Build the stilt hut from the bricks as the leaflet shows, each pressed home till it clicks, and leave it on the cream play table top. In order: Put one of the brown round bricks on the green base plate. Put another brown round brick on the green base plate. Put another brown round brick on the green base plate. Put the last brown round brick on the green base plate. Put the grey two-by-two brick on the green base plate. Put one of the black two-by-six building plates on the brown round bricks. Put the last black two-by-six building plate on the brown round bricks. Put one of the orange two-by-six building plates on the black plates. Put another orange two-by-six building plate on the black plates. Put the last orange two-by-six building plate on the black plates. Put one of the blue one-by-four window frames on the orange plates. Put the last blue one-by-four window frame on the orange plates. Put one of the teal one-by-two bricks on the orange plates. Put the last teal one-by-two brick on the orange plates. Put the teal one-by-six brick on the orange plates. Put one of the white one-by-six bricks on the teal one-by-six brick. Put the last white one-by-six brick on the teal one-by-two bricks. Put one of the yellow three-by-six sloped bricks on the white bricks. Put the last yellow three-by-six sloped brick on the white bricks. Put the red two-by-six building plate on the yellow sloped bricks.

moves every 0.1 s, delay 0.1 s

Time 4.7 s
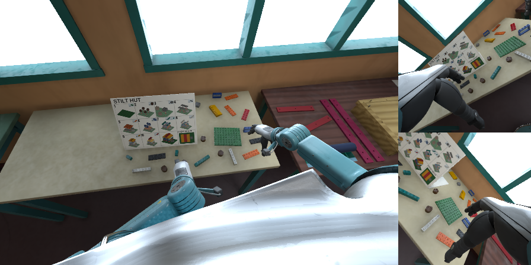C556 R564662349500600500465500594096t515488623i521606624m504606625e606592266 L488650300500600500535500406096t515512623i521394624m504394625e438608233

hold
L496500499500502500500
L490501498500504500500
L480503497500507500500
L470504496500511500500
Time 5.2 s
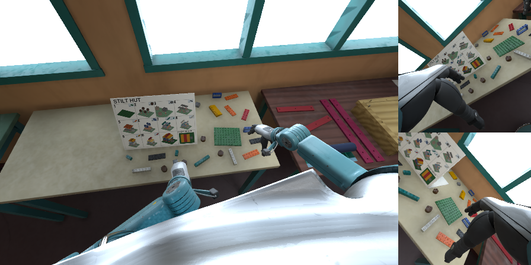C556 R564662349500600500465500594096t515488623i521606624m504606625e606592266 L485650300500600500530500405096t515512623i521394624m504394625e435608232

L461505494500514500500
L456506494500516500500e444483488
L453508494500517500500e443477488
L453509493500517500500e446473486
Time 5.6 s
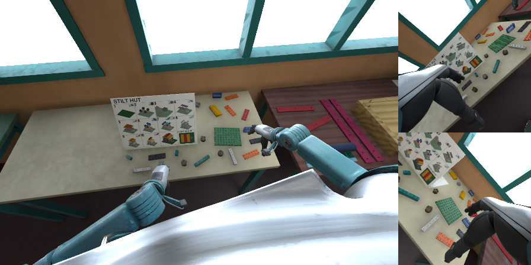C556 R564662349500600500465500594096t515488623i521606624m504606625e606592266 L468653297500600500509500400096t515512623i521394624m504394625e416604227

L453510493500517500500
L453511492500518500500
L453513493500518500500
L453514493499517500500
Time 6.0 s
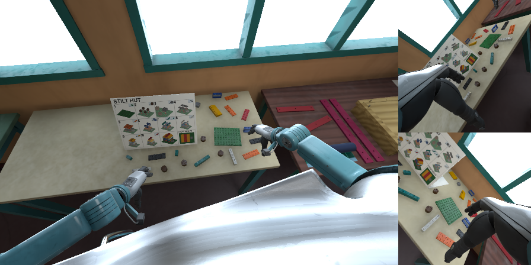C556 R564662349500600500465500594096t515488623i521606624m504606625e606592266 L448657293499600500482500402096t515512623i521394624m504394625e395591220

L456514493499516499500
L460513494500515499500
L466512495500513500500
L472510496500510500500
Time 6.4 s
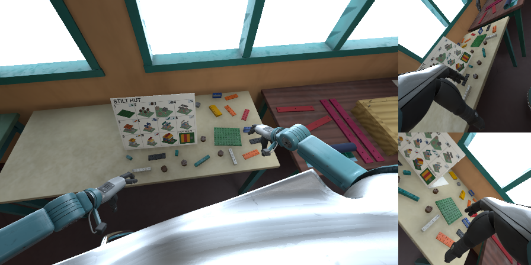C556 R564662349500600500465500594096t515488623i521606624m504606625e606592266 L429663290500600500459500409096t515512623i521394624m504394625e383578218

L480507498500507500500
L487504499500505500500
L493502499
hold
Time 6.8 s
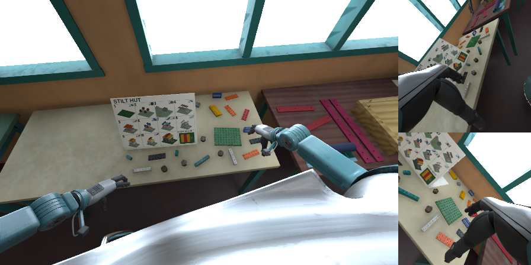C556 R564662349500600500465500594096t515488623i521606624m504606625e606592266 L421666289500600500451500413096t515512623i521394624m504394625e379571222

hold
hold
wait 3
Re501502500 Le498499502
R500499500
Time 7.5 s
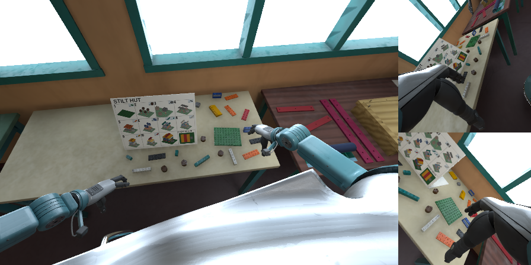C556 R564662349500600500465500594096t515488623i521606624m504606625e606592266 L421666288500600500451500413096t515512623i521394624m504394625e379571222

Re503505500 Le497502499
Re504507500 L500499500e496504498
Re505508500 Le495504497
Re505507500 Le496504497
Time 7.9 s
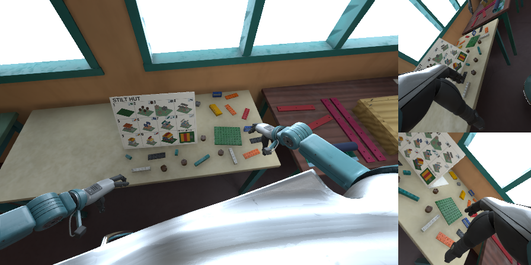C556 R564659349500600500465500594096t515488623i521606624m504606625e607591266 L421663288500600500451500413096t515512623i521394624m504394625e378569222

Re505509500 Le496506497
Re506510500 Le495506497
Re506511501 Le495507496
Re507511501 Le495507496
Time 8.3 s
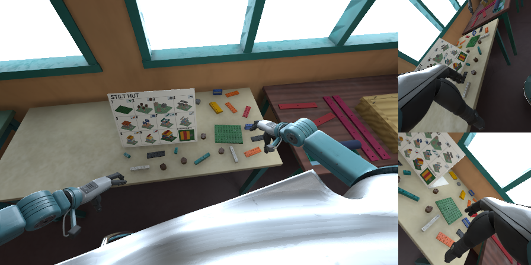C556 R564653348500600500465500594096t515488623i521606624m504606625e610589265 L421657288500600500451500413096t515512623i521394624m504394625e376565220

R500499500e507512501 Le494508496
Re507512502 Le495508496
Re507512502 L500499500e495508496
Re507512503 Le495509495
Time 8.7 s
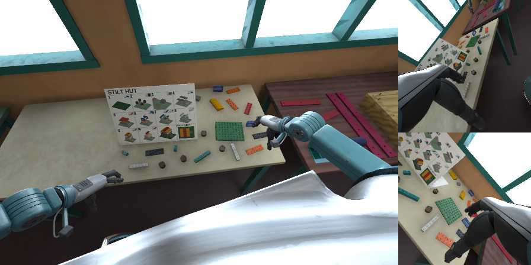C556 R565645348500600500465500594096t515488623i521606624m504606625e613586265 L422649287500600500451500413096t515512623i521394624m504394625e374561218

Re507512503 Le495510495
Re507512503 Le496510496
Re506512503 Le496510496
Re506512503 Le496510496
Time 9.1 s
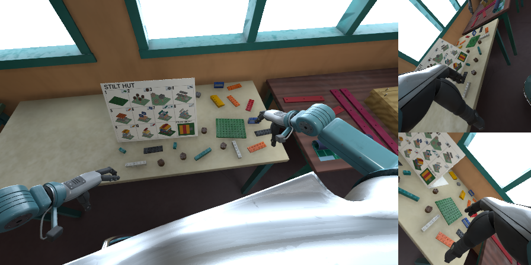C556 R565635347500600500465500594096t515488623i521606624m504606625e616583265 L422639286500600500451500413096t515512623i521394624m504394625e373556215

Re506512504 Le497510496
Re506512504 Le497511496
Re506512504 Le497511495
Re505512504 Le497512495
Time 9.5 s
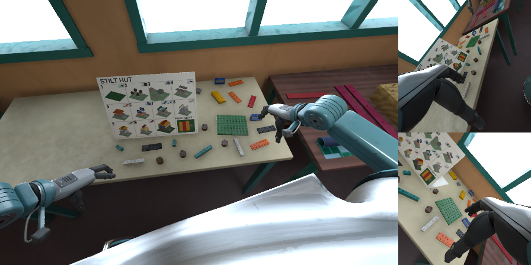C556 R565626345500600500465500594096t515488623i521606624m504606625e619579265 L422630285500600500451500413096t515512623i521394624m504394625e372551211

Re505512504 Le498512496
Re504512505 Le498511496
R500501500e504512504 L500501500e498511496
Re504512505 Le498512496
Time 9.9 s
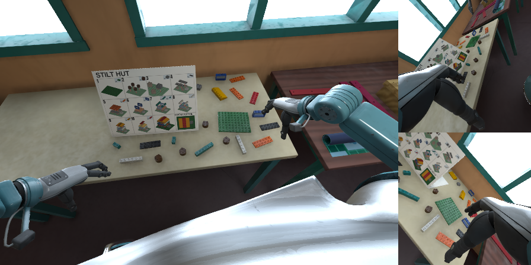C556 R566617344500600500465500594096t515488623i521606624m504606625e622575266 L423621283500600500451500413096t515512623i521394624m504394625e371547208

Re503513505 Le498513496
Re502513505 Le498512497
Re502511504 Le499509497
Re501508503 Le499508498
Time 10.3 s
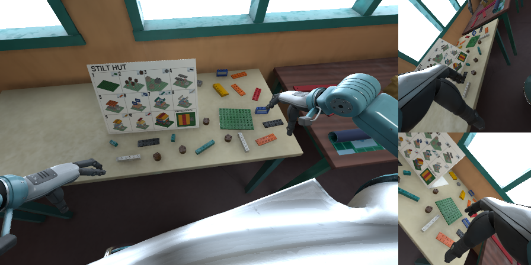C556 R567609341500600500465500594096t515488623i521606624m504606625e624572265 L424612281500600500451500413096t515512623i521394624m504394625e371544204

R500501500e501507503 L500501500e499507498
Re501506503 Le499505499
hold
Re500503501 Le500503499
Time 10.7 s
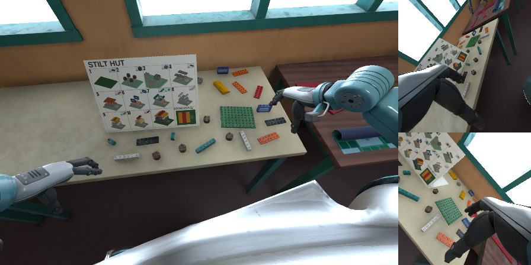C556 R567604340500600500465500594096t515488623i521606624m504606625e625570266 L424608280500600500451500413096t515512623i521394624m504394625e371542202

hold
hold
hold
hold
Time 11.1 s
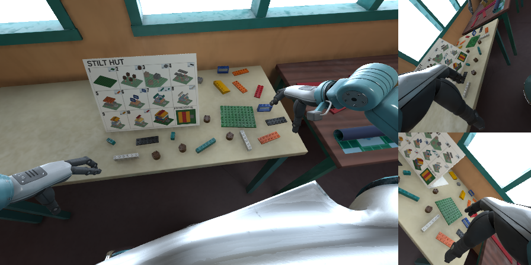C556 R567603340500600500465500594096t515488623i521606624m504606625e625570266 L424607279500600500451500413096t515512623i521394624m504394625e371542201

hold
Ri501500500
Rm501500500
Ri502500500m502500500
Rm502500500
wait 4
R495506502500502500500t500504501i500493501m500496500
R489512504500504500500t500509501i500487501m500490500
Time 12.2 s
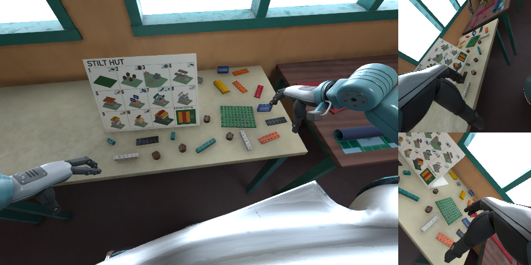C556 R567603340500600500466500594096t515488623i523605624m506606625e625570266 L424607279500600500451500413096t515512623i521394624m504394625e371542201

R480519508500508500500t500511501i501486501m500488500
R473527510500510500500t500513500i501489500m500488500
R469533512500512500500t500512500i500489500m500488500e474532523
R467537512500513500500t500512500i500489500m500488500
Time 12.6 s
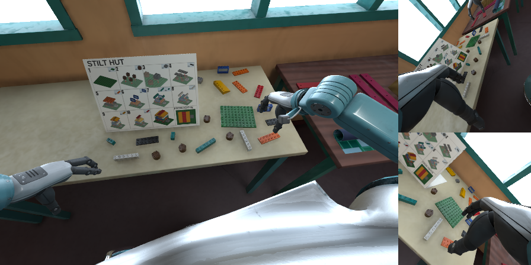C556 R558613343500600500478500598072t515503624i524588626m506592625e621573273 L424607279500600500451500413096t515512623i521394624m504394625e371542201

R465538512500513501500t500513500i500490500m500488500
R466539512500512500500i500495500m500495500
R469538510501511500500t500503500i500497500m500495500
R473536509501510500500t500498500m500499500
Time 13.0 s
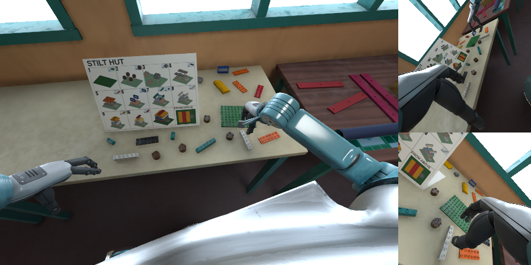C556 R543629348500600499497501600047t515516624i524577626m506580625e603591279 L424606279500600500451500413096t515512623i521394624m504394625e371542201

R478530507500508500500t500506499i500495499m500495499
R483523506500506500500t500501500i500499500m500498500
R489516504501504500500t500505500i500498500m500497500
R493510502501503500500t500499500i500502500m501500500
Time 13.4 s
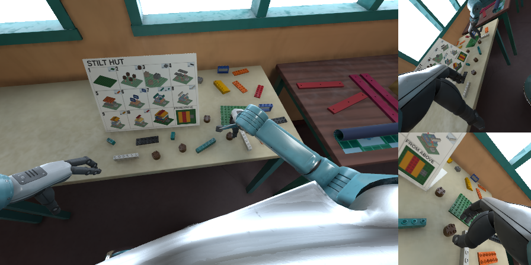C556 R534641351500600499508501600042t515518624i524575625m506576625e589600279 L424607279500600500451500413096t515512623i521394624m504394625e371542201

R497505501m500501500
Rm500501500
hold
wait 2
R500505500
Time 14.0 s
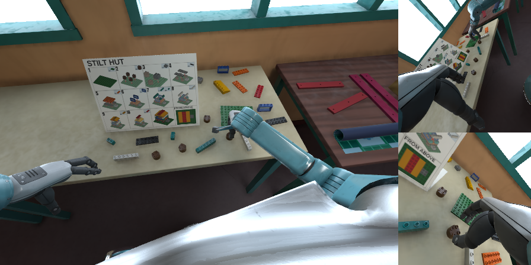C556 R533643352500600500510500599044t515517624i524576625m506576625e586601279 L424607279500600500451500413096t515512623i521394624m504394625e371542201

R500511500
R500515500
R500516500
R500513500
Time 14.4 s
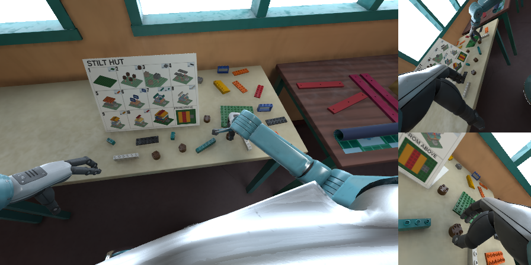C556 R533647352500600500510500599044t515517624i524576625m506576625e586602278 L424607279500600500451500413096t515512623i521394624m504394625e371542201

R500508500
hold
R500501500
hold
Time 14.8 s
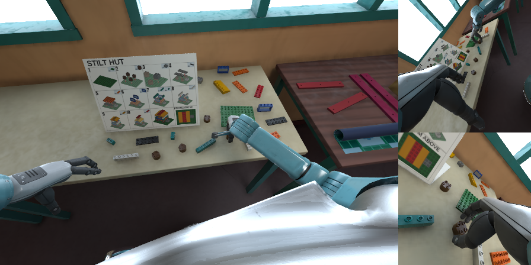C556 R533651352500600500510500599044t515517624i524576625m506576625e585602278 L424607279500600500451500413096t515512623i521394624m504394625e371542201

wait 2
Rt500505500i500495500m500495500
hold
Ri500495500m500495500
Rt500504500i500495500m500495500
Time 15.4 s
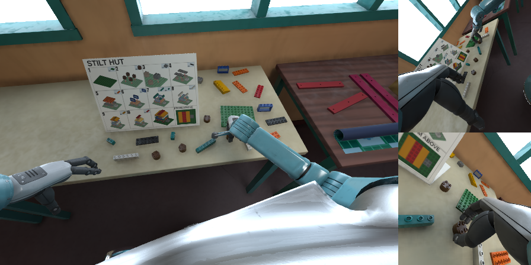C556 R533651352500600500510500599035t515521624i524572625m506572625e585602278 L424607279500600500451500413096t515512623i521394624m504394625e371542201

Ri500496500m500495500
Rt500503500i500495500m500495500
Rt500504500i500495500m500495500
Rt500499500i500495500m501500500
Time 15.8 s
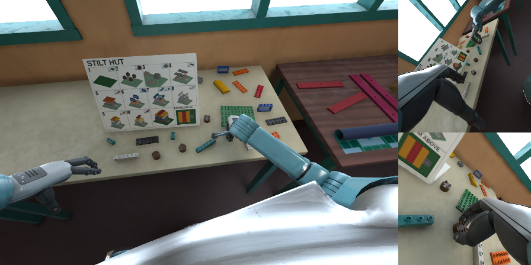C556 R533651352500600500510500599028t515524624i524566625m506567625e585602278 L424607279500600500451500413096t515512623i521394624m504394625e371542201

Rt500504499i500499499m500499499
Rt501511498i499497499m500496498
Rt501517496i499495498m499493497
Ri499493498
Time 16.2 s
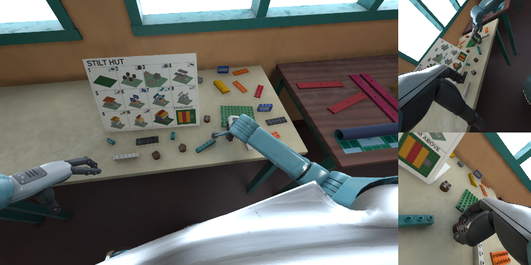C556 R533651352500600500510500599026t516525624i524566625m507566625e585602278 L424607279500600500451500413096t515512623i521394624m504394625e371542201

Rt501515496i499492498m500492498
Rt501515496
Rt501516496i498492498m500491497
Ri498491498
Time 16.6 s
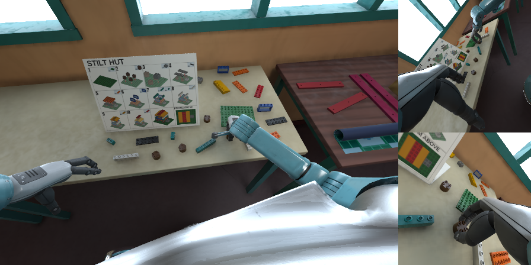C556 R533651352500600500510500599024t515526624i524565625m507566625e585602278 L424607279500600500451500413096t515512623i521394624m504394625e371542201

hold
R500496500t501517496
R500489500t501518495
R500482501500499500500
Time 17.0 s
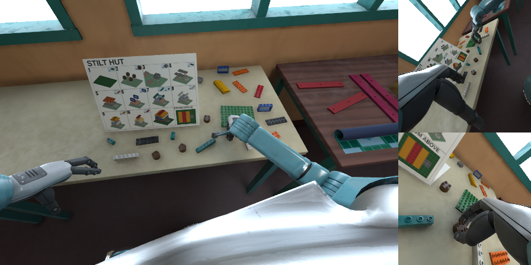C556 R533650352500600500510500599024t515526624i524565625m507565625e585602278 L424607279500600500451500413096t515512623i521394624m504394625e371542201

R500477501
R500478504500496500500
R500485509499491500500e511491513
R501491513499487500500
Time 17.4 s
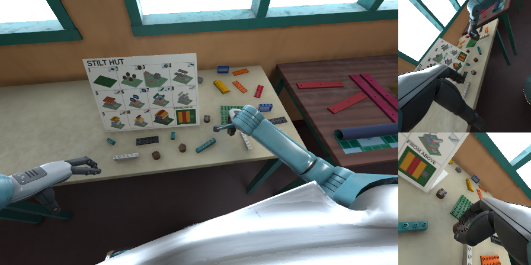C556 R533641353500600500505500600024t515526624i524565625m507565625e587601280 L424607279500600500451500413096t515512623i521394624m504394625e371542201

R500494516500484501500
R500496517500483501500
R501497516500484500500
R500499514500487500500
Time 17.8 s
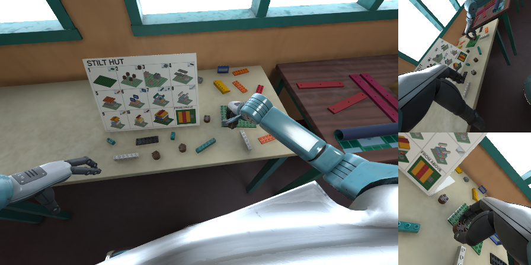C556 R533638360500600500482500598024t515526624i524565625m507565625e592595286 L424606279500600500451500413096t515512623i521394624m504394625e371542201

R500501511500489500500
R500503511500488500500
R500505513500486501500
R500507515500484501500
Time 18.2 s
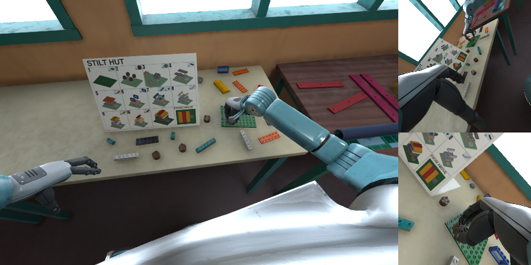C556 R533639365500600500463501593024t515526624i524565625m507565625e593592291 L424606279500600500451500413096t515512623i521394624m504394625e371542201

R500508515500484500500
R501509514501486500500
R500509512501489500500
R500509508500492500500
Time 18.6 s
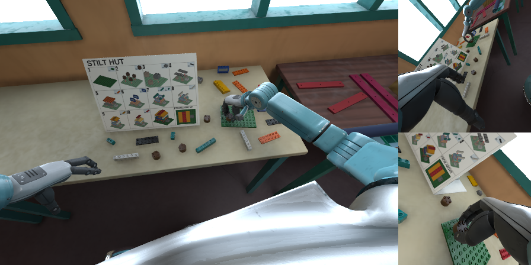C556 R533643371500600500444500583024t515526624i524565625m507565625e593588296 L424606279500600500451500413096t515512623i521394624m504394625e371542201

R500509504500495500500
R500507502
hold
hold
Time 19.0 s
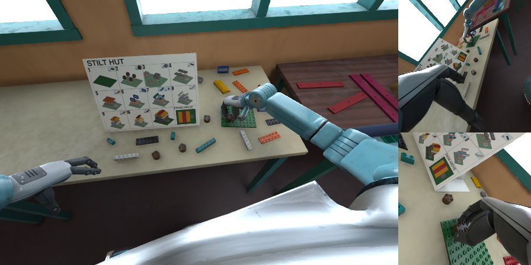C556 R532646373500600500439500579024t515526624i524565625m507565625e592587298 L424606279500600500451500413096t515512623i521394624m504394625e371542201

hold
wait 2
R500503500500499501500
R500506500501499501500
R499506500
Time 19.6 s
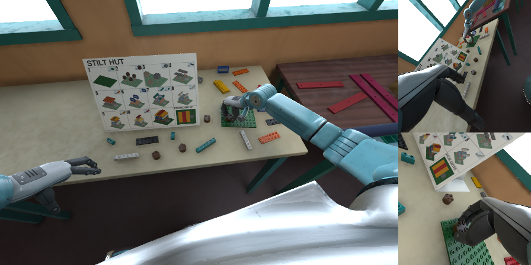C556 R532647373499600500438499579024t515526624i524565625m507565625e591588298 L424606279500600500451500413096t515512623i521394624m504394625e371542201

R499505500
R499502501500499500500
hold
R500500499500501500500
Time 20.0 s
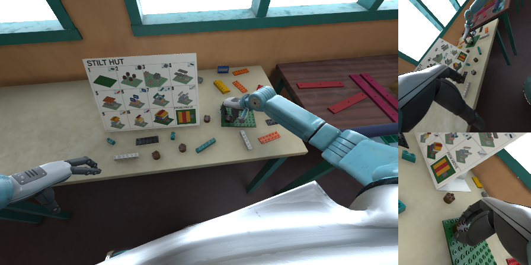C556 R532648374499600501437499578024t515526624i524565626m507565625e591588298 L424606279500600500451500413096t515512623i521394624m504394625e371542201

R500500498500502500500
R501500499500500500500
R502500501500498500500
R501500502500500500500
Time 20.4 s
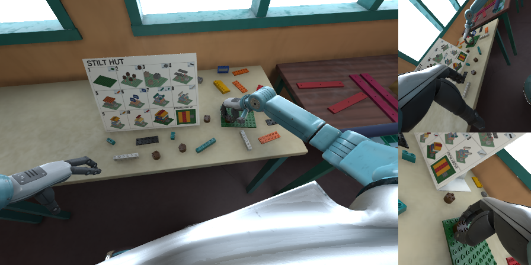C556 R532648373499600501438499578024t515526624i524565626m507565625e591588298 L424606279500600500451500413096t515512623i521394624m504394625e371542201

R500500501500502500500
R499500500
R499500499500499500500
hold
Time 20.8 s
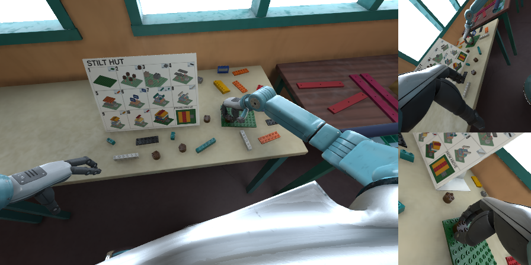C556 R532648373499600501439499579024t515526624i524565626m507565625e591588298 L424606279500600500451500413096t515512623i521394624m504394625e371542201

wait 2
R500499500
hold
R500499501500501499500
R500499501501502498500
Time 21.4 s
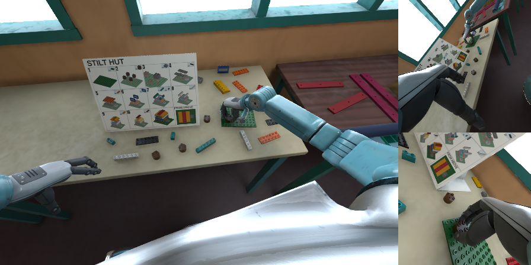C556 R532648373499600501438499579024t515526624i524565626m507565625e591588298 L424606279500600500451500413096t515512623i521394624m504394625e371542201

R500500501
R500502500
R500502500500499500500
R499501500
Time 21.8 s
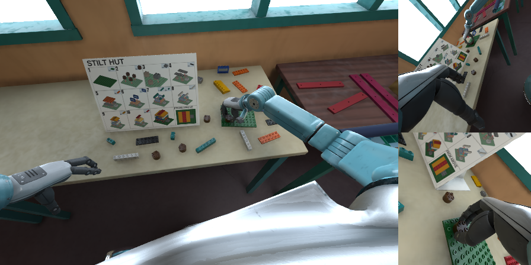C556 R532648374501600502439499579024t515526624i524565625m507565625e591588298 L424606279500600500451500413096t515512623i521394624m504394625e371542201

R500501500500500500500
R500501499500502500500
R501500499500501500500
R502500500500498500500
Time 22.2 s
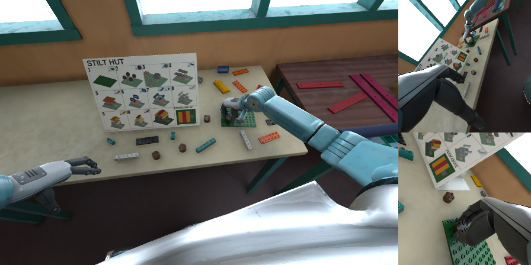C556 R532649373501600502440499580024t515526624i524565626m507565625e590589298 L424606279500600500451500413096t515512623i521394624m504394625e371542201

R502501501500499500500
R500501502500502500500
R499500500
R499500499500500500500
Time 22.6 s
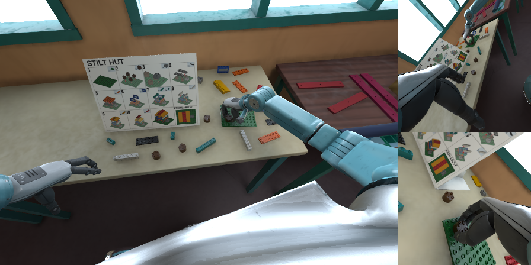C556 R533649374501600502440499580024t515526624i524565626m507565625e591589298 L424606279500600500451500413096t515512623i521394624m504394625e371542201

R500500499500499500500
R500500500
hold
hold
hold
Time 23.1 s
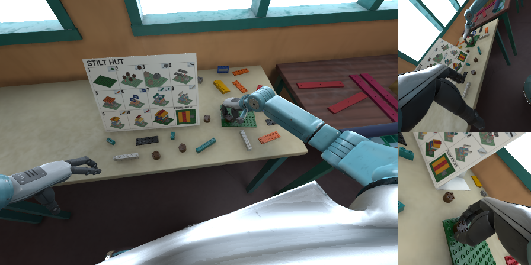C556 R533649374501600502439499579024t515526624i524565626m507565625e591588298 L424606279500600500451500413096t515512623i521394624m504394625e371542201

R500501500500501500500t503526491i498486495m499487495
R500502500499502499500t504533487i498483493m499484493
R500504500t504534487m499483493
R500506500t504535486i497482494m499483493
R500508499
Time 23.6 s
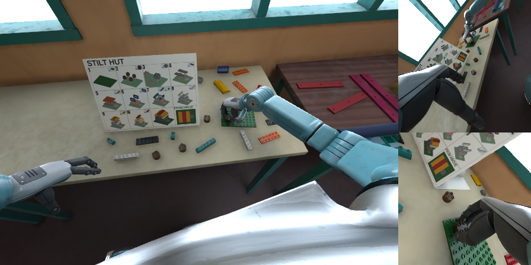C556 R532649374501600501441500581023t515526624i524564625m506565625e590589298 L424606279500600500451500413096t515512623i521394624m504394625e371542201

R500510499
hold
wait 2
R501504499t502518495i499491497m500491497
R501501499t500501500i500499500m500499500
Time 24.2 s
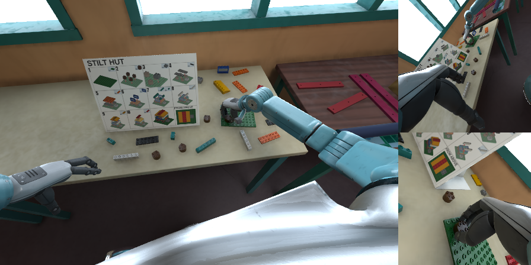C556 R532650374501600502441499581023t514527624i523564625m505565625e589589298 L424606279500600500451500413096t515512623i521394624m504394625e371542202

R501501499500500500500t500499500i500501500m500501500
Rt500499500i500502500m500501500
R501501499t500499500i500502500m500502500
Rt500498500i500502500m500502500
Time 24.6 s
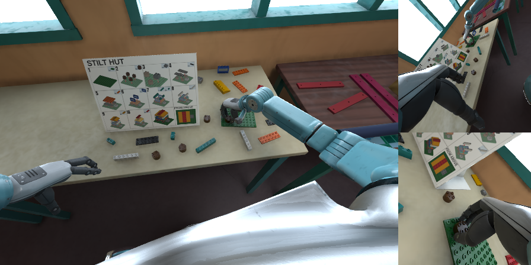C556 R532650374501600501441500581027t514524624i524566625m505567625e590589298 L424606279500600500451500413096t515512623i521394624m504394625e371542201

Rt501493500i500508500m500509500
Rt501493500i500510500m501509500
Rt501495500i500507500m501506500
hold
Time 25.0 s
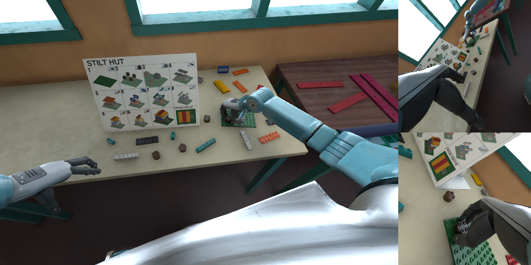C556 R532650374501600501441500581040t515519624i524574625m505574625e590589298 L424606279500600500451500413096t515512623i521394624m504394625e371542201

R500497500
R500490500t500501500
R499483499t500501500
R496480497500501500500
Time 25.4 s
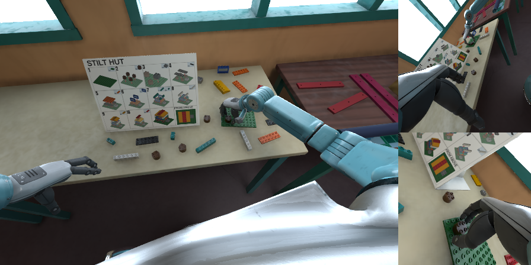C556 R532648373501600502441500580044t515517624i524576625m506576625e590589298 L424606279500600500451500413096t515512623i521394624m504394625e371542201

R488481492500504500500
R477485484499508500500
R467491477499510500500
R461495472500512500500
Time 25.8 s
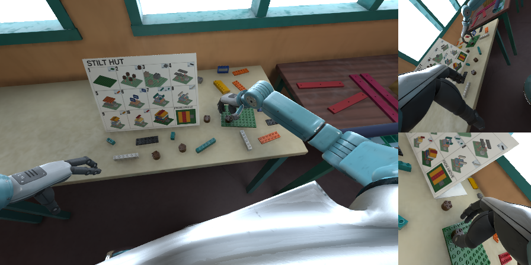C556 R527640370501600501446500584044t515518624i524576625m506576625e590589297 L424606279500600500451500413096t515512623i521394624m504394625e371542201

R459497470500513501500
R458500469500514501500e468519489
R457502469500514500500
R457504470500514500500
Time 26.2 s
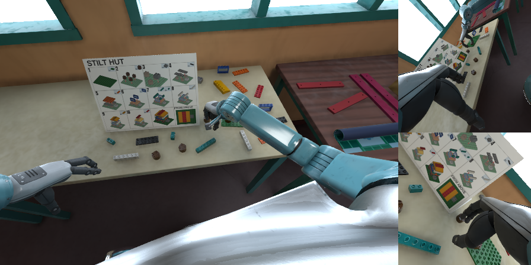C556 R510639356501600501463500593044t515518624i524576625m506576625e579598292 L424606279500600500451500413096t515512623i521394624m504394625e371542201

R459506471499513501500
R462507473499512501500
R467506476500510500500e470504495
R473505480500508500500e478499501
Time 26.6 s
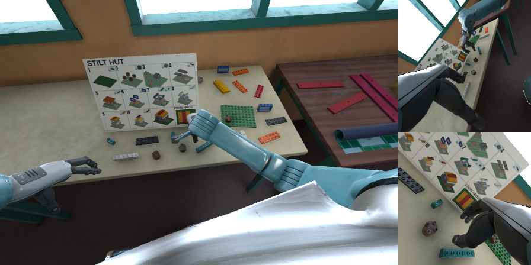C556 R493641343500600500482500598044t515518624i524576625m506576625e561604285 L424606279500600500451500413096t515512623i521394624m504394625e371542201

R480504486500507500500e482500499
R487503490500504500500
R493502495500502500500
R497501498
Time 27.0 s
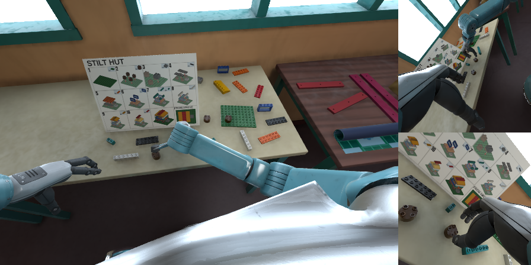C556 R483643336500600500493500600044t515518624i524576625m506576625e553604284 L424606279500600500451500413096t515512623i521394624m504394625e371542201

L500500500
hold
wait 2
R500505500
R500511499
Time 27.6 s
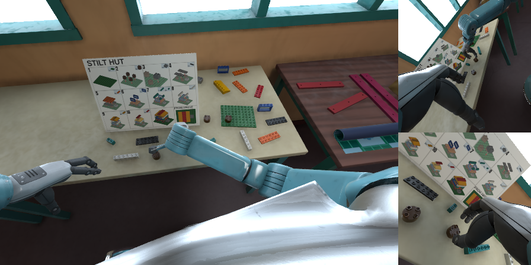C556 R483643336500600500493500600044t515518624i524576625m506576625e552604284 L424606279500600500451500413096t515512623i521394624m504394625e371542201

R500515499
R500516500
R500513500
R500508500
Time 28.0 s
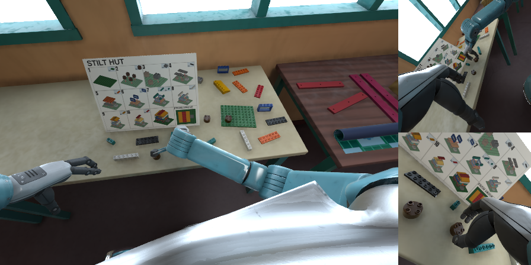C556 R483649336500600500493500600044t515518624i524576625m506576625e552605283 L424606279500600500451500413096t515512623i521394624m504394625e371542201

R500503500
R500501500
hold
hold
hold
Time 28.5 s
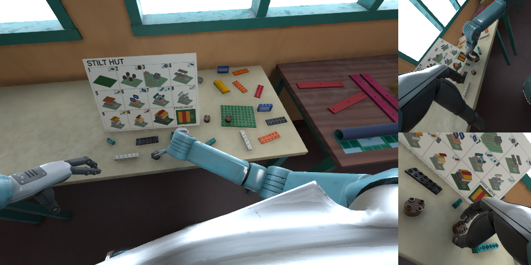C556 R483651336500600500493500600044t515518624i524576625m506576625e552605282 L424606279500600500451500413096t515512623i521394624m504394625e371542201

Rt500505500i500495500m500495500
hold
Rt500505500i500495500m500495500
Rt500504500i500495500m500495500
Rt500504500i500495500m500495500
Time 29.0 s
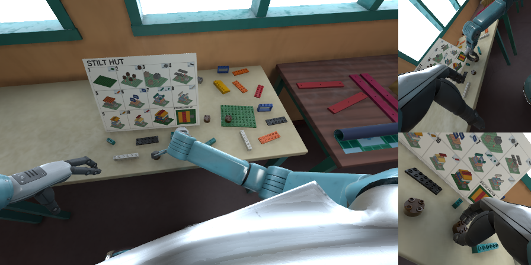C556 R483651336500600500493500600033t515523624i524571625m506571625e552605282 L424606279500600500451500413096t515512623i521394624m504394625e371542201

Rt500504500i500495500m500495500
Rt500504500i500495500m500495500
Rt500503499i500498499m500498499
Rt501510498i499496499m500496498
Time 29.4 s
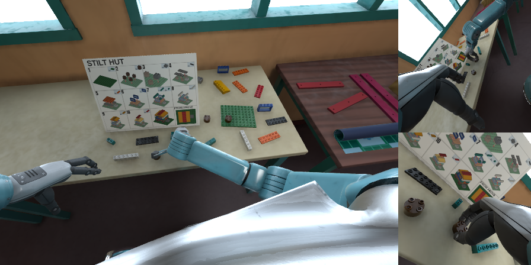C556 R483651336500600500493500600027t515524625i524566626m506566626e552605282 L424606279500600500451500413096t515512623i521394624m504394625e371542201

Rt501518495i499493498m500493497
Rt501519495i499492498m500492497
Rt501519495i499490498m500491497
Ri499490497
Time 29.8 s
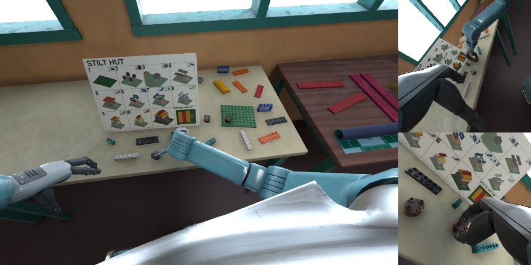C556 R483651336500600500493500600024t515527624i524566625m506566625e552605282 L424606279500600500451500413096t515512623i521394624m504394625e371542201

hold
hold
R500493500
R500485500
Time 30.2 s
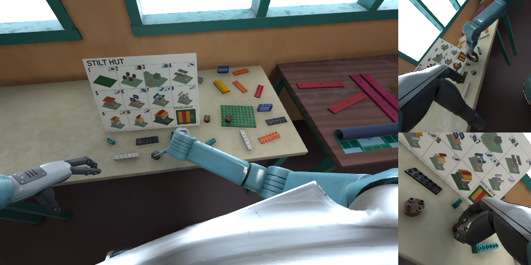C556 R483650335500600500493500600024t515526624i524565625m506566625e552605282 L424606279500600500451500413096t515512623i521394624m504394625e371542201

R501479501
R504476502
R513479507500497500500e513496509
R523485512500495500500e524496511
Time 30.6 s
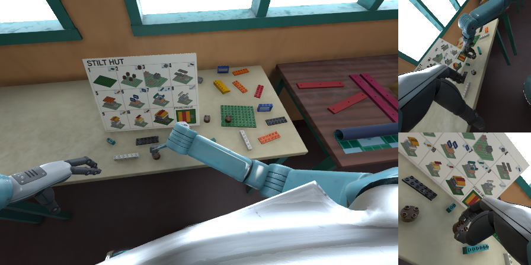C556 R484641336500600500493500600024t515526624i524565625m506566625e553605283 L424606279500600500451500413096t515512623i521394624m504394625e372542201

R534489519500494500500e534495511
R541492522500492500500
R544495524500491500500
R545497524499491500500
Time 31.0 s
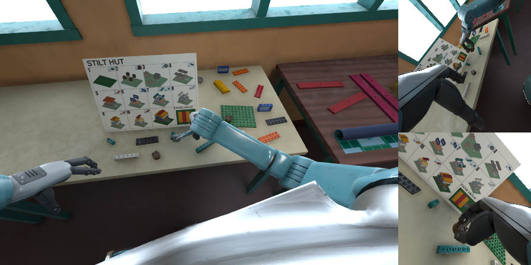C556 R499637345500600500482500598024t515526624i524565625m506566625e567602288 L424606279500600500451500413096t515512623i521394624m504394625e371542201

R546498525499491500500t503518495
R546500525500491500500
R545501525500491500500e540479505
R545502525500491501500e537477505
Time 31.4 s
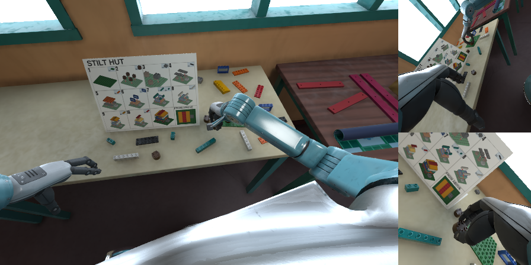C556 R519636356500600500468500595024t516526624i524565625m506566625e585596291 L424606279500600500451500413096t515512623i521394624m504394625e371542201

R545503525500491501500e532477504
R545505524500492500500e527478503
R541507522500492500500
R536510519500493500500
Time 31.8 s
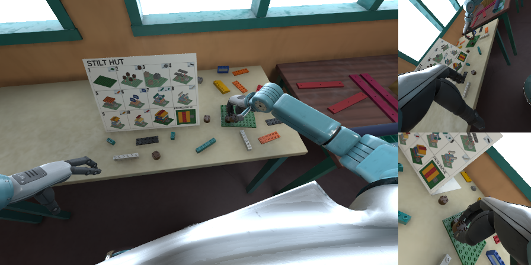C556 R538638367499600499456500590024t516526624i524565625m506565625e599586294 L424607279500600500451500413096t515512623i521394624m504394625e371542201

R527514515500495500500
R519516510500497500500
R510514505500498500500
R503510501
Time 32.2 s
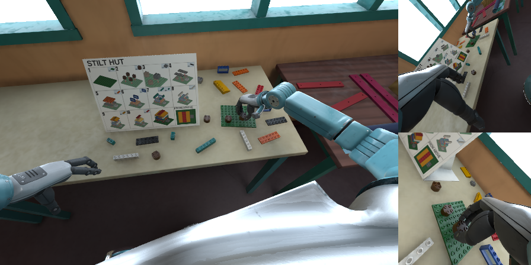C556 R549644374499600499450500587024t516526624i524565625m506565625e602582295 L424607279500600500451500413096t515512623i521394624m504394625e371542201

R499506500
hold
hold
hold
hold
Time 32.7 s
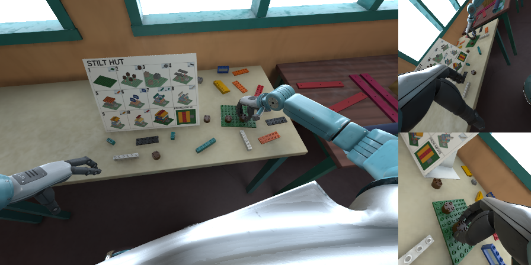C556 R549646374499600499449500586024t516526624i524565625m506565625e601583295 L424607279500600500451500413096t515512623i521394624m504394625e371542201

R500503499502499500500
R500507499503498500500
R500507500
R500504500
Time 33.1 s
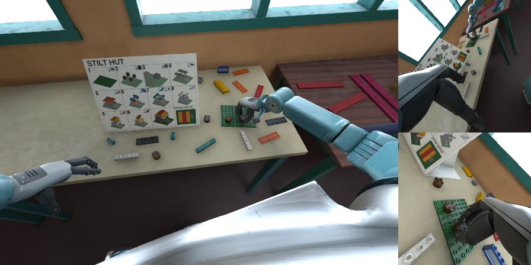C556 R549648374499600502448498585024t516526624i524565625m506565625e602583295 L424607279500600500451500413096t515512623i521394624m504394625e371542201

R499502501500499500500
hold
R500501499500501500500
R500501498500502500500
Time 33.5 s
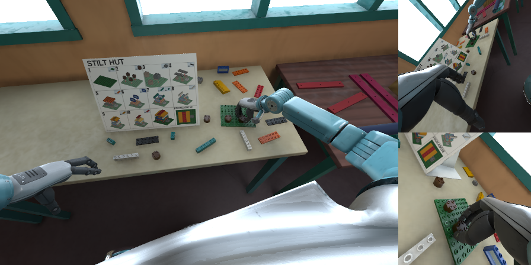C556 R548649374499600502447498585024t516526624i524565625m506565625e601584295 L424607279500600500451500413096t515512623i521394624m504394625e371542201

R501501499500500500500
R502501500500498500500
R502501502500500500500
R500500502500502500500t501519495
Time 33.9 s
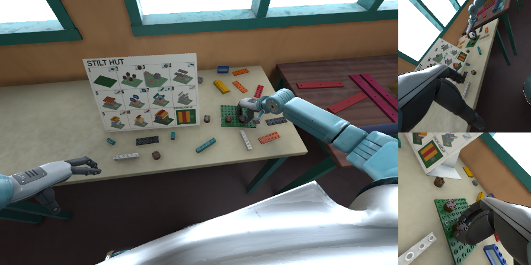C556 R549649374499600502447498585024t516526624i524565625m506565625e601583294 L424607279500600500451500413096t515512623i521394624m504394625e371542201

hold
R499501499500499500500
hold
hold
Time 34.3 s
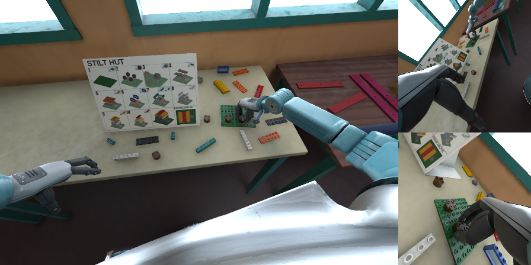C556 R549649374499600502448498585024t516526624i524566625m506565625e601584294 L424607279500600500451500413096t515512623i521394624m504394625e371542201

hold
Rt502528490i497486496m499487495
R500502500500500499500t503535486i497483494m499484493
R500504500t503535485i497482494m499483493
R500506500t503535485m500482492
R500508500i497481493
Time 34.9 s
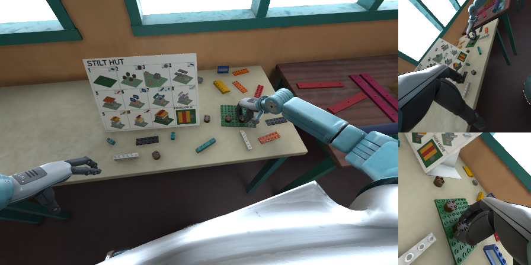C556 R548649374500600502448498585023t516527624i524566625m506565625e601584295 L424607279500600500451500413096t515512623i521394624m504394625e371542201

R500509500
R500507499
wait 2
R501504498t501519495i499490498m499491497
R501501498t500501500i500499500m500499500
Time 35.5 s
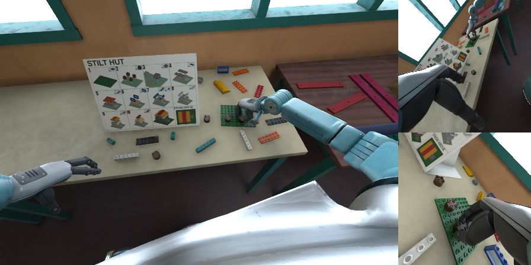C556 R548650374500600503448498585023t516527624i524565625m507565625e600584295 L424607279500600500451500413096t515512623i521394624m504394625e371542202

R500501499t500499500i500501500m500501500
Rt500499500i499502500m500501500
Rt500499500i499502500m500502500
Rt500498500i500502500m500502500
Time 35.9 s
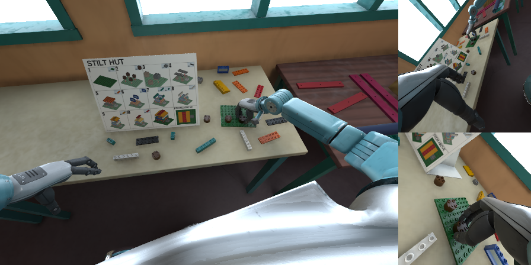C556 R548650374500600502448498585027t516525624i524568626m506567626e601584295 L424607279500600500451500413096t515512623i521394624m504394625e371542201

Rt500492499i500508499m500509499
Rt500491500i500508500
Rt500494500i500505500m500506500
Rt500498500i500502500
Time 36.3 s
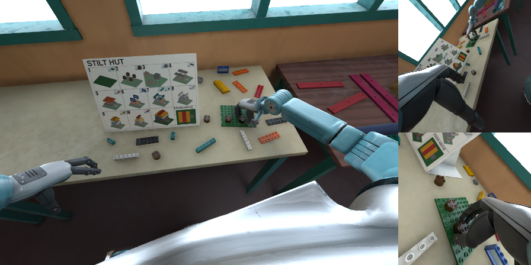C556 R548650374500600502448498585041t515518624i524574625m506575625e600584294 L424607279500600500451500413096t515512623i521394624m504394625e371542201

R500497500t500501500
R500490500
R499484500
R495480498
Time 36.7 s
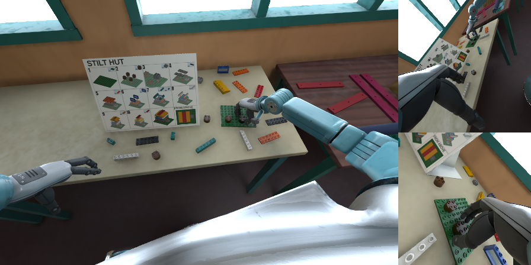C556 R548648373500600502448498585044t515517624i524576625m506577625e601583294 L424607279500600500451500413096t515512623i521394624m504394625e371542201

R487480494
R475485487500499500500
R463490482500498500500
R455494479499497500500
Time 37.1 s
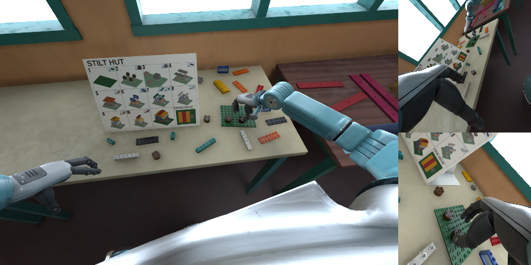C556 R543640371500600502447498585044t515517624i524576625m506577625e602583294 L424607279500600500451500413096t515512623i521394624m504394625e371542201

R451497477
R450499476500498500500
R451500476500497500500
R451500477500497500500
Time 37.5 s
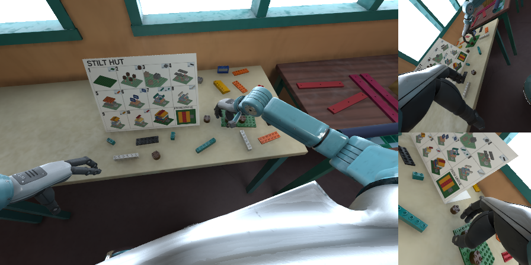C556 R522638360500600502444499583044t515517624i524576625m506577625e593590294 L424607279500600500451500413096t515512623i521394624m504394625e371542201

R450501477499498500500
R450501476499498500500
R451502476500497500500
R451503477500497500500
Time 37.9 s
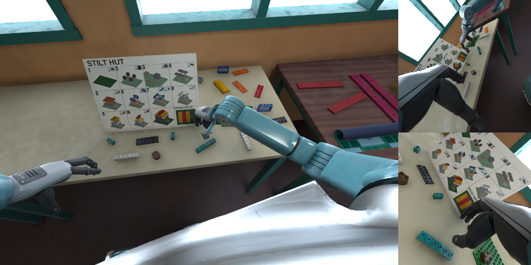C556 R501639349500600501442500581044t515517624i524576625m506577625e579597294 L424607279500600500451500413096t515512623i521394624m504394625e371542201

R451504477500497501500e464508499
R451504476500498501500e463506498
R452504477500498500500
R454505478499498500500
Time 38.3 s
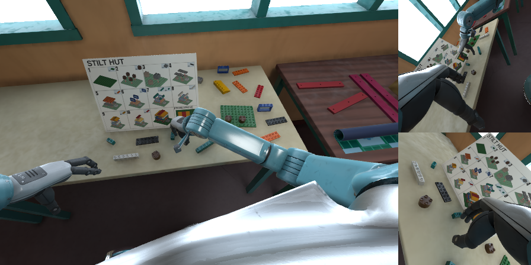C556 R480640338500600501438499579044t515517624i524576625m506577625e563600293 L424607279500600500451500413096t515512623i521394624m504394625e371542201

R459505480499498500500
R466504483500498500500
R474504487
R483503492500499501500
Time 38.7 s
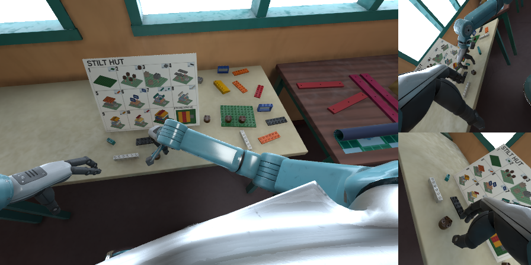C556 R462642329500600500436500577044t515517624i524576625m506577625e547601290 L424607279500600500451500413096t515512623i521394624m504394625e371542201

R490502495
R496501498
hold
hold
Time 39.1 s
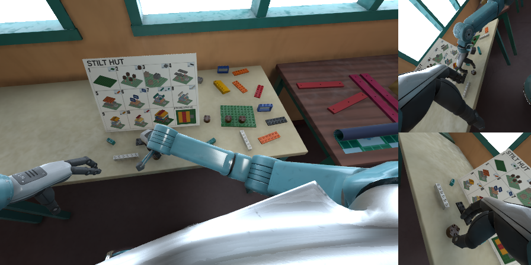C556 R457643327500600500435500576044t515517624i524576625m506577625e543601288 L424607279500600500451500413096t515512623i521394624m504394625e371542201

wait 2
R500505500
R500510499
R499514499
R499516500
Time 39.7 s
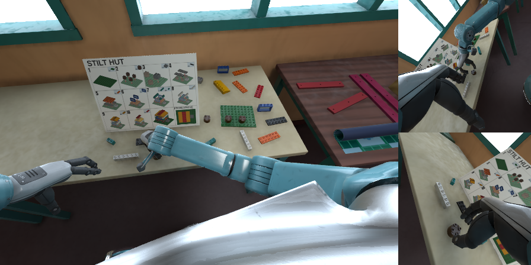C556 R457645327500600500435500576044t515517624i524576625m506577625e543601288 L424607279500600500451500413096t515512623i521394624m504394625e371542201

R500513500
R500508500
R500504500
hold
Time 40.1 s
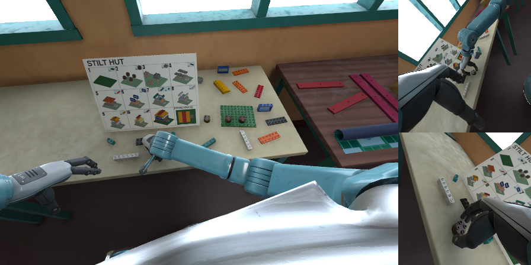C556 R457651327500600500435500576044t515517624i524576625m506577625e543602287 L424607279500600500451500413096t515512623i521394624m504394625e371542201

hold
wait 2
Rt500505500i500495500m500495500
hold
Rm500495500
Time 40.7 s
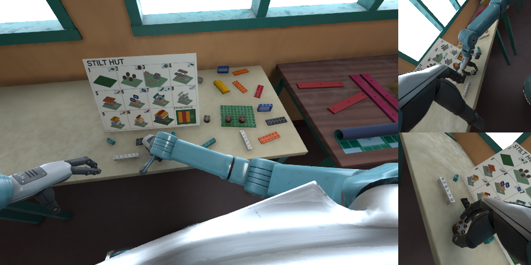C556 R457651327499600500435500576039t516520624i524574625m506574625e543602286 L424607279500600500451500413096t515512623i521394624m504394625e371542201

Rt500504500i500496500m500495500
Ri500496500m500495500
Rt499504500i500496500m500495500
Rt499504500i500496500m500495500
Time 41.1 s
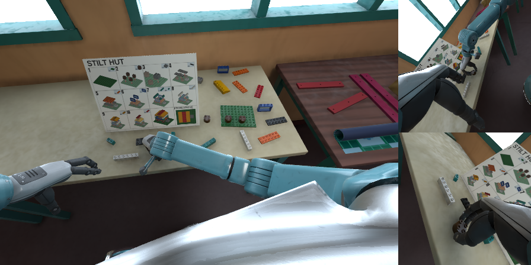C556 R457651327500600500435500576029t516524624i524569625m506568625e543602286 L424607279500600500451500413096t515512623i521394624m504394625e371542201

Rt500499500i500496500m500499500
Rt500501500i500499500m500499499
Rt501509498i499498499m500496498
Rt501516496i499495498m500493497
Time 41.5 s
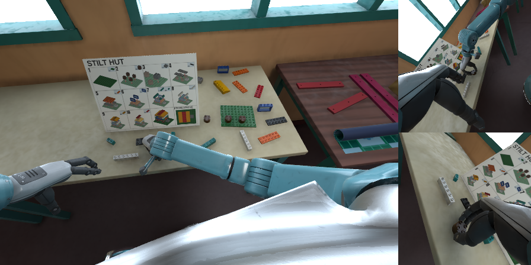C556 R457651327500600500435500576028t515524625i524566625m506566625e543602287 L424607279500600500451500413096t515512623i521394624m504394625e371542201

Rt501514497m500494498
Rm500493498
hold
hold
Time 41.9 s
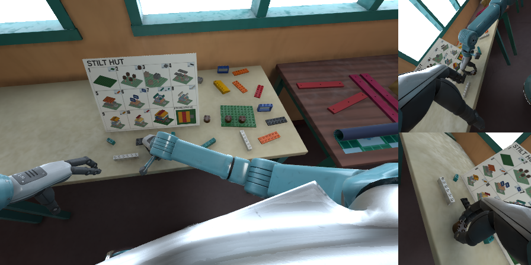C556 R457651327500600500435500576025t515526624i524567625m507566625e543602286 L424607279500600500451500413096t515512623i521394624m504394625e371542201

R500492500
R501483500
R504478502
R509478505500502500500e507497509
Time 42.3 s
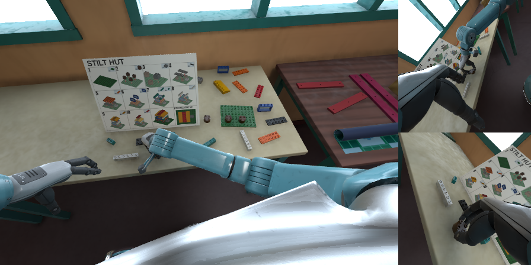C556 R457646327499600500435500576025t515526624i524567625m507566625e543602287 L424607279500600500451500413096t515512623i521394624m504394625e371542201

R522481512500505500500t501514497i499494499
R535486518500507499500
R544492522499509499500t501514496
R548495525500510500500t501515496i499493498m499492497
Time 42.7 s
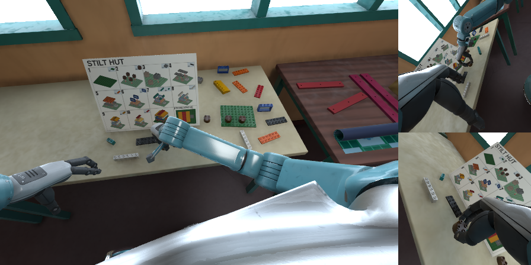C556 R468639333500600500442500581025t515526624i524567625m507566625e550601290 L424607279500600500451500413096t515512623i521394624m504394625e371542201

R549496526500511500500
R549497526500512500500i499492498
R548498527500512500500
R547499529500511500500
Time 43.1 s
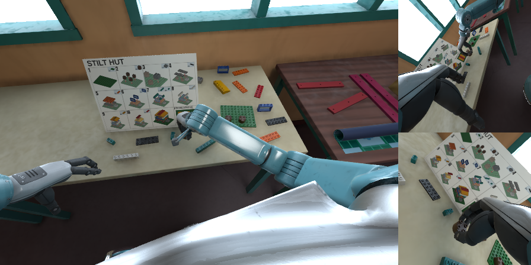C556 R489637345499600500456500590024t515527624i524567625m506566625e564601291 L424607279500600500451500413096t515512623i521394624m504394625e371542201

R546500531500511500500e524492506
R545501533500512499500e521491507
R543501536500512499500e516491508
R541501538500511500500
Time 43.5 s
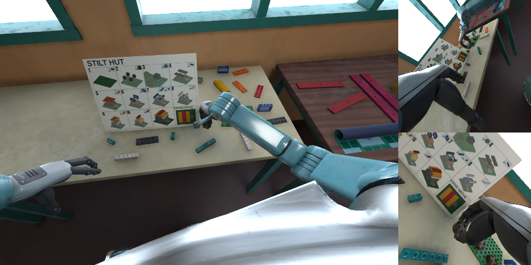C556 R509637359500600500473500596024t515527624i524566625m506566625e574598293 L424607279500600500451500413096t515512623i521394624m504394625e371542201

R538502540500511500500
R535503541500510500500
R532505542501509500500t500516495
R528508539501508500500t500517495i499492498m500491497
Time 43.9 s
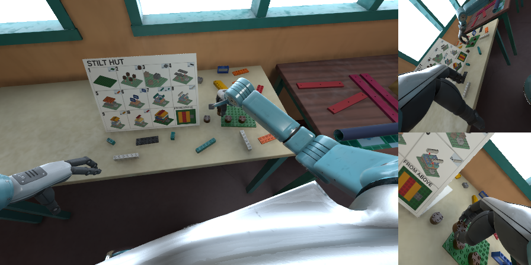C556 R525638377499600499488501599024t515527624i524566625m506566625e577594298 L424607279500600500451500413096t515512623i521394624m504394625e371542201

R521512531500507499500
R514516522500505499500t501517495
R507515512
R502511504
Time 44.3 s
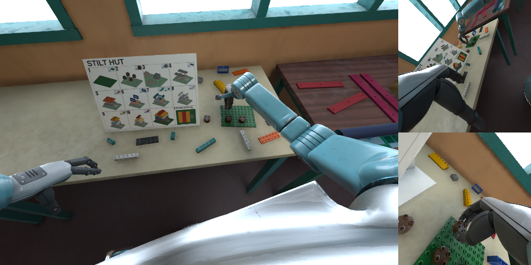C556 R533644389500600499497501600024t515527624i524566625m506566625e574591304 L424607279500600500451500413096t515512623i521394624m504394625e371542201

R500506500
hold
hold
hold
hold
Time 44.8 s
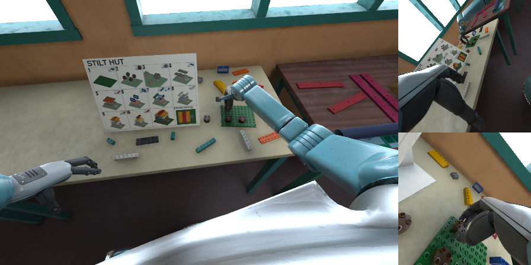C556 R533646390500600500497500600024t515527624i524566625m506566625e572591304 L424607279500600500451500413096t515512623i521394624m504394625e371542201

R500504499501502500500
R499507499501503499500
R499506499
R499504500
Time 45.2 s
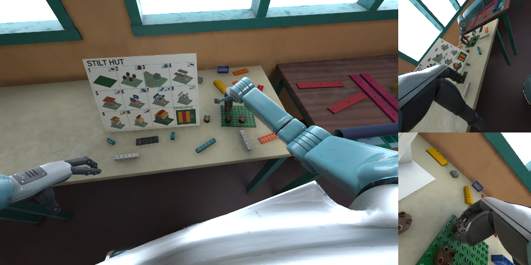C556 R533648390501600500500500600024t515527624i524566625m506566625e572592303 L424607279500600500451500413096t515512623i521394624m504394625e371542201

hold
R499501501
R499501500500501500500
R500501499500502500500
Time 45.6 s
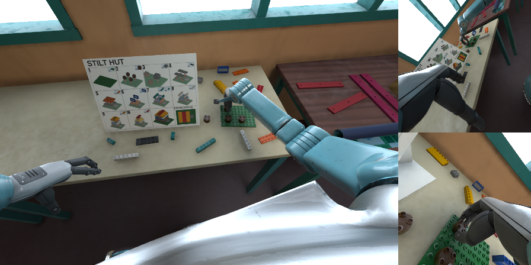C556 R532649390501600501500499600024t515527624i524566625m506566625e571592303 L424607279500600500451500413096t515512623i521394624m504394625e371542201

R502501499500500500500
R502501500500498500500
R501501501500500500500
R500501501500502500500
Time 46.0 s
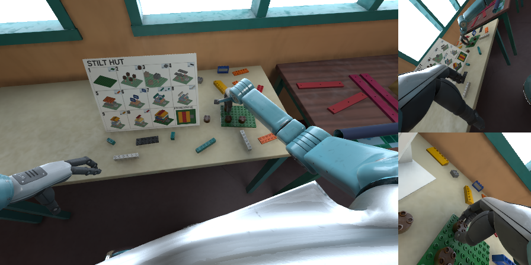C556 R533649390501600501500499600024t515527624i524566625m506566625e571592303 L424607279500600500451500413096t515512623i521394624m504394625e371542201

R500501501500501500500
R500501500
R500501499500499500500
hold
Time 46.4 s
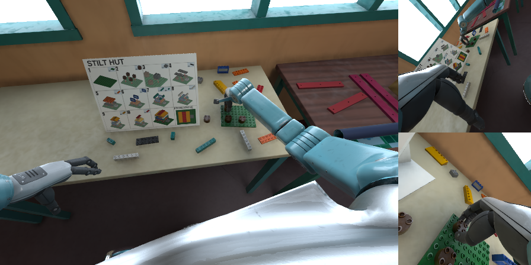C556 R533649390501600501501499600024t515527624i524566625m506566625e571592303 L424607279500600500451500413096t515512623i521394624m504394625e371542201

Rt503517496i498491498
hold
hold
Rt503526491i498487496m499487495
R500503500t504533486i498483494m499483493
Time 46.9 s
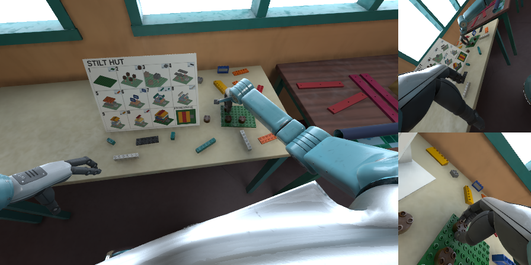C556 R533649390501600501500499600024t515527624i523566625m506566625e571592303 L424607279500600500451500413096t515512623i521394624m504394625e371542201

R500504500t504534486
R500506500t504535486i498481494m500482493
R500508500t504534486
R500510500
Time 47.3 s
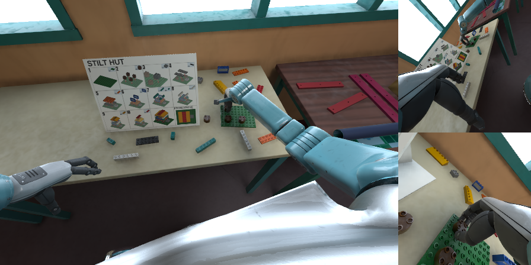C556 R533649390500600501500499600023t515527624i524566625m506565625e571592303 L424607279500600500451500413096t515512623i521394624m504394625e371542202

hold
hold
hold
R500504498t502519495i498491498m500491497
R501502498t500501500i500500501m500499500
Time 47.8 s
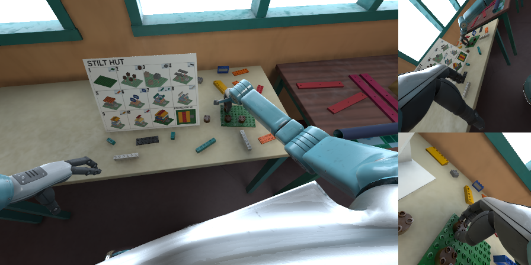C556 R533650390500600502500498600023t515527624i524566625m506565625e570592303 L424607280500600500451500413096t515512623i521394624m504394625e371542202

R501501499t500499500i500501500m500501500
Rt500499500m500501500
Rt500499499i500502499m500502499
Rt500498500i500502500m500502500
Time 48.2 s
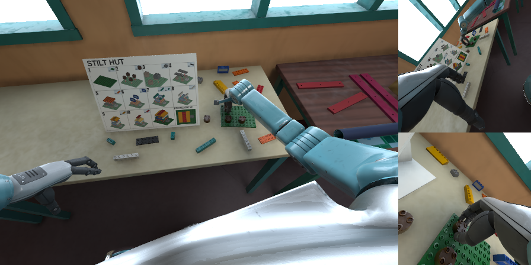C556 R533650390501600501500499600028t515524625i525567626m507567626e571592303 L424607279500600500451500413096t515512623i521394624m504394625e371542201

Rt500492500i500509500m500509500
Rt500492500m500509500
Rt500495500i499505500m500506500
hold
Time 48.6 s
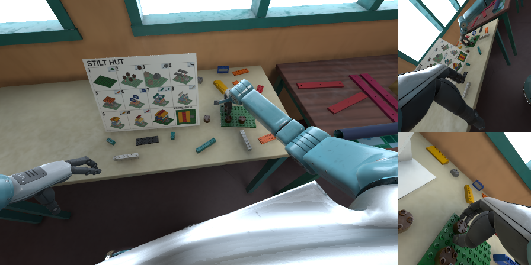C556 R533650390501600501500499600043t515518624i525576626m507576625e571592303 L424607279500600500451500413096t515512623i521394624m504394625e371542201

hold
R500494500
R499487500
R498482499
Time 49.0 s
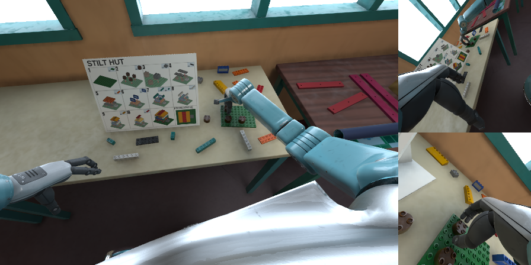C556 R533648390501600501500499600044t515517624i524576626m507576626e571592303 L424607279500600500451500413096t515512623i521394624m504394625e371542201

R495480497
R486483492500502500500
R477488487500503500500e493503499
R473493485499503500500
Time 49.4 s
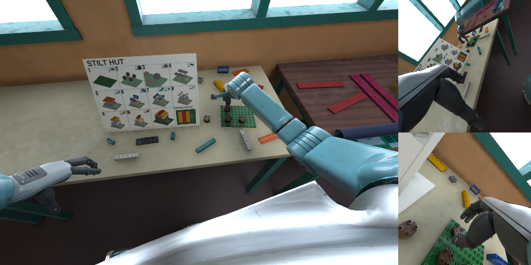C556 R528640387500600501502499600044t515517624i524576626m507576626e571592303 L424607279500600500451500413096t515512623i521394624m504394625e371542201

R475497486499502500500
R475502486500502501500
R475507485500503501500
R476509486499503500500
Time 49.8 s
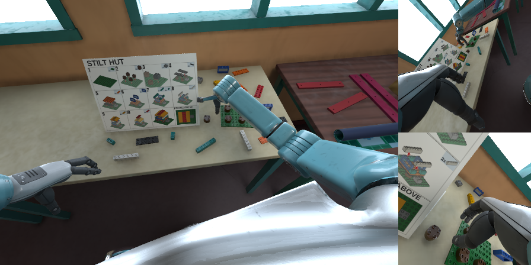C556 R517640380500600501506499600044t515517624i524576626m507576626e566594301 L424607279500600500451500413096t515512623i521394624m504394625e371542201

R478508487499502500500
R483506491500501500500
R490504494500501500500
R495502497
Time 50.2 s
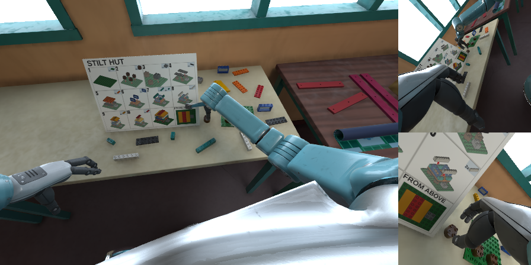C556 R509643375500600500509500600044t515517624i524576626m507576626e560596299 L424607279500600500451500413096t515512623i521394624m504394625e371542201

hold
hold
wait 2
R500505500
R500510500
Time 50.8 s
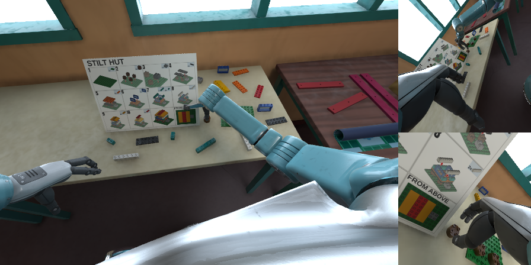C556 R508643375500600500509500600044t515517624i524576626m507576626e559597299 L424607279500600500451500413096t515512623i521394624m504394625e371542201

R499515499
R499516499
R500513500
R501508500
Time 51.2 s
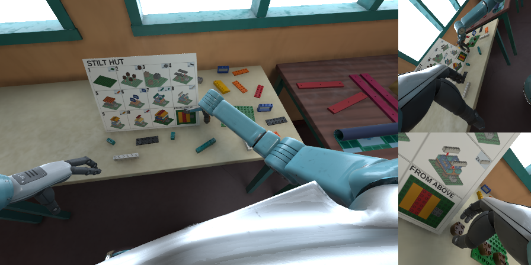C556 R508649374500600500509500600044t515517624i524576626m507576626e558597298 L424607279500600500451500413096t515512623i521394624m504394625e371542201

R500504500
hold
hold
hold
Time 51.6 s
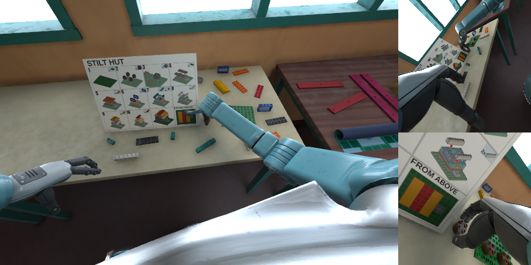C556 R508651375500600500509500600044t515517624i524576626m507576626e557598297 L424607279500600500451500413096t515512623i521394624m504394625e371542201

hold
Rt500506500i500494500m500494500
hold
Rt500505500i500494500m500494500
Rt500504500i500494500m500494500
Rt500504500i500494500m500494500
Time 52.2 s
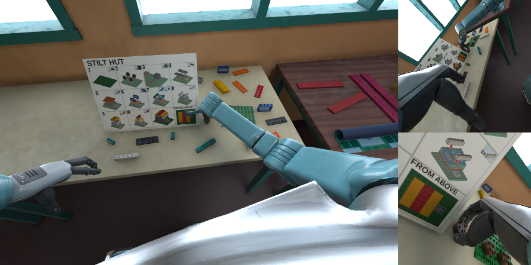C556 R508651375500600500509500600032t515522624i524569626m507570626e557597297 L424607279500600500451500413096t515512623i521394624m504394625e371542201

Rt500504500i500494500m500494500
Rt500499500i500499500m500497500
Rt501507498i500496498m500497498
Rt501515496i499493498m500495497
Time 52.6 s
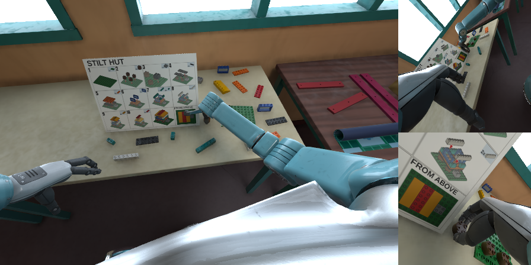C556 R508651375500600500509500600028t515523625i524565626m507565626e557598297 L424607279500600500451500413096t515512623i521394624m504394625e371542201

Rt502521494i499491497m499492496
Rt502519495
Ri498490497
hold
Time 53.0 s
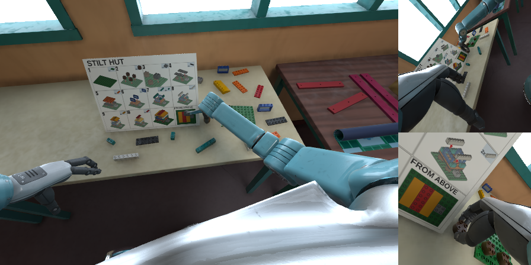C556 R508651375500600500509500600024t515525624i524565625m506565625e557597297 L424607279500600500451500413096t515512623i521394624m504394625e371542201

hold
R500493500
R501485500
R503480501
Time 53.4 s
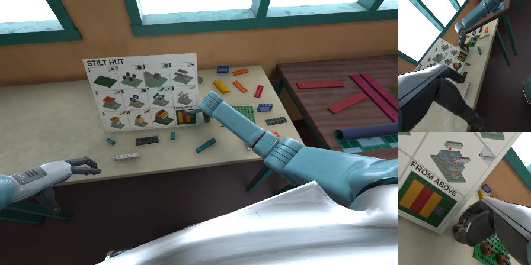C556 R508649375500600500509500600024t515525624i524565625m506565625e558597297 L424607279500600500451500413096t515512623i521394624m504394625e371542201

R507478503e510496506
R517480506500499500500
R529484510
R539489513500498500500
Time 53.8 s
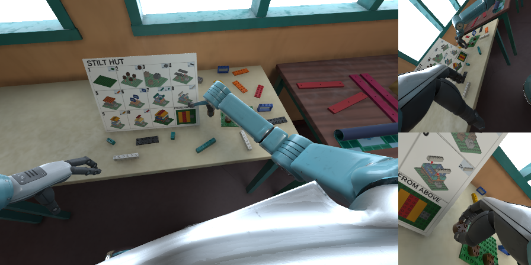C556 R514640377500600500508500600024t515525624i524565625m506565625e562596299 L424606279500600500451500413096t515512623i521394624m504394625e372542201

R544492515
R546496516500498500500
R546501516500498500500
R543507514500498500500
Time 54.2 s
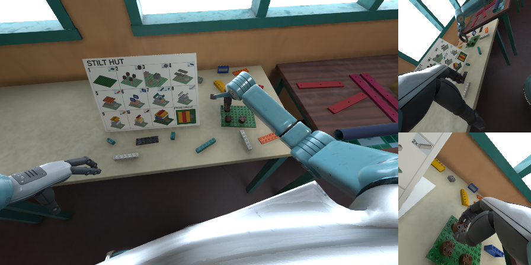C556 R533637384500600500505500600024t515525624i524565625m506565625e574593300 L424606279500600500451500413096t515512623i521394624m504394625e371542201

R539511513
R529514510500499500500
R519516507
R510514503t501518495
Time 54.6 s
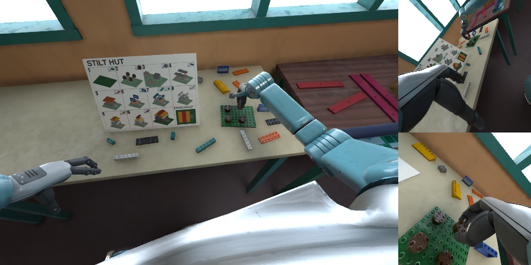C556 R547642389499600500503500600024t515525624i524565625m506565625e582591301 L424606279500600500451500413096t515512623i521394624m504394625e371542201

R503510501
R500506500
hold
hold
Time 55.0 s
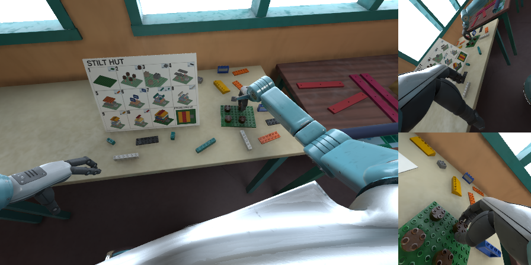C556 R549646390500600500503500600024t515525624i524565625m506565625e582591300 L424606279500600500451500413096t515512623i521394624m504394625e371542201

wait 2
R499503499501498501500
R499506499502497501500
R500506499501498501500
R500504500
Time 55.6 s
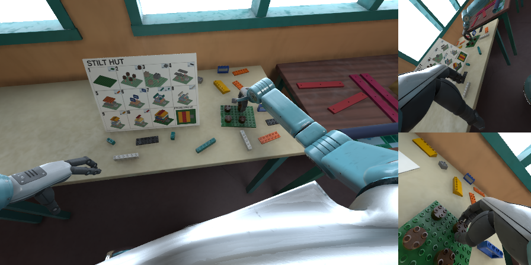C556 R549648389499600501501499600024t515525624i524565625m506565625e582591299 L424606279500600500451500413096t515512623i521394624m504394625e371542201

R499502501500499500500
hold
R500500500
R501500499500502500500
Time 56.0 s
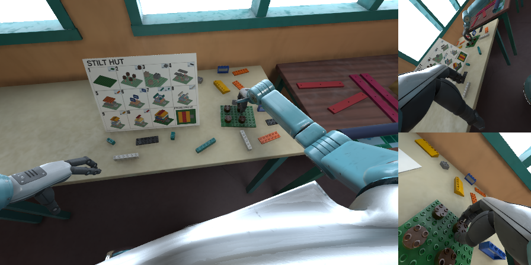C556 R548649390498600502500498600024t515525624i524565625m506565625e582592300 L424606279500600500451500413096t515512623i521394624m504394625e371542201

R501500499500501500500
R501500500500498500500
R501500501500499500500
R500500502500502500500
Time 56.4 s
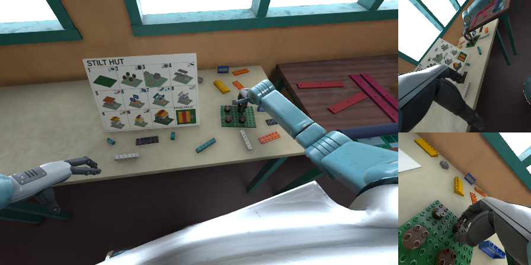C556 R549649389498600502500498600024t515525624i524565625m506565625e582592299 L424606279500600500451500413096t515512623i521394624m504394625e371542201

R499500501
R499500499500500500500
hold
R500500500500499500500
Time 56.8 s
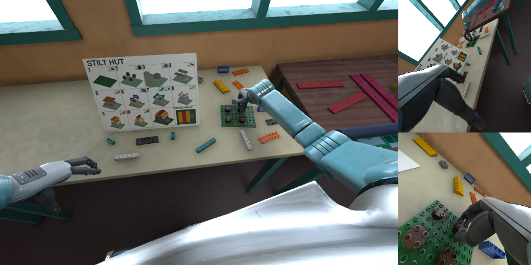C556 R549649389498600502501498600024t514525624i524565625m506565625e582592299 L424606279500600500451500413096t515512623i521394624m504394625e371541201

R500500500
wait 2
R501501500t502522494i498488496m500491497
R500502500t503533488i498482494m500486494
R500504500t503534487m500485494
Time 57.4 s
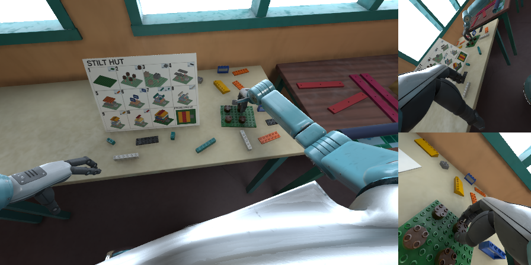C556 R549649389498600502500498600024t514526624i524565625m506565625e582592299 L424606279500600500451500413096t515512623i521394624m504394625e371542201

R500506500t504534486i497481493m500484493
R500508500t504534486
R500509499
R500508499
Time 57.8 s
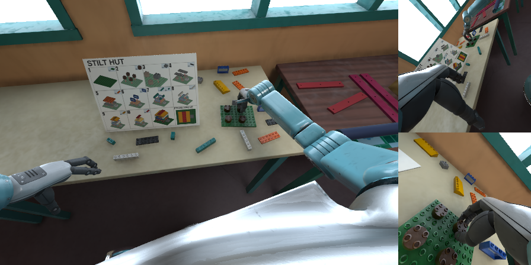C556 R549649390498600502500498600023t515526624i524564625m507565625e581592300 L424606279500600500451500413096t515512623i521394624m504394625e372542202

hold
hold
R500504498t502518495i498490497m499492497
R500501498t500500501i500499500m500499500
Rt500499500i500501500m500501500
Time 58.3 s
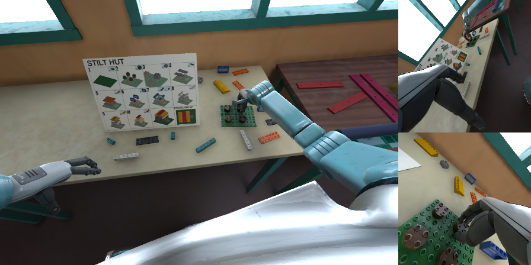C556 R549650390498600502500498600024t514526624i524565625m507565625e581592300 L424606279500600500451500413096t515512623i521394624m504394625e371542201

Rt500499500i500502500m500501500
Rt500499499i500502500m500502500
Rt500498500i500502500m500503500
Rt501493500i500508500m500509500
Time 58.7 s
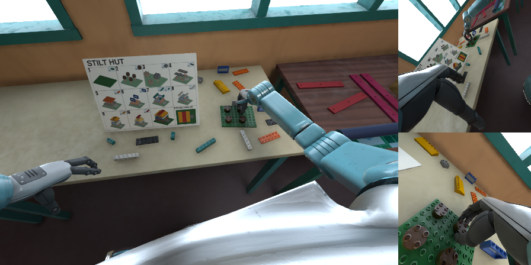C556 R549650389498600502500498600029t514523624i524567625m507567625e582592299 L424606279500600500451500413096t515512623i521394624m504394625e371542201

Rt501491500i499510500m500509500
Rt501492500
R500499501t500498500i500503500
R500493501t500501500e505496502
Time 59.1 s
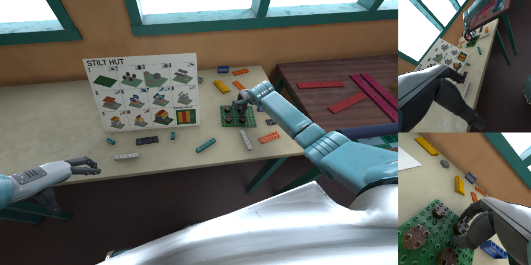C556 R549650389498600502500498600046t515515624i524577626m507576625e581592299 L424606279500600500451500413096t515512623i521394624m504394625e371541201

R500486500t500502500i500499500
R502480498500499501500
R504476495500498501500
R511473487500495500500
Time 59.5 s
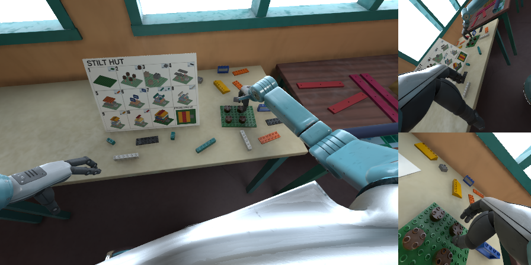C556 R549643389498600502499498600045t515517624i524576626m507576625e584590300 L424606279500600500451500413096t515512623i521394624m504394625e371541201

R517472478499492499500
R522471472499490500500
R525472468500489500500
R527473465500488500500
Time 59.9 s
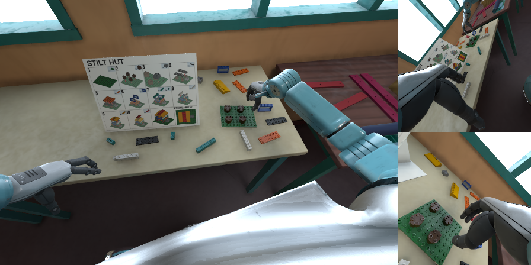C556 R557631379498600501487498599044t515517624i524576626m507576625e598586294 L424606279500600500451500413096t515512623i521394624m504394625e371541201

R528474464499488500500
R528476465499488500500
R526478466499488500500e537456474
R524479466499488500500e526472468
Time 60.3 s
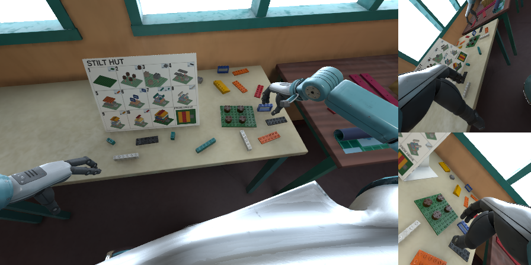C556 R569620364499600501469498595044t515517624i524576626m507576625e619571283 L424606279500600500451500413096t515512623i521394624m504394625e371542201

R525479466499488499500e514494461
R527481466499488499500e507504458
R527483467500489499500e504503460
R524486471500490500500
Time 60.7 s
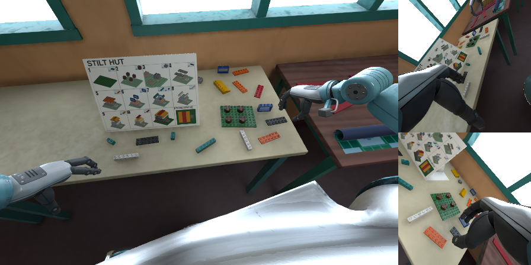C556 R580611350499600500453499588044t515517624i524576626m507576625e627566268 L424607279500600500451500413096t515512623i521394624m504394625e371542201

R520488477499492500500
R515492484499495499500
R510495490500497499500
R505498494500498500500
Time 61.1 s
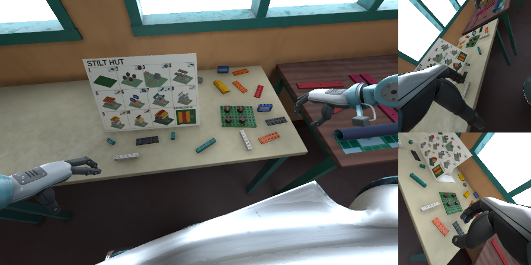C556 R588607341500600500444500583044t515517624i524576626m507576625e627567256 L424607279500600500451500413096t515512623i521394624m504394625e371542201

R502499498
hold
hold
hold
B501497504
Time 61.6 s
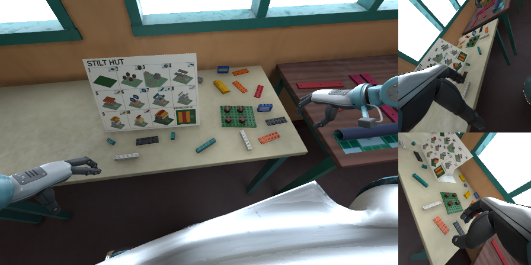C556 R589606340500600500443499582044t515517624i524576626m507576625e627567254 L424607279500600500451500413096t515512623i521394624m504394625e371542201

B504490514
B508481527
B512472539
B515465550
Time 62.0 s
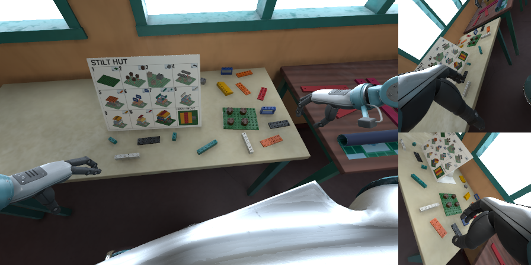C556 R589606340500600501443499582044t515517624i524576626m507576625e628567254 L424607280500600500451500413096t515512623i521394624m504394625e372542202

B518459560
B521454567
B522451570
B523451571
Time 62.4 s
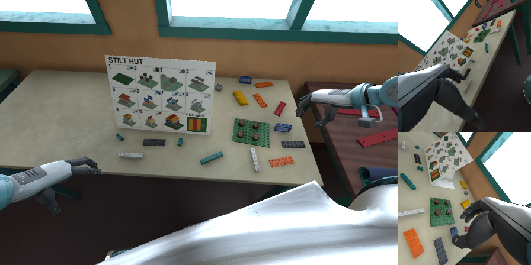C556 R589606340500600500443500582044t515517624i524576626m507576625e627567254 L424607280500600500451500413096t515512623i521394624m504394625e372542202

B522452571
B521454567
B519458561
B516464552
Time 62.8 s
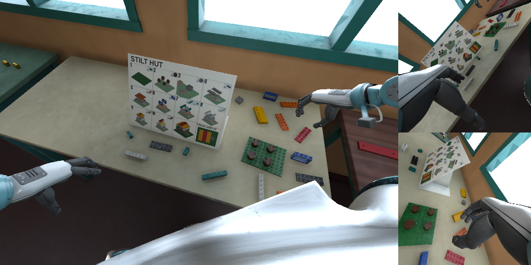C556 R589606340500600500443500582044t515517624i524576626m507576625e627567254 L424607279500600500451500413096t515512623i521394624m504394625e371542201

B512472542
R498499499500500500500 B509480530
B505488517
hold
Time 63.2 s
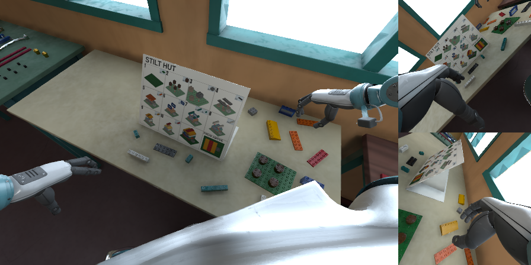C556 R589606340500600500443500582044t515517624i524576626m507576625e627567254 L424607279500600500451500413096t515512623i521394624m504394625e371542201

hold
hold
R500500500
hold
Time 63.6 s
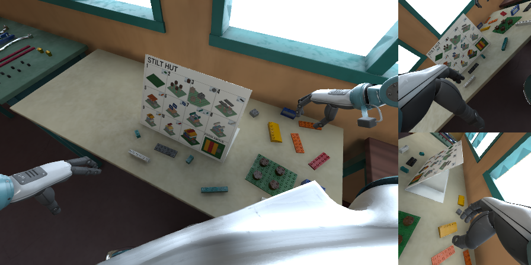C556 R589606340500600500443500582044t515517624i524576626m507576625e628567255 L424607279500600500451500413096t515512623i521394624m504394625e372542202

hold
hold
R497503505i500501500
R494508512
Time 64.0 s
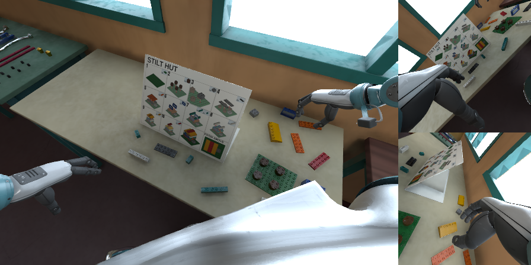C556 R589606340500600500443500582044t515517624i524576626m507576625e627567254 L424607279500600500451500413096t515512623i521394624m504394625e371542201

R490514522
R485518529
R482523534
R481526537
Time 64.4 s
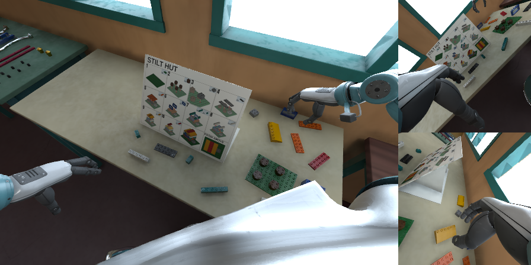C556 R584612348500600500443500582045t515517624i524577626m507576625e628565264 L424607279500600500451500413096t515512623i521394624m504394625e371542201

R483526536
R485525534e483515534
R484527534
R481530536
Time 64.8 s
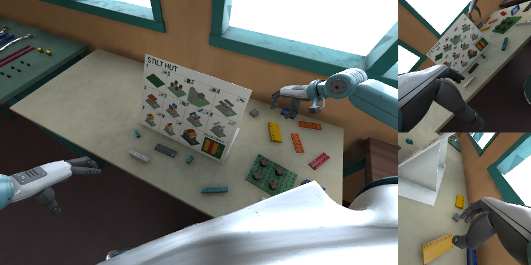C556 R577623363500600499443501582045t515517624i524577626m507577625e623564281 L424607279500600500451500413096t515512623i521394624m504394625e371542201

R482530535
R483529531
R486525525
R489520520
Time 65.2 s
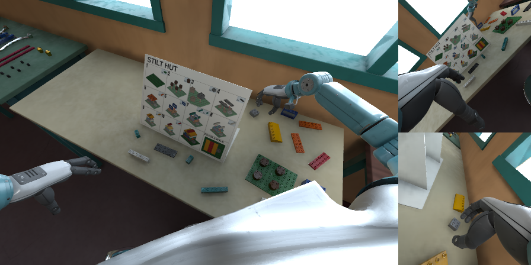C556 R569636378499600499443500582045t515517624i524577626m507577625e608578293 L424606279500600500451500413096t515512623i521394624m504394625e371541201

R492514514
R495509509
R498505505
hold
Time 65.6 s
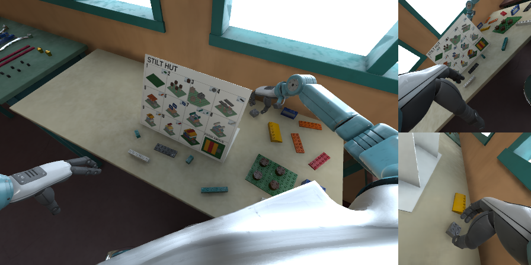C556 R565642384500600500443500582045t515517624i524577626m507577625e600582298 L424606279500600500451500413096t515512623i521394624m504394625e371542201

R500500500500499499500
hold
R500499500500500500500
hold
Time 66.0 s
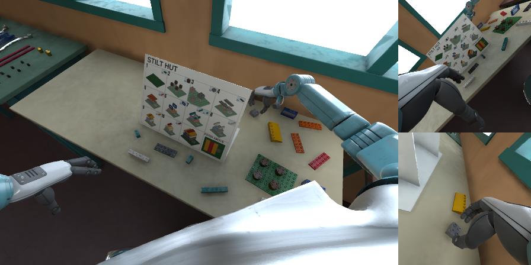C556 R565643385500600500442500582045t515517624i524577626m507577625e599582299 L424606279500600500451500413096t515512623i521394624m504394625e371542201

hold
R499505501500501500500i500499500
R499511502
R499515501500501500500
R500516500
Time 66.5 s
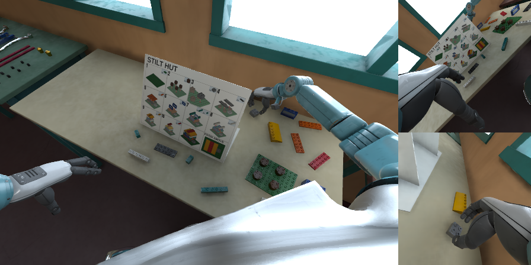C556 R565645385500600500443500582045t515517624i524576626m507577625e598583299 L424606279500600500451500413096t515512623i521394624m504394625e371542201

R500513500
R500508500
R500504500
hold
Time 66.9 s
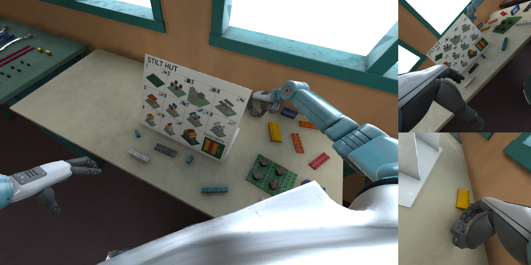C556 R565650385500600500443500582045t515517624i524576626m507577625e595584299 L424606279500600500451500413096t515512623i521394624m504394625e371542201

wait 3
Rt500505500i500495500m500495500
hold
Ri500495500m500495500
Rt500503500i500494500m500495500
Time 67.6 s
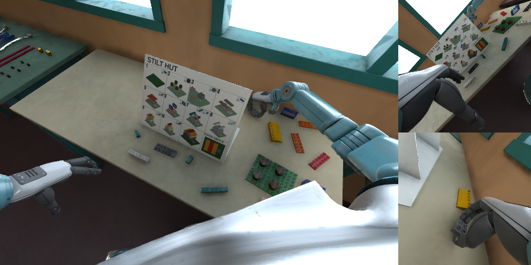C556 R565651385500600500443500582038t515520624i524572626m507573625e595584299 L424606279500600500451500413096t515512623i521394624m504394625e371542201

Rt500503500i500495500m500495500
Rt500503500i500494500m500495500
Rt500500501i500494500m500495500
Ri500499500m499500500
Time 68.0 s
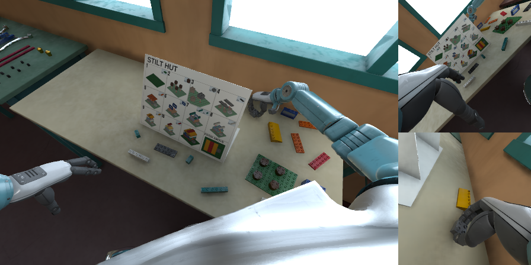C556 R565651385500600500443500582030t515522624i524567626m507567625e595584299 L424606279500600500451500413096t515512623i521394624m504394625e371542201

Rt500509499i499497499m499498499
Rt501517496i499495498m499496498
Rt502520495i499492497m500492497
Rt502517495i499491497
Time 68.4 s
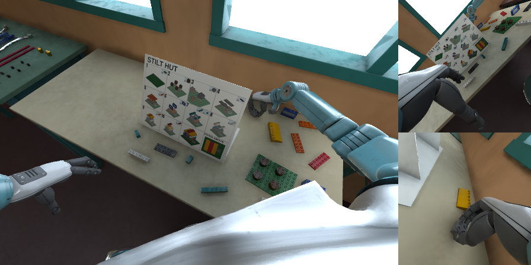C556 R565651385500600500443500582027t515524624i524566626m506566625e595584299 L424606279500600500451500413096t515512623i521394624m504394625e371542201

Rt502518495i499488497m500489496
hold
Ri498489497m499490497
hold
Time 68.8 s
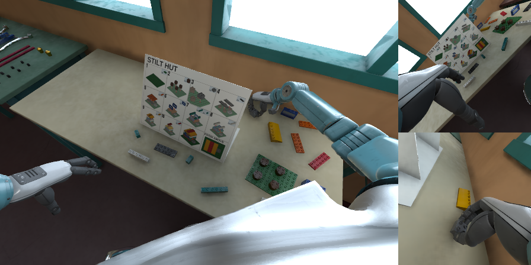C556 R565651385500600500443500582026t515524624i524565626m507565625e595584299 L424606279500600500451500413096t515512623i521394624m504394625e371542201

hold
R500492500
R500483500
R501477498
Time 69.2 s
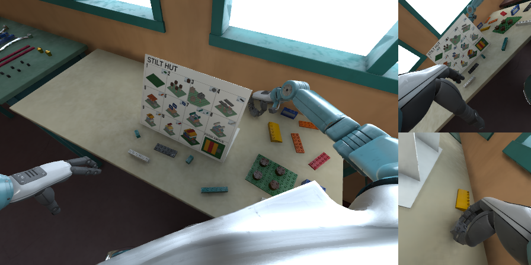C556 R565648385500600500443500582026t515524624i523565626m506565625e596584299 L424606279500600500451500413096t515512623i521394624m504394625e371542201

R501476494500499500500
R503479482500498500500
R505485468500497500500
R507490456500495500500
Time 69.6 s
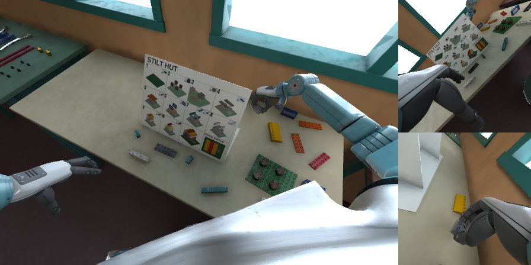C556 R566639380501600500442500581026t515524624i523565626m506565625e603581296 L424606279500600500451500413096t515512623i521394624m504394625e372541201

R507493449500494501500
R507496446499493501500
R507498446499493500500
R507499447500494500500e527467470
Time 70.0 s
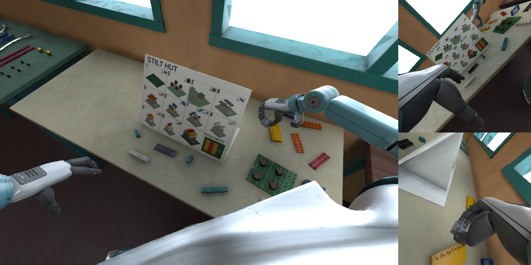C556 R569636358500600500435500576026t515524624i523565626m506565625e619572282 L424606279500600500451500413096t515512623i521394624m504394625e371542201

R506500447499494501500e519479464
R507501447499494501500e513489458
R509503446499494500500e509491456
R509503445499493499500e506491453
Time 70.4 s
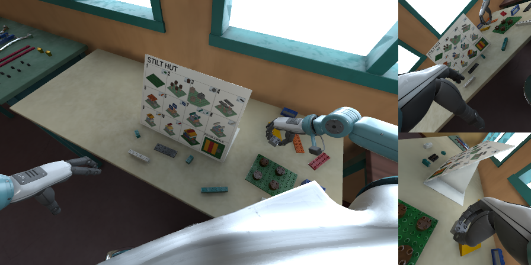C556 R573636335500600501428499569026t515524624i523565626m506565625e628563266 L424607279500600500451500413096t515512623i521394624m504394625e371542201

R509504445500493499500e498499446
R508506448500494500500e489509441
R507508453499495500500e482514443
R505512462499496500500t501520495i499490497e479516454
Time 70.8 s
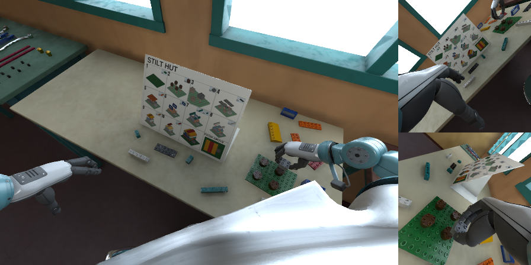C556 R577638312500600501422499562026t515524624i523565626m506565625e628563243 L424607279500600500451500413096t515512623i521394624m504394625e371542201

R504515472499497500500e479516466
R502514483499498500500e484513480
R501511492e489511491
R500506498500499499500
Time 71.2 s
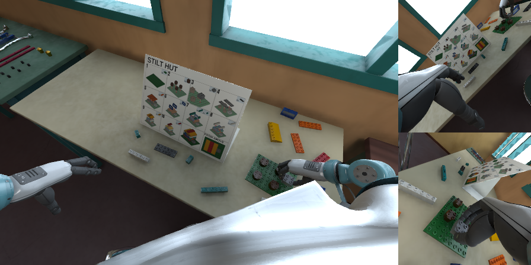C556 R578644301500600500419500559026t515524624i524565626m506565625e620569227 L424607279500600500451500413096t515512623i521394624m504394625e371542201

R500502500
R500500500500500500500
hold
hold
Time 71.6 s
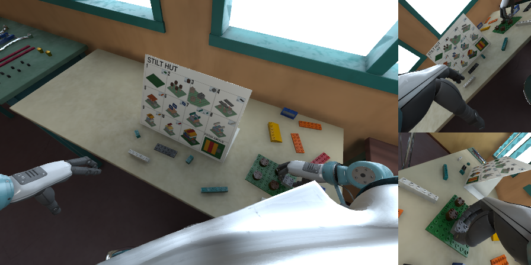C556 R579645301500600500419500559026t515524624i524565626m506565625e619571226 L424607279500600500451500413096t515512623i521394624m504394625e371542201

R500505501500498500500
R500510501501497500500
R500509500501498500500
R500505500
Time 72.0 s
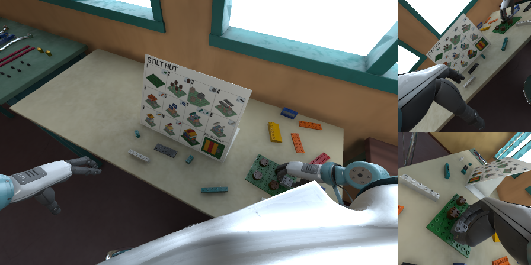C556 R579647301500600501418500557026t515524624i524565626m506565625e619571227 L424607279500600500451500413096t515512623i521394624m504394625e371542201

R500503500
R500503500
R500502501500499500500
hold
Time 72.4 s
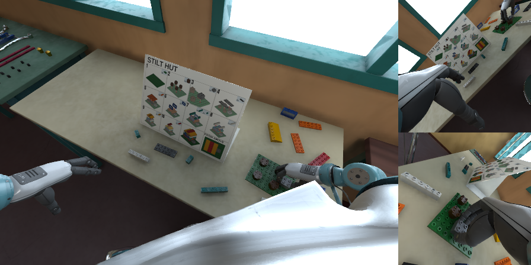C556 R579649301500600501417499556026t515524624i524565625m506565625e618572227 L424607279500600500451500413096t515512623i521394624m504394625e371542201

R499501500500500500500
R499501499500502500500
R500501498500501500500
R502501498499499500500
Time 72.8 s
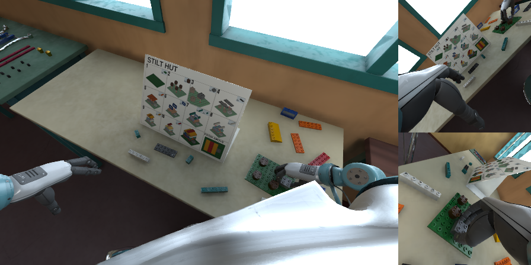C556 R578649301500600501418499557026t515524624i524565625m506565625e618572227 L424607279500600500451500413096t515512623i521394624m504394625e371542201

R502501500
R501501502500501500500
hold
R500501500500500500500
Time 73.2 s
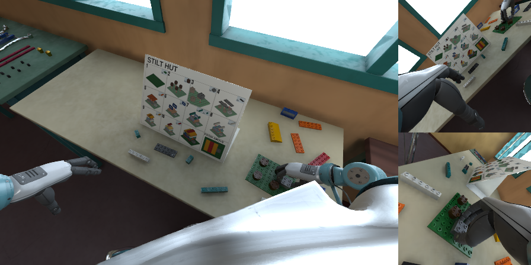C556 R579649301500600501418500557026t515524624i524565625m506565625e619572227 L424607279500600500451500413096t515512623i521394624m504394625e371542201

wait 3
Rt503529490i498486495m500487494
R500503500t504536486i497482494m500483493
R499504499
R500506499t504537486i497481494m499483493
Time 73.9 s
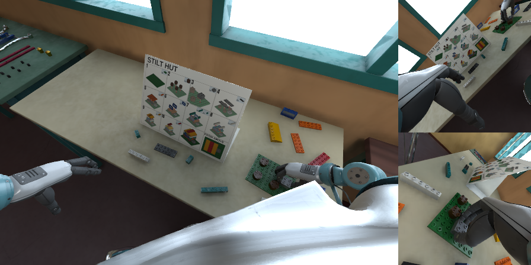C556 R579649302500600501417500556025t515524624i524564625m507565625e619572228 L424607279500600500451500413096t515512623i521394624m504394625e371542201

R500508499500500500500
R500509499
R500508499
hold
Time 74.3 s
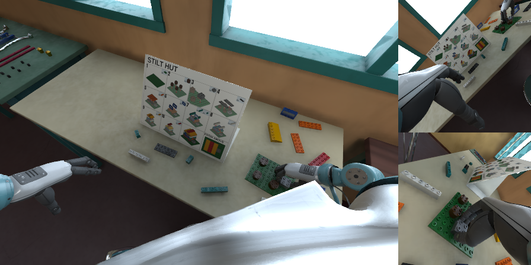C556 R579650302500600502417499556025t515524624i523564626m507565625e618573228 L424607279500600500451500413096t515512623i521394624m504394625e372542202

hold
R501504498t503528491i499486495m499487495
R501500498t501510498i500495499m499495499
Rt500499500i499500500m500501500
Rt500499500i499501500
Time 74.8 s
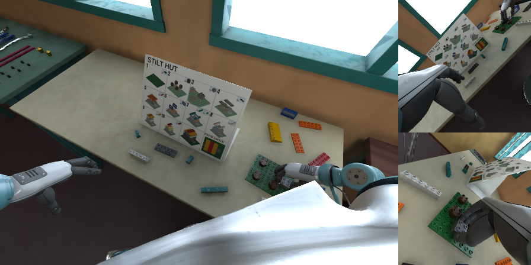C556 R579649301500600501417500556026t515524624i524564626m507565625e618572227 L424607279500600500451500413096t515512623i521394624m504394625e371542201

Rt500499500i499502500m500502500
Rt500499500i500502500m500502500
R500500500t500496500i500507500m500505500
Rt500493500i500510500m500509500
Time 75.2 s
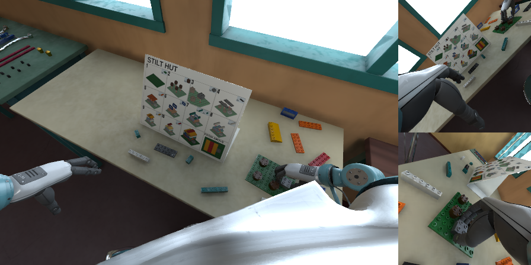C556 R579650301500600501417500556032t515521625i523567626m507568625e618572227 L424607279500600500451500413096t515512623i521394624m504394625e371542201

Rt500496500i501508500
hold
Rt501501500
R500497500m499500500
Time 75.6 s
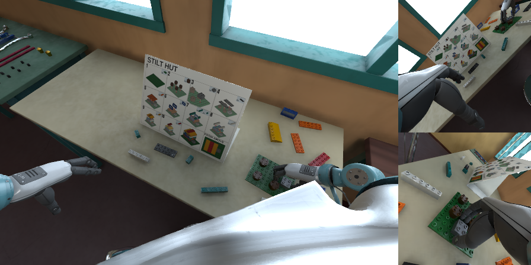C556 R579650301500600501417500556045t514516625i524576626m507576625e618572227 L424607279500600500451500413096t515512623i521394624m504394625e371542201

R500491500
R500485500
R500481501e501494495
R500481500e497499493
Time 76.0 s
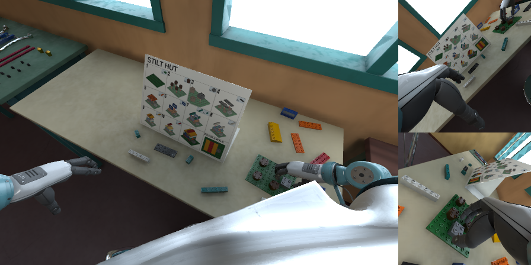C556 R579645301500600501417500556044t515517625i524576626m506576625e619571227 L424607279500600500451500413096t515512623i521394624m504394625e371542201

R500489500e494504494
R500496500e495505496
Re497503499
hold
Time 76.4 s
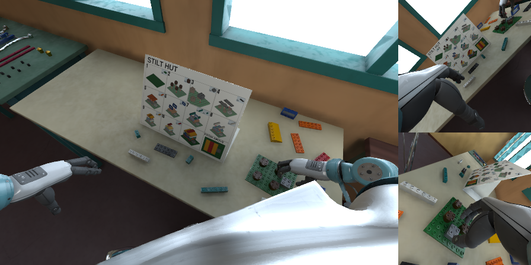C556 R579641301500600501417500556044t515517625i524576626m506576625e617571224 L424607279500600500451500413096t515512623i521394624m504394625e371542201

hold
hold
B500503498
B498512492
B496525482
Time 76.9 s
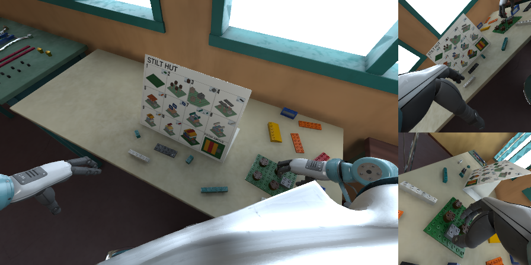C556 R578641301500600501417500556044t515517625i524576626m506576626e617572224 L424607279500600500451500413096t515512623i521394624m504394625e371542201

R498499499500500499500 B494539472
B493549465
B493555461
B493556460
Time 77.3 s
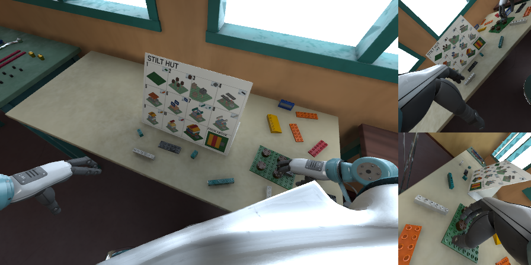C556 R579641301501600501417500556044t515517625i524576626m506576626e617572224 L424607279500600500451500413096t515512623i521394624m504394625e371542201

B493553462
R500500500 B494546467
B495535474
B497522484
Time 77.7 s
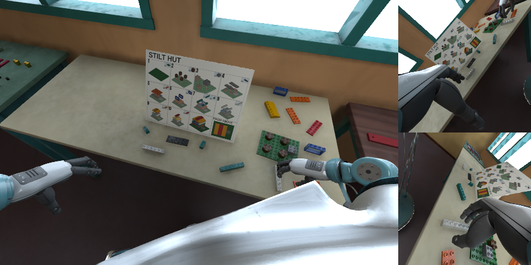C556 R579641302501600501417500556044t515517625i524576626m506576625e618572225 L424607280500600500451500413096t515512623i521394624m504394625e372542202

hold
hold
hold
hold
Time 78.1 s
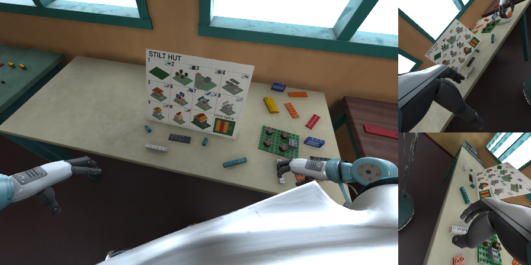C556 R579641301501600501417500556044t515517625i524576626m506576626e617572224 L424607279500600500451500413096t515512623i521394624m504394625e371542201

hold
hold
hold
hold
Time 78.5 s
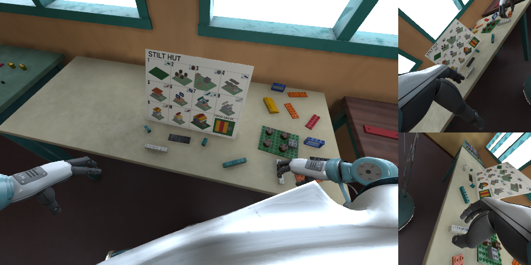C556 R579641301501600501417500556044t515517625i524576626m506576626e617572224 L424607279500600500451500413096t515512623i521394624m504394625e372542201

Rt500497501i499505501m500495497
Rt500487501i497515501m499479485
Rt500478500i495521500m499472469
Rt500476498i494522497m500476457
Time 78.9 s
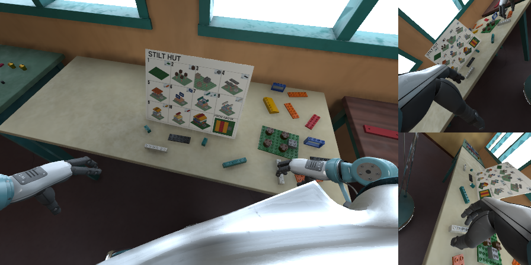C556 R579641301501600501417500556050t515509626i522587627m505561615e617572224 L424607279500600500451500413096t515512623i521394624m504394625e371542201

Rt500483497i494514496m501489467
Rt500492498m501496486
Rm501499494
Ri500503499m500500497
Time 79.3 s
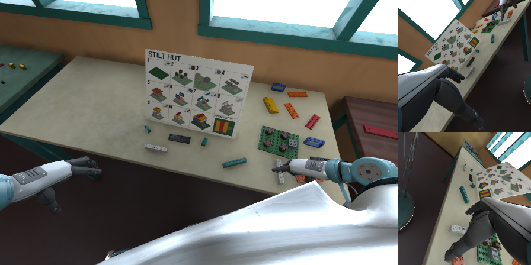C556 R579641301501600501417500556069t515488623i515602625m506543578e617572224 L424607279500600500451500413096t515512623i521394624m504394625e371542201

R501500500500501500500t500503501i500497501
R505500502500503500500t500508501i500491500
R510499505500506500500t500511501i500488500
R516498508500511500500t500512500i500490496
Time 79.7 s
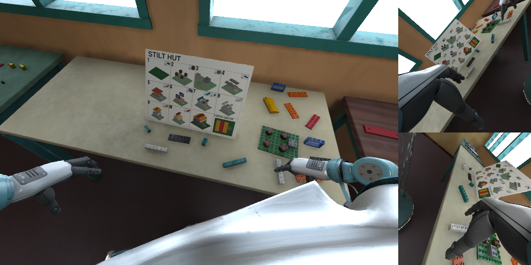C556 R580641302501600501419500559060t515494624i515595626m506543575e617572224 L424607279500600500451500413096t515512623i521394624m504394625e371542201

R522498510500515500500t500510496i500490488
R526498512500518500500t500510490i501488483
R529498514500519500500t501512483i501490487
R529498514500519500500t500510486i501490494
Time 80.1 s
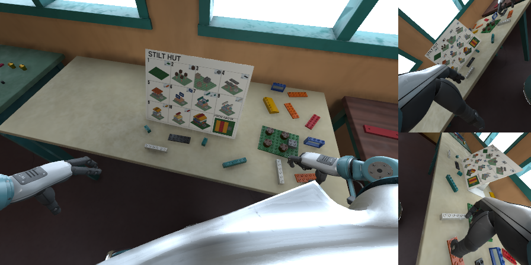C556 R590640307501600500435500576037t516509618i516578611m506543575e615573222 L424607279500600500451500413096t515512623i521394624m504394625e371542201

R529499514500519500500t501511492i501492499
R529500513500519500500t501510497
R529501513500519500500t500503499i501496499m500500499
R529502514500519500500t500507498i501491496m500500497
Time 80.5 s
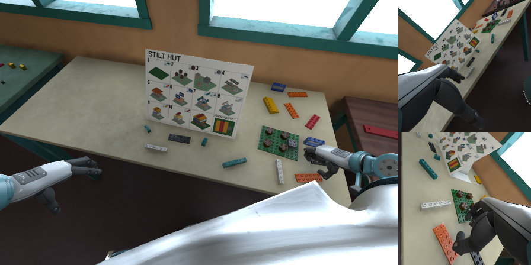C556 R603640313500600500460500591019t517522607i517569608m506543575e614576222 L424607279500600500451500413096t515512623i521394624m504394625e371542201

R529503514500519500500t500501500i499500500m501500500
R529505513500519499500t500502500i499503501m500500501
R528507513500519499500
R526510513501518500500
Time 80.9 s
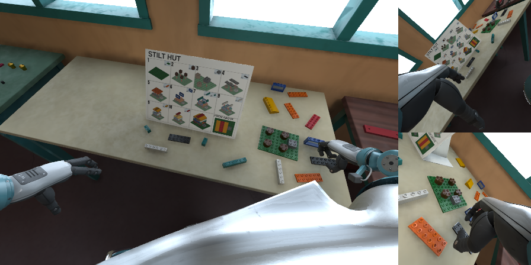C556 R615641319500600500487500599016t517525606i517568607m506543574e611580226 L424607279500600500451500413096t515512623i521394624m504394625e371542201

R524512511501516500500
R519515509500513499500
R513517506500509499500
R506515503500504500500
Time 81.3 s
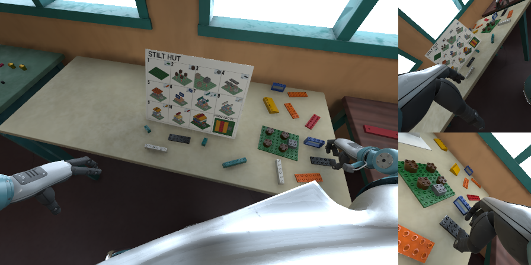C556 R624647324500600500510500600016t516525606i517569608m506543574e608587231 L424607279500600500451500413096t515512623i521394624m504394625e371542201

R502511501500501500500
hold
hold
hold
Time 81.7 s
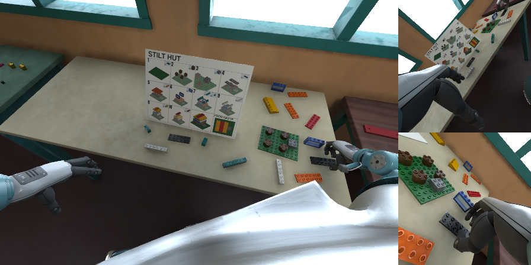C556 R625651325500600500512500599016t516525606i517569608m506543574e607589233 L424607279500600500451500413096t515512623i521394624m504394625e371542201

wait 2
R500504500
R500507500
R500509500
R500510500
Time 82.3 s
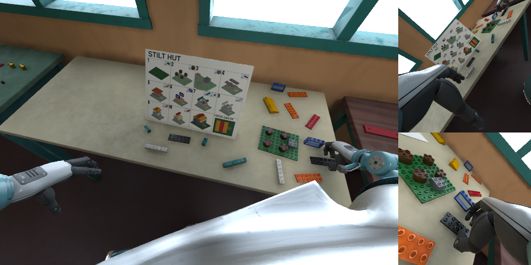C556 R625652325500600500512500599016t516525606i517569608m506543574e607589233 L424607279500600500451500413096t515512623i521394624m504394625e371542201

R500508500
R500505500
hold
hold
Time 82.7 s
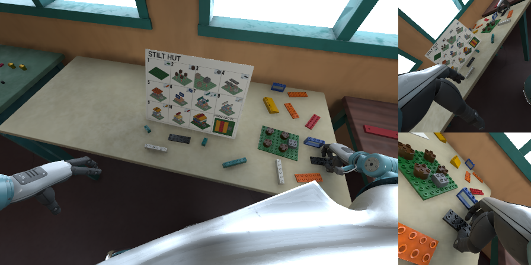C556 R625656325500600500512500599016t516525606i517569608m506543574e606590234 L424607279500600500451500413096t515512623i521394624m504394625e371542201

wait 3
Rt501505500i501495500
hold
Ri501495500
Ri500498500
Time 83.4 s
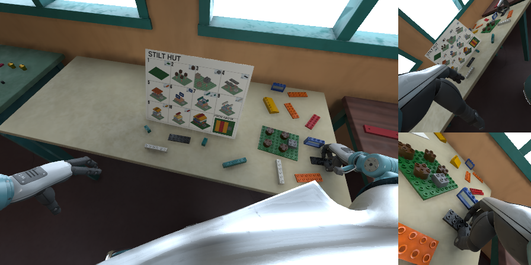C556 R625656325500600500512500599010t517529606i518565608m506543574e606590234 L424607279500600500451500413096t515512623i521394624m504394625e371542201

Ri499501500
Rt500502500
Rt500503500i500501500
Rt500503500
Rt500503500
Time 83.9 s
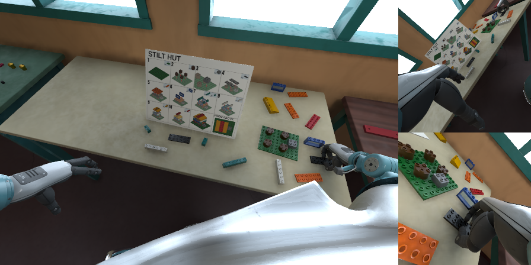C556 R625656325500600500512500599007t517532606i518565608m506543574e606590234 L424607279500600500451500413096t515512623i521394624m504394625e371542201

hold
Rt500501499i500496499m500500499
Rt501505497i501492497m500500497
Rt501508495i502489495
Rt501509495m500500497
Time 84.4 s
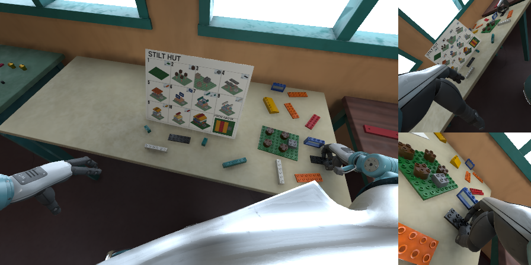C556 R625656325500600500512500599006t518533606i518564608m506543573e606590234 L424607279500600500451500413096t515512623i521394624m504394625e371542201

Rt501510495m500500497
Rm500500497
Rm500500497
hold
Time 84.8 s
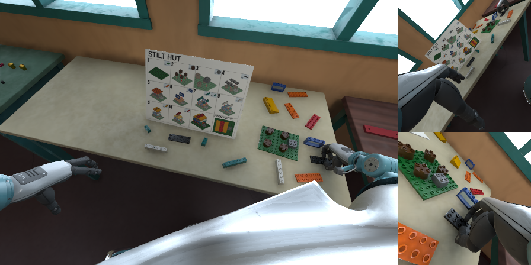C556 R625656325500600500512500599006t518533606i518564608m506544568e606590234 L424607279500600500451500413096t515512623i521394624m504394625e371542201

Rm500500497
R500496500
R500489500m500500497
R500480500
R500472500
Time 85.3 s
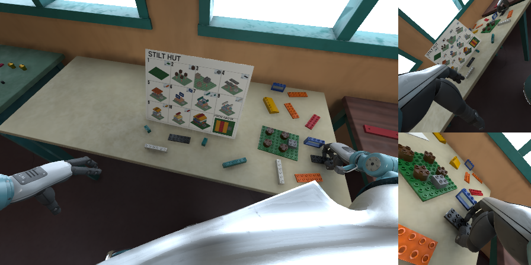C556 R625654325500600500512500599006t518533606i518564608m506544565e606589233 L424607279500600500451500413096t515512623i521394624m504394625e371542201

R498471502m500501499
R494475504500501500500e501499499
R486482510500502500500
R476488519500503500500
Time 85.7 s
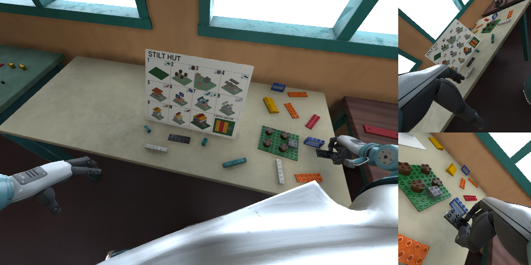C556 R624642326500600500512500599006t518533606i518564608m506544563e608587231 L424607279500600500451500413096t515512623i521394624m504394625e371542201

R467493526500504500500
R462497530500505500500
R459501532500505500500
R459505532500505500500
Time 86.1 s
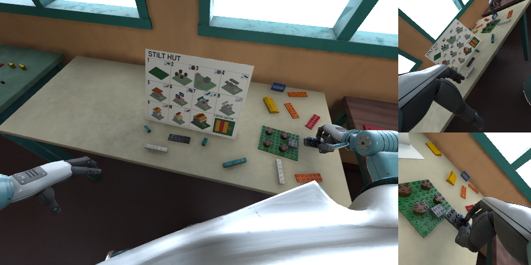C556 R611638335500600500518500598006t518533606i518564608m506545563e604594239 L424607279500600500451500413096t515512623i521394624m504394625e371542201

R461508530500504500500
R464510528500504500500
R469510524500504500500
R475510519
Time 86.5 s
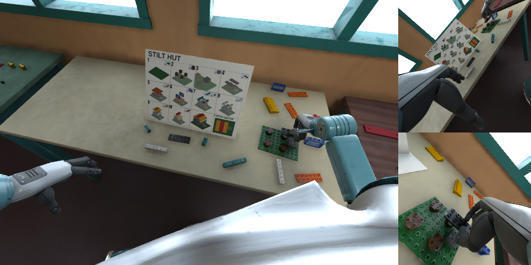C556 R594642348500600500525500597006t518533606i518564608m506545563e594602253 L424607279500600500451500413096t515512623i521394624m504394625e371542201

R482509513500501500500
R490508507501501500500
R495505503
R498502501
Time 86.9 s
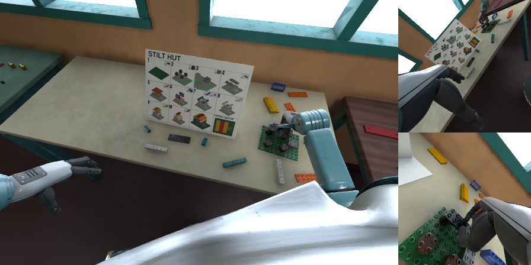C556 R585646354501600500528500596006t518533606i518564608m506545563e587605259 L424607279500600500451500413096t515512623i521394624m504394625e371542201

hold
hold
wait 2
R501504500500501500500
R501507500
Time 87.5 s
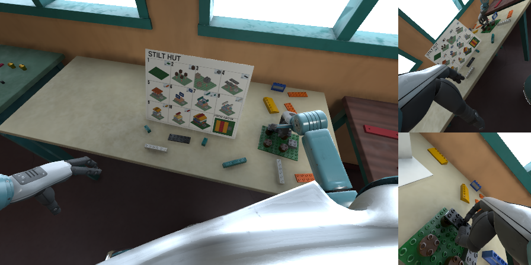C556 R585646355501600500528499596006t518533606i518564608m506545563e587605259 L424607279500600500451500413096t515512623i521394624m504394625e371542201

R500507500
R500505500
R500502501
hold
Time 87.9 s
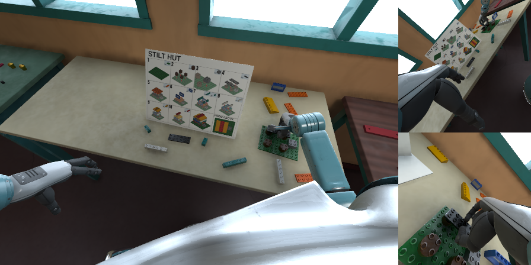C556 R585648355500600501529499596006t518533606i518564608m506545563e586605259 L424607279500600500451500413096t515512623i521394624m504394625e371542201

R500501500
R500501498499501500500
R501501498499500500500
hold
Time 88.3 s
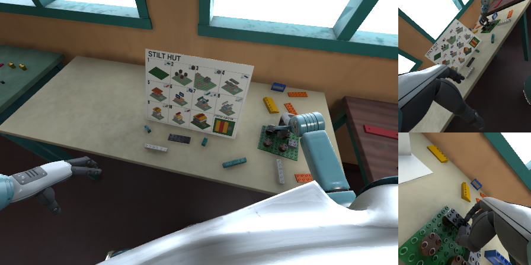C556 R585649355501600500529500596006t518533606i518564608m506545563e586605259 L424607279500600500451500413096t515512623i521394624m504394625e371542201

R501501501
R501501502500501500500
R500501501
R499501500500500500500
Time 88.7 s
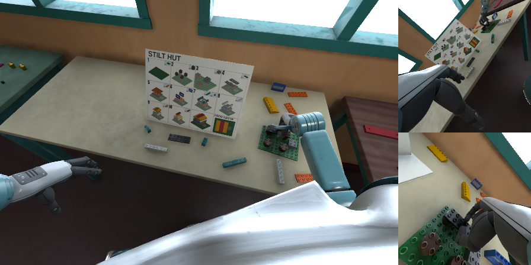C556 R585649355501600500529500596006t518533606i518564608m506545563e586605259 L424607279500600500451500413096t515512623i521394624m504394625e371542201

hold
hold
R500501499
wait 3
R500502500t500515492i503485492
Rt501518490i504482490
R500504500500501500500t501519489
R500507500
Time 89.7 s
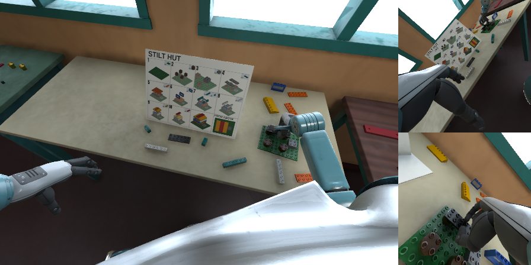C556 R585649355501600500529500596006t518533606i518564608m506545563e586605259 L424607279500600500451500413096t515512623i521394624m504394625e371542201

R500509500
R500511499
R500511499
hold
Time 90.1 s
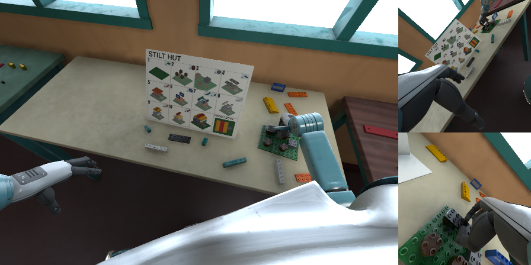C556 R585649355501600501530499595006t518533606i518565607m506545563e585606259 L424607280500600500451500413096t515512623i521394624m504394625e372542202

hold
R500511499
R500513499
hold
hold
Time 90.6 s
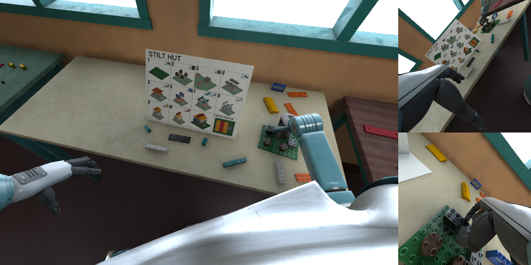C555 R585650356501600502530498595007t518533605i518564607m506545563e585606259 L424607280500600500451500413096t515512623i521394624m504394625e372542202

hold
R500506498t501510496i502490496
R500501498t500500501i500499500
R500500498t500499500i500501500
Rt500498500i500502500
Rt500497500
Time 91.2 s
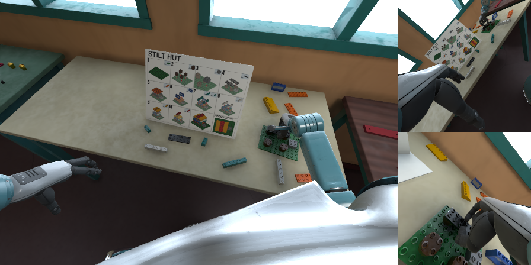C556 R585649355500600500530500595007t518532606i518564607m506545563e585606259 L424607279500600500451500413096t515512623i521394624m504394625e371542201

Rt500498500i500502500
hold
hold
R500500501
Ri499501501
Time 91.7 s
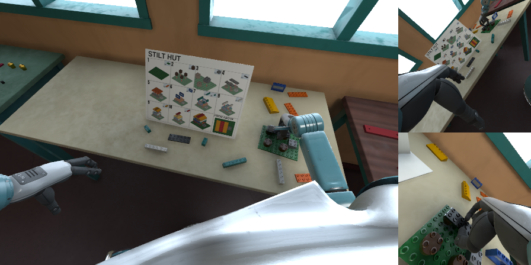C556 R585650355501600500530500595010t518530606i518567607m506545563e585606259 L424607279500600500451500413096t515512623i521394624m504394625e371542201

hold
hold
hold
R500493500t499498500i499503500
R499484500500499500500
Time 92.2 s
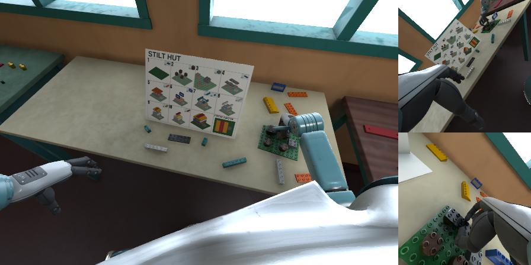C556 R585649355501600500530500595011t518530606i517567608m506545563e585606259 L424607279500600500451500413096t515512623i521394624m504394625e371542201

R493474500500498500500t500497500i500501500m500499504
R486466499500496500500t500497500m500500506
R478461498500494500500m500500506
R472458497500493500500t500498501m500500506
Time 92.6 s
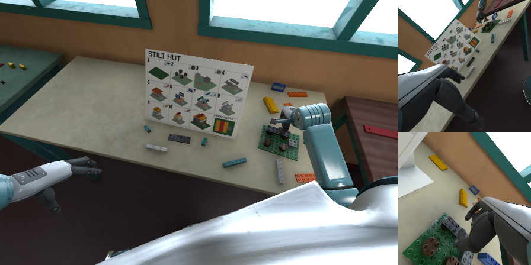C556 R581637354501600501526499597015t517526606i517569608m506544568e587605260 L424607279500600500451500413096t515512623i521394624m504394625e371542201

R469457497499492500500m500499505
R468458497499492500500
R466460498500493500500m500500502
R464461498500493500500
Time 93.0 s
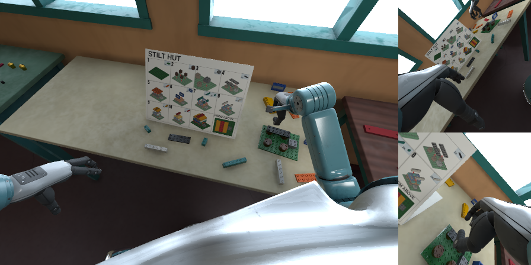C556 R567618353501600501515499599016t517525607i517569608m506543573e586604267 L424607279500600500451500413096t515512623i521394624m504394625e371542201

R462463498499493501500
R460466498499494501500
R457469498500495500500
R455474498500496500500
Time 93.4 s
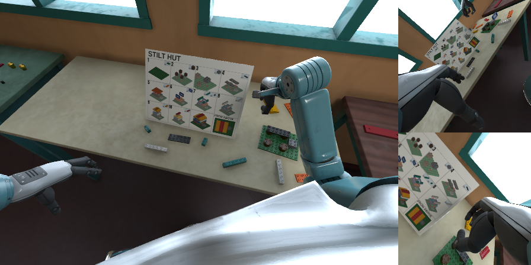C556 R550603351501600500505500600016t517525607i517569608m506543574e580603280 L424607279500600500451500413096t515512623i521394624m504394625e371542201

R456483499
R457491500500499501500e484491523
R457502500500500501500e499487522
R456514500499503500500e492493514
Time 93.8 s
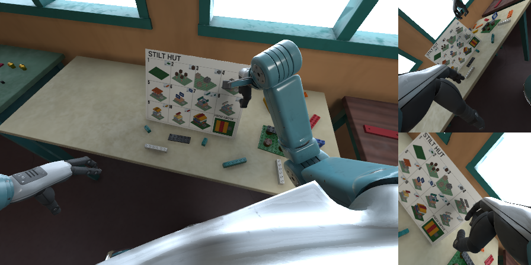C556 R531596350501600501502499600016t517525607i517569608m506543574e570600292 L424607279500600500451500413096t515512623i521394624m504394625e372542201

R456525501499504501500
R458532501500505501500
R462537500501505501500
R465540500501505501500
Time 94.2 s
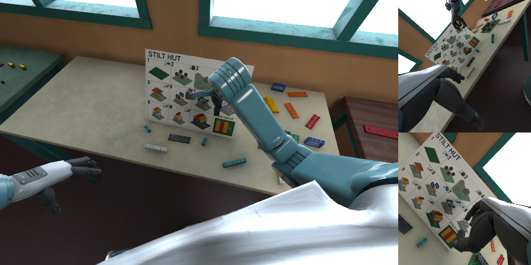C556 R512608350501600500509500600016t517525607i517569608m506543574e563599294 L424607279500600500451500413096t515512623i521394624m504394625e372542201

R467541500500505500500
R468542500500504500500
R468542500500503501500
R468542499500502501500e481501493
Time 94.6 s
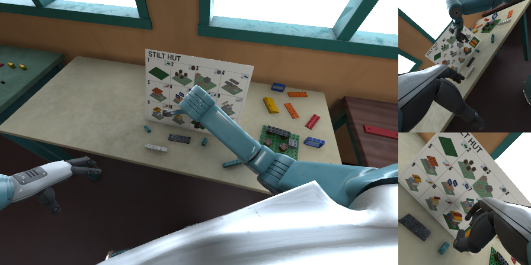C556 R498626350501600500516500599016t517525607i517569608m506543574e553602289 L424607279500600500451500413096t515512623i521394624m504394625e371542201

R469540499e480499496
R470537499e479498496
R473532498e481497497
R479526498e486496501
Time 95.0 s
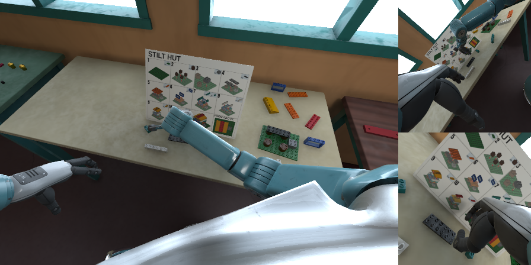C556 R484643349501600499517500598016t517525607i517569608m506543574e543602286 L424607279500600500451500413096t515512623i521394624m504394625e371542201

R486520499e493496504
R493514500e498497505
R497508500e501499503
Re501500501
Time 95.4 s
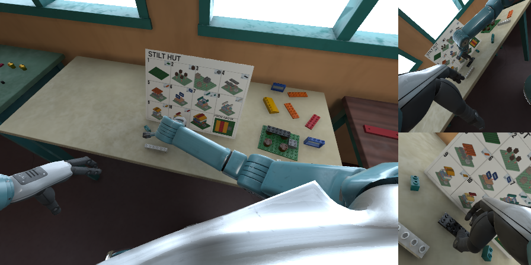C556 R479651348500600500517500598016t517525607i517569608m506543574e539600287 L424607279500600500451500413096t515512623i521394624m504394625e371542201

hold
hold
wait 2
R500503500
R500507500e501498504
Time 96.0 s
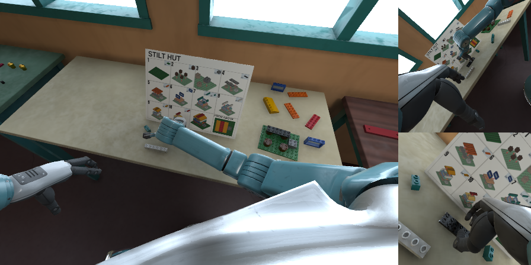C556 R479651348500600500517500599016t517525607i517569608m506543574e539600288 L424607279500600500451500413096t515512623i521394624m504394625e371542201

R499509500e502497506
R500510501e501498505
R500508501e500499502
R500505500
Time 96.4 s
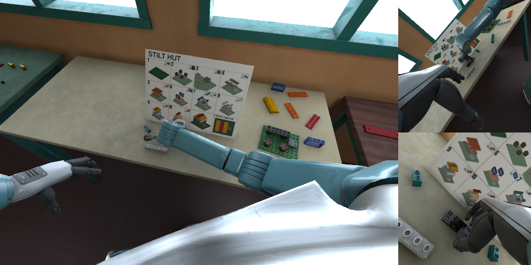C556 R479655348500600500517500599016t517525607i517569608m506543574e539599289 L424607279500600500451500413096t515512623i521394624m504394625e371542201

hold
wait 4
Rt500505500i500495500
R500500499
Ri500495500
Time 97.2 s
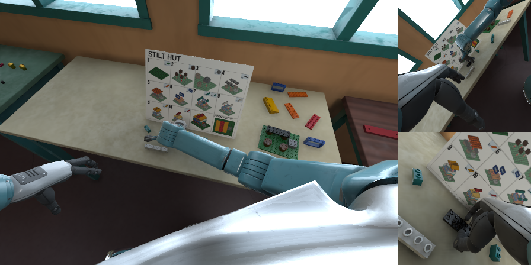C556 R479656348500600500517500599015t517526607i517568608m506543574e539599289 L424607279500600500451500413096t515512623i521394624m504394625e371542201

Rt500502500i500495500
Rt500501498i501497498m500500499
Rt500505497i501493497m500500497
R500501500t501510496i502490496m500500497
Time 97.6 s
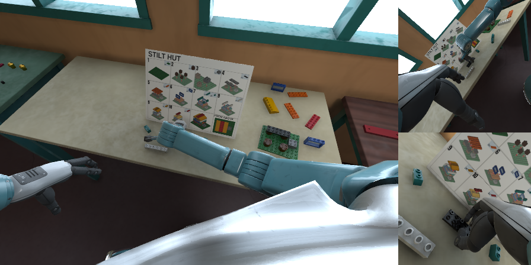C556 R479656348500600500517500599009t517529607i518563608m506543574e539599289 L424607279500600500451500413096t515512623i521394624m504394625e371542201

Rt501506498i501494498m500500497
R500497500t501504499i501496499m500500497
R500490500t501505498i501495498m500500497
R501482500t500503498i500496498m500500497
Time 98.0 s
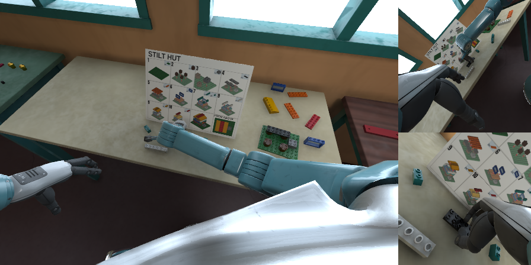C556 R479655348500600500517500599007t517530606i518562608m506543570e539599289 L424607279500600500451500413096t515512623i521394624m504394625e371542201

R501476500m500500497
R508477498i501496498m500500497
R520481496500501500500m500500497
R533487495i501495497
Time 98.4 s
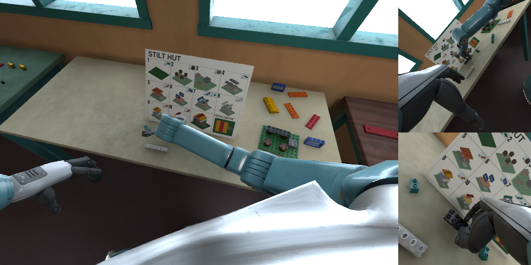C556 R480646348500600500517500599007t517531606i518562608m506544566e542600290 L424607279500600500451500413096t515512623i521394624m504394625e371542201

R542491493500502500500t500504498i501494497m500501498e540507495
R548493491t500505497i501493496
R550495490500502500500t500506497i501492496m500501499
R551497490t501507496i502491495
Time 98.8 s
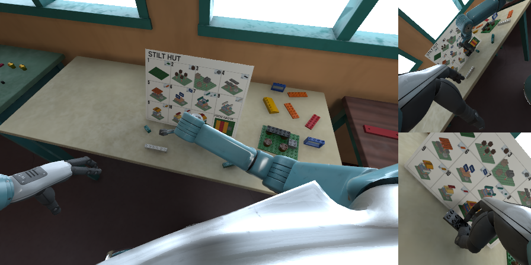C556 R497642345499600500519500598007t517531606i518562608m506544563e558603288 L424607279500600500451500413096t515512623i521394624m504394625e371542201

R551498490500502499500t501508496i502490495
R551498490500502499500
R551499490499502500500t501510495i502488495e547491486
R551499492499502500500e547487486
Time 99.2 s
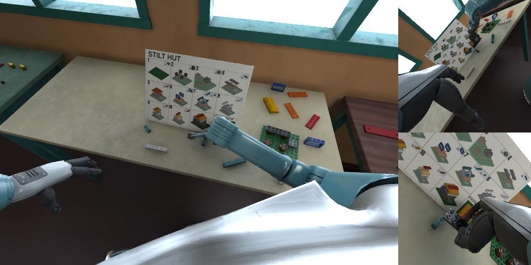C556 R520640341500600501522500598008t518531606i518562607m506545563e578603281 L424607279500600500451500413096t515512623i521394624m504394625e371542201

R551500494500503500500e545484485
R551501495500503500500t500509496i502490495
R551502496500503500500t500506497i501493496
R552502498500503499500t500505498i501494497
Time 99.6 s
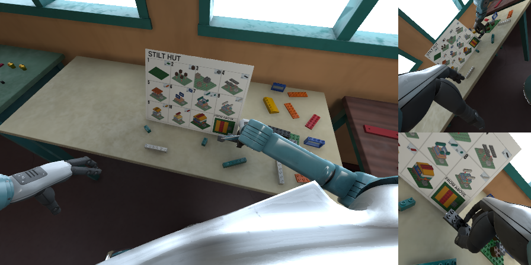C556 R542640339499600500525500597008t518531607i518562608m506545563e599596275 L424607279500600500451500413096t515512623i521394624m504394625e371542201

R552502500500503499500
R550503502500503500500t500506497i501492496e533469490
R546504503500503500500t500507496i502491495e527470492
R539506504500503499500t500504498i501494497e519476494
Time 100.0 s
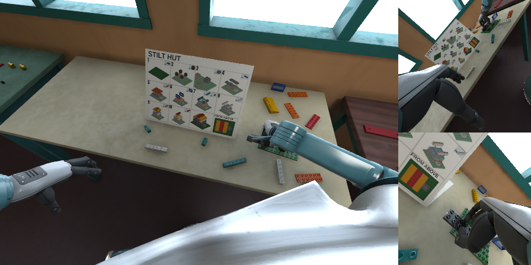C556 R565641339499600500530500596008t518531607i518562608m506545563e615583269 L424607279500600500451500413096t515512623i521394624m504394625e371542201

R531508503500503499500t500505497i501493496
R521509502t500504498i501494497
R512508501500501500500
R505506500
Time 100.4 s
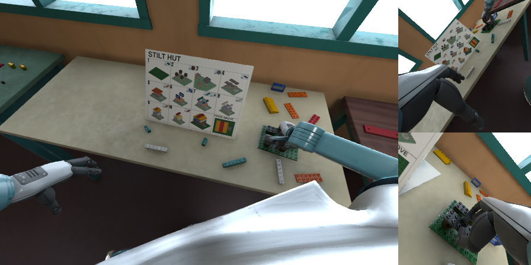C556 R578645341500600500533500594008t518531607i518562608m506545563e621576267 L424607280500600500451500413096t515512623i521394624m504394625e371542201

hold
hold
R500500500
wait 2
R500503500500500499500
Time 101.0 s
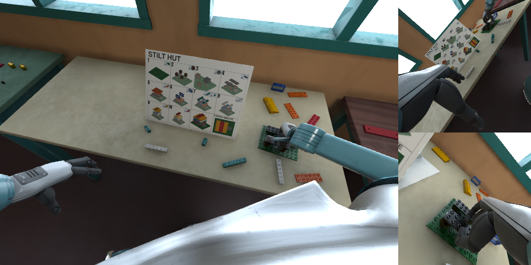C556 R580646341500600500533500594008t518531607i518562608m506545563e621576267 L424607279500600500451500413096t515512623i521394624m504394625e371542201

R500505500
R500505499499500499500
R500504499
R499503500
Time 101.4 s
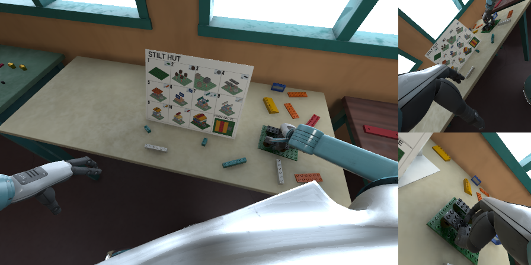C556 R580648341501600500533500594008t518531607i518562608m506545563e620578267 L424607280500600500451500413096t515512623i521394624m504394625e371542201

R499501501
R499500500
R500500499
R501500499
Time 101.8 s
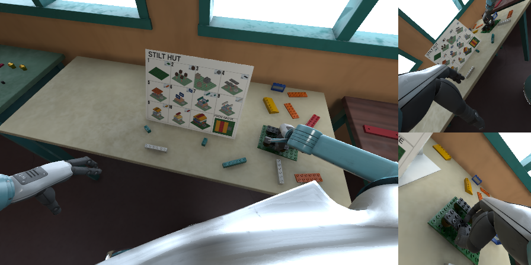C556 R580648341501600499533500594008t518531607i518562608m506545563e620578267 L424607280500600500451500413096t515512623i521394624m504394625e371542201

hold
R501500501
hold
hold
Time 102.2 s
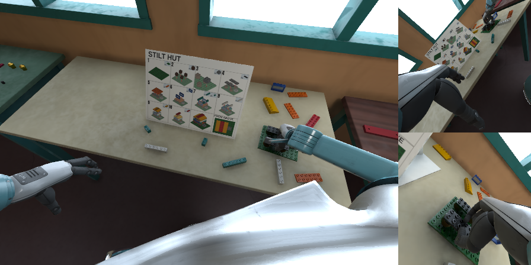C556 R580648341501600499533500594008t518531607i518562608m506545563e620578267 L424607280500600500451500413096t515512623i521394624m504394625e371542202

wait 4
R499501500500501500500t500507496i502492495
R499502500t500508496i502490495
R500504500
R500506500t500511495i502488494
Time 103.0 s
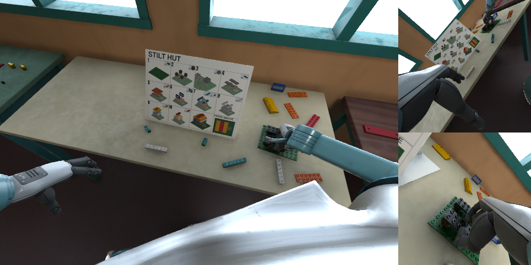C556 R580649341501600499534500594008t518531607i518562608m506545563e619579267 L424607280500600500451500413096t515512623i521394624m504394625e371542202

R501509499t500513494i503486493
R501511498t500515493i503484491
Rt500516492i503483490
Rt502519490i501482489
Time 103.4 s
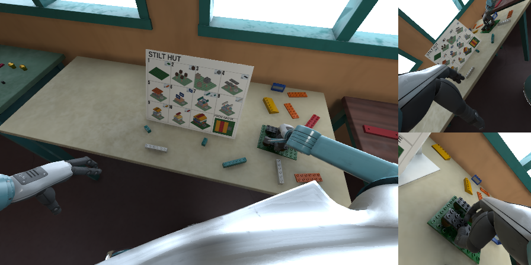C556 R580650341501600500534500594008t518531607i521562608m506545563e619579267 L424607280500600500451500413096t515512623i521394624m504394625e372542202

Rt503520489i499481489
R501507498
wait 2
R501509498
R501510498
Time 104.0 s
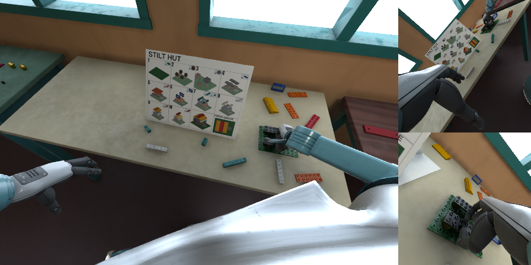C556 R580650341501600500534500594007t514531607i519562607m506545563e619580267 L424607280500600500451500413096t515512623i521394624m504394625e372542202

hold
hold
hold
R501505498t504515493i502485493
R501501498t502505498i501495498
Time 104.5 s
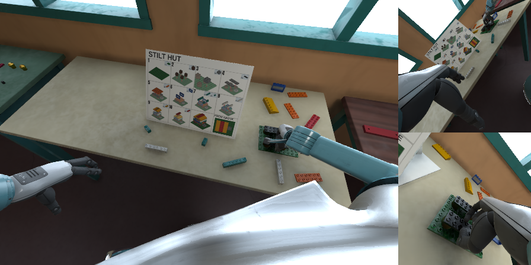C556 R580650342501600500534499594007t514531606i519562607m506545563e619580267 L424607280500600500451500413096t515512623i521394624m504394625e372542202

R501500498t500499500i501500500
Rt500498500i500501500
Rt500497500i500503500
hold
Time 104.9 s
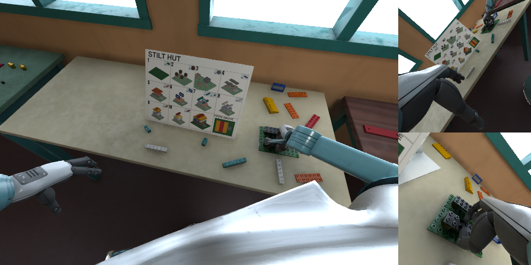C556 R580650341501600499534500594008t514530607i519562607m506545563e619579266 L424607279500600500451500413096t515512623i521394624m504394625e371542202

R500499500
R500493500t501494500i499508500m500499504
R501487499t501491501i498510500m500498507
R507485492500497500500t502493501m500498507
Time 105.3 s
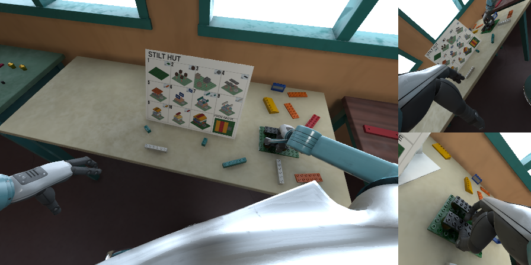C556 R580649341501600499534500594014t514526607i518566607m506544564e619579266 L424607279500600500451500413096t515512623i521394624m504394625e371542201

R513488482500494500500t502497499m500500506e521468493
R519493473500491500500m500501505e522464481
R524497467500488500500e517468466
R526501464500487500500e512472459
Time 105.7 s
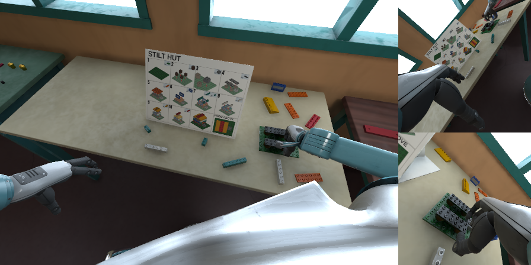C556 R585643333501600499526500596024t516520606i517574607m506543572e627567262 L424607279500600500451500413096t515512623i521394624m504394625e371542201

R527506463500487501500e503482454
R526510465500488500500e497490451
R526512466500489500500e492495455
R521513471500490500500e492497467
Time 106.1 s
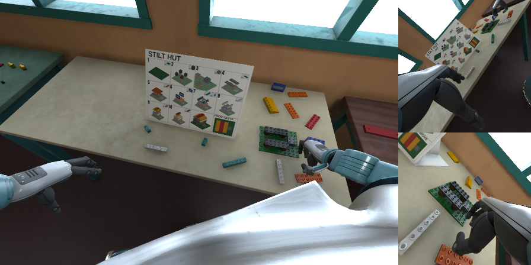C556 R597645319500600500507500600024t517520606i517574607m506544574e630558243 L424607279500600500451500413096t515512623i521394624m504394625e371542201

R517512478500492500500e495496479
R511509486500495500500e496499487
R506507492
R502505496500499500500
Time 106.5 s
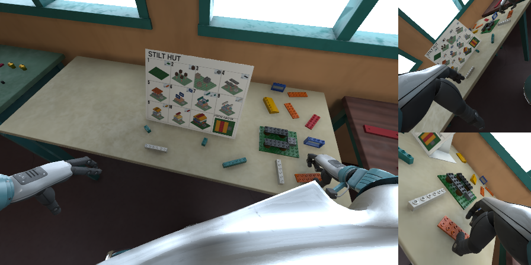C556 R604650309500600500495500600024t516520606i517574607m506544574e627557232 L424607279500600500451500413096t515512623i521394624m504394625e371542201

hold
hold
hold
hold
R500504500
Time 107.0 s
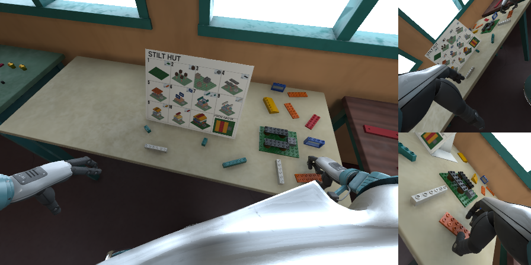C556 R605651308500600500494500600024t516520606i517574607m506544574e627557231 L424607279500600500451500413096t515512623i521394624m504394625e371542201

R500509501
R500513501
R500515500
R500512500
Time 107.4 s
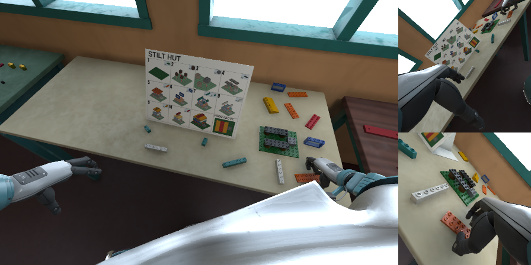C556 R605655308500600500494500600024t516520606i517574607m506544574e626560232 L424607279500600500451500413096t515512623i521394624m504394625e371542201

R500507500
R500504499
hold
hold
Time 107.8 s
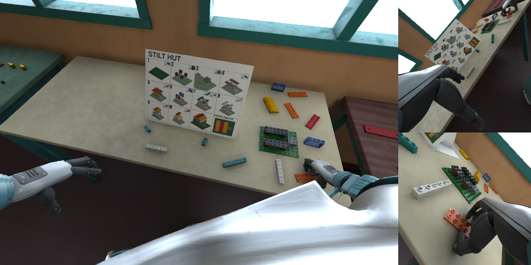C556 R605658308500600501494499600024t516520606i517574607m506544574e625563232 L424607279500600500451500413096t515512623i521394624m504394625e371542202

Ri500500501
Rt500500501
hold
Ri499500502
hold
R500501499
R500498499
R500494499499500500500
R500494500
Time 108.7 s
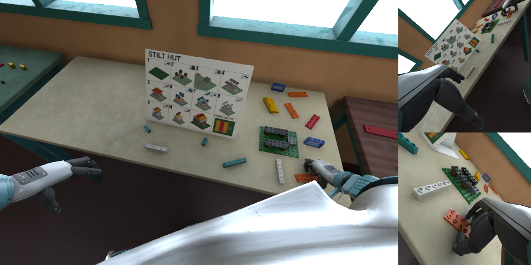C556 R605657308500600500494500600024t516520607i516574609m506544574e625562232 L424607279500600500451500413096t515512623i521394624m504394625e371542201

Ri500500499
hold
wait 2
Rt501505500i501495500
hold
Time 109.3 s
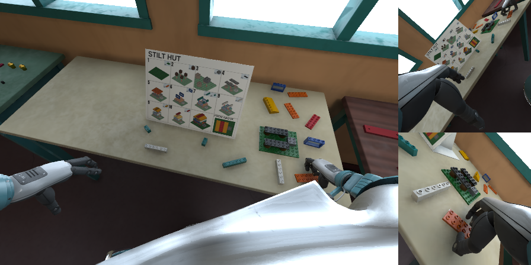C556 R605656308500600500494500600024t516520607i516574608m506544574e626561232 L424607279500600500451500413096t515512623i521394624m504394625e371542201

Ri501495500
Rt500502500i500495500
Rt500502500i500495500
Ri500495500
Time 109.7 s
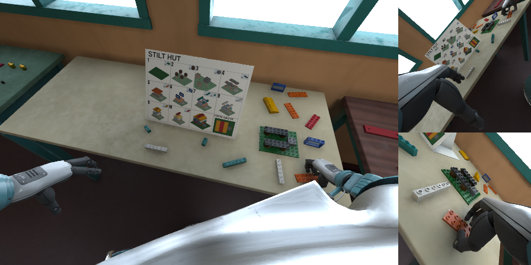C556 R605656308500600500494500600015t517525607i517567608m506544574e626561232 L424607279500600500451500413096t515512623i521394624m504394625e371542201

Rt500503500i500495500
Rt501503500i501495500
Rt501504500i501495500
Rt501504500i501495500
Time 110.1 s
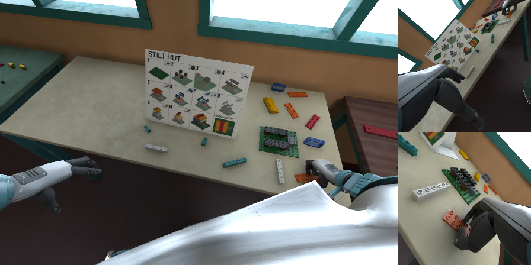C556 R605656308500600500494500600009t518528607i518561608m506544574e626561232 L424607279500600500451500413096t515512623i521394624m504394625e371542201

Rt500501499i500498499
Rt500505497i501494497m500500498
Rt500509495i501491494m500500497
Rt501511495i502489494m500500497
Rt501512494i503487493m500500497
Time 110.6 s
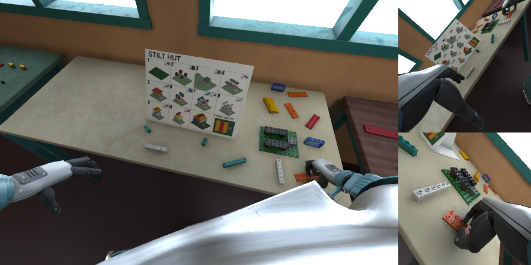C556 R605656308500600500494500600008t518529607i518561609m506544572e626561232 L424607279500600500451500413096t515512623i521394624m504394625e371542201

Rm500500497
Ri502487493m500500497
hold
Rm500500497
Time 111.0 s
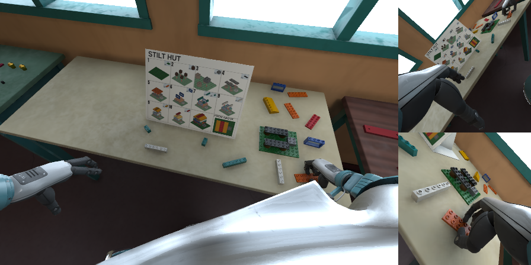C556 R605656308500600500494500600007t518530608i519561609m506544568e626561232 L424607279500600500451500413096t515512623i521394624m504394625e371542201

R500496500t500507496i502491496m500500497
R500488500t499505497i501493497m500500497
R499482501500499500500m500500497e502489494
R498479503500498500500m500501498e498495491
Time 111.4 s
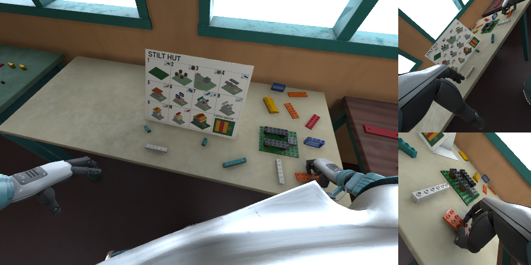C556 R605653308500600500494500600007t519530607i518561609m506544565e627559232 L424607279500600500451500413096t515512623i521394624m504394625e371542201

R495480507500494500500e498498493
R491485512500489500500e503497504
R489489516500486500500e509493518
R487491520500483500500e512491527
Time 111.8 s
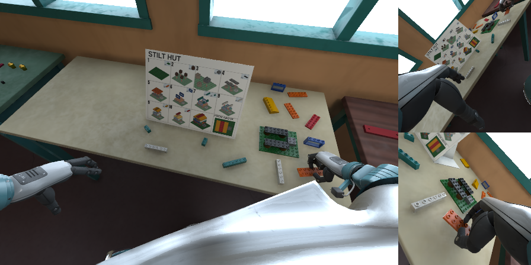C556 R603645311500600500485500599008t518530607i518561609m506545563e627557231 L424607280500600500451500413096t515512623i521394624m504394625e371542202

R485493521500482500500e512491532
R485494521500481500500e511489535
R486495521500481500500e509489538
R486496521500482500500e507488540
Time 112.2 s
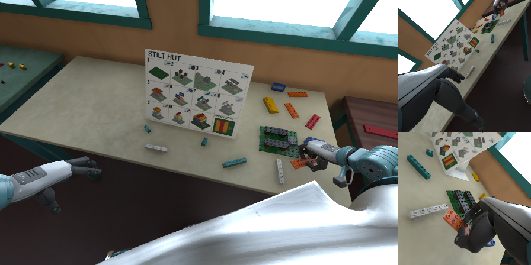C556 R596642319501600500459500591008t518530607i518561609m506545563e631553244 L424607279500600500451500413096t515512623i521394624m504394625e371542201

R485498521500482500500e505487542
R485499521500482500500e502489541
R485499521500482500500e498498535
R485499521500481500500e495509527
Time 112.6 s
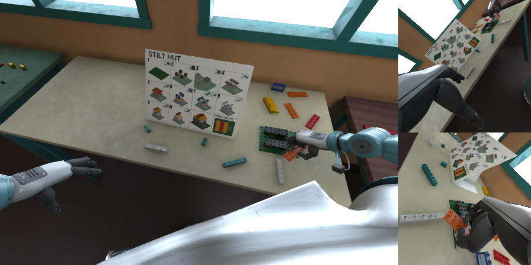C556 R590641329501600500436500577008t518530607i518561609m506545563e633548262 L424607279500600500451500413096t515512623i521394624m504394625e371542201

R485499521500481501500e494513522
R485500520500482501500i502492496e492516523
R486501520501483500500e491517521
R487501520501483500500t499506496i502491495
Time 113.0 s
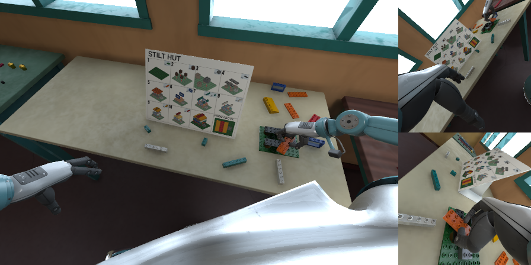C556 R583641337500600500417500556008t518530607i518561609m506545563e630553273 L424607279500600500451500413096t515512623i521394624m504394625e371542201

R487502519500483500500t499507496i501490494
R486503519500484500500t500508496i502489494
R486503519501485500500t500510495i503488493
R489503516501487500500t500511494i503487492
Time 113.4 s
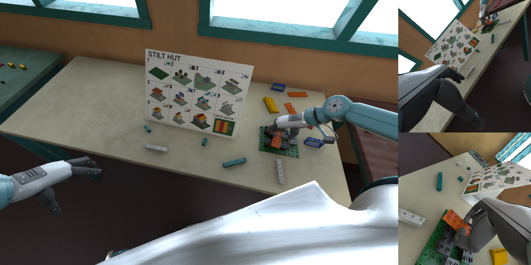C556 R577642345501600500406500534008t518530607i518561609m506545563e624564280 L424607279500600500451500413096t515512623i521394624m504394625e371542201

R492503512500490500500
R494504508500494500500
R496503504500497500500
R499502502
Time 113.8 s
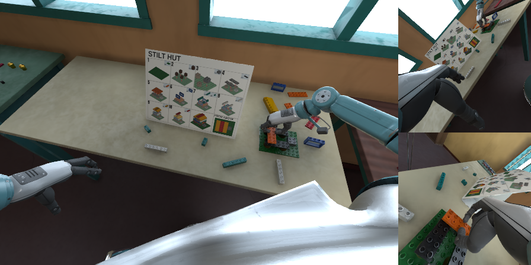C556 R573643351500600501402500518008t518530608i519561609m506545563e617572286 L424607279500600500451500413096t515512623i521394624m504394625e371542201

hold
R500500500
hold
hold
R500504499502502501500
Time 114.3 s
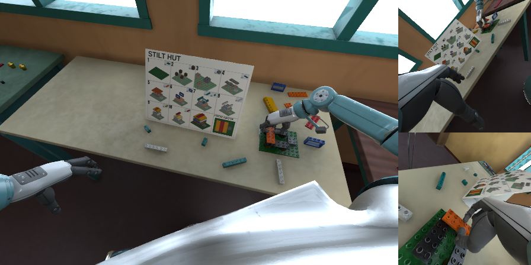C556 R573644351500600500402500518008t518530608i519561609m506545563e617572286 L424607279500600500451500413096t515512623i521394624m504394625e371542201

R501507498504504501500
R501506498
R501503500
R499502501
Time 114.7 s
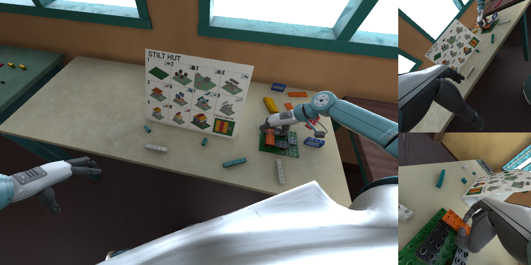C556 R573646351499600504402499521008t518530608i519561609m506545563e618573284 L424607279500600500451500413096t515512623i521394624m504394625e371542201

hold
R499501499
R500501498
R501501498
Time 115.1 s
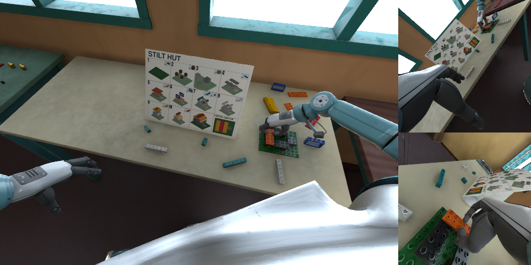C556 R573646351499600504402498521008t518530608i520561609m506545563e617573284 L424607279500600500451500413096t515512623i521394624m504394625e371542201

R502500499
R502500501
R501501502
hold
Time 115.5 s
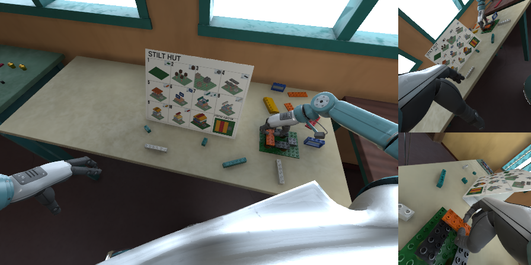C556 R574646350499600504402499521008t518530608i520561609m506545563e618573284 L424607279500600500451500413096t515512623i521394624m504394625e371542201

R499500500
hold
hold
hold
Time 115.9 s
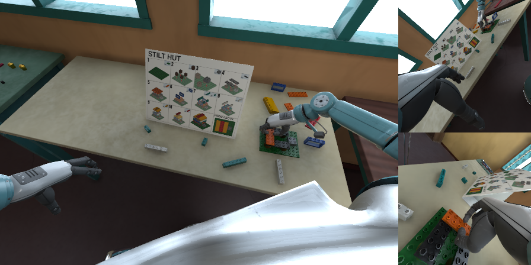C556 R573646351499600504402499521008t518530608i520561609m506545563e617573284 L424607279500600500451500413096t515512623i521394624m504394625e371542201

R500501500501501500500t502516491i502482488
R499502500502502500500t502520489i503479486
R500504499
R500506499
R500509500t503520488
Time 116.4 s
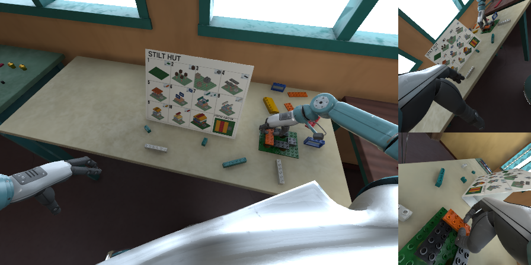C556 R573647351499600506403498523008t517530608i518561609m506545563e618573283 L424607279500600500451500413096t515512623i521394624m504394625e371542202

R501511500
R501511498
hold
hold
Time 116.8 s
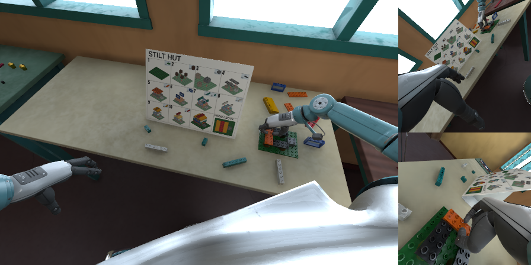C556 R573647351499600506403498523008t517530607i518561609m506545563e617574284 L424607280500600500451500413096t515512623i521394624m504394625e372542202

R501510498
R501512498
hold
hold
hold
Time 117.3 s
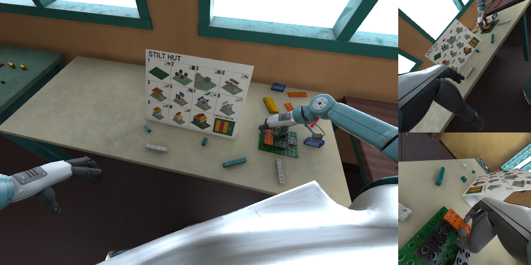C556 R573648352499600506403498523008t517530607i518561608m506545563e617574284 L424607280500600500451500413096t515512623i521394624m504394625e372542202

R501506498t501511495i502488494
R501501498499500499500t500500501i500499500
R501500498t500499500i500501500
Rt500498500i500502500
Rt500497499i500502500
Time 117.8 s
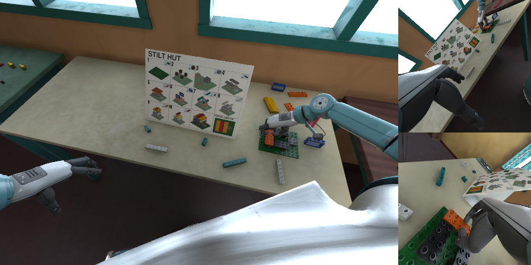C556 R573647351500600505403499523008t517530607i518561609m506545563e618573283 L424607279500600500451500413096t515512623i521394624m504394625e371542201

Rt500499500
R500499500t500501500i500501500
R500495500t500501500
R500491501i499502500m500499503
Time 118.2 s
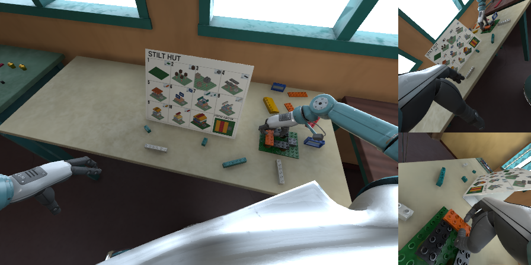C556 R573647350500600505403499523011t517528607i518563608m506545563e618573283 L424607279500600500451500413096t515512623i521394624m504394625e371542201

R500487501500500499500m500500506
R500486500i500501499m500500506
R500489500i500500499m500500506
R500493500t500501500m500499505
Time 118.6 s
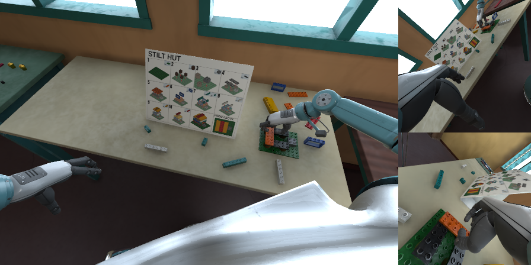C556 R573642351501600505403500523011t517529607i517565608m506544568e620570283 L424607279500600500451500413096t515512623i521394624m504394625e371542201

R500497500m500499504
R500499500m500500502
Rm500500501
Rm500500501
B501499501
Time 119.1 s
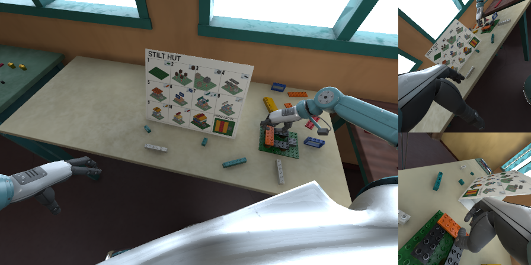C556 R573640351501600505403500523009t517530607i517565608m506543573e620568283 L424607279500600500451500413096t515512623i521394624m504394625e371542201

B505493504
B511482511
B519469518
R502502502499500500500 B526460523
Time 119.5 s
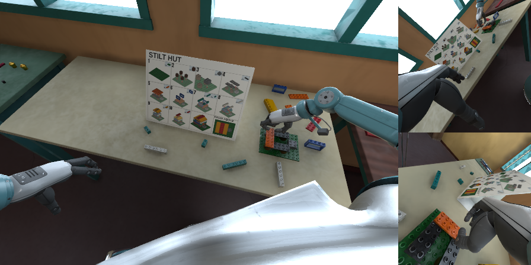C555 R574640351501600506403500523009t517530607i517565608m506543574e621569284 L425607280500600500451500413096t515512623i521394624m504394625e372542202

B530455526
B531454527
B529457526
B524464522
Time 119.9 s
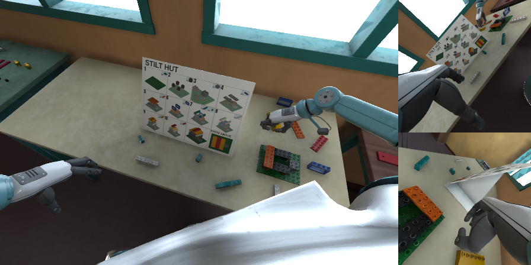C556 R573640351501600505403500523009t517530607i517565608m506543574e620569283 L424607279500600500451500413096t515512623i521394624m504394625e371542201

B517474516
B510485509
hold
hold
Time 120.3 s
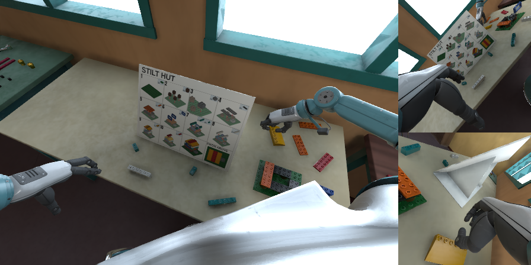C556 R573641350501600505403500523009t517530607i517565608m506543574e620569283 L424607279500600500451500413096t515512623i521394624m504394625e371542201

hold
hold
hold
hold
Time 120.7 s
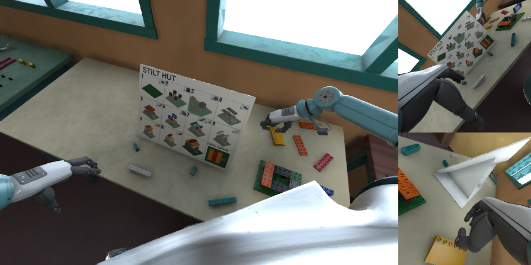C556 R573640351501600505403500523009t517530607i517565608m506543574e620569284 L424607279500600500451500413096t515512623i521394624m504394625e371542201

hold
R507500498500498500500t500497500i500502500
R517501496499496500500t500495500i500504500
R528502494499494500500
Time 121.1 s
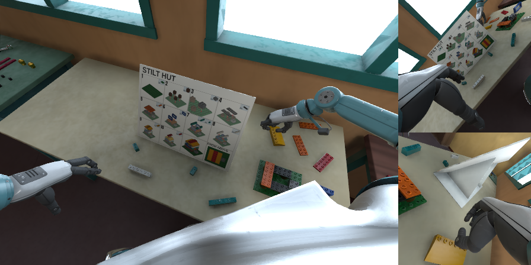C556 R574640350501600505402500521010t517529607i517565608m506543574e621568283 L424607279500600500451500413096t515512623i521394624m504394625e371542201

R535502493499492500500
R535503492498491500500
R533505493498492500500
R533510493499492500500
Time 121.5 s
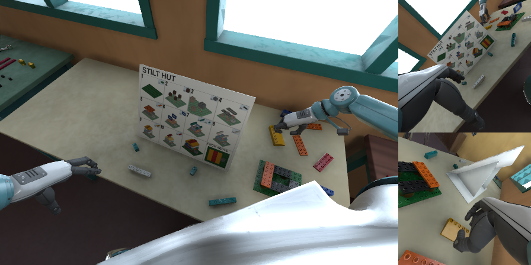C556 R588641348500600503401500510016t517525607i517569608m506543574e621567283 L424607279500600500451500413096t515512623i521394624m504394625e371542201

R535514492498491500500
R531515493498492500500
R524514495499494499500
R515512497499496499500
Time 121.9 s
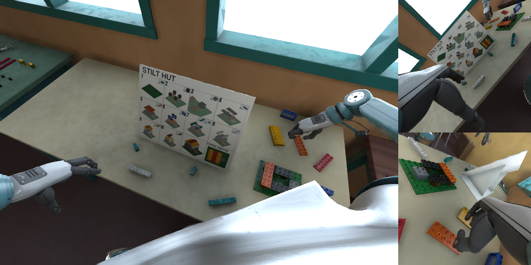C556 R602647345499600501400499498016t517525607i517569608m506543574e618570285 L424607279500600500451500413096t515512623i521394624m504394625e371542201

R508509498
R503506499
hold
hold
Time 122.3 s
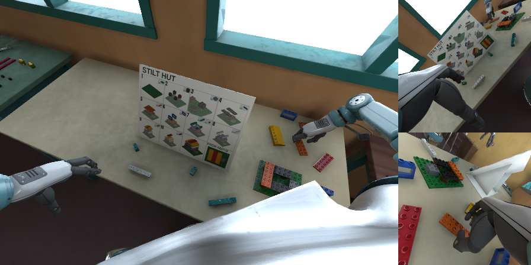C556 R607651344500600500400500495016t517525607i517569608m506543574e615573288 L424607279500600500451500413096t515512623i521394624m504394625e371542201

hold
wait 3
R500499499
hold
hold
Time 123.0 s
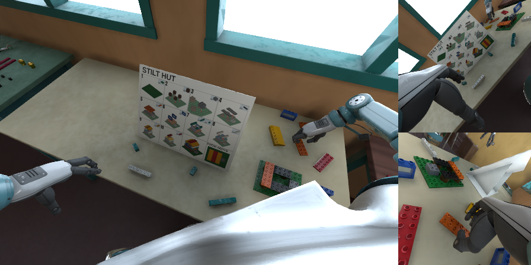C556 R607651344500600500400500495016t517525607i517569608m506543574e616572288 L424607279500600500451500413096t515512623i521394624m504394625e371542201

hold
R499504499
R499507499
R499509500
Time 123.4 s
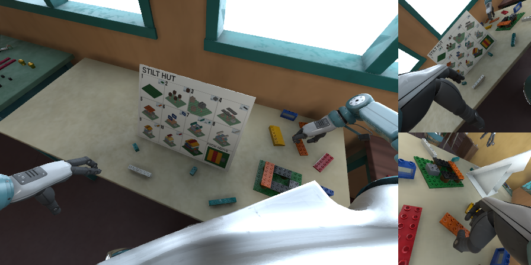C556 R607651343500600500400500495016t517525607i517569608m506543574e616573288 L424607279500600500451500413096t515512623i521394624m504394625e371542201

R500510500
R500508500
R500505500
R500503500
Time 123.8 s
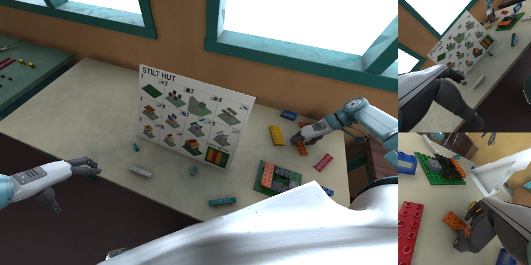C556 R607655343500600500400500495016t517525607i517569608m506543574e613575289 L424607279500600500451500413096t515512623i521394624m504394625e371542201

hold
hold
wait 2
Rt500505500i500495500
R501500501
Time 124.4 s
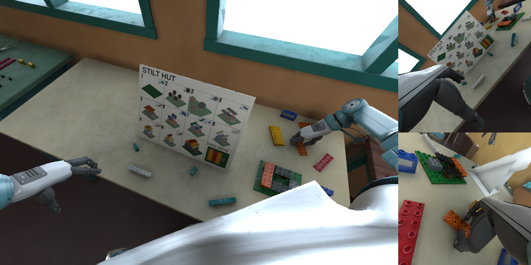C556 R607656343500600500400500495016t517525607i517569608m506543574e613575289 L424607279500600500451500413096t515512623i521394624m504394625e371542201

R501500501500499500500i500495500
R500500500i501495500
Rt501501500i501495500
Rt501502500i501495500
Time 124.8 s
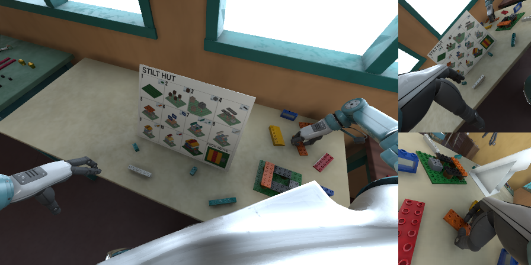C556 R607656343500600500400500494008t517530607i518562608m506543574e612575290 L424607279500600500451500413096t515512623i521394624m504394625e371542201

Rt500501499i500498499
Rt500505496i501495496m500500497
Rt501510494i502491494
Rm500500497
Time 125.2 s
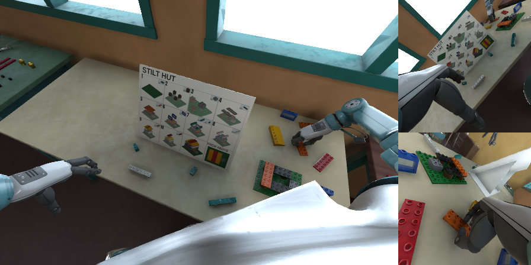C556 R607656343500600500400500494007t518530607i518562608m506543573e612575290 L424607279500600500451500413096t515512623i521394624m504394625e371542201

Rt501510495i502488494m500500497
Rm500500497
Rm500500497
R500499500
R500493500m500500497
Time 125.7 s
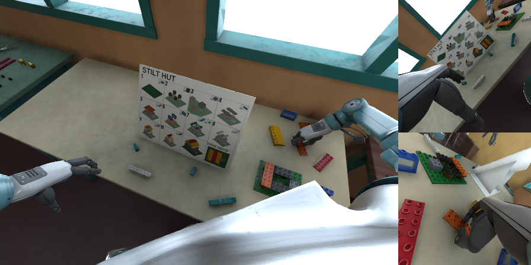C556 R607656344500600500400500494007t518530607i518562608m506543568e612575290 L424607279500600500451500413096t515512623i521394624m504394625e371542201

R500486500
R500479499m500500497
R499476498500501500500
R492478492500503500500e521478482
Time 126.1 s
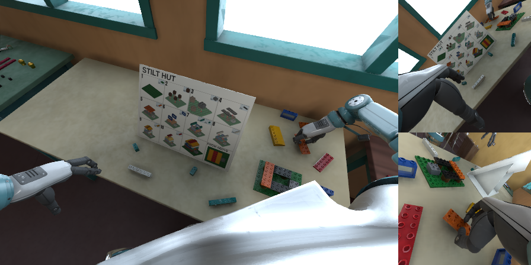C556 R607650343500600500400500494007t518530607i518562608m506543565e616572287 L424607279500600500451500413096t515512623i521394624m504394625e371542201

R485482484500505500500m500501499e524473477
R480487479500507501500e522467478
R477490476500507501500e518470478
R474493474500508501500e513484472
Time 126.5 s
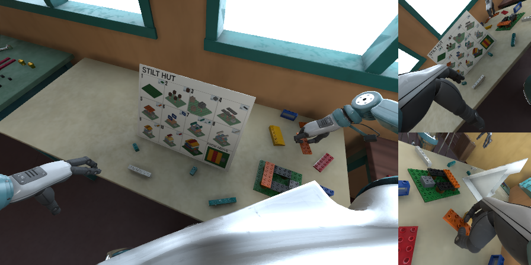C556 R601642338501600500400501501007t518530607i518562608m506544564e626561279 L424607279500600500451500413096t515512623i521394624m504394625e371542201

R470495469500509501500e509496466
R469496464500511500500
R467497463500511500500e503504458
R467500464500511501500e497515455
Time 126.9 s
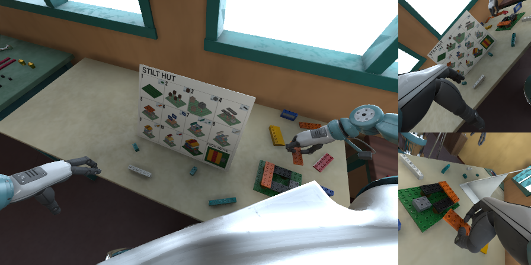C556 R589639324501600501401501515007t518530607i518562608m506544563e631556265 L424607279500600500451500413096t515512623i521394624m504394625e371542201

R469503468500510501500e492521457
R473504472500509500500e490519464
R478506477500507500500e492512475
R484507483499505501500e494508484
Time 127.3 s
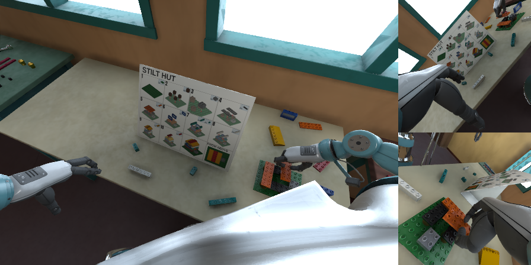C556 R576640310501600501405500530007t518530607i518562608m506544563e629563247 L424607279500600500451500413096t515512623i521394624m504394625e371542201

R490507490499503501500e497504492
R495506495
hold
hold
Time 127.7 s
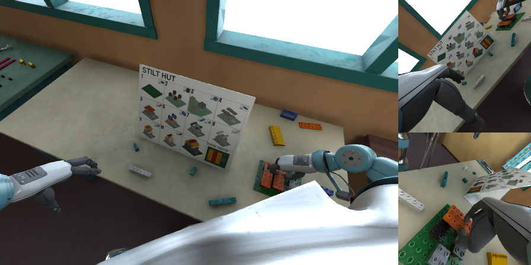C556 R571643305500600500406500535007t518530607i518562608m506544563e627565243 L424607279500600500451500413096t515512623i521394624m504394625e371542201

R500500500
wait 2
R500504501501500500500
R500508501
R500508500
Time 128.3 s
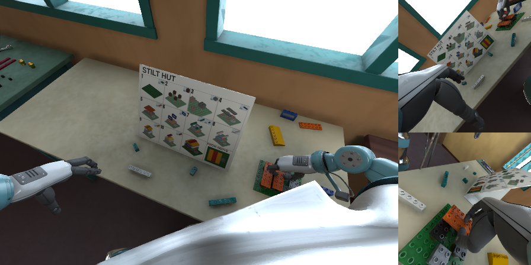C556 R571644305500600501406500535007t518530607i518562608m506544563e627565243 L424607279500600500451500413096t515512623i521394624m504394625e371542201

R500505500
R499503501
R499502502
hold
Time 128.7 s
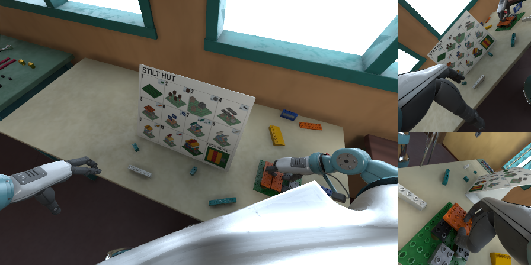C556 R571646305500600501406499535007t518530607i518562608m506544563e626567243 L424607279500600500451500413096t515512623i521394624m504394625e371542201

R499501500
hold
hold
R499500499
R499500498
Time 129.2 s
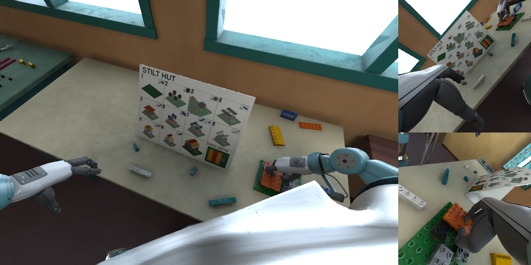C556 R571647305500600501406499535007t518530607i518562608m506544563e626567244 L424607279500600500451500413096t515512623i521394624m504394625e371542201

R500500499
hold
R501500501
hold
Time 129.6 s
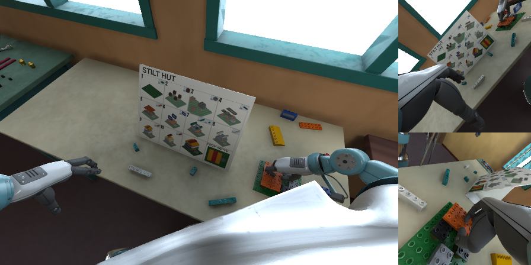C556 R571647305500600501406499535007t518530607i518562608m506544563e626567244 L424607279500600500451500413096t515512623i521394624m504394625e371542201

hold
hold
R500501500501500500500t500515492i503483490
R500503500502501500500t501519490i504480487
R500504500i504479487m500501499
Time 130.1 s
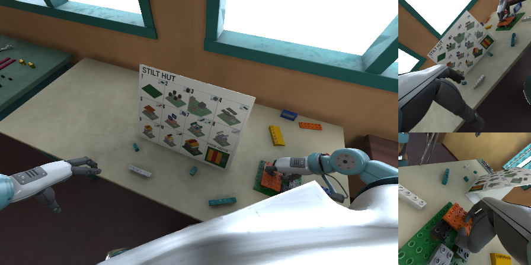C556 R571647305500600502406499535007t518531607i518562608m506544563e626567244 L424607279500600500451500413096t515512623i521394624m504394625e371542201

R500506499
R500509499
R501511499
hold
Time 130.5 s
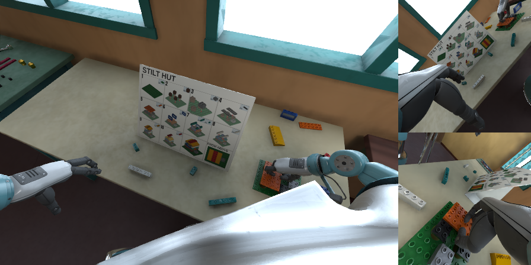C556 R570648306499600503407498536008t518530607i518562608m506545563e626568243 L424607280500600500451500413096t515512623i521394624m504394625e372542202

R502509499499500500500t502520489i504480488
hold
hold
R502511499
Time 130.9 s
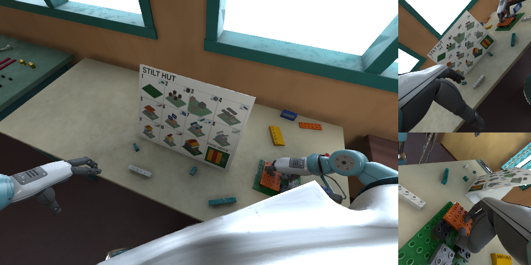C556 R570648306499600503407498536008t518531606i518562608m506545563e626568243 L424607280500600500451500413096t515512623i521394624m504394625e372542202

R502512499
R502512498
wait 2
R502513498
R502515498
hold
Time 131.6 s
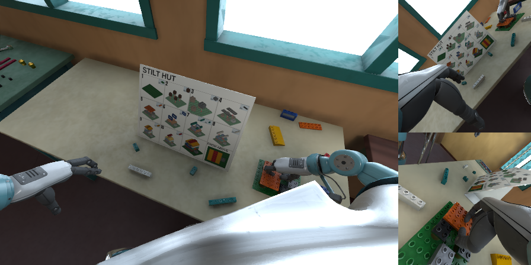C556 R570648306498600503407497536008t518531606i518562607m506545563e626568244 L424607280500600500451500413096t515512623i521394624m504394625e372542202

hold
hold
R503507498t501510496i502489496
R503501497t500500501i500499500
R503500498t500499500i500501500
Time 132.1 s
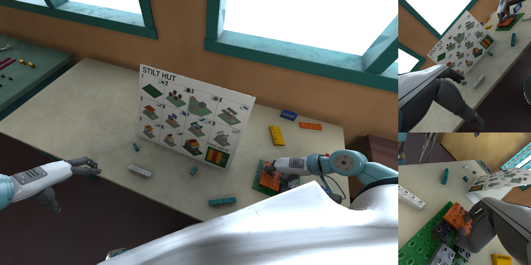C556 R570648305498600503407497536008t518531606i518562608m506545563e626568243 L424607279500600500451500413096t515512623i521394624m504394625e372542201

R501499500t500498500i500502499
R500493500t500497501i500503500
R500487500t500497500i500503500m500500501
R501490499i499503500m500499505
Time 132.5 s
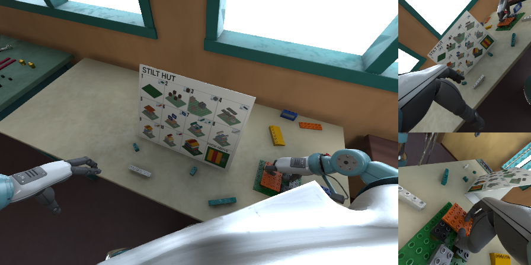C556 R571646305499600502407498536012t517528607i518565607m506545563e626567243 L424607279500600500451500413096t515512623i521394624m504394625e371542201

R501497498499500500500i499502500m500498507
R502500498498500499500m500498508
R502501499498500499500m500500506
Rm500500504
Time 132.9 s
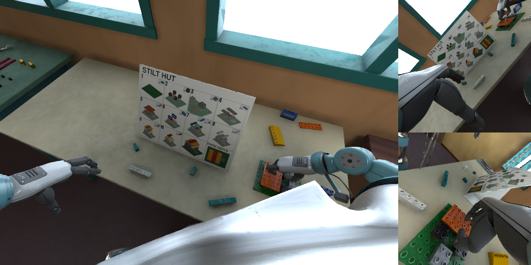C556 R571644304500600501407500536013t518527606i517567607m506543571e627565242 L424607279500600500451500413096t515512623i521394624m504394625e371542201

hold
hold
Rt500505500i500496500m500500501
R500501500
R500502500i500495500
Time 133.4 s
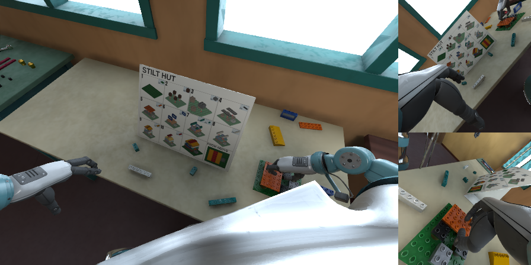C556 R571644304500600500407500536010t518529606i518565607m506543574e627565243 L424607279500600500451500413096t515512623i521394624m504394625e371542201

R500502500t500502500i501495500
R500502500i501495500
R500503500t500502500i501495500
R500504500t500503500i500495500
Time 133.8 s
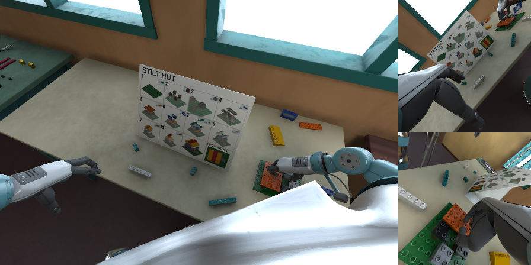C556 R571645304500600500407500536004t518532606i519559608m506543574e627565243 L424607279500600500451500413096t515512623i521394624m504394625e371542201

R500504500t500503500i500495500
R500506499t500503500i500495500
R500508500t500503500i501495500
R500508500t500503500
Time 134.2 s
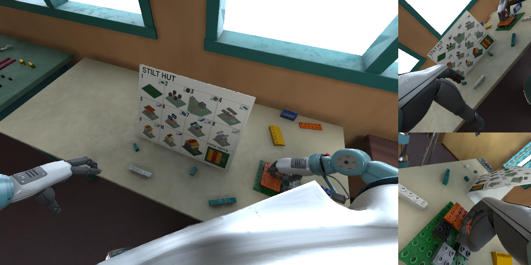C556 R571647304500600500407500536000t518536607i519552607m506543574e626566243 L424607279500600500451500413096t515512623i521394624m504394625e371542201

R501510499t500503500
R502510498
Rt499503501
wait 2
R502505498t500494501i498512502
R502499498t499488500i496520502
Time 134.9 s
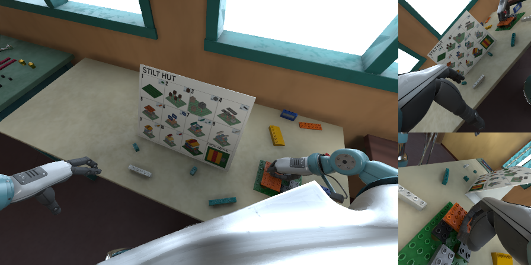C556 R571647305499600501407499536000t518539606i520550606m506543574e626567244 L424607280500600500451500413096t515512623i521394624m504394625e372542202

R501492499t499483501i496525501
R502486501500501500500t499488501i496520500
R508486508500505500500t500496500i500503500
R514489516500509500500i500495501
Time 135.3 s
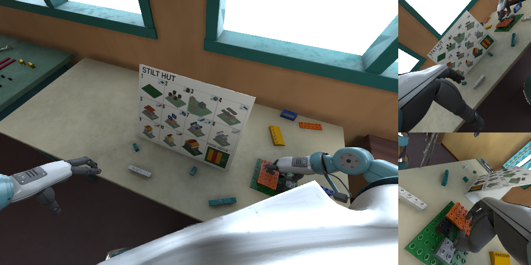C556 R572644305500600500407500537020t517524606i516575607m506543574e627565243 L424607279500600500451500413096t515512623i521394624m504394625e371542201

R521493524500514500500i501493501
R526496529500518500500t500501500
R528499531500519500500i500498500
R529501531500519500500
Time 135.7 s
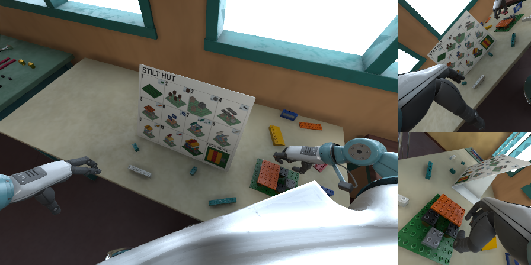C556 R580641314500600500416500554017t517524606i517570608m506543574e627565243 L424607279500600500451500413096t515512623i521394624m504394625e371542201

R529502532501519500500
R529502531501519499500
R529503531500519499500
R528503532500519500500
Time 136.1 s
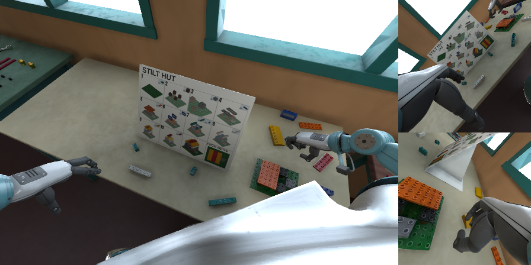C556 R592641328500600500435500576016t517525606i517569608m506543574e626568247 L424607279500600500451500413096t515512623i521394624m504394625e371542201

R528504532500519500500
R529504531500519499500
R529505531501519499500
R528506531501519499500
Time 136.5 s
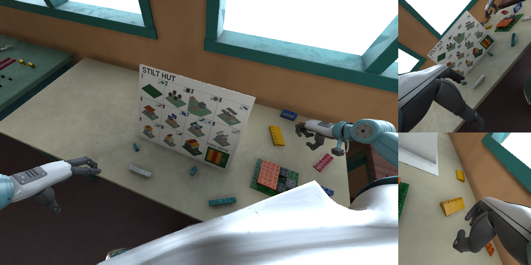C556 R604643342500600499459500591016t517525606i517569608m506543574e625572254 L424607279500600500451500413096t515512623i521394624m504394625e371542201

R528507531500519500500
R528507531500518500500
R527507530500518499500
R525507527500517499500
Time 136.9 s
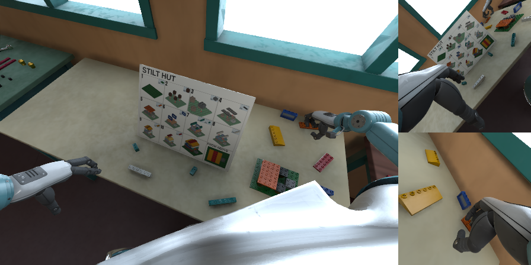C556 R616646356499600500486500599016t517525606i517569608m506543574e621576264 L424607279500600500451500413096t515512623i521394624m504394625e371542201

R521508522501514499500
R516508518501511499500
R510507512500507500500
R506506507500504500500
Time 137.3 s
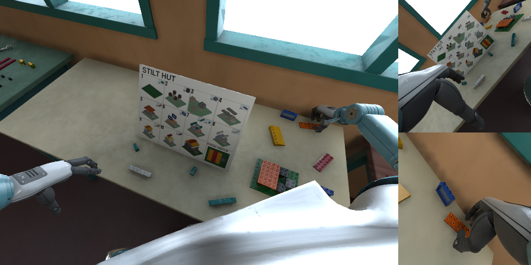C556 R626649367500600500508500600016t517525606i517569608m506543574e616580274 L424607279500600500451500413096t515512623i521394624m504394625e371542201

R503504503
hold
hold
hold
hold
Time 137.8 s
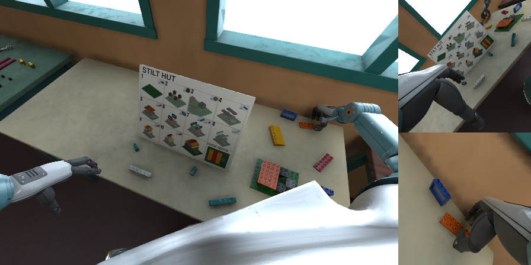C556 R627651369500600500512500599016t517525606i517569608m506543574e615581277 L424607279500600500451500413096t515512623i521394624m504394625e371542201

R500503500
R500507500
R499509500
R500510500
R500508500
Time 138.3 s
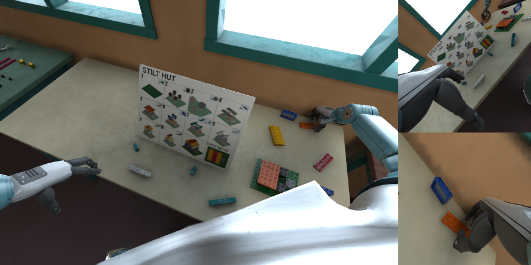C556 R627653369500600500512500599016t517525606i517569608m506543574e614582277 L424607279500600500451500413096t515512623i521394624m504394625e371542201

R500505500
hold
R500501500
hold
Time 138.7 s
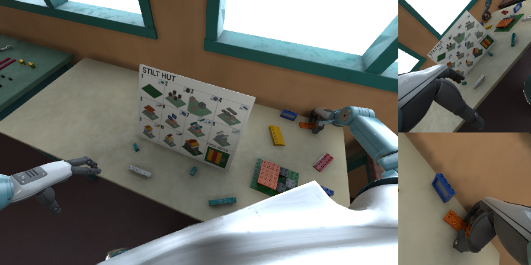C556 R627655369500600500512500599016t517525606i517569608m506543574e612583278 L424607279500600500451500413096t515512623i521394624m504394625e371542201

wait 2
Rt500504500i500495500
hold
Ri501495500
Rt501502500i501495500
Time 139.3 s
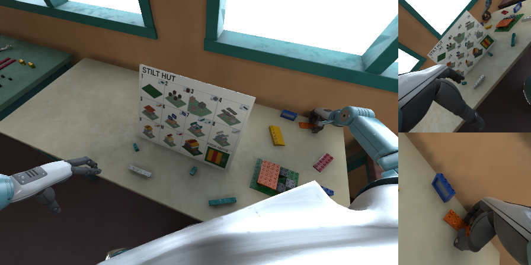C556 R627656369500600500512500599011t517528606i517565608m506543574e612583278 L424607279500600500451500413096t515512623i521394624m504394625e371542201

Rt501502500i501495500
Rt500502500i500495500
Rt500499500i500499499
Rt500503498i501496497m500500499
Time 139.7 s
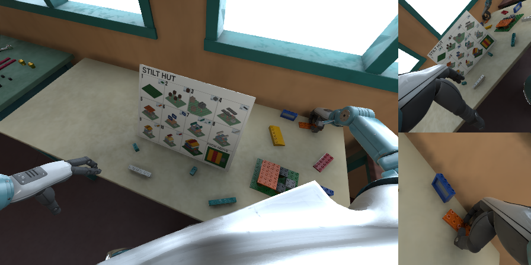C556 R627655369500600500512500599008t518529607i518561609m506543574e612583278 L424607279500600500451500413096t515512623i521394624m504394625e371542201

Rt501508496i502492495m500500497
Rt501510496i502490495
Ri502489494m500500497
Rt500510495i502487494m500500497
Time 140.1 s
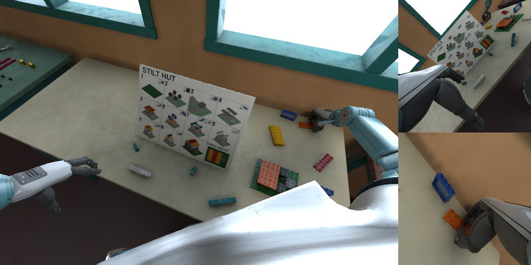C556 R627655369500600500512500599007t518530607i518562608m506543571e612583278 L424607279500600500451500413096t515512623i521394624m504394625e371542201

Rm500500497
Rm500500497
hold
Rm500500497
hold
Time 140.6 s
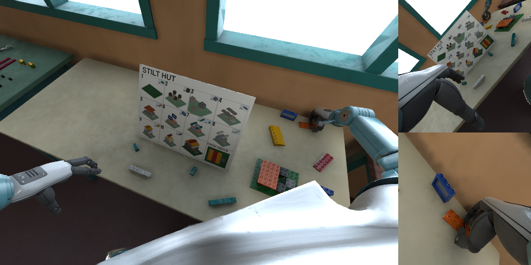C556 R627655369500600500512500599007t518530607i518561609m507543567e612583278 L424607279500600500451500413096t515512623i521394624m504394625e371542201

R501502499m500500497
hold
hold
Rm500501499
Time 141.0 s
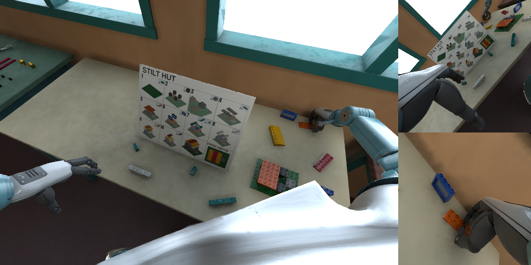C556 R627655369500600500512500599007t518530607i518561609m507543564e612583278 L424607279500600500451500413096t515512623i521394624m504394625e372542201

hold
R500500500
R500493500
R500484499500499500500
R498478497500498500500
R495477494500496500500
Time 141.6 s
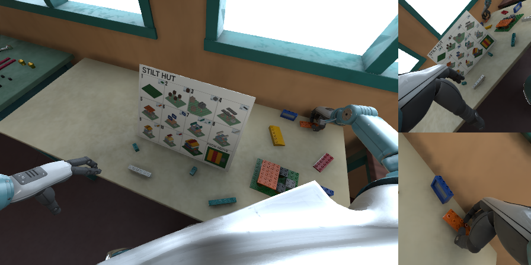C556 R627652368500600500511500599007t518530607i518561609m507544563e614581277 L424607279500600500451500413096t515512623i521394624m504394625e371542201

R489481486500492500500
R483485478500487500500
R479489472500483500500
R477492470500482501500
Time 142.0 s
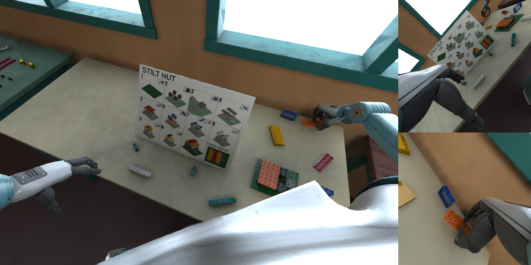C556 R623644362500600500499500600007t518530607i518561609m507544563e620577269 L424607279500600500451500413096t515512623i521394624m504394625e371542201

R476494469500481501500
R476496468500481501500
R476497468499481501500
R476497469499481500500
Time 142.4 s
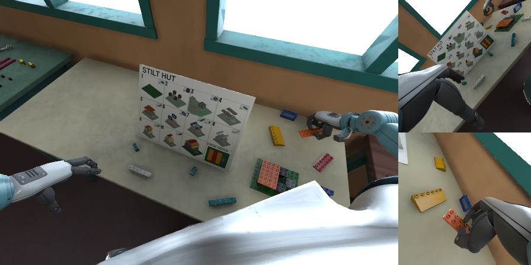C556 R613641349500600501471499596007t518530607i518561609m507544563e625572257 L424607279500600500451500413096t515512623i521394624m504394625e371542201

R476497469500481500500
R476498469500482501500
R476499468499482501500
R476499469499481500500
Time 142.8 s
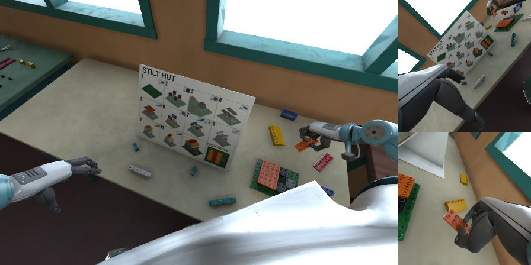C556 R603640335500600501446499584007t518530607i518561609m507544563e626569248 L424607279500600500451500413096t515512623i521394624m504394625e371542201

R477499469499481500500
R476500469499481501500
R476501468499481501500
R476502469500482500500e494504485
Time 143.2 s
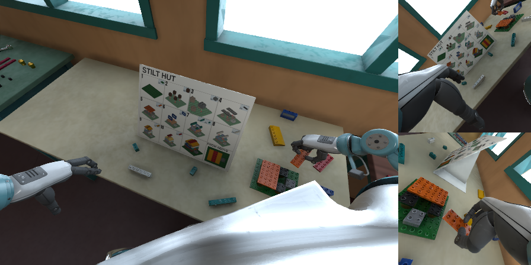C556 R593639321500600500424500565007t518530607i518561609m507544563e626567242 L424607279500600500451500413096t515512623i521394624m504394625e371542201

R477503470500483500500e493506486
R479503473499483501500
R483504477499486501500
R487506483500489500500
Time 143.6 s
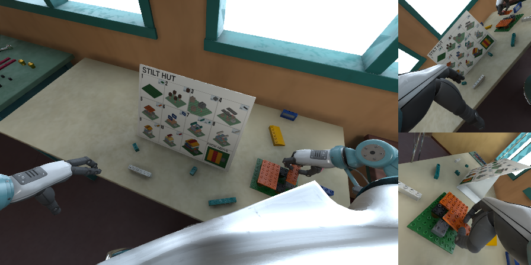C556 R583640307500600499410500543007t518530607i518561609m507544563e624568236 L424607279500600500451500413096t515512623i521394624m504394625e371542201

R492507488500493500500
R495506493499496500500
hold
R499501500
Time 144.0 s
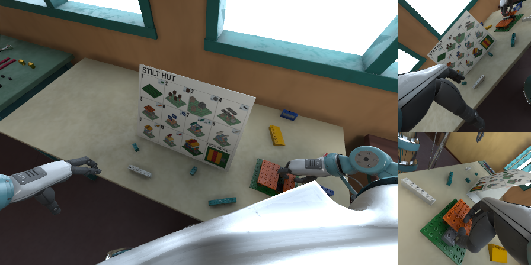C556 R579643302500600499405500532007t518530607i518561609m507544563e624567235 L424607279500600500451500413096t515512623i521394624m504394625e371542201

hold
hold
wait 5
R499500501
R498500502501501501500
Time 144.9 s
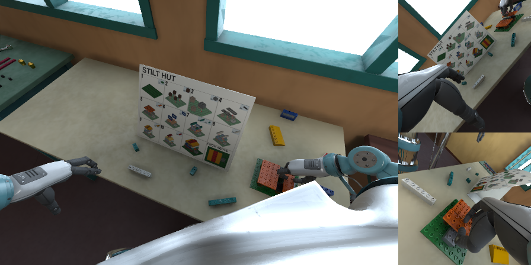C556 R579643301500600499405500532007t518530607i518561609m507544563e624568236 L424607279500600500451500413096t515512623i521394624m504394625e371542201

R496499503
R495500503501501501500
R496503504501501501500
R497506503
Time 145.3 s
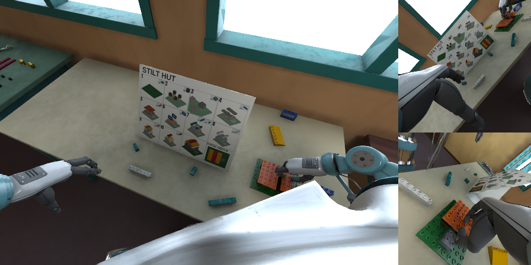C556 R577643303498600500406498533007t518530607i518561609m507544563e624568236 L424607279500600500451500413096t515512623i521394624m504394625e371542201

R497506502
R498504501500501501500
R499502500
R500501500500500500500
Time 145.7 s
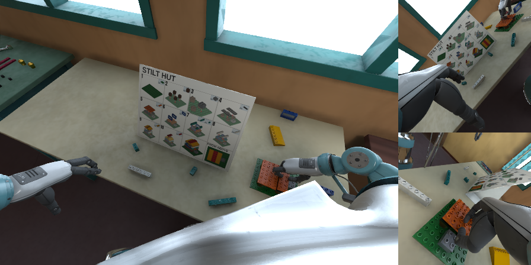C556 R576645304497600500406497534007t518530607i518561609m507544563e623570237 L424607279500600500451500413096t515512623i521394624m504394625e371542201

hold
hold
hold
R499502500
R499503500
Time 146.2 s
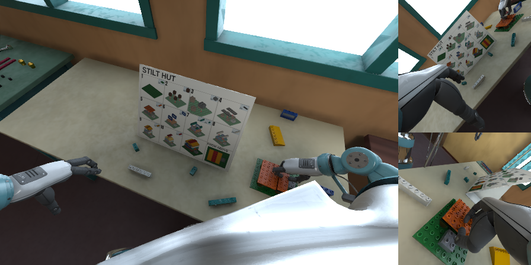C556 R576645304498600500406498534007t518530607i518561609m507544563e623570237 L424607279500600500451500413096t515512623i521394624m504394625e371542201

R499503501500499500500
Rt499510495i503487492m500501499
R500501500
R500501499
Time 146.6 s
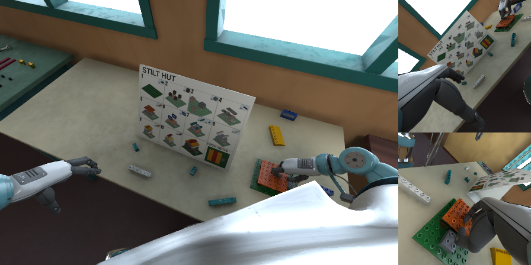C556 R575646304498600500406498533008t518530607i519562609m506545563e623571238 L424607279500600500451500413096t515512623i521394624m504394625e371542201

R499501498
hold
hold
R501501500
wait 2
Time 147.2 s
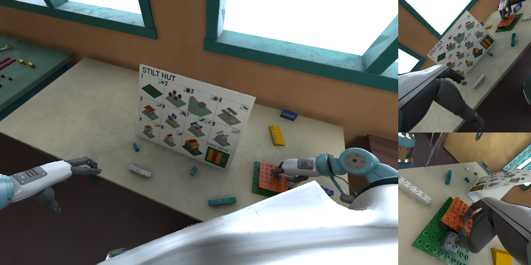C556 R575646303498600500406498533008t517531607i521561609m506545562e623571237 L424607279500600500451500413096t515512623i521394624m504394625e371542201

hold
R500501500501501500500t502515492i501482489m500500501
R500502500t503518490i502480486
R500504500t504519490i503479486
R500506501t504519489
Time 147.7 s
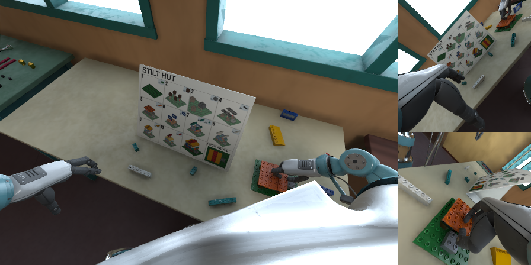C556 R575647303498600501406497534008t516531607i518561609m506545563e623571237 L424607279500600500451500413096t515512623i521394624m504394625e371542201

R501509500
R501511500
R501510500500500500500
hold
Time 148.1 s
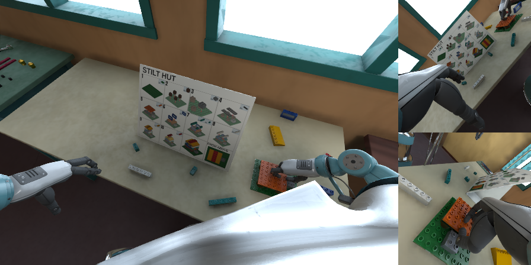C556 R575648304497600502406497534008t516531607i518562609m506545563e622572237 L424607280500600500451500413096t515512623i521394624m504394625e372542202

hold
R502504499t503515493i504484491
R501501499t501505498i501494498
R501500499t500499500i500501500
Rt500498500
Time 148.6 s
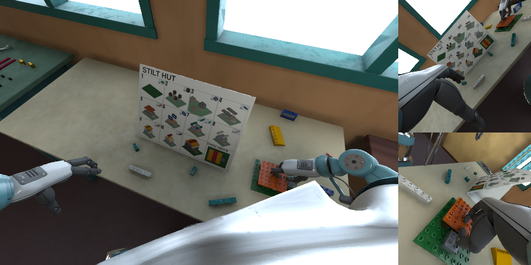C556 R575647304497600502406497534008t516531607i518561609m506545563e622572237 L424607279500600500451500413096t515512623i521394624m504394625e371542201

Rt500497500i500502500
Rt500498500i500502500
Rt500501500
Rt500501500i500502500
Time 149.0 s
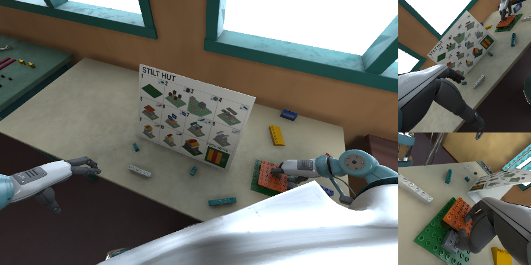C556 R575647303497600502406497534011t516528607i518563609m506545563e622571236 L424607279500600500451500413096t515512623i521394624m504394625e371542201

R500499500i500501500
R500495500
R500490500i500501500m500499503
R500486500t501500499i500500499m500499506
R500486500m500500506
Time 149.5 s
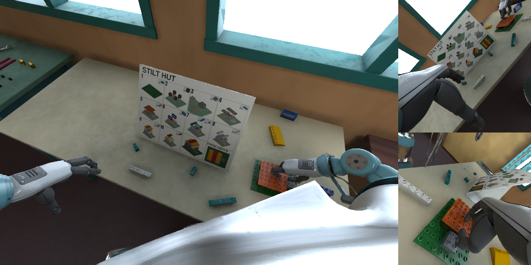C556 R575645303497600502406497534011t516529607i518565609m506545564e623570236 L424607279500600500451500413096t515512623i521394624m504394625e371542201

R500489500m500500506
R500493500m500499505
Rm500499504
hold
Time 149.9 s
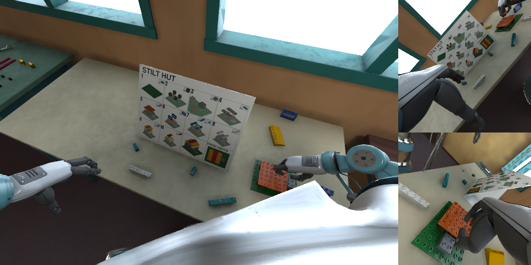C556 R575640303497600502406497534010t517529606i518564608m506544572e624568235 L424607279500600500451500413096t515512623i521394624m504394625e371542201

R500500500
hold
Rt501500501
Rt501497505i498505507
Rt501486515i497518516
Rt500473517i498532515
Rt499468511i500530507
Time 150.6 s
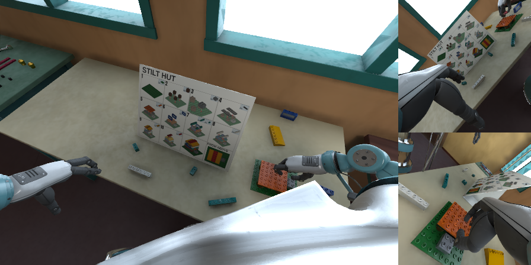C556 R575640303497600502406497534019t518524613i516572617m506543574e624568235 L424607279500600500451500413096t515512623i521394624m504394625e371542201

Rt499475503
Rt498486499i500510499
Rt498493498i500505499
hold
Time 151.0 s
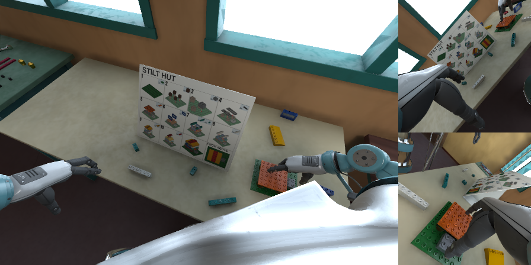C556 R575640303497600502406497534068t517491624i515603624m506543574e624568235 L424607279500600500451500413096t515512623i521394624m504394625e371542201

hold
R500494502t500508501i500490502
R502488505t500510502i500489502e498503498
R506488516501501499500t500509501i500491501e496510503
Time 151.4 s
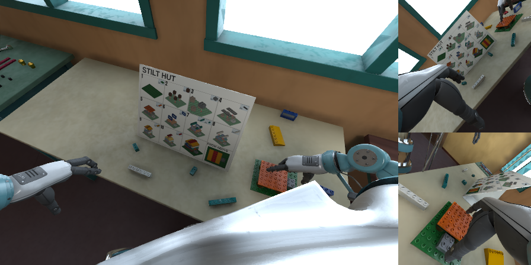C556 R575639304497600502406497534068t515490623i515603624m506543574e624568235 L424607279500600500451500413096t515512623i521394624m504394625e371542201

R510491527502502499500t500507500i500495500
R515494538503502499500t500504501i500497501
R518495545504502498500t500515501i500485501m500500498
R518497547504502497500t500501500i500499500m500500501
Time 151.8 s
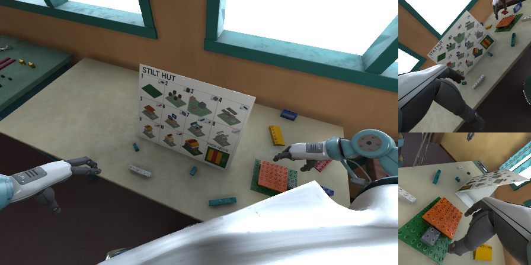C556 R579635315499600504407497536053t515500624i515593626m506543574e624571241 L424607279500600500451500413096t515512623i521394624m504394625e371542201

R518498547504502497500m500500501
R519499548504502498500
R519500548504502498500
R518501547505502497500
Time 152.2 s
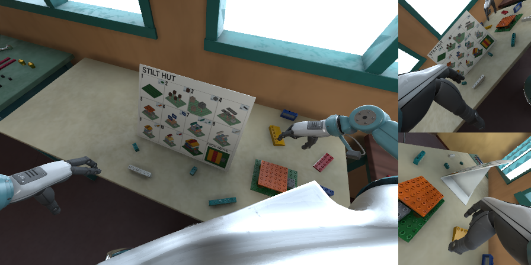C556 R587634336502599510408498538050t516502625i515591626m506543574e625572257 L424607279500600500451500413096t515512623i521394624m504394625e371542201

R518502547505502497500
R518503547504502497500
R518504547504502497500
R517504544504502497500
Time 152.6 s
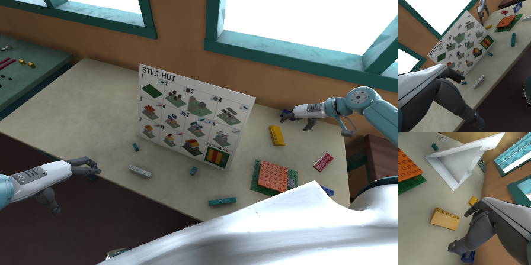C556 R595635357506599516409499541051t516502625i515592626m506544574e621573274 L424607279500600500451500413096t515512623i521394624m504394625e371542201

R515505540504503498500
R512505533503502498500
R509504526502501498500
R507503518502501499500
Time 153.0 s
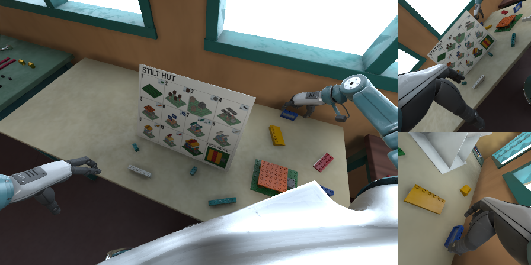C556 R601637375509598520410500543051t516502625i515592626m506544574e613576289 L424607279500600500451500413096t515512623i521394624m504394625e371542201

R504502511
R502501505
hold
hold
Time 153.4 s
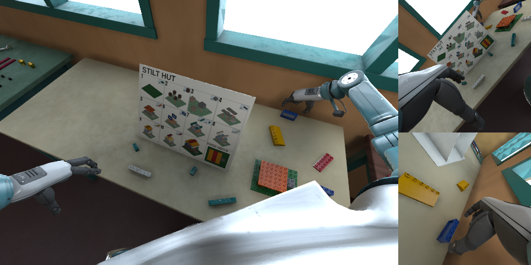C556 R603638380510597522410500544051t516502625i515592626m506544574e609576295 L424607279500600500451500413096t515512623i521394624m504394625e371542201

hold
hold
R500504500
R500508500500499500500
R500514500
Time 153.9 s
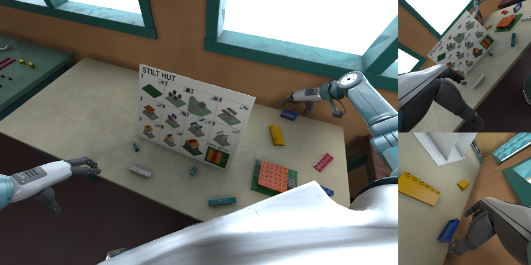C556 R603639380510597522410500544051t516502625i515592626m506544574e609576295 L424607279500600500451500413096t515512623i521394624m504394625e371542201

R500517500500499500500
R500517500
R500514500
R500510500
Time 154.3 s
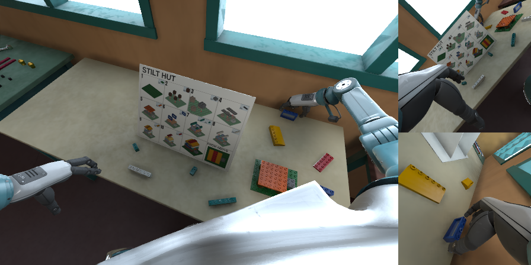C556 R603646380510597522410500543051t516502625i515592626m506544574e605578297 L424607279500600500451500413096t515512623i521394624m504394625e371542201

R500506500
hold
hold
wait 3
R500500501t500504500i500496500
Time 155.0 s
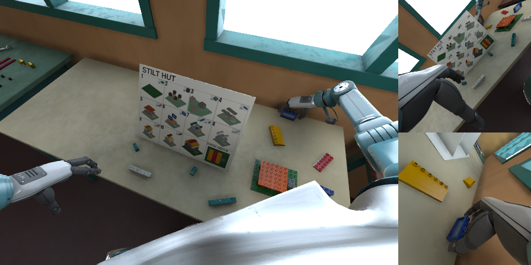C556 R603648380510597522410500543051t516502625i515592626m506544574e603578299 L424607279500600500451500413096t515512623i521394624m504394625e371542201

R500500501500499500500
Rt500504500i500496500
Rt500504500i500496500
Rt500504500i500496500
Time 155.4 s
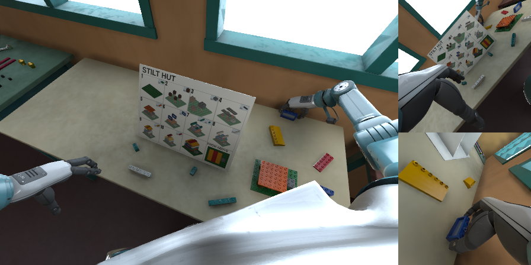C556 R603648380510597522409500542045t516506625i515587626m506544574e603578299 L424607279500600500451500413096t515512623i521394624m504394625e371542201

Rt500504500i500496500
Rt500504500i500496500
Rt500503500
Rt500510500i501490500m500500497
Rt500517499i501483499
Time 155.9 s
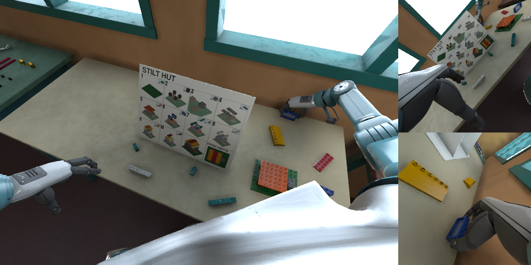C556 R603648380510597522409500542040t516509624i515584626m506544574e603578299 L424607279500600500451500413096t515512623i521394624m504394625e371542201

Rt501518498i501482498m500500497
Rt501519498i501481498m500500497
Rt501519498m500500497
Rm500500497
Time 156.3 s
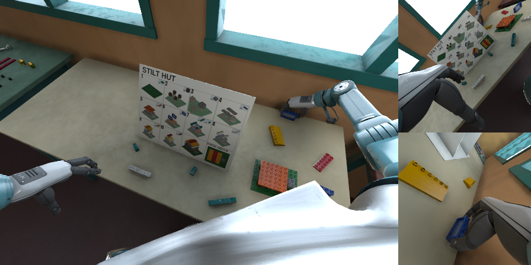C556 R603648380510597522409500542038t515510625i515583626m506544570e602578299 L424607279500600500451500413096t515512623i521394624m504394625e371542201

R500495500m500500497
R500487500
R500481498m500500497
R498478495
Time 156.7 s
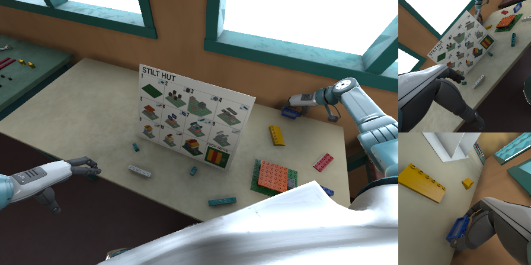C556 R603644380510597522409500542038t515510625i515583626m507544567e604578298 L424607279500600500451500413096t515512623i521394624m504394625e371542201

R493479486500499500500m500500497
R487483474
R481487464500498500500
R477489457500497500500m500501499
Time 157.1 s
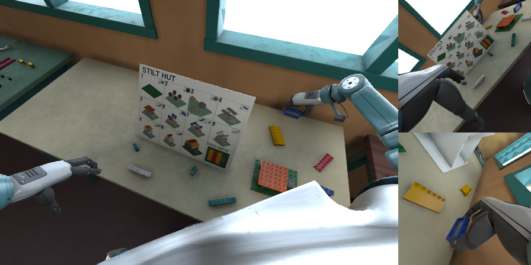C556 R599636372510597522409500541038t515510625i515583626m507544563e613576287 L424607279500600500451500413096t515512623i521394624m504394625e371542201

R475492454500497501500e523486458
R475494453500497501500e517488460
R475496452499497501500
R475498452
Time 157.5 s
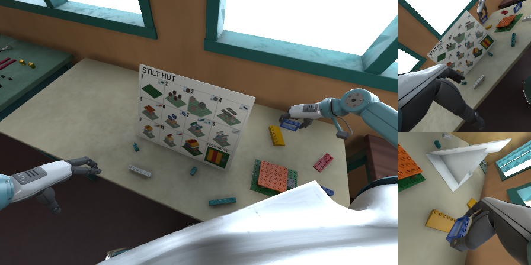C556 R589633352509597523407500537039t515510625i515583626m507545563e624571270 L424607279500600500451500413096t515512623i521394624m504394625e371542201

R475499452499498500500
R475500453500497500500
R477501455500497501500
R478502458499497501500
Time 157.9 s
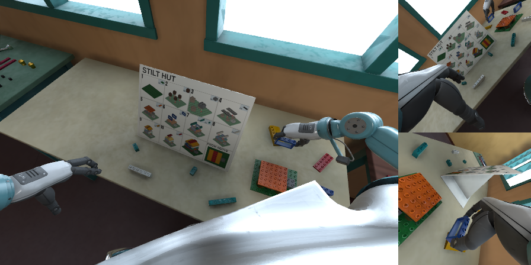C556 R579632331508597523406500534039t515510625i515583626m507545563e626570253 L424607279500600500451500413096t515512623i521394624m504394625e371542201

R481504464
R485505471500498500500
R489505480
R493505488
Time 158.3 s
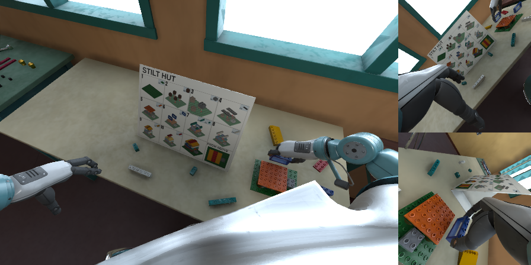C556 R572634317507597523405500532039t515510625i515583626m507545563e624570240 L424607279500600500451500413096t515512623i521394624m504394625e371542201

R497504494
R499502498
R500501500
hold
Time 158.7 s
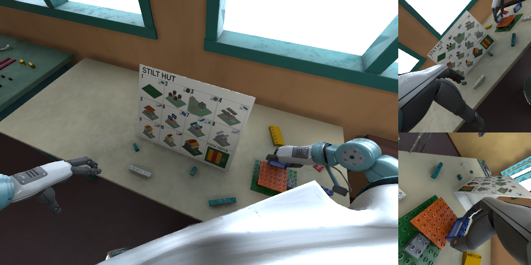C556 R570635314507597523405500531039t515510625i515583626m507545563e623571237 L424607279500600500451500413096t515512623i521394624m504394625e371542201

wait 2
R500504501499499500500
R499507502
R499507502499500500500
R500505501
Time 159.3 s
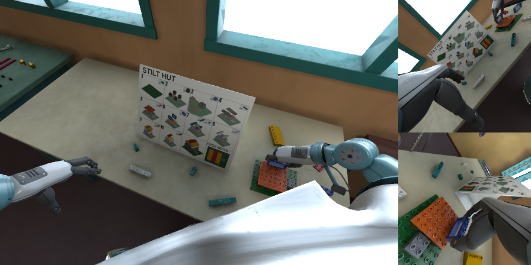C556 R570637315507597522405500530039t515510625i515583626m507545563e623571239 L424607279500600500451500413096t515512623i521394624m504394625e371542201

R500502501500499500500
hold
R499501500500501500500
R500501499
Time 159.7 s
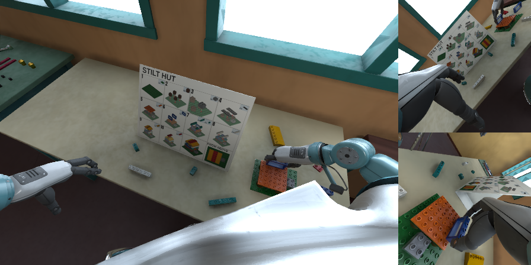C556 R570638315507597522405500530039t515510625i515583626m507545563e623572240 L424607279500600500451500413096t515512623i521394624m504394625e371542202

hold
R502501499500499500500
R502501500
R501500501500501500500
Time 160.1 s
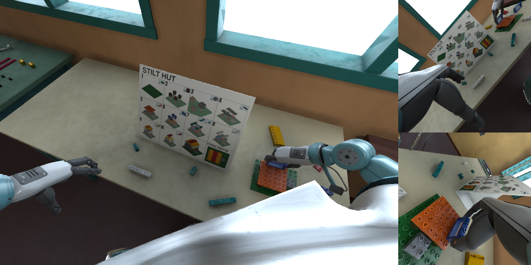C556 R570638315507597522405500530039t515510625i515583626m507545563e623572239 L424607279500600500451500413096t515512623i521394624m504394625e371542201

hold
R499501501500500500500
R499501500
hold
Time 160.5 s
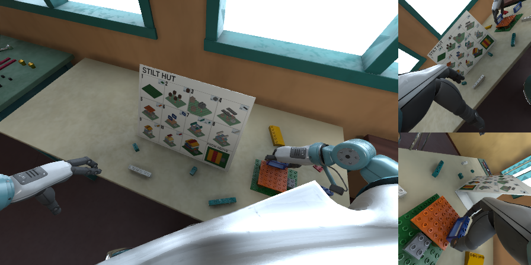C556 R570638315507597522405500531039t515510625i515583626m507545563e623572239 L424607279500600500451500413096t515512623i521394624m504394625e371542201

hold
hold
Rt503529495i503472494m500500501
R500502500499500500500t504536492i504464491
R500504500t504537492
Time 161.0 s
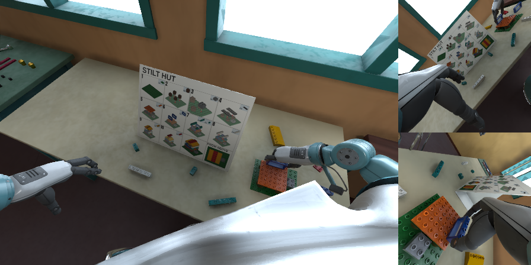C556 R570638315507597522405500531038t515510625i515583626m506545563e623572239 L424607279500600500451500413096t515512623i521394624m504394625e371542201

R500506500t504538491i504463490m500500499
R500508500
R501509500
hold
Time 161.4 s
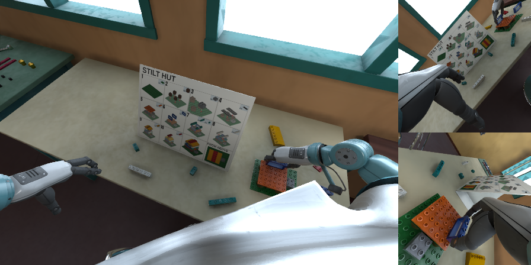C556 R570639315507597521405500531038t515510625i515582625m507545563e623572240 L424607280500600500451500413096t515512623i521394624m504394625e371542202

R501507499
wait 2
R502503499t502520498i502481498
R502501499t501500500i500500501
R501500500t500499500i500501500
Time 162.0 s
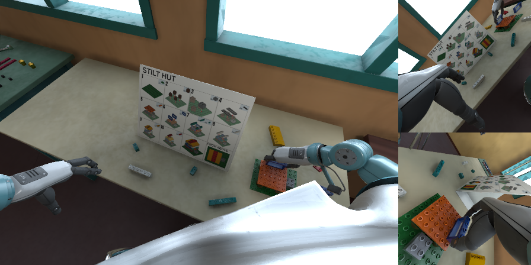C556 R570639315507597521405500531038t515510624i515582625m507545562e623572240 L424607280500600500451500413096t515512623i521394624m504394625e372542202

Rt500498500i500501500
Rt500498500i500501500
Rt500498500i500501500
Rt500493500i500507500m500499504
Ri501508500m500499506
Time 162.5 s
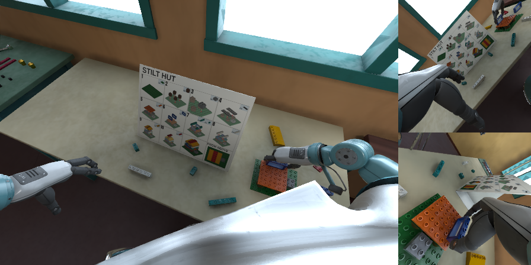C556 R570639315507598521405500531044t515506624i514586626m507545562e623572240 L424607279500600500451500413096t515512623i521394624m504394625e371542201

Ri501505500m500500506
R500499500t500499500m500500506
R500492500m500500506
R500484500
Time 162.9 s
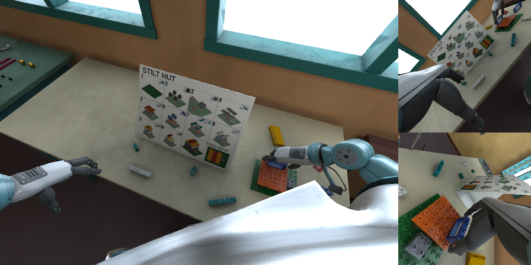C556 R570639315507598521405500531052t515501624i515592626m507544571e623572240 L424607279500600500451500413096t515512623i521394624m504394625e371542201

R501478499
R505478497499501500500e501495491
R514483492498502501500e494501481
R524489487496503501500e488506474
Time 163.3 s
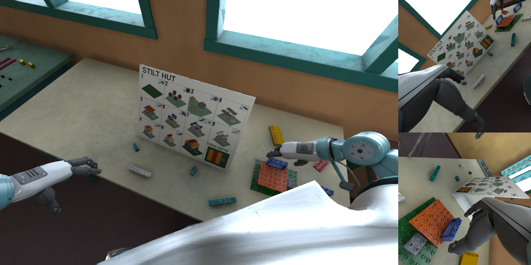C556 R572629314507598520405500532052t515501624i515592626m506544574e624569238 L424607279500600500451500413096t515512623i521394624m504394625e371542201

R534495481495504502500e481510469
R541501478494504503500e476515470
R542507476493504503500e480511477
R541511477493505502500e485508485
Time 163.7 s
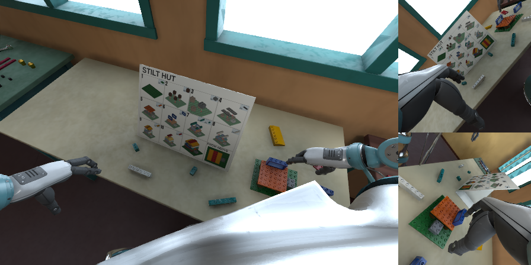C556 R588628305504599512407500537052t515501624i515592626m506544574e617573225 L424607279500600500451500413096t515512623i521394624m504394625e371542201

R539514479494505502500e488507490
R534515481495504502500e494504495
R528515484495503502500
R521513488496502501500
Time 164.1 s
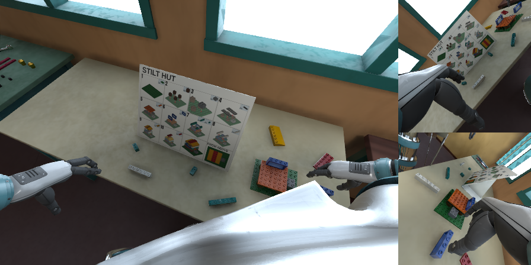C556 R603634296501600503410499543052t515501624i515592626m506544574e611576220 L424607279500600500451500413096t515512623i521394624m504394625e371541201

R513510493498501500500
R507508497499501500500
R502504499
R500501500
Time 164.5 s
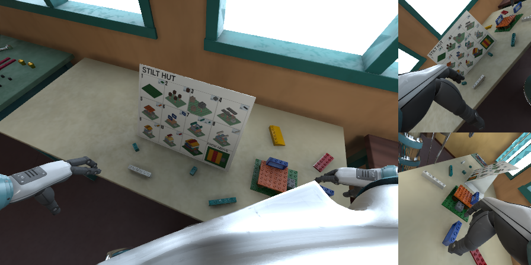C556 R609638294500600500411500545052t515501624i515592626m506544574e612576220 L424606279500600500451500413096t515512623i521394624m504394625e371541201

hold
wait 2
R500504501
R500508502
R500513503500499500500
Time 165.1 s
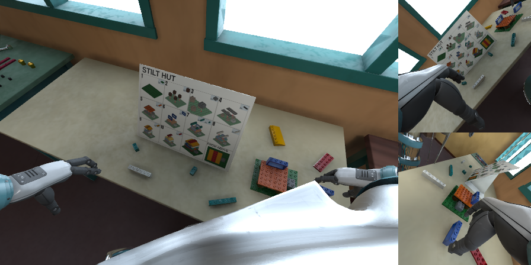C556 R608639294500600500411500545052t515501624i515592626m506544574e612576220 L424606279500600500451500413096t515512623i521394624m504394625e371541201

R500517502
R500517501
R500514500
R500510500
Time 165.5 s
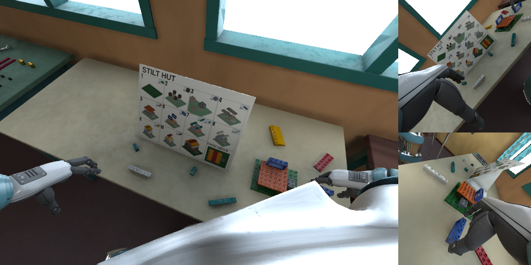C556 R608645294500600500410500544052t515501624i515592626m506544574e611579222 L424606279500600500451500413096t515512623i521394624m504394625e371542201

R500506500
R500503500
hold
hold
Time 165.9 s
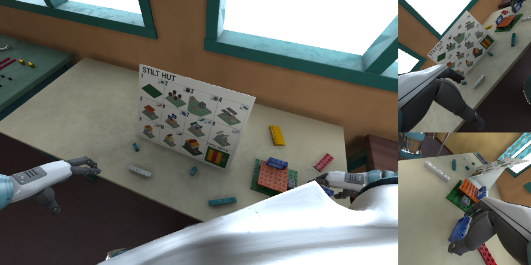C556 R608648294500600500410500544052t515501624i515592626m506544574e610580223 L424606279500600500451500413096t515512623i521394624m504394625e371542201

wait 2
R500500501t500505500i500497500
R500500501500501500500
Ri500497500
Rt500504500i500497500
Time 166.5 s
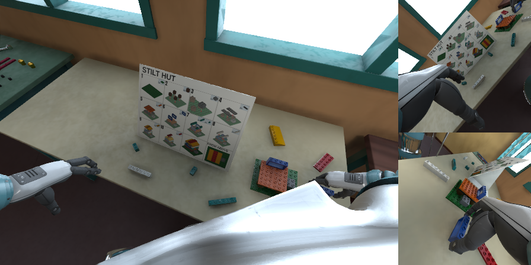C556 R608648295500600500411500545047t515505624i515590626m506544574e610580223 L424606279500600500451500413096t515512623i521394624m504394625e371542201

Rt500504500i500497500
Rt500504500i500497500
Rt500504500i500497500
Ri500496500
Rt501500500i499500500
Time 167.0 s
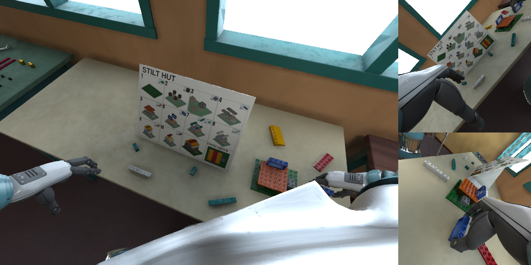C556 R608648295500600500411500545040t515509624i515586626m506544574e610580223 L424606279500600500451500413096t515512623i521394624m504394625e371542201

Rt500507500i500493500m500500499
Rt501515499i501486499m500500497
Rt501518498i502482498
Rm500500497
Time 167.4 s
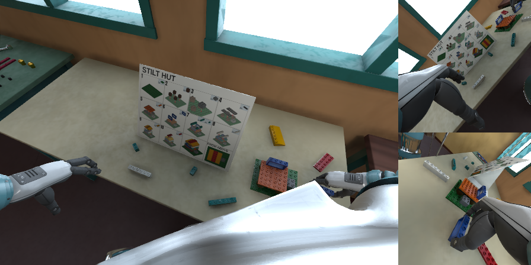C556 R608648295500600500411500545038t515511625i515584626m507544572e610580223 L424606279500600500451500413096t515512623i521394624m504394625e371542201

Rt500520498i501481498m500500497
R500495501m500500497
R500488501m500500497
R500479500
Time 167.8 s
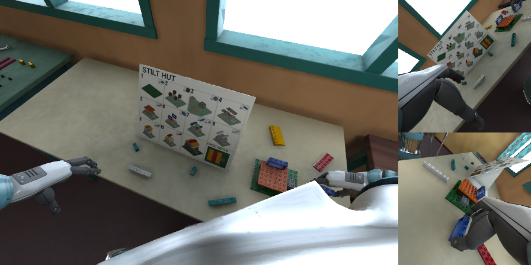C556 R608647295500600500411500545038t514511625i515584625m507544568e610580223 L424606279500600500451500413096t515512623i521394624m504394625e371542201

R500471499t502519497m500500497
R499469500
R497473500m500500497
R488477501500499500500e497499495
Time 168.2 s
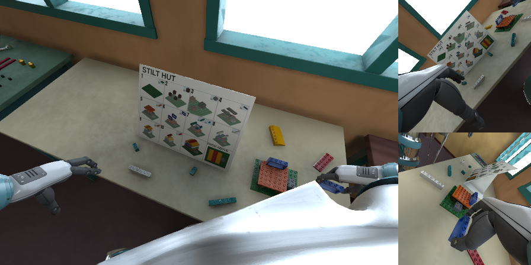C556 R608635295500600501411500545038t515511624i515584625m507544565e612575220 L424606279500600500451500413096t515512623i521394624m504394625e371541201

R476479501500497500500e491508497
R464482502500496500500t501519498m500501499
R456485502500496501500
R452489502500496501500
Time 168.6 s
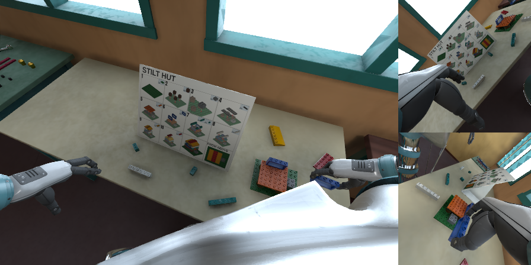C556 R596626295501600501409500541038t515511624i515584625m507544563e610577219 L424607279500600500451500413096t515512623i521394624m504394625e371542201

R451493502500495500500
R452498502500495500500
R455503502500495501500
R463508502500496501500
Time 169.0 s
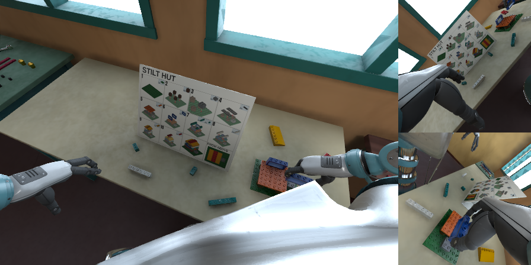C556 R575624295501600500406501534038t515511624i515584625m507545563e609579220 L424607279500600500451500413096t515512623i521394624m504394625e371542201

R472512501e491513506
R483517501500499501500
R493521500500499501500
R499519500
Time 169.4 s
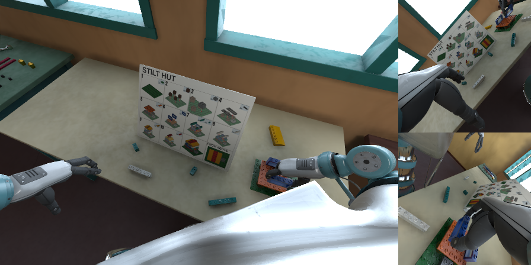C556 R565630296500600500405500531038t515511624i515584625m507545563e606584223 L424607279500600500451500413096t515512623i521394624m504394625e371542201

R500513500
R500507500
R500503500
hold
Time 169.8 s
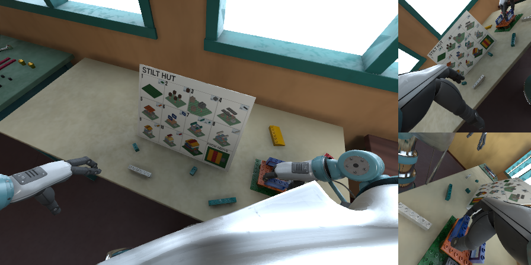C556 R564635296500600500405500531038t515511624i515584625m507545563e605585222 L424607279500600500451500413096t515512623i521394624m504394625e371542201

hold
hold
R500504501
R500507501500501499500
R500506501
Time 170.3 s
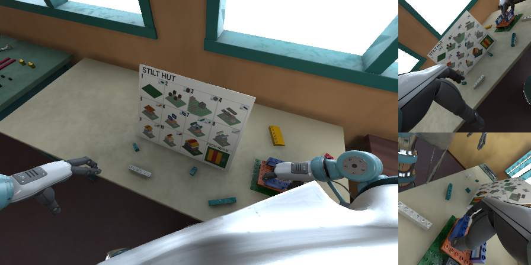C556 R564637296500600500405500531038t515511624i515584625m507545563e604586223 L424607279500600500451500413096t515512623i521394624m504394625e371542201

R500504500
R500502501
R500501501500499500500
R499500500500500500500t500519498
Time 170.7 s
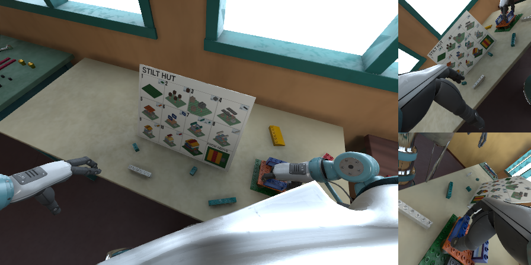C556 R564638296501600500405501532038t515511624i515584625m507545563e604586223 L424607279500600500451500413096t515512623i521394624m504394625e371542201

R499500498500501500500
R501500498
R502500500500499500500
hold
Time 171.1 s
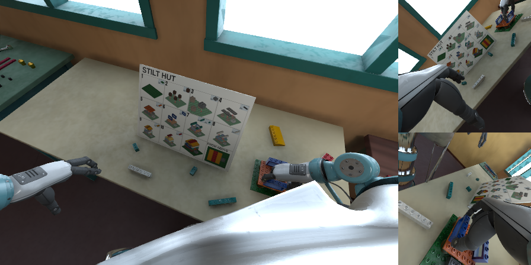C556 R564638296501600500405501532038t514511624i515584625m507545563e604586222 L424607279500600500451500413096t515512623i521394624m504394625e371542201

R501500502500501500500
R500500501
R499500500500500500500
hold
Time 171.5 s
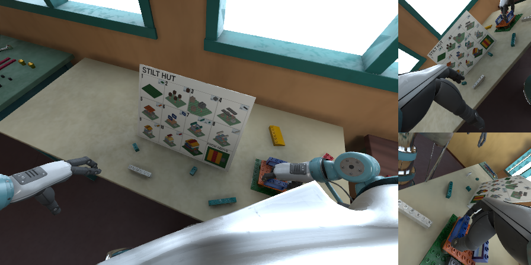C556 R565638296501600500405501532038t514511624i515584625m507545563e604586223 L424607279500600500451500413096t515512623i521394624m504394625e371542201

hold
hold
R500501500501500500500t502529495i503472495
R500502500501500499500t503537492i504464492
R500504499501500499500t503537491
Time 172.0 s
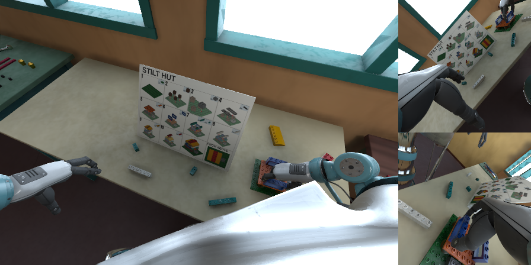C556 R564638296501600501405500532038t514511624i515583625m507545563e604586222 L424607279500600500451500413096t515512623i521394624m504394625e371542201

R500505499t503539490i503462490
R500507499
R500509500
R501507500
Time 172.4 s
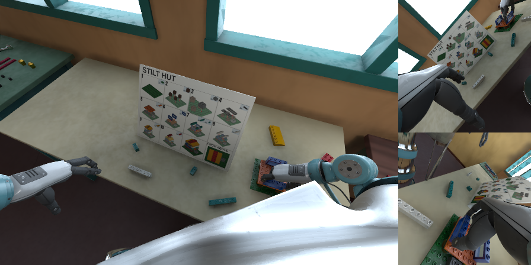C556 R564639296501600502405500532037t513512624i513583625m507545563e603586222 L424607279500600500451500413096t515512623i521394624m504394625e371542201

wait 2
R501503499t502520497i503480498
R501501499t499500500i500499500
R501501500t500499500i500501500
Rt500499500i500501500
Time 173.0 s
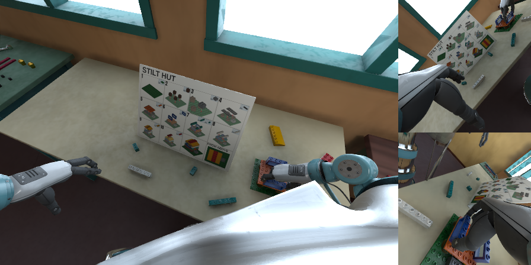C556 R564639296501600502405501532040t513510624i513585625m507545563e603586222 L424607279500600500451500413096t515512623i521394624m504394625e371542201

Rt500499500i500501500
R500500500t500498500i500502500
Rt501491500i500508500m500499504
Rt502492500i501509500m500499506
Ri502504500m500500506
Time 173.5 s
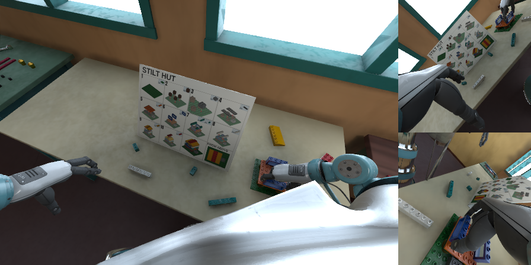C556 R564639296501600502405501532046t513506624i513589625m507544564e603586222 L424607279500600500451500413096t515512623i521394624m504394625e371542201

Rt501499500m500500506
R500494500i501498500m500500505
R500486500m500500504e501499500
R500479499
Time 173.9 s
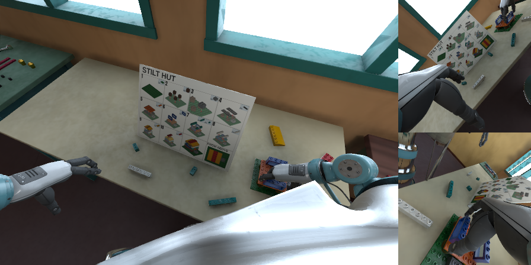C556 R564638296501600502405501532052t515501624i515593625m507544572e604586222 L424607279500600500451500413096t515512623i521394624m504394625e371542201

R500474500500500501500
R500477500
R500484500
R500492500
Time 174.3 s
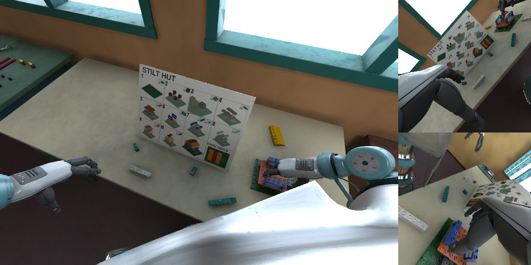C556 R564628296501600502405500532052t515501624i515592625m507544574e606584222 L424607279500600500451500413096t515512623i521394624m504394625e371542201

R500497500
hold
hold
hold
B499505500
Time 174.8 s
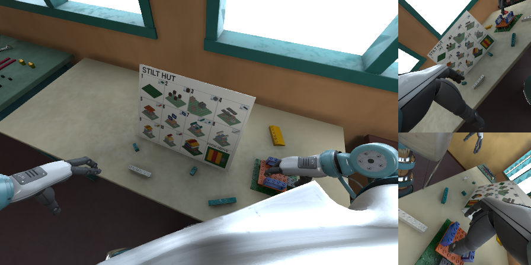C556 R564626296501600502405500532052t515501624i515592625m507544574e607584223 L424607279500600500451500413096t515512623i521394624m504394625e371542201

B498515501
B498527502
B497538502
B495548503
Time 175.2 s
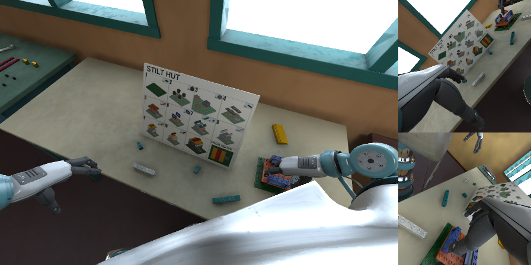C556 R564626296500600502405500532052t515501624i515592625m507544574e606584223 L424606279499600500451500413096t515512623i521394624m504394625e371542201

B494555504
B494559504
B494561504
B495559504
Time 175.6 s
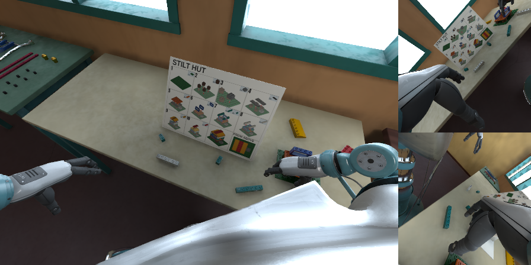C556 R564626296501600502405500532052t515501624i515592625m507544574e607584223 L424607279500600500451500413096t515512623i521394624m504394625e371542202

B495555503
B495549503
B496540503
B497529502
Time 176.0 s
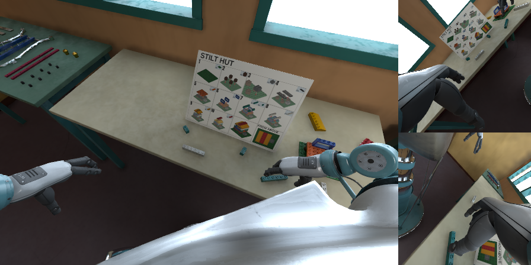C556 R565626296501600502405500532052t515501624i515592625m507544574e607584223 L424607279500600500451500413096t515512623i521394624m504394625e372542201

B498516501
B500505500
hold
hold
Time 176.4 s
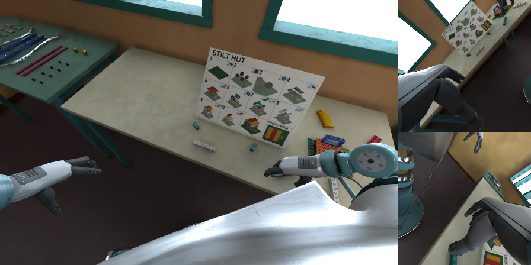C556 R565626296501600502405500532052t515501624i515592625m507544574e607584223 L424607280500600500451500413096t515512623i521394624m504394625e372542202

hold
hold
hold
hold
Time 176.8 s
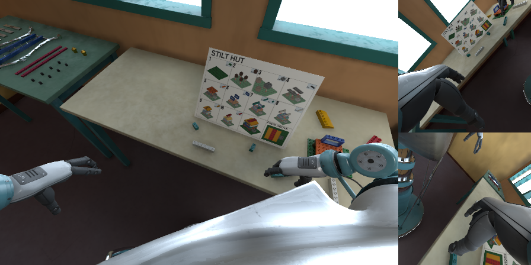C556 R564626296501600502405500532052t515501624i515592625m507544574e607584223 L424607279500600500451500413096t515512623i521394624m504394625e372542201

R495500505500502500500t501501500i500498500
R488501512500503500500t501506501i500493501
R481502520500505500500t501503500i500498500
R474503527500508500500t500501500
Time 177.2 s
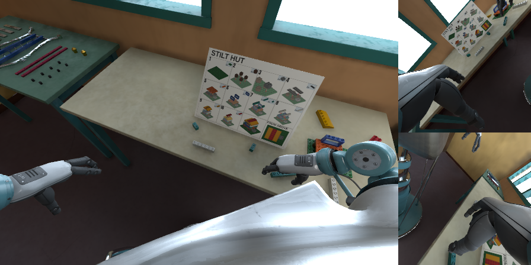C556 R562626298501600502406500534049t515503624i515589625m507544574e606586225 L424607279500600500451500413096t515512623i521394624m504394625e371542201

R469504533500510500500e484528535
R465505536500510500500i500501500e477529538
R464506537500510501500e472527538
R464506537500511501500
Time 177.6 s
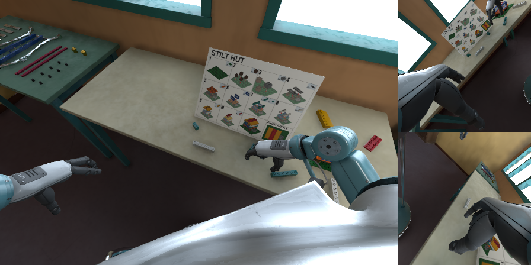C556 R549628311501600501411501546048t515504624i515590625m507544574e599597240 L424607279500600500451500413096t515512623i521394624m504394625e371542201

R464506537500511501500
R464507537500510500500
R464508537501510500500
R464509537501511500500e459511527
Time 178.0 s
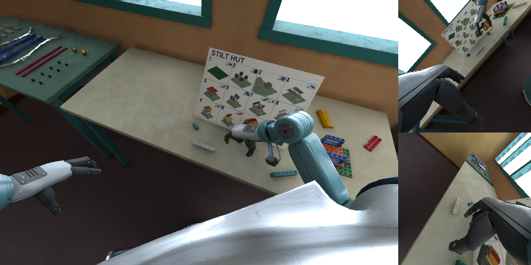C556 R533631327501600500420501560048t515504624i515590625m507544574e585606256 L424607279500600500451500413096t515512623i521394624m504394625e371542201

R464509536500511501500e465506529
R465510536500510501500e475500532
R466511537501510500500e481496534
R465512536501511500500e482494535
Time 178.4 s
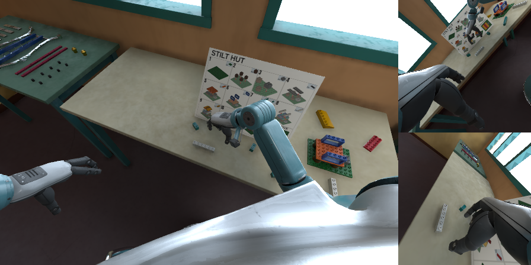C556 R516635343501600500430501572048t515504624i515590625m507544574e570608269 L424607279500600500451500413096t515512623i521394624m504394625e371542201

R467512533500510501500e486491535
R471511530500509501500e486490531
R477509525501507501500e486490525
R481507519501506501500e489491519
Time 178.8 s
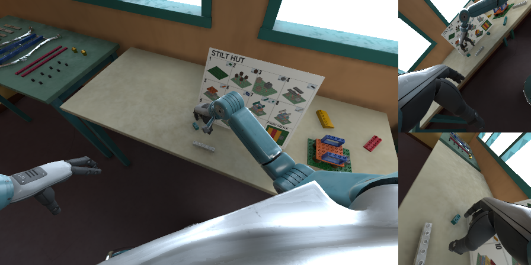C556 R502640357501600499442501581048t515504624i515590625m507544574e562604285 L424607279500600500451500413096t515512623i521394624m504394625e371542201

R487505513e493493514
R493504509500502501500e496496509
Re499498504
R499501501500501500500
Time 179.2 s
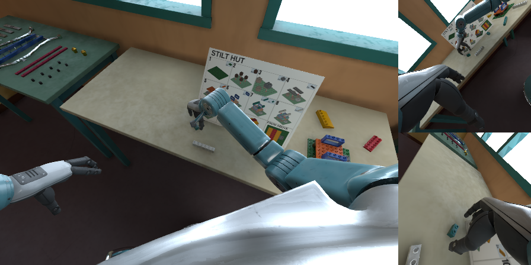C556 R495642364500600500447500585048t515504624i515590625m507544574e558601291 L424607279500600500451500413096t515512623i521394624m504394625e371542201

hold
hold
hold
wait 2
R501500500
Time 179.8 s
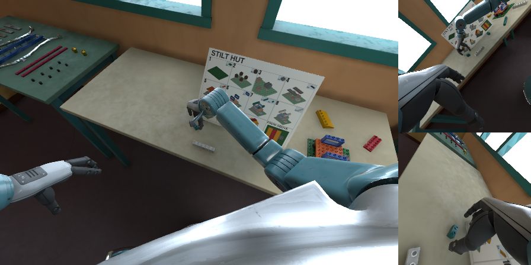C556 R495643364500600500448500585048t515504624i515590625m507544574e558601292 L424607279500600500451500413096t515512623i521394624m504394625e371542201

hold
hold
hold
R501505500500499500500t500505500i500494500
R501510500t500511500i500488500
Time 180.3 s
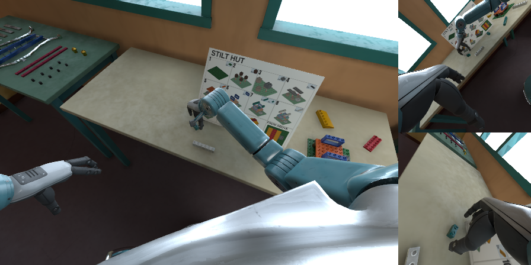C556 R495643364500600500448500585048t515504624i515590625m507544574e558601292 L424607279500600500451500413096t515512623i521394624m504394625e371542201

R500515499t500511500i500488500e505499502
R499516499t500509500i500495500e507498505
R500512500t500502500i500497500e505498503
R500508500t500502500
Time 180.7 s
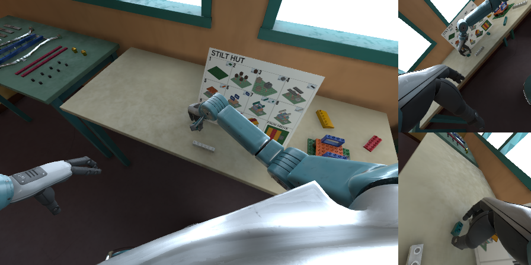C556 R495649364500600500447500585030t515516625i515578625m507544574e560601292 L424607279500600500451500413096t515512623i521394624m504394625e371542201

Ri500496500
R500502500t501511498i501487498m500500498
Rt500501500i500501500m500500501
Ri500504500
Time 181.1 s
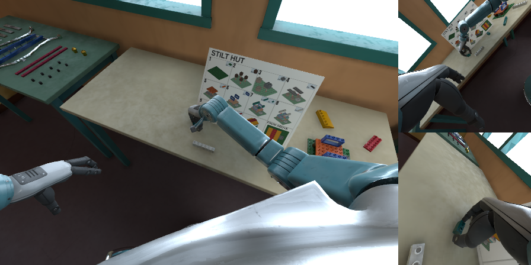C556 R495651364500600500447500585020t516521624i516569624m507544573e560601293 L424607279500600500451500413096t515512623i521394624m504394625e371542201

R500499500
hold
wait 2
Rt500506500i500496501
R499500499
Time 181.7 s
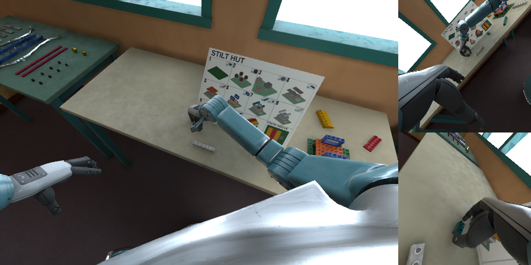C556 R495651364500600500447500585027t515518624i515576625m507544575e560601293 L424607279500600500451500413096t515512623i521394624m504394625e371542201

Rt500506500i500496500
Rt500505500i500493500
Rt500504500
Rt500504500i500494500
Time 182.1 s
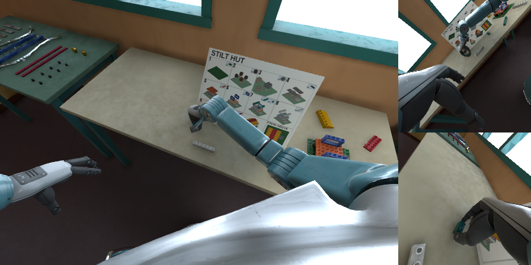C556 R495651364500600500447500585018t515525625i516571626m507544575e560601292 L424607279500600500451500413096t515512623i521394624m504394625e371542201

Rt500504499i500495499m500500499
Rt500511497i501489497m500500497
Rt501518494i502482494
Rt502519494m500500497
Rt502520494i503481494m500500497
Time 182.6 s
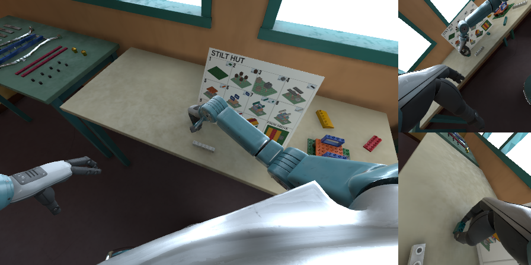C556 R495651364500600500447500585014t515526624i515567625m507544572e560601292 L424607279500600500451500413096t515512623i521394624m504394625e371542201

Rt502519495m500500497
Rm500500497
R500499500m500500497
R500492500
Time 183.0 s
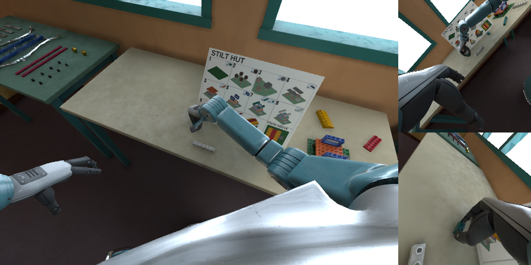C556 R495651364500600500447500585014t515526624i515567625m507544568e560601292 L424607279500600500451500413096t515512623i521394624m504394625e371542201

R501483500m500500497
R501473500
R501468500m500500497
R506471498500502500500
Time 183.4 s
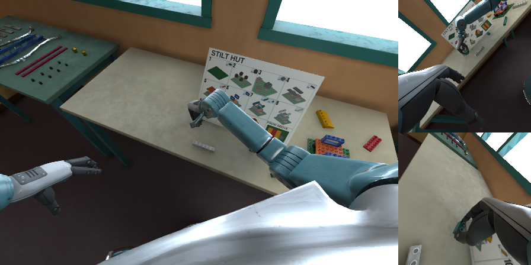C556 R495642364500600500447500585014t515526624i515567625m507544565e561600293 L424607279500600500451500413096t515512623i521394624m504394625e371542201

R514478494500504500500
R528485489500506500500
R539488485500509500500
R547492482500511500500
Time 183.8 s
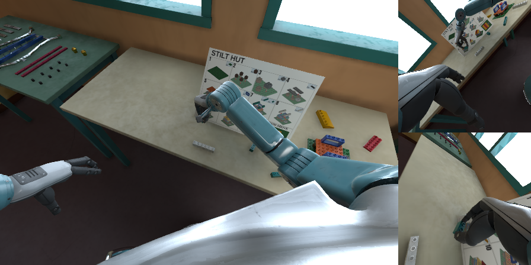C556 R504633360500600500453499588014t515526624i515567625m507544563e567600292 L424607279500600500451500413096t515512623i521394624m504394625e372542201

R550494480499512500500
R550496479499512499500
R550496479500511499500
R550496479500511500500
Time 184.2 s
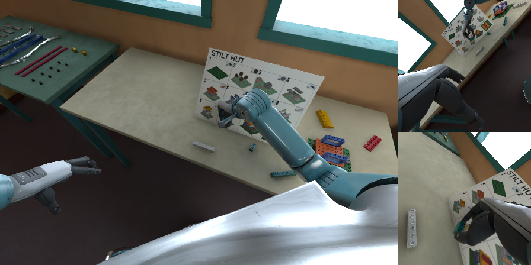C556 R526630352500600500470500595014t515526624i515567625m507544563e582602281 L424607279500600500451500413096t515512623i521394624m504394625e371542201

R550496479499511500500
R550497480499510500500
R550497480500510499500
R551497481500510499500
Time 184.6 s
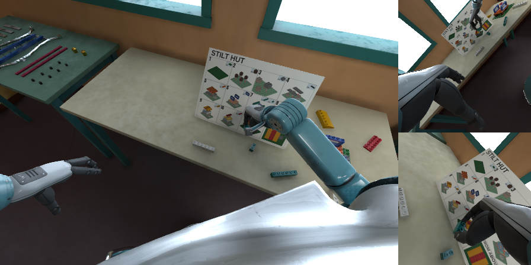C556 R548628344499600500485500599014t515526624i515567625m507544563e597599268 L424607279500600500451500413096t515512623i521394624m504394625e371542201

R551497482500510499500
R551497482499509500500
R552497484499509500500
R552498486500509499500
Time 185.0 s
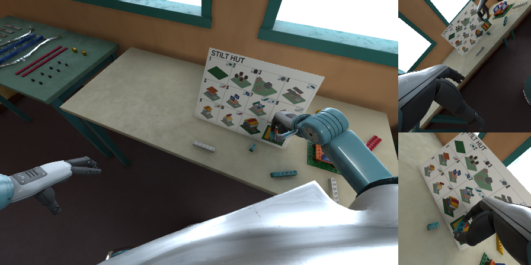C556 R571627336499600500499500600014t515526624i515567625m507544563e608592252 L424607279500600500451500413096t515512623i521394624m504394625e371542201

R553499487500509499500
R554499489500508500500
R554499492500508500500
R554499494500508499500
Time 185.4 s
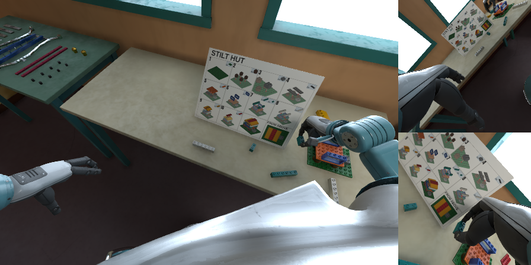C556 R594626332499600500512500599014t515526624i515567625m507544563e614585239 L424607279500600500451500413096t515512623i521394624m504394625e371542201

R554499496500508499500
R554500500500507500500
R554500503500507500500
R551501506500507499500
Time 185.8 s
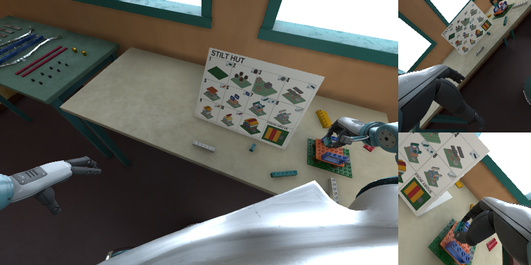C556 R618626331499600500523500597014t515526624i515567625m507544563e617579235 L424607279500600500451500413096t515512623i521394624m504394625e371542201

R547502507500506499500
R539503507500505499500
R530505506500504500500
R519506504
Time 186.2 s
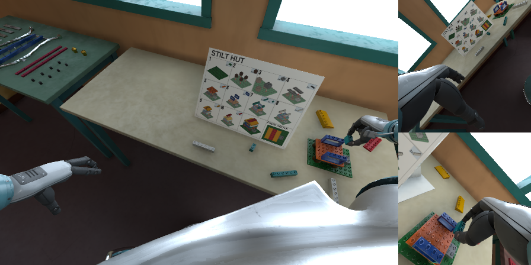C556 R637627335499600500531500595014t515526624i515567625m507544563e620577239 L424607279500600500451500413096t515512623i521394624m504394625e371542201

R510506502500501499500
R503504500
hold
hold
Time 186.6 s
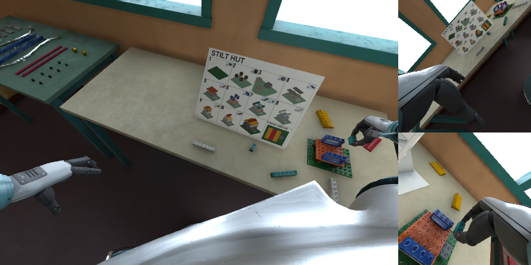C556 R641629335500600500533500595014t515526624i515567625m507544563e620576241 L424607279500600500451500413096t515512623i521394624m504394625e371542201

R500500500
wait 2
R499504501
R499508501499501501500
R500514500
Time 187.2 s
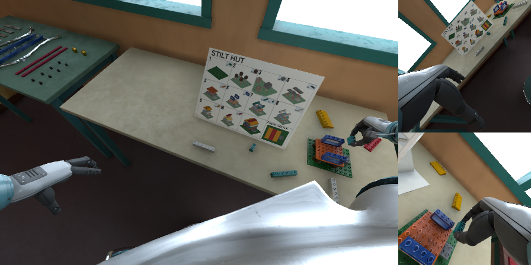C556 R641630336500600500533500594014t515526624i515567625m507544563e620577242 L424607279500600500451500413096t515512623i521394624m504394625e371542201

R500518500
R500518500
R500514500
R499510500
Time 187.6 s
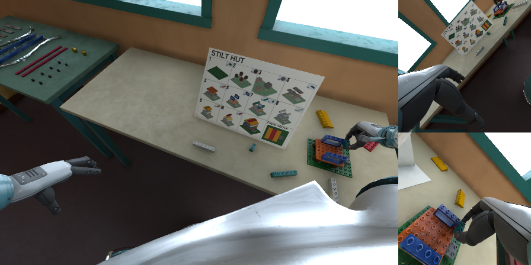C556 R641637336499600499533501594014t515526624i515567625m507544563e619579243 L424607279500600500451500413096t515512623i521394624m504394625e371542201

R500507500
hold
hold
hold
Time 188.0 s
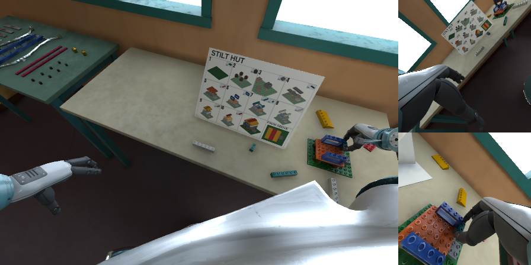C556 R641639336499600499533501594014t515526624i515567625m507544563e618580243 L424607279500600500451500413096t515512623i521394624m504394625e371542201

hold
hold
R499502500
R499503501500500499500
R499503501
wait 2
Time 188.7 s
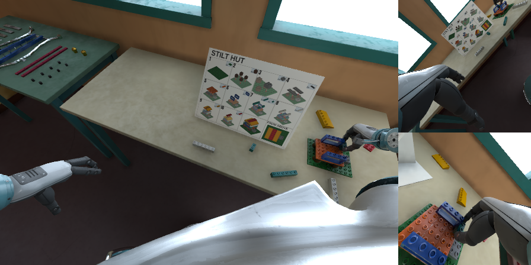C556 R640640336500600499533500594014t515526624i515567625m507544563e618581244 L424607279500600500451500413096t515512623i521394624m504394625e371542201

R499502499
R499502498
hold
hold
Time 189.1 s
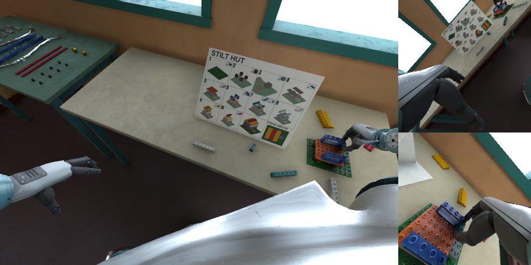C556 R640640336500600500533500594014t515526624i515567625m507544563e618581243 L424607279500600500451500413096t515512623i521394624m504394625e371542201

R501501500
hold
hold
hold
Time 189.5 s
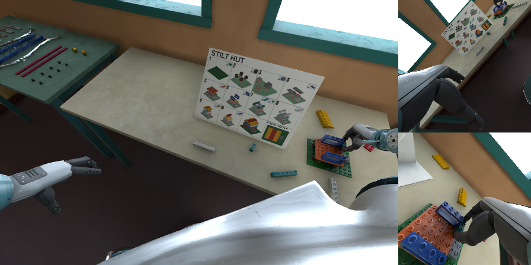C556 R640640336500600500533500594014t515526624i515567625m507544563e618581243 L424607279500600500451500413096t515512623i521394624m504394625e371542201

R500502500499500499500t502528490i504473489m500501500
R500503500498500498500t503535486i506466485
R500504500t503536486
R500506500t503536485
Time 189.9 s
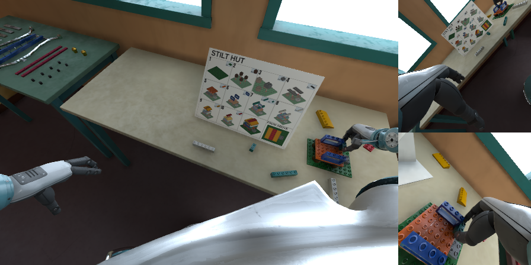C556 R640640336502600498533501594014t515527624i515566625m507545563e618581244 L424607279500600500451500413096t515512623i521394624m504394625e372542201

R500508499
R500510499
R500507499
hold
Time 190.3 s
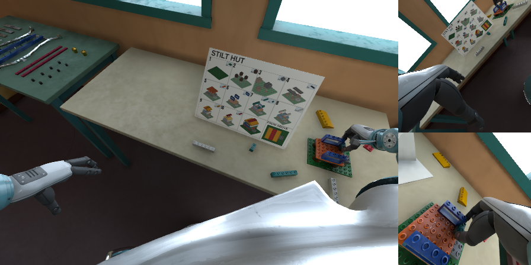C556 R640641336502600499533501594014t514527624i515567625m507545563e618581244 L424607279500600500451500413096t515512623i521394624m504394625e372542202

hold
R500504498t503527490i505473490e502497499
R500501498t501510498i502491498
R500501499t500499500i499500500
Ri499501500
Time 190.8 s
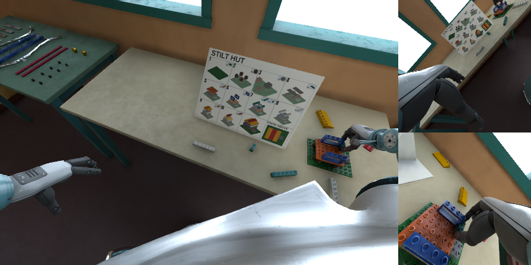C556 R640641336502600498534501594014t515527624i517567625m507545563e618580244 L424607279500600500451500413096t515512623i521394624m504394625e371542201

Rt500499500i499501500
Rt500498500i500502500
Rt500494500i499505500m500499502
Rt501491500i500509500m500499505
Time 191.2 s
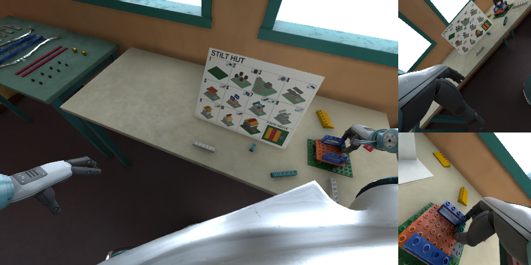C556 R640642336502600498533501594018t514524624i515570626m507545563e618580244 L424607279500600500451500413096t515512623i521394624m504394625e371542201

Rt501494500i500506500m500500506
Ri500502500m499500506
R500498500i500499500m499500505
R500492500m500499504
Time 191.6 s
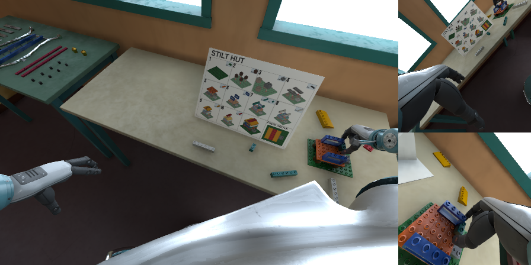C556 R640642336502600498533501594029t515517624i515577626m507544570e618580244 L424607279500600500451500413096t515512623i521394624m504394625e371542201

R500484500m500500502
R500476500t500501500m500500502
R498473499
R491477499500501500500
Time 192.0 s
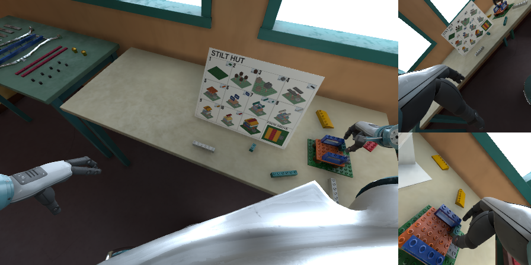C556 R640635336502600498533501594028t515517624i515576626m506544573e619578243 L424607279500600500451500413096t515512623i521394624m504394625e371542201

R481484497
R468491496500502500500
R457496495500503500500
R451500495500503501500
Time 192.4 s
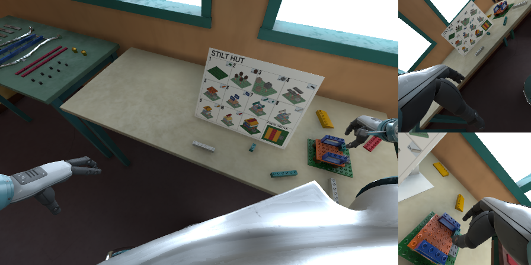C556 R632628334502600498535501594027t515517624i515576626m506544574e619578240 L424607279500600500451500413096t515512623i521394624m504394625e371542201

R449502496500503501500
R449504498500503501500
R449505500501503501500
R448506501501503500500
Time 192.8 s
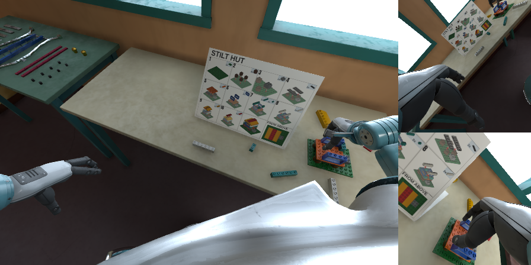C556 R610628332501600498540501592027t515517624i515576626m506544574e612586239 L424607279500600500451500413096t515512623i521394624m504394625e371542201

R448506503500504500500e483520514
R449507504500504501500
R450508506500503501500
R450510508500504501500
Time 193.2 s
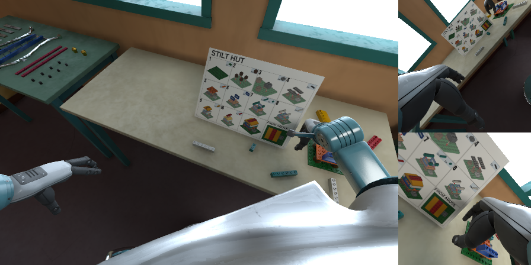C556 R588631333501600500545500589027t515517624i515576626m506544574e604595244 L424607279500600500451500413096t515512623i521394624m504394625e371542201

R451512509500504501500
R456514509500504500500
R461514509500504500500
R469515507500503501500
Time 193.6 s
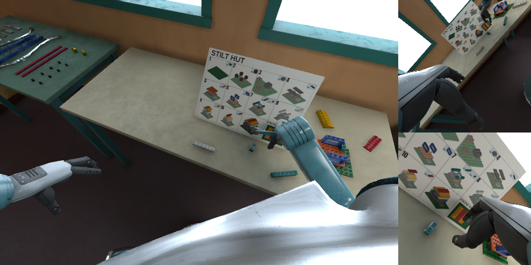C556 R567636336501600500550500586027t515517624i515576626m506544574e589604252 L424607279500600500451500413096t515512623i521394624m504394625e371542201

R478515505501502501500
R488512503
R495509501
R498505500
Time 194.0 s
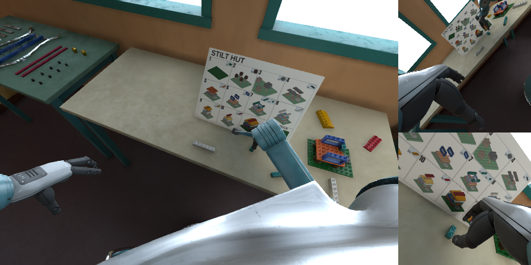C556 R556642338500600501554500584027t515517624i515576626m506544574e581607255 L424607279500600500451500413096t515512623i521394624m504394625e371542201

hold
hold
hold
hold
R500505500
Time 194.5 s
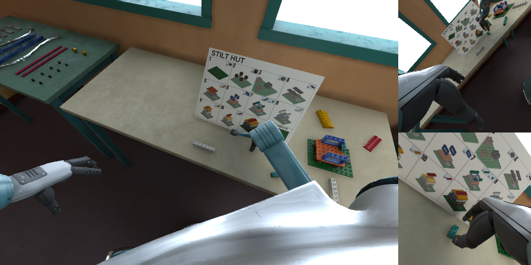C556 R556643338500600500553500585027t515517624i515576626m506544574e580607255 L424607279500600500451500413096t515512623i521394624m504394625e371542201

R499510500
R499514500e501500499
R500516500e502499499
R501513500
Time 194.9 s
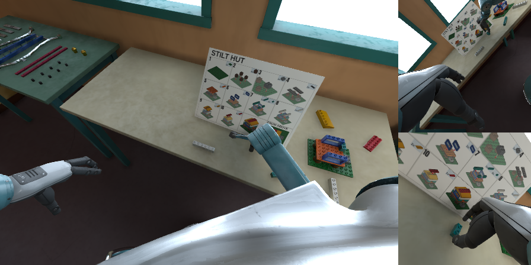C556 R556647338500600500553500585027t515517624i515576626m506544574e580607254 L424607279500600500451500413096t515512623i521394624m504394625e371542201

R500508500
hold
R500501500
hold
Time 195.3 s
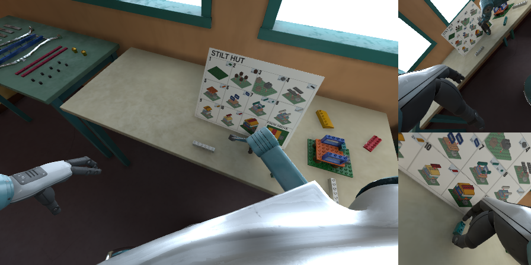C556 R556651338500600500553500585027t515517624i515576626m506544574e580607254 L424607279500600500451500413096t515512623i521394624m504394625e371542201

hold
R500500500
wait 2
Rt500505500i500494500
hold
Ri500494500
Rt500504500i500494500
Rt500504500i500494500
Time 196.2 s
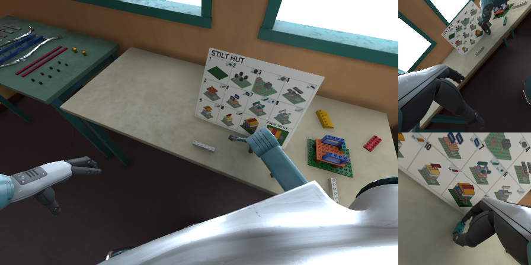C556 R556651338500600500553500585020t515522624i515571626m506544574e580607254 L424607279500600500451500413096t515512623i521394624m504394625e371542201

Rt500504500i500494500
Rt500502500i501496499
Rt501509498i502489497m500500498
Rt501516496i502483495m500500497
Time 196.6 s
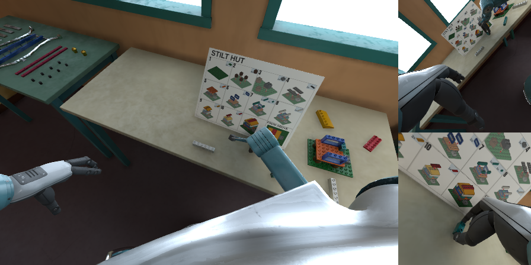C556 R556651338500600501553500585017t515523625i515567626m506544574e580607254 L424607279500600500451500413096t515512623i521394624m504394625e371542201

Rt501519495i502482494m500500497
Rt501520495i502481494m500500497
Rm500500497
Rm500500497
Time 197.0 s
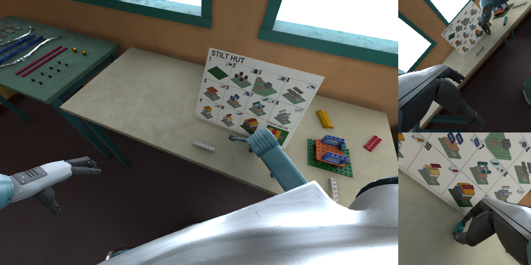C556 R556651338500600500553500585015t515525624i515565625m506544571e580607254 L424607279500600500451500413096t515512623i521394624m504394625e371542201

Rm500500497
hold
R500496500m500500497
R500489500
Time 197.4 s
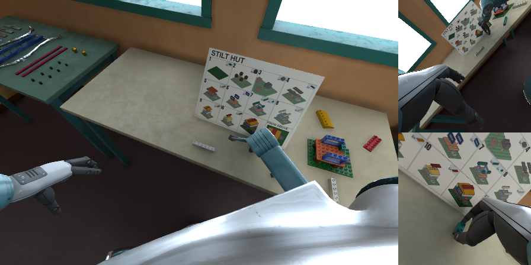C556 R556651338500600500553500585015t515525624i515565625m506544567e580607254 L424607279500600500451500413096t515512623i521394624m504394625e371542201

R500479500m500500497
R500471500
R502469500
R504472499m500501499
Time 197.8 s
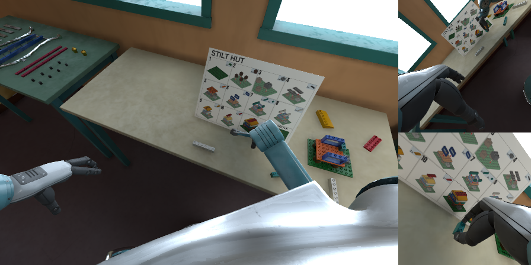C556 R556640338500600501553500585015t515525624i515565625m506544564e581607255 L424607279500600500451500413096t515512623i521394624m504394625e371542201

R512477497499499500500
R525481494499498500500e522493496
R537486491500497500500e532488487
R545489489500496500500
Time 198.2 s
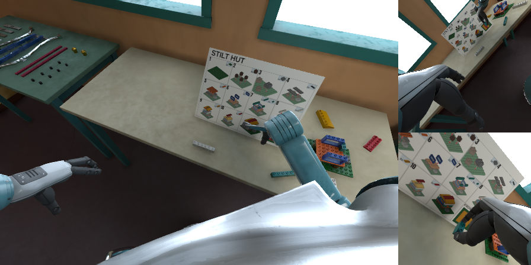C556 R564631336500600500552500586015t515525624i515565625m506545563e585606256 L424607279500600500451500413096t515512623i521394624m504394625e372542201

R549491488500496500500
R550493488500496500500
R550494488500495500500
R550495488500495499500
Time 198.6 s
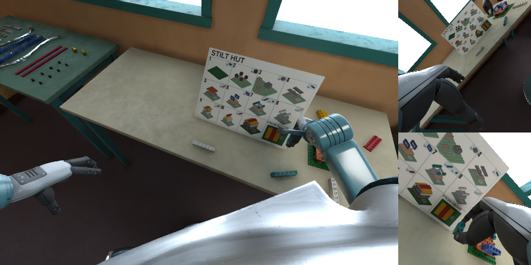C556 R585627332499600500546500589015t515525624i515565625m506545563e600598245 L424606279500600500451500413096t515512623i521394624m504394625e371542201

R550496488500496499500
R551497488500496500500
R551498488500496500500e517474477
R551499488501496500500
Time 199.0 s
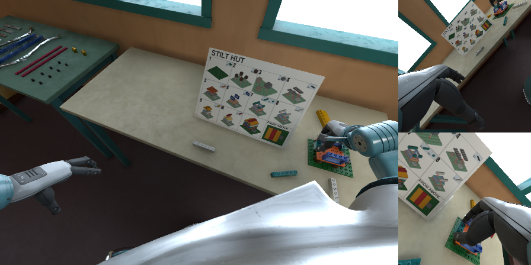C556 R607625327499600500539500592015t515525624i515565625m506545563e609587234 L424607279500600500451500413096t515512623i521394624m504394625e371542201

R548501488501496500500
R545502489500496499500
R539503491500496499500
R531505493
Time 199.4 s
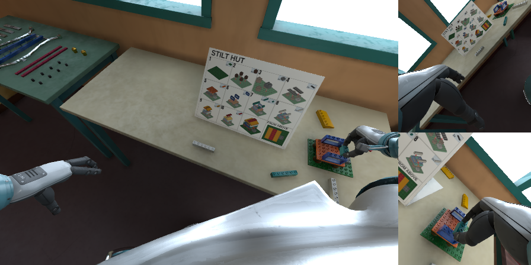C556 R628626323500600500533500594015t515525624i515565625m506545563e615577227 L424607279500600500451500413096t515512623i521394624m504394625e371542201

R521506495500499500500
R512507497500499500500
R506505498
R502503499
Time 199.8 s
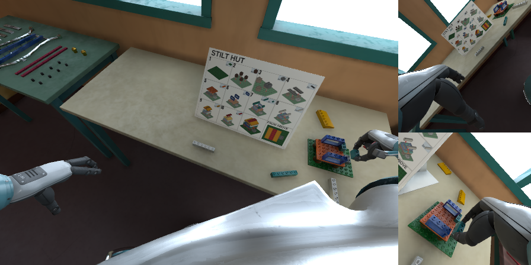C556 R636628321499600501531500595015t515525624i515565625m506545563e617574227 L424607279500600500451500413096t515512623i521394624m504394625e371542201

hold
hold
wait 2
R499503500499499500500
R499508501
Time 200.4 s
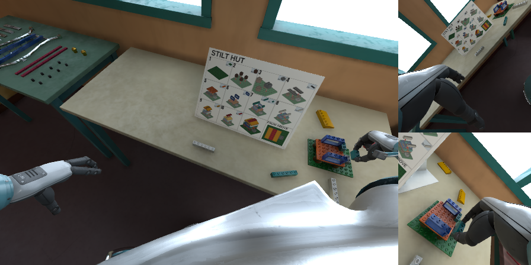C556 R636629321499600501531500595015t515525624i515565625m506545563e617574226 L424607279500600500451500413096t515512623i521394624m504394625e371542201

R499514501
R500518500
R500517499
R500514500
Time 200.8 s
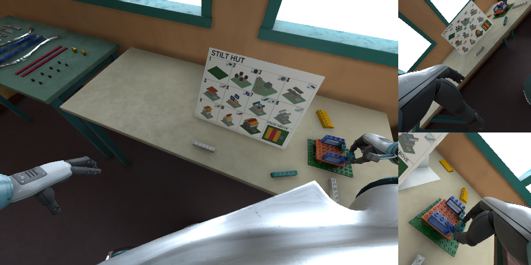C556 R636634321499600500530500595015t515525624i515565625m506545563e616576228 L424607279500600500451500413096t515512623i521394624m504394625e371542201

R500510500
R500506500
R500503500
hold
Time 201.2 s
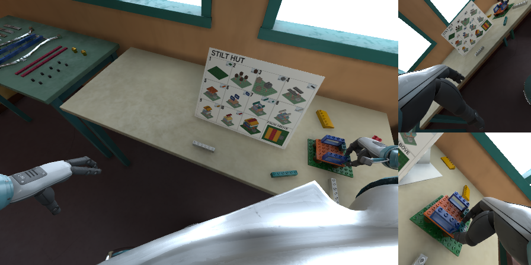C556 R636639321499600500530500595015t515525624i515565625m506545563e615577228 L424607279500600500451500413096t515512623i521394624m504394625e371542201

hold
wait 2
R499502501500499499500
R498503502
hold
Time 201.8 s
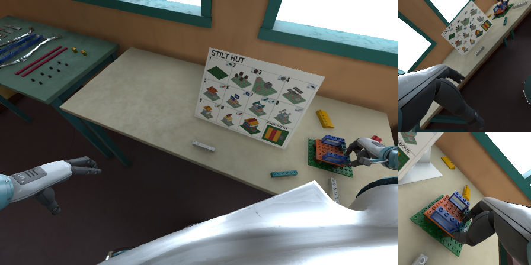C556 R636639321500600500530500595015t515525624i515565625m506545563e615578228 L424607279500600500451500413096t515512623i521394624m504394625e371542201

R500501500
R500501499
R499501499
R499501498
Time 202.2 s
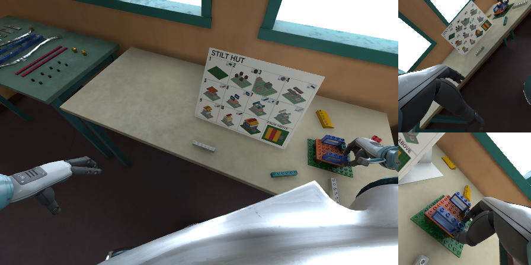C556 R635640321500600500529500596015t515525624i515565625m506545563e615578229 L424607279500600500451500413096t515512623i521394624m504394625e371542201

hold
hold
R501501501
hold
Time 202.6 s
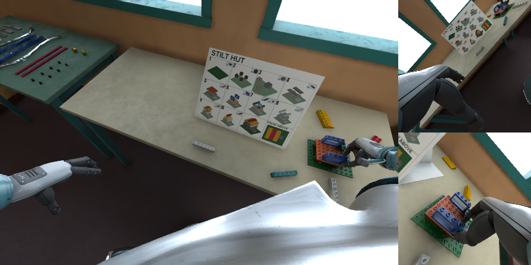C556 R635640321500600500529500596015t515525624i515565625m506545563e615578228 L424607279500600500451500413096t515512623i521394624m504394625e371542201

hold
R500501500
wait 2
R500500500
R500499500
R500499499501501500500
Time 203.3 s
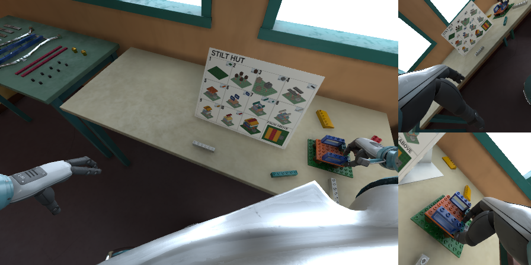C556 R635640321500600500529500596015t515525624i515565625m506545563e615578228 L424607279500600500451500413096t515512623i521394624m504394625e371542201

R500499499501502500500
R500500500
R500501501
R500502501
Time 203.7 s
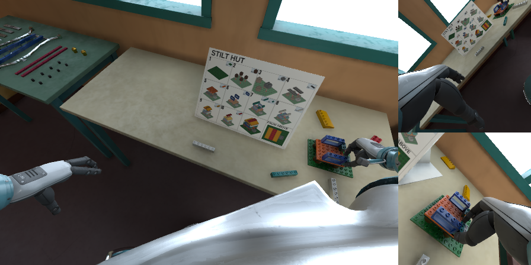C556 R635640321500600501531499595015t515525624i515565625m506545563e614579228 L424607279500600500451500413096t515512623i521394624m504394625e371542201

hold
R499501499
hold
R499501498
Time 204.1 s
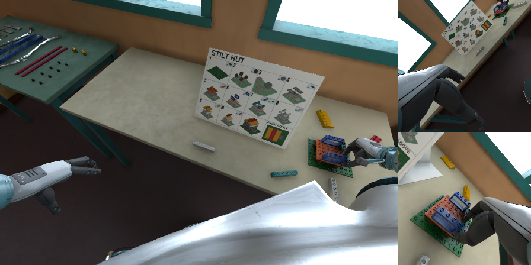C556 R635640321500600501531499595015t515525624i515565625m506545563e614579228 L424607279500600500451500413096t515512623i521394624m504394625e371542201

hold
hold
R501501501
hold
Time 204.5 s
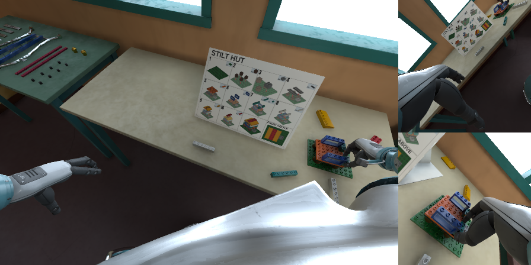C556 R635640321500600501531499595015t515525624i515565625m506545563e614579228 L424607279500600500451500413096t515512623i521394624m504394625e371542201

hold
R500501500
Rt503520494i503482494
hold
hold
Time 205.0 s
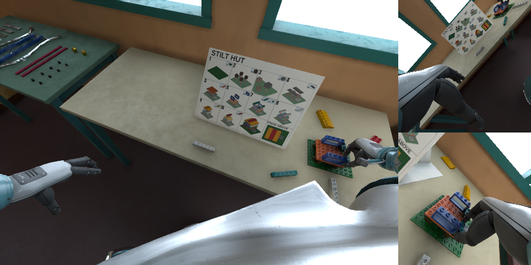C556 R635640321500600500531500595015t515525624i515566625m506545563e614579228 L424607279500600500451500413096t515512623i521394624m504394625e371542201

Rt503528490i505473490
R500502500t504535486i507466485
R500504500
R500506500t504535486i504465484
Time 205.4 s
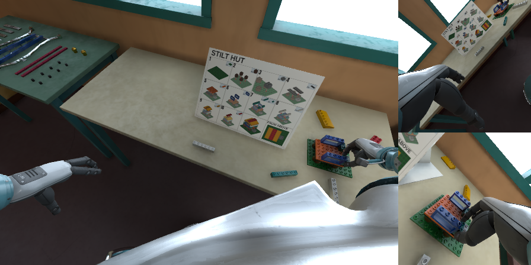C556 R635640321500600501531499595014t516526624i517566626m506545563e614579228 L424607279500600500451500413096t515512623i521394624m504394625e371542201

R501508500
R501510499499500500500
R500510499
hold
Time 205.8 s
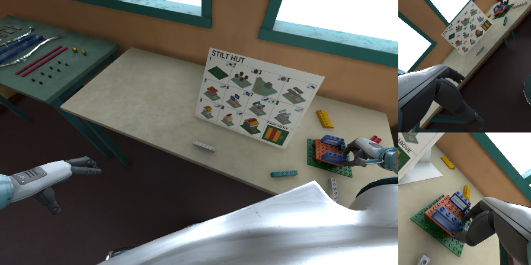C556 R635640322501600501531499595014t516526624i515566625m506545563e614579229 L424607280500600500451500413096t515512623i521394624m504394625e372542202

hold
R500504499t502530489i505469487
R500500498t502526491i505472489
R501499497t502524492i504474490
R501498497t502522493i504476491
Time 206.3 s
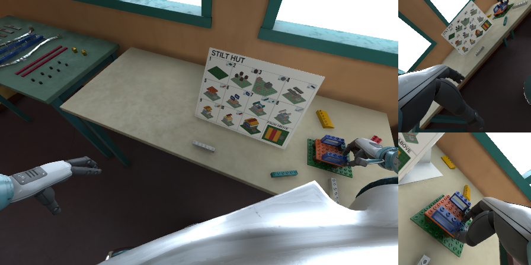C556 R635640321500600500531500595014t515526624i515566625m506545563e614579228 L424607279500600500451500413096t515512623i521394624m504394625e371542201

R500499499t502521494i504477492
R500501501i503478493
Rt502520494i504479493
hold
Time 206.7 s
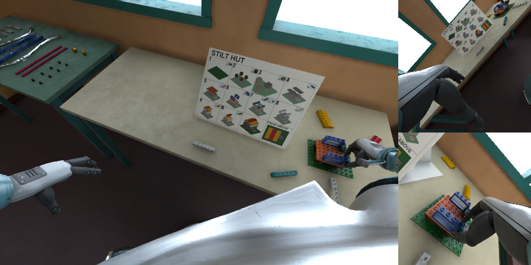C556 R635640320500600500531500595015t515525624i515566625m506545563e614579227 L424606279500600500451500413096t515512623i521394624m504394625e371542201

R499500500t502519495
R499500499
Ri502480494
R500501499
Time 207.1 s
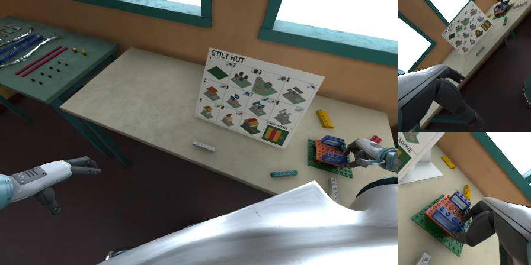C556 R635640320500600500531500595015t515525624i516566626m506545563e614579227 L424606279500600500451500413096t515512623i521394624m504394625e371542201

hold
R500500500
hold
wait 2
R500501500t503528490i504472489
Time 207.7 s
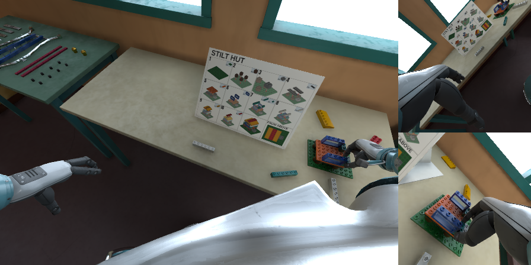C556 R635640320500600500531500595015t515525624i516566626m506545563e614579227 L424607279500600500451500413096t515512623i521394624m504394625e371542201

R500502500t504535486i506466484
R500504500t504536486i502465483
R500506500t507535486i499465482
R500507500t510535486i504465483
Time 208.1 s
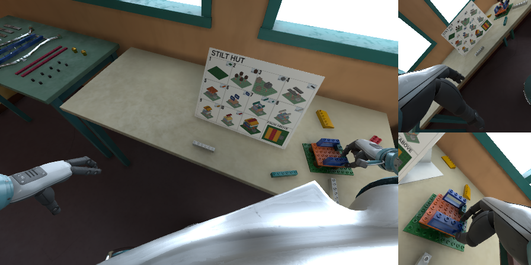C556 R635641320500600500531500595014t512526624i518565626m506545563e614579227 L424607279500600500451500413096t515512623i521394624m504394625e372542201

R500507500
R500507499
Ri506467484
R500507498499501500500
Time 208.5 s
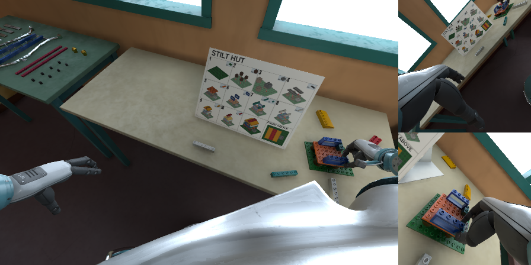C556 R635641321501600501531499595014t512525624i515564625m506545563e614579228 L424607279500600500451500413096t515512623i521394624m504394625e372542202

hold
hold
R500504498t508528491i504474490
R500501498t503510498i501491498
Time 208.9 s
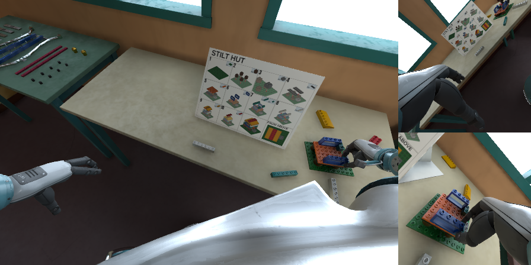C556 R635641321501600501531499595014t512525624i515564625m506545563e614579228 L424607279500600500451500413096t515512623i521394624m504394625e372542202

R500501499t499500500i501500500
Rt499499500i501501500
Rt499499500i501501500
Rt499498500i500502500
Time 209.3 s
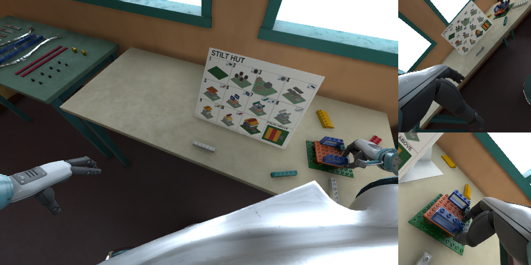C556 R635641320501600500531500595018t513523625i516567626m506545563e613579227 L424607279500600500451500413096t515512623i521394624m504394625e371542201

Rt500495499i500505499m500500502
Rt501493499i499510499m500499505
Rt502495500i499508500m500500506
Rt502498500i500504500m500500506
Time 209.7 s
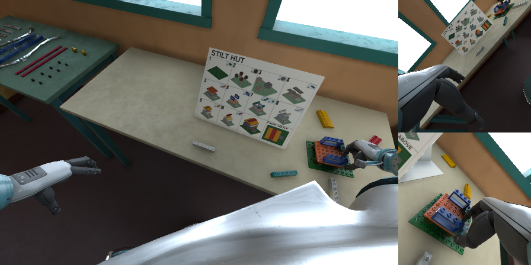C556 R635642320501600500531500595025t513518624i516572625m506544565e613579227 L424606279500600500451500413096t515512623i521394624m504394625e371542201

R500498500m500500506
R500492500t501501500m500499505
R500485500
R500480500
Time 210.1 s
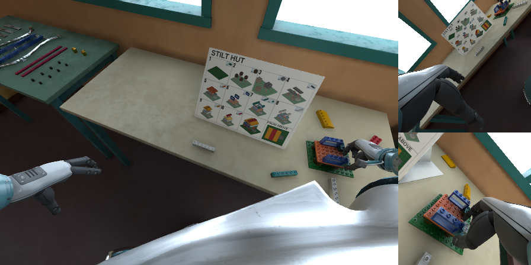C556 R635640320501600500532500595028t515517624i515576625m506544573e614579227 L424606279500600500451500413096t515512623i521394624m504394625e371542201

R500479500
R500483500
R500489500
R500495500
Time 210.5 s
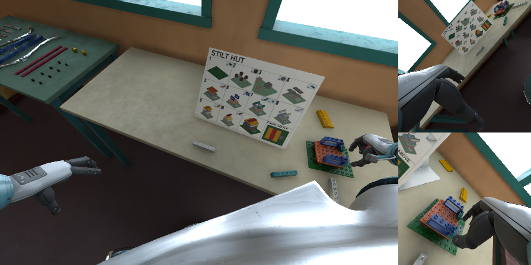C556 R635632320501600500532500595028t515517624i515576625m506543574e615576226 L424607279500600500451500413096t515512623i521394624m504394625e371542201

hold
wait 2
Rt500496501i500505501m499500505
Rt500487502i503514502m499505523
Rt500478500i505524500m499528543
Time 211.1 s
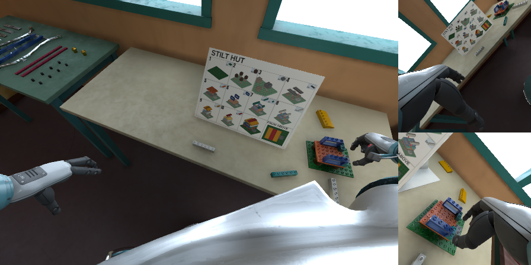C556 R635630320501600500531500595029t515516624i515578625m506543576e616575226 L424607279500600500451500413096t515512623i521394624m504394625e371542201

Rt501477498i506522498m499551543
Rt501484497i506513498m499555525
Ri504506498m502532506
Rm502516499
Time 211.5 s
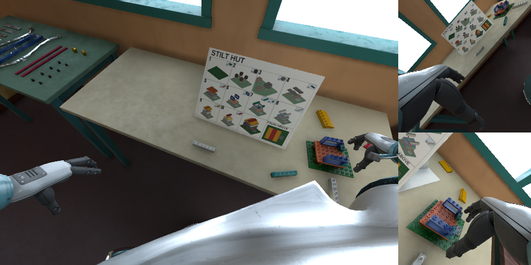C556 R635631320501600500531500595091t515491624i522604625m504590626e616575226 L424607279500600500451500413096t515512623i521394624m504394625e371542201

hold
Ri500503499
R499498500t500511502i500498500m500494500
R497492500500499500500t500516502i500492500m500487500
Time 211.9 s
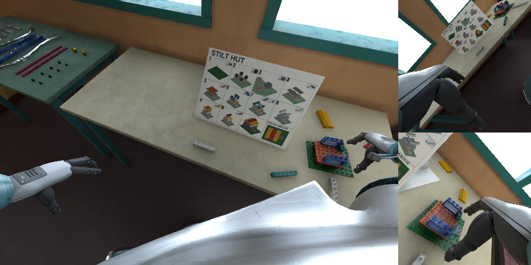C556 R635631320501600500531500595096t516488623i524602625m506605625e616575226 L424607279500600500451500413096t515512623i521394624m504394625e371542201

R490489499500497500500t499516501i500491500m500487500
R476492496500494500500t499512500i500493499m500488500
R463496494500492500500t500511500i500492499m500488500
R454499493500490501500t500514500i500490499m500488500
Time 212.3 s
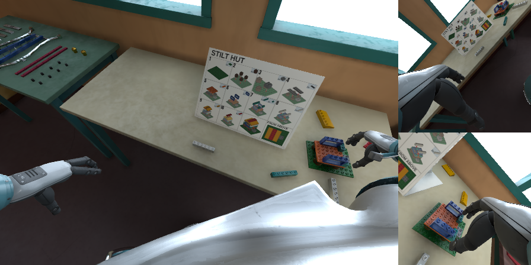C556 R630627319501600500527500596070t515506624i523592626m506591625e615574224 L424607279500600500451500413096t515512623i521394624m504394625e371542201

R450502492500488501500t500513500i500489500m500488500e483512488
R448505492500488501500t500510500i500488500m500488500e481514490
R448507492500488501500t500507500i500488500m500489500e485510492
R449510492500488500500t500502500i500489500m500495500e488507493
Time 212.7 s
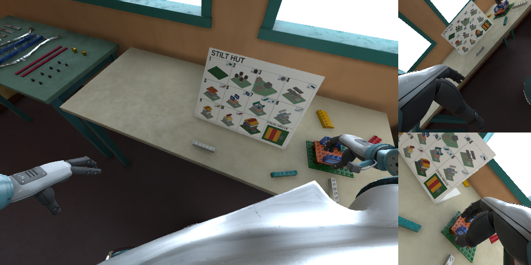C556 R609628315500600500511500599041t515521625i523579625m506575625e609578219 L424607279500600500451500413096t515512623i521394624m504394625e371542201

R451513492500489500500t500503500i500495500m500497500e488508495
R456516493500490501500i501500500e488509497
R465519495500492501500t501510498i500497499m500494499e488510499
R478522497500494501500t500501500i500498500m500499500e490509500
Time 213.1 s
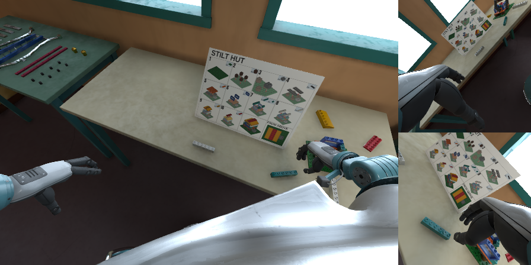C556 R588633311501600500494500600030t515525625i524570625m506569625e603582216 L424607279500600500451500413096t515512623i521394624m504394625e371542201

R489521498t500498500i500499500
R496516499
R499510500
Rm500501500
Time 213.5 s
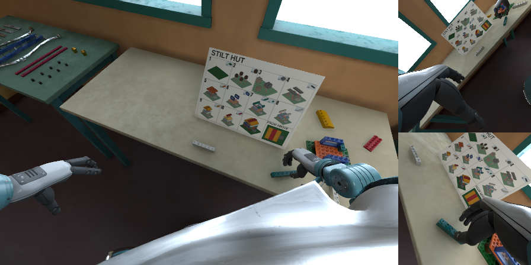C556 R581642310500600500489499599027t515526624i524568625m506568625e599585216 L424606279500600500451500413096t515512623i521394624m504394625e371542201

hold
hold
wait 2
R500505500
R500511500
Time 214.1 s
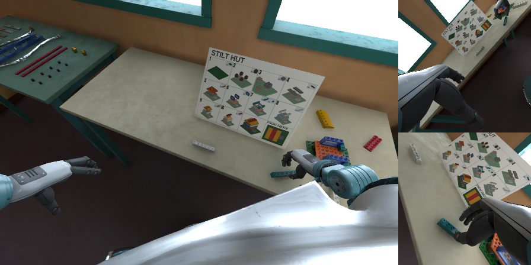C556 R581643310500600500489500599028t515525624i524568625m506568625e599585216 L424606279500600500451500413096t515512623i521394624m504394625e371541201

R500515500
R500516499
R500512500
R500508500
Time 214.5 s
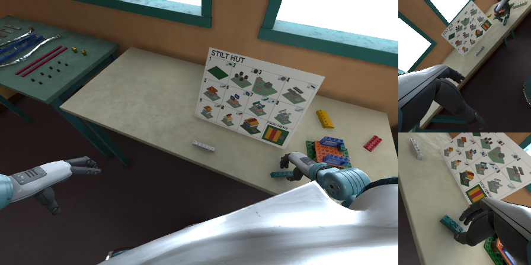C556 R581648310500600500489500599028t515525624i524568625m506568625e598587216 L424606279500600500451500413096t515512623i521394624m504394625e371541201

R500504500
hold
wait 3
Rt500505500i500496500m500495500
R499500500500499500500
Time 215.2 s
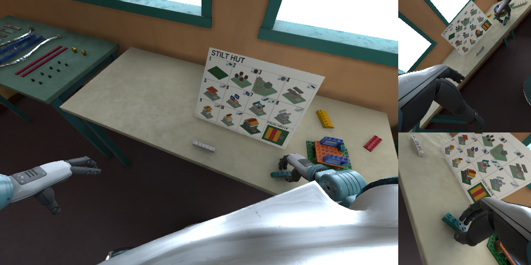C556 R581650310500600500489500599028t515525624i524568625m506568625e597587217 L424606279500600500451500413096t515512623i521394624m504394625e371541201

Ri500496500m500495500
Rt500504500i500496500m500495500
Rt500504500i500496500m500495500
Rt500504500i500495500m500495500
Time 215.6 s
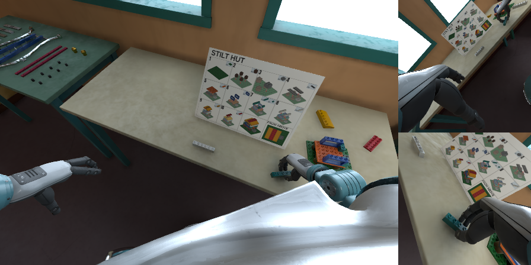C556 R581651310500600500488500599017t515530624i524564625m506562625e598587217 L424606279500600500451500413096t515512623i521394624m504394625e371541201

Rt500499500i500495500m501500500
Ri500497500m500501500
Rt500508498i499498499m500496498
Rt501516495i499496498m499493497
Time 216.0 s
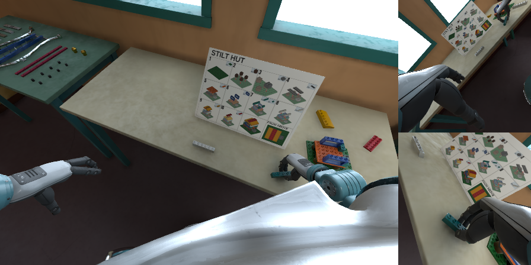C556 R581650310500600500488500599014t515530625i524559626m507560625e598587217 L424606279500600500451500413096t515512623i521394624m504394625e371541201

Rt502520493i498493497m499491496
Rt502518494
hold
R500499500i499492497
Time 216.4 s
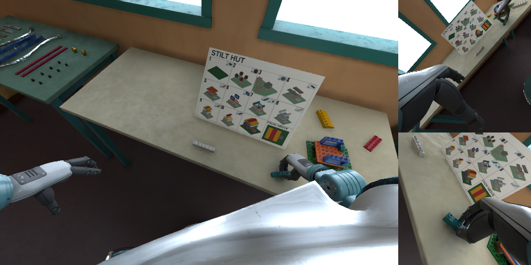C556 R581651310500600500488500599010t515534624i523560625m506559625e598587217 L424606279500600500451500413096t515512623i521394624m504394625e371541201

R500492500
R500484499
R500474499
R500468500
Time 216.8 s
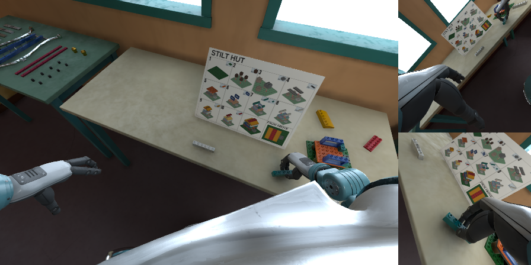C556 R581647310500600500488499599010t515534624i523560625m506559625e598586216 L424606279500600500451500413096t515512623i521394624m504394625e371541201

R502470502500498500500
R505475503499496500500
R510482505499491500500
R514487508500487500500
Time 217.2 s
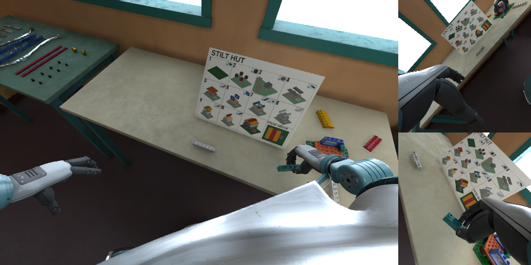C556 R582634310500600500485500599010t515534624i523560625m506559625e604582217 L424606279500600500451500413096t515512623i521394624m504394625e371541201

R517489510500484500500e531475517
R519490511500482500500e523482517
R520492512501481500500e515491516
R519493512501482500500e509499516
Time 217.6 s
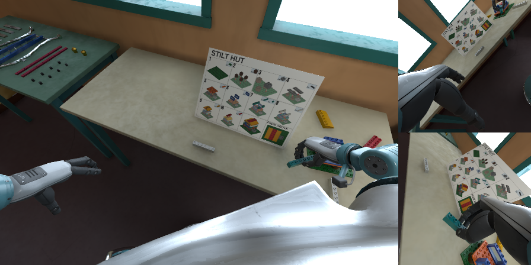C556 R589629315500600500463500593010t515534624i523560625m506559625e617572224 L424607279500600500451500413096t515512623i521394624m504394625e371542201

R519493512500482500500e508502518
R519495511500481500500e511497521
R519496511500481499500e513493523
R519497511500482499500
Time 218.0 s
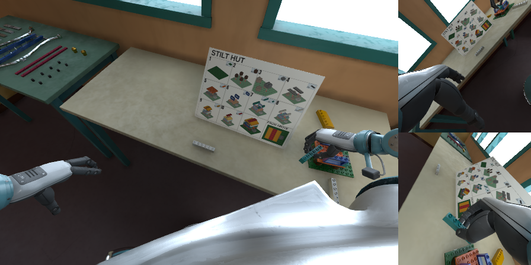C556 R597626320500600500438500579010t515534624i523560625m506559625e621571232 L424606279500600500451500413096t515512623i521394624m504394625e371542201

R520498511500482500500
R520500511500481500500t501516494m500491496
R519501512500481500500
R519501511500482499500
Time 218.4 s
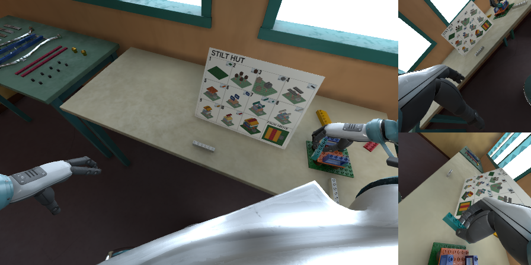C556 R606626325500600500419500559010t515534624i523560625m506559625e625569243 L424606279500600500451500413096t515512623i521394624m504394625e371542201

R518502510500483499500
R516503510500484499500
R514503508500487500500
R511503506500490500500
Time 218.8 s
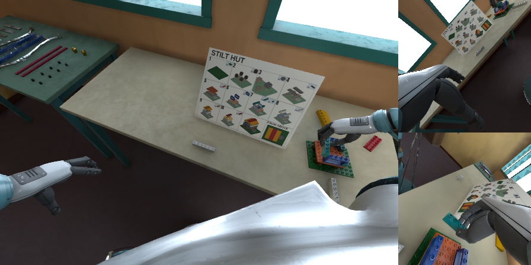C556 R613626330500600501407500536010t515534624i523560625m507559625e628566256 L424606279500600500451500413096t515512623i521394624m504394625e371542201

R508505504500493499500
R505505503500496499500
R502503501500498500500
hold
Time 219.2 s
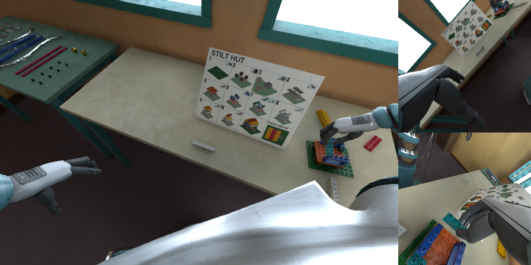C556 R617628332500600501403500525010t515534624i523560625m507559625e628565262 L424606279500600500451500413096t515512623i521394624m504394625e371542201

R500500500
hold
hold
R499504500501499501500
R499509500501498502500
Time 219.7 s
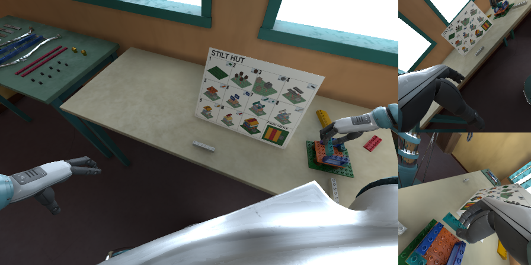C556 R617629332500600501403500524010t515534624i523560625m507559625e628565263 L424606279500600500451500413096t515512623i521394624m504394625e371542201

R499514500501497502500
R500517500
R500518499
R500515499e498503504
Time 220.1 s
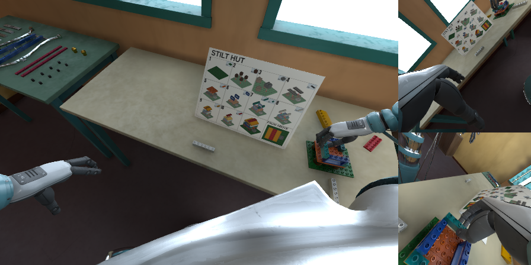C556 R617635332498600502402497521010t515534624i523560625m507559625e626568264 L424606279500600500451500413096t515512623i521394624m504394625e371542201

R500510500
R500506500
R500504500
hold
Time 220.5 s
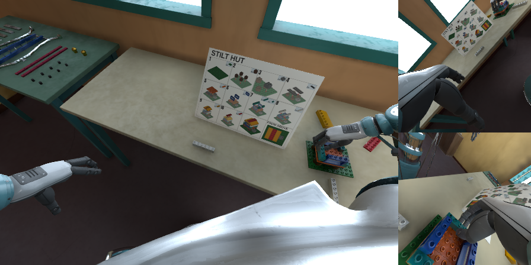C556 R617639332498600502402497521010t515534624i523560625m507559625e625569266 L424607279500600500451500413096t515512623i521394624m504394625e371542201

hold
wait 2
R501501499500500501500
R502502499500499502500
R502502499
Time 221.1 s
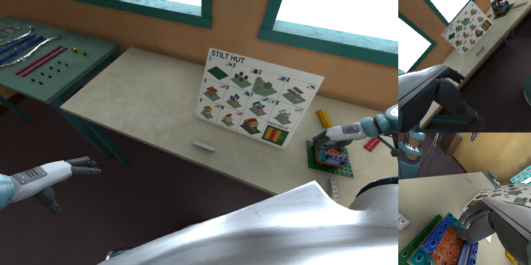C556 R617640332497600502402496521010t515534624i523560625m507559625e625570266 L424607279500600500451500413096t515512623i521394624m504394625e371542201

hold
hold
R501500501t500516495
R501500502
hold
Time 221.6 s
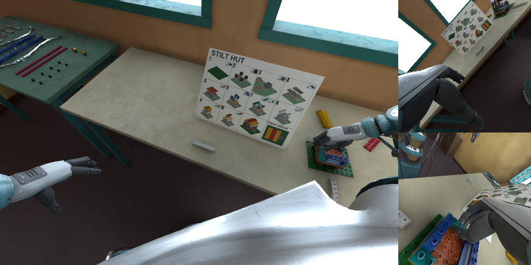C556 R618640332496600502402496520010t515534624i523559625m507559625e625570267 L424607279500600500451500413096t515512623i521394624m504394625e371542201

hold
R500501499
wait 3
R500499500
R500498500500501500500
R500499499500502500500
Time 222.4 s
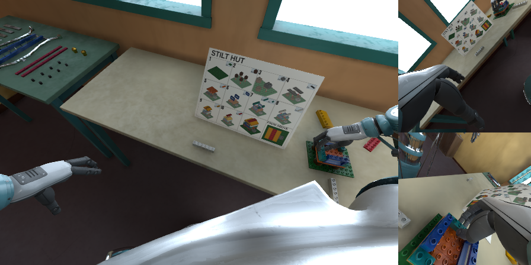C556 R618640332496600502402496520010t515534624i523559625m507559625e625570267 L424607279500600500451500413096t515512623i521394624m504394625e371542201

R499500499500503500500
R499500499
R500501499
R500502499
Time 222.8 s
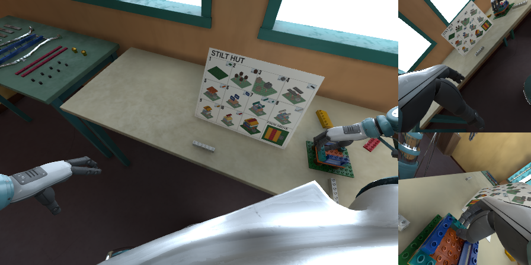C556 R617640332496600502403496523010t515534624i523559625m507559625e625570265 L424607279500600500451500413096t515512623i521394624m504394625e371542201

hold
R501501500
hold
R501500501
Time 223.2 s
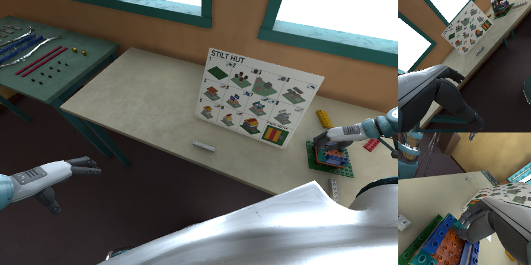C556 R617640331496600502403496523010t515534624i523559625m507559625e625570265 L424607279500600500451500413096t515512623i521394624m504394625e371542201

hold
hold
Rt502516495m499490496
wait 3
R500501500t503525490i498488496m499486493
R500502500t504532486i498485494m499483491
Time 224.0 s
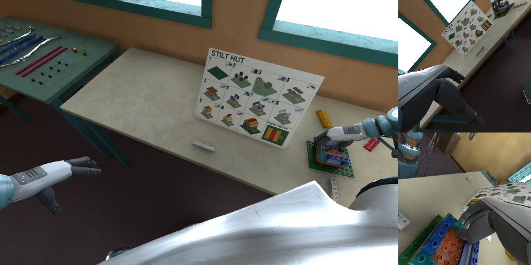C556 R618640332496600502403496523010t515534624i523559625m506559625e625570265 L424607279500600500451500413096t515512623i521394624m504394625e371542201

R500504500t504532485i498485494
R500506499t504533485i497484494m499482491
R500508499
R500510499
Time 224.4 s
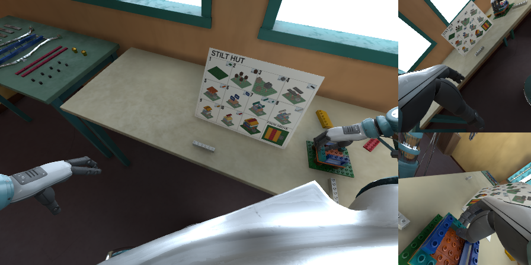C556 R618641332496600503403496523009t516534624i524559625m509558625e625571266 L424607279500600500451500413096t515512623i521394624m504394625e372542202

R500510498499499500500
Rt504534483i497484493m495484492
hold
hold
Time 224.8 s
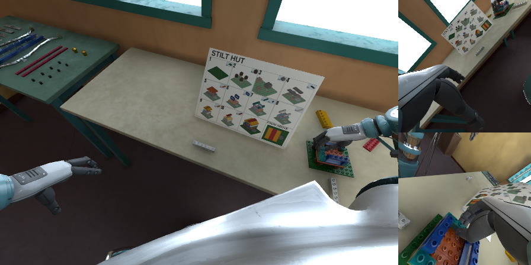C556 R618641332496600502403496522009t515535624i524559625m506559625e625571267 L424607280500600500451500413096t515512623i521394624m504394625e372542202

hold
R500504499t504531486i497485494m502485492
R500499499t503527489i497487495m502486494
R501498498t503525490i498489495m501488494
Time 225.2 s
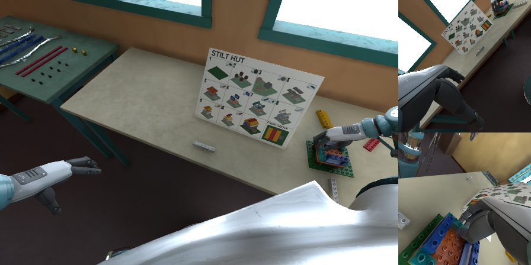C556 R618641332496600502403496522009t515535624i523559625m505559625e625571266 L424607279500600500451500413096t515512623i521394624m504394625e372542201

R501498499500501500500t502523491i499489496m500488494
R500499499t502521492i499490497m500489495
Rt502520493i498491497
R501501499
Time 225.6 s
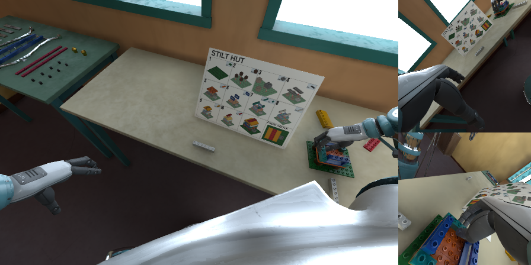C556 R618640331496600502403496523010t516534624i524559625m507559625e625570265 L424607279500600500451500413096t515512623i521394624m504394625e371542201

Rt502519493m499490495
R500501500i499492497
R500501501
hold
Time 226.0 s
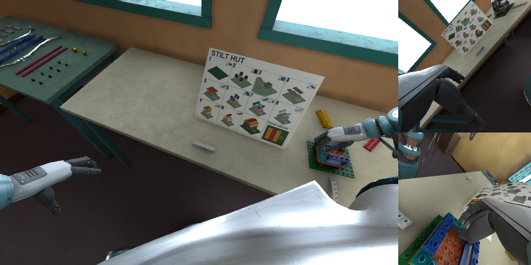C556 R618640331496600502403496523010t516534624i524559625m506559625e625570265 L424607279500600500451500413096t515512623i521394624m504394625e371542201

R501500501t502518494
hold
R500500500
hold
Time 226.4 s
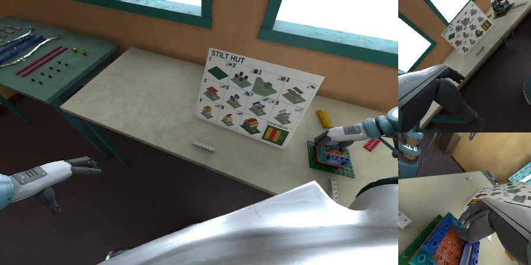C556 R618640332496600502403496523010t516534624i524559625m506559625e625570266 L424607279500600500451500413096t515512623i521394624m504394625e371542201

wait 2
R500499500
R500498500
R500499502499497501500
R500500503497495501500
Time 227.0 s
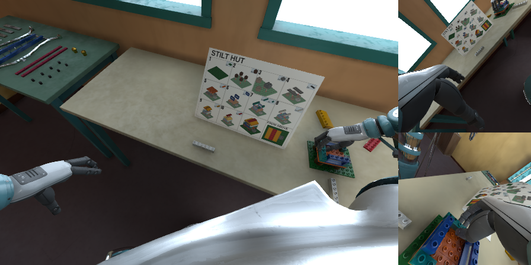C556 R618640332496600502403496523010t516534624i524559625m506559625e625570265 L424607279500600500451500413096t515512623i521394624m504394625e371542201

R501501502i499493498m499491496
hold
R500501499
R500501499
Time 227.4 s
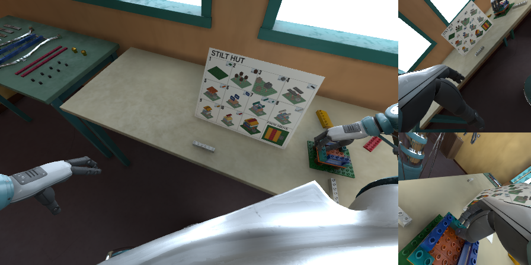C556 R618640332495600499402496519010t516534624i524560625m506559625e624570269 L424607279500600500451500413096t515512623i521394624m504394625e371542201

R500501500
R501501501
R501501502
hold
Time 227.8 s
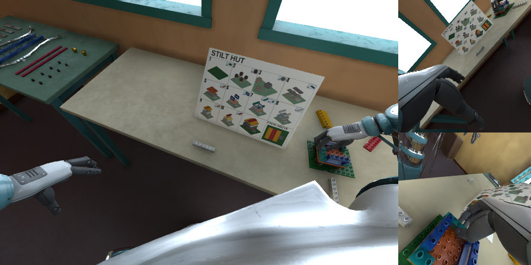C556 R618640332495600499402496519010t517534624i524560625m506559625e624570269 L424607279500600500451500413096t515512623i521394624m504394625e371542201

hold
R500500499
hold
hold
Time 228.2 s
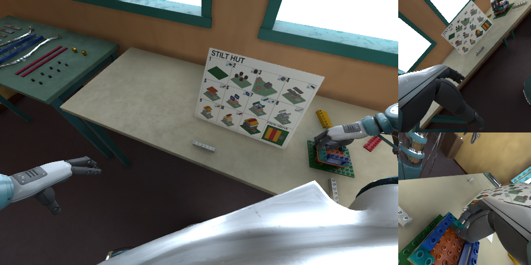C556 R618640332496600499402496519010t517534624i524560625m506559625e624570270 L424607279500600500451500413096t515512623i521394624m504394625e371542201

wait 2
R500499500
R500498501
R501499501500499501500
hold
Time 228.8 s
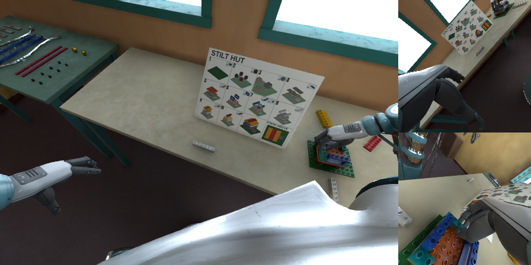C556 R618640332495600499402496519010t517534624i524560625m506559625e624570269 L424607279500600500451500413096t515512623i521394624m504394625e371542201

R501502500
hold
hold
hold
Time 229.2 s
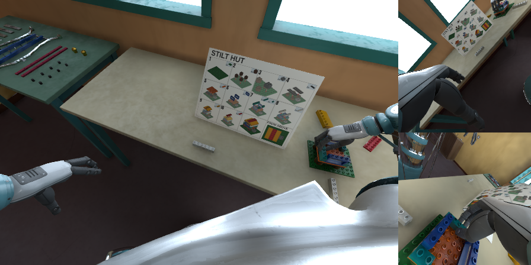C556 R619640332495600499402495518010t517534624i524560625m506559625e624570270 L424607279500600500451500413096t515512623i521394624m504394625e371542201

R501501500
R501501501
hold
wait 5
R500501500499500501500t502527489i498489496m499486494
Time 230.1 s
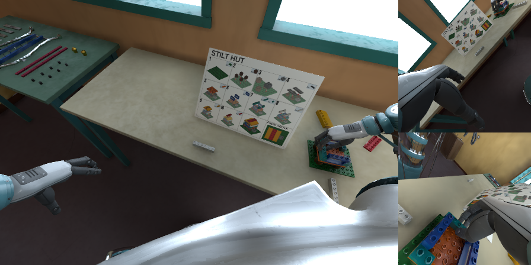C556 R619640333495600499402495518010t517534624i524560625m506559625e624570271 L424607279500600500451500413096t515512623i521394624m504394625e371542201

R500502500t503533484i497485494m499483491
R500504500t503533483
R500506499t504534483i497484494
R500508499m501484492
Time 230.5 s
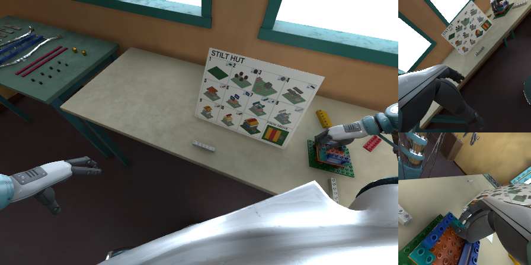C556 R619641333494600498402494518009t516535624i524560625m504558625e623571272 L424607279500600500451500413096t515512623i521394624m504394625e372542202

R500510499
R500510499499499500500
Rt503533484i496482493m500483492
hold
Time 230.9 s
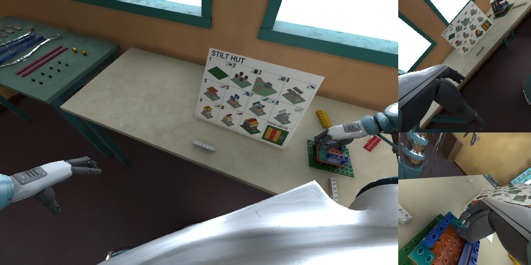C556 R619641334494600498402494517009t517535624i525560625m505558625e623571273 L424607280500600500451500413096t515512623i521394624m504394625e372542202

hold
R500504498t501529487i496485494m499485493
R500500498t501526489i497486495m499487494
R500499499500501501500t501524490i498487495m498488494
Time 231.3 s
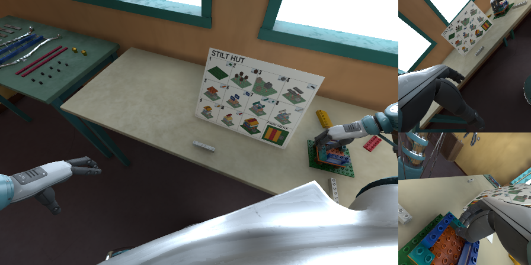C556 R619641333494600498402494517009t517535624i524560625m507559625e623571272 L424607279500600500451500413096t515512623i521394624m504394625e372542201

R499500500501501501500t500522492i498488496m498488495
Rt500521492i497489496m499489495
R500501499t500520492
R501502499t501520493i498490497m500490496
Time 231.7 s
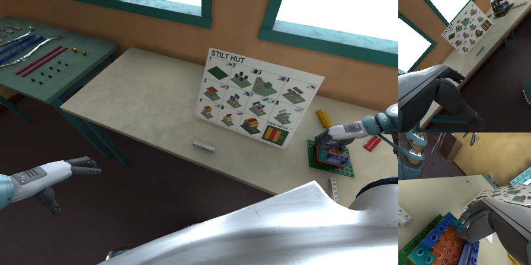C556 R619640333493600499402493518010t517534624i524560625m506558625e623571271 L424607279500600500451500413096t515512623i521394624m504394625e371542201

Rt501519493
R500502500
R501502501
R501502501t500518494i499491497
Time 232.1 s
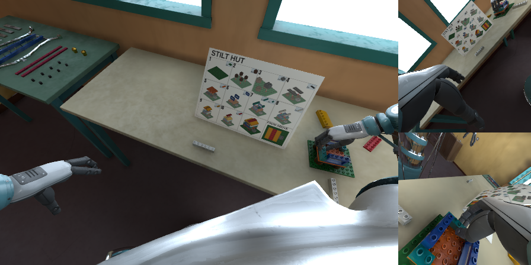C556 R619641333493600499402493518010t517534624i524560626m507559626e623571271 L424607279500600500451500413096t515512623i521394624m504394625e371542201

hold
hold
hold
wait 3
R500501499
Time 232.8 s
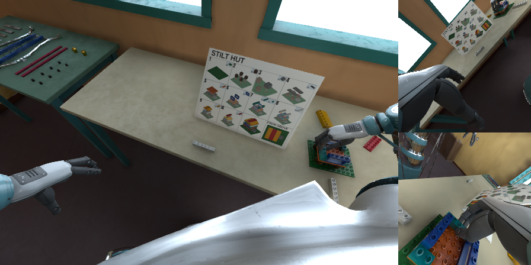C556 R619640333493600499402493518010t517534624i524560626m507558625e623571272 L424607279500600500451500413096t515512623i521394624m504394625e372542201

R500500499
R500500501
R500499502
R500500501
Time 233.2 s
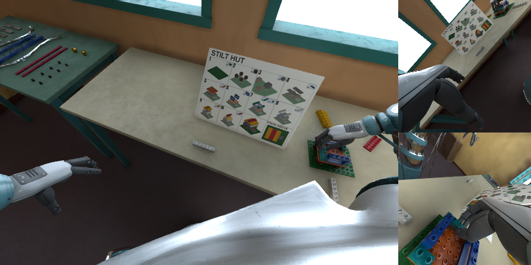C556 R619640333493600499402493518010t517534624i524560626m507558626e623571272 L424607279500600500451500413096t515512623i521394624m504394625e371542201

R500501499
hold
R500501499
R500501500
R501501501
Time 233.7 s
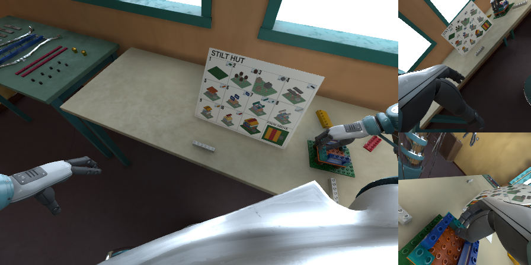C556 R619640333493600499402493518010t517534624i524560626m507558626e623571272 L424607279500600500451500413096t515512623i521394624m504394625e371542201

hold
R501501501
R500501501
R500501500
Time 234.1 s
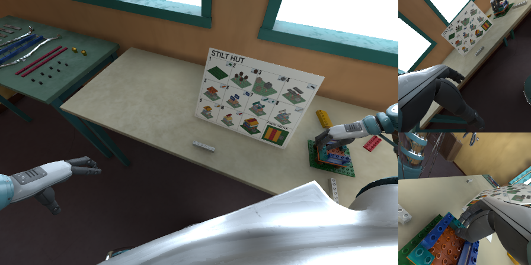C556 R620640333493600499402493518010t517534624i524560626m507558626e623571272 L424607279500600500451500413096t515512623i521394624m504394625e371542201

hold
Rt501519493
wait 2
R499500500
R499499500e502496499
R500499500500501500500
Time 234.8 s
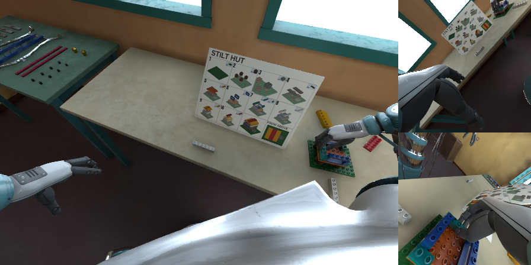C556 R619640333493600499402493518010t517534624i524560626m507558626e623571272 L424607279500600500451500413096t515512623i521394624m504394625e371542201

R500499501
R500500500501501500500
R500501499
R500502499
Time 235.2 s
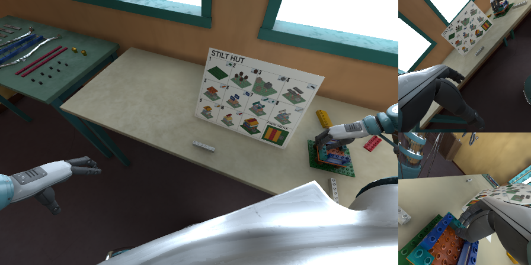C556 R619640333493600500402493519010t517534624i524560626m507559626e624570271 L424607279500600500451500413096t515512623i521394624m504394625e371542201

R501501500
hold
R501501501
R501501502
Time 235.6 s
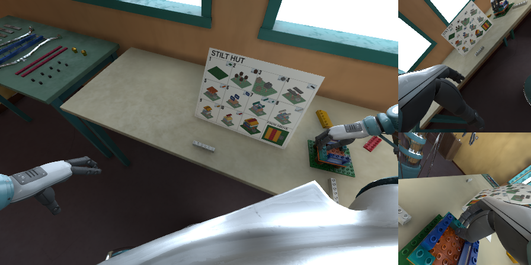C556 R619640333493600500402493519010t517534624i524560626m507559626e624570271 L424607279500600500451500413096t515512623i521394624m504394625e371542201

hold
hold
R499501499
hold
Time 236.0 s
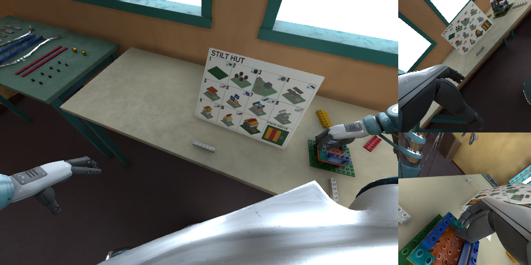C556 R620640334493600500402493519010t517534624i524560626m507559626e624570272 L424607279500600500451500413096t515512623i521394624m504394625e371542201

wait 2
R501502500t503527488i497487495m498485492
R501502501t504534484i496484494m498482490
R500504501t504534483i497483493
R500506500500499500500t504534483m499482490
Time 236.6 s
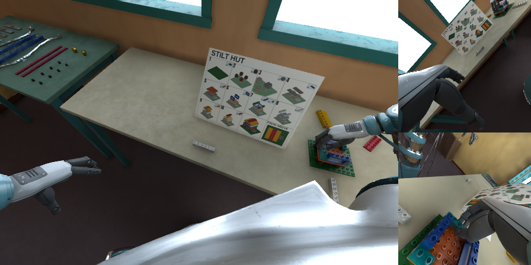C556 R620641334493600500402493519009t517535624i524560626m506558625e623570272 L424607279500600500451500413096t515512623i521394624m504394625e372542201

R500508499
R500510499
hold
Rt500534484i495482493m495484492
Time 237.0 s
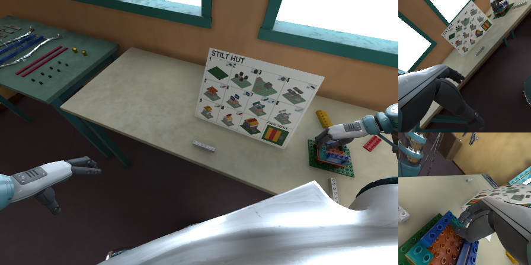C556 R620641335493600500402493519009t520535624i526559625m510558625e623571273 L424607280500600500451500413096t515512623i521394624m504394625e372542202

hold
R501510498
hold
hold
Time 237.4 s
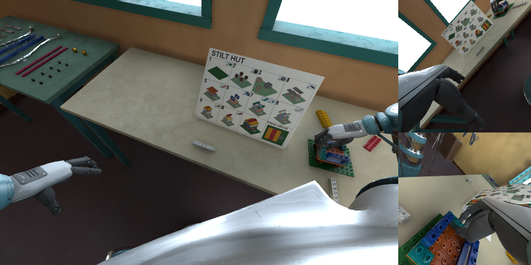C556 R620641335493600500402493518009t518535624i525560626m504558625e623571274 L424607280500600500451500413096t515512623i521394624m504394625e372542202

R500504498t501531485i496483493
R500500498t501528488i496485494m501486493
R501499499501500501500t500525490i496486495m501487494
R502499500t500523491i497488495m501488494
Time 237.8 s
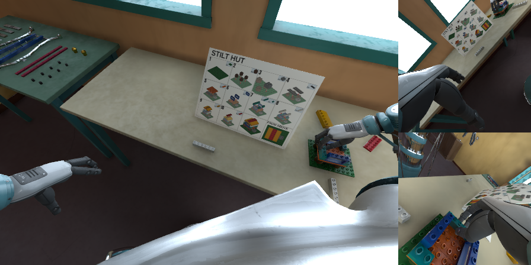C556 R620641334493600500402493519009t518535624i525560626m505558625e623570272 L424607279500600500451500413096t515512623i521394624m504394625e371542201

R501500499501499501500t500522492i498488496m500489495
R500501499t500521492i498489496
Rt500521492i498490496
R501501500t500520493i498490497
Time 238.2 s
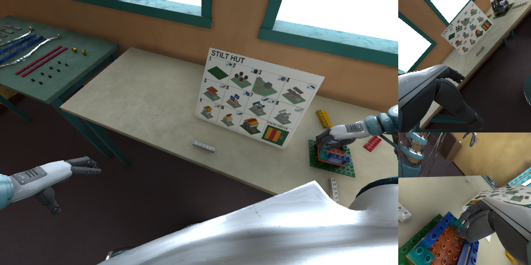C556 R620640334492600501402492518010t517534624i524560626m506558626e623571272 L424607279500600500451500413096t515512623i521394624m504394625e371542201

Rm500490495
R501501501t500519493i498491497
hold
R500501501
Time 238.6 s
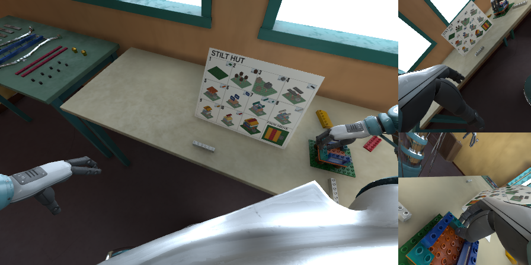C556 R620640334492600501402492518010t518534624i524560626m507559626e623571273 L424607279500600500451500413096t515512623i521394624m504394625e371542201

Rt501519493
R500501500
hold
hold
hold
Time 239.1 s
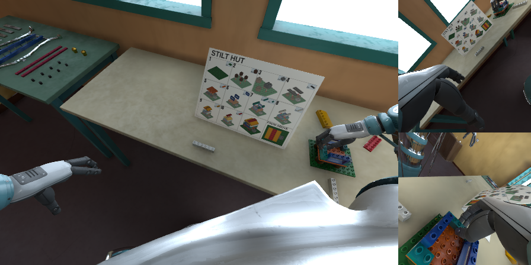C556 R620640334492600501402492518010t518534624i524560626m507558625e623571273 L424607279500600500451500413096t515512623i521394624m504394625e371542201

R500500500
R500499500
R500499500499501500500
R500499501498502499500
hold
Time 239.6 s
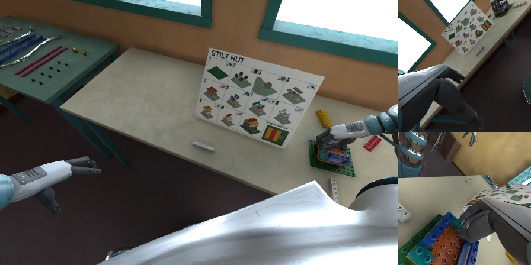C556 R620640334492600500402492519010t518534624i524560626m507558625e623571273 L424607279500600500451500413096t515512623i521394624m504394625e371542201

hold
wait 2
Ri499492497m498489495
hold
hold
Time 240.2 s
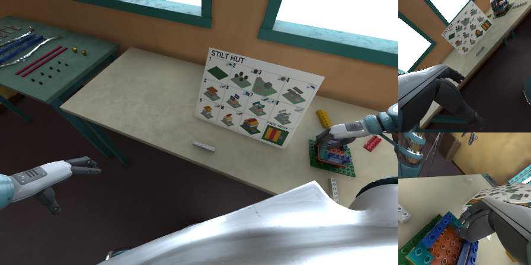C556 R620640334493600499402493519010t518534624i524560626m506558625e623570273 L424607279500600500451500413096t515512623i521394624m504394625e371542201

hold
R501500501m500490496
R501499501500499499500
hold
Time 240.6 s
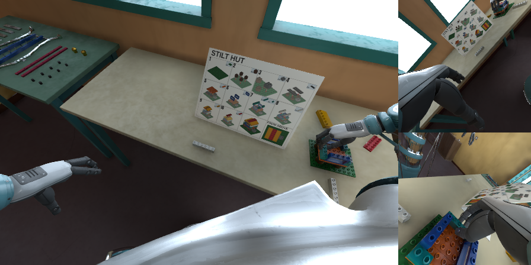C556 R620640334493600499402493519010t518534624i525560626m505558626e623570273 L424607279500600500451500413096t515512623i521394624m504394625e371542201

R500500500
hold
hold
hold
R500501500500498500500
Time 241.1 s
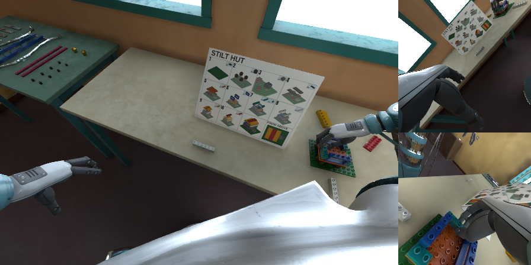C556 R621640334494600499402494519010t518534624i525560626m505558626e623570273 L424607279500600500451500413096t515512623i521394624m504394625e371542201

R501501500500496500500
R501500500
hold
hold
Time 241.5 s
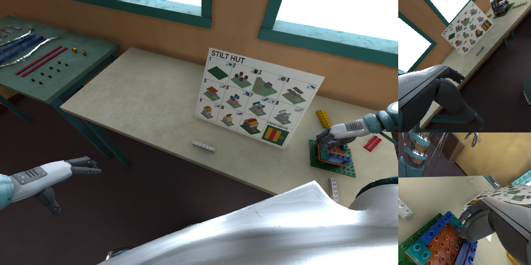C556 R621640334494600499401494515010t518534624i525560626m505558626e623570275 L424607279500600500451500413096t515512623i521394624m504394625e371542201

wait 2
R500500499
Rt501519493i499493498m500490495
R499501499
hold
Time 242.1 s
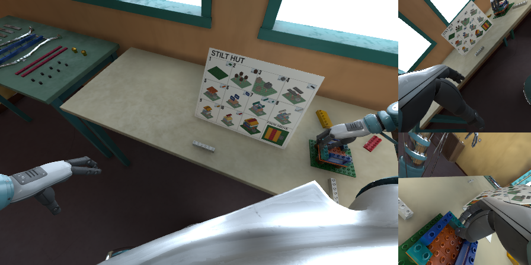C556 R621640334494600499401494515010t518534624i525560626m505558626e623570274 L424607279500600500451500413096t515512623i521394624m504394625e371542201

R500501500
R500502500
R500503500
R500504500
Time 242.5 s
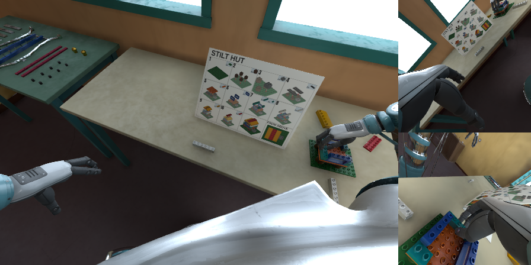C556 R621641334494600499401494515010t519534624i525561626m505558626e623570274 L424607279500600500451500413096t515512623i521394624m504394625e371542201

R500505500
R500506500
hold
hold
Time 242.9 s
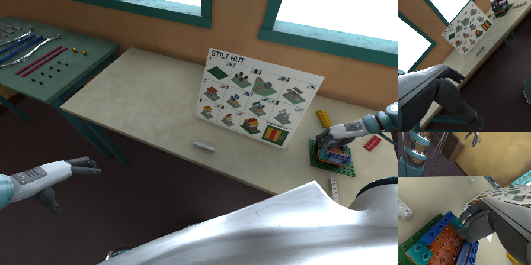C556 R621641335493600499401494515010t519535624i525561626m505558625e623571275 L424607280500600500451500413096t515512623i521394624m504394625e372542202

hold
R501504499
R501502499500500501500
R501501499
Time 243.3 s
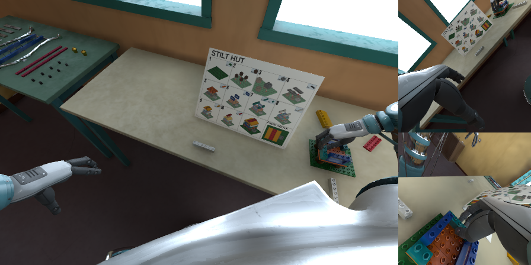C556 R621641334493600499401494515010t519535624i525561626m505558625e623571275 L424607279500600500451500413096t515512623i521394624m504394625e372542202

hold
R501501499500499500500
hold
hold
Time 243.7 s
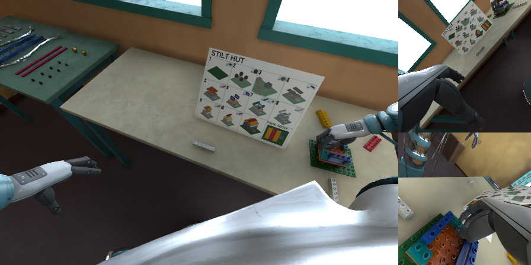C556 R621641334492600499401493514010t519535624i525561626m505558625e623571275 L424607279500600500451500413096t515512623i521394624m504394625e371542201

R501501501
hold
R500502501
R500502501500501500500
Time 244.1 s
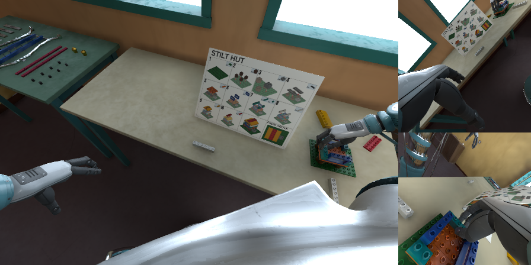C556 R621641334492600499401493514010t519535624i525561626m505558625e622571275 L424607279500600500451500413096t515512623i521394624m504394625e371542201

hold
hold
R500502499
hold
hold
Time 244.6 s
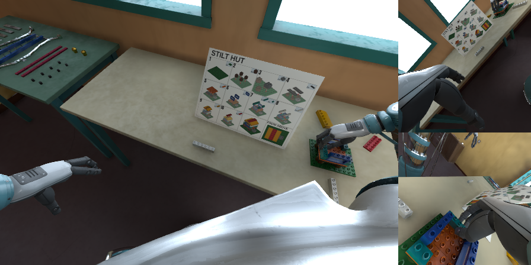C556 R621641335492600500401493515010t519535624i525561626m505558625e622571275 L424607279500600500451500413096t515512623i521394624m504394625e371542201

R500503499
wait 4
R500501499
R500500499
R500499499
R500499500500499500500
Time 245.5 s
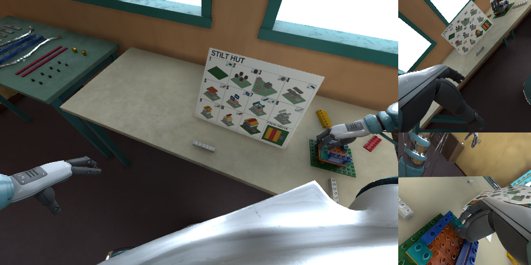C556 R621641334492600499401493515010t519535624i525561626m505558625e622571275 L424607279500600500451500413096t515512623i521394624m504394625e371542201

R500499501
R501499501500498500500
R501500501
R501501501
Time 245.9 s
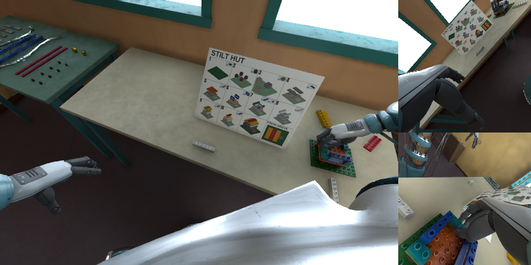C556 R621640334492600499401493513010t519535624i525561626m505558625e622570276 L424607279500600500451500413096t515512623i521394624m504394625e371542201

R500501500
hold
R499501498
hold
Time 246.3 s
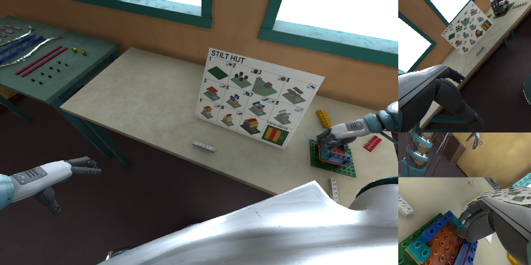C556 R621640334493600499401493513010t519535624i525561626m505558625e622570276 L424607279500600500451500413096t515512623i521394624m504394625e371542201

hold
R501500501t499518494
R501500502
hold
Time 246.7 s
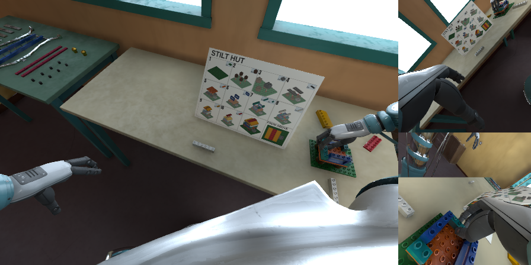C556 R621641334492600499401493513010t519535624i525561626m505558625e622571276 L424607279500600500451500413096t515512623i521394624m504394625e371542201

hold
R500501499
R499501498
hold
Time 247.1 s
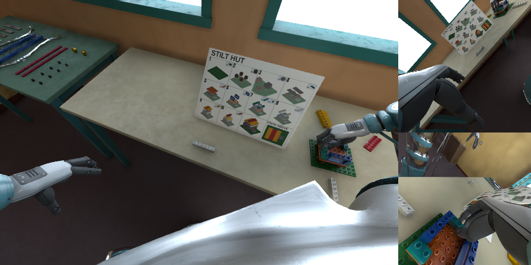C556 R621641334493600499401493513010t519535624i525561626m505558625e622571276 L424607279500600500451500413096t515512623i521394624m504394625e371542201

hold
R501501501
hold
R501501501
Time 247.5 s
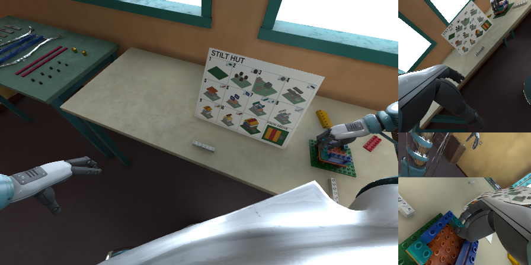C556 R621641334492600499401493513010t519535624i525561626m505558625e622571276 L424607279500600500451500413096t515512623i521394624m504394625e371542201

hold
R500501500
R500502500
R500503500
hold
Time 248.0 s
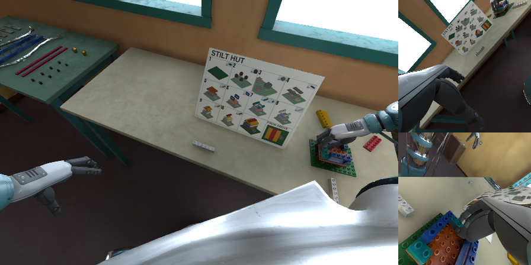C556 R621641335492600499401493513010t519535624i525561626m505558625e622571277 L424607279500600500451500413096t515512623i521394624m504394625e371542201

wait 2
R500504499t500527488i497488496m500486492
R500506499t502534483i497484494m500482490
R500508500i497484494
R500510500m501483491
Rm503484492
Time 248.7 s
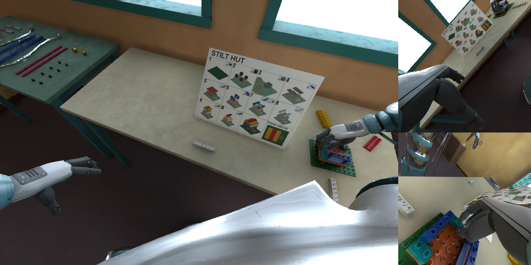C556 R622641335492600499401493513008t519536624i525561626m502558625e622571277 L424607280500600500451500413096t515512623i521394624m504394625e372542202

Rm501483491
Rt499533484m497480489
hold
hold
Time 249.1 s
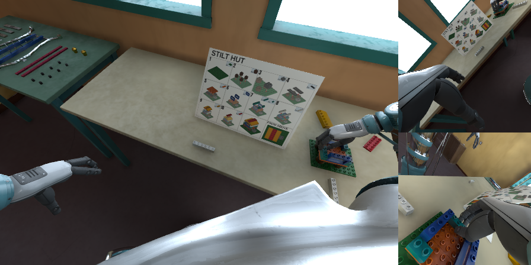C556 R622642335492600499401493513008t521536624i526561626m508558625e621571278 L424607279500600500451500413096t515512623i521394624m504394625e372542202

R500504498t499518494i498492498m499489495
R500501499t501500500i501500500m501499500
R500501499t501499500i500501500m502501500
Rt500499500i500501500m501501500
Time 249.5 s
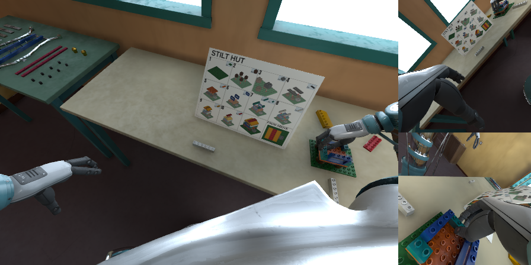C556 R621642335493600499401493513010t521535624i526562626m507558626e621571277 L424607279500600500451500413096t515512623i521394624m504394625e372542201

Rt500499499i500502499m501502499
Rt500498499i500503499m501502499
Rt497491500i499507500m500510500
Rt495490500i498505500m499508500
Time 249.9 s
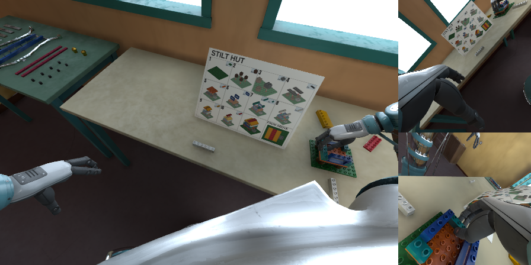C556 R621642334493600499401493513015t521533624i526564625m508561625e621571277 L424607279500600500451500413096t515512623i521394624m504394625e371542201

Rt494490501
Rt494493501i499500500m499501500
Rm499500500
hold
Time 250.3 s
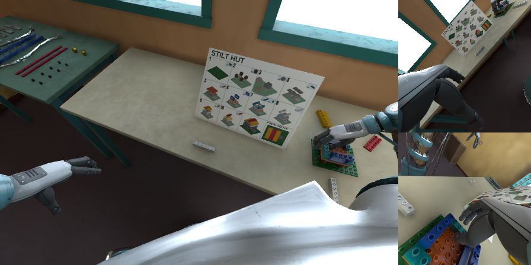C556 R621642334493600499401493513030t515524624i525569625m507569625e621571277 L424607279500600500451500413096t515512623i521394624m504394625e371542201

Rt498498500i499500500
Rt499499500
hold
Rt501500501
R500495500t501501501
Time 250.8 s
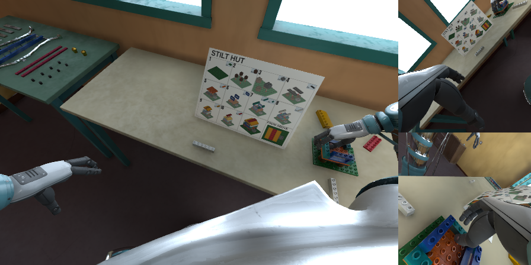C556 R621642334493600499401493513031t513522624i524569626m507569625e622571277 L424607279500600500451500413096t515512623i521394624m504394625e371542201

R499487500
R500477500500500499500t502502500e511485491
R500471499t502503499
R499472494
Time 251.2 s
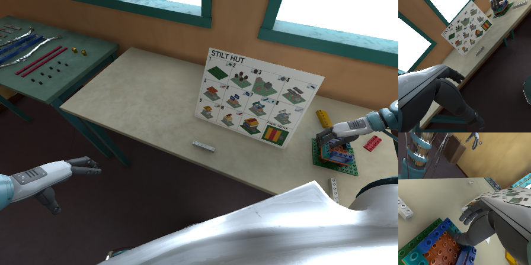C556 R621636334493600499401494513031t514523625i523569626m507569625e624568274 L424607279500600500451500413096t515512623i521394624m504394625e371542201

R499477487500501500500
R499484474500503499500
R498490460500505499500
R499496450500505499500
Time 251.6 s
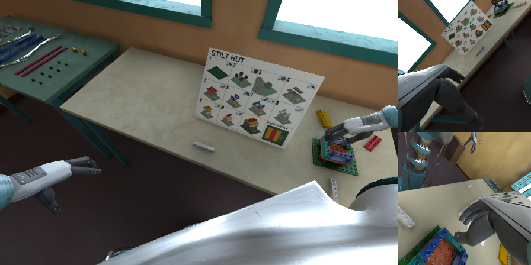C556 R621626328495600499401495515028t515526624i523569626m507569625e628563264 L424607279500600500451500413096t515512623i521394624m504394625e371542201

R499501447500505498500
R499508450500506498500e484513447
R499515454500505499500e481514455
R498520464500504499500
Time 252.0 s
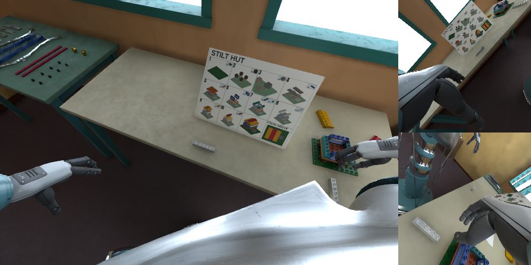C556 R621626306498600501403498523028t515526624i523569626m507569625e625567239 L424607279500600500451500413096t515512623i521394624m504394625e371542201

R499522476
R499525488499501499500
R499527496
R500522500
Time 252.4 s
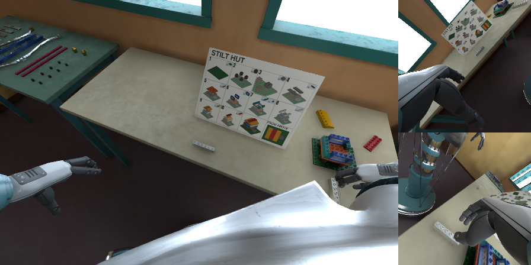C556 R621636295499600500404499527028t515526624i523569626m507569625e620571229 L424606279500600500451500413096t515512623i521394624m504394625e371541201

R500515501
R500508500
hold
hold
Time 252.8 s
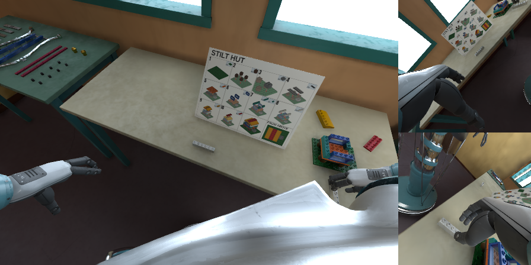C556 R621643295500600500404500527028t515526624i523569626m507569625e619574231 L424606279500600500451500413096t515512623i521394624m504394625e371541201

hold
hold
R500505501
R500510501
R500514500
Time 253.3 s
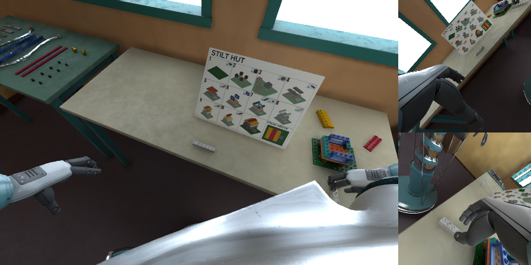C556 R621644295499600500404499527028t515526624i523569626m507569625e619574231 L424606279500600500451500413096t515512623i521394624m504394625e371541201

R500516500
R500513500
R500508500
hold
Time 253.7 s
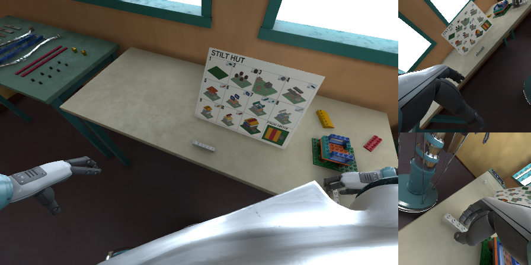C556 R621650295500600500404500527028t515526624i523569626m507569625e618577233 L424606279500600500451500413096t515512623i521394624m504394625e371541201

R500501500
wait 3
R500500499500499500500t500504500i500494500m500495500
hold
R499500499500499500500i500494500m500495500
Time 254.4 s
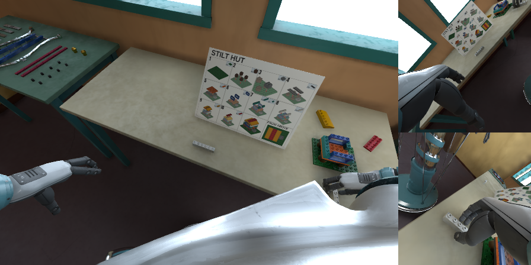C556 R621651295500600500404500527026t515526624i524567626m507568625e617577233 L424606279500600500451500413096t515512623i521394624m504394625e371541201

Rt500503500i500494500m500495500
R500500500t500503500i500494500m500495500
Rt500503500i500494499m500495500
Rt500499500i500498499m500495500
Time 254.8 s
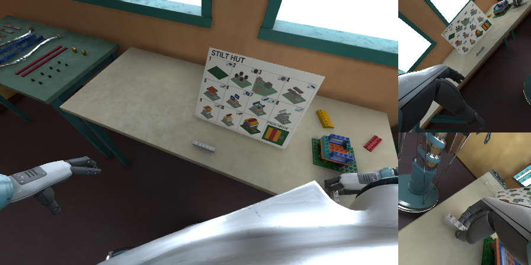C556 R621651294500600500403500526014t515530624i524559626m507561625e617577233 L424606279500600500451500413096t515512623i521394624m504394625e371541201

Rm500497500
Rt500507498i499496499m500498499
Rt501516496i499493498m499496497
Rt502520494i498491497m499494496
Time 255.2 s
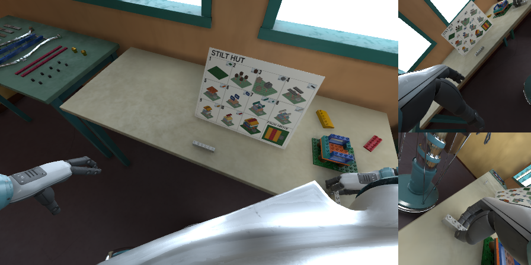C556 R621651295500600500403500526013t515529624i524557625m507558626e617577233 L424606279500600500451500413096t515512623i521394624m504394625e371541201

Rm499493496
Ri498490496m500492496
R500499500m500492497
R500493500
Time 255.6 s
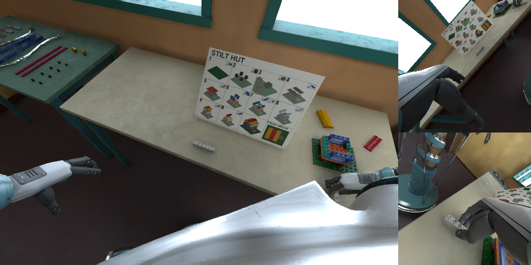C556 R621651295500600500403500526010t515532624i523557625m506558625e617577233 L424606279500600500451500413096t515512623i521394624m504394625e371541201

R500485500
R500475500
R500468499
R500467500
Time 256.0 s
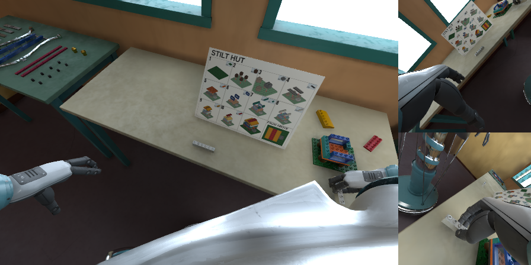C556 R621644295500600500403500526010t515532624i524557625m507558625e618575231 L424606279500600500451500413096t515512623i521394624m504394625e371541201

R500469501
R500475508e500500502
R500480517e502504511
R500484529500501500500
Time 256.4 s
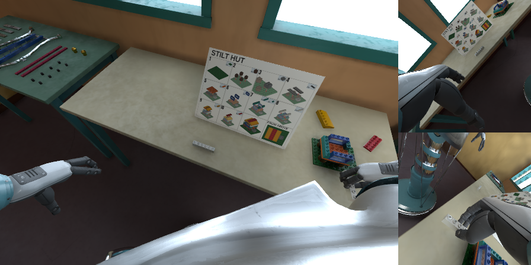C556 R621631296500600500403500526010t515532624i524557625m507558625e620572229 L424607279500600500451500413096t515512623i521394624m504394625e371542201

R500487539500502500500
R501491546
R501495547500501500500
R500500544500502500500
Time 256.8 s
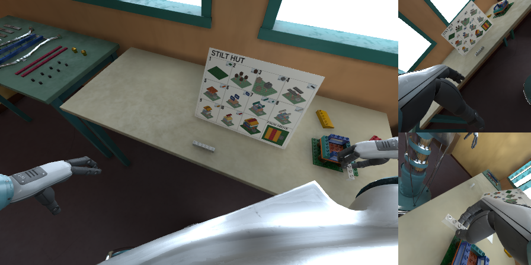C556 R621625312500600500404500527010t515532624i524557625m507558625e624572242 L424607279500600500451500413096t515512623i521394624m504394625e371542201

R500504540
R500506533
R500507525501501499500
R500507516
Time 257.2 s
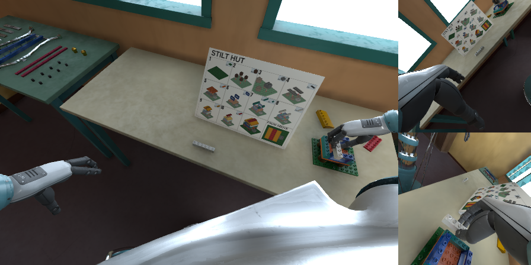C556 R620627329499600500404500529010t515532624i524557625m507558625e625571259 L424607279500600500451500413096t515512623i521394624m504394625e371542201

R501506508
hold
hold
hold
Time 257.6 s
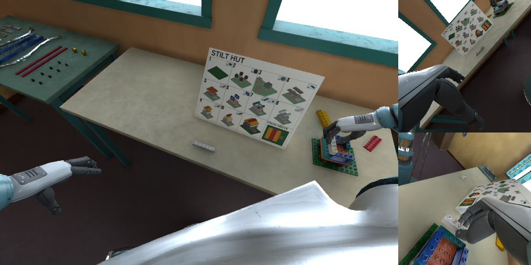C556 R620629334500600500405500530010t515532624i524557625m507558625e625571263 L424607279500600500451500413096t515512623i521394624m504394625e371542201

hold
hold
R501501502500501501500
R503501503
R504503503500502500500
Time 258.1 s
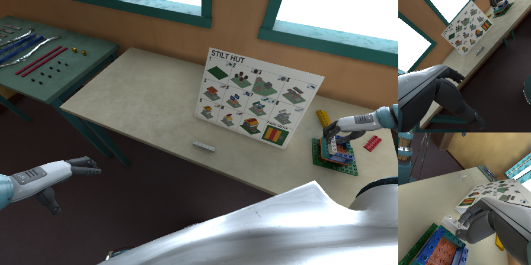C556 R621629334499600500405499531010t515532624i524557625m507558625e625571264 L424607279500600500451500413096t515512623i521394624m504394625e371542201

R504507503500502500500
R504511503
R503512503500501500500
R501510501
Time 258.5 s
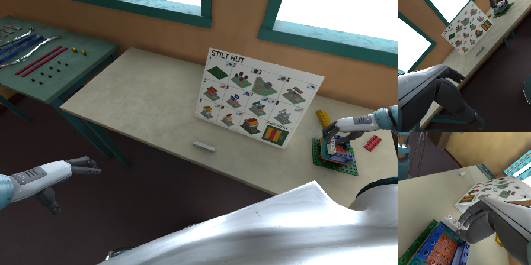C556 R622633335499600500405499533010t515532624i524557625m507558625e624572266 L424607279500600500451500413096t515512623i521394624m504394625e371542201

R500506500
hold
R500501500
hold
hold
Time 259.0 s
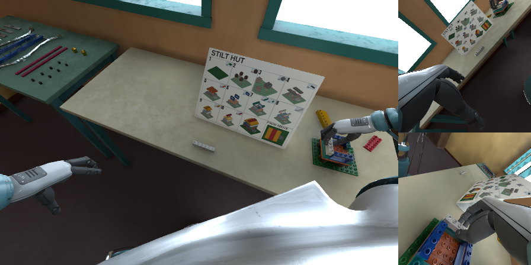C556 R622635335499600500406499533010t515532624i524557625m507558625e623573267 L424607279500600500451500413096t515512623i521394624m504394625e371542201

hold
R501500500501500501500
R503501500
R502501499
hold
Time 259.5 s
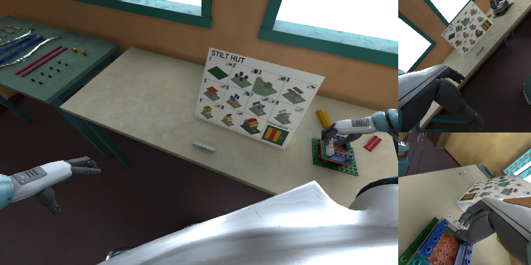C556 R623635336498600501406498533010t515532624i524557625m507558625e623573267 L424607279500600500451500413096t515512623i521394624m504394625e371542201

R500501498
R500501498
hold
R500500501
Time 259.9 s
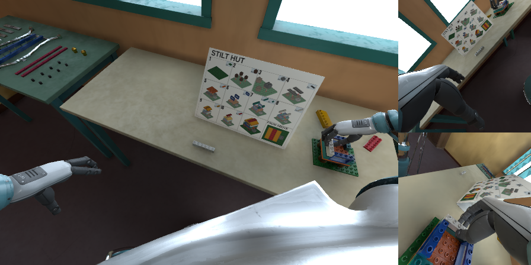C556 R623636335498600501406498533010t515532624i524557625m507558625e623573266 L424607279500600500451500413096t515512623i521394624m504394625e371542201

R501500502
R501500502
hold
R500500499
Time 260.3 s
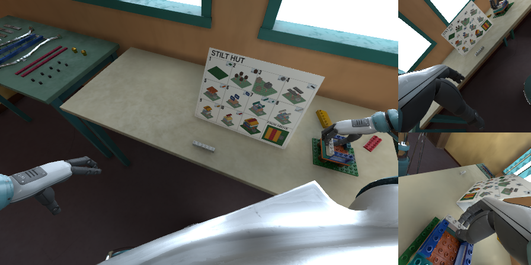C556 R623636335498600501406498533010t515532624i524557625m507558625e623573267 L424607279500600500451500413096t515512623i521394624m504394625e371542201

R500500498
R499501498
R499501500
hold
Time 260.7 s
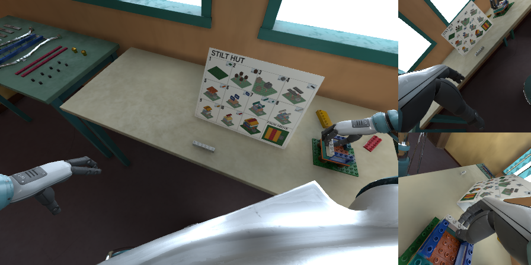C556 R623636335498600501406498533010t515532624i524557625m507558625e623573266 L424607279500600500451500413096t515512623i521394624m504394625e371542201

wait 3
R501501500t505526490i497486494m499488494
R501502500501500501500t505533485i497482492m499485492
R500504500t505533485i497482492
R500506500t505534484i495482492m498484491
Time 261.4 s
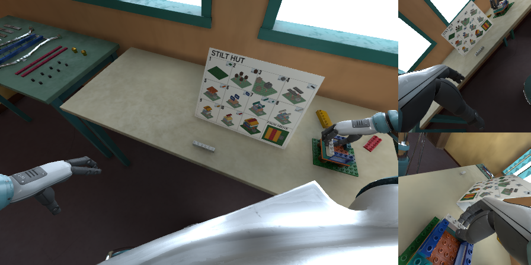C556 R623636335498600502406497533009t516532624i526556625m508557625e623573267 L424607279500600500451500413096t515512623i521394624m504394625e371542201

R500508499
R500509499
R500509499
R501507500
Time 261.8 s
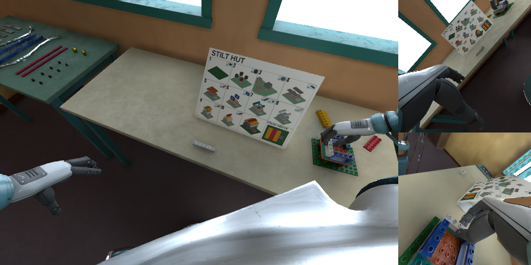C556 R623637336498600502406497533009t515532624i520556625m509557624e623574267 L424607279500600500451500413096t515512623i521394624m504394625e372542202

hold
hold
hold
R500504499t503518494i501489496m498492497e502498499
R500501499t501500500i501500500m500499500
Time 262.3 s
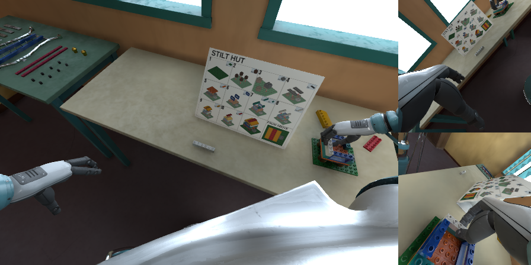C556 R623637336498600502406497533009t515532624i519556625m509557624e623574267 L424607279500600500451500413096t515512623i521394624m504394625e372542202

Rt500499500i499501500m500501500
Rt500499500i499502500m501501500
R500501499t500499500i499502500m501502500
Rt500498500i499503500m501502500
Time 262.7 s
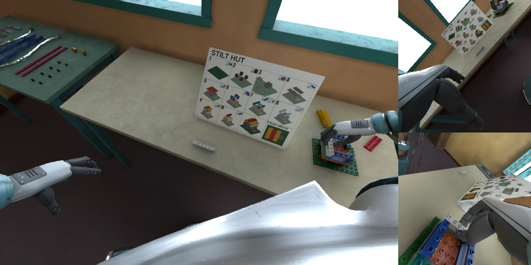C556 R623637335498600502406497533013t515529624i520557625m509559625e623573267 L424606279500600500451500413096t515512623i521394624m504394625e371541201

Rt500494500i500509500m500509500
Ri501509500
Rt500498500i501508500
R500498500i501504500m499502500
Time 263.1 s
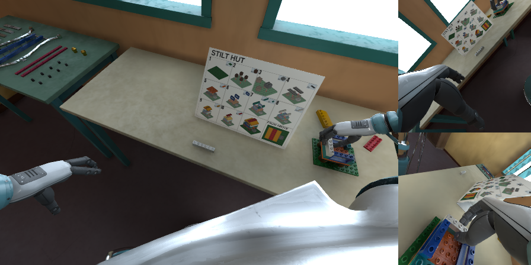C556 R623637335498600502406497533026t515525624i520564625m509566625e623573266 L424606279500600500451500413096t515512623i521394624m504394625e371541201

R500491500i501502500
R499483500500501500500t500501500m499500500
R496478501i502501500m499500500
R489475501500503500500
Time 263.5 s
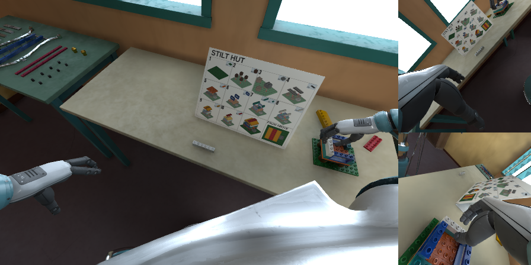C556 R623633335498600502406497534028t515525624i522568625m508569625e624572265 L424606279500600500451500413096t515512623i521394624m504394625e371541201

R475474503500507500500m499500500
R462475504499510500500
R453478505499512500500
R449482505500515500500
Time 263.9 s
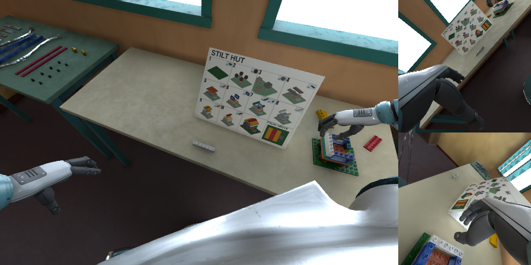C556 R613622336499600502409498542028t515525624i523568625m506569625e625571259 L424606279500600500451500413096t515512623i521394624m504394625e371542201

R447485505500517501500
R446489505500517501500
R446494505500518501500
R446497505500519501500
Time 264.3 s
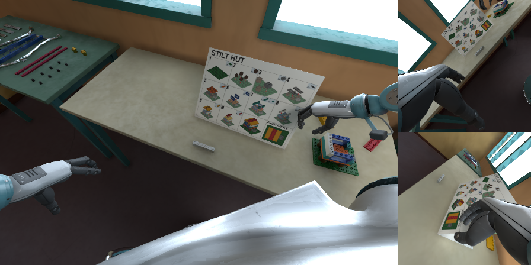C556 R590616338500600502422499563028t515525624i523568625m506569625e624573255 L424606279500600500451500413096t515512623i521394624m504394625e371542201

R448501505500519501500
R450503504500520501500
R452506504500520501500
R454509504500520501500
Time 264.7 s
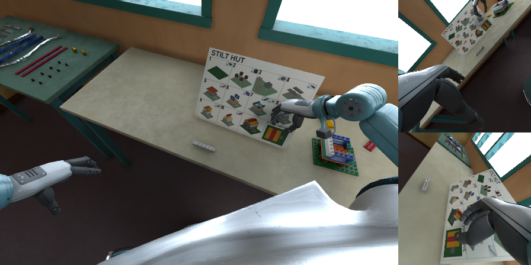C556 R567616339500600501443499582028t515525624i523568625m506569625e621577260 L424606279500600500451500413096t515512623i521394624m504394625e371541201

R456511504500520500500e464536519
R457512503500519500500e456539517
R457514502500519500500
R458517502500519500500
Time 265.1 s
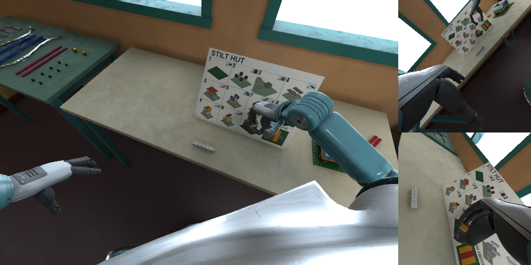C556 R548620340500600501469499595028t515525624i523568625m506569625e606592268 L424607279500600500451500413096t515512623i521394624m504394625e371542201

R458518501500519500500
R459519500500519500500
R460521500500519500500
R460522499500519500500
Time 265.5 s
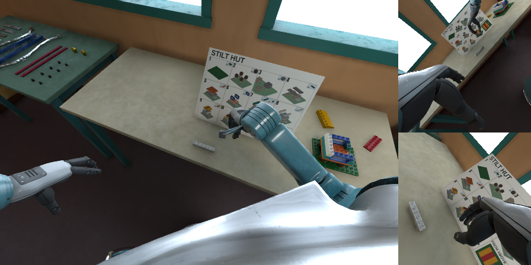C556 R529628340500600500498500600028t515525624i523568625m506569625e583605271 L424606279500600500451500413096t515512623i521394624m504394625e371542201

R461522497500518500500e458506504
R464522497500517500500e466501508
R471519498500514500500e470501504
R478515498500510500500
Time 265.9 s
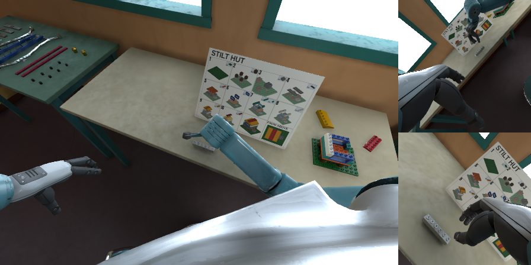C556 R512638339500600500526500597028t515525624i523568625m506569625e563608272 L424607279500600500451500413096t515512623i521394624m504394625e371542201

R485511498500507500500
R491507498500504501500
R495503499500502501500
hold
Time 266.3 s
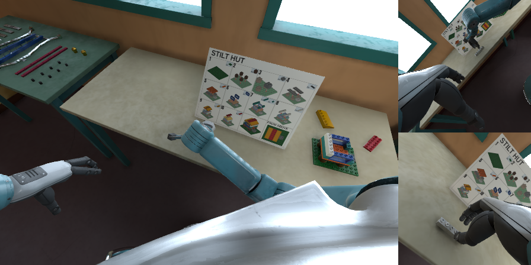C556 R505643338500600500537500593028t515525624i523568625m506569625e554608272 L424607279500600500451500413096t515512623i521394624m504394625e371542201

hold
hold
hold
R500505501
R500510501500499500500
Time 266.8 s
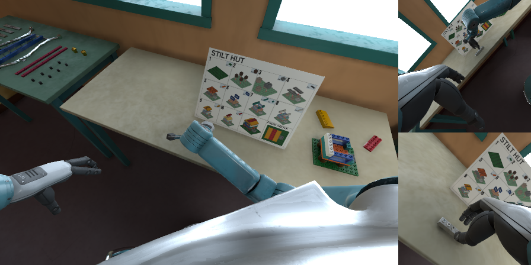C556 R505643338500600500537500593028t515525624i523568625m506569625e554608272 L424607279500600500451500413096t515512623i521394624m504394625e371542201

R500514501e507499504
R500516500e510498508
R500513501e507499506
R500509500
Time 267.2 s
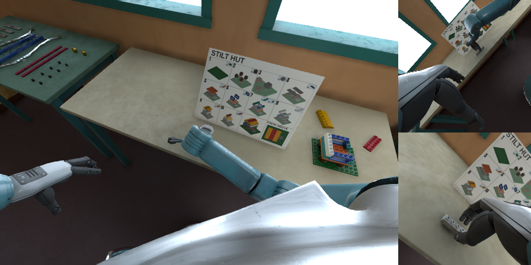C556 R504649338500600500536500593028t515525624i523568625m506569625e556608273 L424607279500600500451500413096t515512623i521394624m504394625e371542201

hold
hold
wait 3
Rt500505500i500497500m500495500
hold
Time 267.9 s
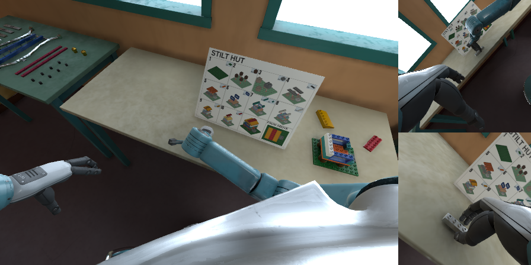C556 R505651338500600500536500593028t515525624i523568625m506569625e557608274 L424607279500600500451500413096t515512623i521394624m504394625e371542201

Rt500505500i500497500m500495500
Rt500504500i500497500m500495500
Rt500504500i500497500m500495500
Rt500504500i500497500m500495500
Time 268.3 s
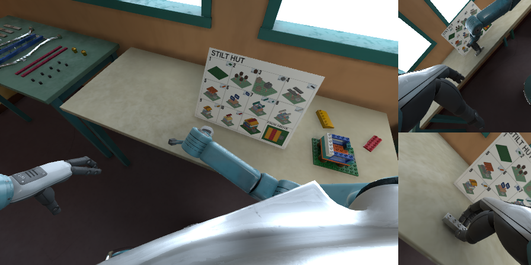C556 R505651338500600500536500593017t515531624i523565625m506562625e557608274 L424607279500600500451500413096t515512623i521394624m504394625e371542201

Rt500499500i500497501m500499500
Ri500497501m500501500
Ri500495500
Ri500494500
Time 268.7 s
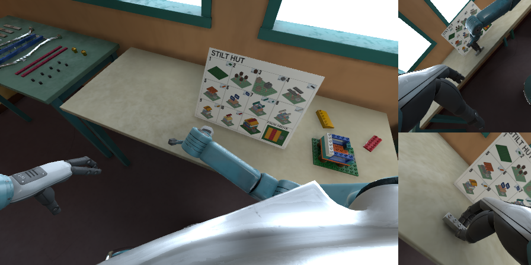C556 R505651338500600500536500593015t515531625i523561626m506560626e557608274 L424607279500600500451500413096t515512623i521394624m504394625e371542201

Rt500502499i500498499m500499499
Rt501510497i500497498m500495498
Rt502517495i499495497m500493497
Rt502519494i498492497m499492497
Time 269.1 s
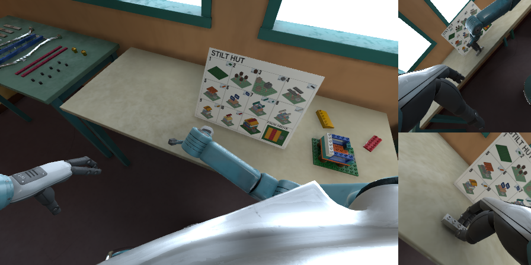C556 R505651338500600500536500593012t515532624i524559625m506560625e557608274 L424607279500600500451500413096t515512623i521394624m504394625e371542201

Ri498491497
Rm499492497
hold
hold
R500492500
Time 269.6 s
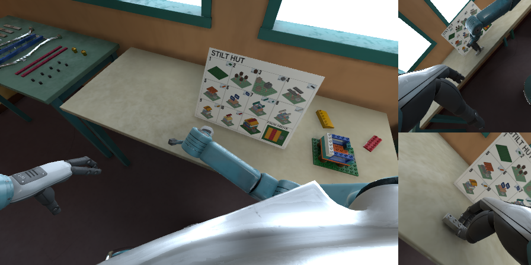C556 R505651338500600500536500593010t515534624i524559625m506559625e557608274 L424607279500600500451500413096t515512623i521394624m504394625e371542201

R500483500
R500473500
R501468500
R506470500500498500500
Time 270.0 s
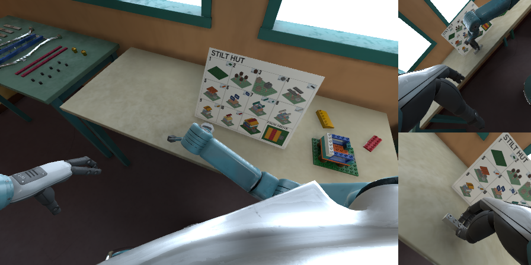C556 R505644338500600500536500593010t515533624i524559625m506559625e556608274 L424607279500600500451500413096t515512623i521394624m504394625e371542201

R514476499500495499500
R529483498500490499500e534499501
R542488497500486500500e552496496
R551492496500484500500e562491490
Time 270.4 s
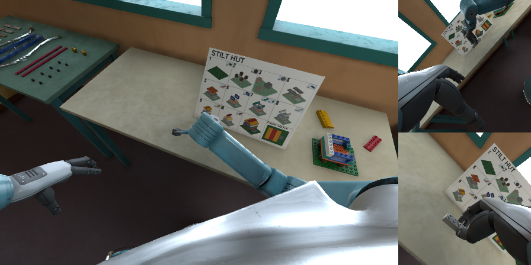C556 R511633338500600500529500596010t515533624i524559625m506559625e563607276 L424607279500600500451500413096t515512623i521394624m504394625e372542201

R554494495500483500500e567485487
R554495495500482500500e569476485
R554495495500482499500
R555495495500482499500
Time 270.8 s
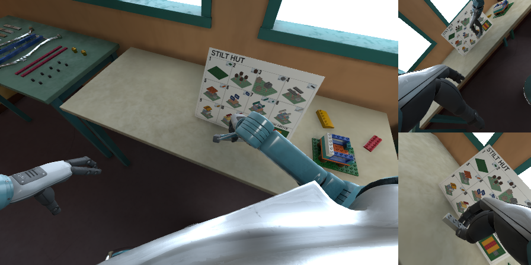C556 R534630336500600501503499600010t515533624i524559625m506559625e592601271 L424607279500600500451500413096t515512623i521394624m504394625e371542201

R555496495499482500500
R554497495499482500500
R553497495500481500500e544441478
R553497495500482500500e530449475
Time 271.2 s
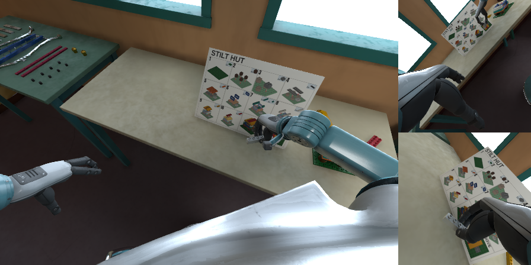C556 R558628335501600500476500597010t515533624i524559625m506559625e620578264 L424607279500600500451500413096t515512623i521394624m504394625e371542201

R554497496500482500500e521455477
R554497496500482499500e513465480
R554497496500483499500e506480481
R554498496500483499500e499499481
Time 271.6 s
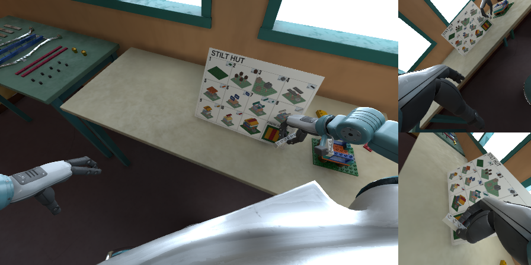C556 R581627333501600500450500586010t515533624i524559625m506559625e631559254 L424607279500600500451500413096t515512623i521394624m504394625e371542201

R555498496500482499500e493516484
R554498495500481500500t502516495m500491496e490524492
R553499495500480500500e494517504
R553500495500480500500e500505515
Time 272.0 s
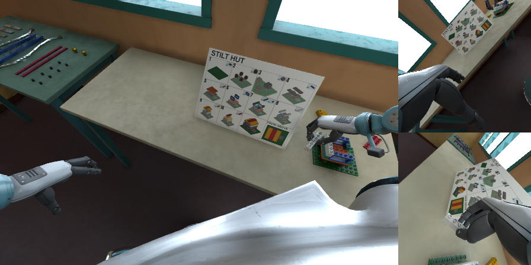C556 R605626332501600501429500571010t515533624i524559625m506559625e629563248 L424607279500600500451500413096t515512623i521394624m504394625e371542201

R553500495500481500500e503497523
R551501496500482499500e504493529
R547503496500483499500e504491534
R540504497499486499500
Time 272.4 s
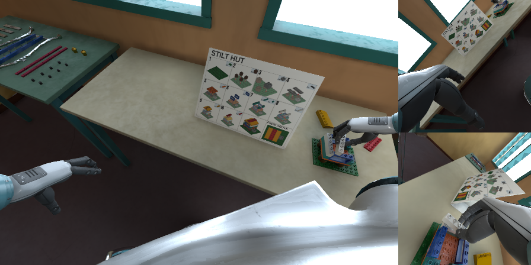C556 R628626331500600502412499548010t515533624i524558625m507559625e629563256 L424607279500600500451500413096t515512623i521394624m504394625e371542201

R532505498499489498500
R521506498499492498500
R512506498500496499500
R505504499500498499500
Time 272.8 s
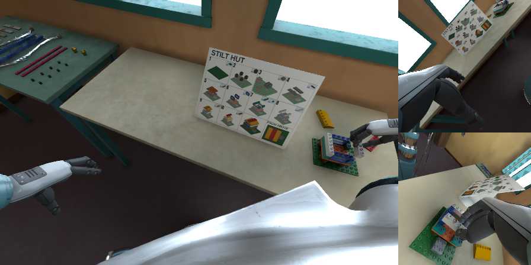C556 R642628330500600502406499533010t515533624i524558625m507559625e629560269 L424606279500600500451500413096t515512623i521394624m504394625e371541201

hold
hold
hold
hold
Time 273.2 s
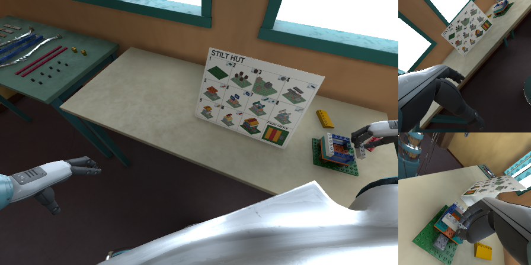C556 R643629329500600502405500531010t515533624i524558625m507559625e628561271 L424606279500600500451500413096t515512623i521394624m504394625e371541201

R500504500500500501500
R500508500500499501500
R500511500500499501500
R500512500
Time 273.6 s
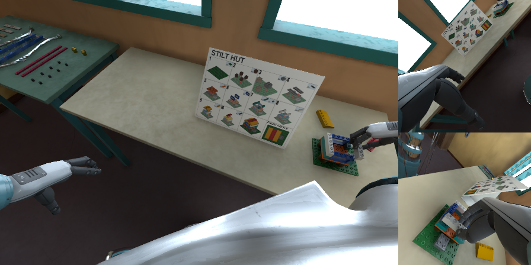C556 R643631329499600502405499530010t515533624i524558625m507559625e627561272 L424606279500600500451500413096t515512623i521394624m504394625e371541201

R500509500
R500506500
hold
hold
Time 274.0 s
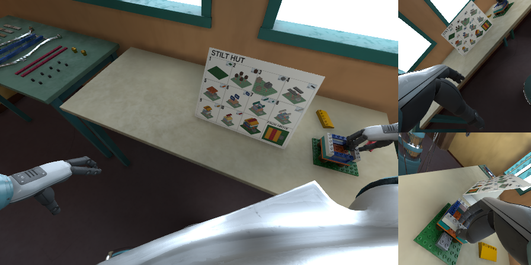C556 R643635329499600502405499530010t515533624i524558625m507559625e626564275 L424606279500600500451500413096t515512623i521394624m504394625e371541201

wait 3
R499501500501500501500
R498501499501499501500
R498501500
R499501501
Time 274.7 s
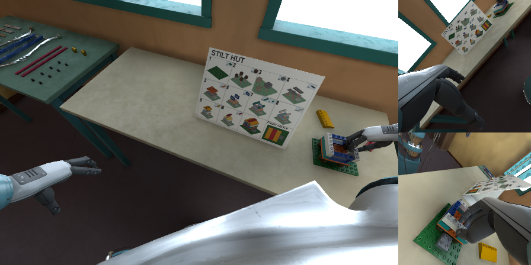C556 R643635329498600502405498530010t515533624i524558625m507559625e626564274 L424606279500600500451500413096t515512623i521394624m504394625e371541201

R500501502
R501500502
R501500501
R500500499
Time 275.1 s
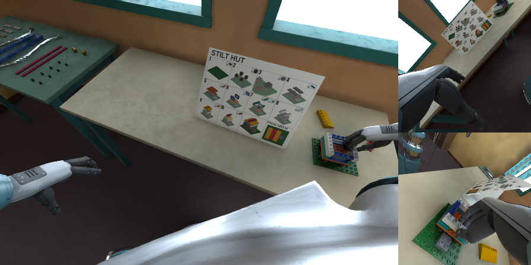C556 R643635330498600502404498529010t515533624i524558625m507559625e625564276 L424606279500600500451500413096t515512623i521394624m504394625e371541201

R499501498
R499501498
hold
R500500501
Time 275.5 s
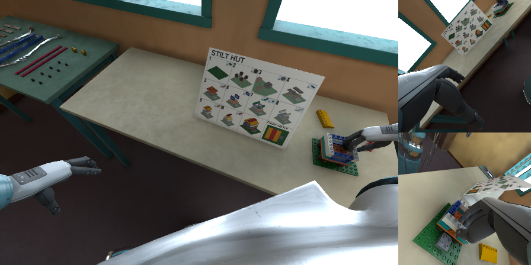C556 R643635329498600502404498529010t515533624i524558625m507559625e626564275 L424606279500600500451500413096t515512623i521394624m504394625e371541201

R500500502
hold
hold
R500501500
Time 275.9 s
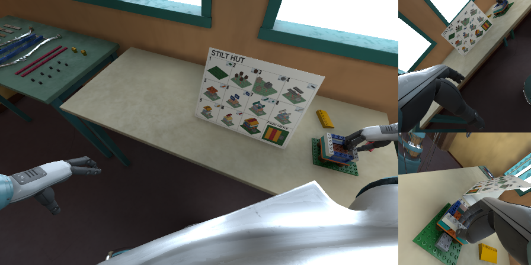C556 R643635330498600502404498529010t515533624i524558625m507559625e625564275 L424606279500600500451500413096t515512623i521394624m504394625e371542201

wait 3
R500501499t502526490i498488496m499487493
R500502499t504533485i497484494m499484491
R500504500
R500506500t504533484i497483493m497483491
R500508499
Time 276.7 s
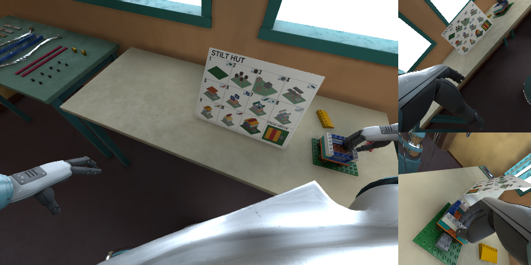C556 R643636330498600503404497529009t516534624i524558625m509558624e625565276 L424606279500600500451500413096t515512623i521394624m504394625e372541201

R500509499
hold
hold
Rm505482490
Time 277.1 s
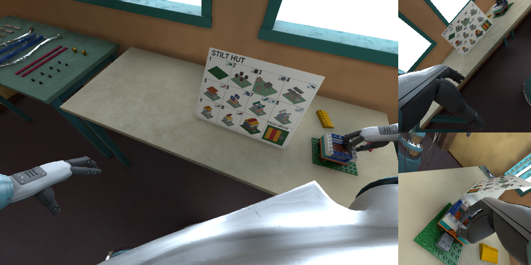C556 R643637330498600503404497529009t515534624i524558625m501558624e625565277 L424607279500600500451500413096t515512623i521394624m504394625e372542201

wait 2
R500503498t502518494i498491497m503490495
R500501498t499500500i500499500m499500500
R500500499t500499500i500501500m499501500
Rt500499500i500501500m498501500
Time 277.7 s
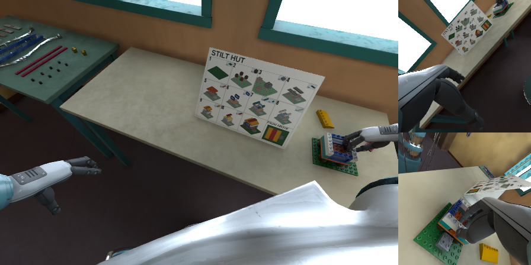C556 R643636330498600502404498529011t515533624i524559626m502559624e625565276 L424606279500600500451500413096t515512623i521394624m504394625e371542201

R500501500t500499500i500502500m499502500
Rt500498500i500503500m499503500
Rt500494499i500509499m502509500
Rt500494500i500507500m503507501
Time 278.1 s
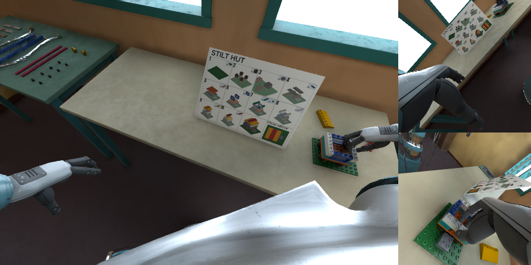C556 R643636330498600502404498529016t514530624i524561626m500561625e625565276 L424606279500600500451500413096t515512623i521394624m504394625e371541201

Rt501496500m504504500
Rm503501500
R500494500m503500500
R500488500
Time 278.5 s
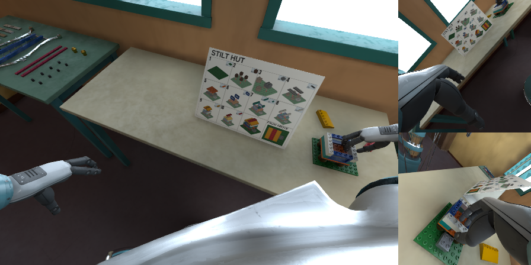C556 R643636330498600502404498529028t515525624i524568626m504568625e625565276 L424606279500600500451500413096t515512623i521394624m504394625e371541201

R500482500500500499500
R500478500500500498500e509485487
R500481500e507486490
R499488500
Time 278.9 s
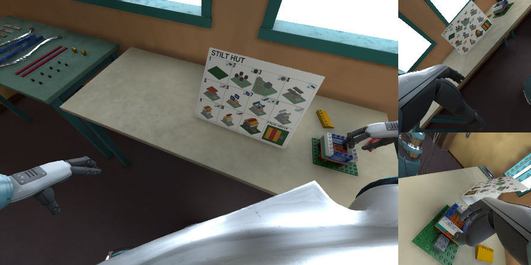C556 R643629330500600502404499529028t515525624i524568626m506568625e628561271 L424606279500600500451500413096t515512623i521394624m504394625e371542201

R500495500
R500499500499500500500
R500500500
hold
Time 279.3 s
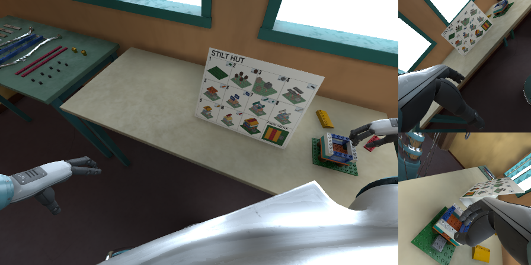C556 R643626330500600502404500529028t515525624i524568626m506568625e629559270 L424607279500600500451500413096t515512623i521394624m504394625e371542201

hold
B503495501
B509484504
B517473507
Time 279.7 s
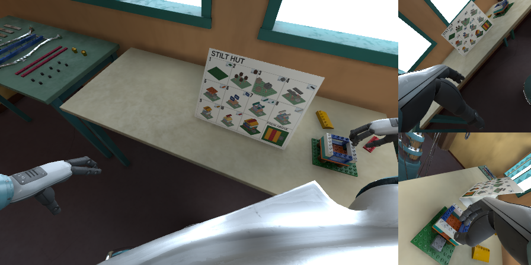C555 R643626330500600502404500529028t515525624i524568626m506568625e629559270 L425607280500600500451500413096t515512623i521394624m504394625e371542202

R502503502500500500500 B524463509
B528455510
B530451511
B531451512
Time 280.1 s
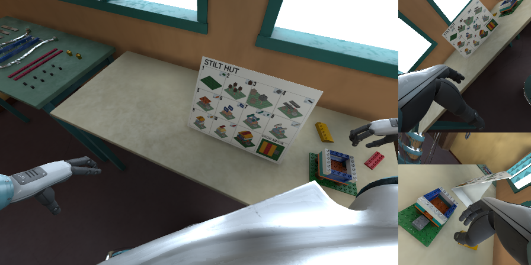C556 R643626330501600502404500529028t515525624i524568626m506568625e627559267 L424607279500600500451500413096t515512623i521394624m504394625e369542199

B529454511
B525460509
B520468508
B514479505
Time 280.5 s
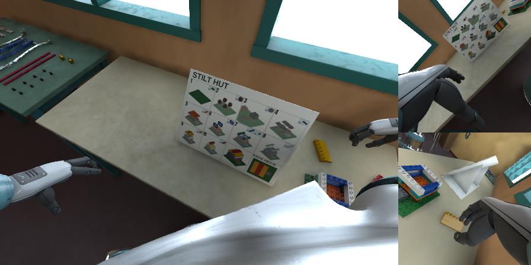C556 R642627329500600502404500529028t515525624i524568626m506568625e627559267 L424607279500600500451500413096t515512623i521394624m504394625e370542200

B506491502
R499498499
hold
hold
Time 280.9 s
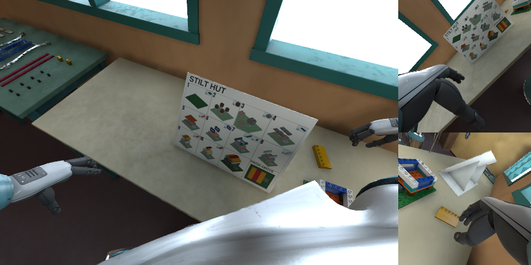C556 R643626330501600502404500529028t515525624i524568626m506568625e629559270 L424607279500600500451500413096t515512623i521394624m504394625e372542202

hold
hold
hold
R494500504500501500500t500498500i500502499m500503500
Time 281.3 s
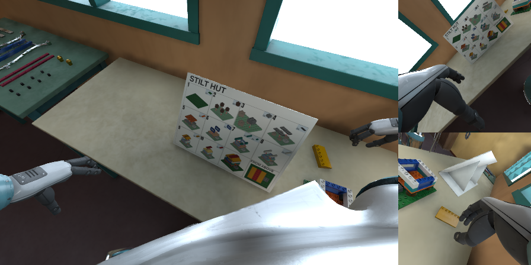C556 R643626330501600502404500529028t515525624i524568626m506568625e629559270 L424607279500600500451500413096t515512623i521394624m504394625e371542201

R487502510500502500500t500493500i500508499m500508500
R478504517500503500500t500487500i500513500m500513500
R471505523500504500500t500484500i500516500m500516500
R465506528500505500500t500482500i500517500m500517500
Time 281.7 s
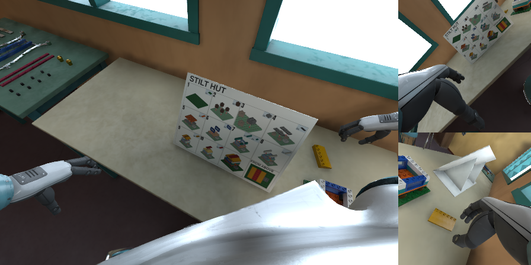C556 R635627335501600502405500533048t515516624i524578625m506578625e629560270 L424607279500600500451500413096t515512623i521394624m504394625e371542201

R461507530500506501500t500482500i500516500m500517500
R460508531500506501500t500485500i500517500m500517500e495504514
R460509531500505500500t500486499i499511500m500514500e494504518
R460510531500505500500i499506499
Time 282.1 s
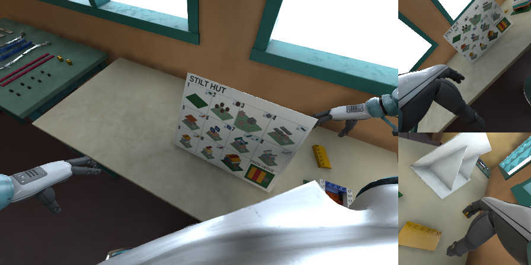C556 R618631348501600501409500540092t515494624i524602625m506601626e627563274 L424607279500600500451500413096t515512623i521394624m504394625e371542201

R460512532500506501500i500503499
R460513532500506501500
R461514531500505500500
R464513528501505500500
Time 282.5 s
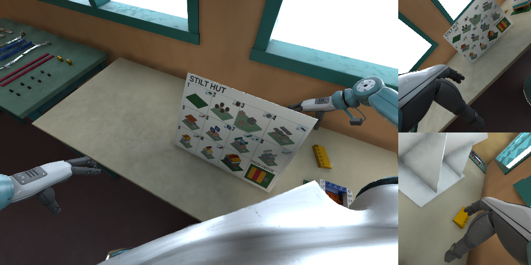C556 R601636361501600500412501548096t515488623i524605625m506606625e621568283 L424607279500600500451500413096t515512623i521394624m504394625e371542201

R467513525501505501500
R473511521500504501500
R479508517500503500500
R486506511
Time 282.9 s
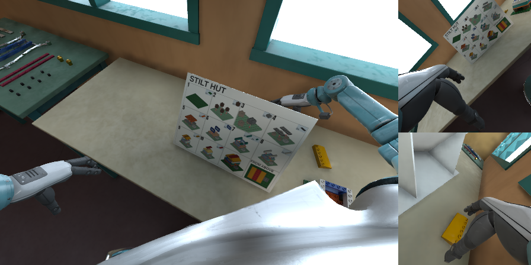C556 R587641371500600499416500554096t515488623i524605625m506606625e611575292 L424607279500600500451500413096t515512623i521394624m504394625e371542201

R491504507501501500500
hold
hold
hold
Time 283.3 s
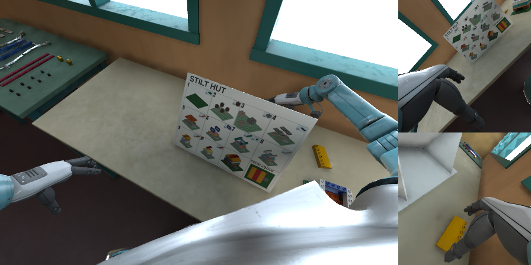C556 R584643373500600500416500555096t515488623i524605625m506606625e608577294 L424607279500600500451500413096t515512623i521394624m504394625e371542201

R500500500
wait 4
R499500499
hold
hold
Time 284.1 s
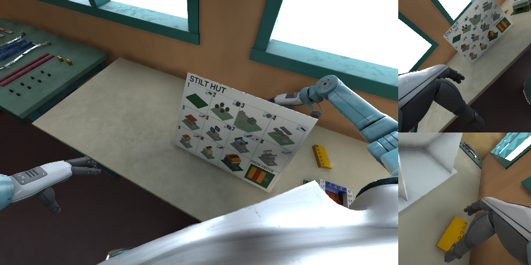C556 R583643373500600500416500555096t515488623i524605625m506606625e608577294 L424607279500600500451500413096t515512623i521394624m504394625e371542201

hold
R499504499500501500500
R499508499500502500500
R499513499
R500516500
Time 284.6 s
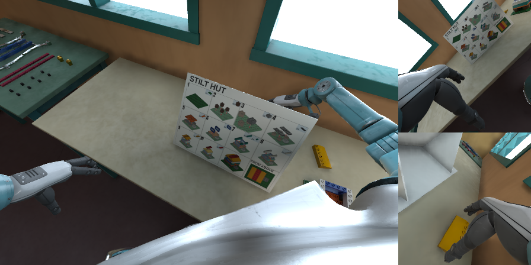C556 R583645373500600500417500556096t515488623i524605625m506606625e608578294 L424607279500600500451500413096t515512623i521394624m504394625e371542201

R499515500
R499513500
R500510500
R500506500
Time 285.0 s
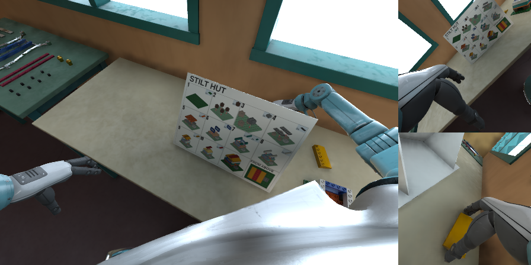C556 R583651373500600500417500556096t515488623i524605625m506606625e604580295 L424607279500600500451500413096t515512623i521394624m504394625e371542201

hold
hold
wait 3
R502500502t500510502i500495501m500495500
R503500503
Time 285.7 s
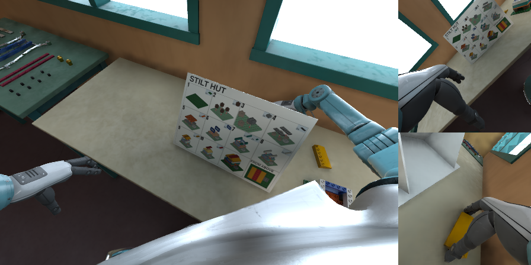C556 R583652373500600500417500556096t515488623i524605625m506606625e604581295 L424607279500600500451500413096t515512623i521394624m504394625e371542201

R501500502500499500500t500508501i500496500m500495500
R500501500t500501500i500503499m500495500
Rm500495500
Rt500507501i500502499m500499500
R500499500t500515503i500497501m500497501
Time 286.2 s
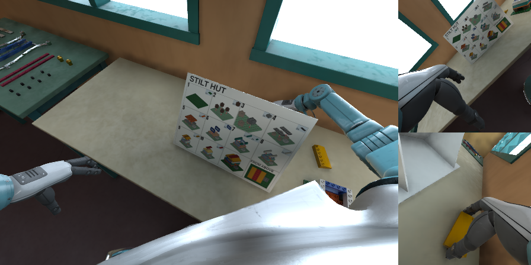C556 R584652374500600500417500555094t515492623i524601626m506600625e603581296 L424607279500600500451500413096t515512623i521394624m504394625e371542201

R500492500t500522503i500494502m500493501
R500483500t500522502i500492502m500490500
R500472500t500520502i499491502m500489500
R500465500
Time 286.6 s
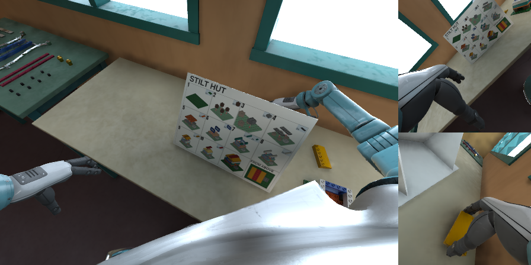C556 R584647373500600500417500555091t515496625i524602626m506601625e605580295 L424607279500600500451500413096t515512623i521394624m504394625e371542201

R501464500
R500468500e515483498
R500472500
R500475500
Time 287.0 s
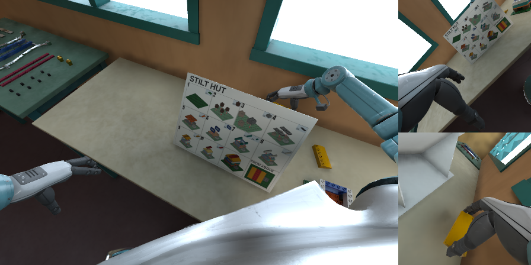C556 R584632374501600501417500555091t515495625i524601626m506601625e612573293 L424607279500600500451500413096t515512623i521394624m504394625e371542201

R500481500
R500488500
R500494500
hold
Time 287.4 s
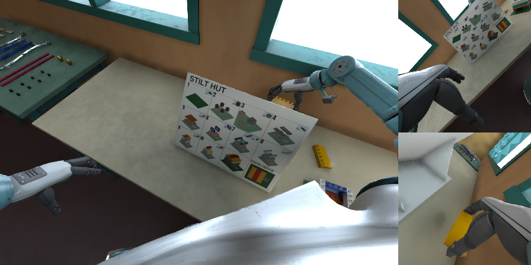C556 R584625373500600500417500555091t515495625i524601626m506601625e615569293 L424607279500600500451500413096t515512623i521394624m504394625e371542201

hold
hold
B496499496
B486495486
B473490473
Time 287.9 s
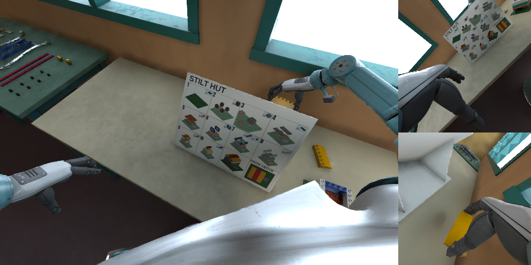C556 R584625373500600500417500555091t515495625i524601626m506601625e615568292 L424607279500600500451500413096t515512623i521394624m504394625e372541201

B461485461
R502500498 B452482452
B447480448
B448481449
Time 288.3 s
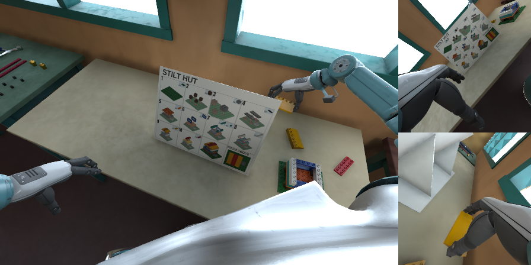C556 R584625373500600500417500555091t515495625i524601626m506601625e615568293 L424607279500600500451500413096t515512623i521394624m504394625e371542201

B454483454
B464487464
B477491476
B491496490
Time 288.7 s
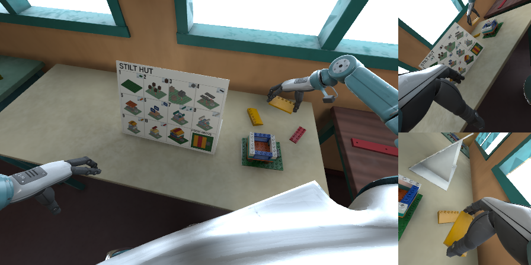C556 R583625374500600501417499555091t515495625i524601626m506601625e614569293 L424606280499600500451500413096t515512623i521394624m504394625e371542202

hold
hold
hold
Rt500519501i500491502
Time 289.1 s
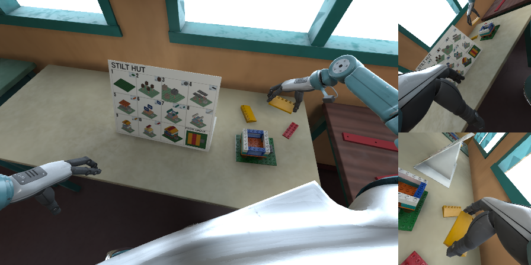C556 R584625373500600500417500555091t515495625i524601626m506601625e615568292 L424607279500600500451500413096t515512623i521394624m504394625e372542201

hold
hold
hold
hold
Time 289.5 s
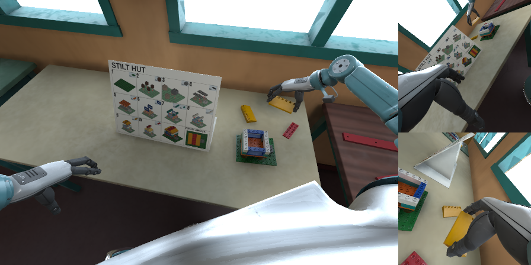C556 R584625373500600500417500555090t515495624i524601626m506601625e615568293 L424607279500600500451500413096t515512623i521394624m504394625e371542201

R497499497500503500500
R493499494500506500500
R489499489500510500500
R484498484500514500500
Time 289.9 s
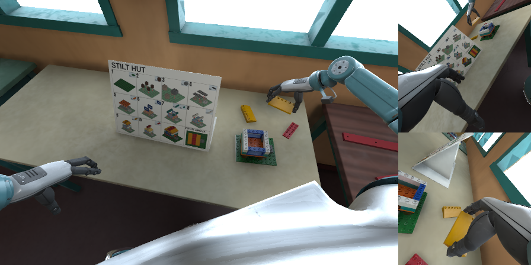C556 R582625372500600500419500559090t515495624i524601626m506601625e617568291 L424607279500600500451500413096t515512623i521394624m504394625e371542201

R480498481500516500500
R478497480500517500500
R477498479500518501500
R477499479499519501500
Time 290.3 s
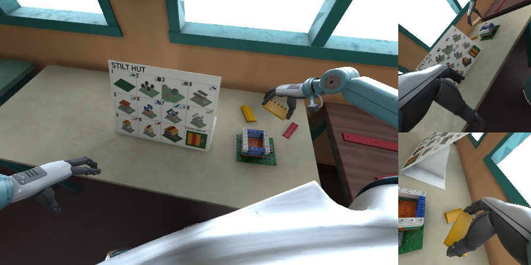C556 R575624364501600500435501576090t515495624i524601626m506601625e623562285 L424607279500600500451500413096t515512623i521394624m504394625e371542201

R477500480499519501500
R477500480500519501500
R478502480500519501500
R479503480500519500500
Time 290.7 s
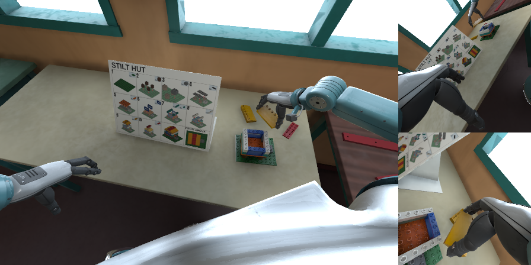C556 R565624355500600500458500591090t515495624i524601626m506601625e624565280 L424607279500600500451500413096t515512623i521394624m504394625e371542201

R478504480500519500500
R478505480500519500500
R479506481500517500500
R481506483500516500500
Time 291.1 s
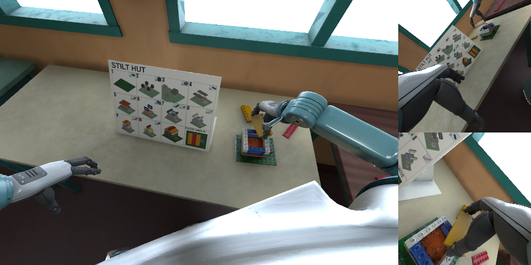C556 R555625346500600500486500599090t515495624i524601626m506601625e616580275 L424607279500600500451500413096t515512623i521394624m504394625e371542201

R484505486500513500500
R487505488500510500500
R491506492500507500500
R495506495500504500500
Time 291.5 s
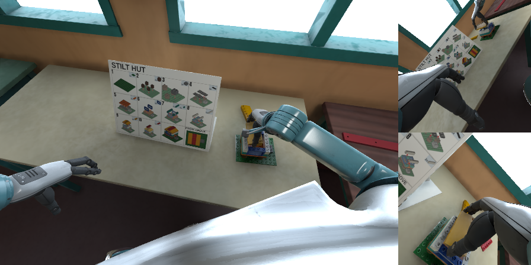C556 R548628339499600500506500600090t515495624i524601626m506601625e607590273 L424607279500600500451500413096t515512623i521394624m504394625e371542201

R498504498
hold
hold
hold
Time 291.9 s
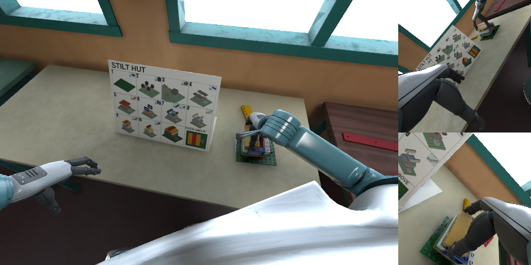C556 R547629338499600500510500600090t515495624i524601626m506601625e605592272 L424607279500600500451500413096t515512623i521394624m504394625e371542201

hold
hold
hold
R500500501
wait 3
R500504500499501497500
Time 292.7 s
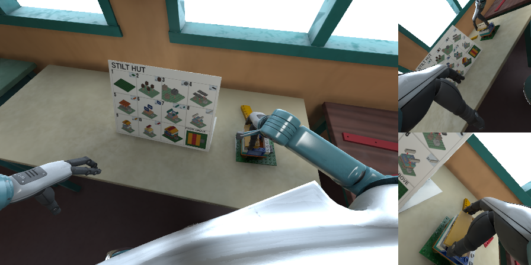C556 R547629338499600500510500600090t515495624i524601626m506601625e605592272 L424607279500600500451500413096t515512623i521394624m504394625e371542201

R499507499499501495500
R499507499
R499504500
hold
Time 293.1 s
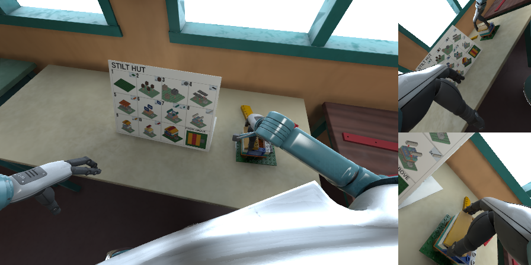C556 R547632338504600500511500599090t515495624i524601626m506601625e603594273 L424607279500600500451500413096t515512623i521394624m504394625e371542201

R499501501
R499501500t501518502i499490502
R500501499500501500500
R501501498
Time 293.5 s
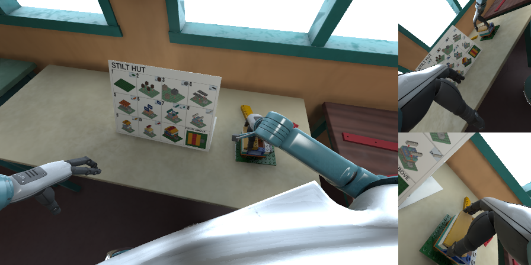C556 R547632338504600500511500599091t515495624i524601626m506601625e603594273 L424607279500600500451500413096t515512623i521394624m504394625e371542201

R502501499500499500500
R502501501500499500500
R501501502500501500500
R500501501
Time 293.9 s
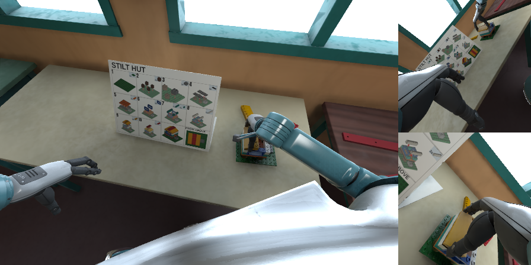C556 R547632338504600500511500599091t515494624i524600626m506600625e603594272 L424607279500600500451500413096t515512623i521394624m504394625e371542201

R499501500500500500500
hold
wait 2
R500502500t501530502i499486503m500485501
R500503500500501501500t502539500i499482503m500481500
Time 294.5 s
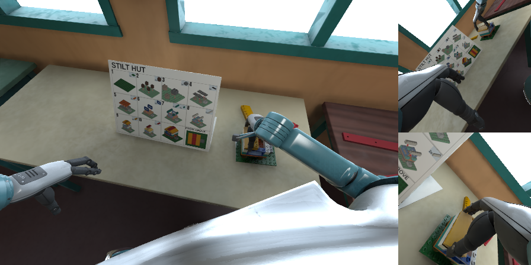C556 R547632338504600500511500599091t515494624i524600626m506600625e603594272 L424607279500600500451500413096t515512623i521394624m504394625e371542201

R500505500i499481503
R501507500t502539499i499480503m500480499
R501509499
R501511499
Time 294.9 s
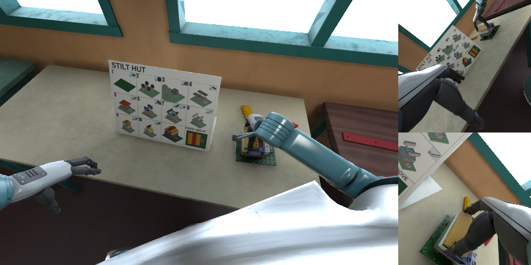C556 R547632338502600501512499599090t514495624i524600626m506600625e603594272 L424607280500600500451500413096t515512623i521394624m504394625e371542202

R501511499499500500500t502542498i499483502
R501511499
hold
hold
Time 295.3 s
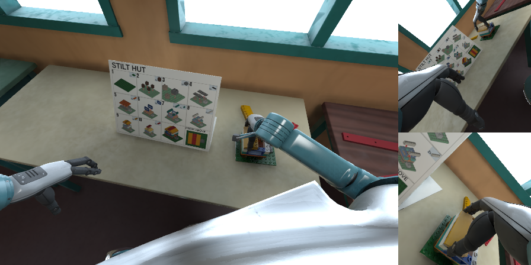C556 R547633339502600501512499599089t514495624i524600626m506600625e603594272 L424607280500600500451500413096t515512623i521394624m504394625e372542202

R501504499t502539499i499484503m500482500
R501498499t502534500i499487503m500484500
R501497500t502530501i499487503m500485501
R501498500t501527501i499488502m500486500
R501500500t501525501i499489502m500486500
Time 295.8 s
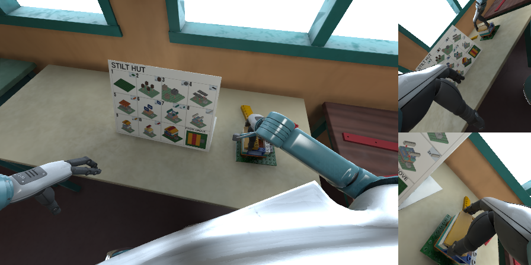C556 R547632338502600500512500599090t515496624i524601626m506601625e603594272 L424607279500600500451500413096t515512623i521394624m504394625e371542201

R500502500t501523501m500487500
Ri499490502
R499501500t500522501m500488500
Rt500521502
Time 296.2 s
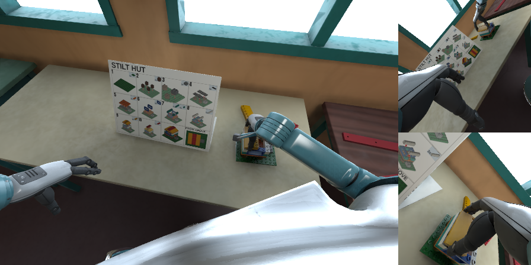C556 R547632338503600500512500599090t515496624i524601625m506601625e603594272 L424606279500600500451500413096t515512623i521394624m504394625e371542201

R500501499500501500500i500491503
R501501499500500500500
R502501499m500489501
R502501500i499491502
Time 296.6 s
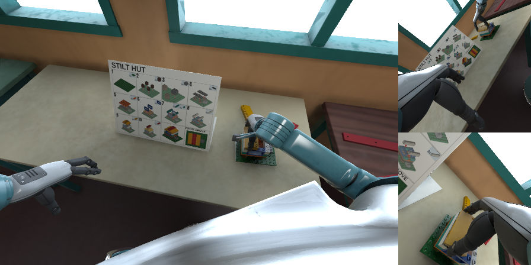C556 R547632338503600500512499599091t515496624i524602626m507601625e603594271 L424607279500600500451500413096t515512623i521394624m504394625e371542201

R500501501500501500500
Rt500520501
hold
R500501500499499500500
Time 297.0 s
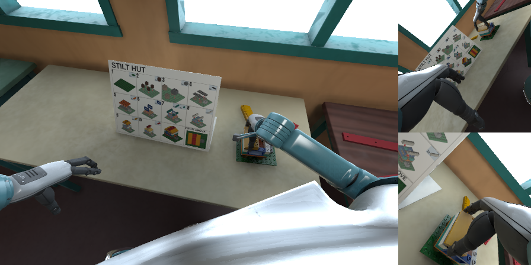C556 R547632338503600500513499599091t514496624i524602626m507601625e603594271 L424607279500600500451500413096t515512623i521394624m504394625e371542201

hold
hold
R500499500
R500498499
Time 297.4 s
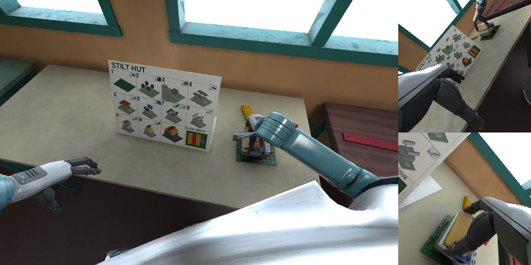C556 R547632338503600500512500599090t514496624i524602626m506602625e603594272 L424607279500600500451500413096t515512623i521394624m504394625e371542201

R499498500
hold
R499501500
R499503500
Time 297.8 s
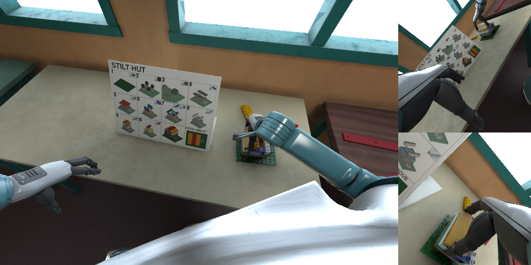C556 R547632338503600500512500599090t514496624i524602626m506602625e603594272 L424607279500600500451500413096t515512623i521394624m504394625e371542201

hold
R499501501
R499501500
R500501499
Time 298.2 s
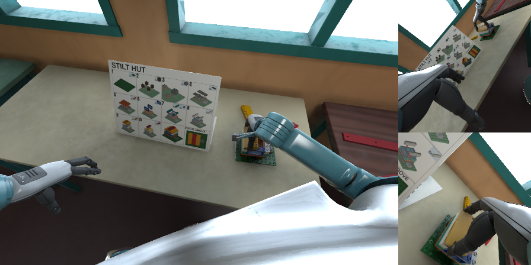C556 R547632338503600500512500599090t514496624i524602626m506602625e602594272 L424607279500600500451500413096t515512623i521394624m504394625e371542201

R501501498500500500500
R502501499
R502500501
R501500502
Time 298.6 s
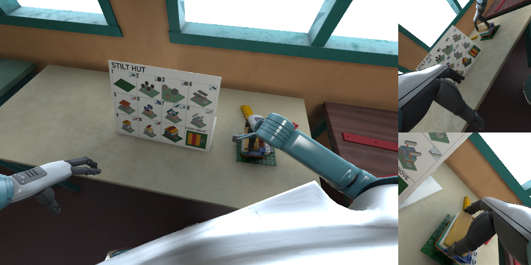C556 R547632338503600500512500599090t514496624i524602626m506602625e603594271 L424607279500600500451500413096t515512623i521394624m504394625e371542201

R500501501
R499501500
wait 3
R500502499500500500500t501531501i499485503m500483500
R499503499501500499500t502539499i499481503m500479499
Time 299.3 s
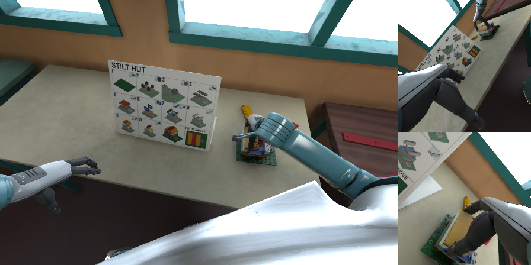C556 R547632338503600500512500599090t514496624i524602626m506602625e603594272 L424607279500600500451500413096t515512623i521394624m504394625e371542201

R499504499t502540498i499480503
R500506500m499478499
R500509500
R501511500
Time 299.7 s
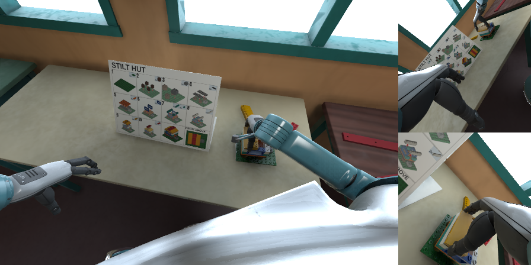C556 R547633338503600501512498599089t514496624i524601626m506601625e602594271 L424607279500600500451500413096t515512623i521394624m504394625e371542202

hold
R501510499
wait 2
R501506499
R501502499
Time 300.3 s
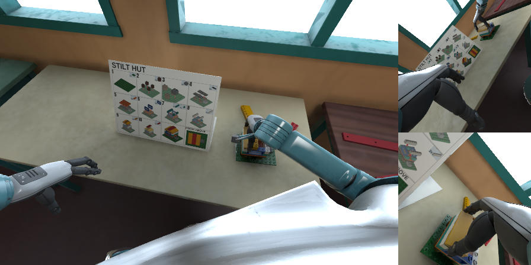C556 R547633338503600502512498599089t514496624i524601626m506601625e602595271 L424607280500600500451500413096t515512623i521394624m504394625e372542202

R501500499
R501498499
R501497500
hold
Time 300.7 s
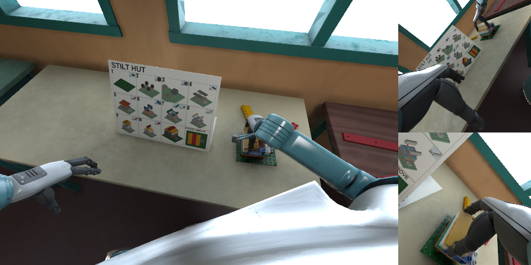C556 R547632337503600501512499599089t514496624i524601626m506600625e602594271 L424606279500600500451500413096t515512623i521394624m504394625e371542201

R500499501
R500500501
R500500501
R499500501
R499500500
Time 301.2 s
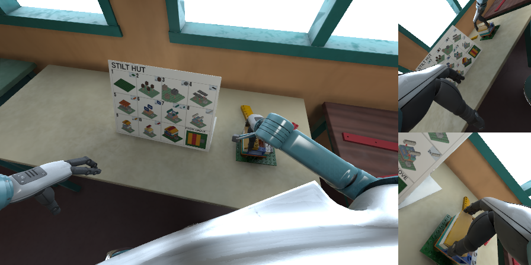C556 R547632338503600501512499599089t514496624i524601626m506600625e602594271 L424606279500600500451500413096t515512623i521394624m504394625e371542201

R499500499
R500500498
hold
R501500500
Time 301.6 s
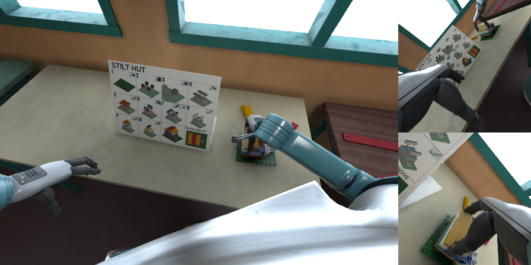C556 R547632338503600501512498599089t514496624i524601626m506600625e602595271 L424607279500600500451500413096t515512623i521394624m504394625e371542201

hold
R501500501
hold
R500500501
hold
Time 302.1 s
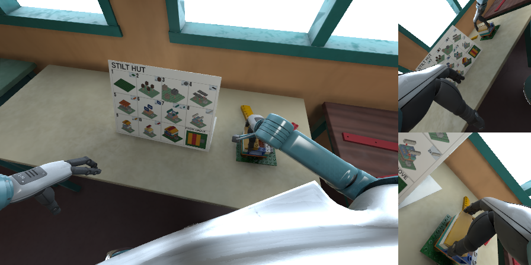C556 R547632338503600501512498599089t514496624i524601626m506600625e603594271 L424607279500600500451500413096t515512623i521394624m504394625e371542201

R499500500
R499500499
Rt501541498i499482503
R500500499
R501500499
hold
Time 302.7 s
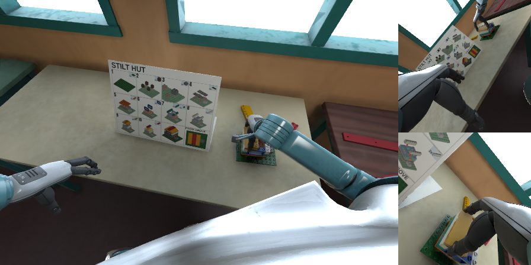C556 R547633338503600501512498599089t514496624i524601626m506601625e602595271 L424607279500600500451500413096t515512623i521394624m504394625e371542201

hold
R500501501
hold
hold
R500502500
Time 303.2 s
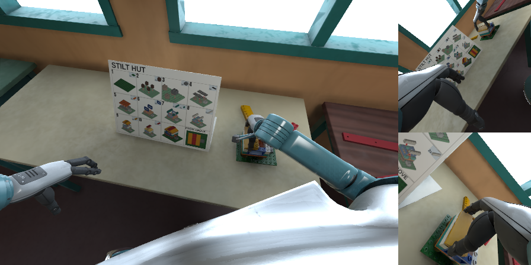C556 R547633338503600501512498599089t514496624i524601626m506601625e602594271 L424607279500600500451500413096t515512623i521394624m504394625e371542201

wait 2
R500503500
R500504500
R500506499
R500509499
R500511499
R500512499t504541498m500479500
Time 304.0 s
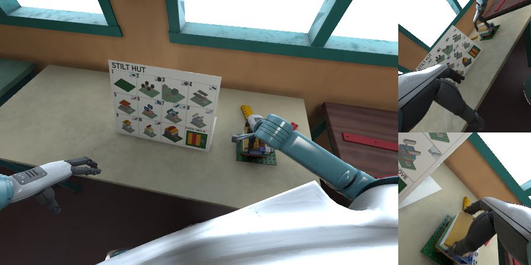C556 R547633339503600502512498599090t513496624i524601626m506601625e602595271 L424607280500600500451500413096t515512623i521394624m504394625e372542202

R500512499
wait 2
R500513499
R500514499
R501515498
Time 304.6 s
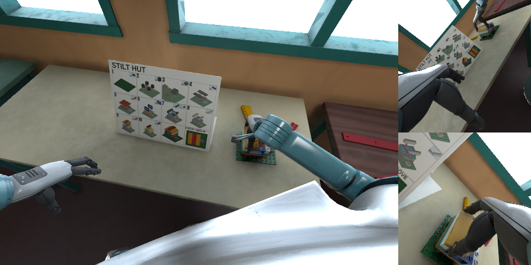C555 R547633339503600503512497599090t513496624i524601626m506601625e602595271 L424607280500600500451500413096t515512623i521394624m504394625e372542202

R501516498
hold
hold
hold
R501507498t502521501i500491502m500489500e502499501
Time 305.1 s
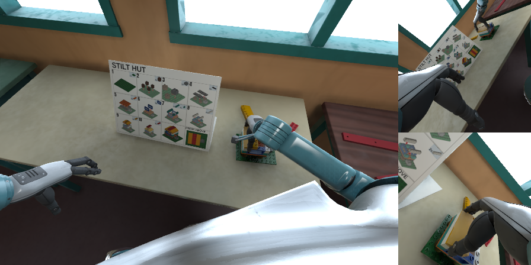C555 R547634339503600503512497599090t513496624i524601626m506601625e602595271 L424607280500600500451500413096t515512623i521394624m504394625e372542202

R501501498t500501500i500499500m500500501e502498502
R500501498t500499500i500501500m500501500e501499501
R500501499t499498500
R500500499t500498500i500501500m500501500
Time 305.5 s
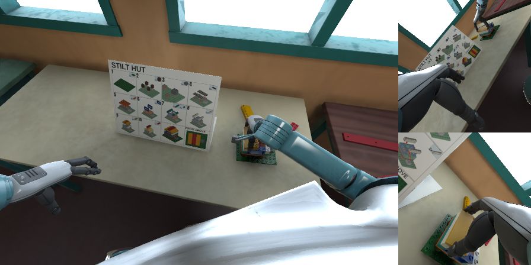C556 R547634338504600502512498599093t513495624i524604625m506603625e603594271 L424606279500600500451500413096t515512623i521394624m504394625e371542201

Rt500498500m500502500
Rt501494499i500501500m500503501
Rm500502500
Rt502497499
Ri500501500
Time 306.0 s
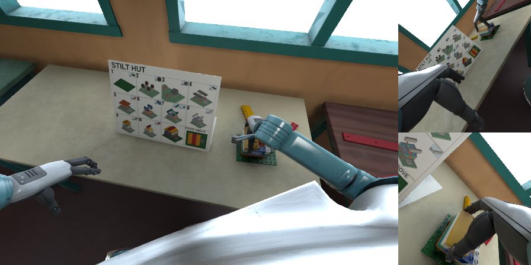C556 R547634338504600501512499599096t514488623i524605625m506606625e603594271 L424606279500600500451500413096t515512623i521394624m504394625e371541201

Rt501500500
hold
hold
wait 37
R500492500
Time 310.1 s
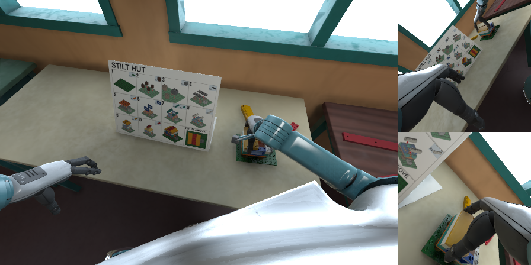C556 R547634338504600501512499599096t515488623i524605625m506606625e603594271 L424606279500600500451500413096t515512623i521394624m504394625e371542201

R500483500
R501477503
R502476507500499500500
R506481519500496500500
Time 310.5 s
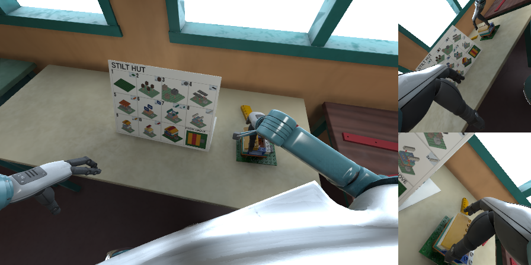C556 R547627338503600501512498599096t515488623i524604625m506606625e603594273 L424606279500600500451500413096t515512623i521394624m504394625e371542201

R510488533500493501500
R513496544499491501500
R514501550500490501500
R515505553500490501500
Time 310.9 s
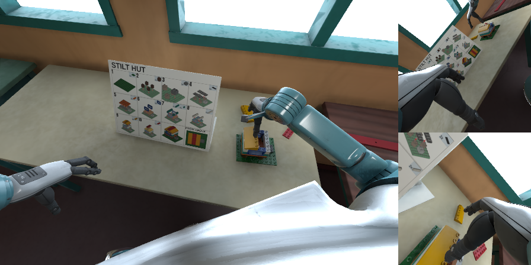C556 R550622351503600501503499600096t515488623i524604625m506606625e604589281 L424606279500600500451500413096t515512623i521394624m504394625e371542201

R515509553500489502500
R515514550500489502500
R513519545501491501500
R509523535501493501500
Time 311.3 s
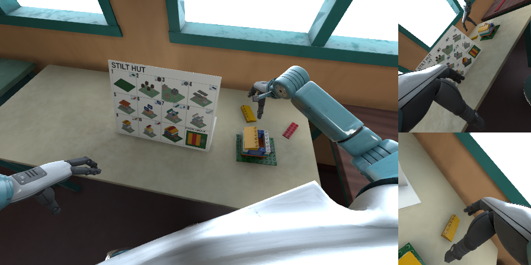C556 R556626374501600500487500599096t515488623i524604625m506606625e603585291 L424606279500600500451500413096t515512623i521394624m504394625e371542201

R506525523500495500500
R503527511
R501528503
R500522499
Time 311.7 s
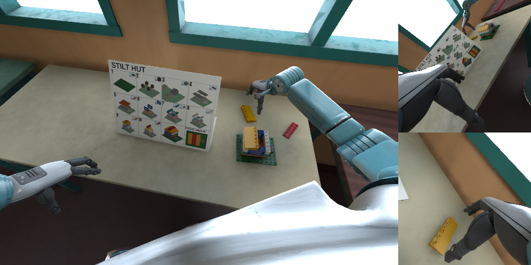C556 R559636385500600500480500598096t515488623i524604625m506606625e597585297 L424606279500600500451500413096t515512623i521394624m504394625e371542201

R500514499
R500507500
hold
hold
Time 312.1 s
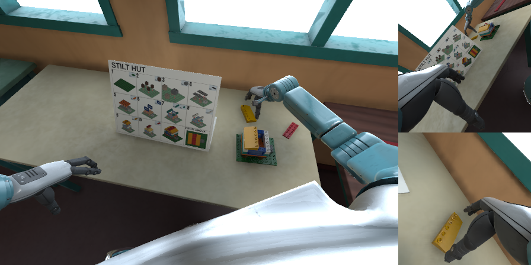C556 R559643385500600500480500598096t515488623i524604625m506606625e595587296 L424606279500600500451500413096t515512623i521394624m504394625e371542201

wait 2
R500503501
R500508501
R500513501
R500515501
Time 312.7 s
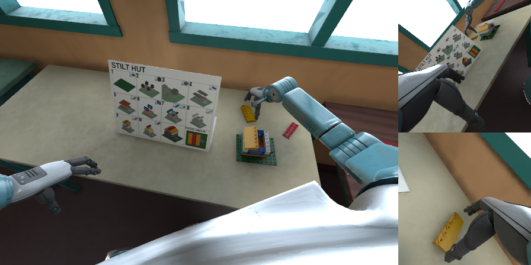C556 R559644385500600500480500598096t515488623i524604625m506606625e594588296 L424607279500600500451500413096t515512623i521394624m504394625e371542201

R500515500
R500513500
R500510500
R500506500
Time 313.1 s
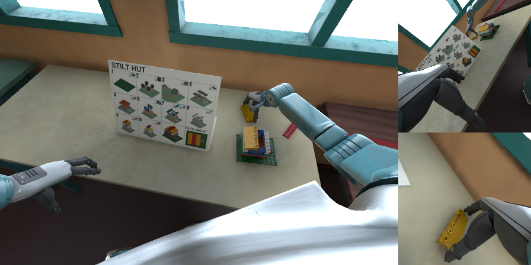C556 R559651385500600500480500598096t515488623i524604625m506606625e592589296 L424606279500600500451500413096t515512623i521394624m504394625e371542201

R500503500
hold
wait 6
R500500499t500508502i500497501m500496501
R500500498t500511502i500495501m500494501
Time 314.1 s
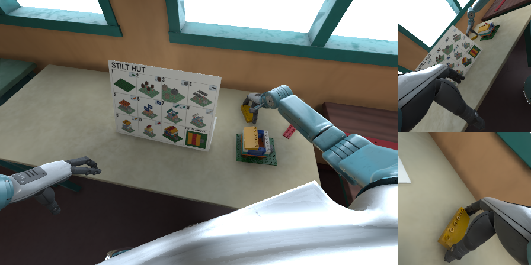C556 R559652385500600500480500598096t515488623i524604625m506606625e591590296 L424606279500600500451500413096t515512623i521394624m504394625e371542201

R500500498t500509501i500496500m500495500
Rt500502501i500501500m500496500
Rm500496500
Rm500495500
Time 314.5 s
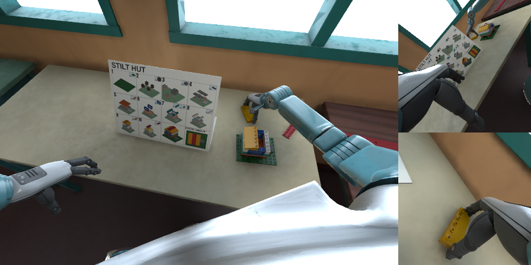C556 R559652385500600500480500598095t515491623i524602626m506600625e592590295 L424607279500600500451500413096t515512623i521394624m504394625e371542201

Rt501506502i499500500m500499500
Rt501514502i500496501m500496500
Rt501521503i500492502m500493500
Rt500522502i500491502m500490500
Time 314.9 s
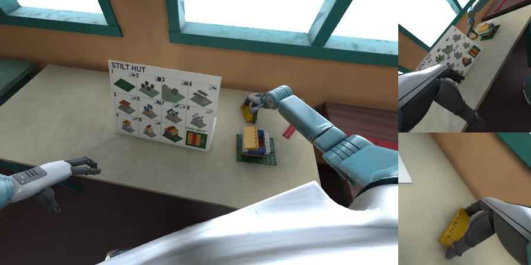C556 R559652385500600500480500598093t515493624i524602625m506600625e592590296 L424607279500600500451500413096t515512623i521394624m504394625e371542201

hold
hold
R500492500t500521503
R500482500
R500469500
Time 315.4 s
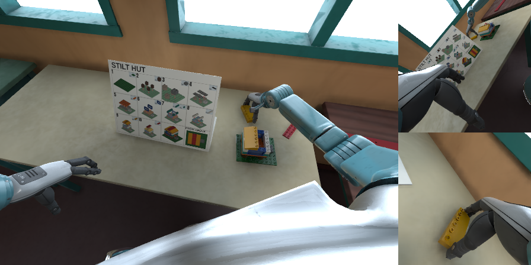C556 R559650385500600500480500598092t514492624i524601626m506598625e592590295 L424607279500600500451500413096t515512623i521394624m504394625e371542201

R500461500
R500461500
R500466498
R501472489500502500500e515490496
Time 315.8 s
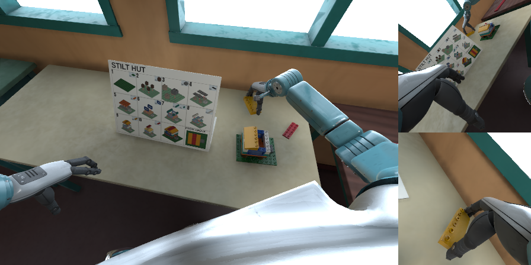C556 R559634384500600500480500598092t514492624i524600626m506598625e597586296 L424606279500600500451500413096t515512623i521394624m504394625e371542201

R501478477500504501500
R502482463499507501500t502522503i499494501m500493500
R503485453499509501500
R503489448500510501500
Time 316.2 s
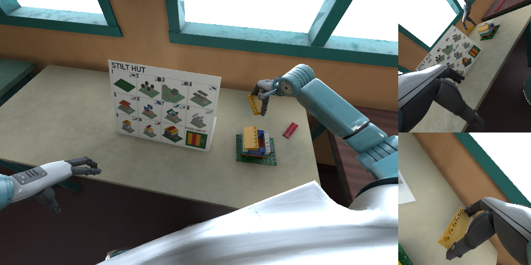C556 R560625372499600500488500599092t514492624i524600626m506598625e605583291 L424607279500600500451500413096t515512623i521394624m504394625e371542201

R503493446500510501500
R503498447499510501500
R502502451499510501500
R502505459499508501500
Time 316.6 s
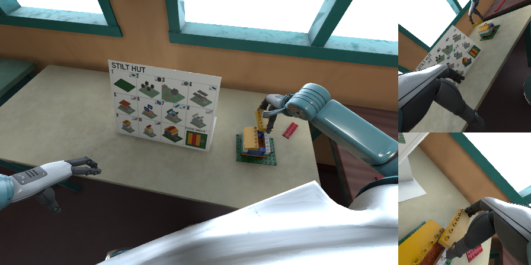C556 R562622350498600501502499600092t514492624i523600626m506598625e614582276 L424607279500600500451500413096t515512623i521394624m504394625e371542201

R502506468499506500500
R502507480499504500500
R501507490
R500505496
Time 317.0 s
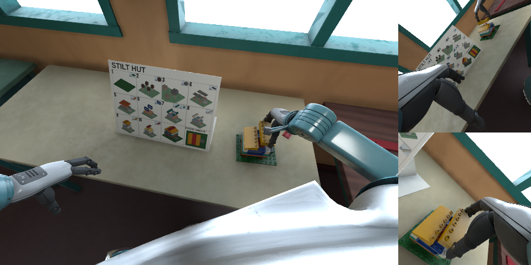C556 R563625338497600500511500599092t514492624i523600626m506598625e617583265 L424607279500600500451500413096t515512623i521394624m504394625e371542201

hold
hold
R500500500
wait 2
R500504500501501500500
R500508500
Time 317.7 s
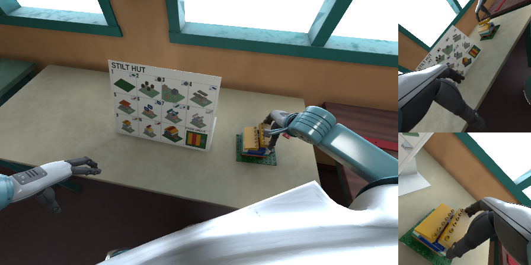C556 R563626337497600500510500599092t514492624i523600626m506598625e617583264 L424607279500600500451500413096t515512623i521394624m504394625e371542201

R500510500
R500511500
R500510500
R500506500
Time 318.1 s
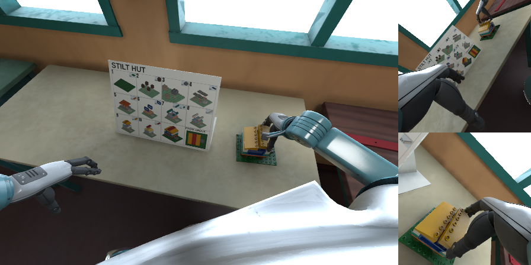C556 R563630337497600501511499599092t514492624i523600626m506598625e615584262 L424607279500600500451500413096t515512623i521394624m504394625e371542201

R500503500
hold
hold
hold
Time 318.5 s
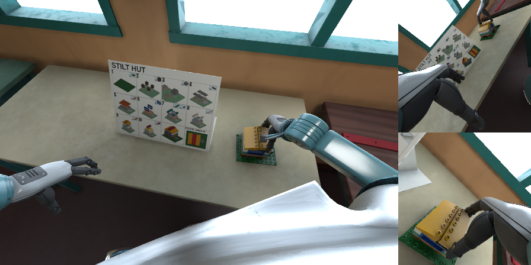C556 R563631337497600501511499599092t514492624i523600626m506598625e615585262 L424607279500600500451500413096t515512623i521394624m504394625e371542201

hold
R499500499501500501500
R498501499
hold
R500501501
R500500502i501495502m499492501
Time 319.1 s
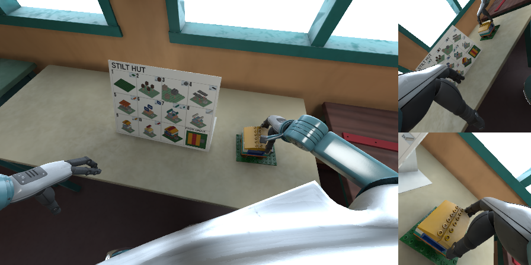C556 R562632337496600502511499599092t514492624i523600626m506598625e615585261 L424607279500600500451500413096t515512623i521394624m504394625e371542201

R500500502
R500500500
Rt501519503i500492502m500490500
R500501498
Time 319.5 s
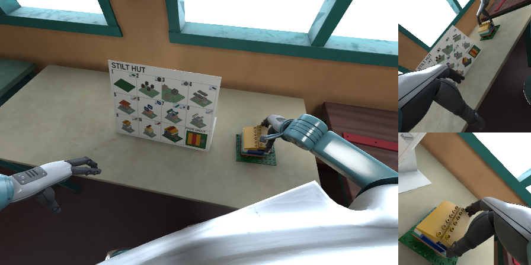C556 R562632338496600502511499599092t515494624i524602626m506600626e615585261 L424607279500600500451500413096t515512623i521394624m504394625e371542201

R499501498
hold
R500501501
hold
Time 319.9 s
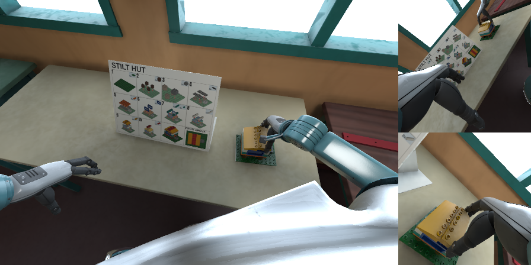C556 R562632337496600502511499599092t515494625i524602626m506600626e615586261 L424607279500600500451500413096t515512623i521394624m504394625e371542201

hold
hold
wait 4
R500499500
R500498500
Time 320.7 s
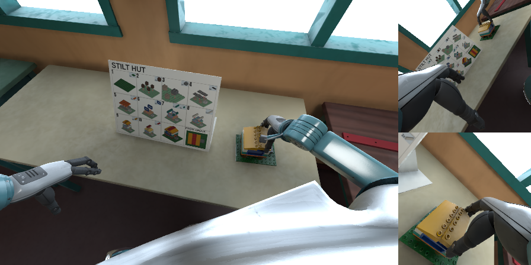C556 R562632337496600501511499599092t515493625i524601626m506599626e615586261 L424607279500600500451500413096t515512623i521394624m504394625e371542201

R500498499500500499500
R500499499500499498500
R499500499500499498500
R499501498
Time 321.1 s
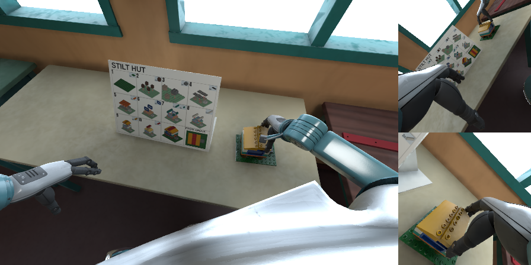C556 R562631337498600501511499599092t515493625i524601626m506599626e615585261 L424607279500600500451500413096t515512623i521394624m504394625e371542201

R499501499
R500500501t499519502
R500500502
R500500502
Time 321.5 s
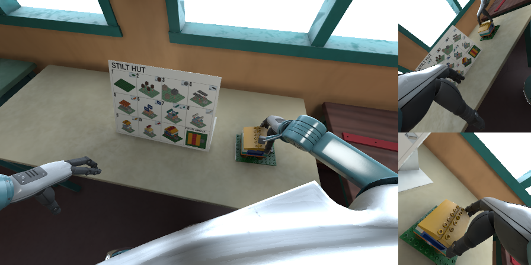C556 R562632337499600501510499599092t515493625i524601626m506599626e614586262 L424607279500600500451500413096t515512623i521394624m504394625e371542201

hold
R500500499
hold
R499501499
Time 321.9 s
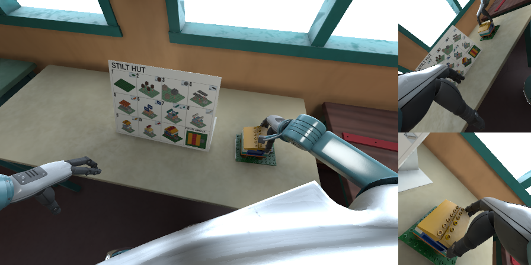C556 R562632337499600501510499599092t514494624i524601626m506600626e614586262 L424607279500600500451500413096t515512623i521394624m504394625e371542201

hold
R500500501
hold
hold
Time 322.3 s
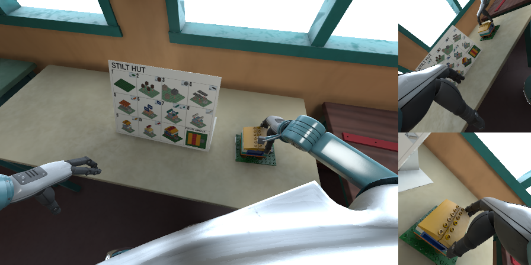C556 R562632337499600501511499599092t514494624i524601626m506600626e614586262 L424607279500600500451500413096t515512623i521394624m504394625e371542201

hold
R500501500
hold
hold
Rt501518503
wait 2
Rt502530502i499487503m500484500
R500502500501501499500t502538501i499483503m500480499
R500505500t502539500i499482503
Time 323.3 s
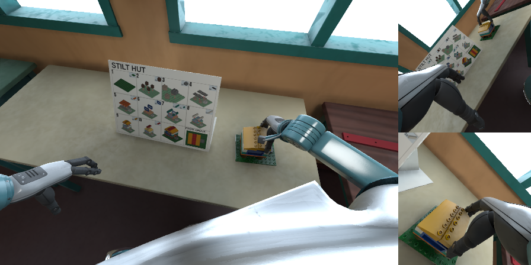C556 R562632337499600501510499599092t514494625i524601626m506599626e614586262 L424607279500600500451500413096t515512623i521394624m504394625e371542201

R500508500m500480499
R500511500
R500514499
Rt503542500m500482499
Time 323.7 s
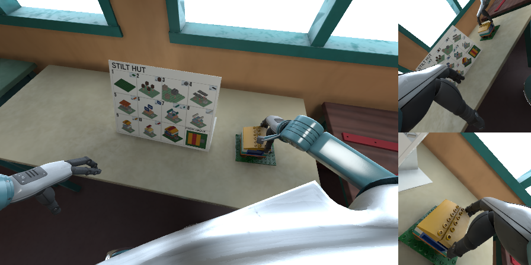C556 R562633338499600502511498599091t513493624i524600626m506599625e613587262 L424607280500600500451500413096t515512623i521394624m504394625e372542202

R501514498
hold
hold
R501515498
R501516498
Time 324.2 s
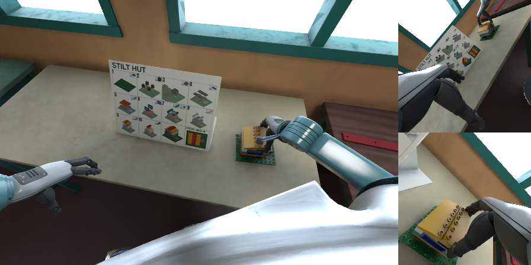C555 R562633338499600503511497599091t513493624i524600626m506599625e613587262 L424607280500600500451500413096t515512623i521394624m504394625e372542202

R501516498
hold
R501516498
hold
hold
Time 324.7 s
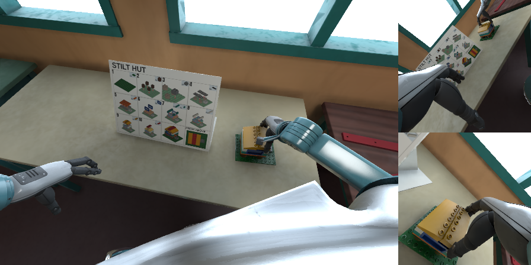C555 R562633338499600504511496599091t513494624i524600626m506599625e613587262 L424607280500600500451500413096t515512623i521394624m504394625e372542202

R501517498
R501518498
hold
hold
hold
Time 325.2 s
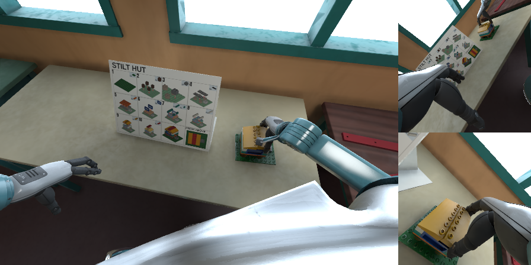C555 R562634338499600504511496599091t513494624i524601626m507599625e613587261 L424607280500600500451500413096t515512623i521394624m504394625e372542202

R501517498e499501501
R501518498
hold
hold
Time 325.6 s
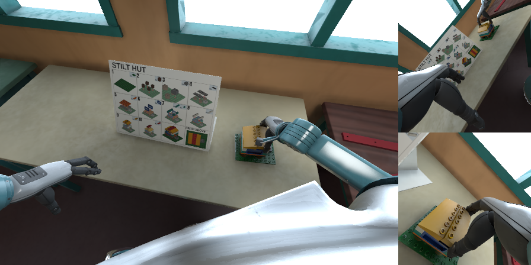C555 R561634338499600505511495599091t513494624i524602626m507600625e614587262 L424607280500600500451500413096t515512623i521394624m504394625e372542202

hold
R501512498497500500500
R500507499498500500500
R500503499499500500500
R500500500500500500500
R500499500
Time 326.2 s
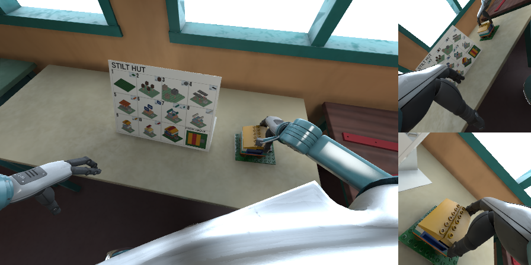C556 R561633338499600505511495599091t513495624i524602625m507600625e614587261 L424607279500600500451500413096t515512623i521394624m504394625e371542201

R500499500
R500499500
hold
hold
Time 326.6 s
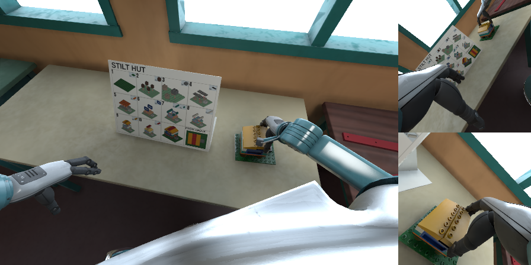C556 R561633338499600505511495599091t514495624i524602625m507600625e614587261 L424606279500600500451500413096t515512623i521394624m504394625e371541201

hold
R499500499
R499500498500501500500
R500501499
R500501501
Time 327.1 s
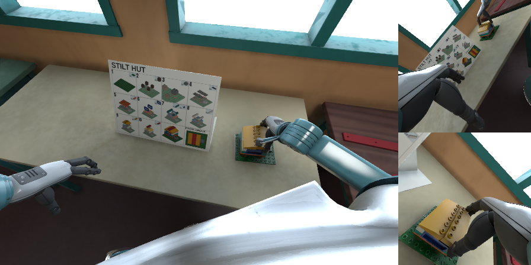C556 R561633337499600505512495599091t514495624i524602625m507600625e613587261 L424606279500600500451500413096t515512623i521394624m504394625e371542201

R500501502
R500501502
hold
R500500499
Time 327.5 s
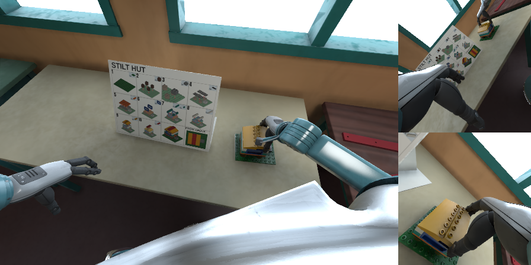C556 R561633338499600505512495599091t514495624i524602625m507600625e613587261 L424607279500600500451500413096t515512623i521394624m504394625e371542201

R500500498
R500501498
hold
R500501501
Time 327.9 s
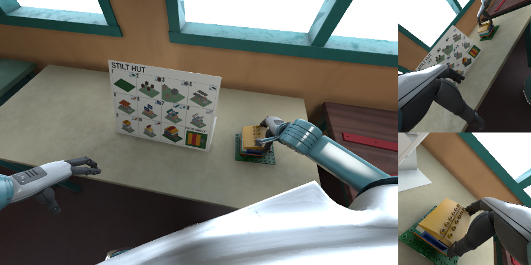C556 R561633337499600505512495599091t514495624i524602625m507600625e613587261 L424607279500600500451500413096t515512623i521394624m504394625e371542201

hold
R500501501
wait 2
R500502499
hold
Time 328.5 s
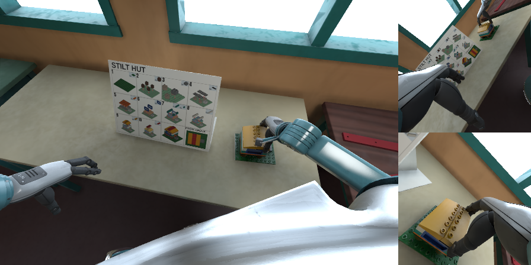C556 R561633338499600505512495599091t514495624i524602625m507600625e613587261 L424607279500600500451500413096t515512623i521394624m504394625e371542201

R500502500
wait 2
R500505500
R500507500
R500510499
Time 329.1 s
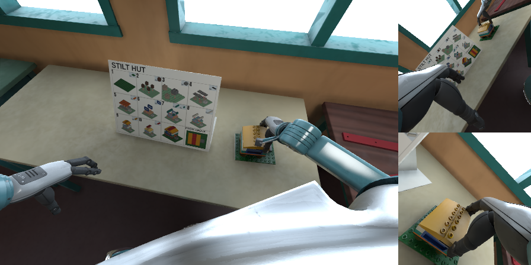C556 R561634338499600506512495599091t514495624i524602625m507600625e613587261 L424607279500600500451500413096t515512623i521394624m504394625e371542201

R500512499
R501514499
R501516499
hold
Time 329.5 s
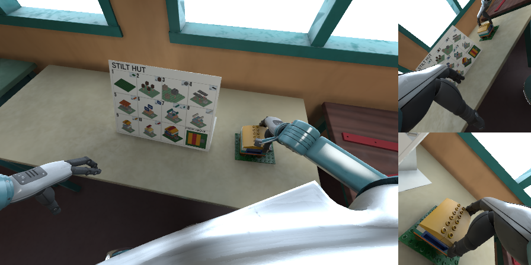C555 R561635338499600506512494599091t513495624i524602625m507600625e613588261 L424607280500600500451500413096t515512623i521394624m504394625e372542202

hold
hold
R501507498t501520502i499491502m500490500
R501501498t500501500i500499500m500500501
R501500499t500499500i500501500m500501500
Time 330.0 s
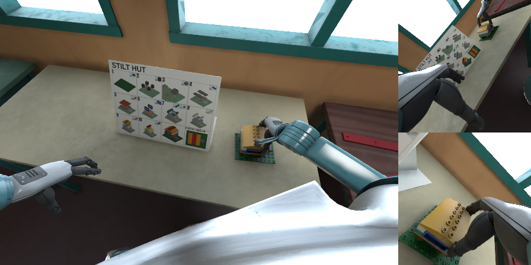C556 R561635338499600506512494599092t513495624i524603625m507601625e613588261 L424607279500600500451500413096t515512623i521394624m504394625e372542202

Rt500498500m500501500
Rt500499500i500501500m500501500
Rt500498500m500502500
Rt501496499m500504500
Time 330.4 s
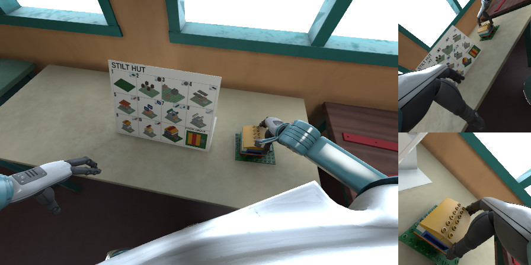C556 R561634338499600505512495599096t513491624i524606624m507603625e613588260 L424606279500600500451500413096t515512623i521394624m504394625e371542201

Rt502496499
hold
Rt501500500i499500500
R500496500
R500490500
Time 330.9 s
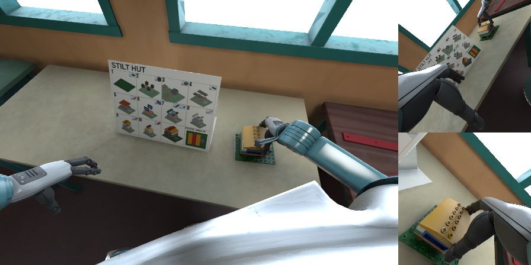C556 R561635338499600505512495599096t515487623i524606624m507607625e613588260 L424607279500600500451500413096t515512623i521394624m504394625e371542201

R500485500
R500482500i501500500
R500484500
R500489500
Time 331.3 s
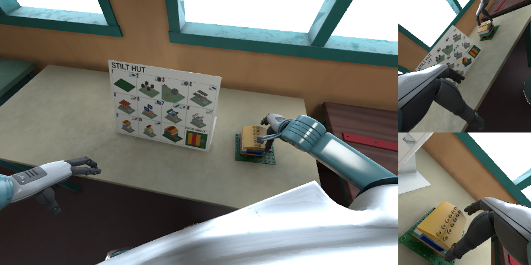C556 R561629338499600505512495599096t515488623i523606624m507607625e614586262 L424607279500600500451500413096t515512623i521394624m504394625e371542201

R500494500
hold
hold
hold
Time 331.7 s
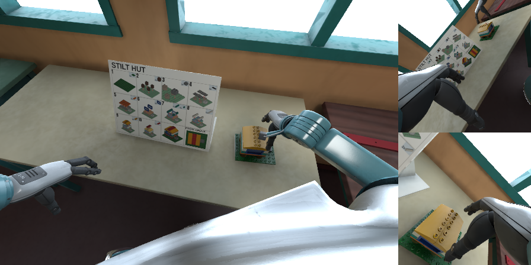C556 R561625338499600505512495599096t515488623i524606624m507607625e614586263 L424607279500600500451500413096t515512623i521394624m504394625e371542201

Ri499500500
Ri497500500m499487500
Ri495500500m498461491
Ri493500500m499444468
Ri494500500m500455454
Rm502479462
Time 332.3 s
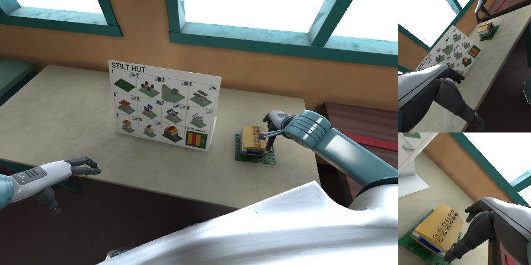C556 R561625338499600505512495599082t515488623i519606624m504565613e614586263 L424607279500600500451500413096t515512623i521394624m504394625e371542201

hold
Rm500499494
Rm500499498
hold
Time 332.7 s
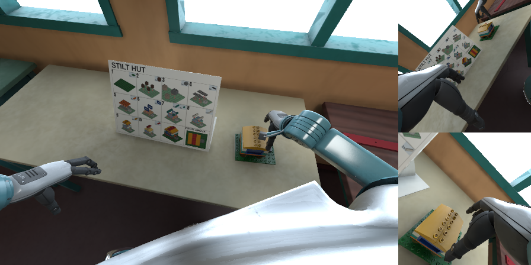C556 R561626337499600505512495599071t515488623i515606624m506544575e614586263 L424607279500600500451500413096t515512623i521394624m504394625e371542201

R501500501500499500500t500509502i500489502e504495503
R505500503500496500500t500515501i500484500e509489503
R511500506499493500500t500515499i500484496e513484501
R517501510499489500500t500511495i500488489
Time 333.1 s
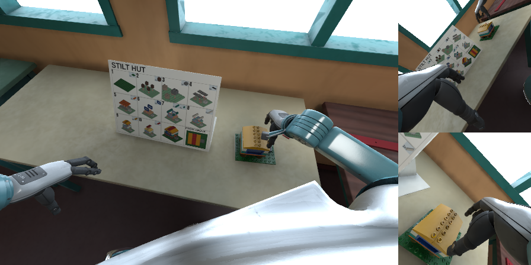C556 R563625338499600505508495600053t515500625i515591625m506543575e616583263 L424607279500600500451500413096t515512623i521394624m504394625e371542201

R522502513500486500500t500509488i501488484
R525502514500484500500t501510484i501490488
R527501515499482500500t501509488i501490494
R527502516499482499500t501512493i501492498
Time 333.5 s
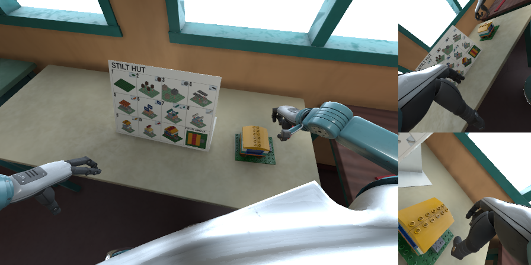C556 R572626344498600503486497599031t516514611i516576608m506543575e624572264 L424607279500600500451500413096t515512623i521394624m504394625e371542201

R527504516499482499500t501510498
R527505516499482500500t500503498i501495498m500500499
R526505515500483500500t500497499i500499500m500501500
R523506514500484500500t500500499
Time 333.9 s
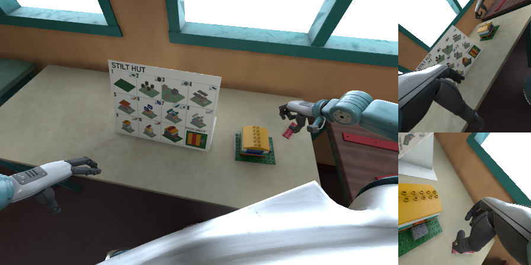C556 R584628351499600501460498591018t517523606i517568606m506543574e630554271 L424607279500600500451500413096t515512623i521394624m504394625e371542201

R521507513500485500500t500502500e497480524
R520507513500487500500e496493515
R519507511500489499500t500503500i500496499m500499499e496508508
R517507510500489499500t500501500i500501500m500499500
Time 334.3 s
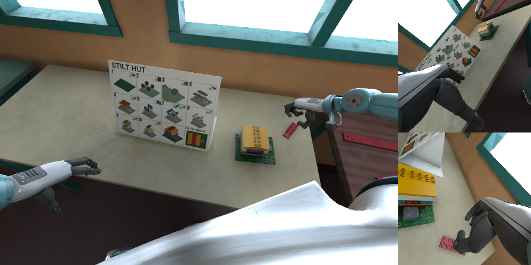C556 R593631357499600501442499581017t517524606i517568607m506544574e629545280 L424607279500600500451500413096t515512623i521394624m504394625e371542201

R517511510500488500500
R518515510500487500500
R514520509500489499500
R508524507500493499500
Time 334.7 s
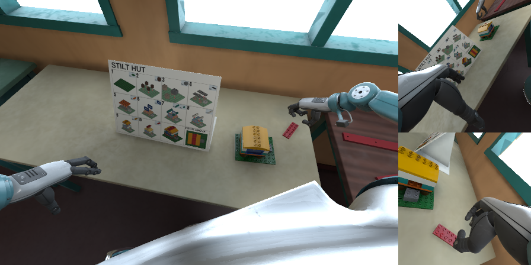C556 R601636362499600501428499570016t517525606i517569607m506543574e626559281 L424606279500600500451500413096t515512623i521394624m504394625e371542201

R504526503500497499500
R502526501
R501521500
R499514500
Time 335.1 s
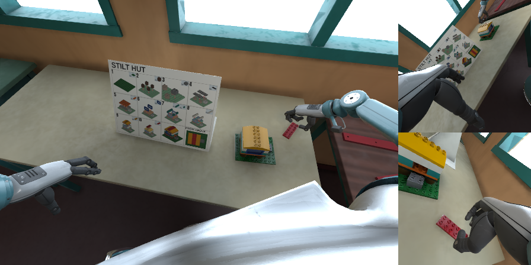C556 R603648363499600500425499566017t517525606i517569607m506543574e619570284 L424606279500600500451500413096t515512623i521394624m504394625e371542201

R500508500
R500504500500499500500
hold
hold
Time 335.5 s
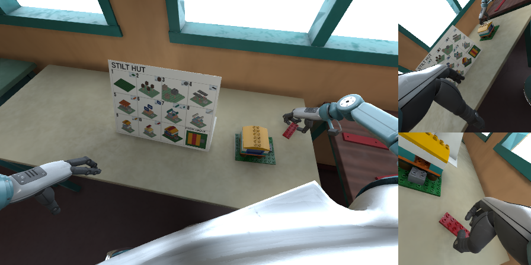C556 R602651363499600500425499566017t517525606i517569607m506543574e617573285 L424606279500600500451500413096t515512623i521394624m504394625e371542201

hold
R500502500
R500506500
R500509500500499500500
R500510500
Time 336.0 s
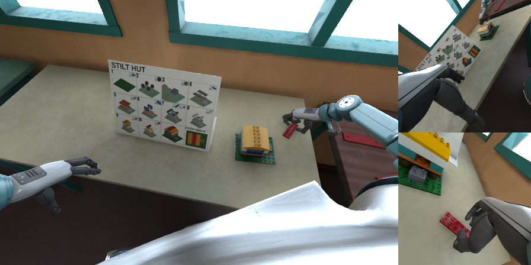C556 R602652363500600500424499566017t517525606i517569607m506543574e616574285 L424606279500600500451500413096t515512623i521394624m504394625e371542201

R500508500
R500506500
hold
hold
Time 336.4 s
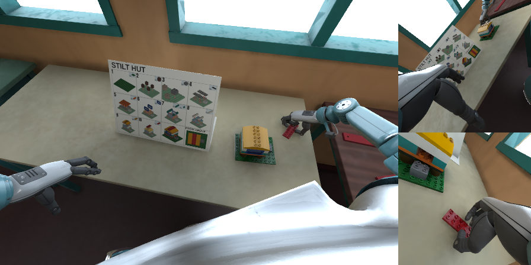C556 R602656363500600500424499565017t517525606i517569607m506543574e613577287 L424606279500600500451500413096t515512623i521394624m504394625e371542201

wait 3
Rt501504500i500496500
hold
Rt501504500i501496500
Ri500496500
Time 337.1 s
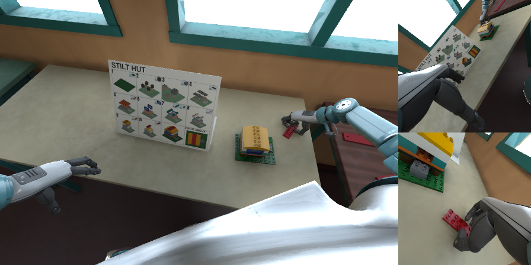C556 R602655363500600500424499565012t517527606i517567607m506543574e613577287 L424606279500600500451500413096t515512623i521394624m504394625e371542201

Rt500502500i500496500
Rt500502500i500496500
Rt500503500i501495500
Rt500499500i500499500
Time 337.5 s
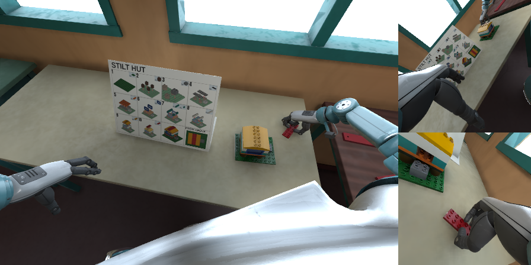C556 R602655363500600500424499565008t518530606i518563608m506543574e613577287 L424606279500600500451500413096t515512623i521394624m504394625e371542201

Rt500503498i501496498m500500499
Rt500507497i501493496m500500497
Rt501510496i502491495
Rm500500497
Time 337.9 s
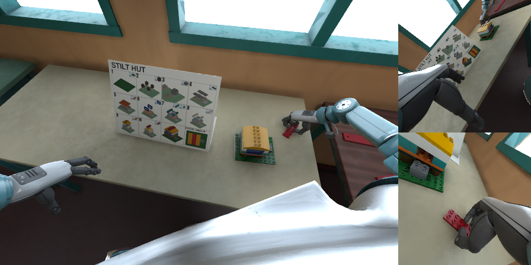C556 R603655363500600500424499565007t518530606i518562608m506543573e613577287 L424606279500600500451500413096t515512623i521394624m504394625e371542201

Rt501511495i502489494m500500497
Rm500500497
Rt500508496i501491496m500500497
Rm500500497
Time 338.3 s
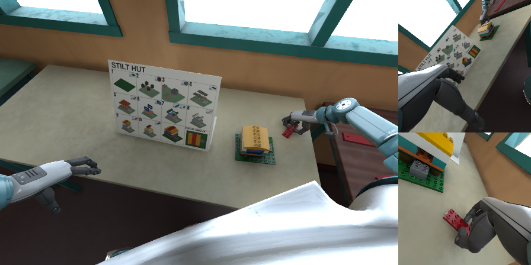C556 R602655363500600500424499565007t518531607i518562608m506543569e613577287 L424606279500600500451500413096t515512623i521394624m504394625e371542201

Rm500500497
R500496500m500500497
R500489500
R500478500m500501498
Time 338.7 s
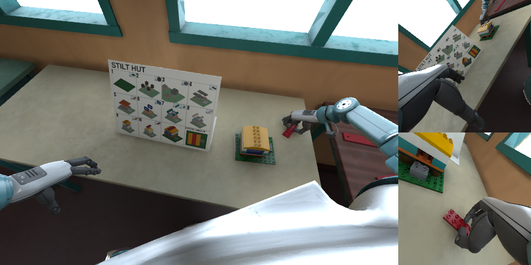C556 R603654363500600500424499565007t518531607i518562608m506543565e614576286 L424606279500600500451500413096t515512623i521394624m504394625e371542201

R500467500t501508496i502490495e519475494
R500461500t501509496m500501499
R500462499m500501499
R496468498499499500500
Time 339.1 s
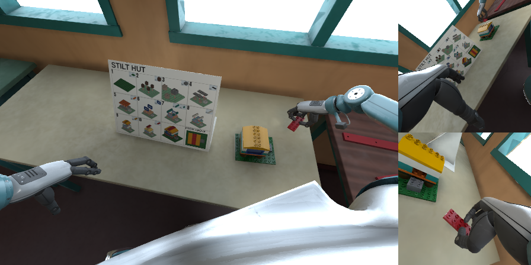C556 R603640363500600501424500565007t518531607i518562608m506544563e621567284 L424606279500600500451500413096t515512623i521394624m504394625e371541201

R491475496500497500500t500510495i502489494
R480480491500492500500t500511495i502488494
R468483485500487500500t501511495
R459486481500485500500
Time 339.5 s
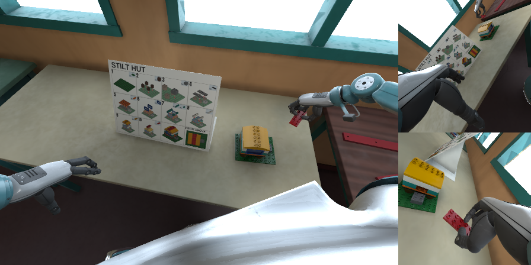C556 R596629360501600500419500558008t518531607i518562608m506545563e626556282 L424606279500600500451500413096t515512623i521394624m504394625e371541201

R454490479500483501500
R453493479500482501500
R452496479500482500500
R454499479500482500500
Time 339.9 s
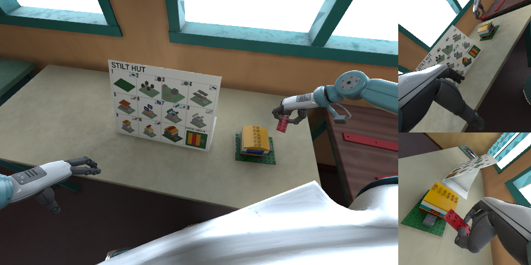C556 R577625350500600501407500536008t518531607i518562608m506545563e627553283 L424606279500600500451500413096t515512623i521394624m504394625e371541201

R457501480500483501500
R462503484500486501500
R469504487500489500500
R478505490500492500500
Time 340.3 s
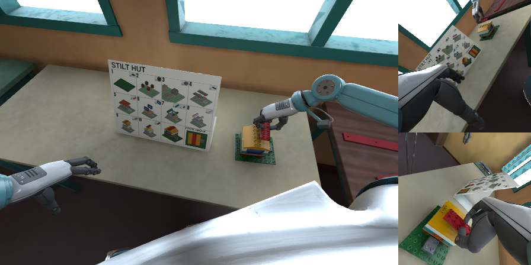C556 R559626342500600501401500513008t518531607i518562608m506545563e624560285 L424606279500600500451500413096t515512623i521394624m504394625e371541201

R487506494500495501500
R494505497
R498502499500499500500
hold
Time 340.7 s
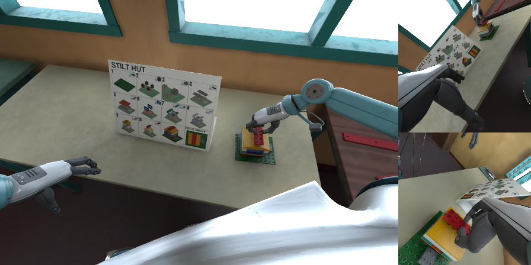C556 R554628339500600501400500507008t518531607i518562608m506545563e621565286 L424606279500600500451500413096t515512623i521394624m504394625e371541201

R500500500
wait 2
R500504500499499500500
R499507499498498500500
R499506500
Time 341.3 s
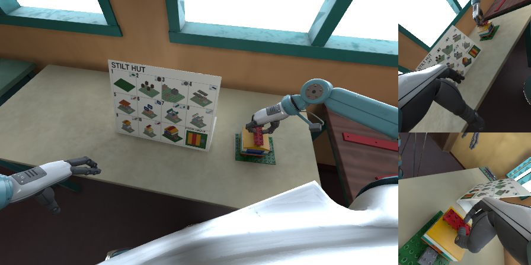C556 R554628339500600501400500506008t518531607i518562608m506545563e621565286 L424606279500600500451500413096t515512623i521394624m504394625e371541201

hold
R499501500
hold
R500501499
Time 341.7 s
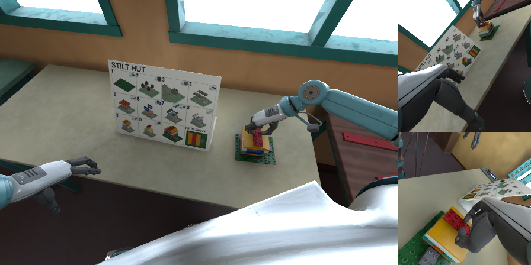C556 R553630339500600500400500505008t518531607i518562608m506545563e620567286 L424606279500600500451500413096t515512623i521394624m504394625e371541201

R501501498
hold
R501501500
R501501501
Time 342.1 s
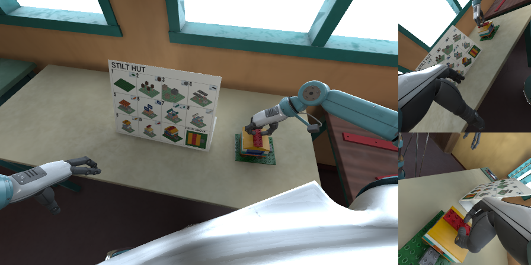C556 R554630339500600500400500505008t518531607i518562608m506545563e620567286 L424606279500600500451500413096t515512623i521394624m504394625e371541201

R501501502
R500501501
R499501500
hold
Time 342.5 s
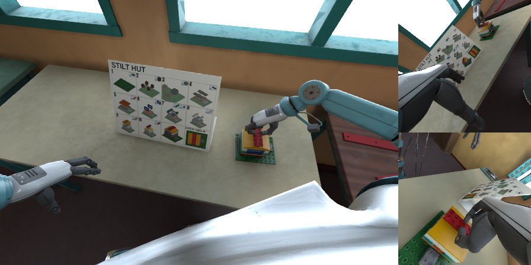C556 R554630339500600500400500505008t518531607i518562608m506545563e620567286 L424606279500600500451500413096t515512623i521394624m504394625e371541201

R499502499
hold
R501502499
hold
R500502500
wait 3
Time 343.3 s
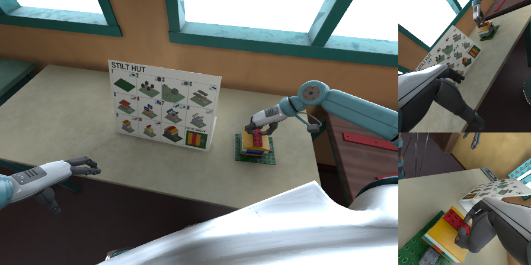C556 R553630339500600500400500505008t518531607i518562608m506545563e620567286 L424606279500600500451500413096t515512623i521394624m504394625e371541201

R500502500500500499500t501517491i503484491
R500503500t501520489i504481488
R500505500t501521488i503480487
R501507500i500480488
R501510500
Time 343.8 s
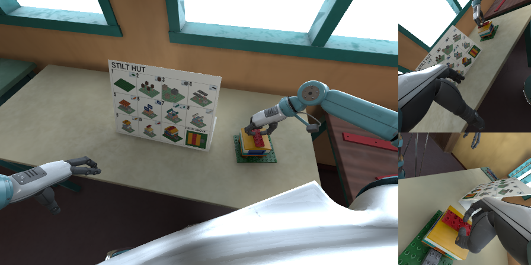C556 R553630339500600500400500505007t516531607i519562608m506545563e620567287 L424606279500600500451500413096t515512623i521394624m504394625e371541201

R501513500
hold
R502513499
hold
hold
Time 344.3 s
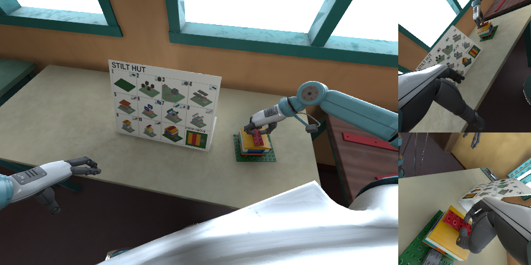C555 R553631340500600500400500505007t515531606i519562607m506545563e619568287 L424606280500600500451500413096t515512623i521394624m504394625e372542202

R502514499
R502516499
hold
hold
hold
R502516498
R502517498
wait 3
R502509498t502511496i501489496
R502501498t500501500i500499500
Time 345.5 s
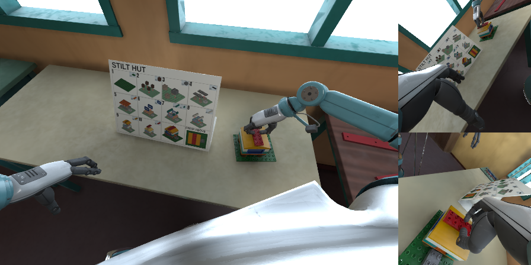C555 R553631340500600501400500505008t515531606i519562607m506545563e619568287 L424606280500600500451500413096t515512623i521394624m504394625e372542202

R502500499t500499500i500501500
R501499499t500498500i500502500
R500494499t500497500i500503500
R500490500t501497500i500503500m500499503
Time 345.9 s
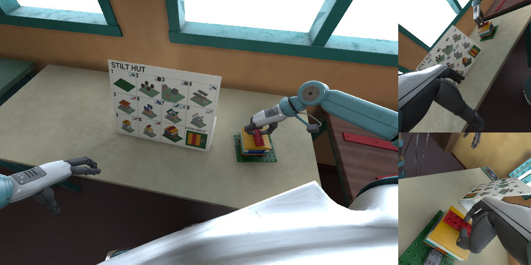C556 R554630339501600499400501505009t514530606i518563607m506545563e620567286 L424606279500600500451500413096t515512623i521394624m504394625e371541201

R501493500t502498500m500499507
R503497500500500501500t502499500i499502500m500498507
Rt502499500m500500506
Rm500500505
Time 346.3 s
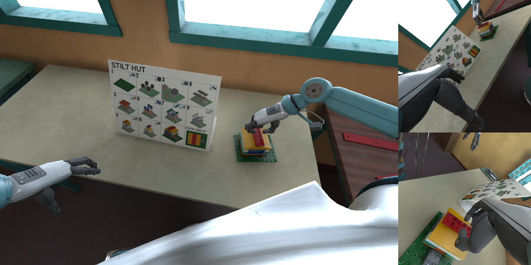C556 R554627339500600500400500505012t516527606i518566607m506543569e621565286 L424606279500600500451500413096t515512623i521394624m504394625e371541201

hold
hold
Rt501505500i501496500m500500501
R500501500
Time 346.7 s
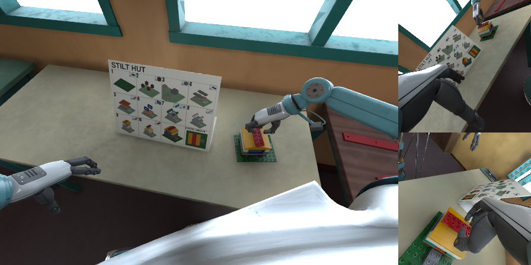C556 R554627339500600500400500505013t517527606i517567607m506543574e621565286 L424606279500600500451500413096t515512623i521394624m504394625e371541201

Ri500496500
R500501500i500496500
Rt500501500i500496500
Rt500502500i501495500
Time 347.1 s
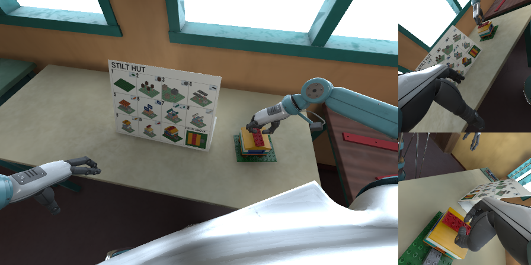C556 R554628339500600500400500505006t518532606i518562607m506543574e621565286 L424606279500600500451500413096t515512623i521394624m504394625e371541201

Rt500503500i501495500
Rt500503500i501495500
Rt500503500i500495500
Rt500503500i500495500
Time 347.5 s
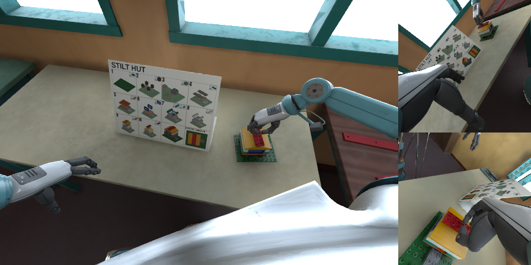C556 R554628339500600500400500505000t518535606i519556608m506543574e621565286 L424606279500600500451500413096t515512623i521394624m504394625e371541201

Rt500503500i500496500
Rt500503500
R500501500t500503500
R500502500t500504500
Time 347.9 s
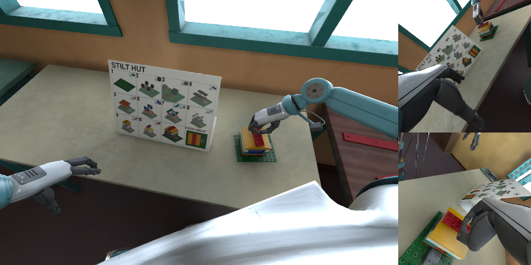C556 R554628339500600500400500505000t518538607i519552608m506543574e621565286 L424606279500600500451500413096t515512623i521394624m504394625e371541201

R500502500t500505500
R500502500t500502499i501497499
R500503500m500500498
R500504500t500501498m500500497
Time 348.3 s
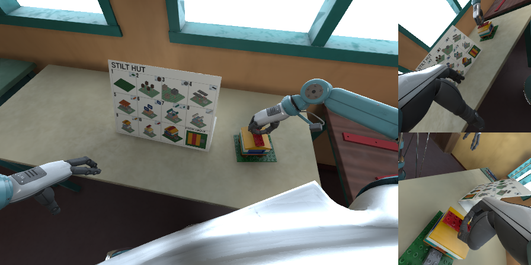C556 R554629339500600500400500505000t518540607i519552608m506543574e621566286 L424606279500600500451500413096t515512623i521394624m504394625e371541201

R500506500i500497498m500500497
R500509500m500500497
R501512500t501506497i501496498
R501515500t502513493i502490494m500500498
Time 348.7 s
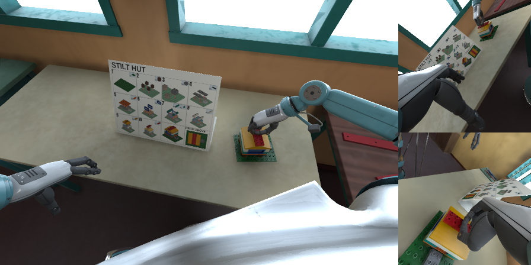C556 R554630339499600500400499505000t517539605i520550606m506543570e620567286 L424606279500600500451500413096t515512623i521394624m504394625e372542202

R502516499t503519489i503485490m500500497
Ri503484490m500500497
Rm500500497
Rm500500497
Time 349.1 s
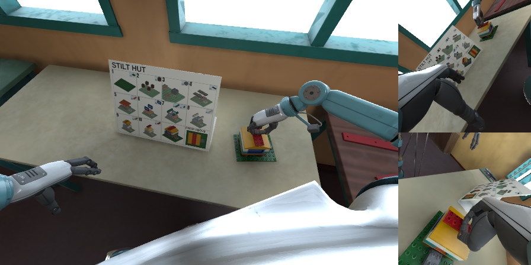C555 R554630340498600500400498505000t518540604i520550605m506543567e620567287 L424607280500600500451500413096t515512623i521394624m504394625e372542202

hold
Rm500501498
hold
Rm500501499
R503518499
hold
R503519498
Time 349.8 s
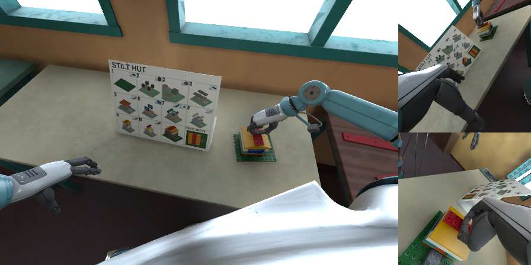C555 R554630340498600500400498505000t518540604i520550605m506545563e620568287 L424606280500600500451500413096t515512623i521394624m504394625e372542202

hold
Rt503519490
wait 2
R503509498
R503501498
R502496499
R501493499t503518488i504484488e503491501
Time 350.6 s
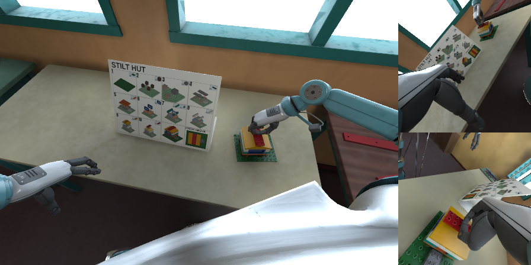C556 R554629339500600499400500505000t517541606i519550607m507545563e620566286 L424606279500600500451500413096t515512623i521394624m504394625e371541201

R500491499t503519487
R500493500
hold
hold
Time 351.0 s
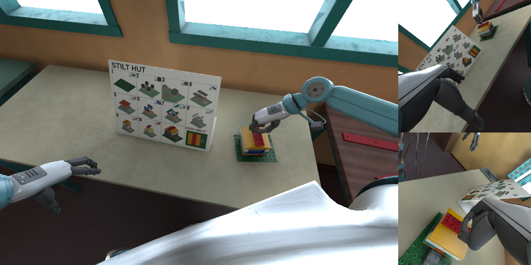C556 R554627339500600500400500505000t517541606i519550607m507545563e621564286 L424607279500600500451500413096t515512623i521394624m504394625e371542201

R500500500t503517488i503485488m500501498
Rt503513492i503489492m500501497
Rt502508494i502493495
Rt501503497i501498498m500501498
Rt500499499i500501500m500500499
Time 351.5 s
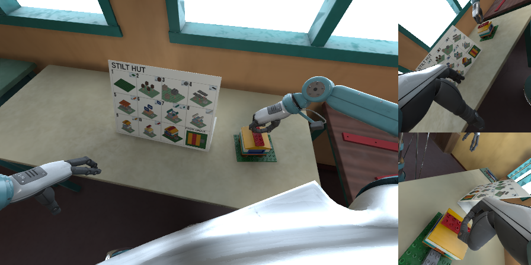C556 R554627339500600500400500505000t517540606i519550607m507546560e621564286 L424607279500600500451500413096t515512623i521394624m504394625e371542201

Rm500499503
Ri500501500m500498505
R500501500500499500500t500497500i500505500m500499505
Rt500490502i499513501m500499508
R499501501500498500500t500487500i498517501m500499509
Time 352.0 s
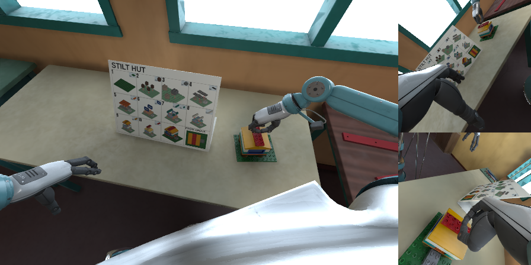C556 R554627339500600500400500504000t517538605i520553607m507544564e621564287 L424607279500600500451500413096t515512623i521394624m504394625e371542201

R499501501500497500500t500488501i498513500m500499508
R499502501500497500500
R499502500500497500500t500497500
R499502500500497500500
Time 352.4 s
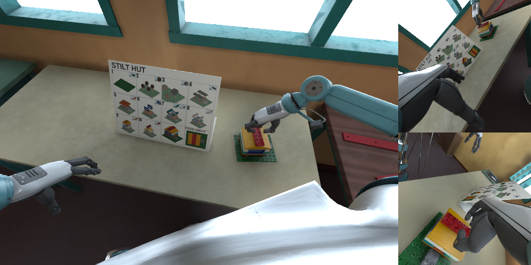C556 R554627339500600500400500500017t517525607i517570608m507543574e620565287 L424607279500600500451500413096t515512623i521394624m504394625e371542201

R499501501
R499501501500498500500i500499500
R499501501500497500500t500501500
hold
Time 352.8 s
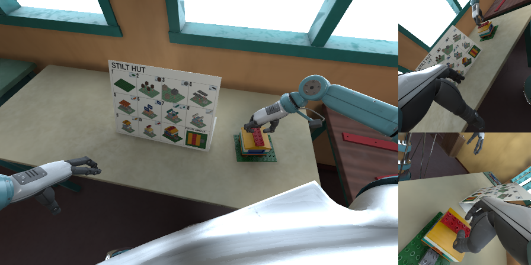C556 R554628339500600500400500497017t517524606i517570608m507543574e619567288 L424607279500600500451500413096t515512623i521394624m504394625e371542201

R500502500500498500500
R500503500
R500504500
R500505500
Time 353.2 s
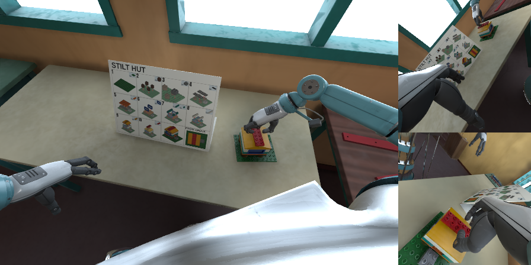C556 R553629340500600500400500494016t517525606i517569608m507543574e618568288 L424607279500600500451500413096t515512623i521394624m504394625e371542201

R500505500
R500503500
hold
hold
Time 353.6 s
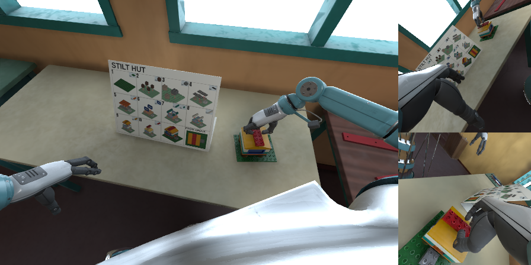C556 R553630340500600500400500494016t517525606i517569608m507543574e618569288 L424607279500600500451500413096t515512623i521394624m504394625e371542201

Rt500502500i500497500
Rt500504500i500495500
Rt500504500i500495500
Rt500503500i500495500
Rt500502500i500495500
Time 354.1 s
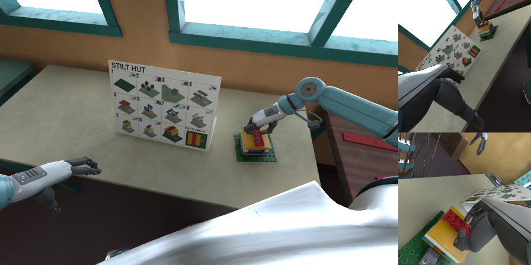C556 R553630340500600500400500494011t517528606i517565608m507543574e618569288 L424607279500600500451500413096t515512623i521394624m504394625e371542201

Rt500502500i500495500
Rt500503500i500495500
Rt500502498i500497498m500500499
R500501500t501506497i502493496m500500497
Rt501510495i502490494
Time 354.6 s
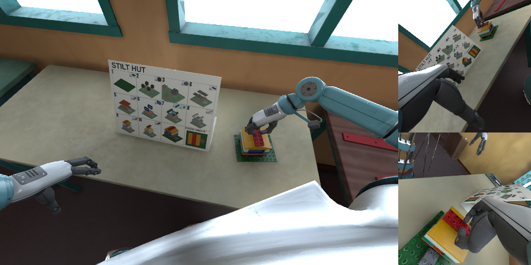C556 R553630340500600500400500494007t517529607i518561609m507543574e618569288 L424607279500600500451500413096t515512623i521394624m504394625e371542201

Rm500500497
Rt501511495i502488494m500500497
Rt501508497i502491496m500500497
Rt501509496i502490495m500500497
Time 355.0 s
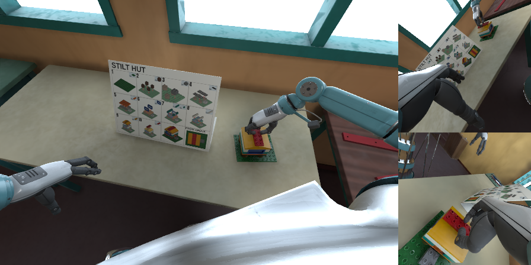C556 R553630340500600500400500494007t518530607i518561608m507543570e618569288 L424607279500600500451500413096t515512623i521394624m504394625e371542201

Rt500510495i502489494m500500497
Rt500511494i502488493m500500497
R500500500m500500497
R500499500
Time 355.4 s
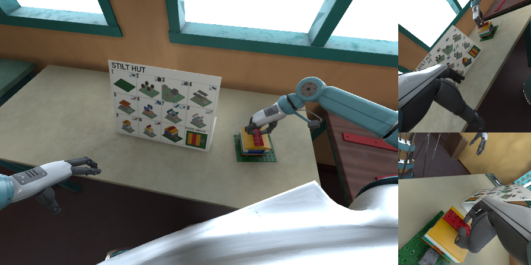C556 R553630340500600500400500494007t518530607i518562608m507543566e618569288 L424607279500600500451500413096t515512623i521394624m504394625e371542201

Rm500501498
hold
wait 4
R500500499
hold
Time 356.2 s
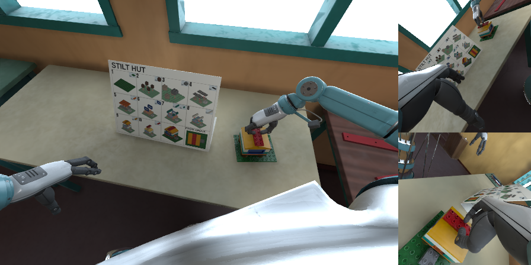C556 R553630340500600500400500494007t518530607i518562608m507544563e618568288 L424607279500600500451500413096t515512623i521394624m504394625e371542201

R500501499
R501501500
hold
hold
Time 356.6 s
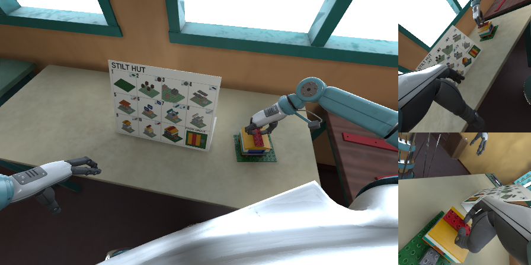C556 R553630339500600500400500494007t518530607i518562608m507544563e618568288 L424607279500600500451500413096t515512623i521394624m504394625e371542201

R500501501
hold
R499500500
hold
R499501499
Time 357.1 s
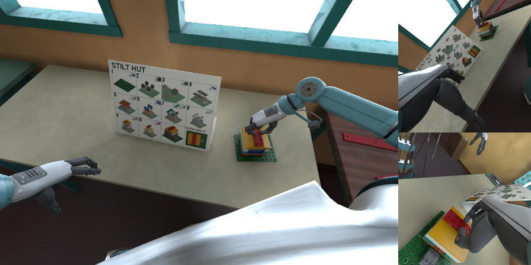C556 R553630340500600500400500494007t518530607i518562608m507544563e618569288 L424607279500600500451500413096t515512623i521394624m504394625e371542201

hold
R500501499
R501501500
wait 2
R501502501
R500502501
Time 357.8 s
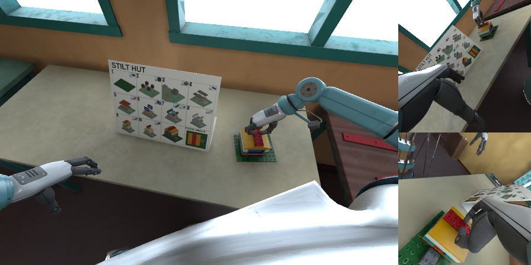C556 R553630340500600500400500494007t518530607i518562608m507544563e618569288 L424607279500600500451500413096t515512623i521394624m504394625e371542201

hold
hold
hold
R500503500
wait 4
R500506499t501516492i504483490m500501500
R500508499t501519490i504480488
R501510499i504480487
R501512499
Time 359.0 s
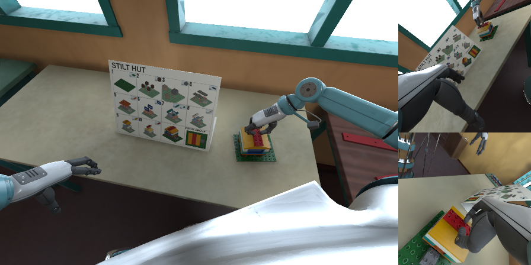C556 R553631340499600500400499494008t518530607i518562608m507545563e618569289 L424607280500600500451500413096t515512623i521394624m504394625e371542202

R501514499t502520489i504480488
R501515499
hold
R501513499
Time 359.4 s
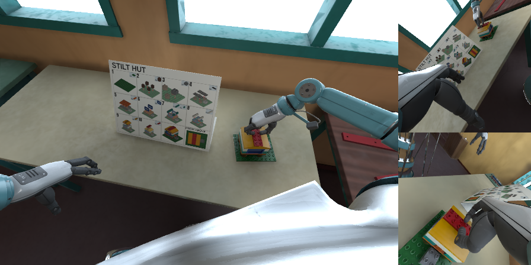C555 R553632340499600500400499494008t518530606i518562607m507545563e617570289 L424607280500600500451500413096t515512623i521394624m504394625e372542202

hold
hold
R501514499
R501515499
hold
R502515498
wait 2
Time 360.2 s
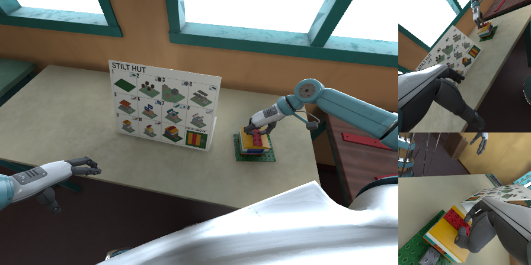C555 R553632340499600500400499493008t518531606i518562607m507545563e617570289 L424607280500600500451500413096t515512623i521394624m504394625e372542202

R501515498500501497500
R501515499500501494500
R501516499499500493500
R501516499499500494500
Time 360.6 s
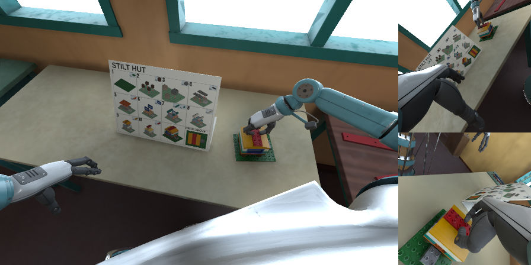C555 R553632341504600501400504494008t518530606i518562607m507545563e617570289 L424607280500600500451500413096t515512623i521394624m504394625e372542202

R502516498500501496500
hold
hold
R502508498498500499500t502520490i504481491
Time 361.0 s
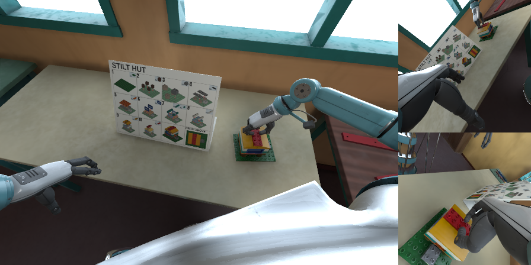C555 R553632341508600502400508494008t518530606i518562606m507545563e617570290 L424607280500600500451500413096t515512623i521394624m504394625e372542202

R502501498t501515493i503486494m500499502
R502500499t500505498i501496499m500500506
Rt499498500i499504500m500498508
Rt498497500i498505500m500499508
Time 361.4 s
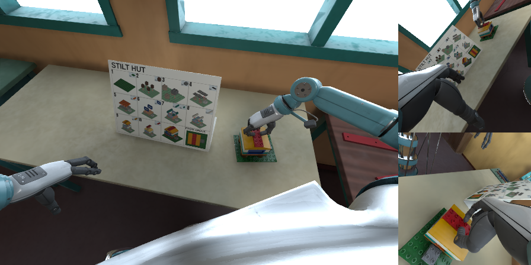C556 R553631339508600500401508494008t519530607i519561607m507544567e617569290 L424607279500600500451500413096t515512623i521394624m504394625e371542201

Ri498506501
R500499500t499498500
R500493500t499493501i499509501
R501486500t498489501i498513500
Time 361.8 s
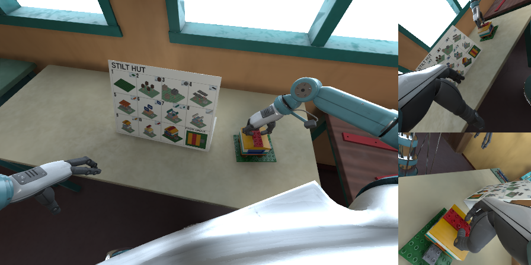C556 R553631339508600500401508494014t517527607i517568608m507543574e617569290 L424607279500600500451500413096t515512623i521394624m504394625e371542201

R506479502500500501500t497486506i498515507
R513476504500500502500t498486513i499515516
R522476508500500503500t500484515i500514515
R529476510500500503500t502487510
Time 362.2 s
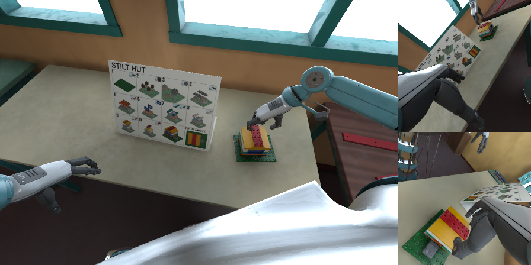C556 R557622341507600501400507494041t515510618i515588621m507543574e620564290 L424607279500600500451500413096t515512623i521394624m504394625e371542201

R531479510500500502500t501494504i500503503
R529483510500500502500t501498501i500501501
R530487511499500502500t500499500
R533489511499500502500t499499500
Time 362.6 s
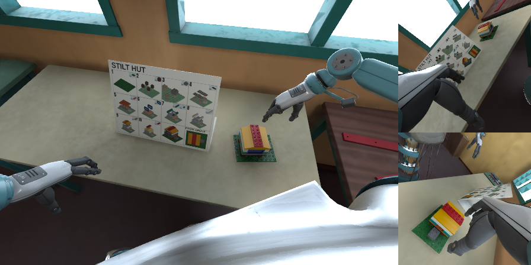C556 R570613346503600501400503494053t516500625i515594626m507543574e624555288 L424607279500600500451500413096t515512623i521394624m504394625e371542201

R531492510
R525493508500500501500
R517495506
R511497504
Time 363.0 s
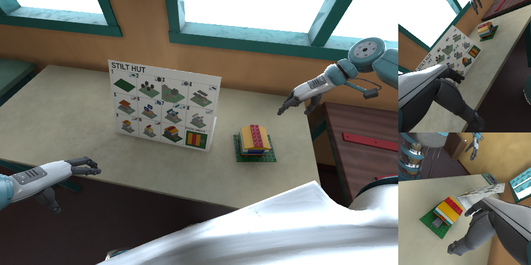C556 R582609350500600500400500494054t515499625i515594626m507543574e625552288 L424607279500600500451500413096t515512623i521394624m504394625e371542201

R505499502500500500500
hold
hold
hold
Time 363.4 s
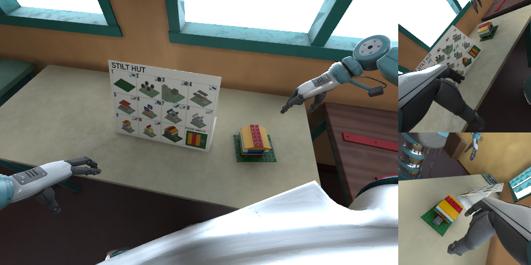C556 R584609351500600500400500494054t515499625i515594626m507543574e625552288 L424607279500600500451500413096t515512623i521394624m504394625e371542201

hold
hold
hold
hold
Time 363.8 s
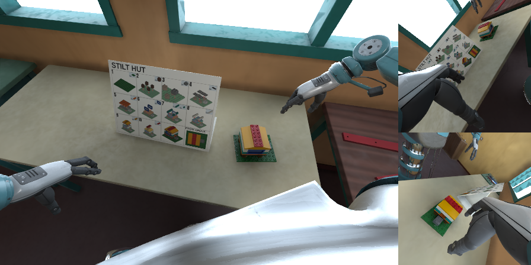C556 R584609351500600500400500494054t515499625i515594626m507543574e625552288 L424607279500600500451500413096t515512623i521394624m504394625e371542201

hold
hold
hold
hold
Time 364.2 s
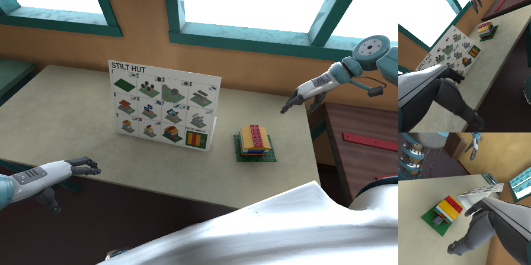C556 R584609351500600500400500494054t515499625i515594626m507543574e625552288 L424607279500600500451500413096t515512623i521394624m504394625e371542201

done
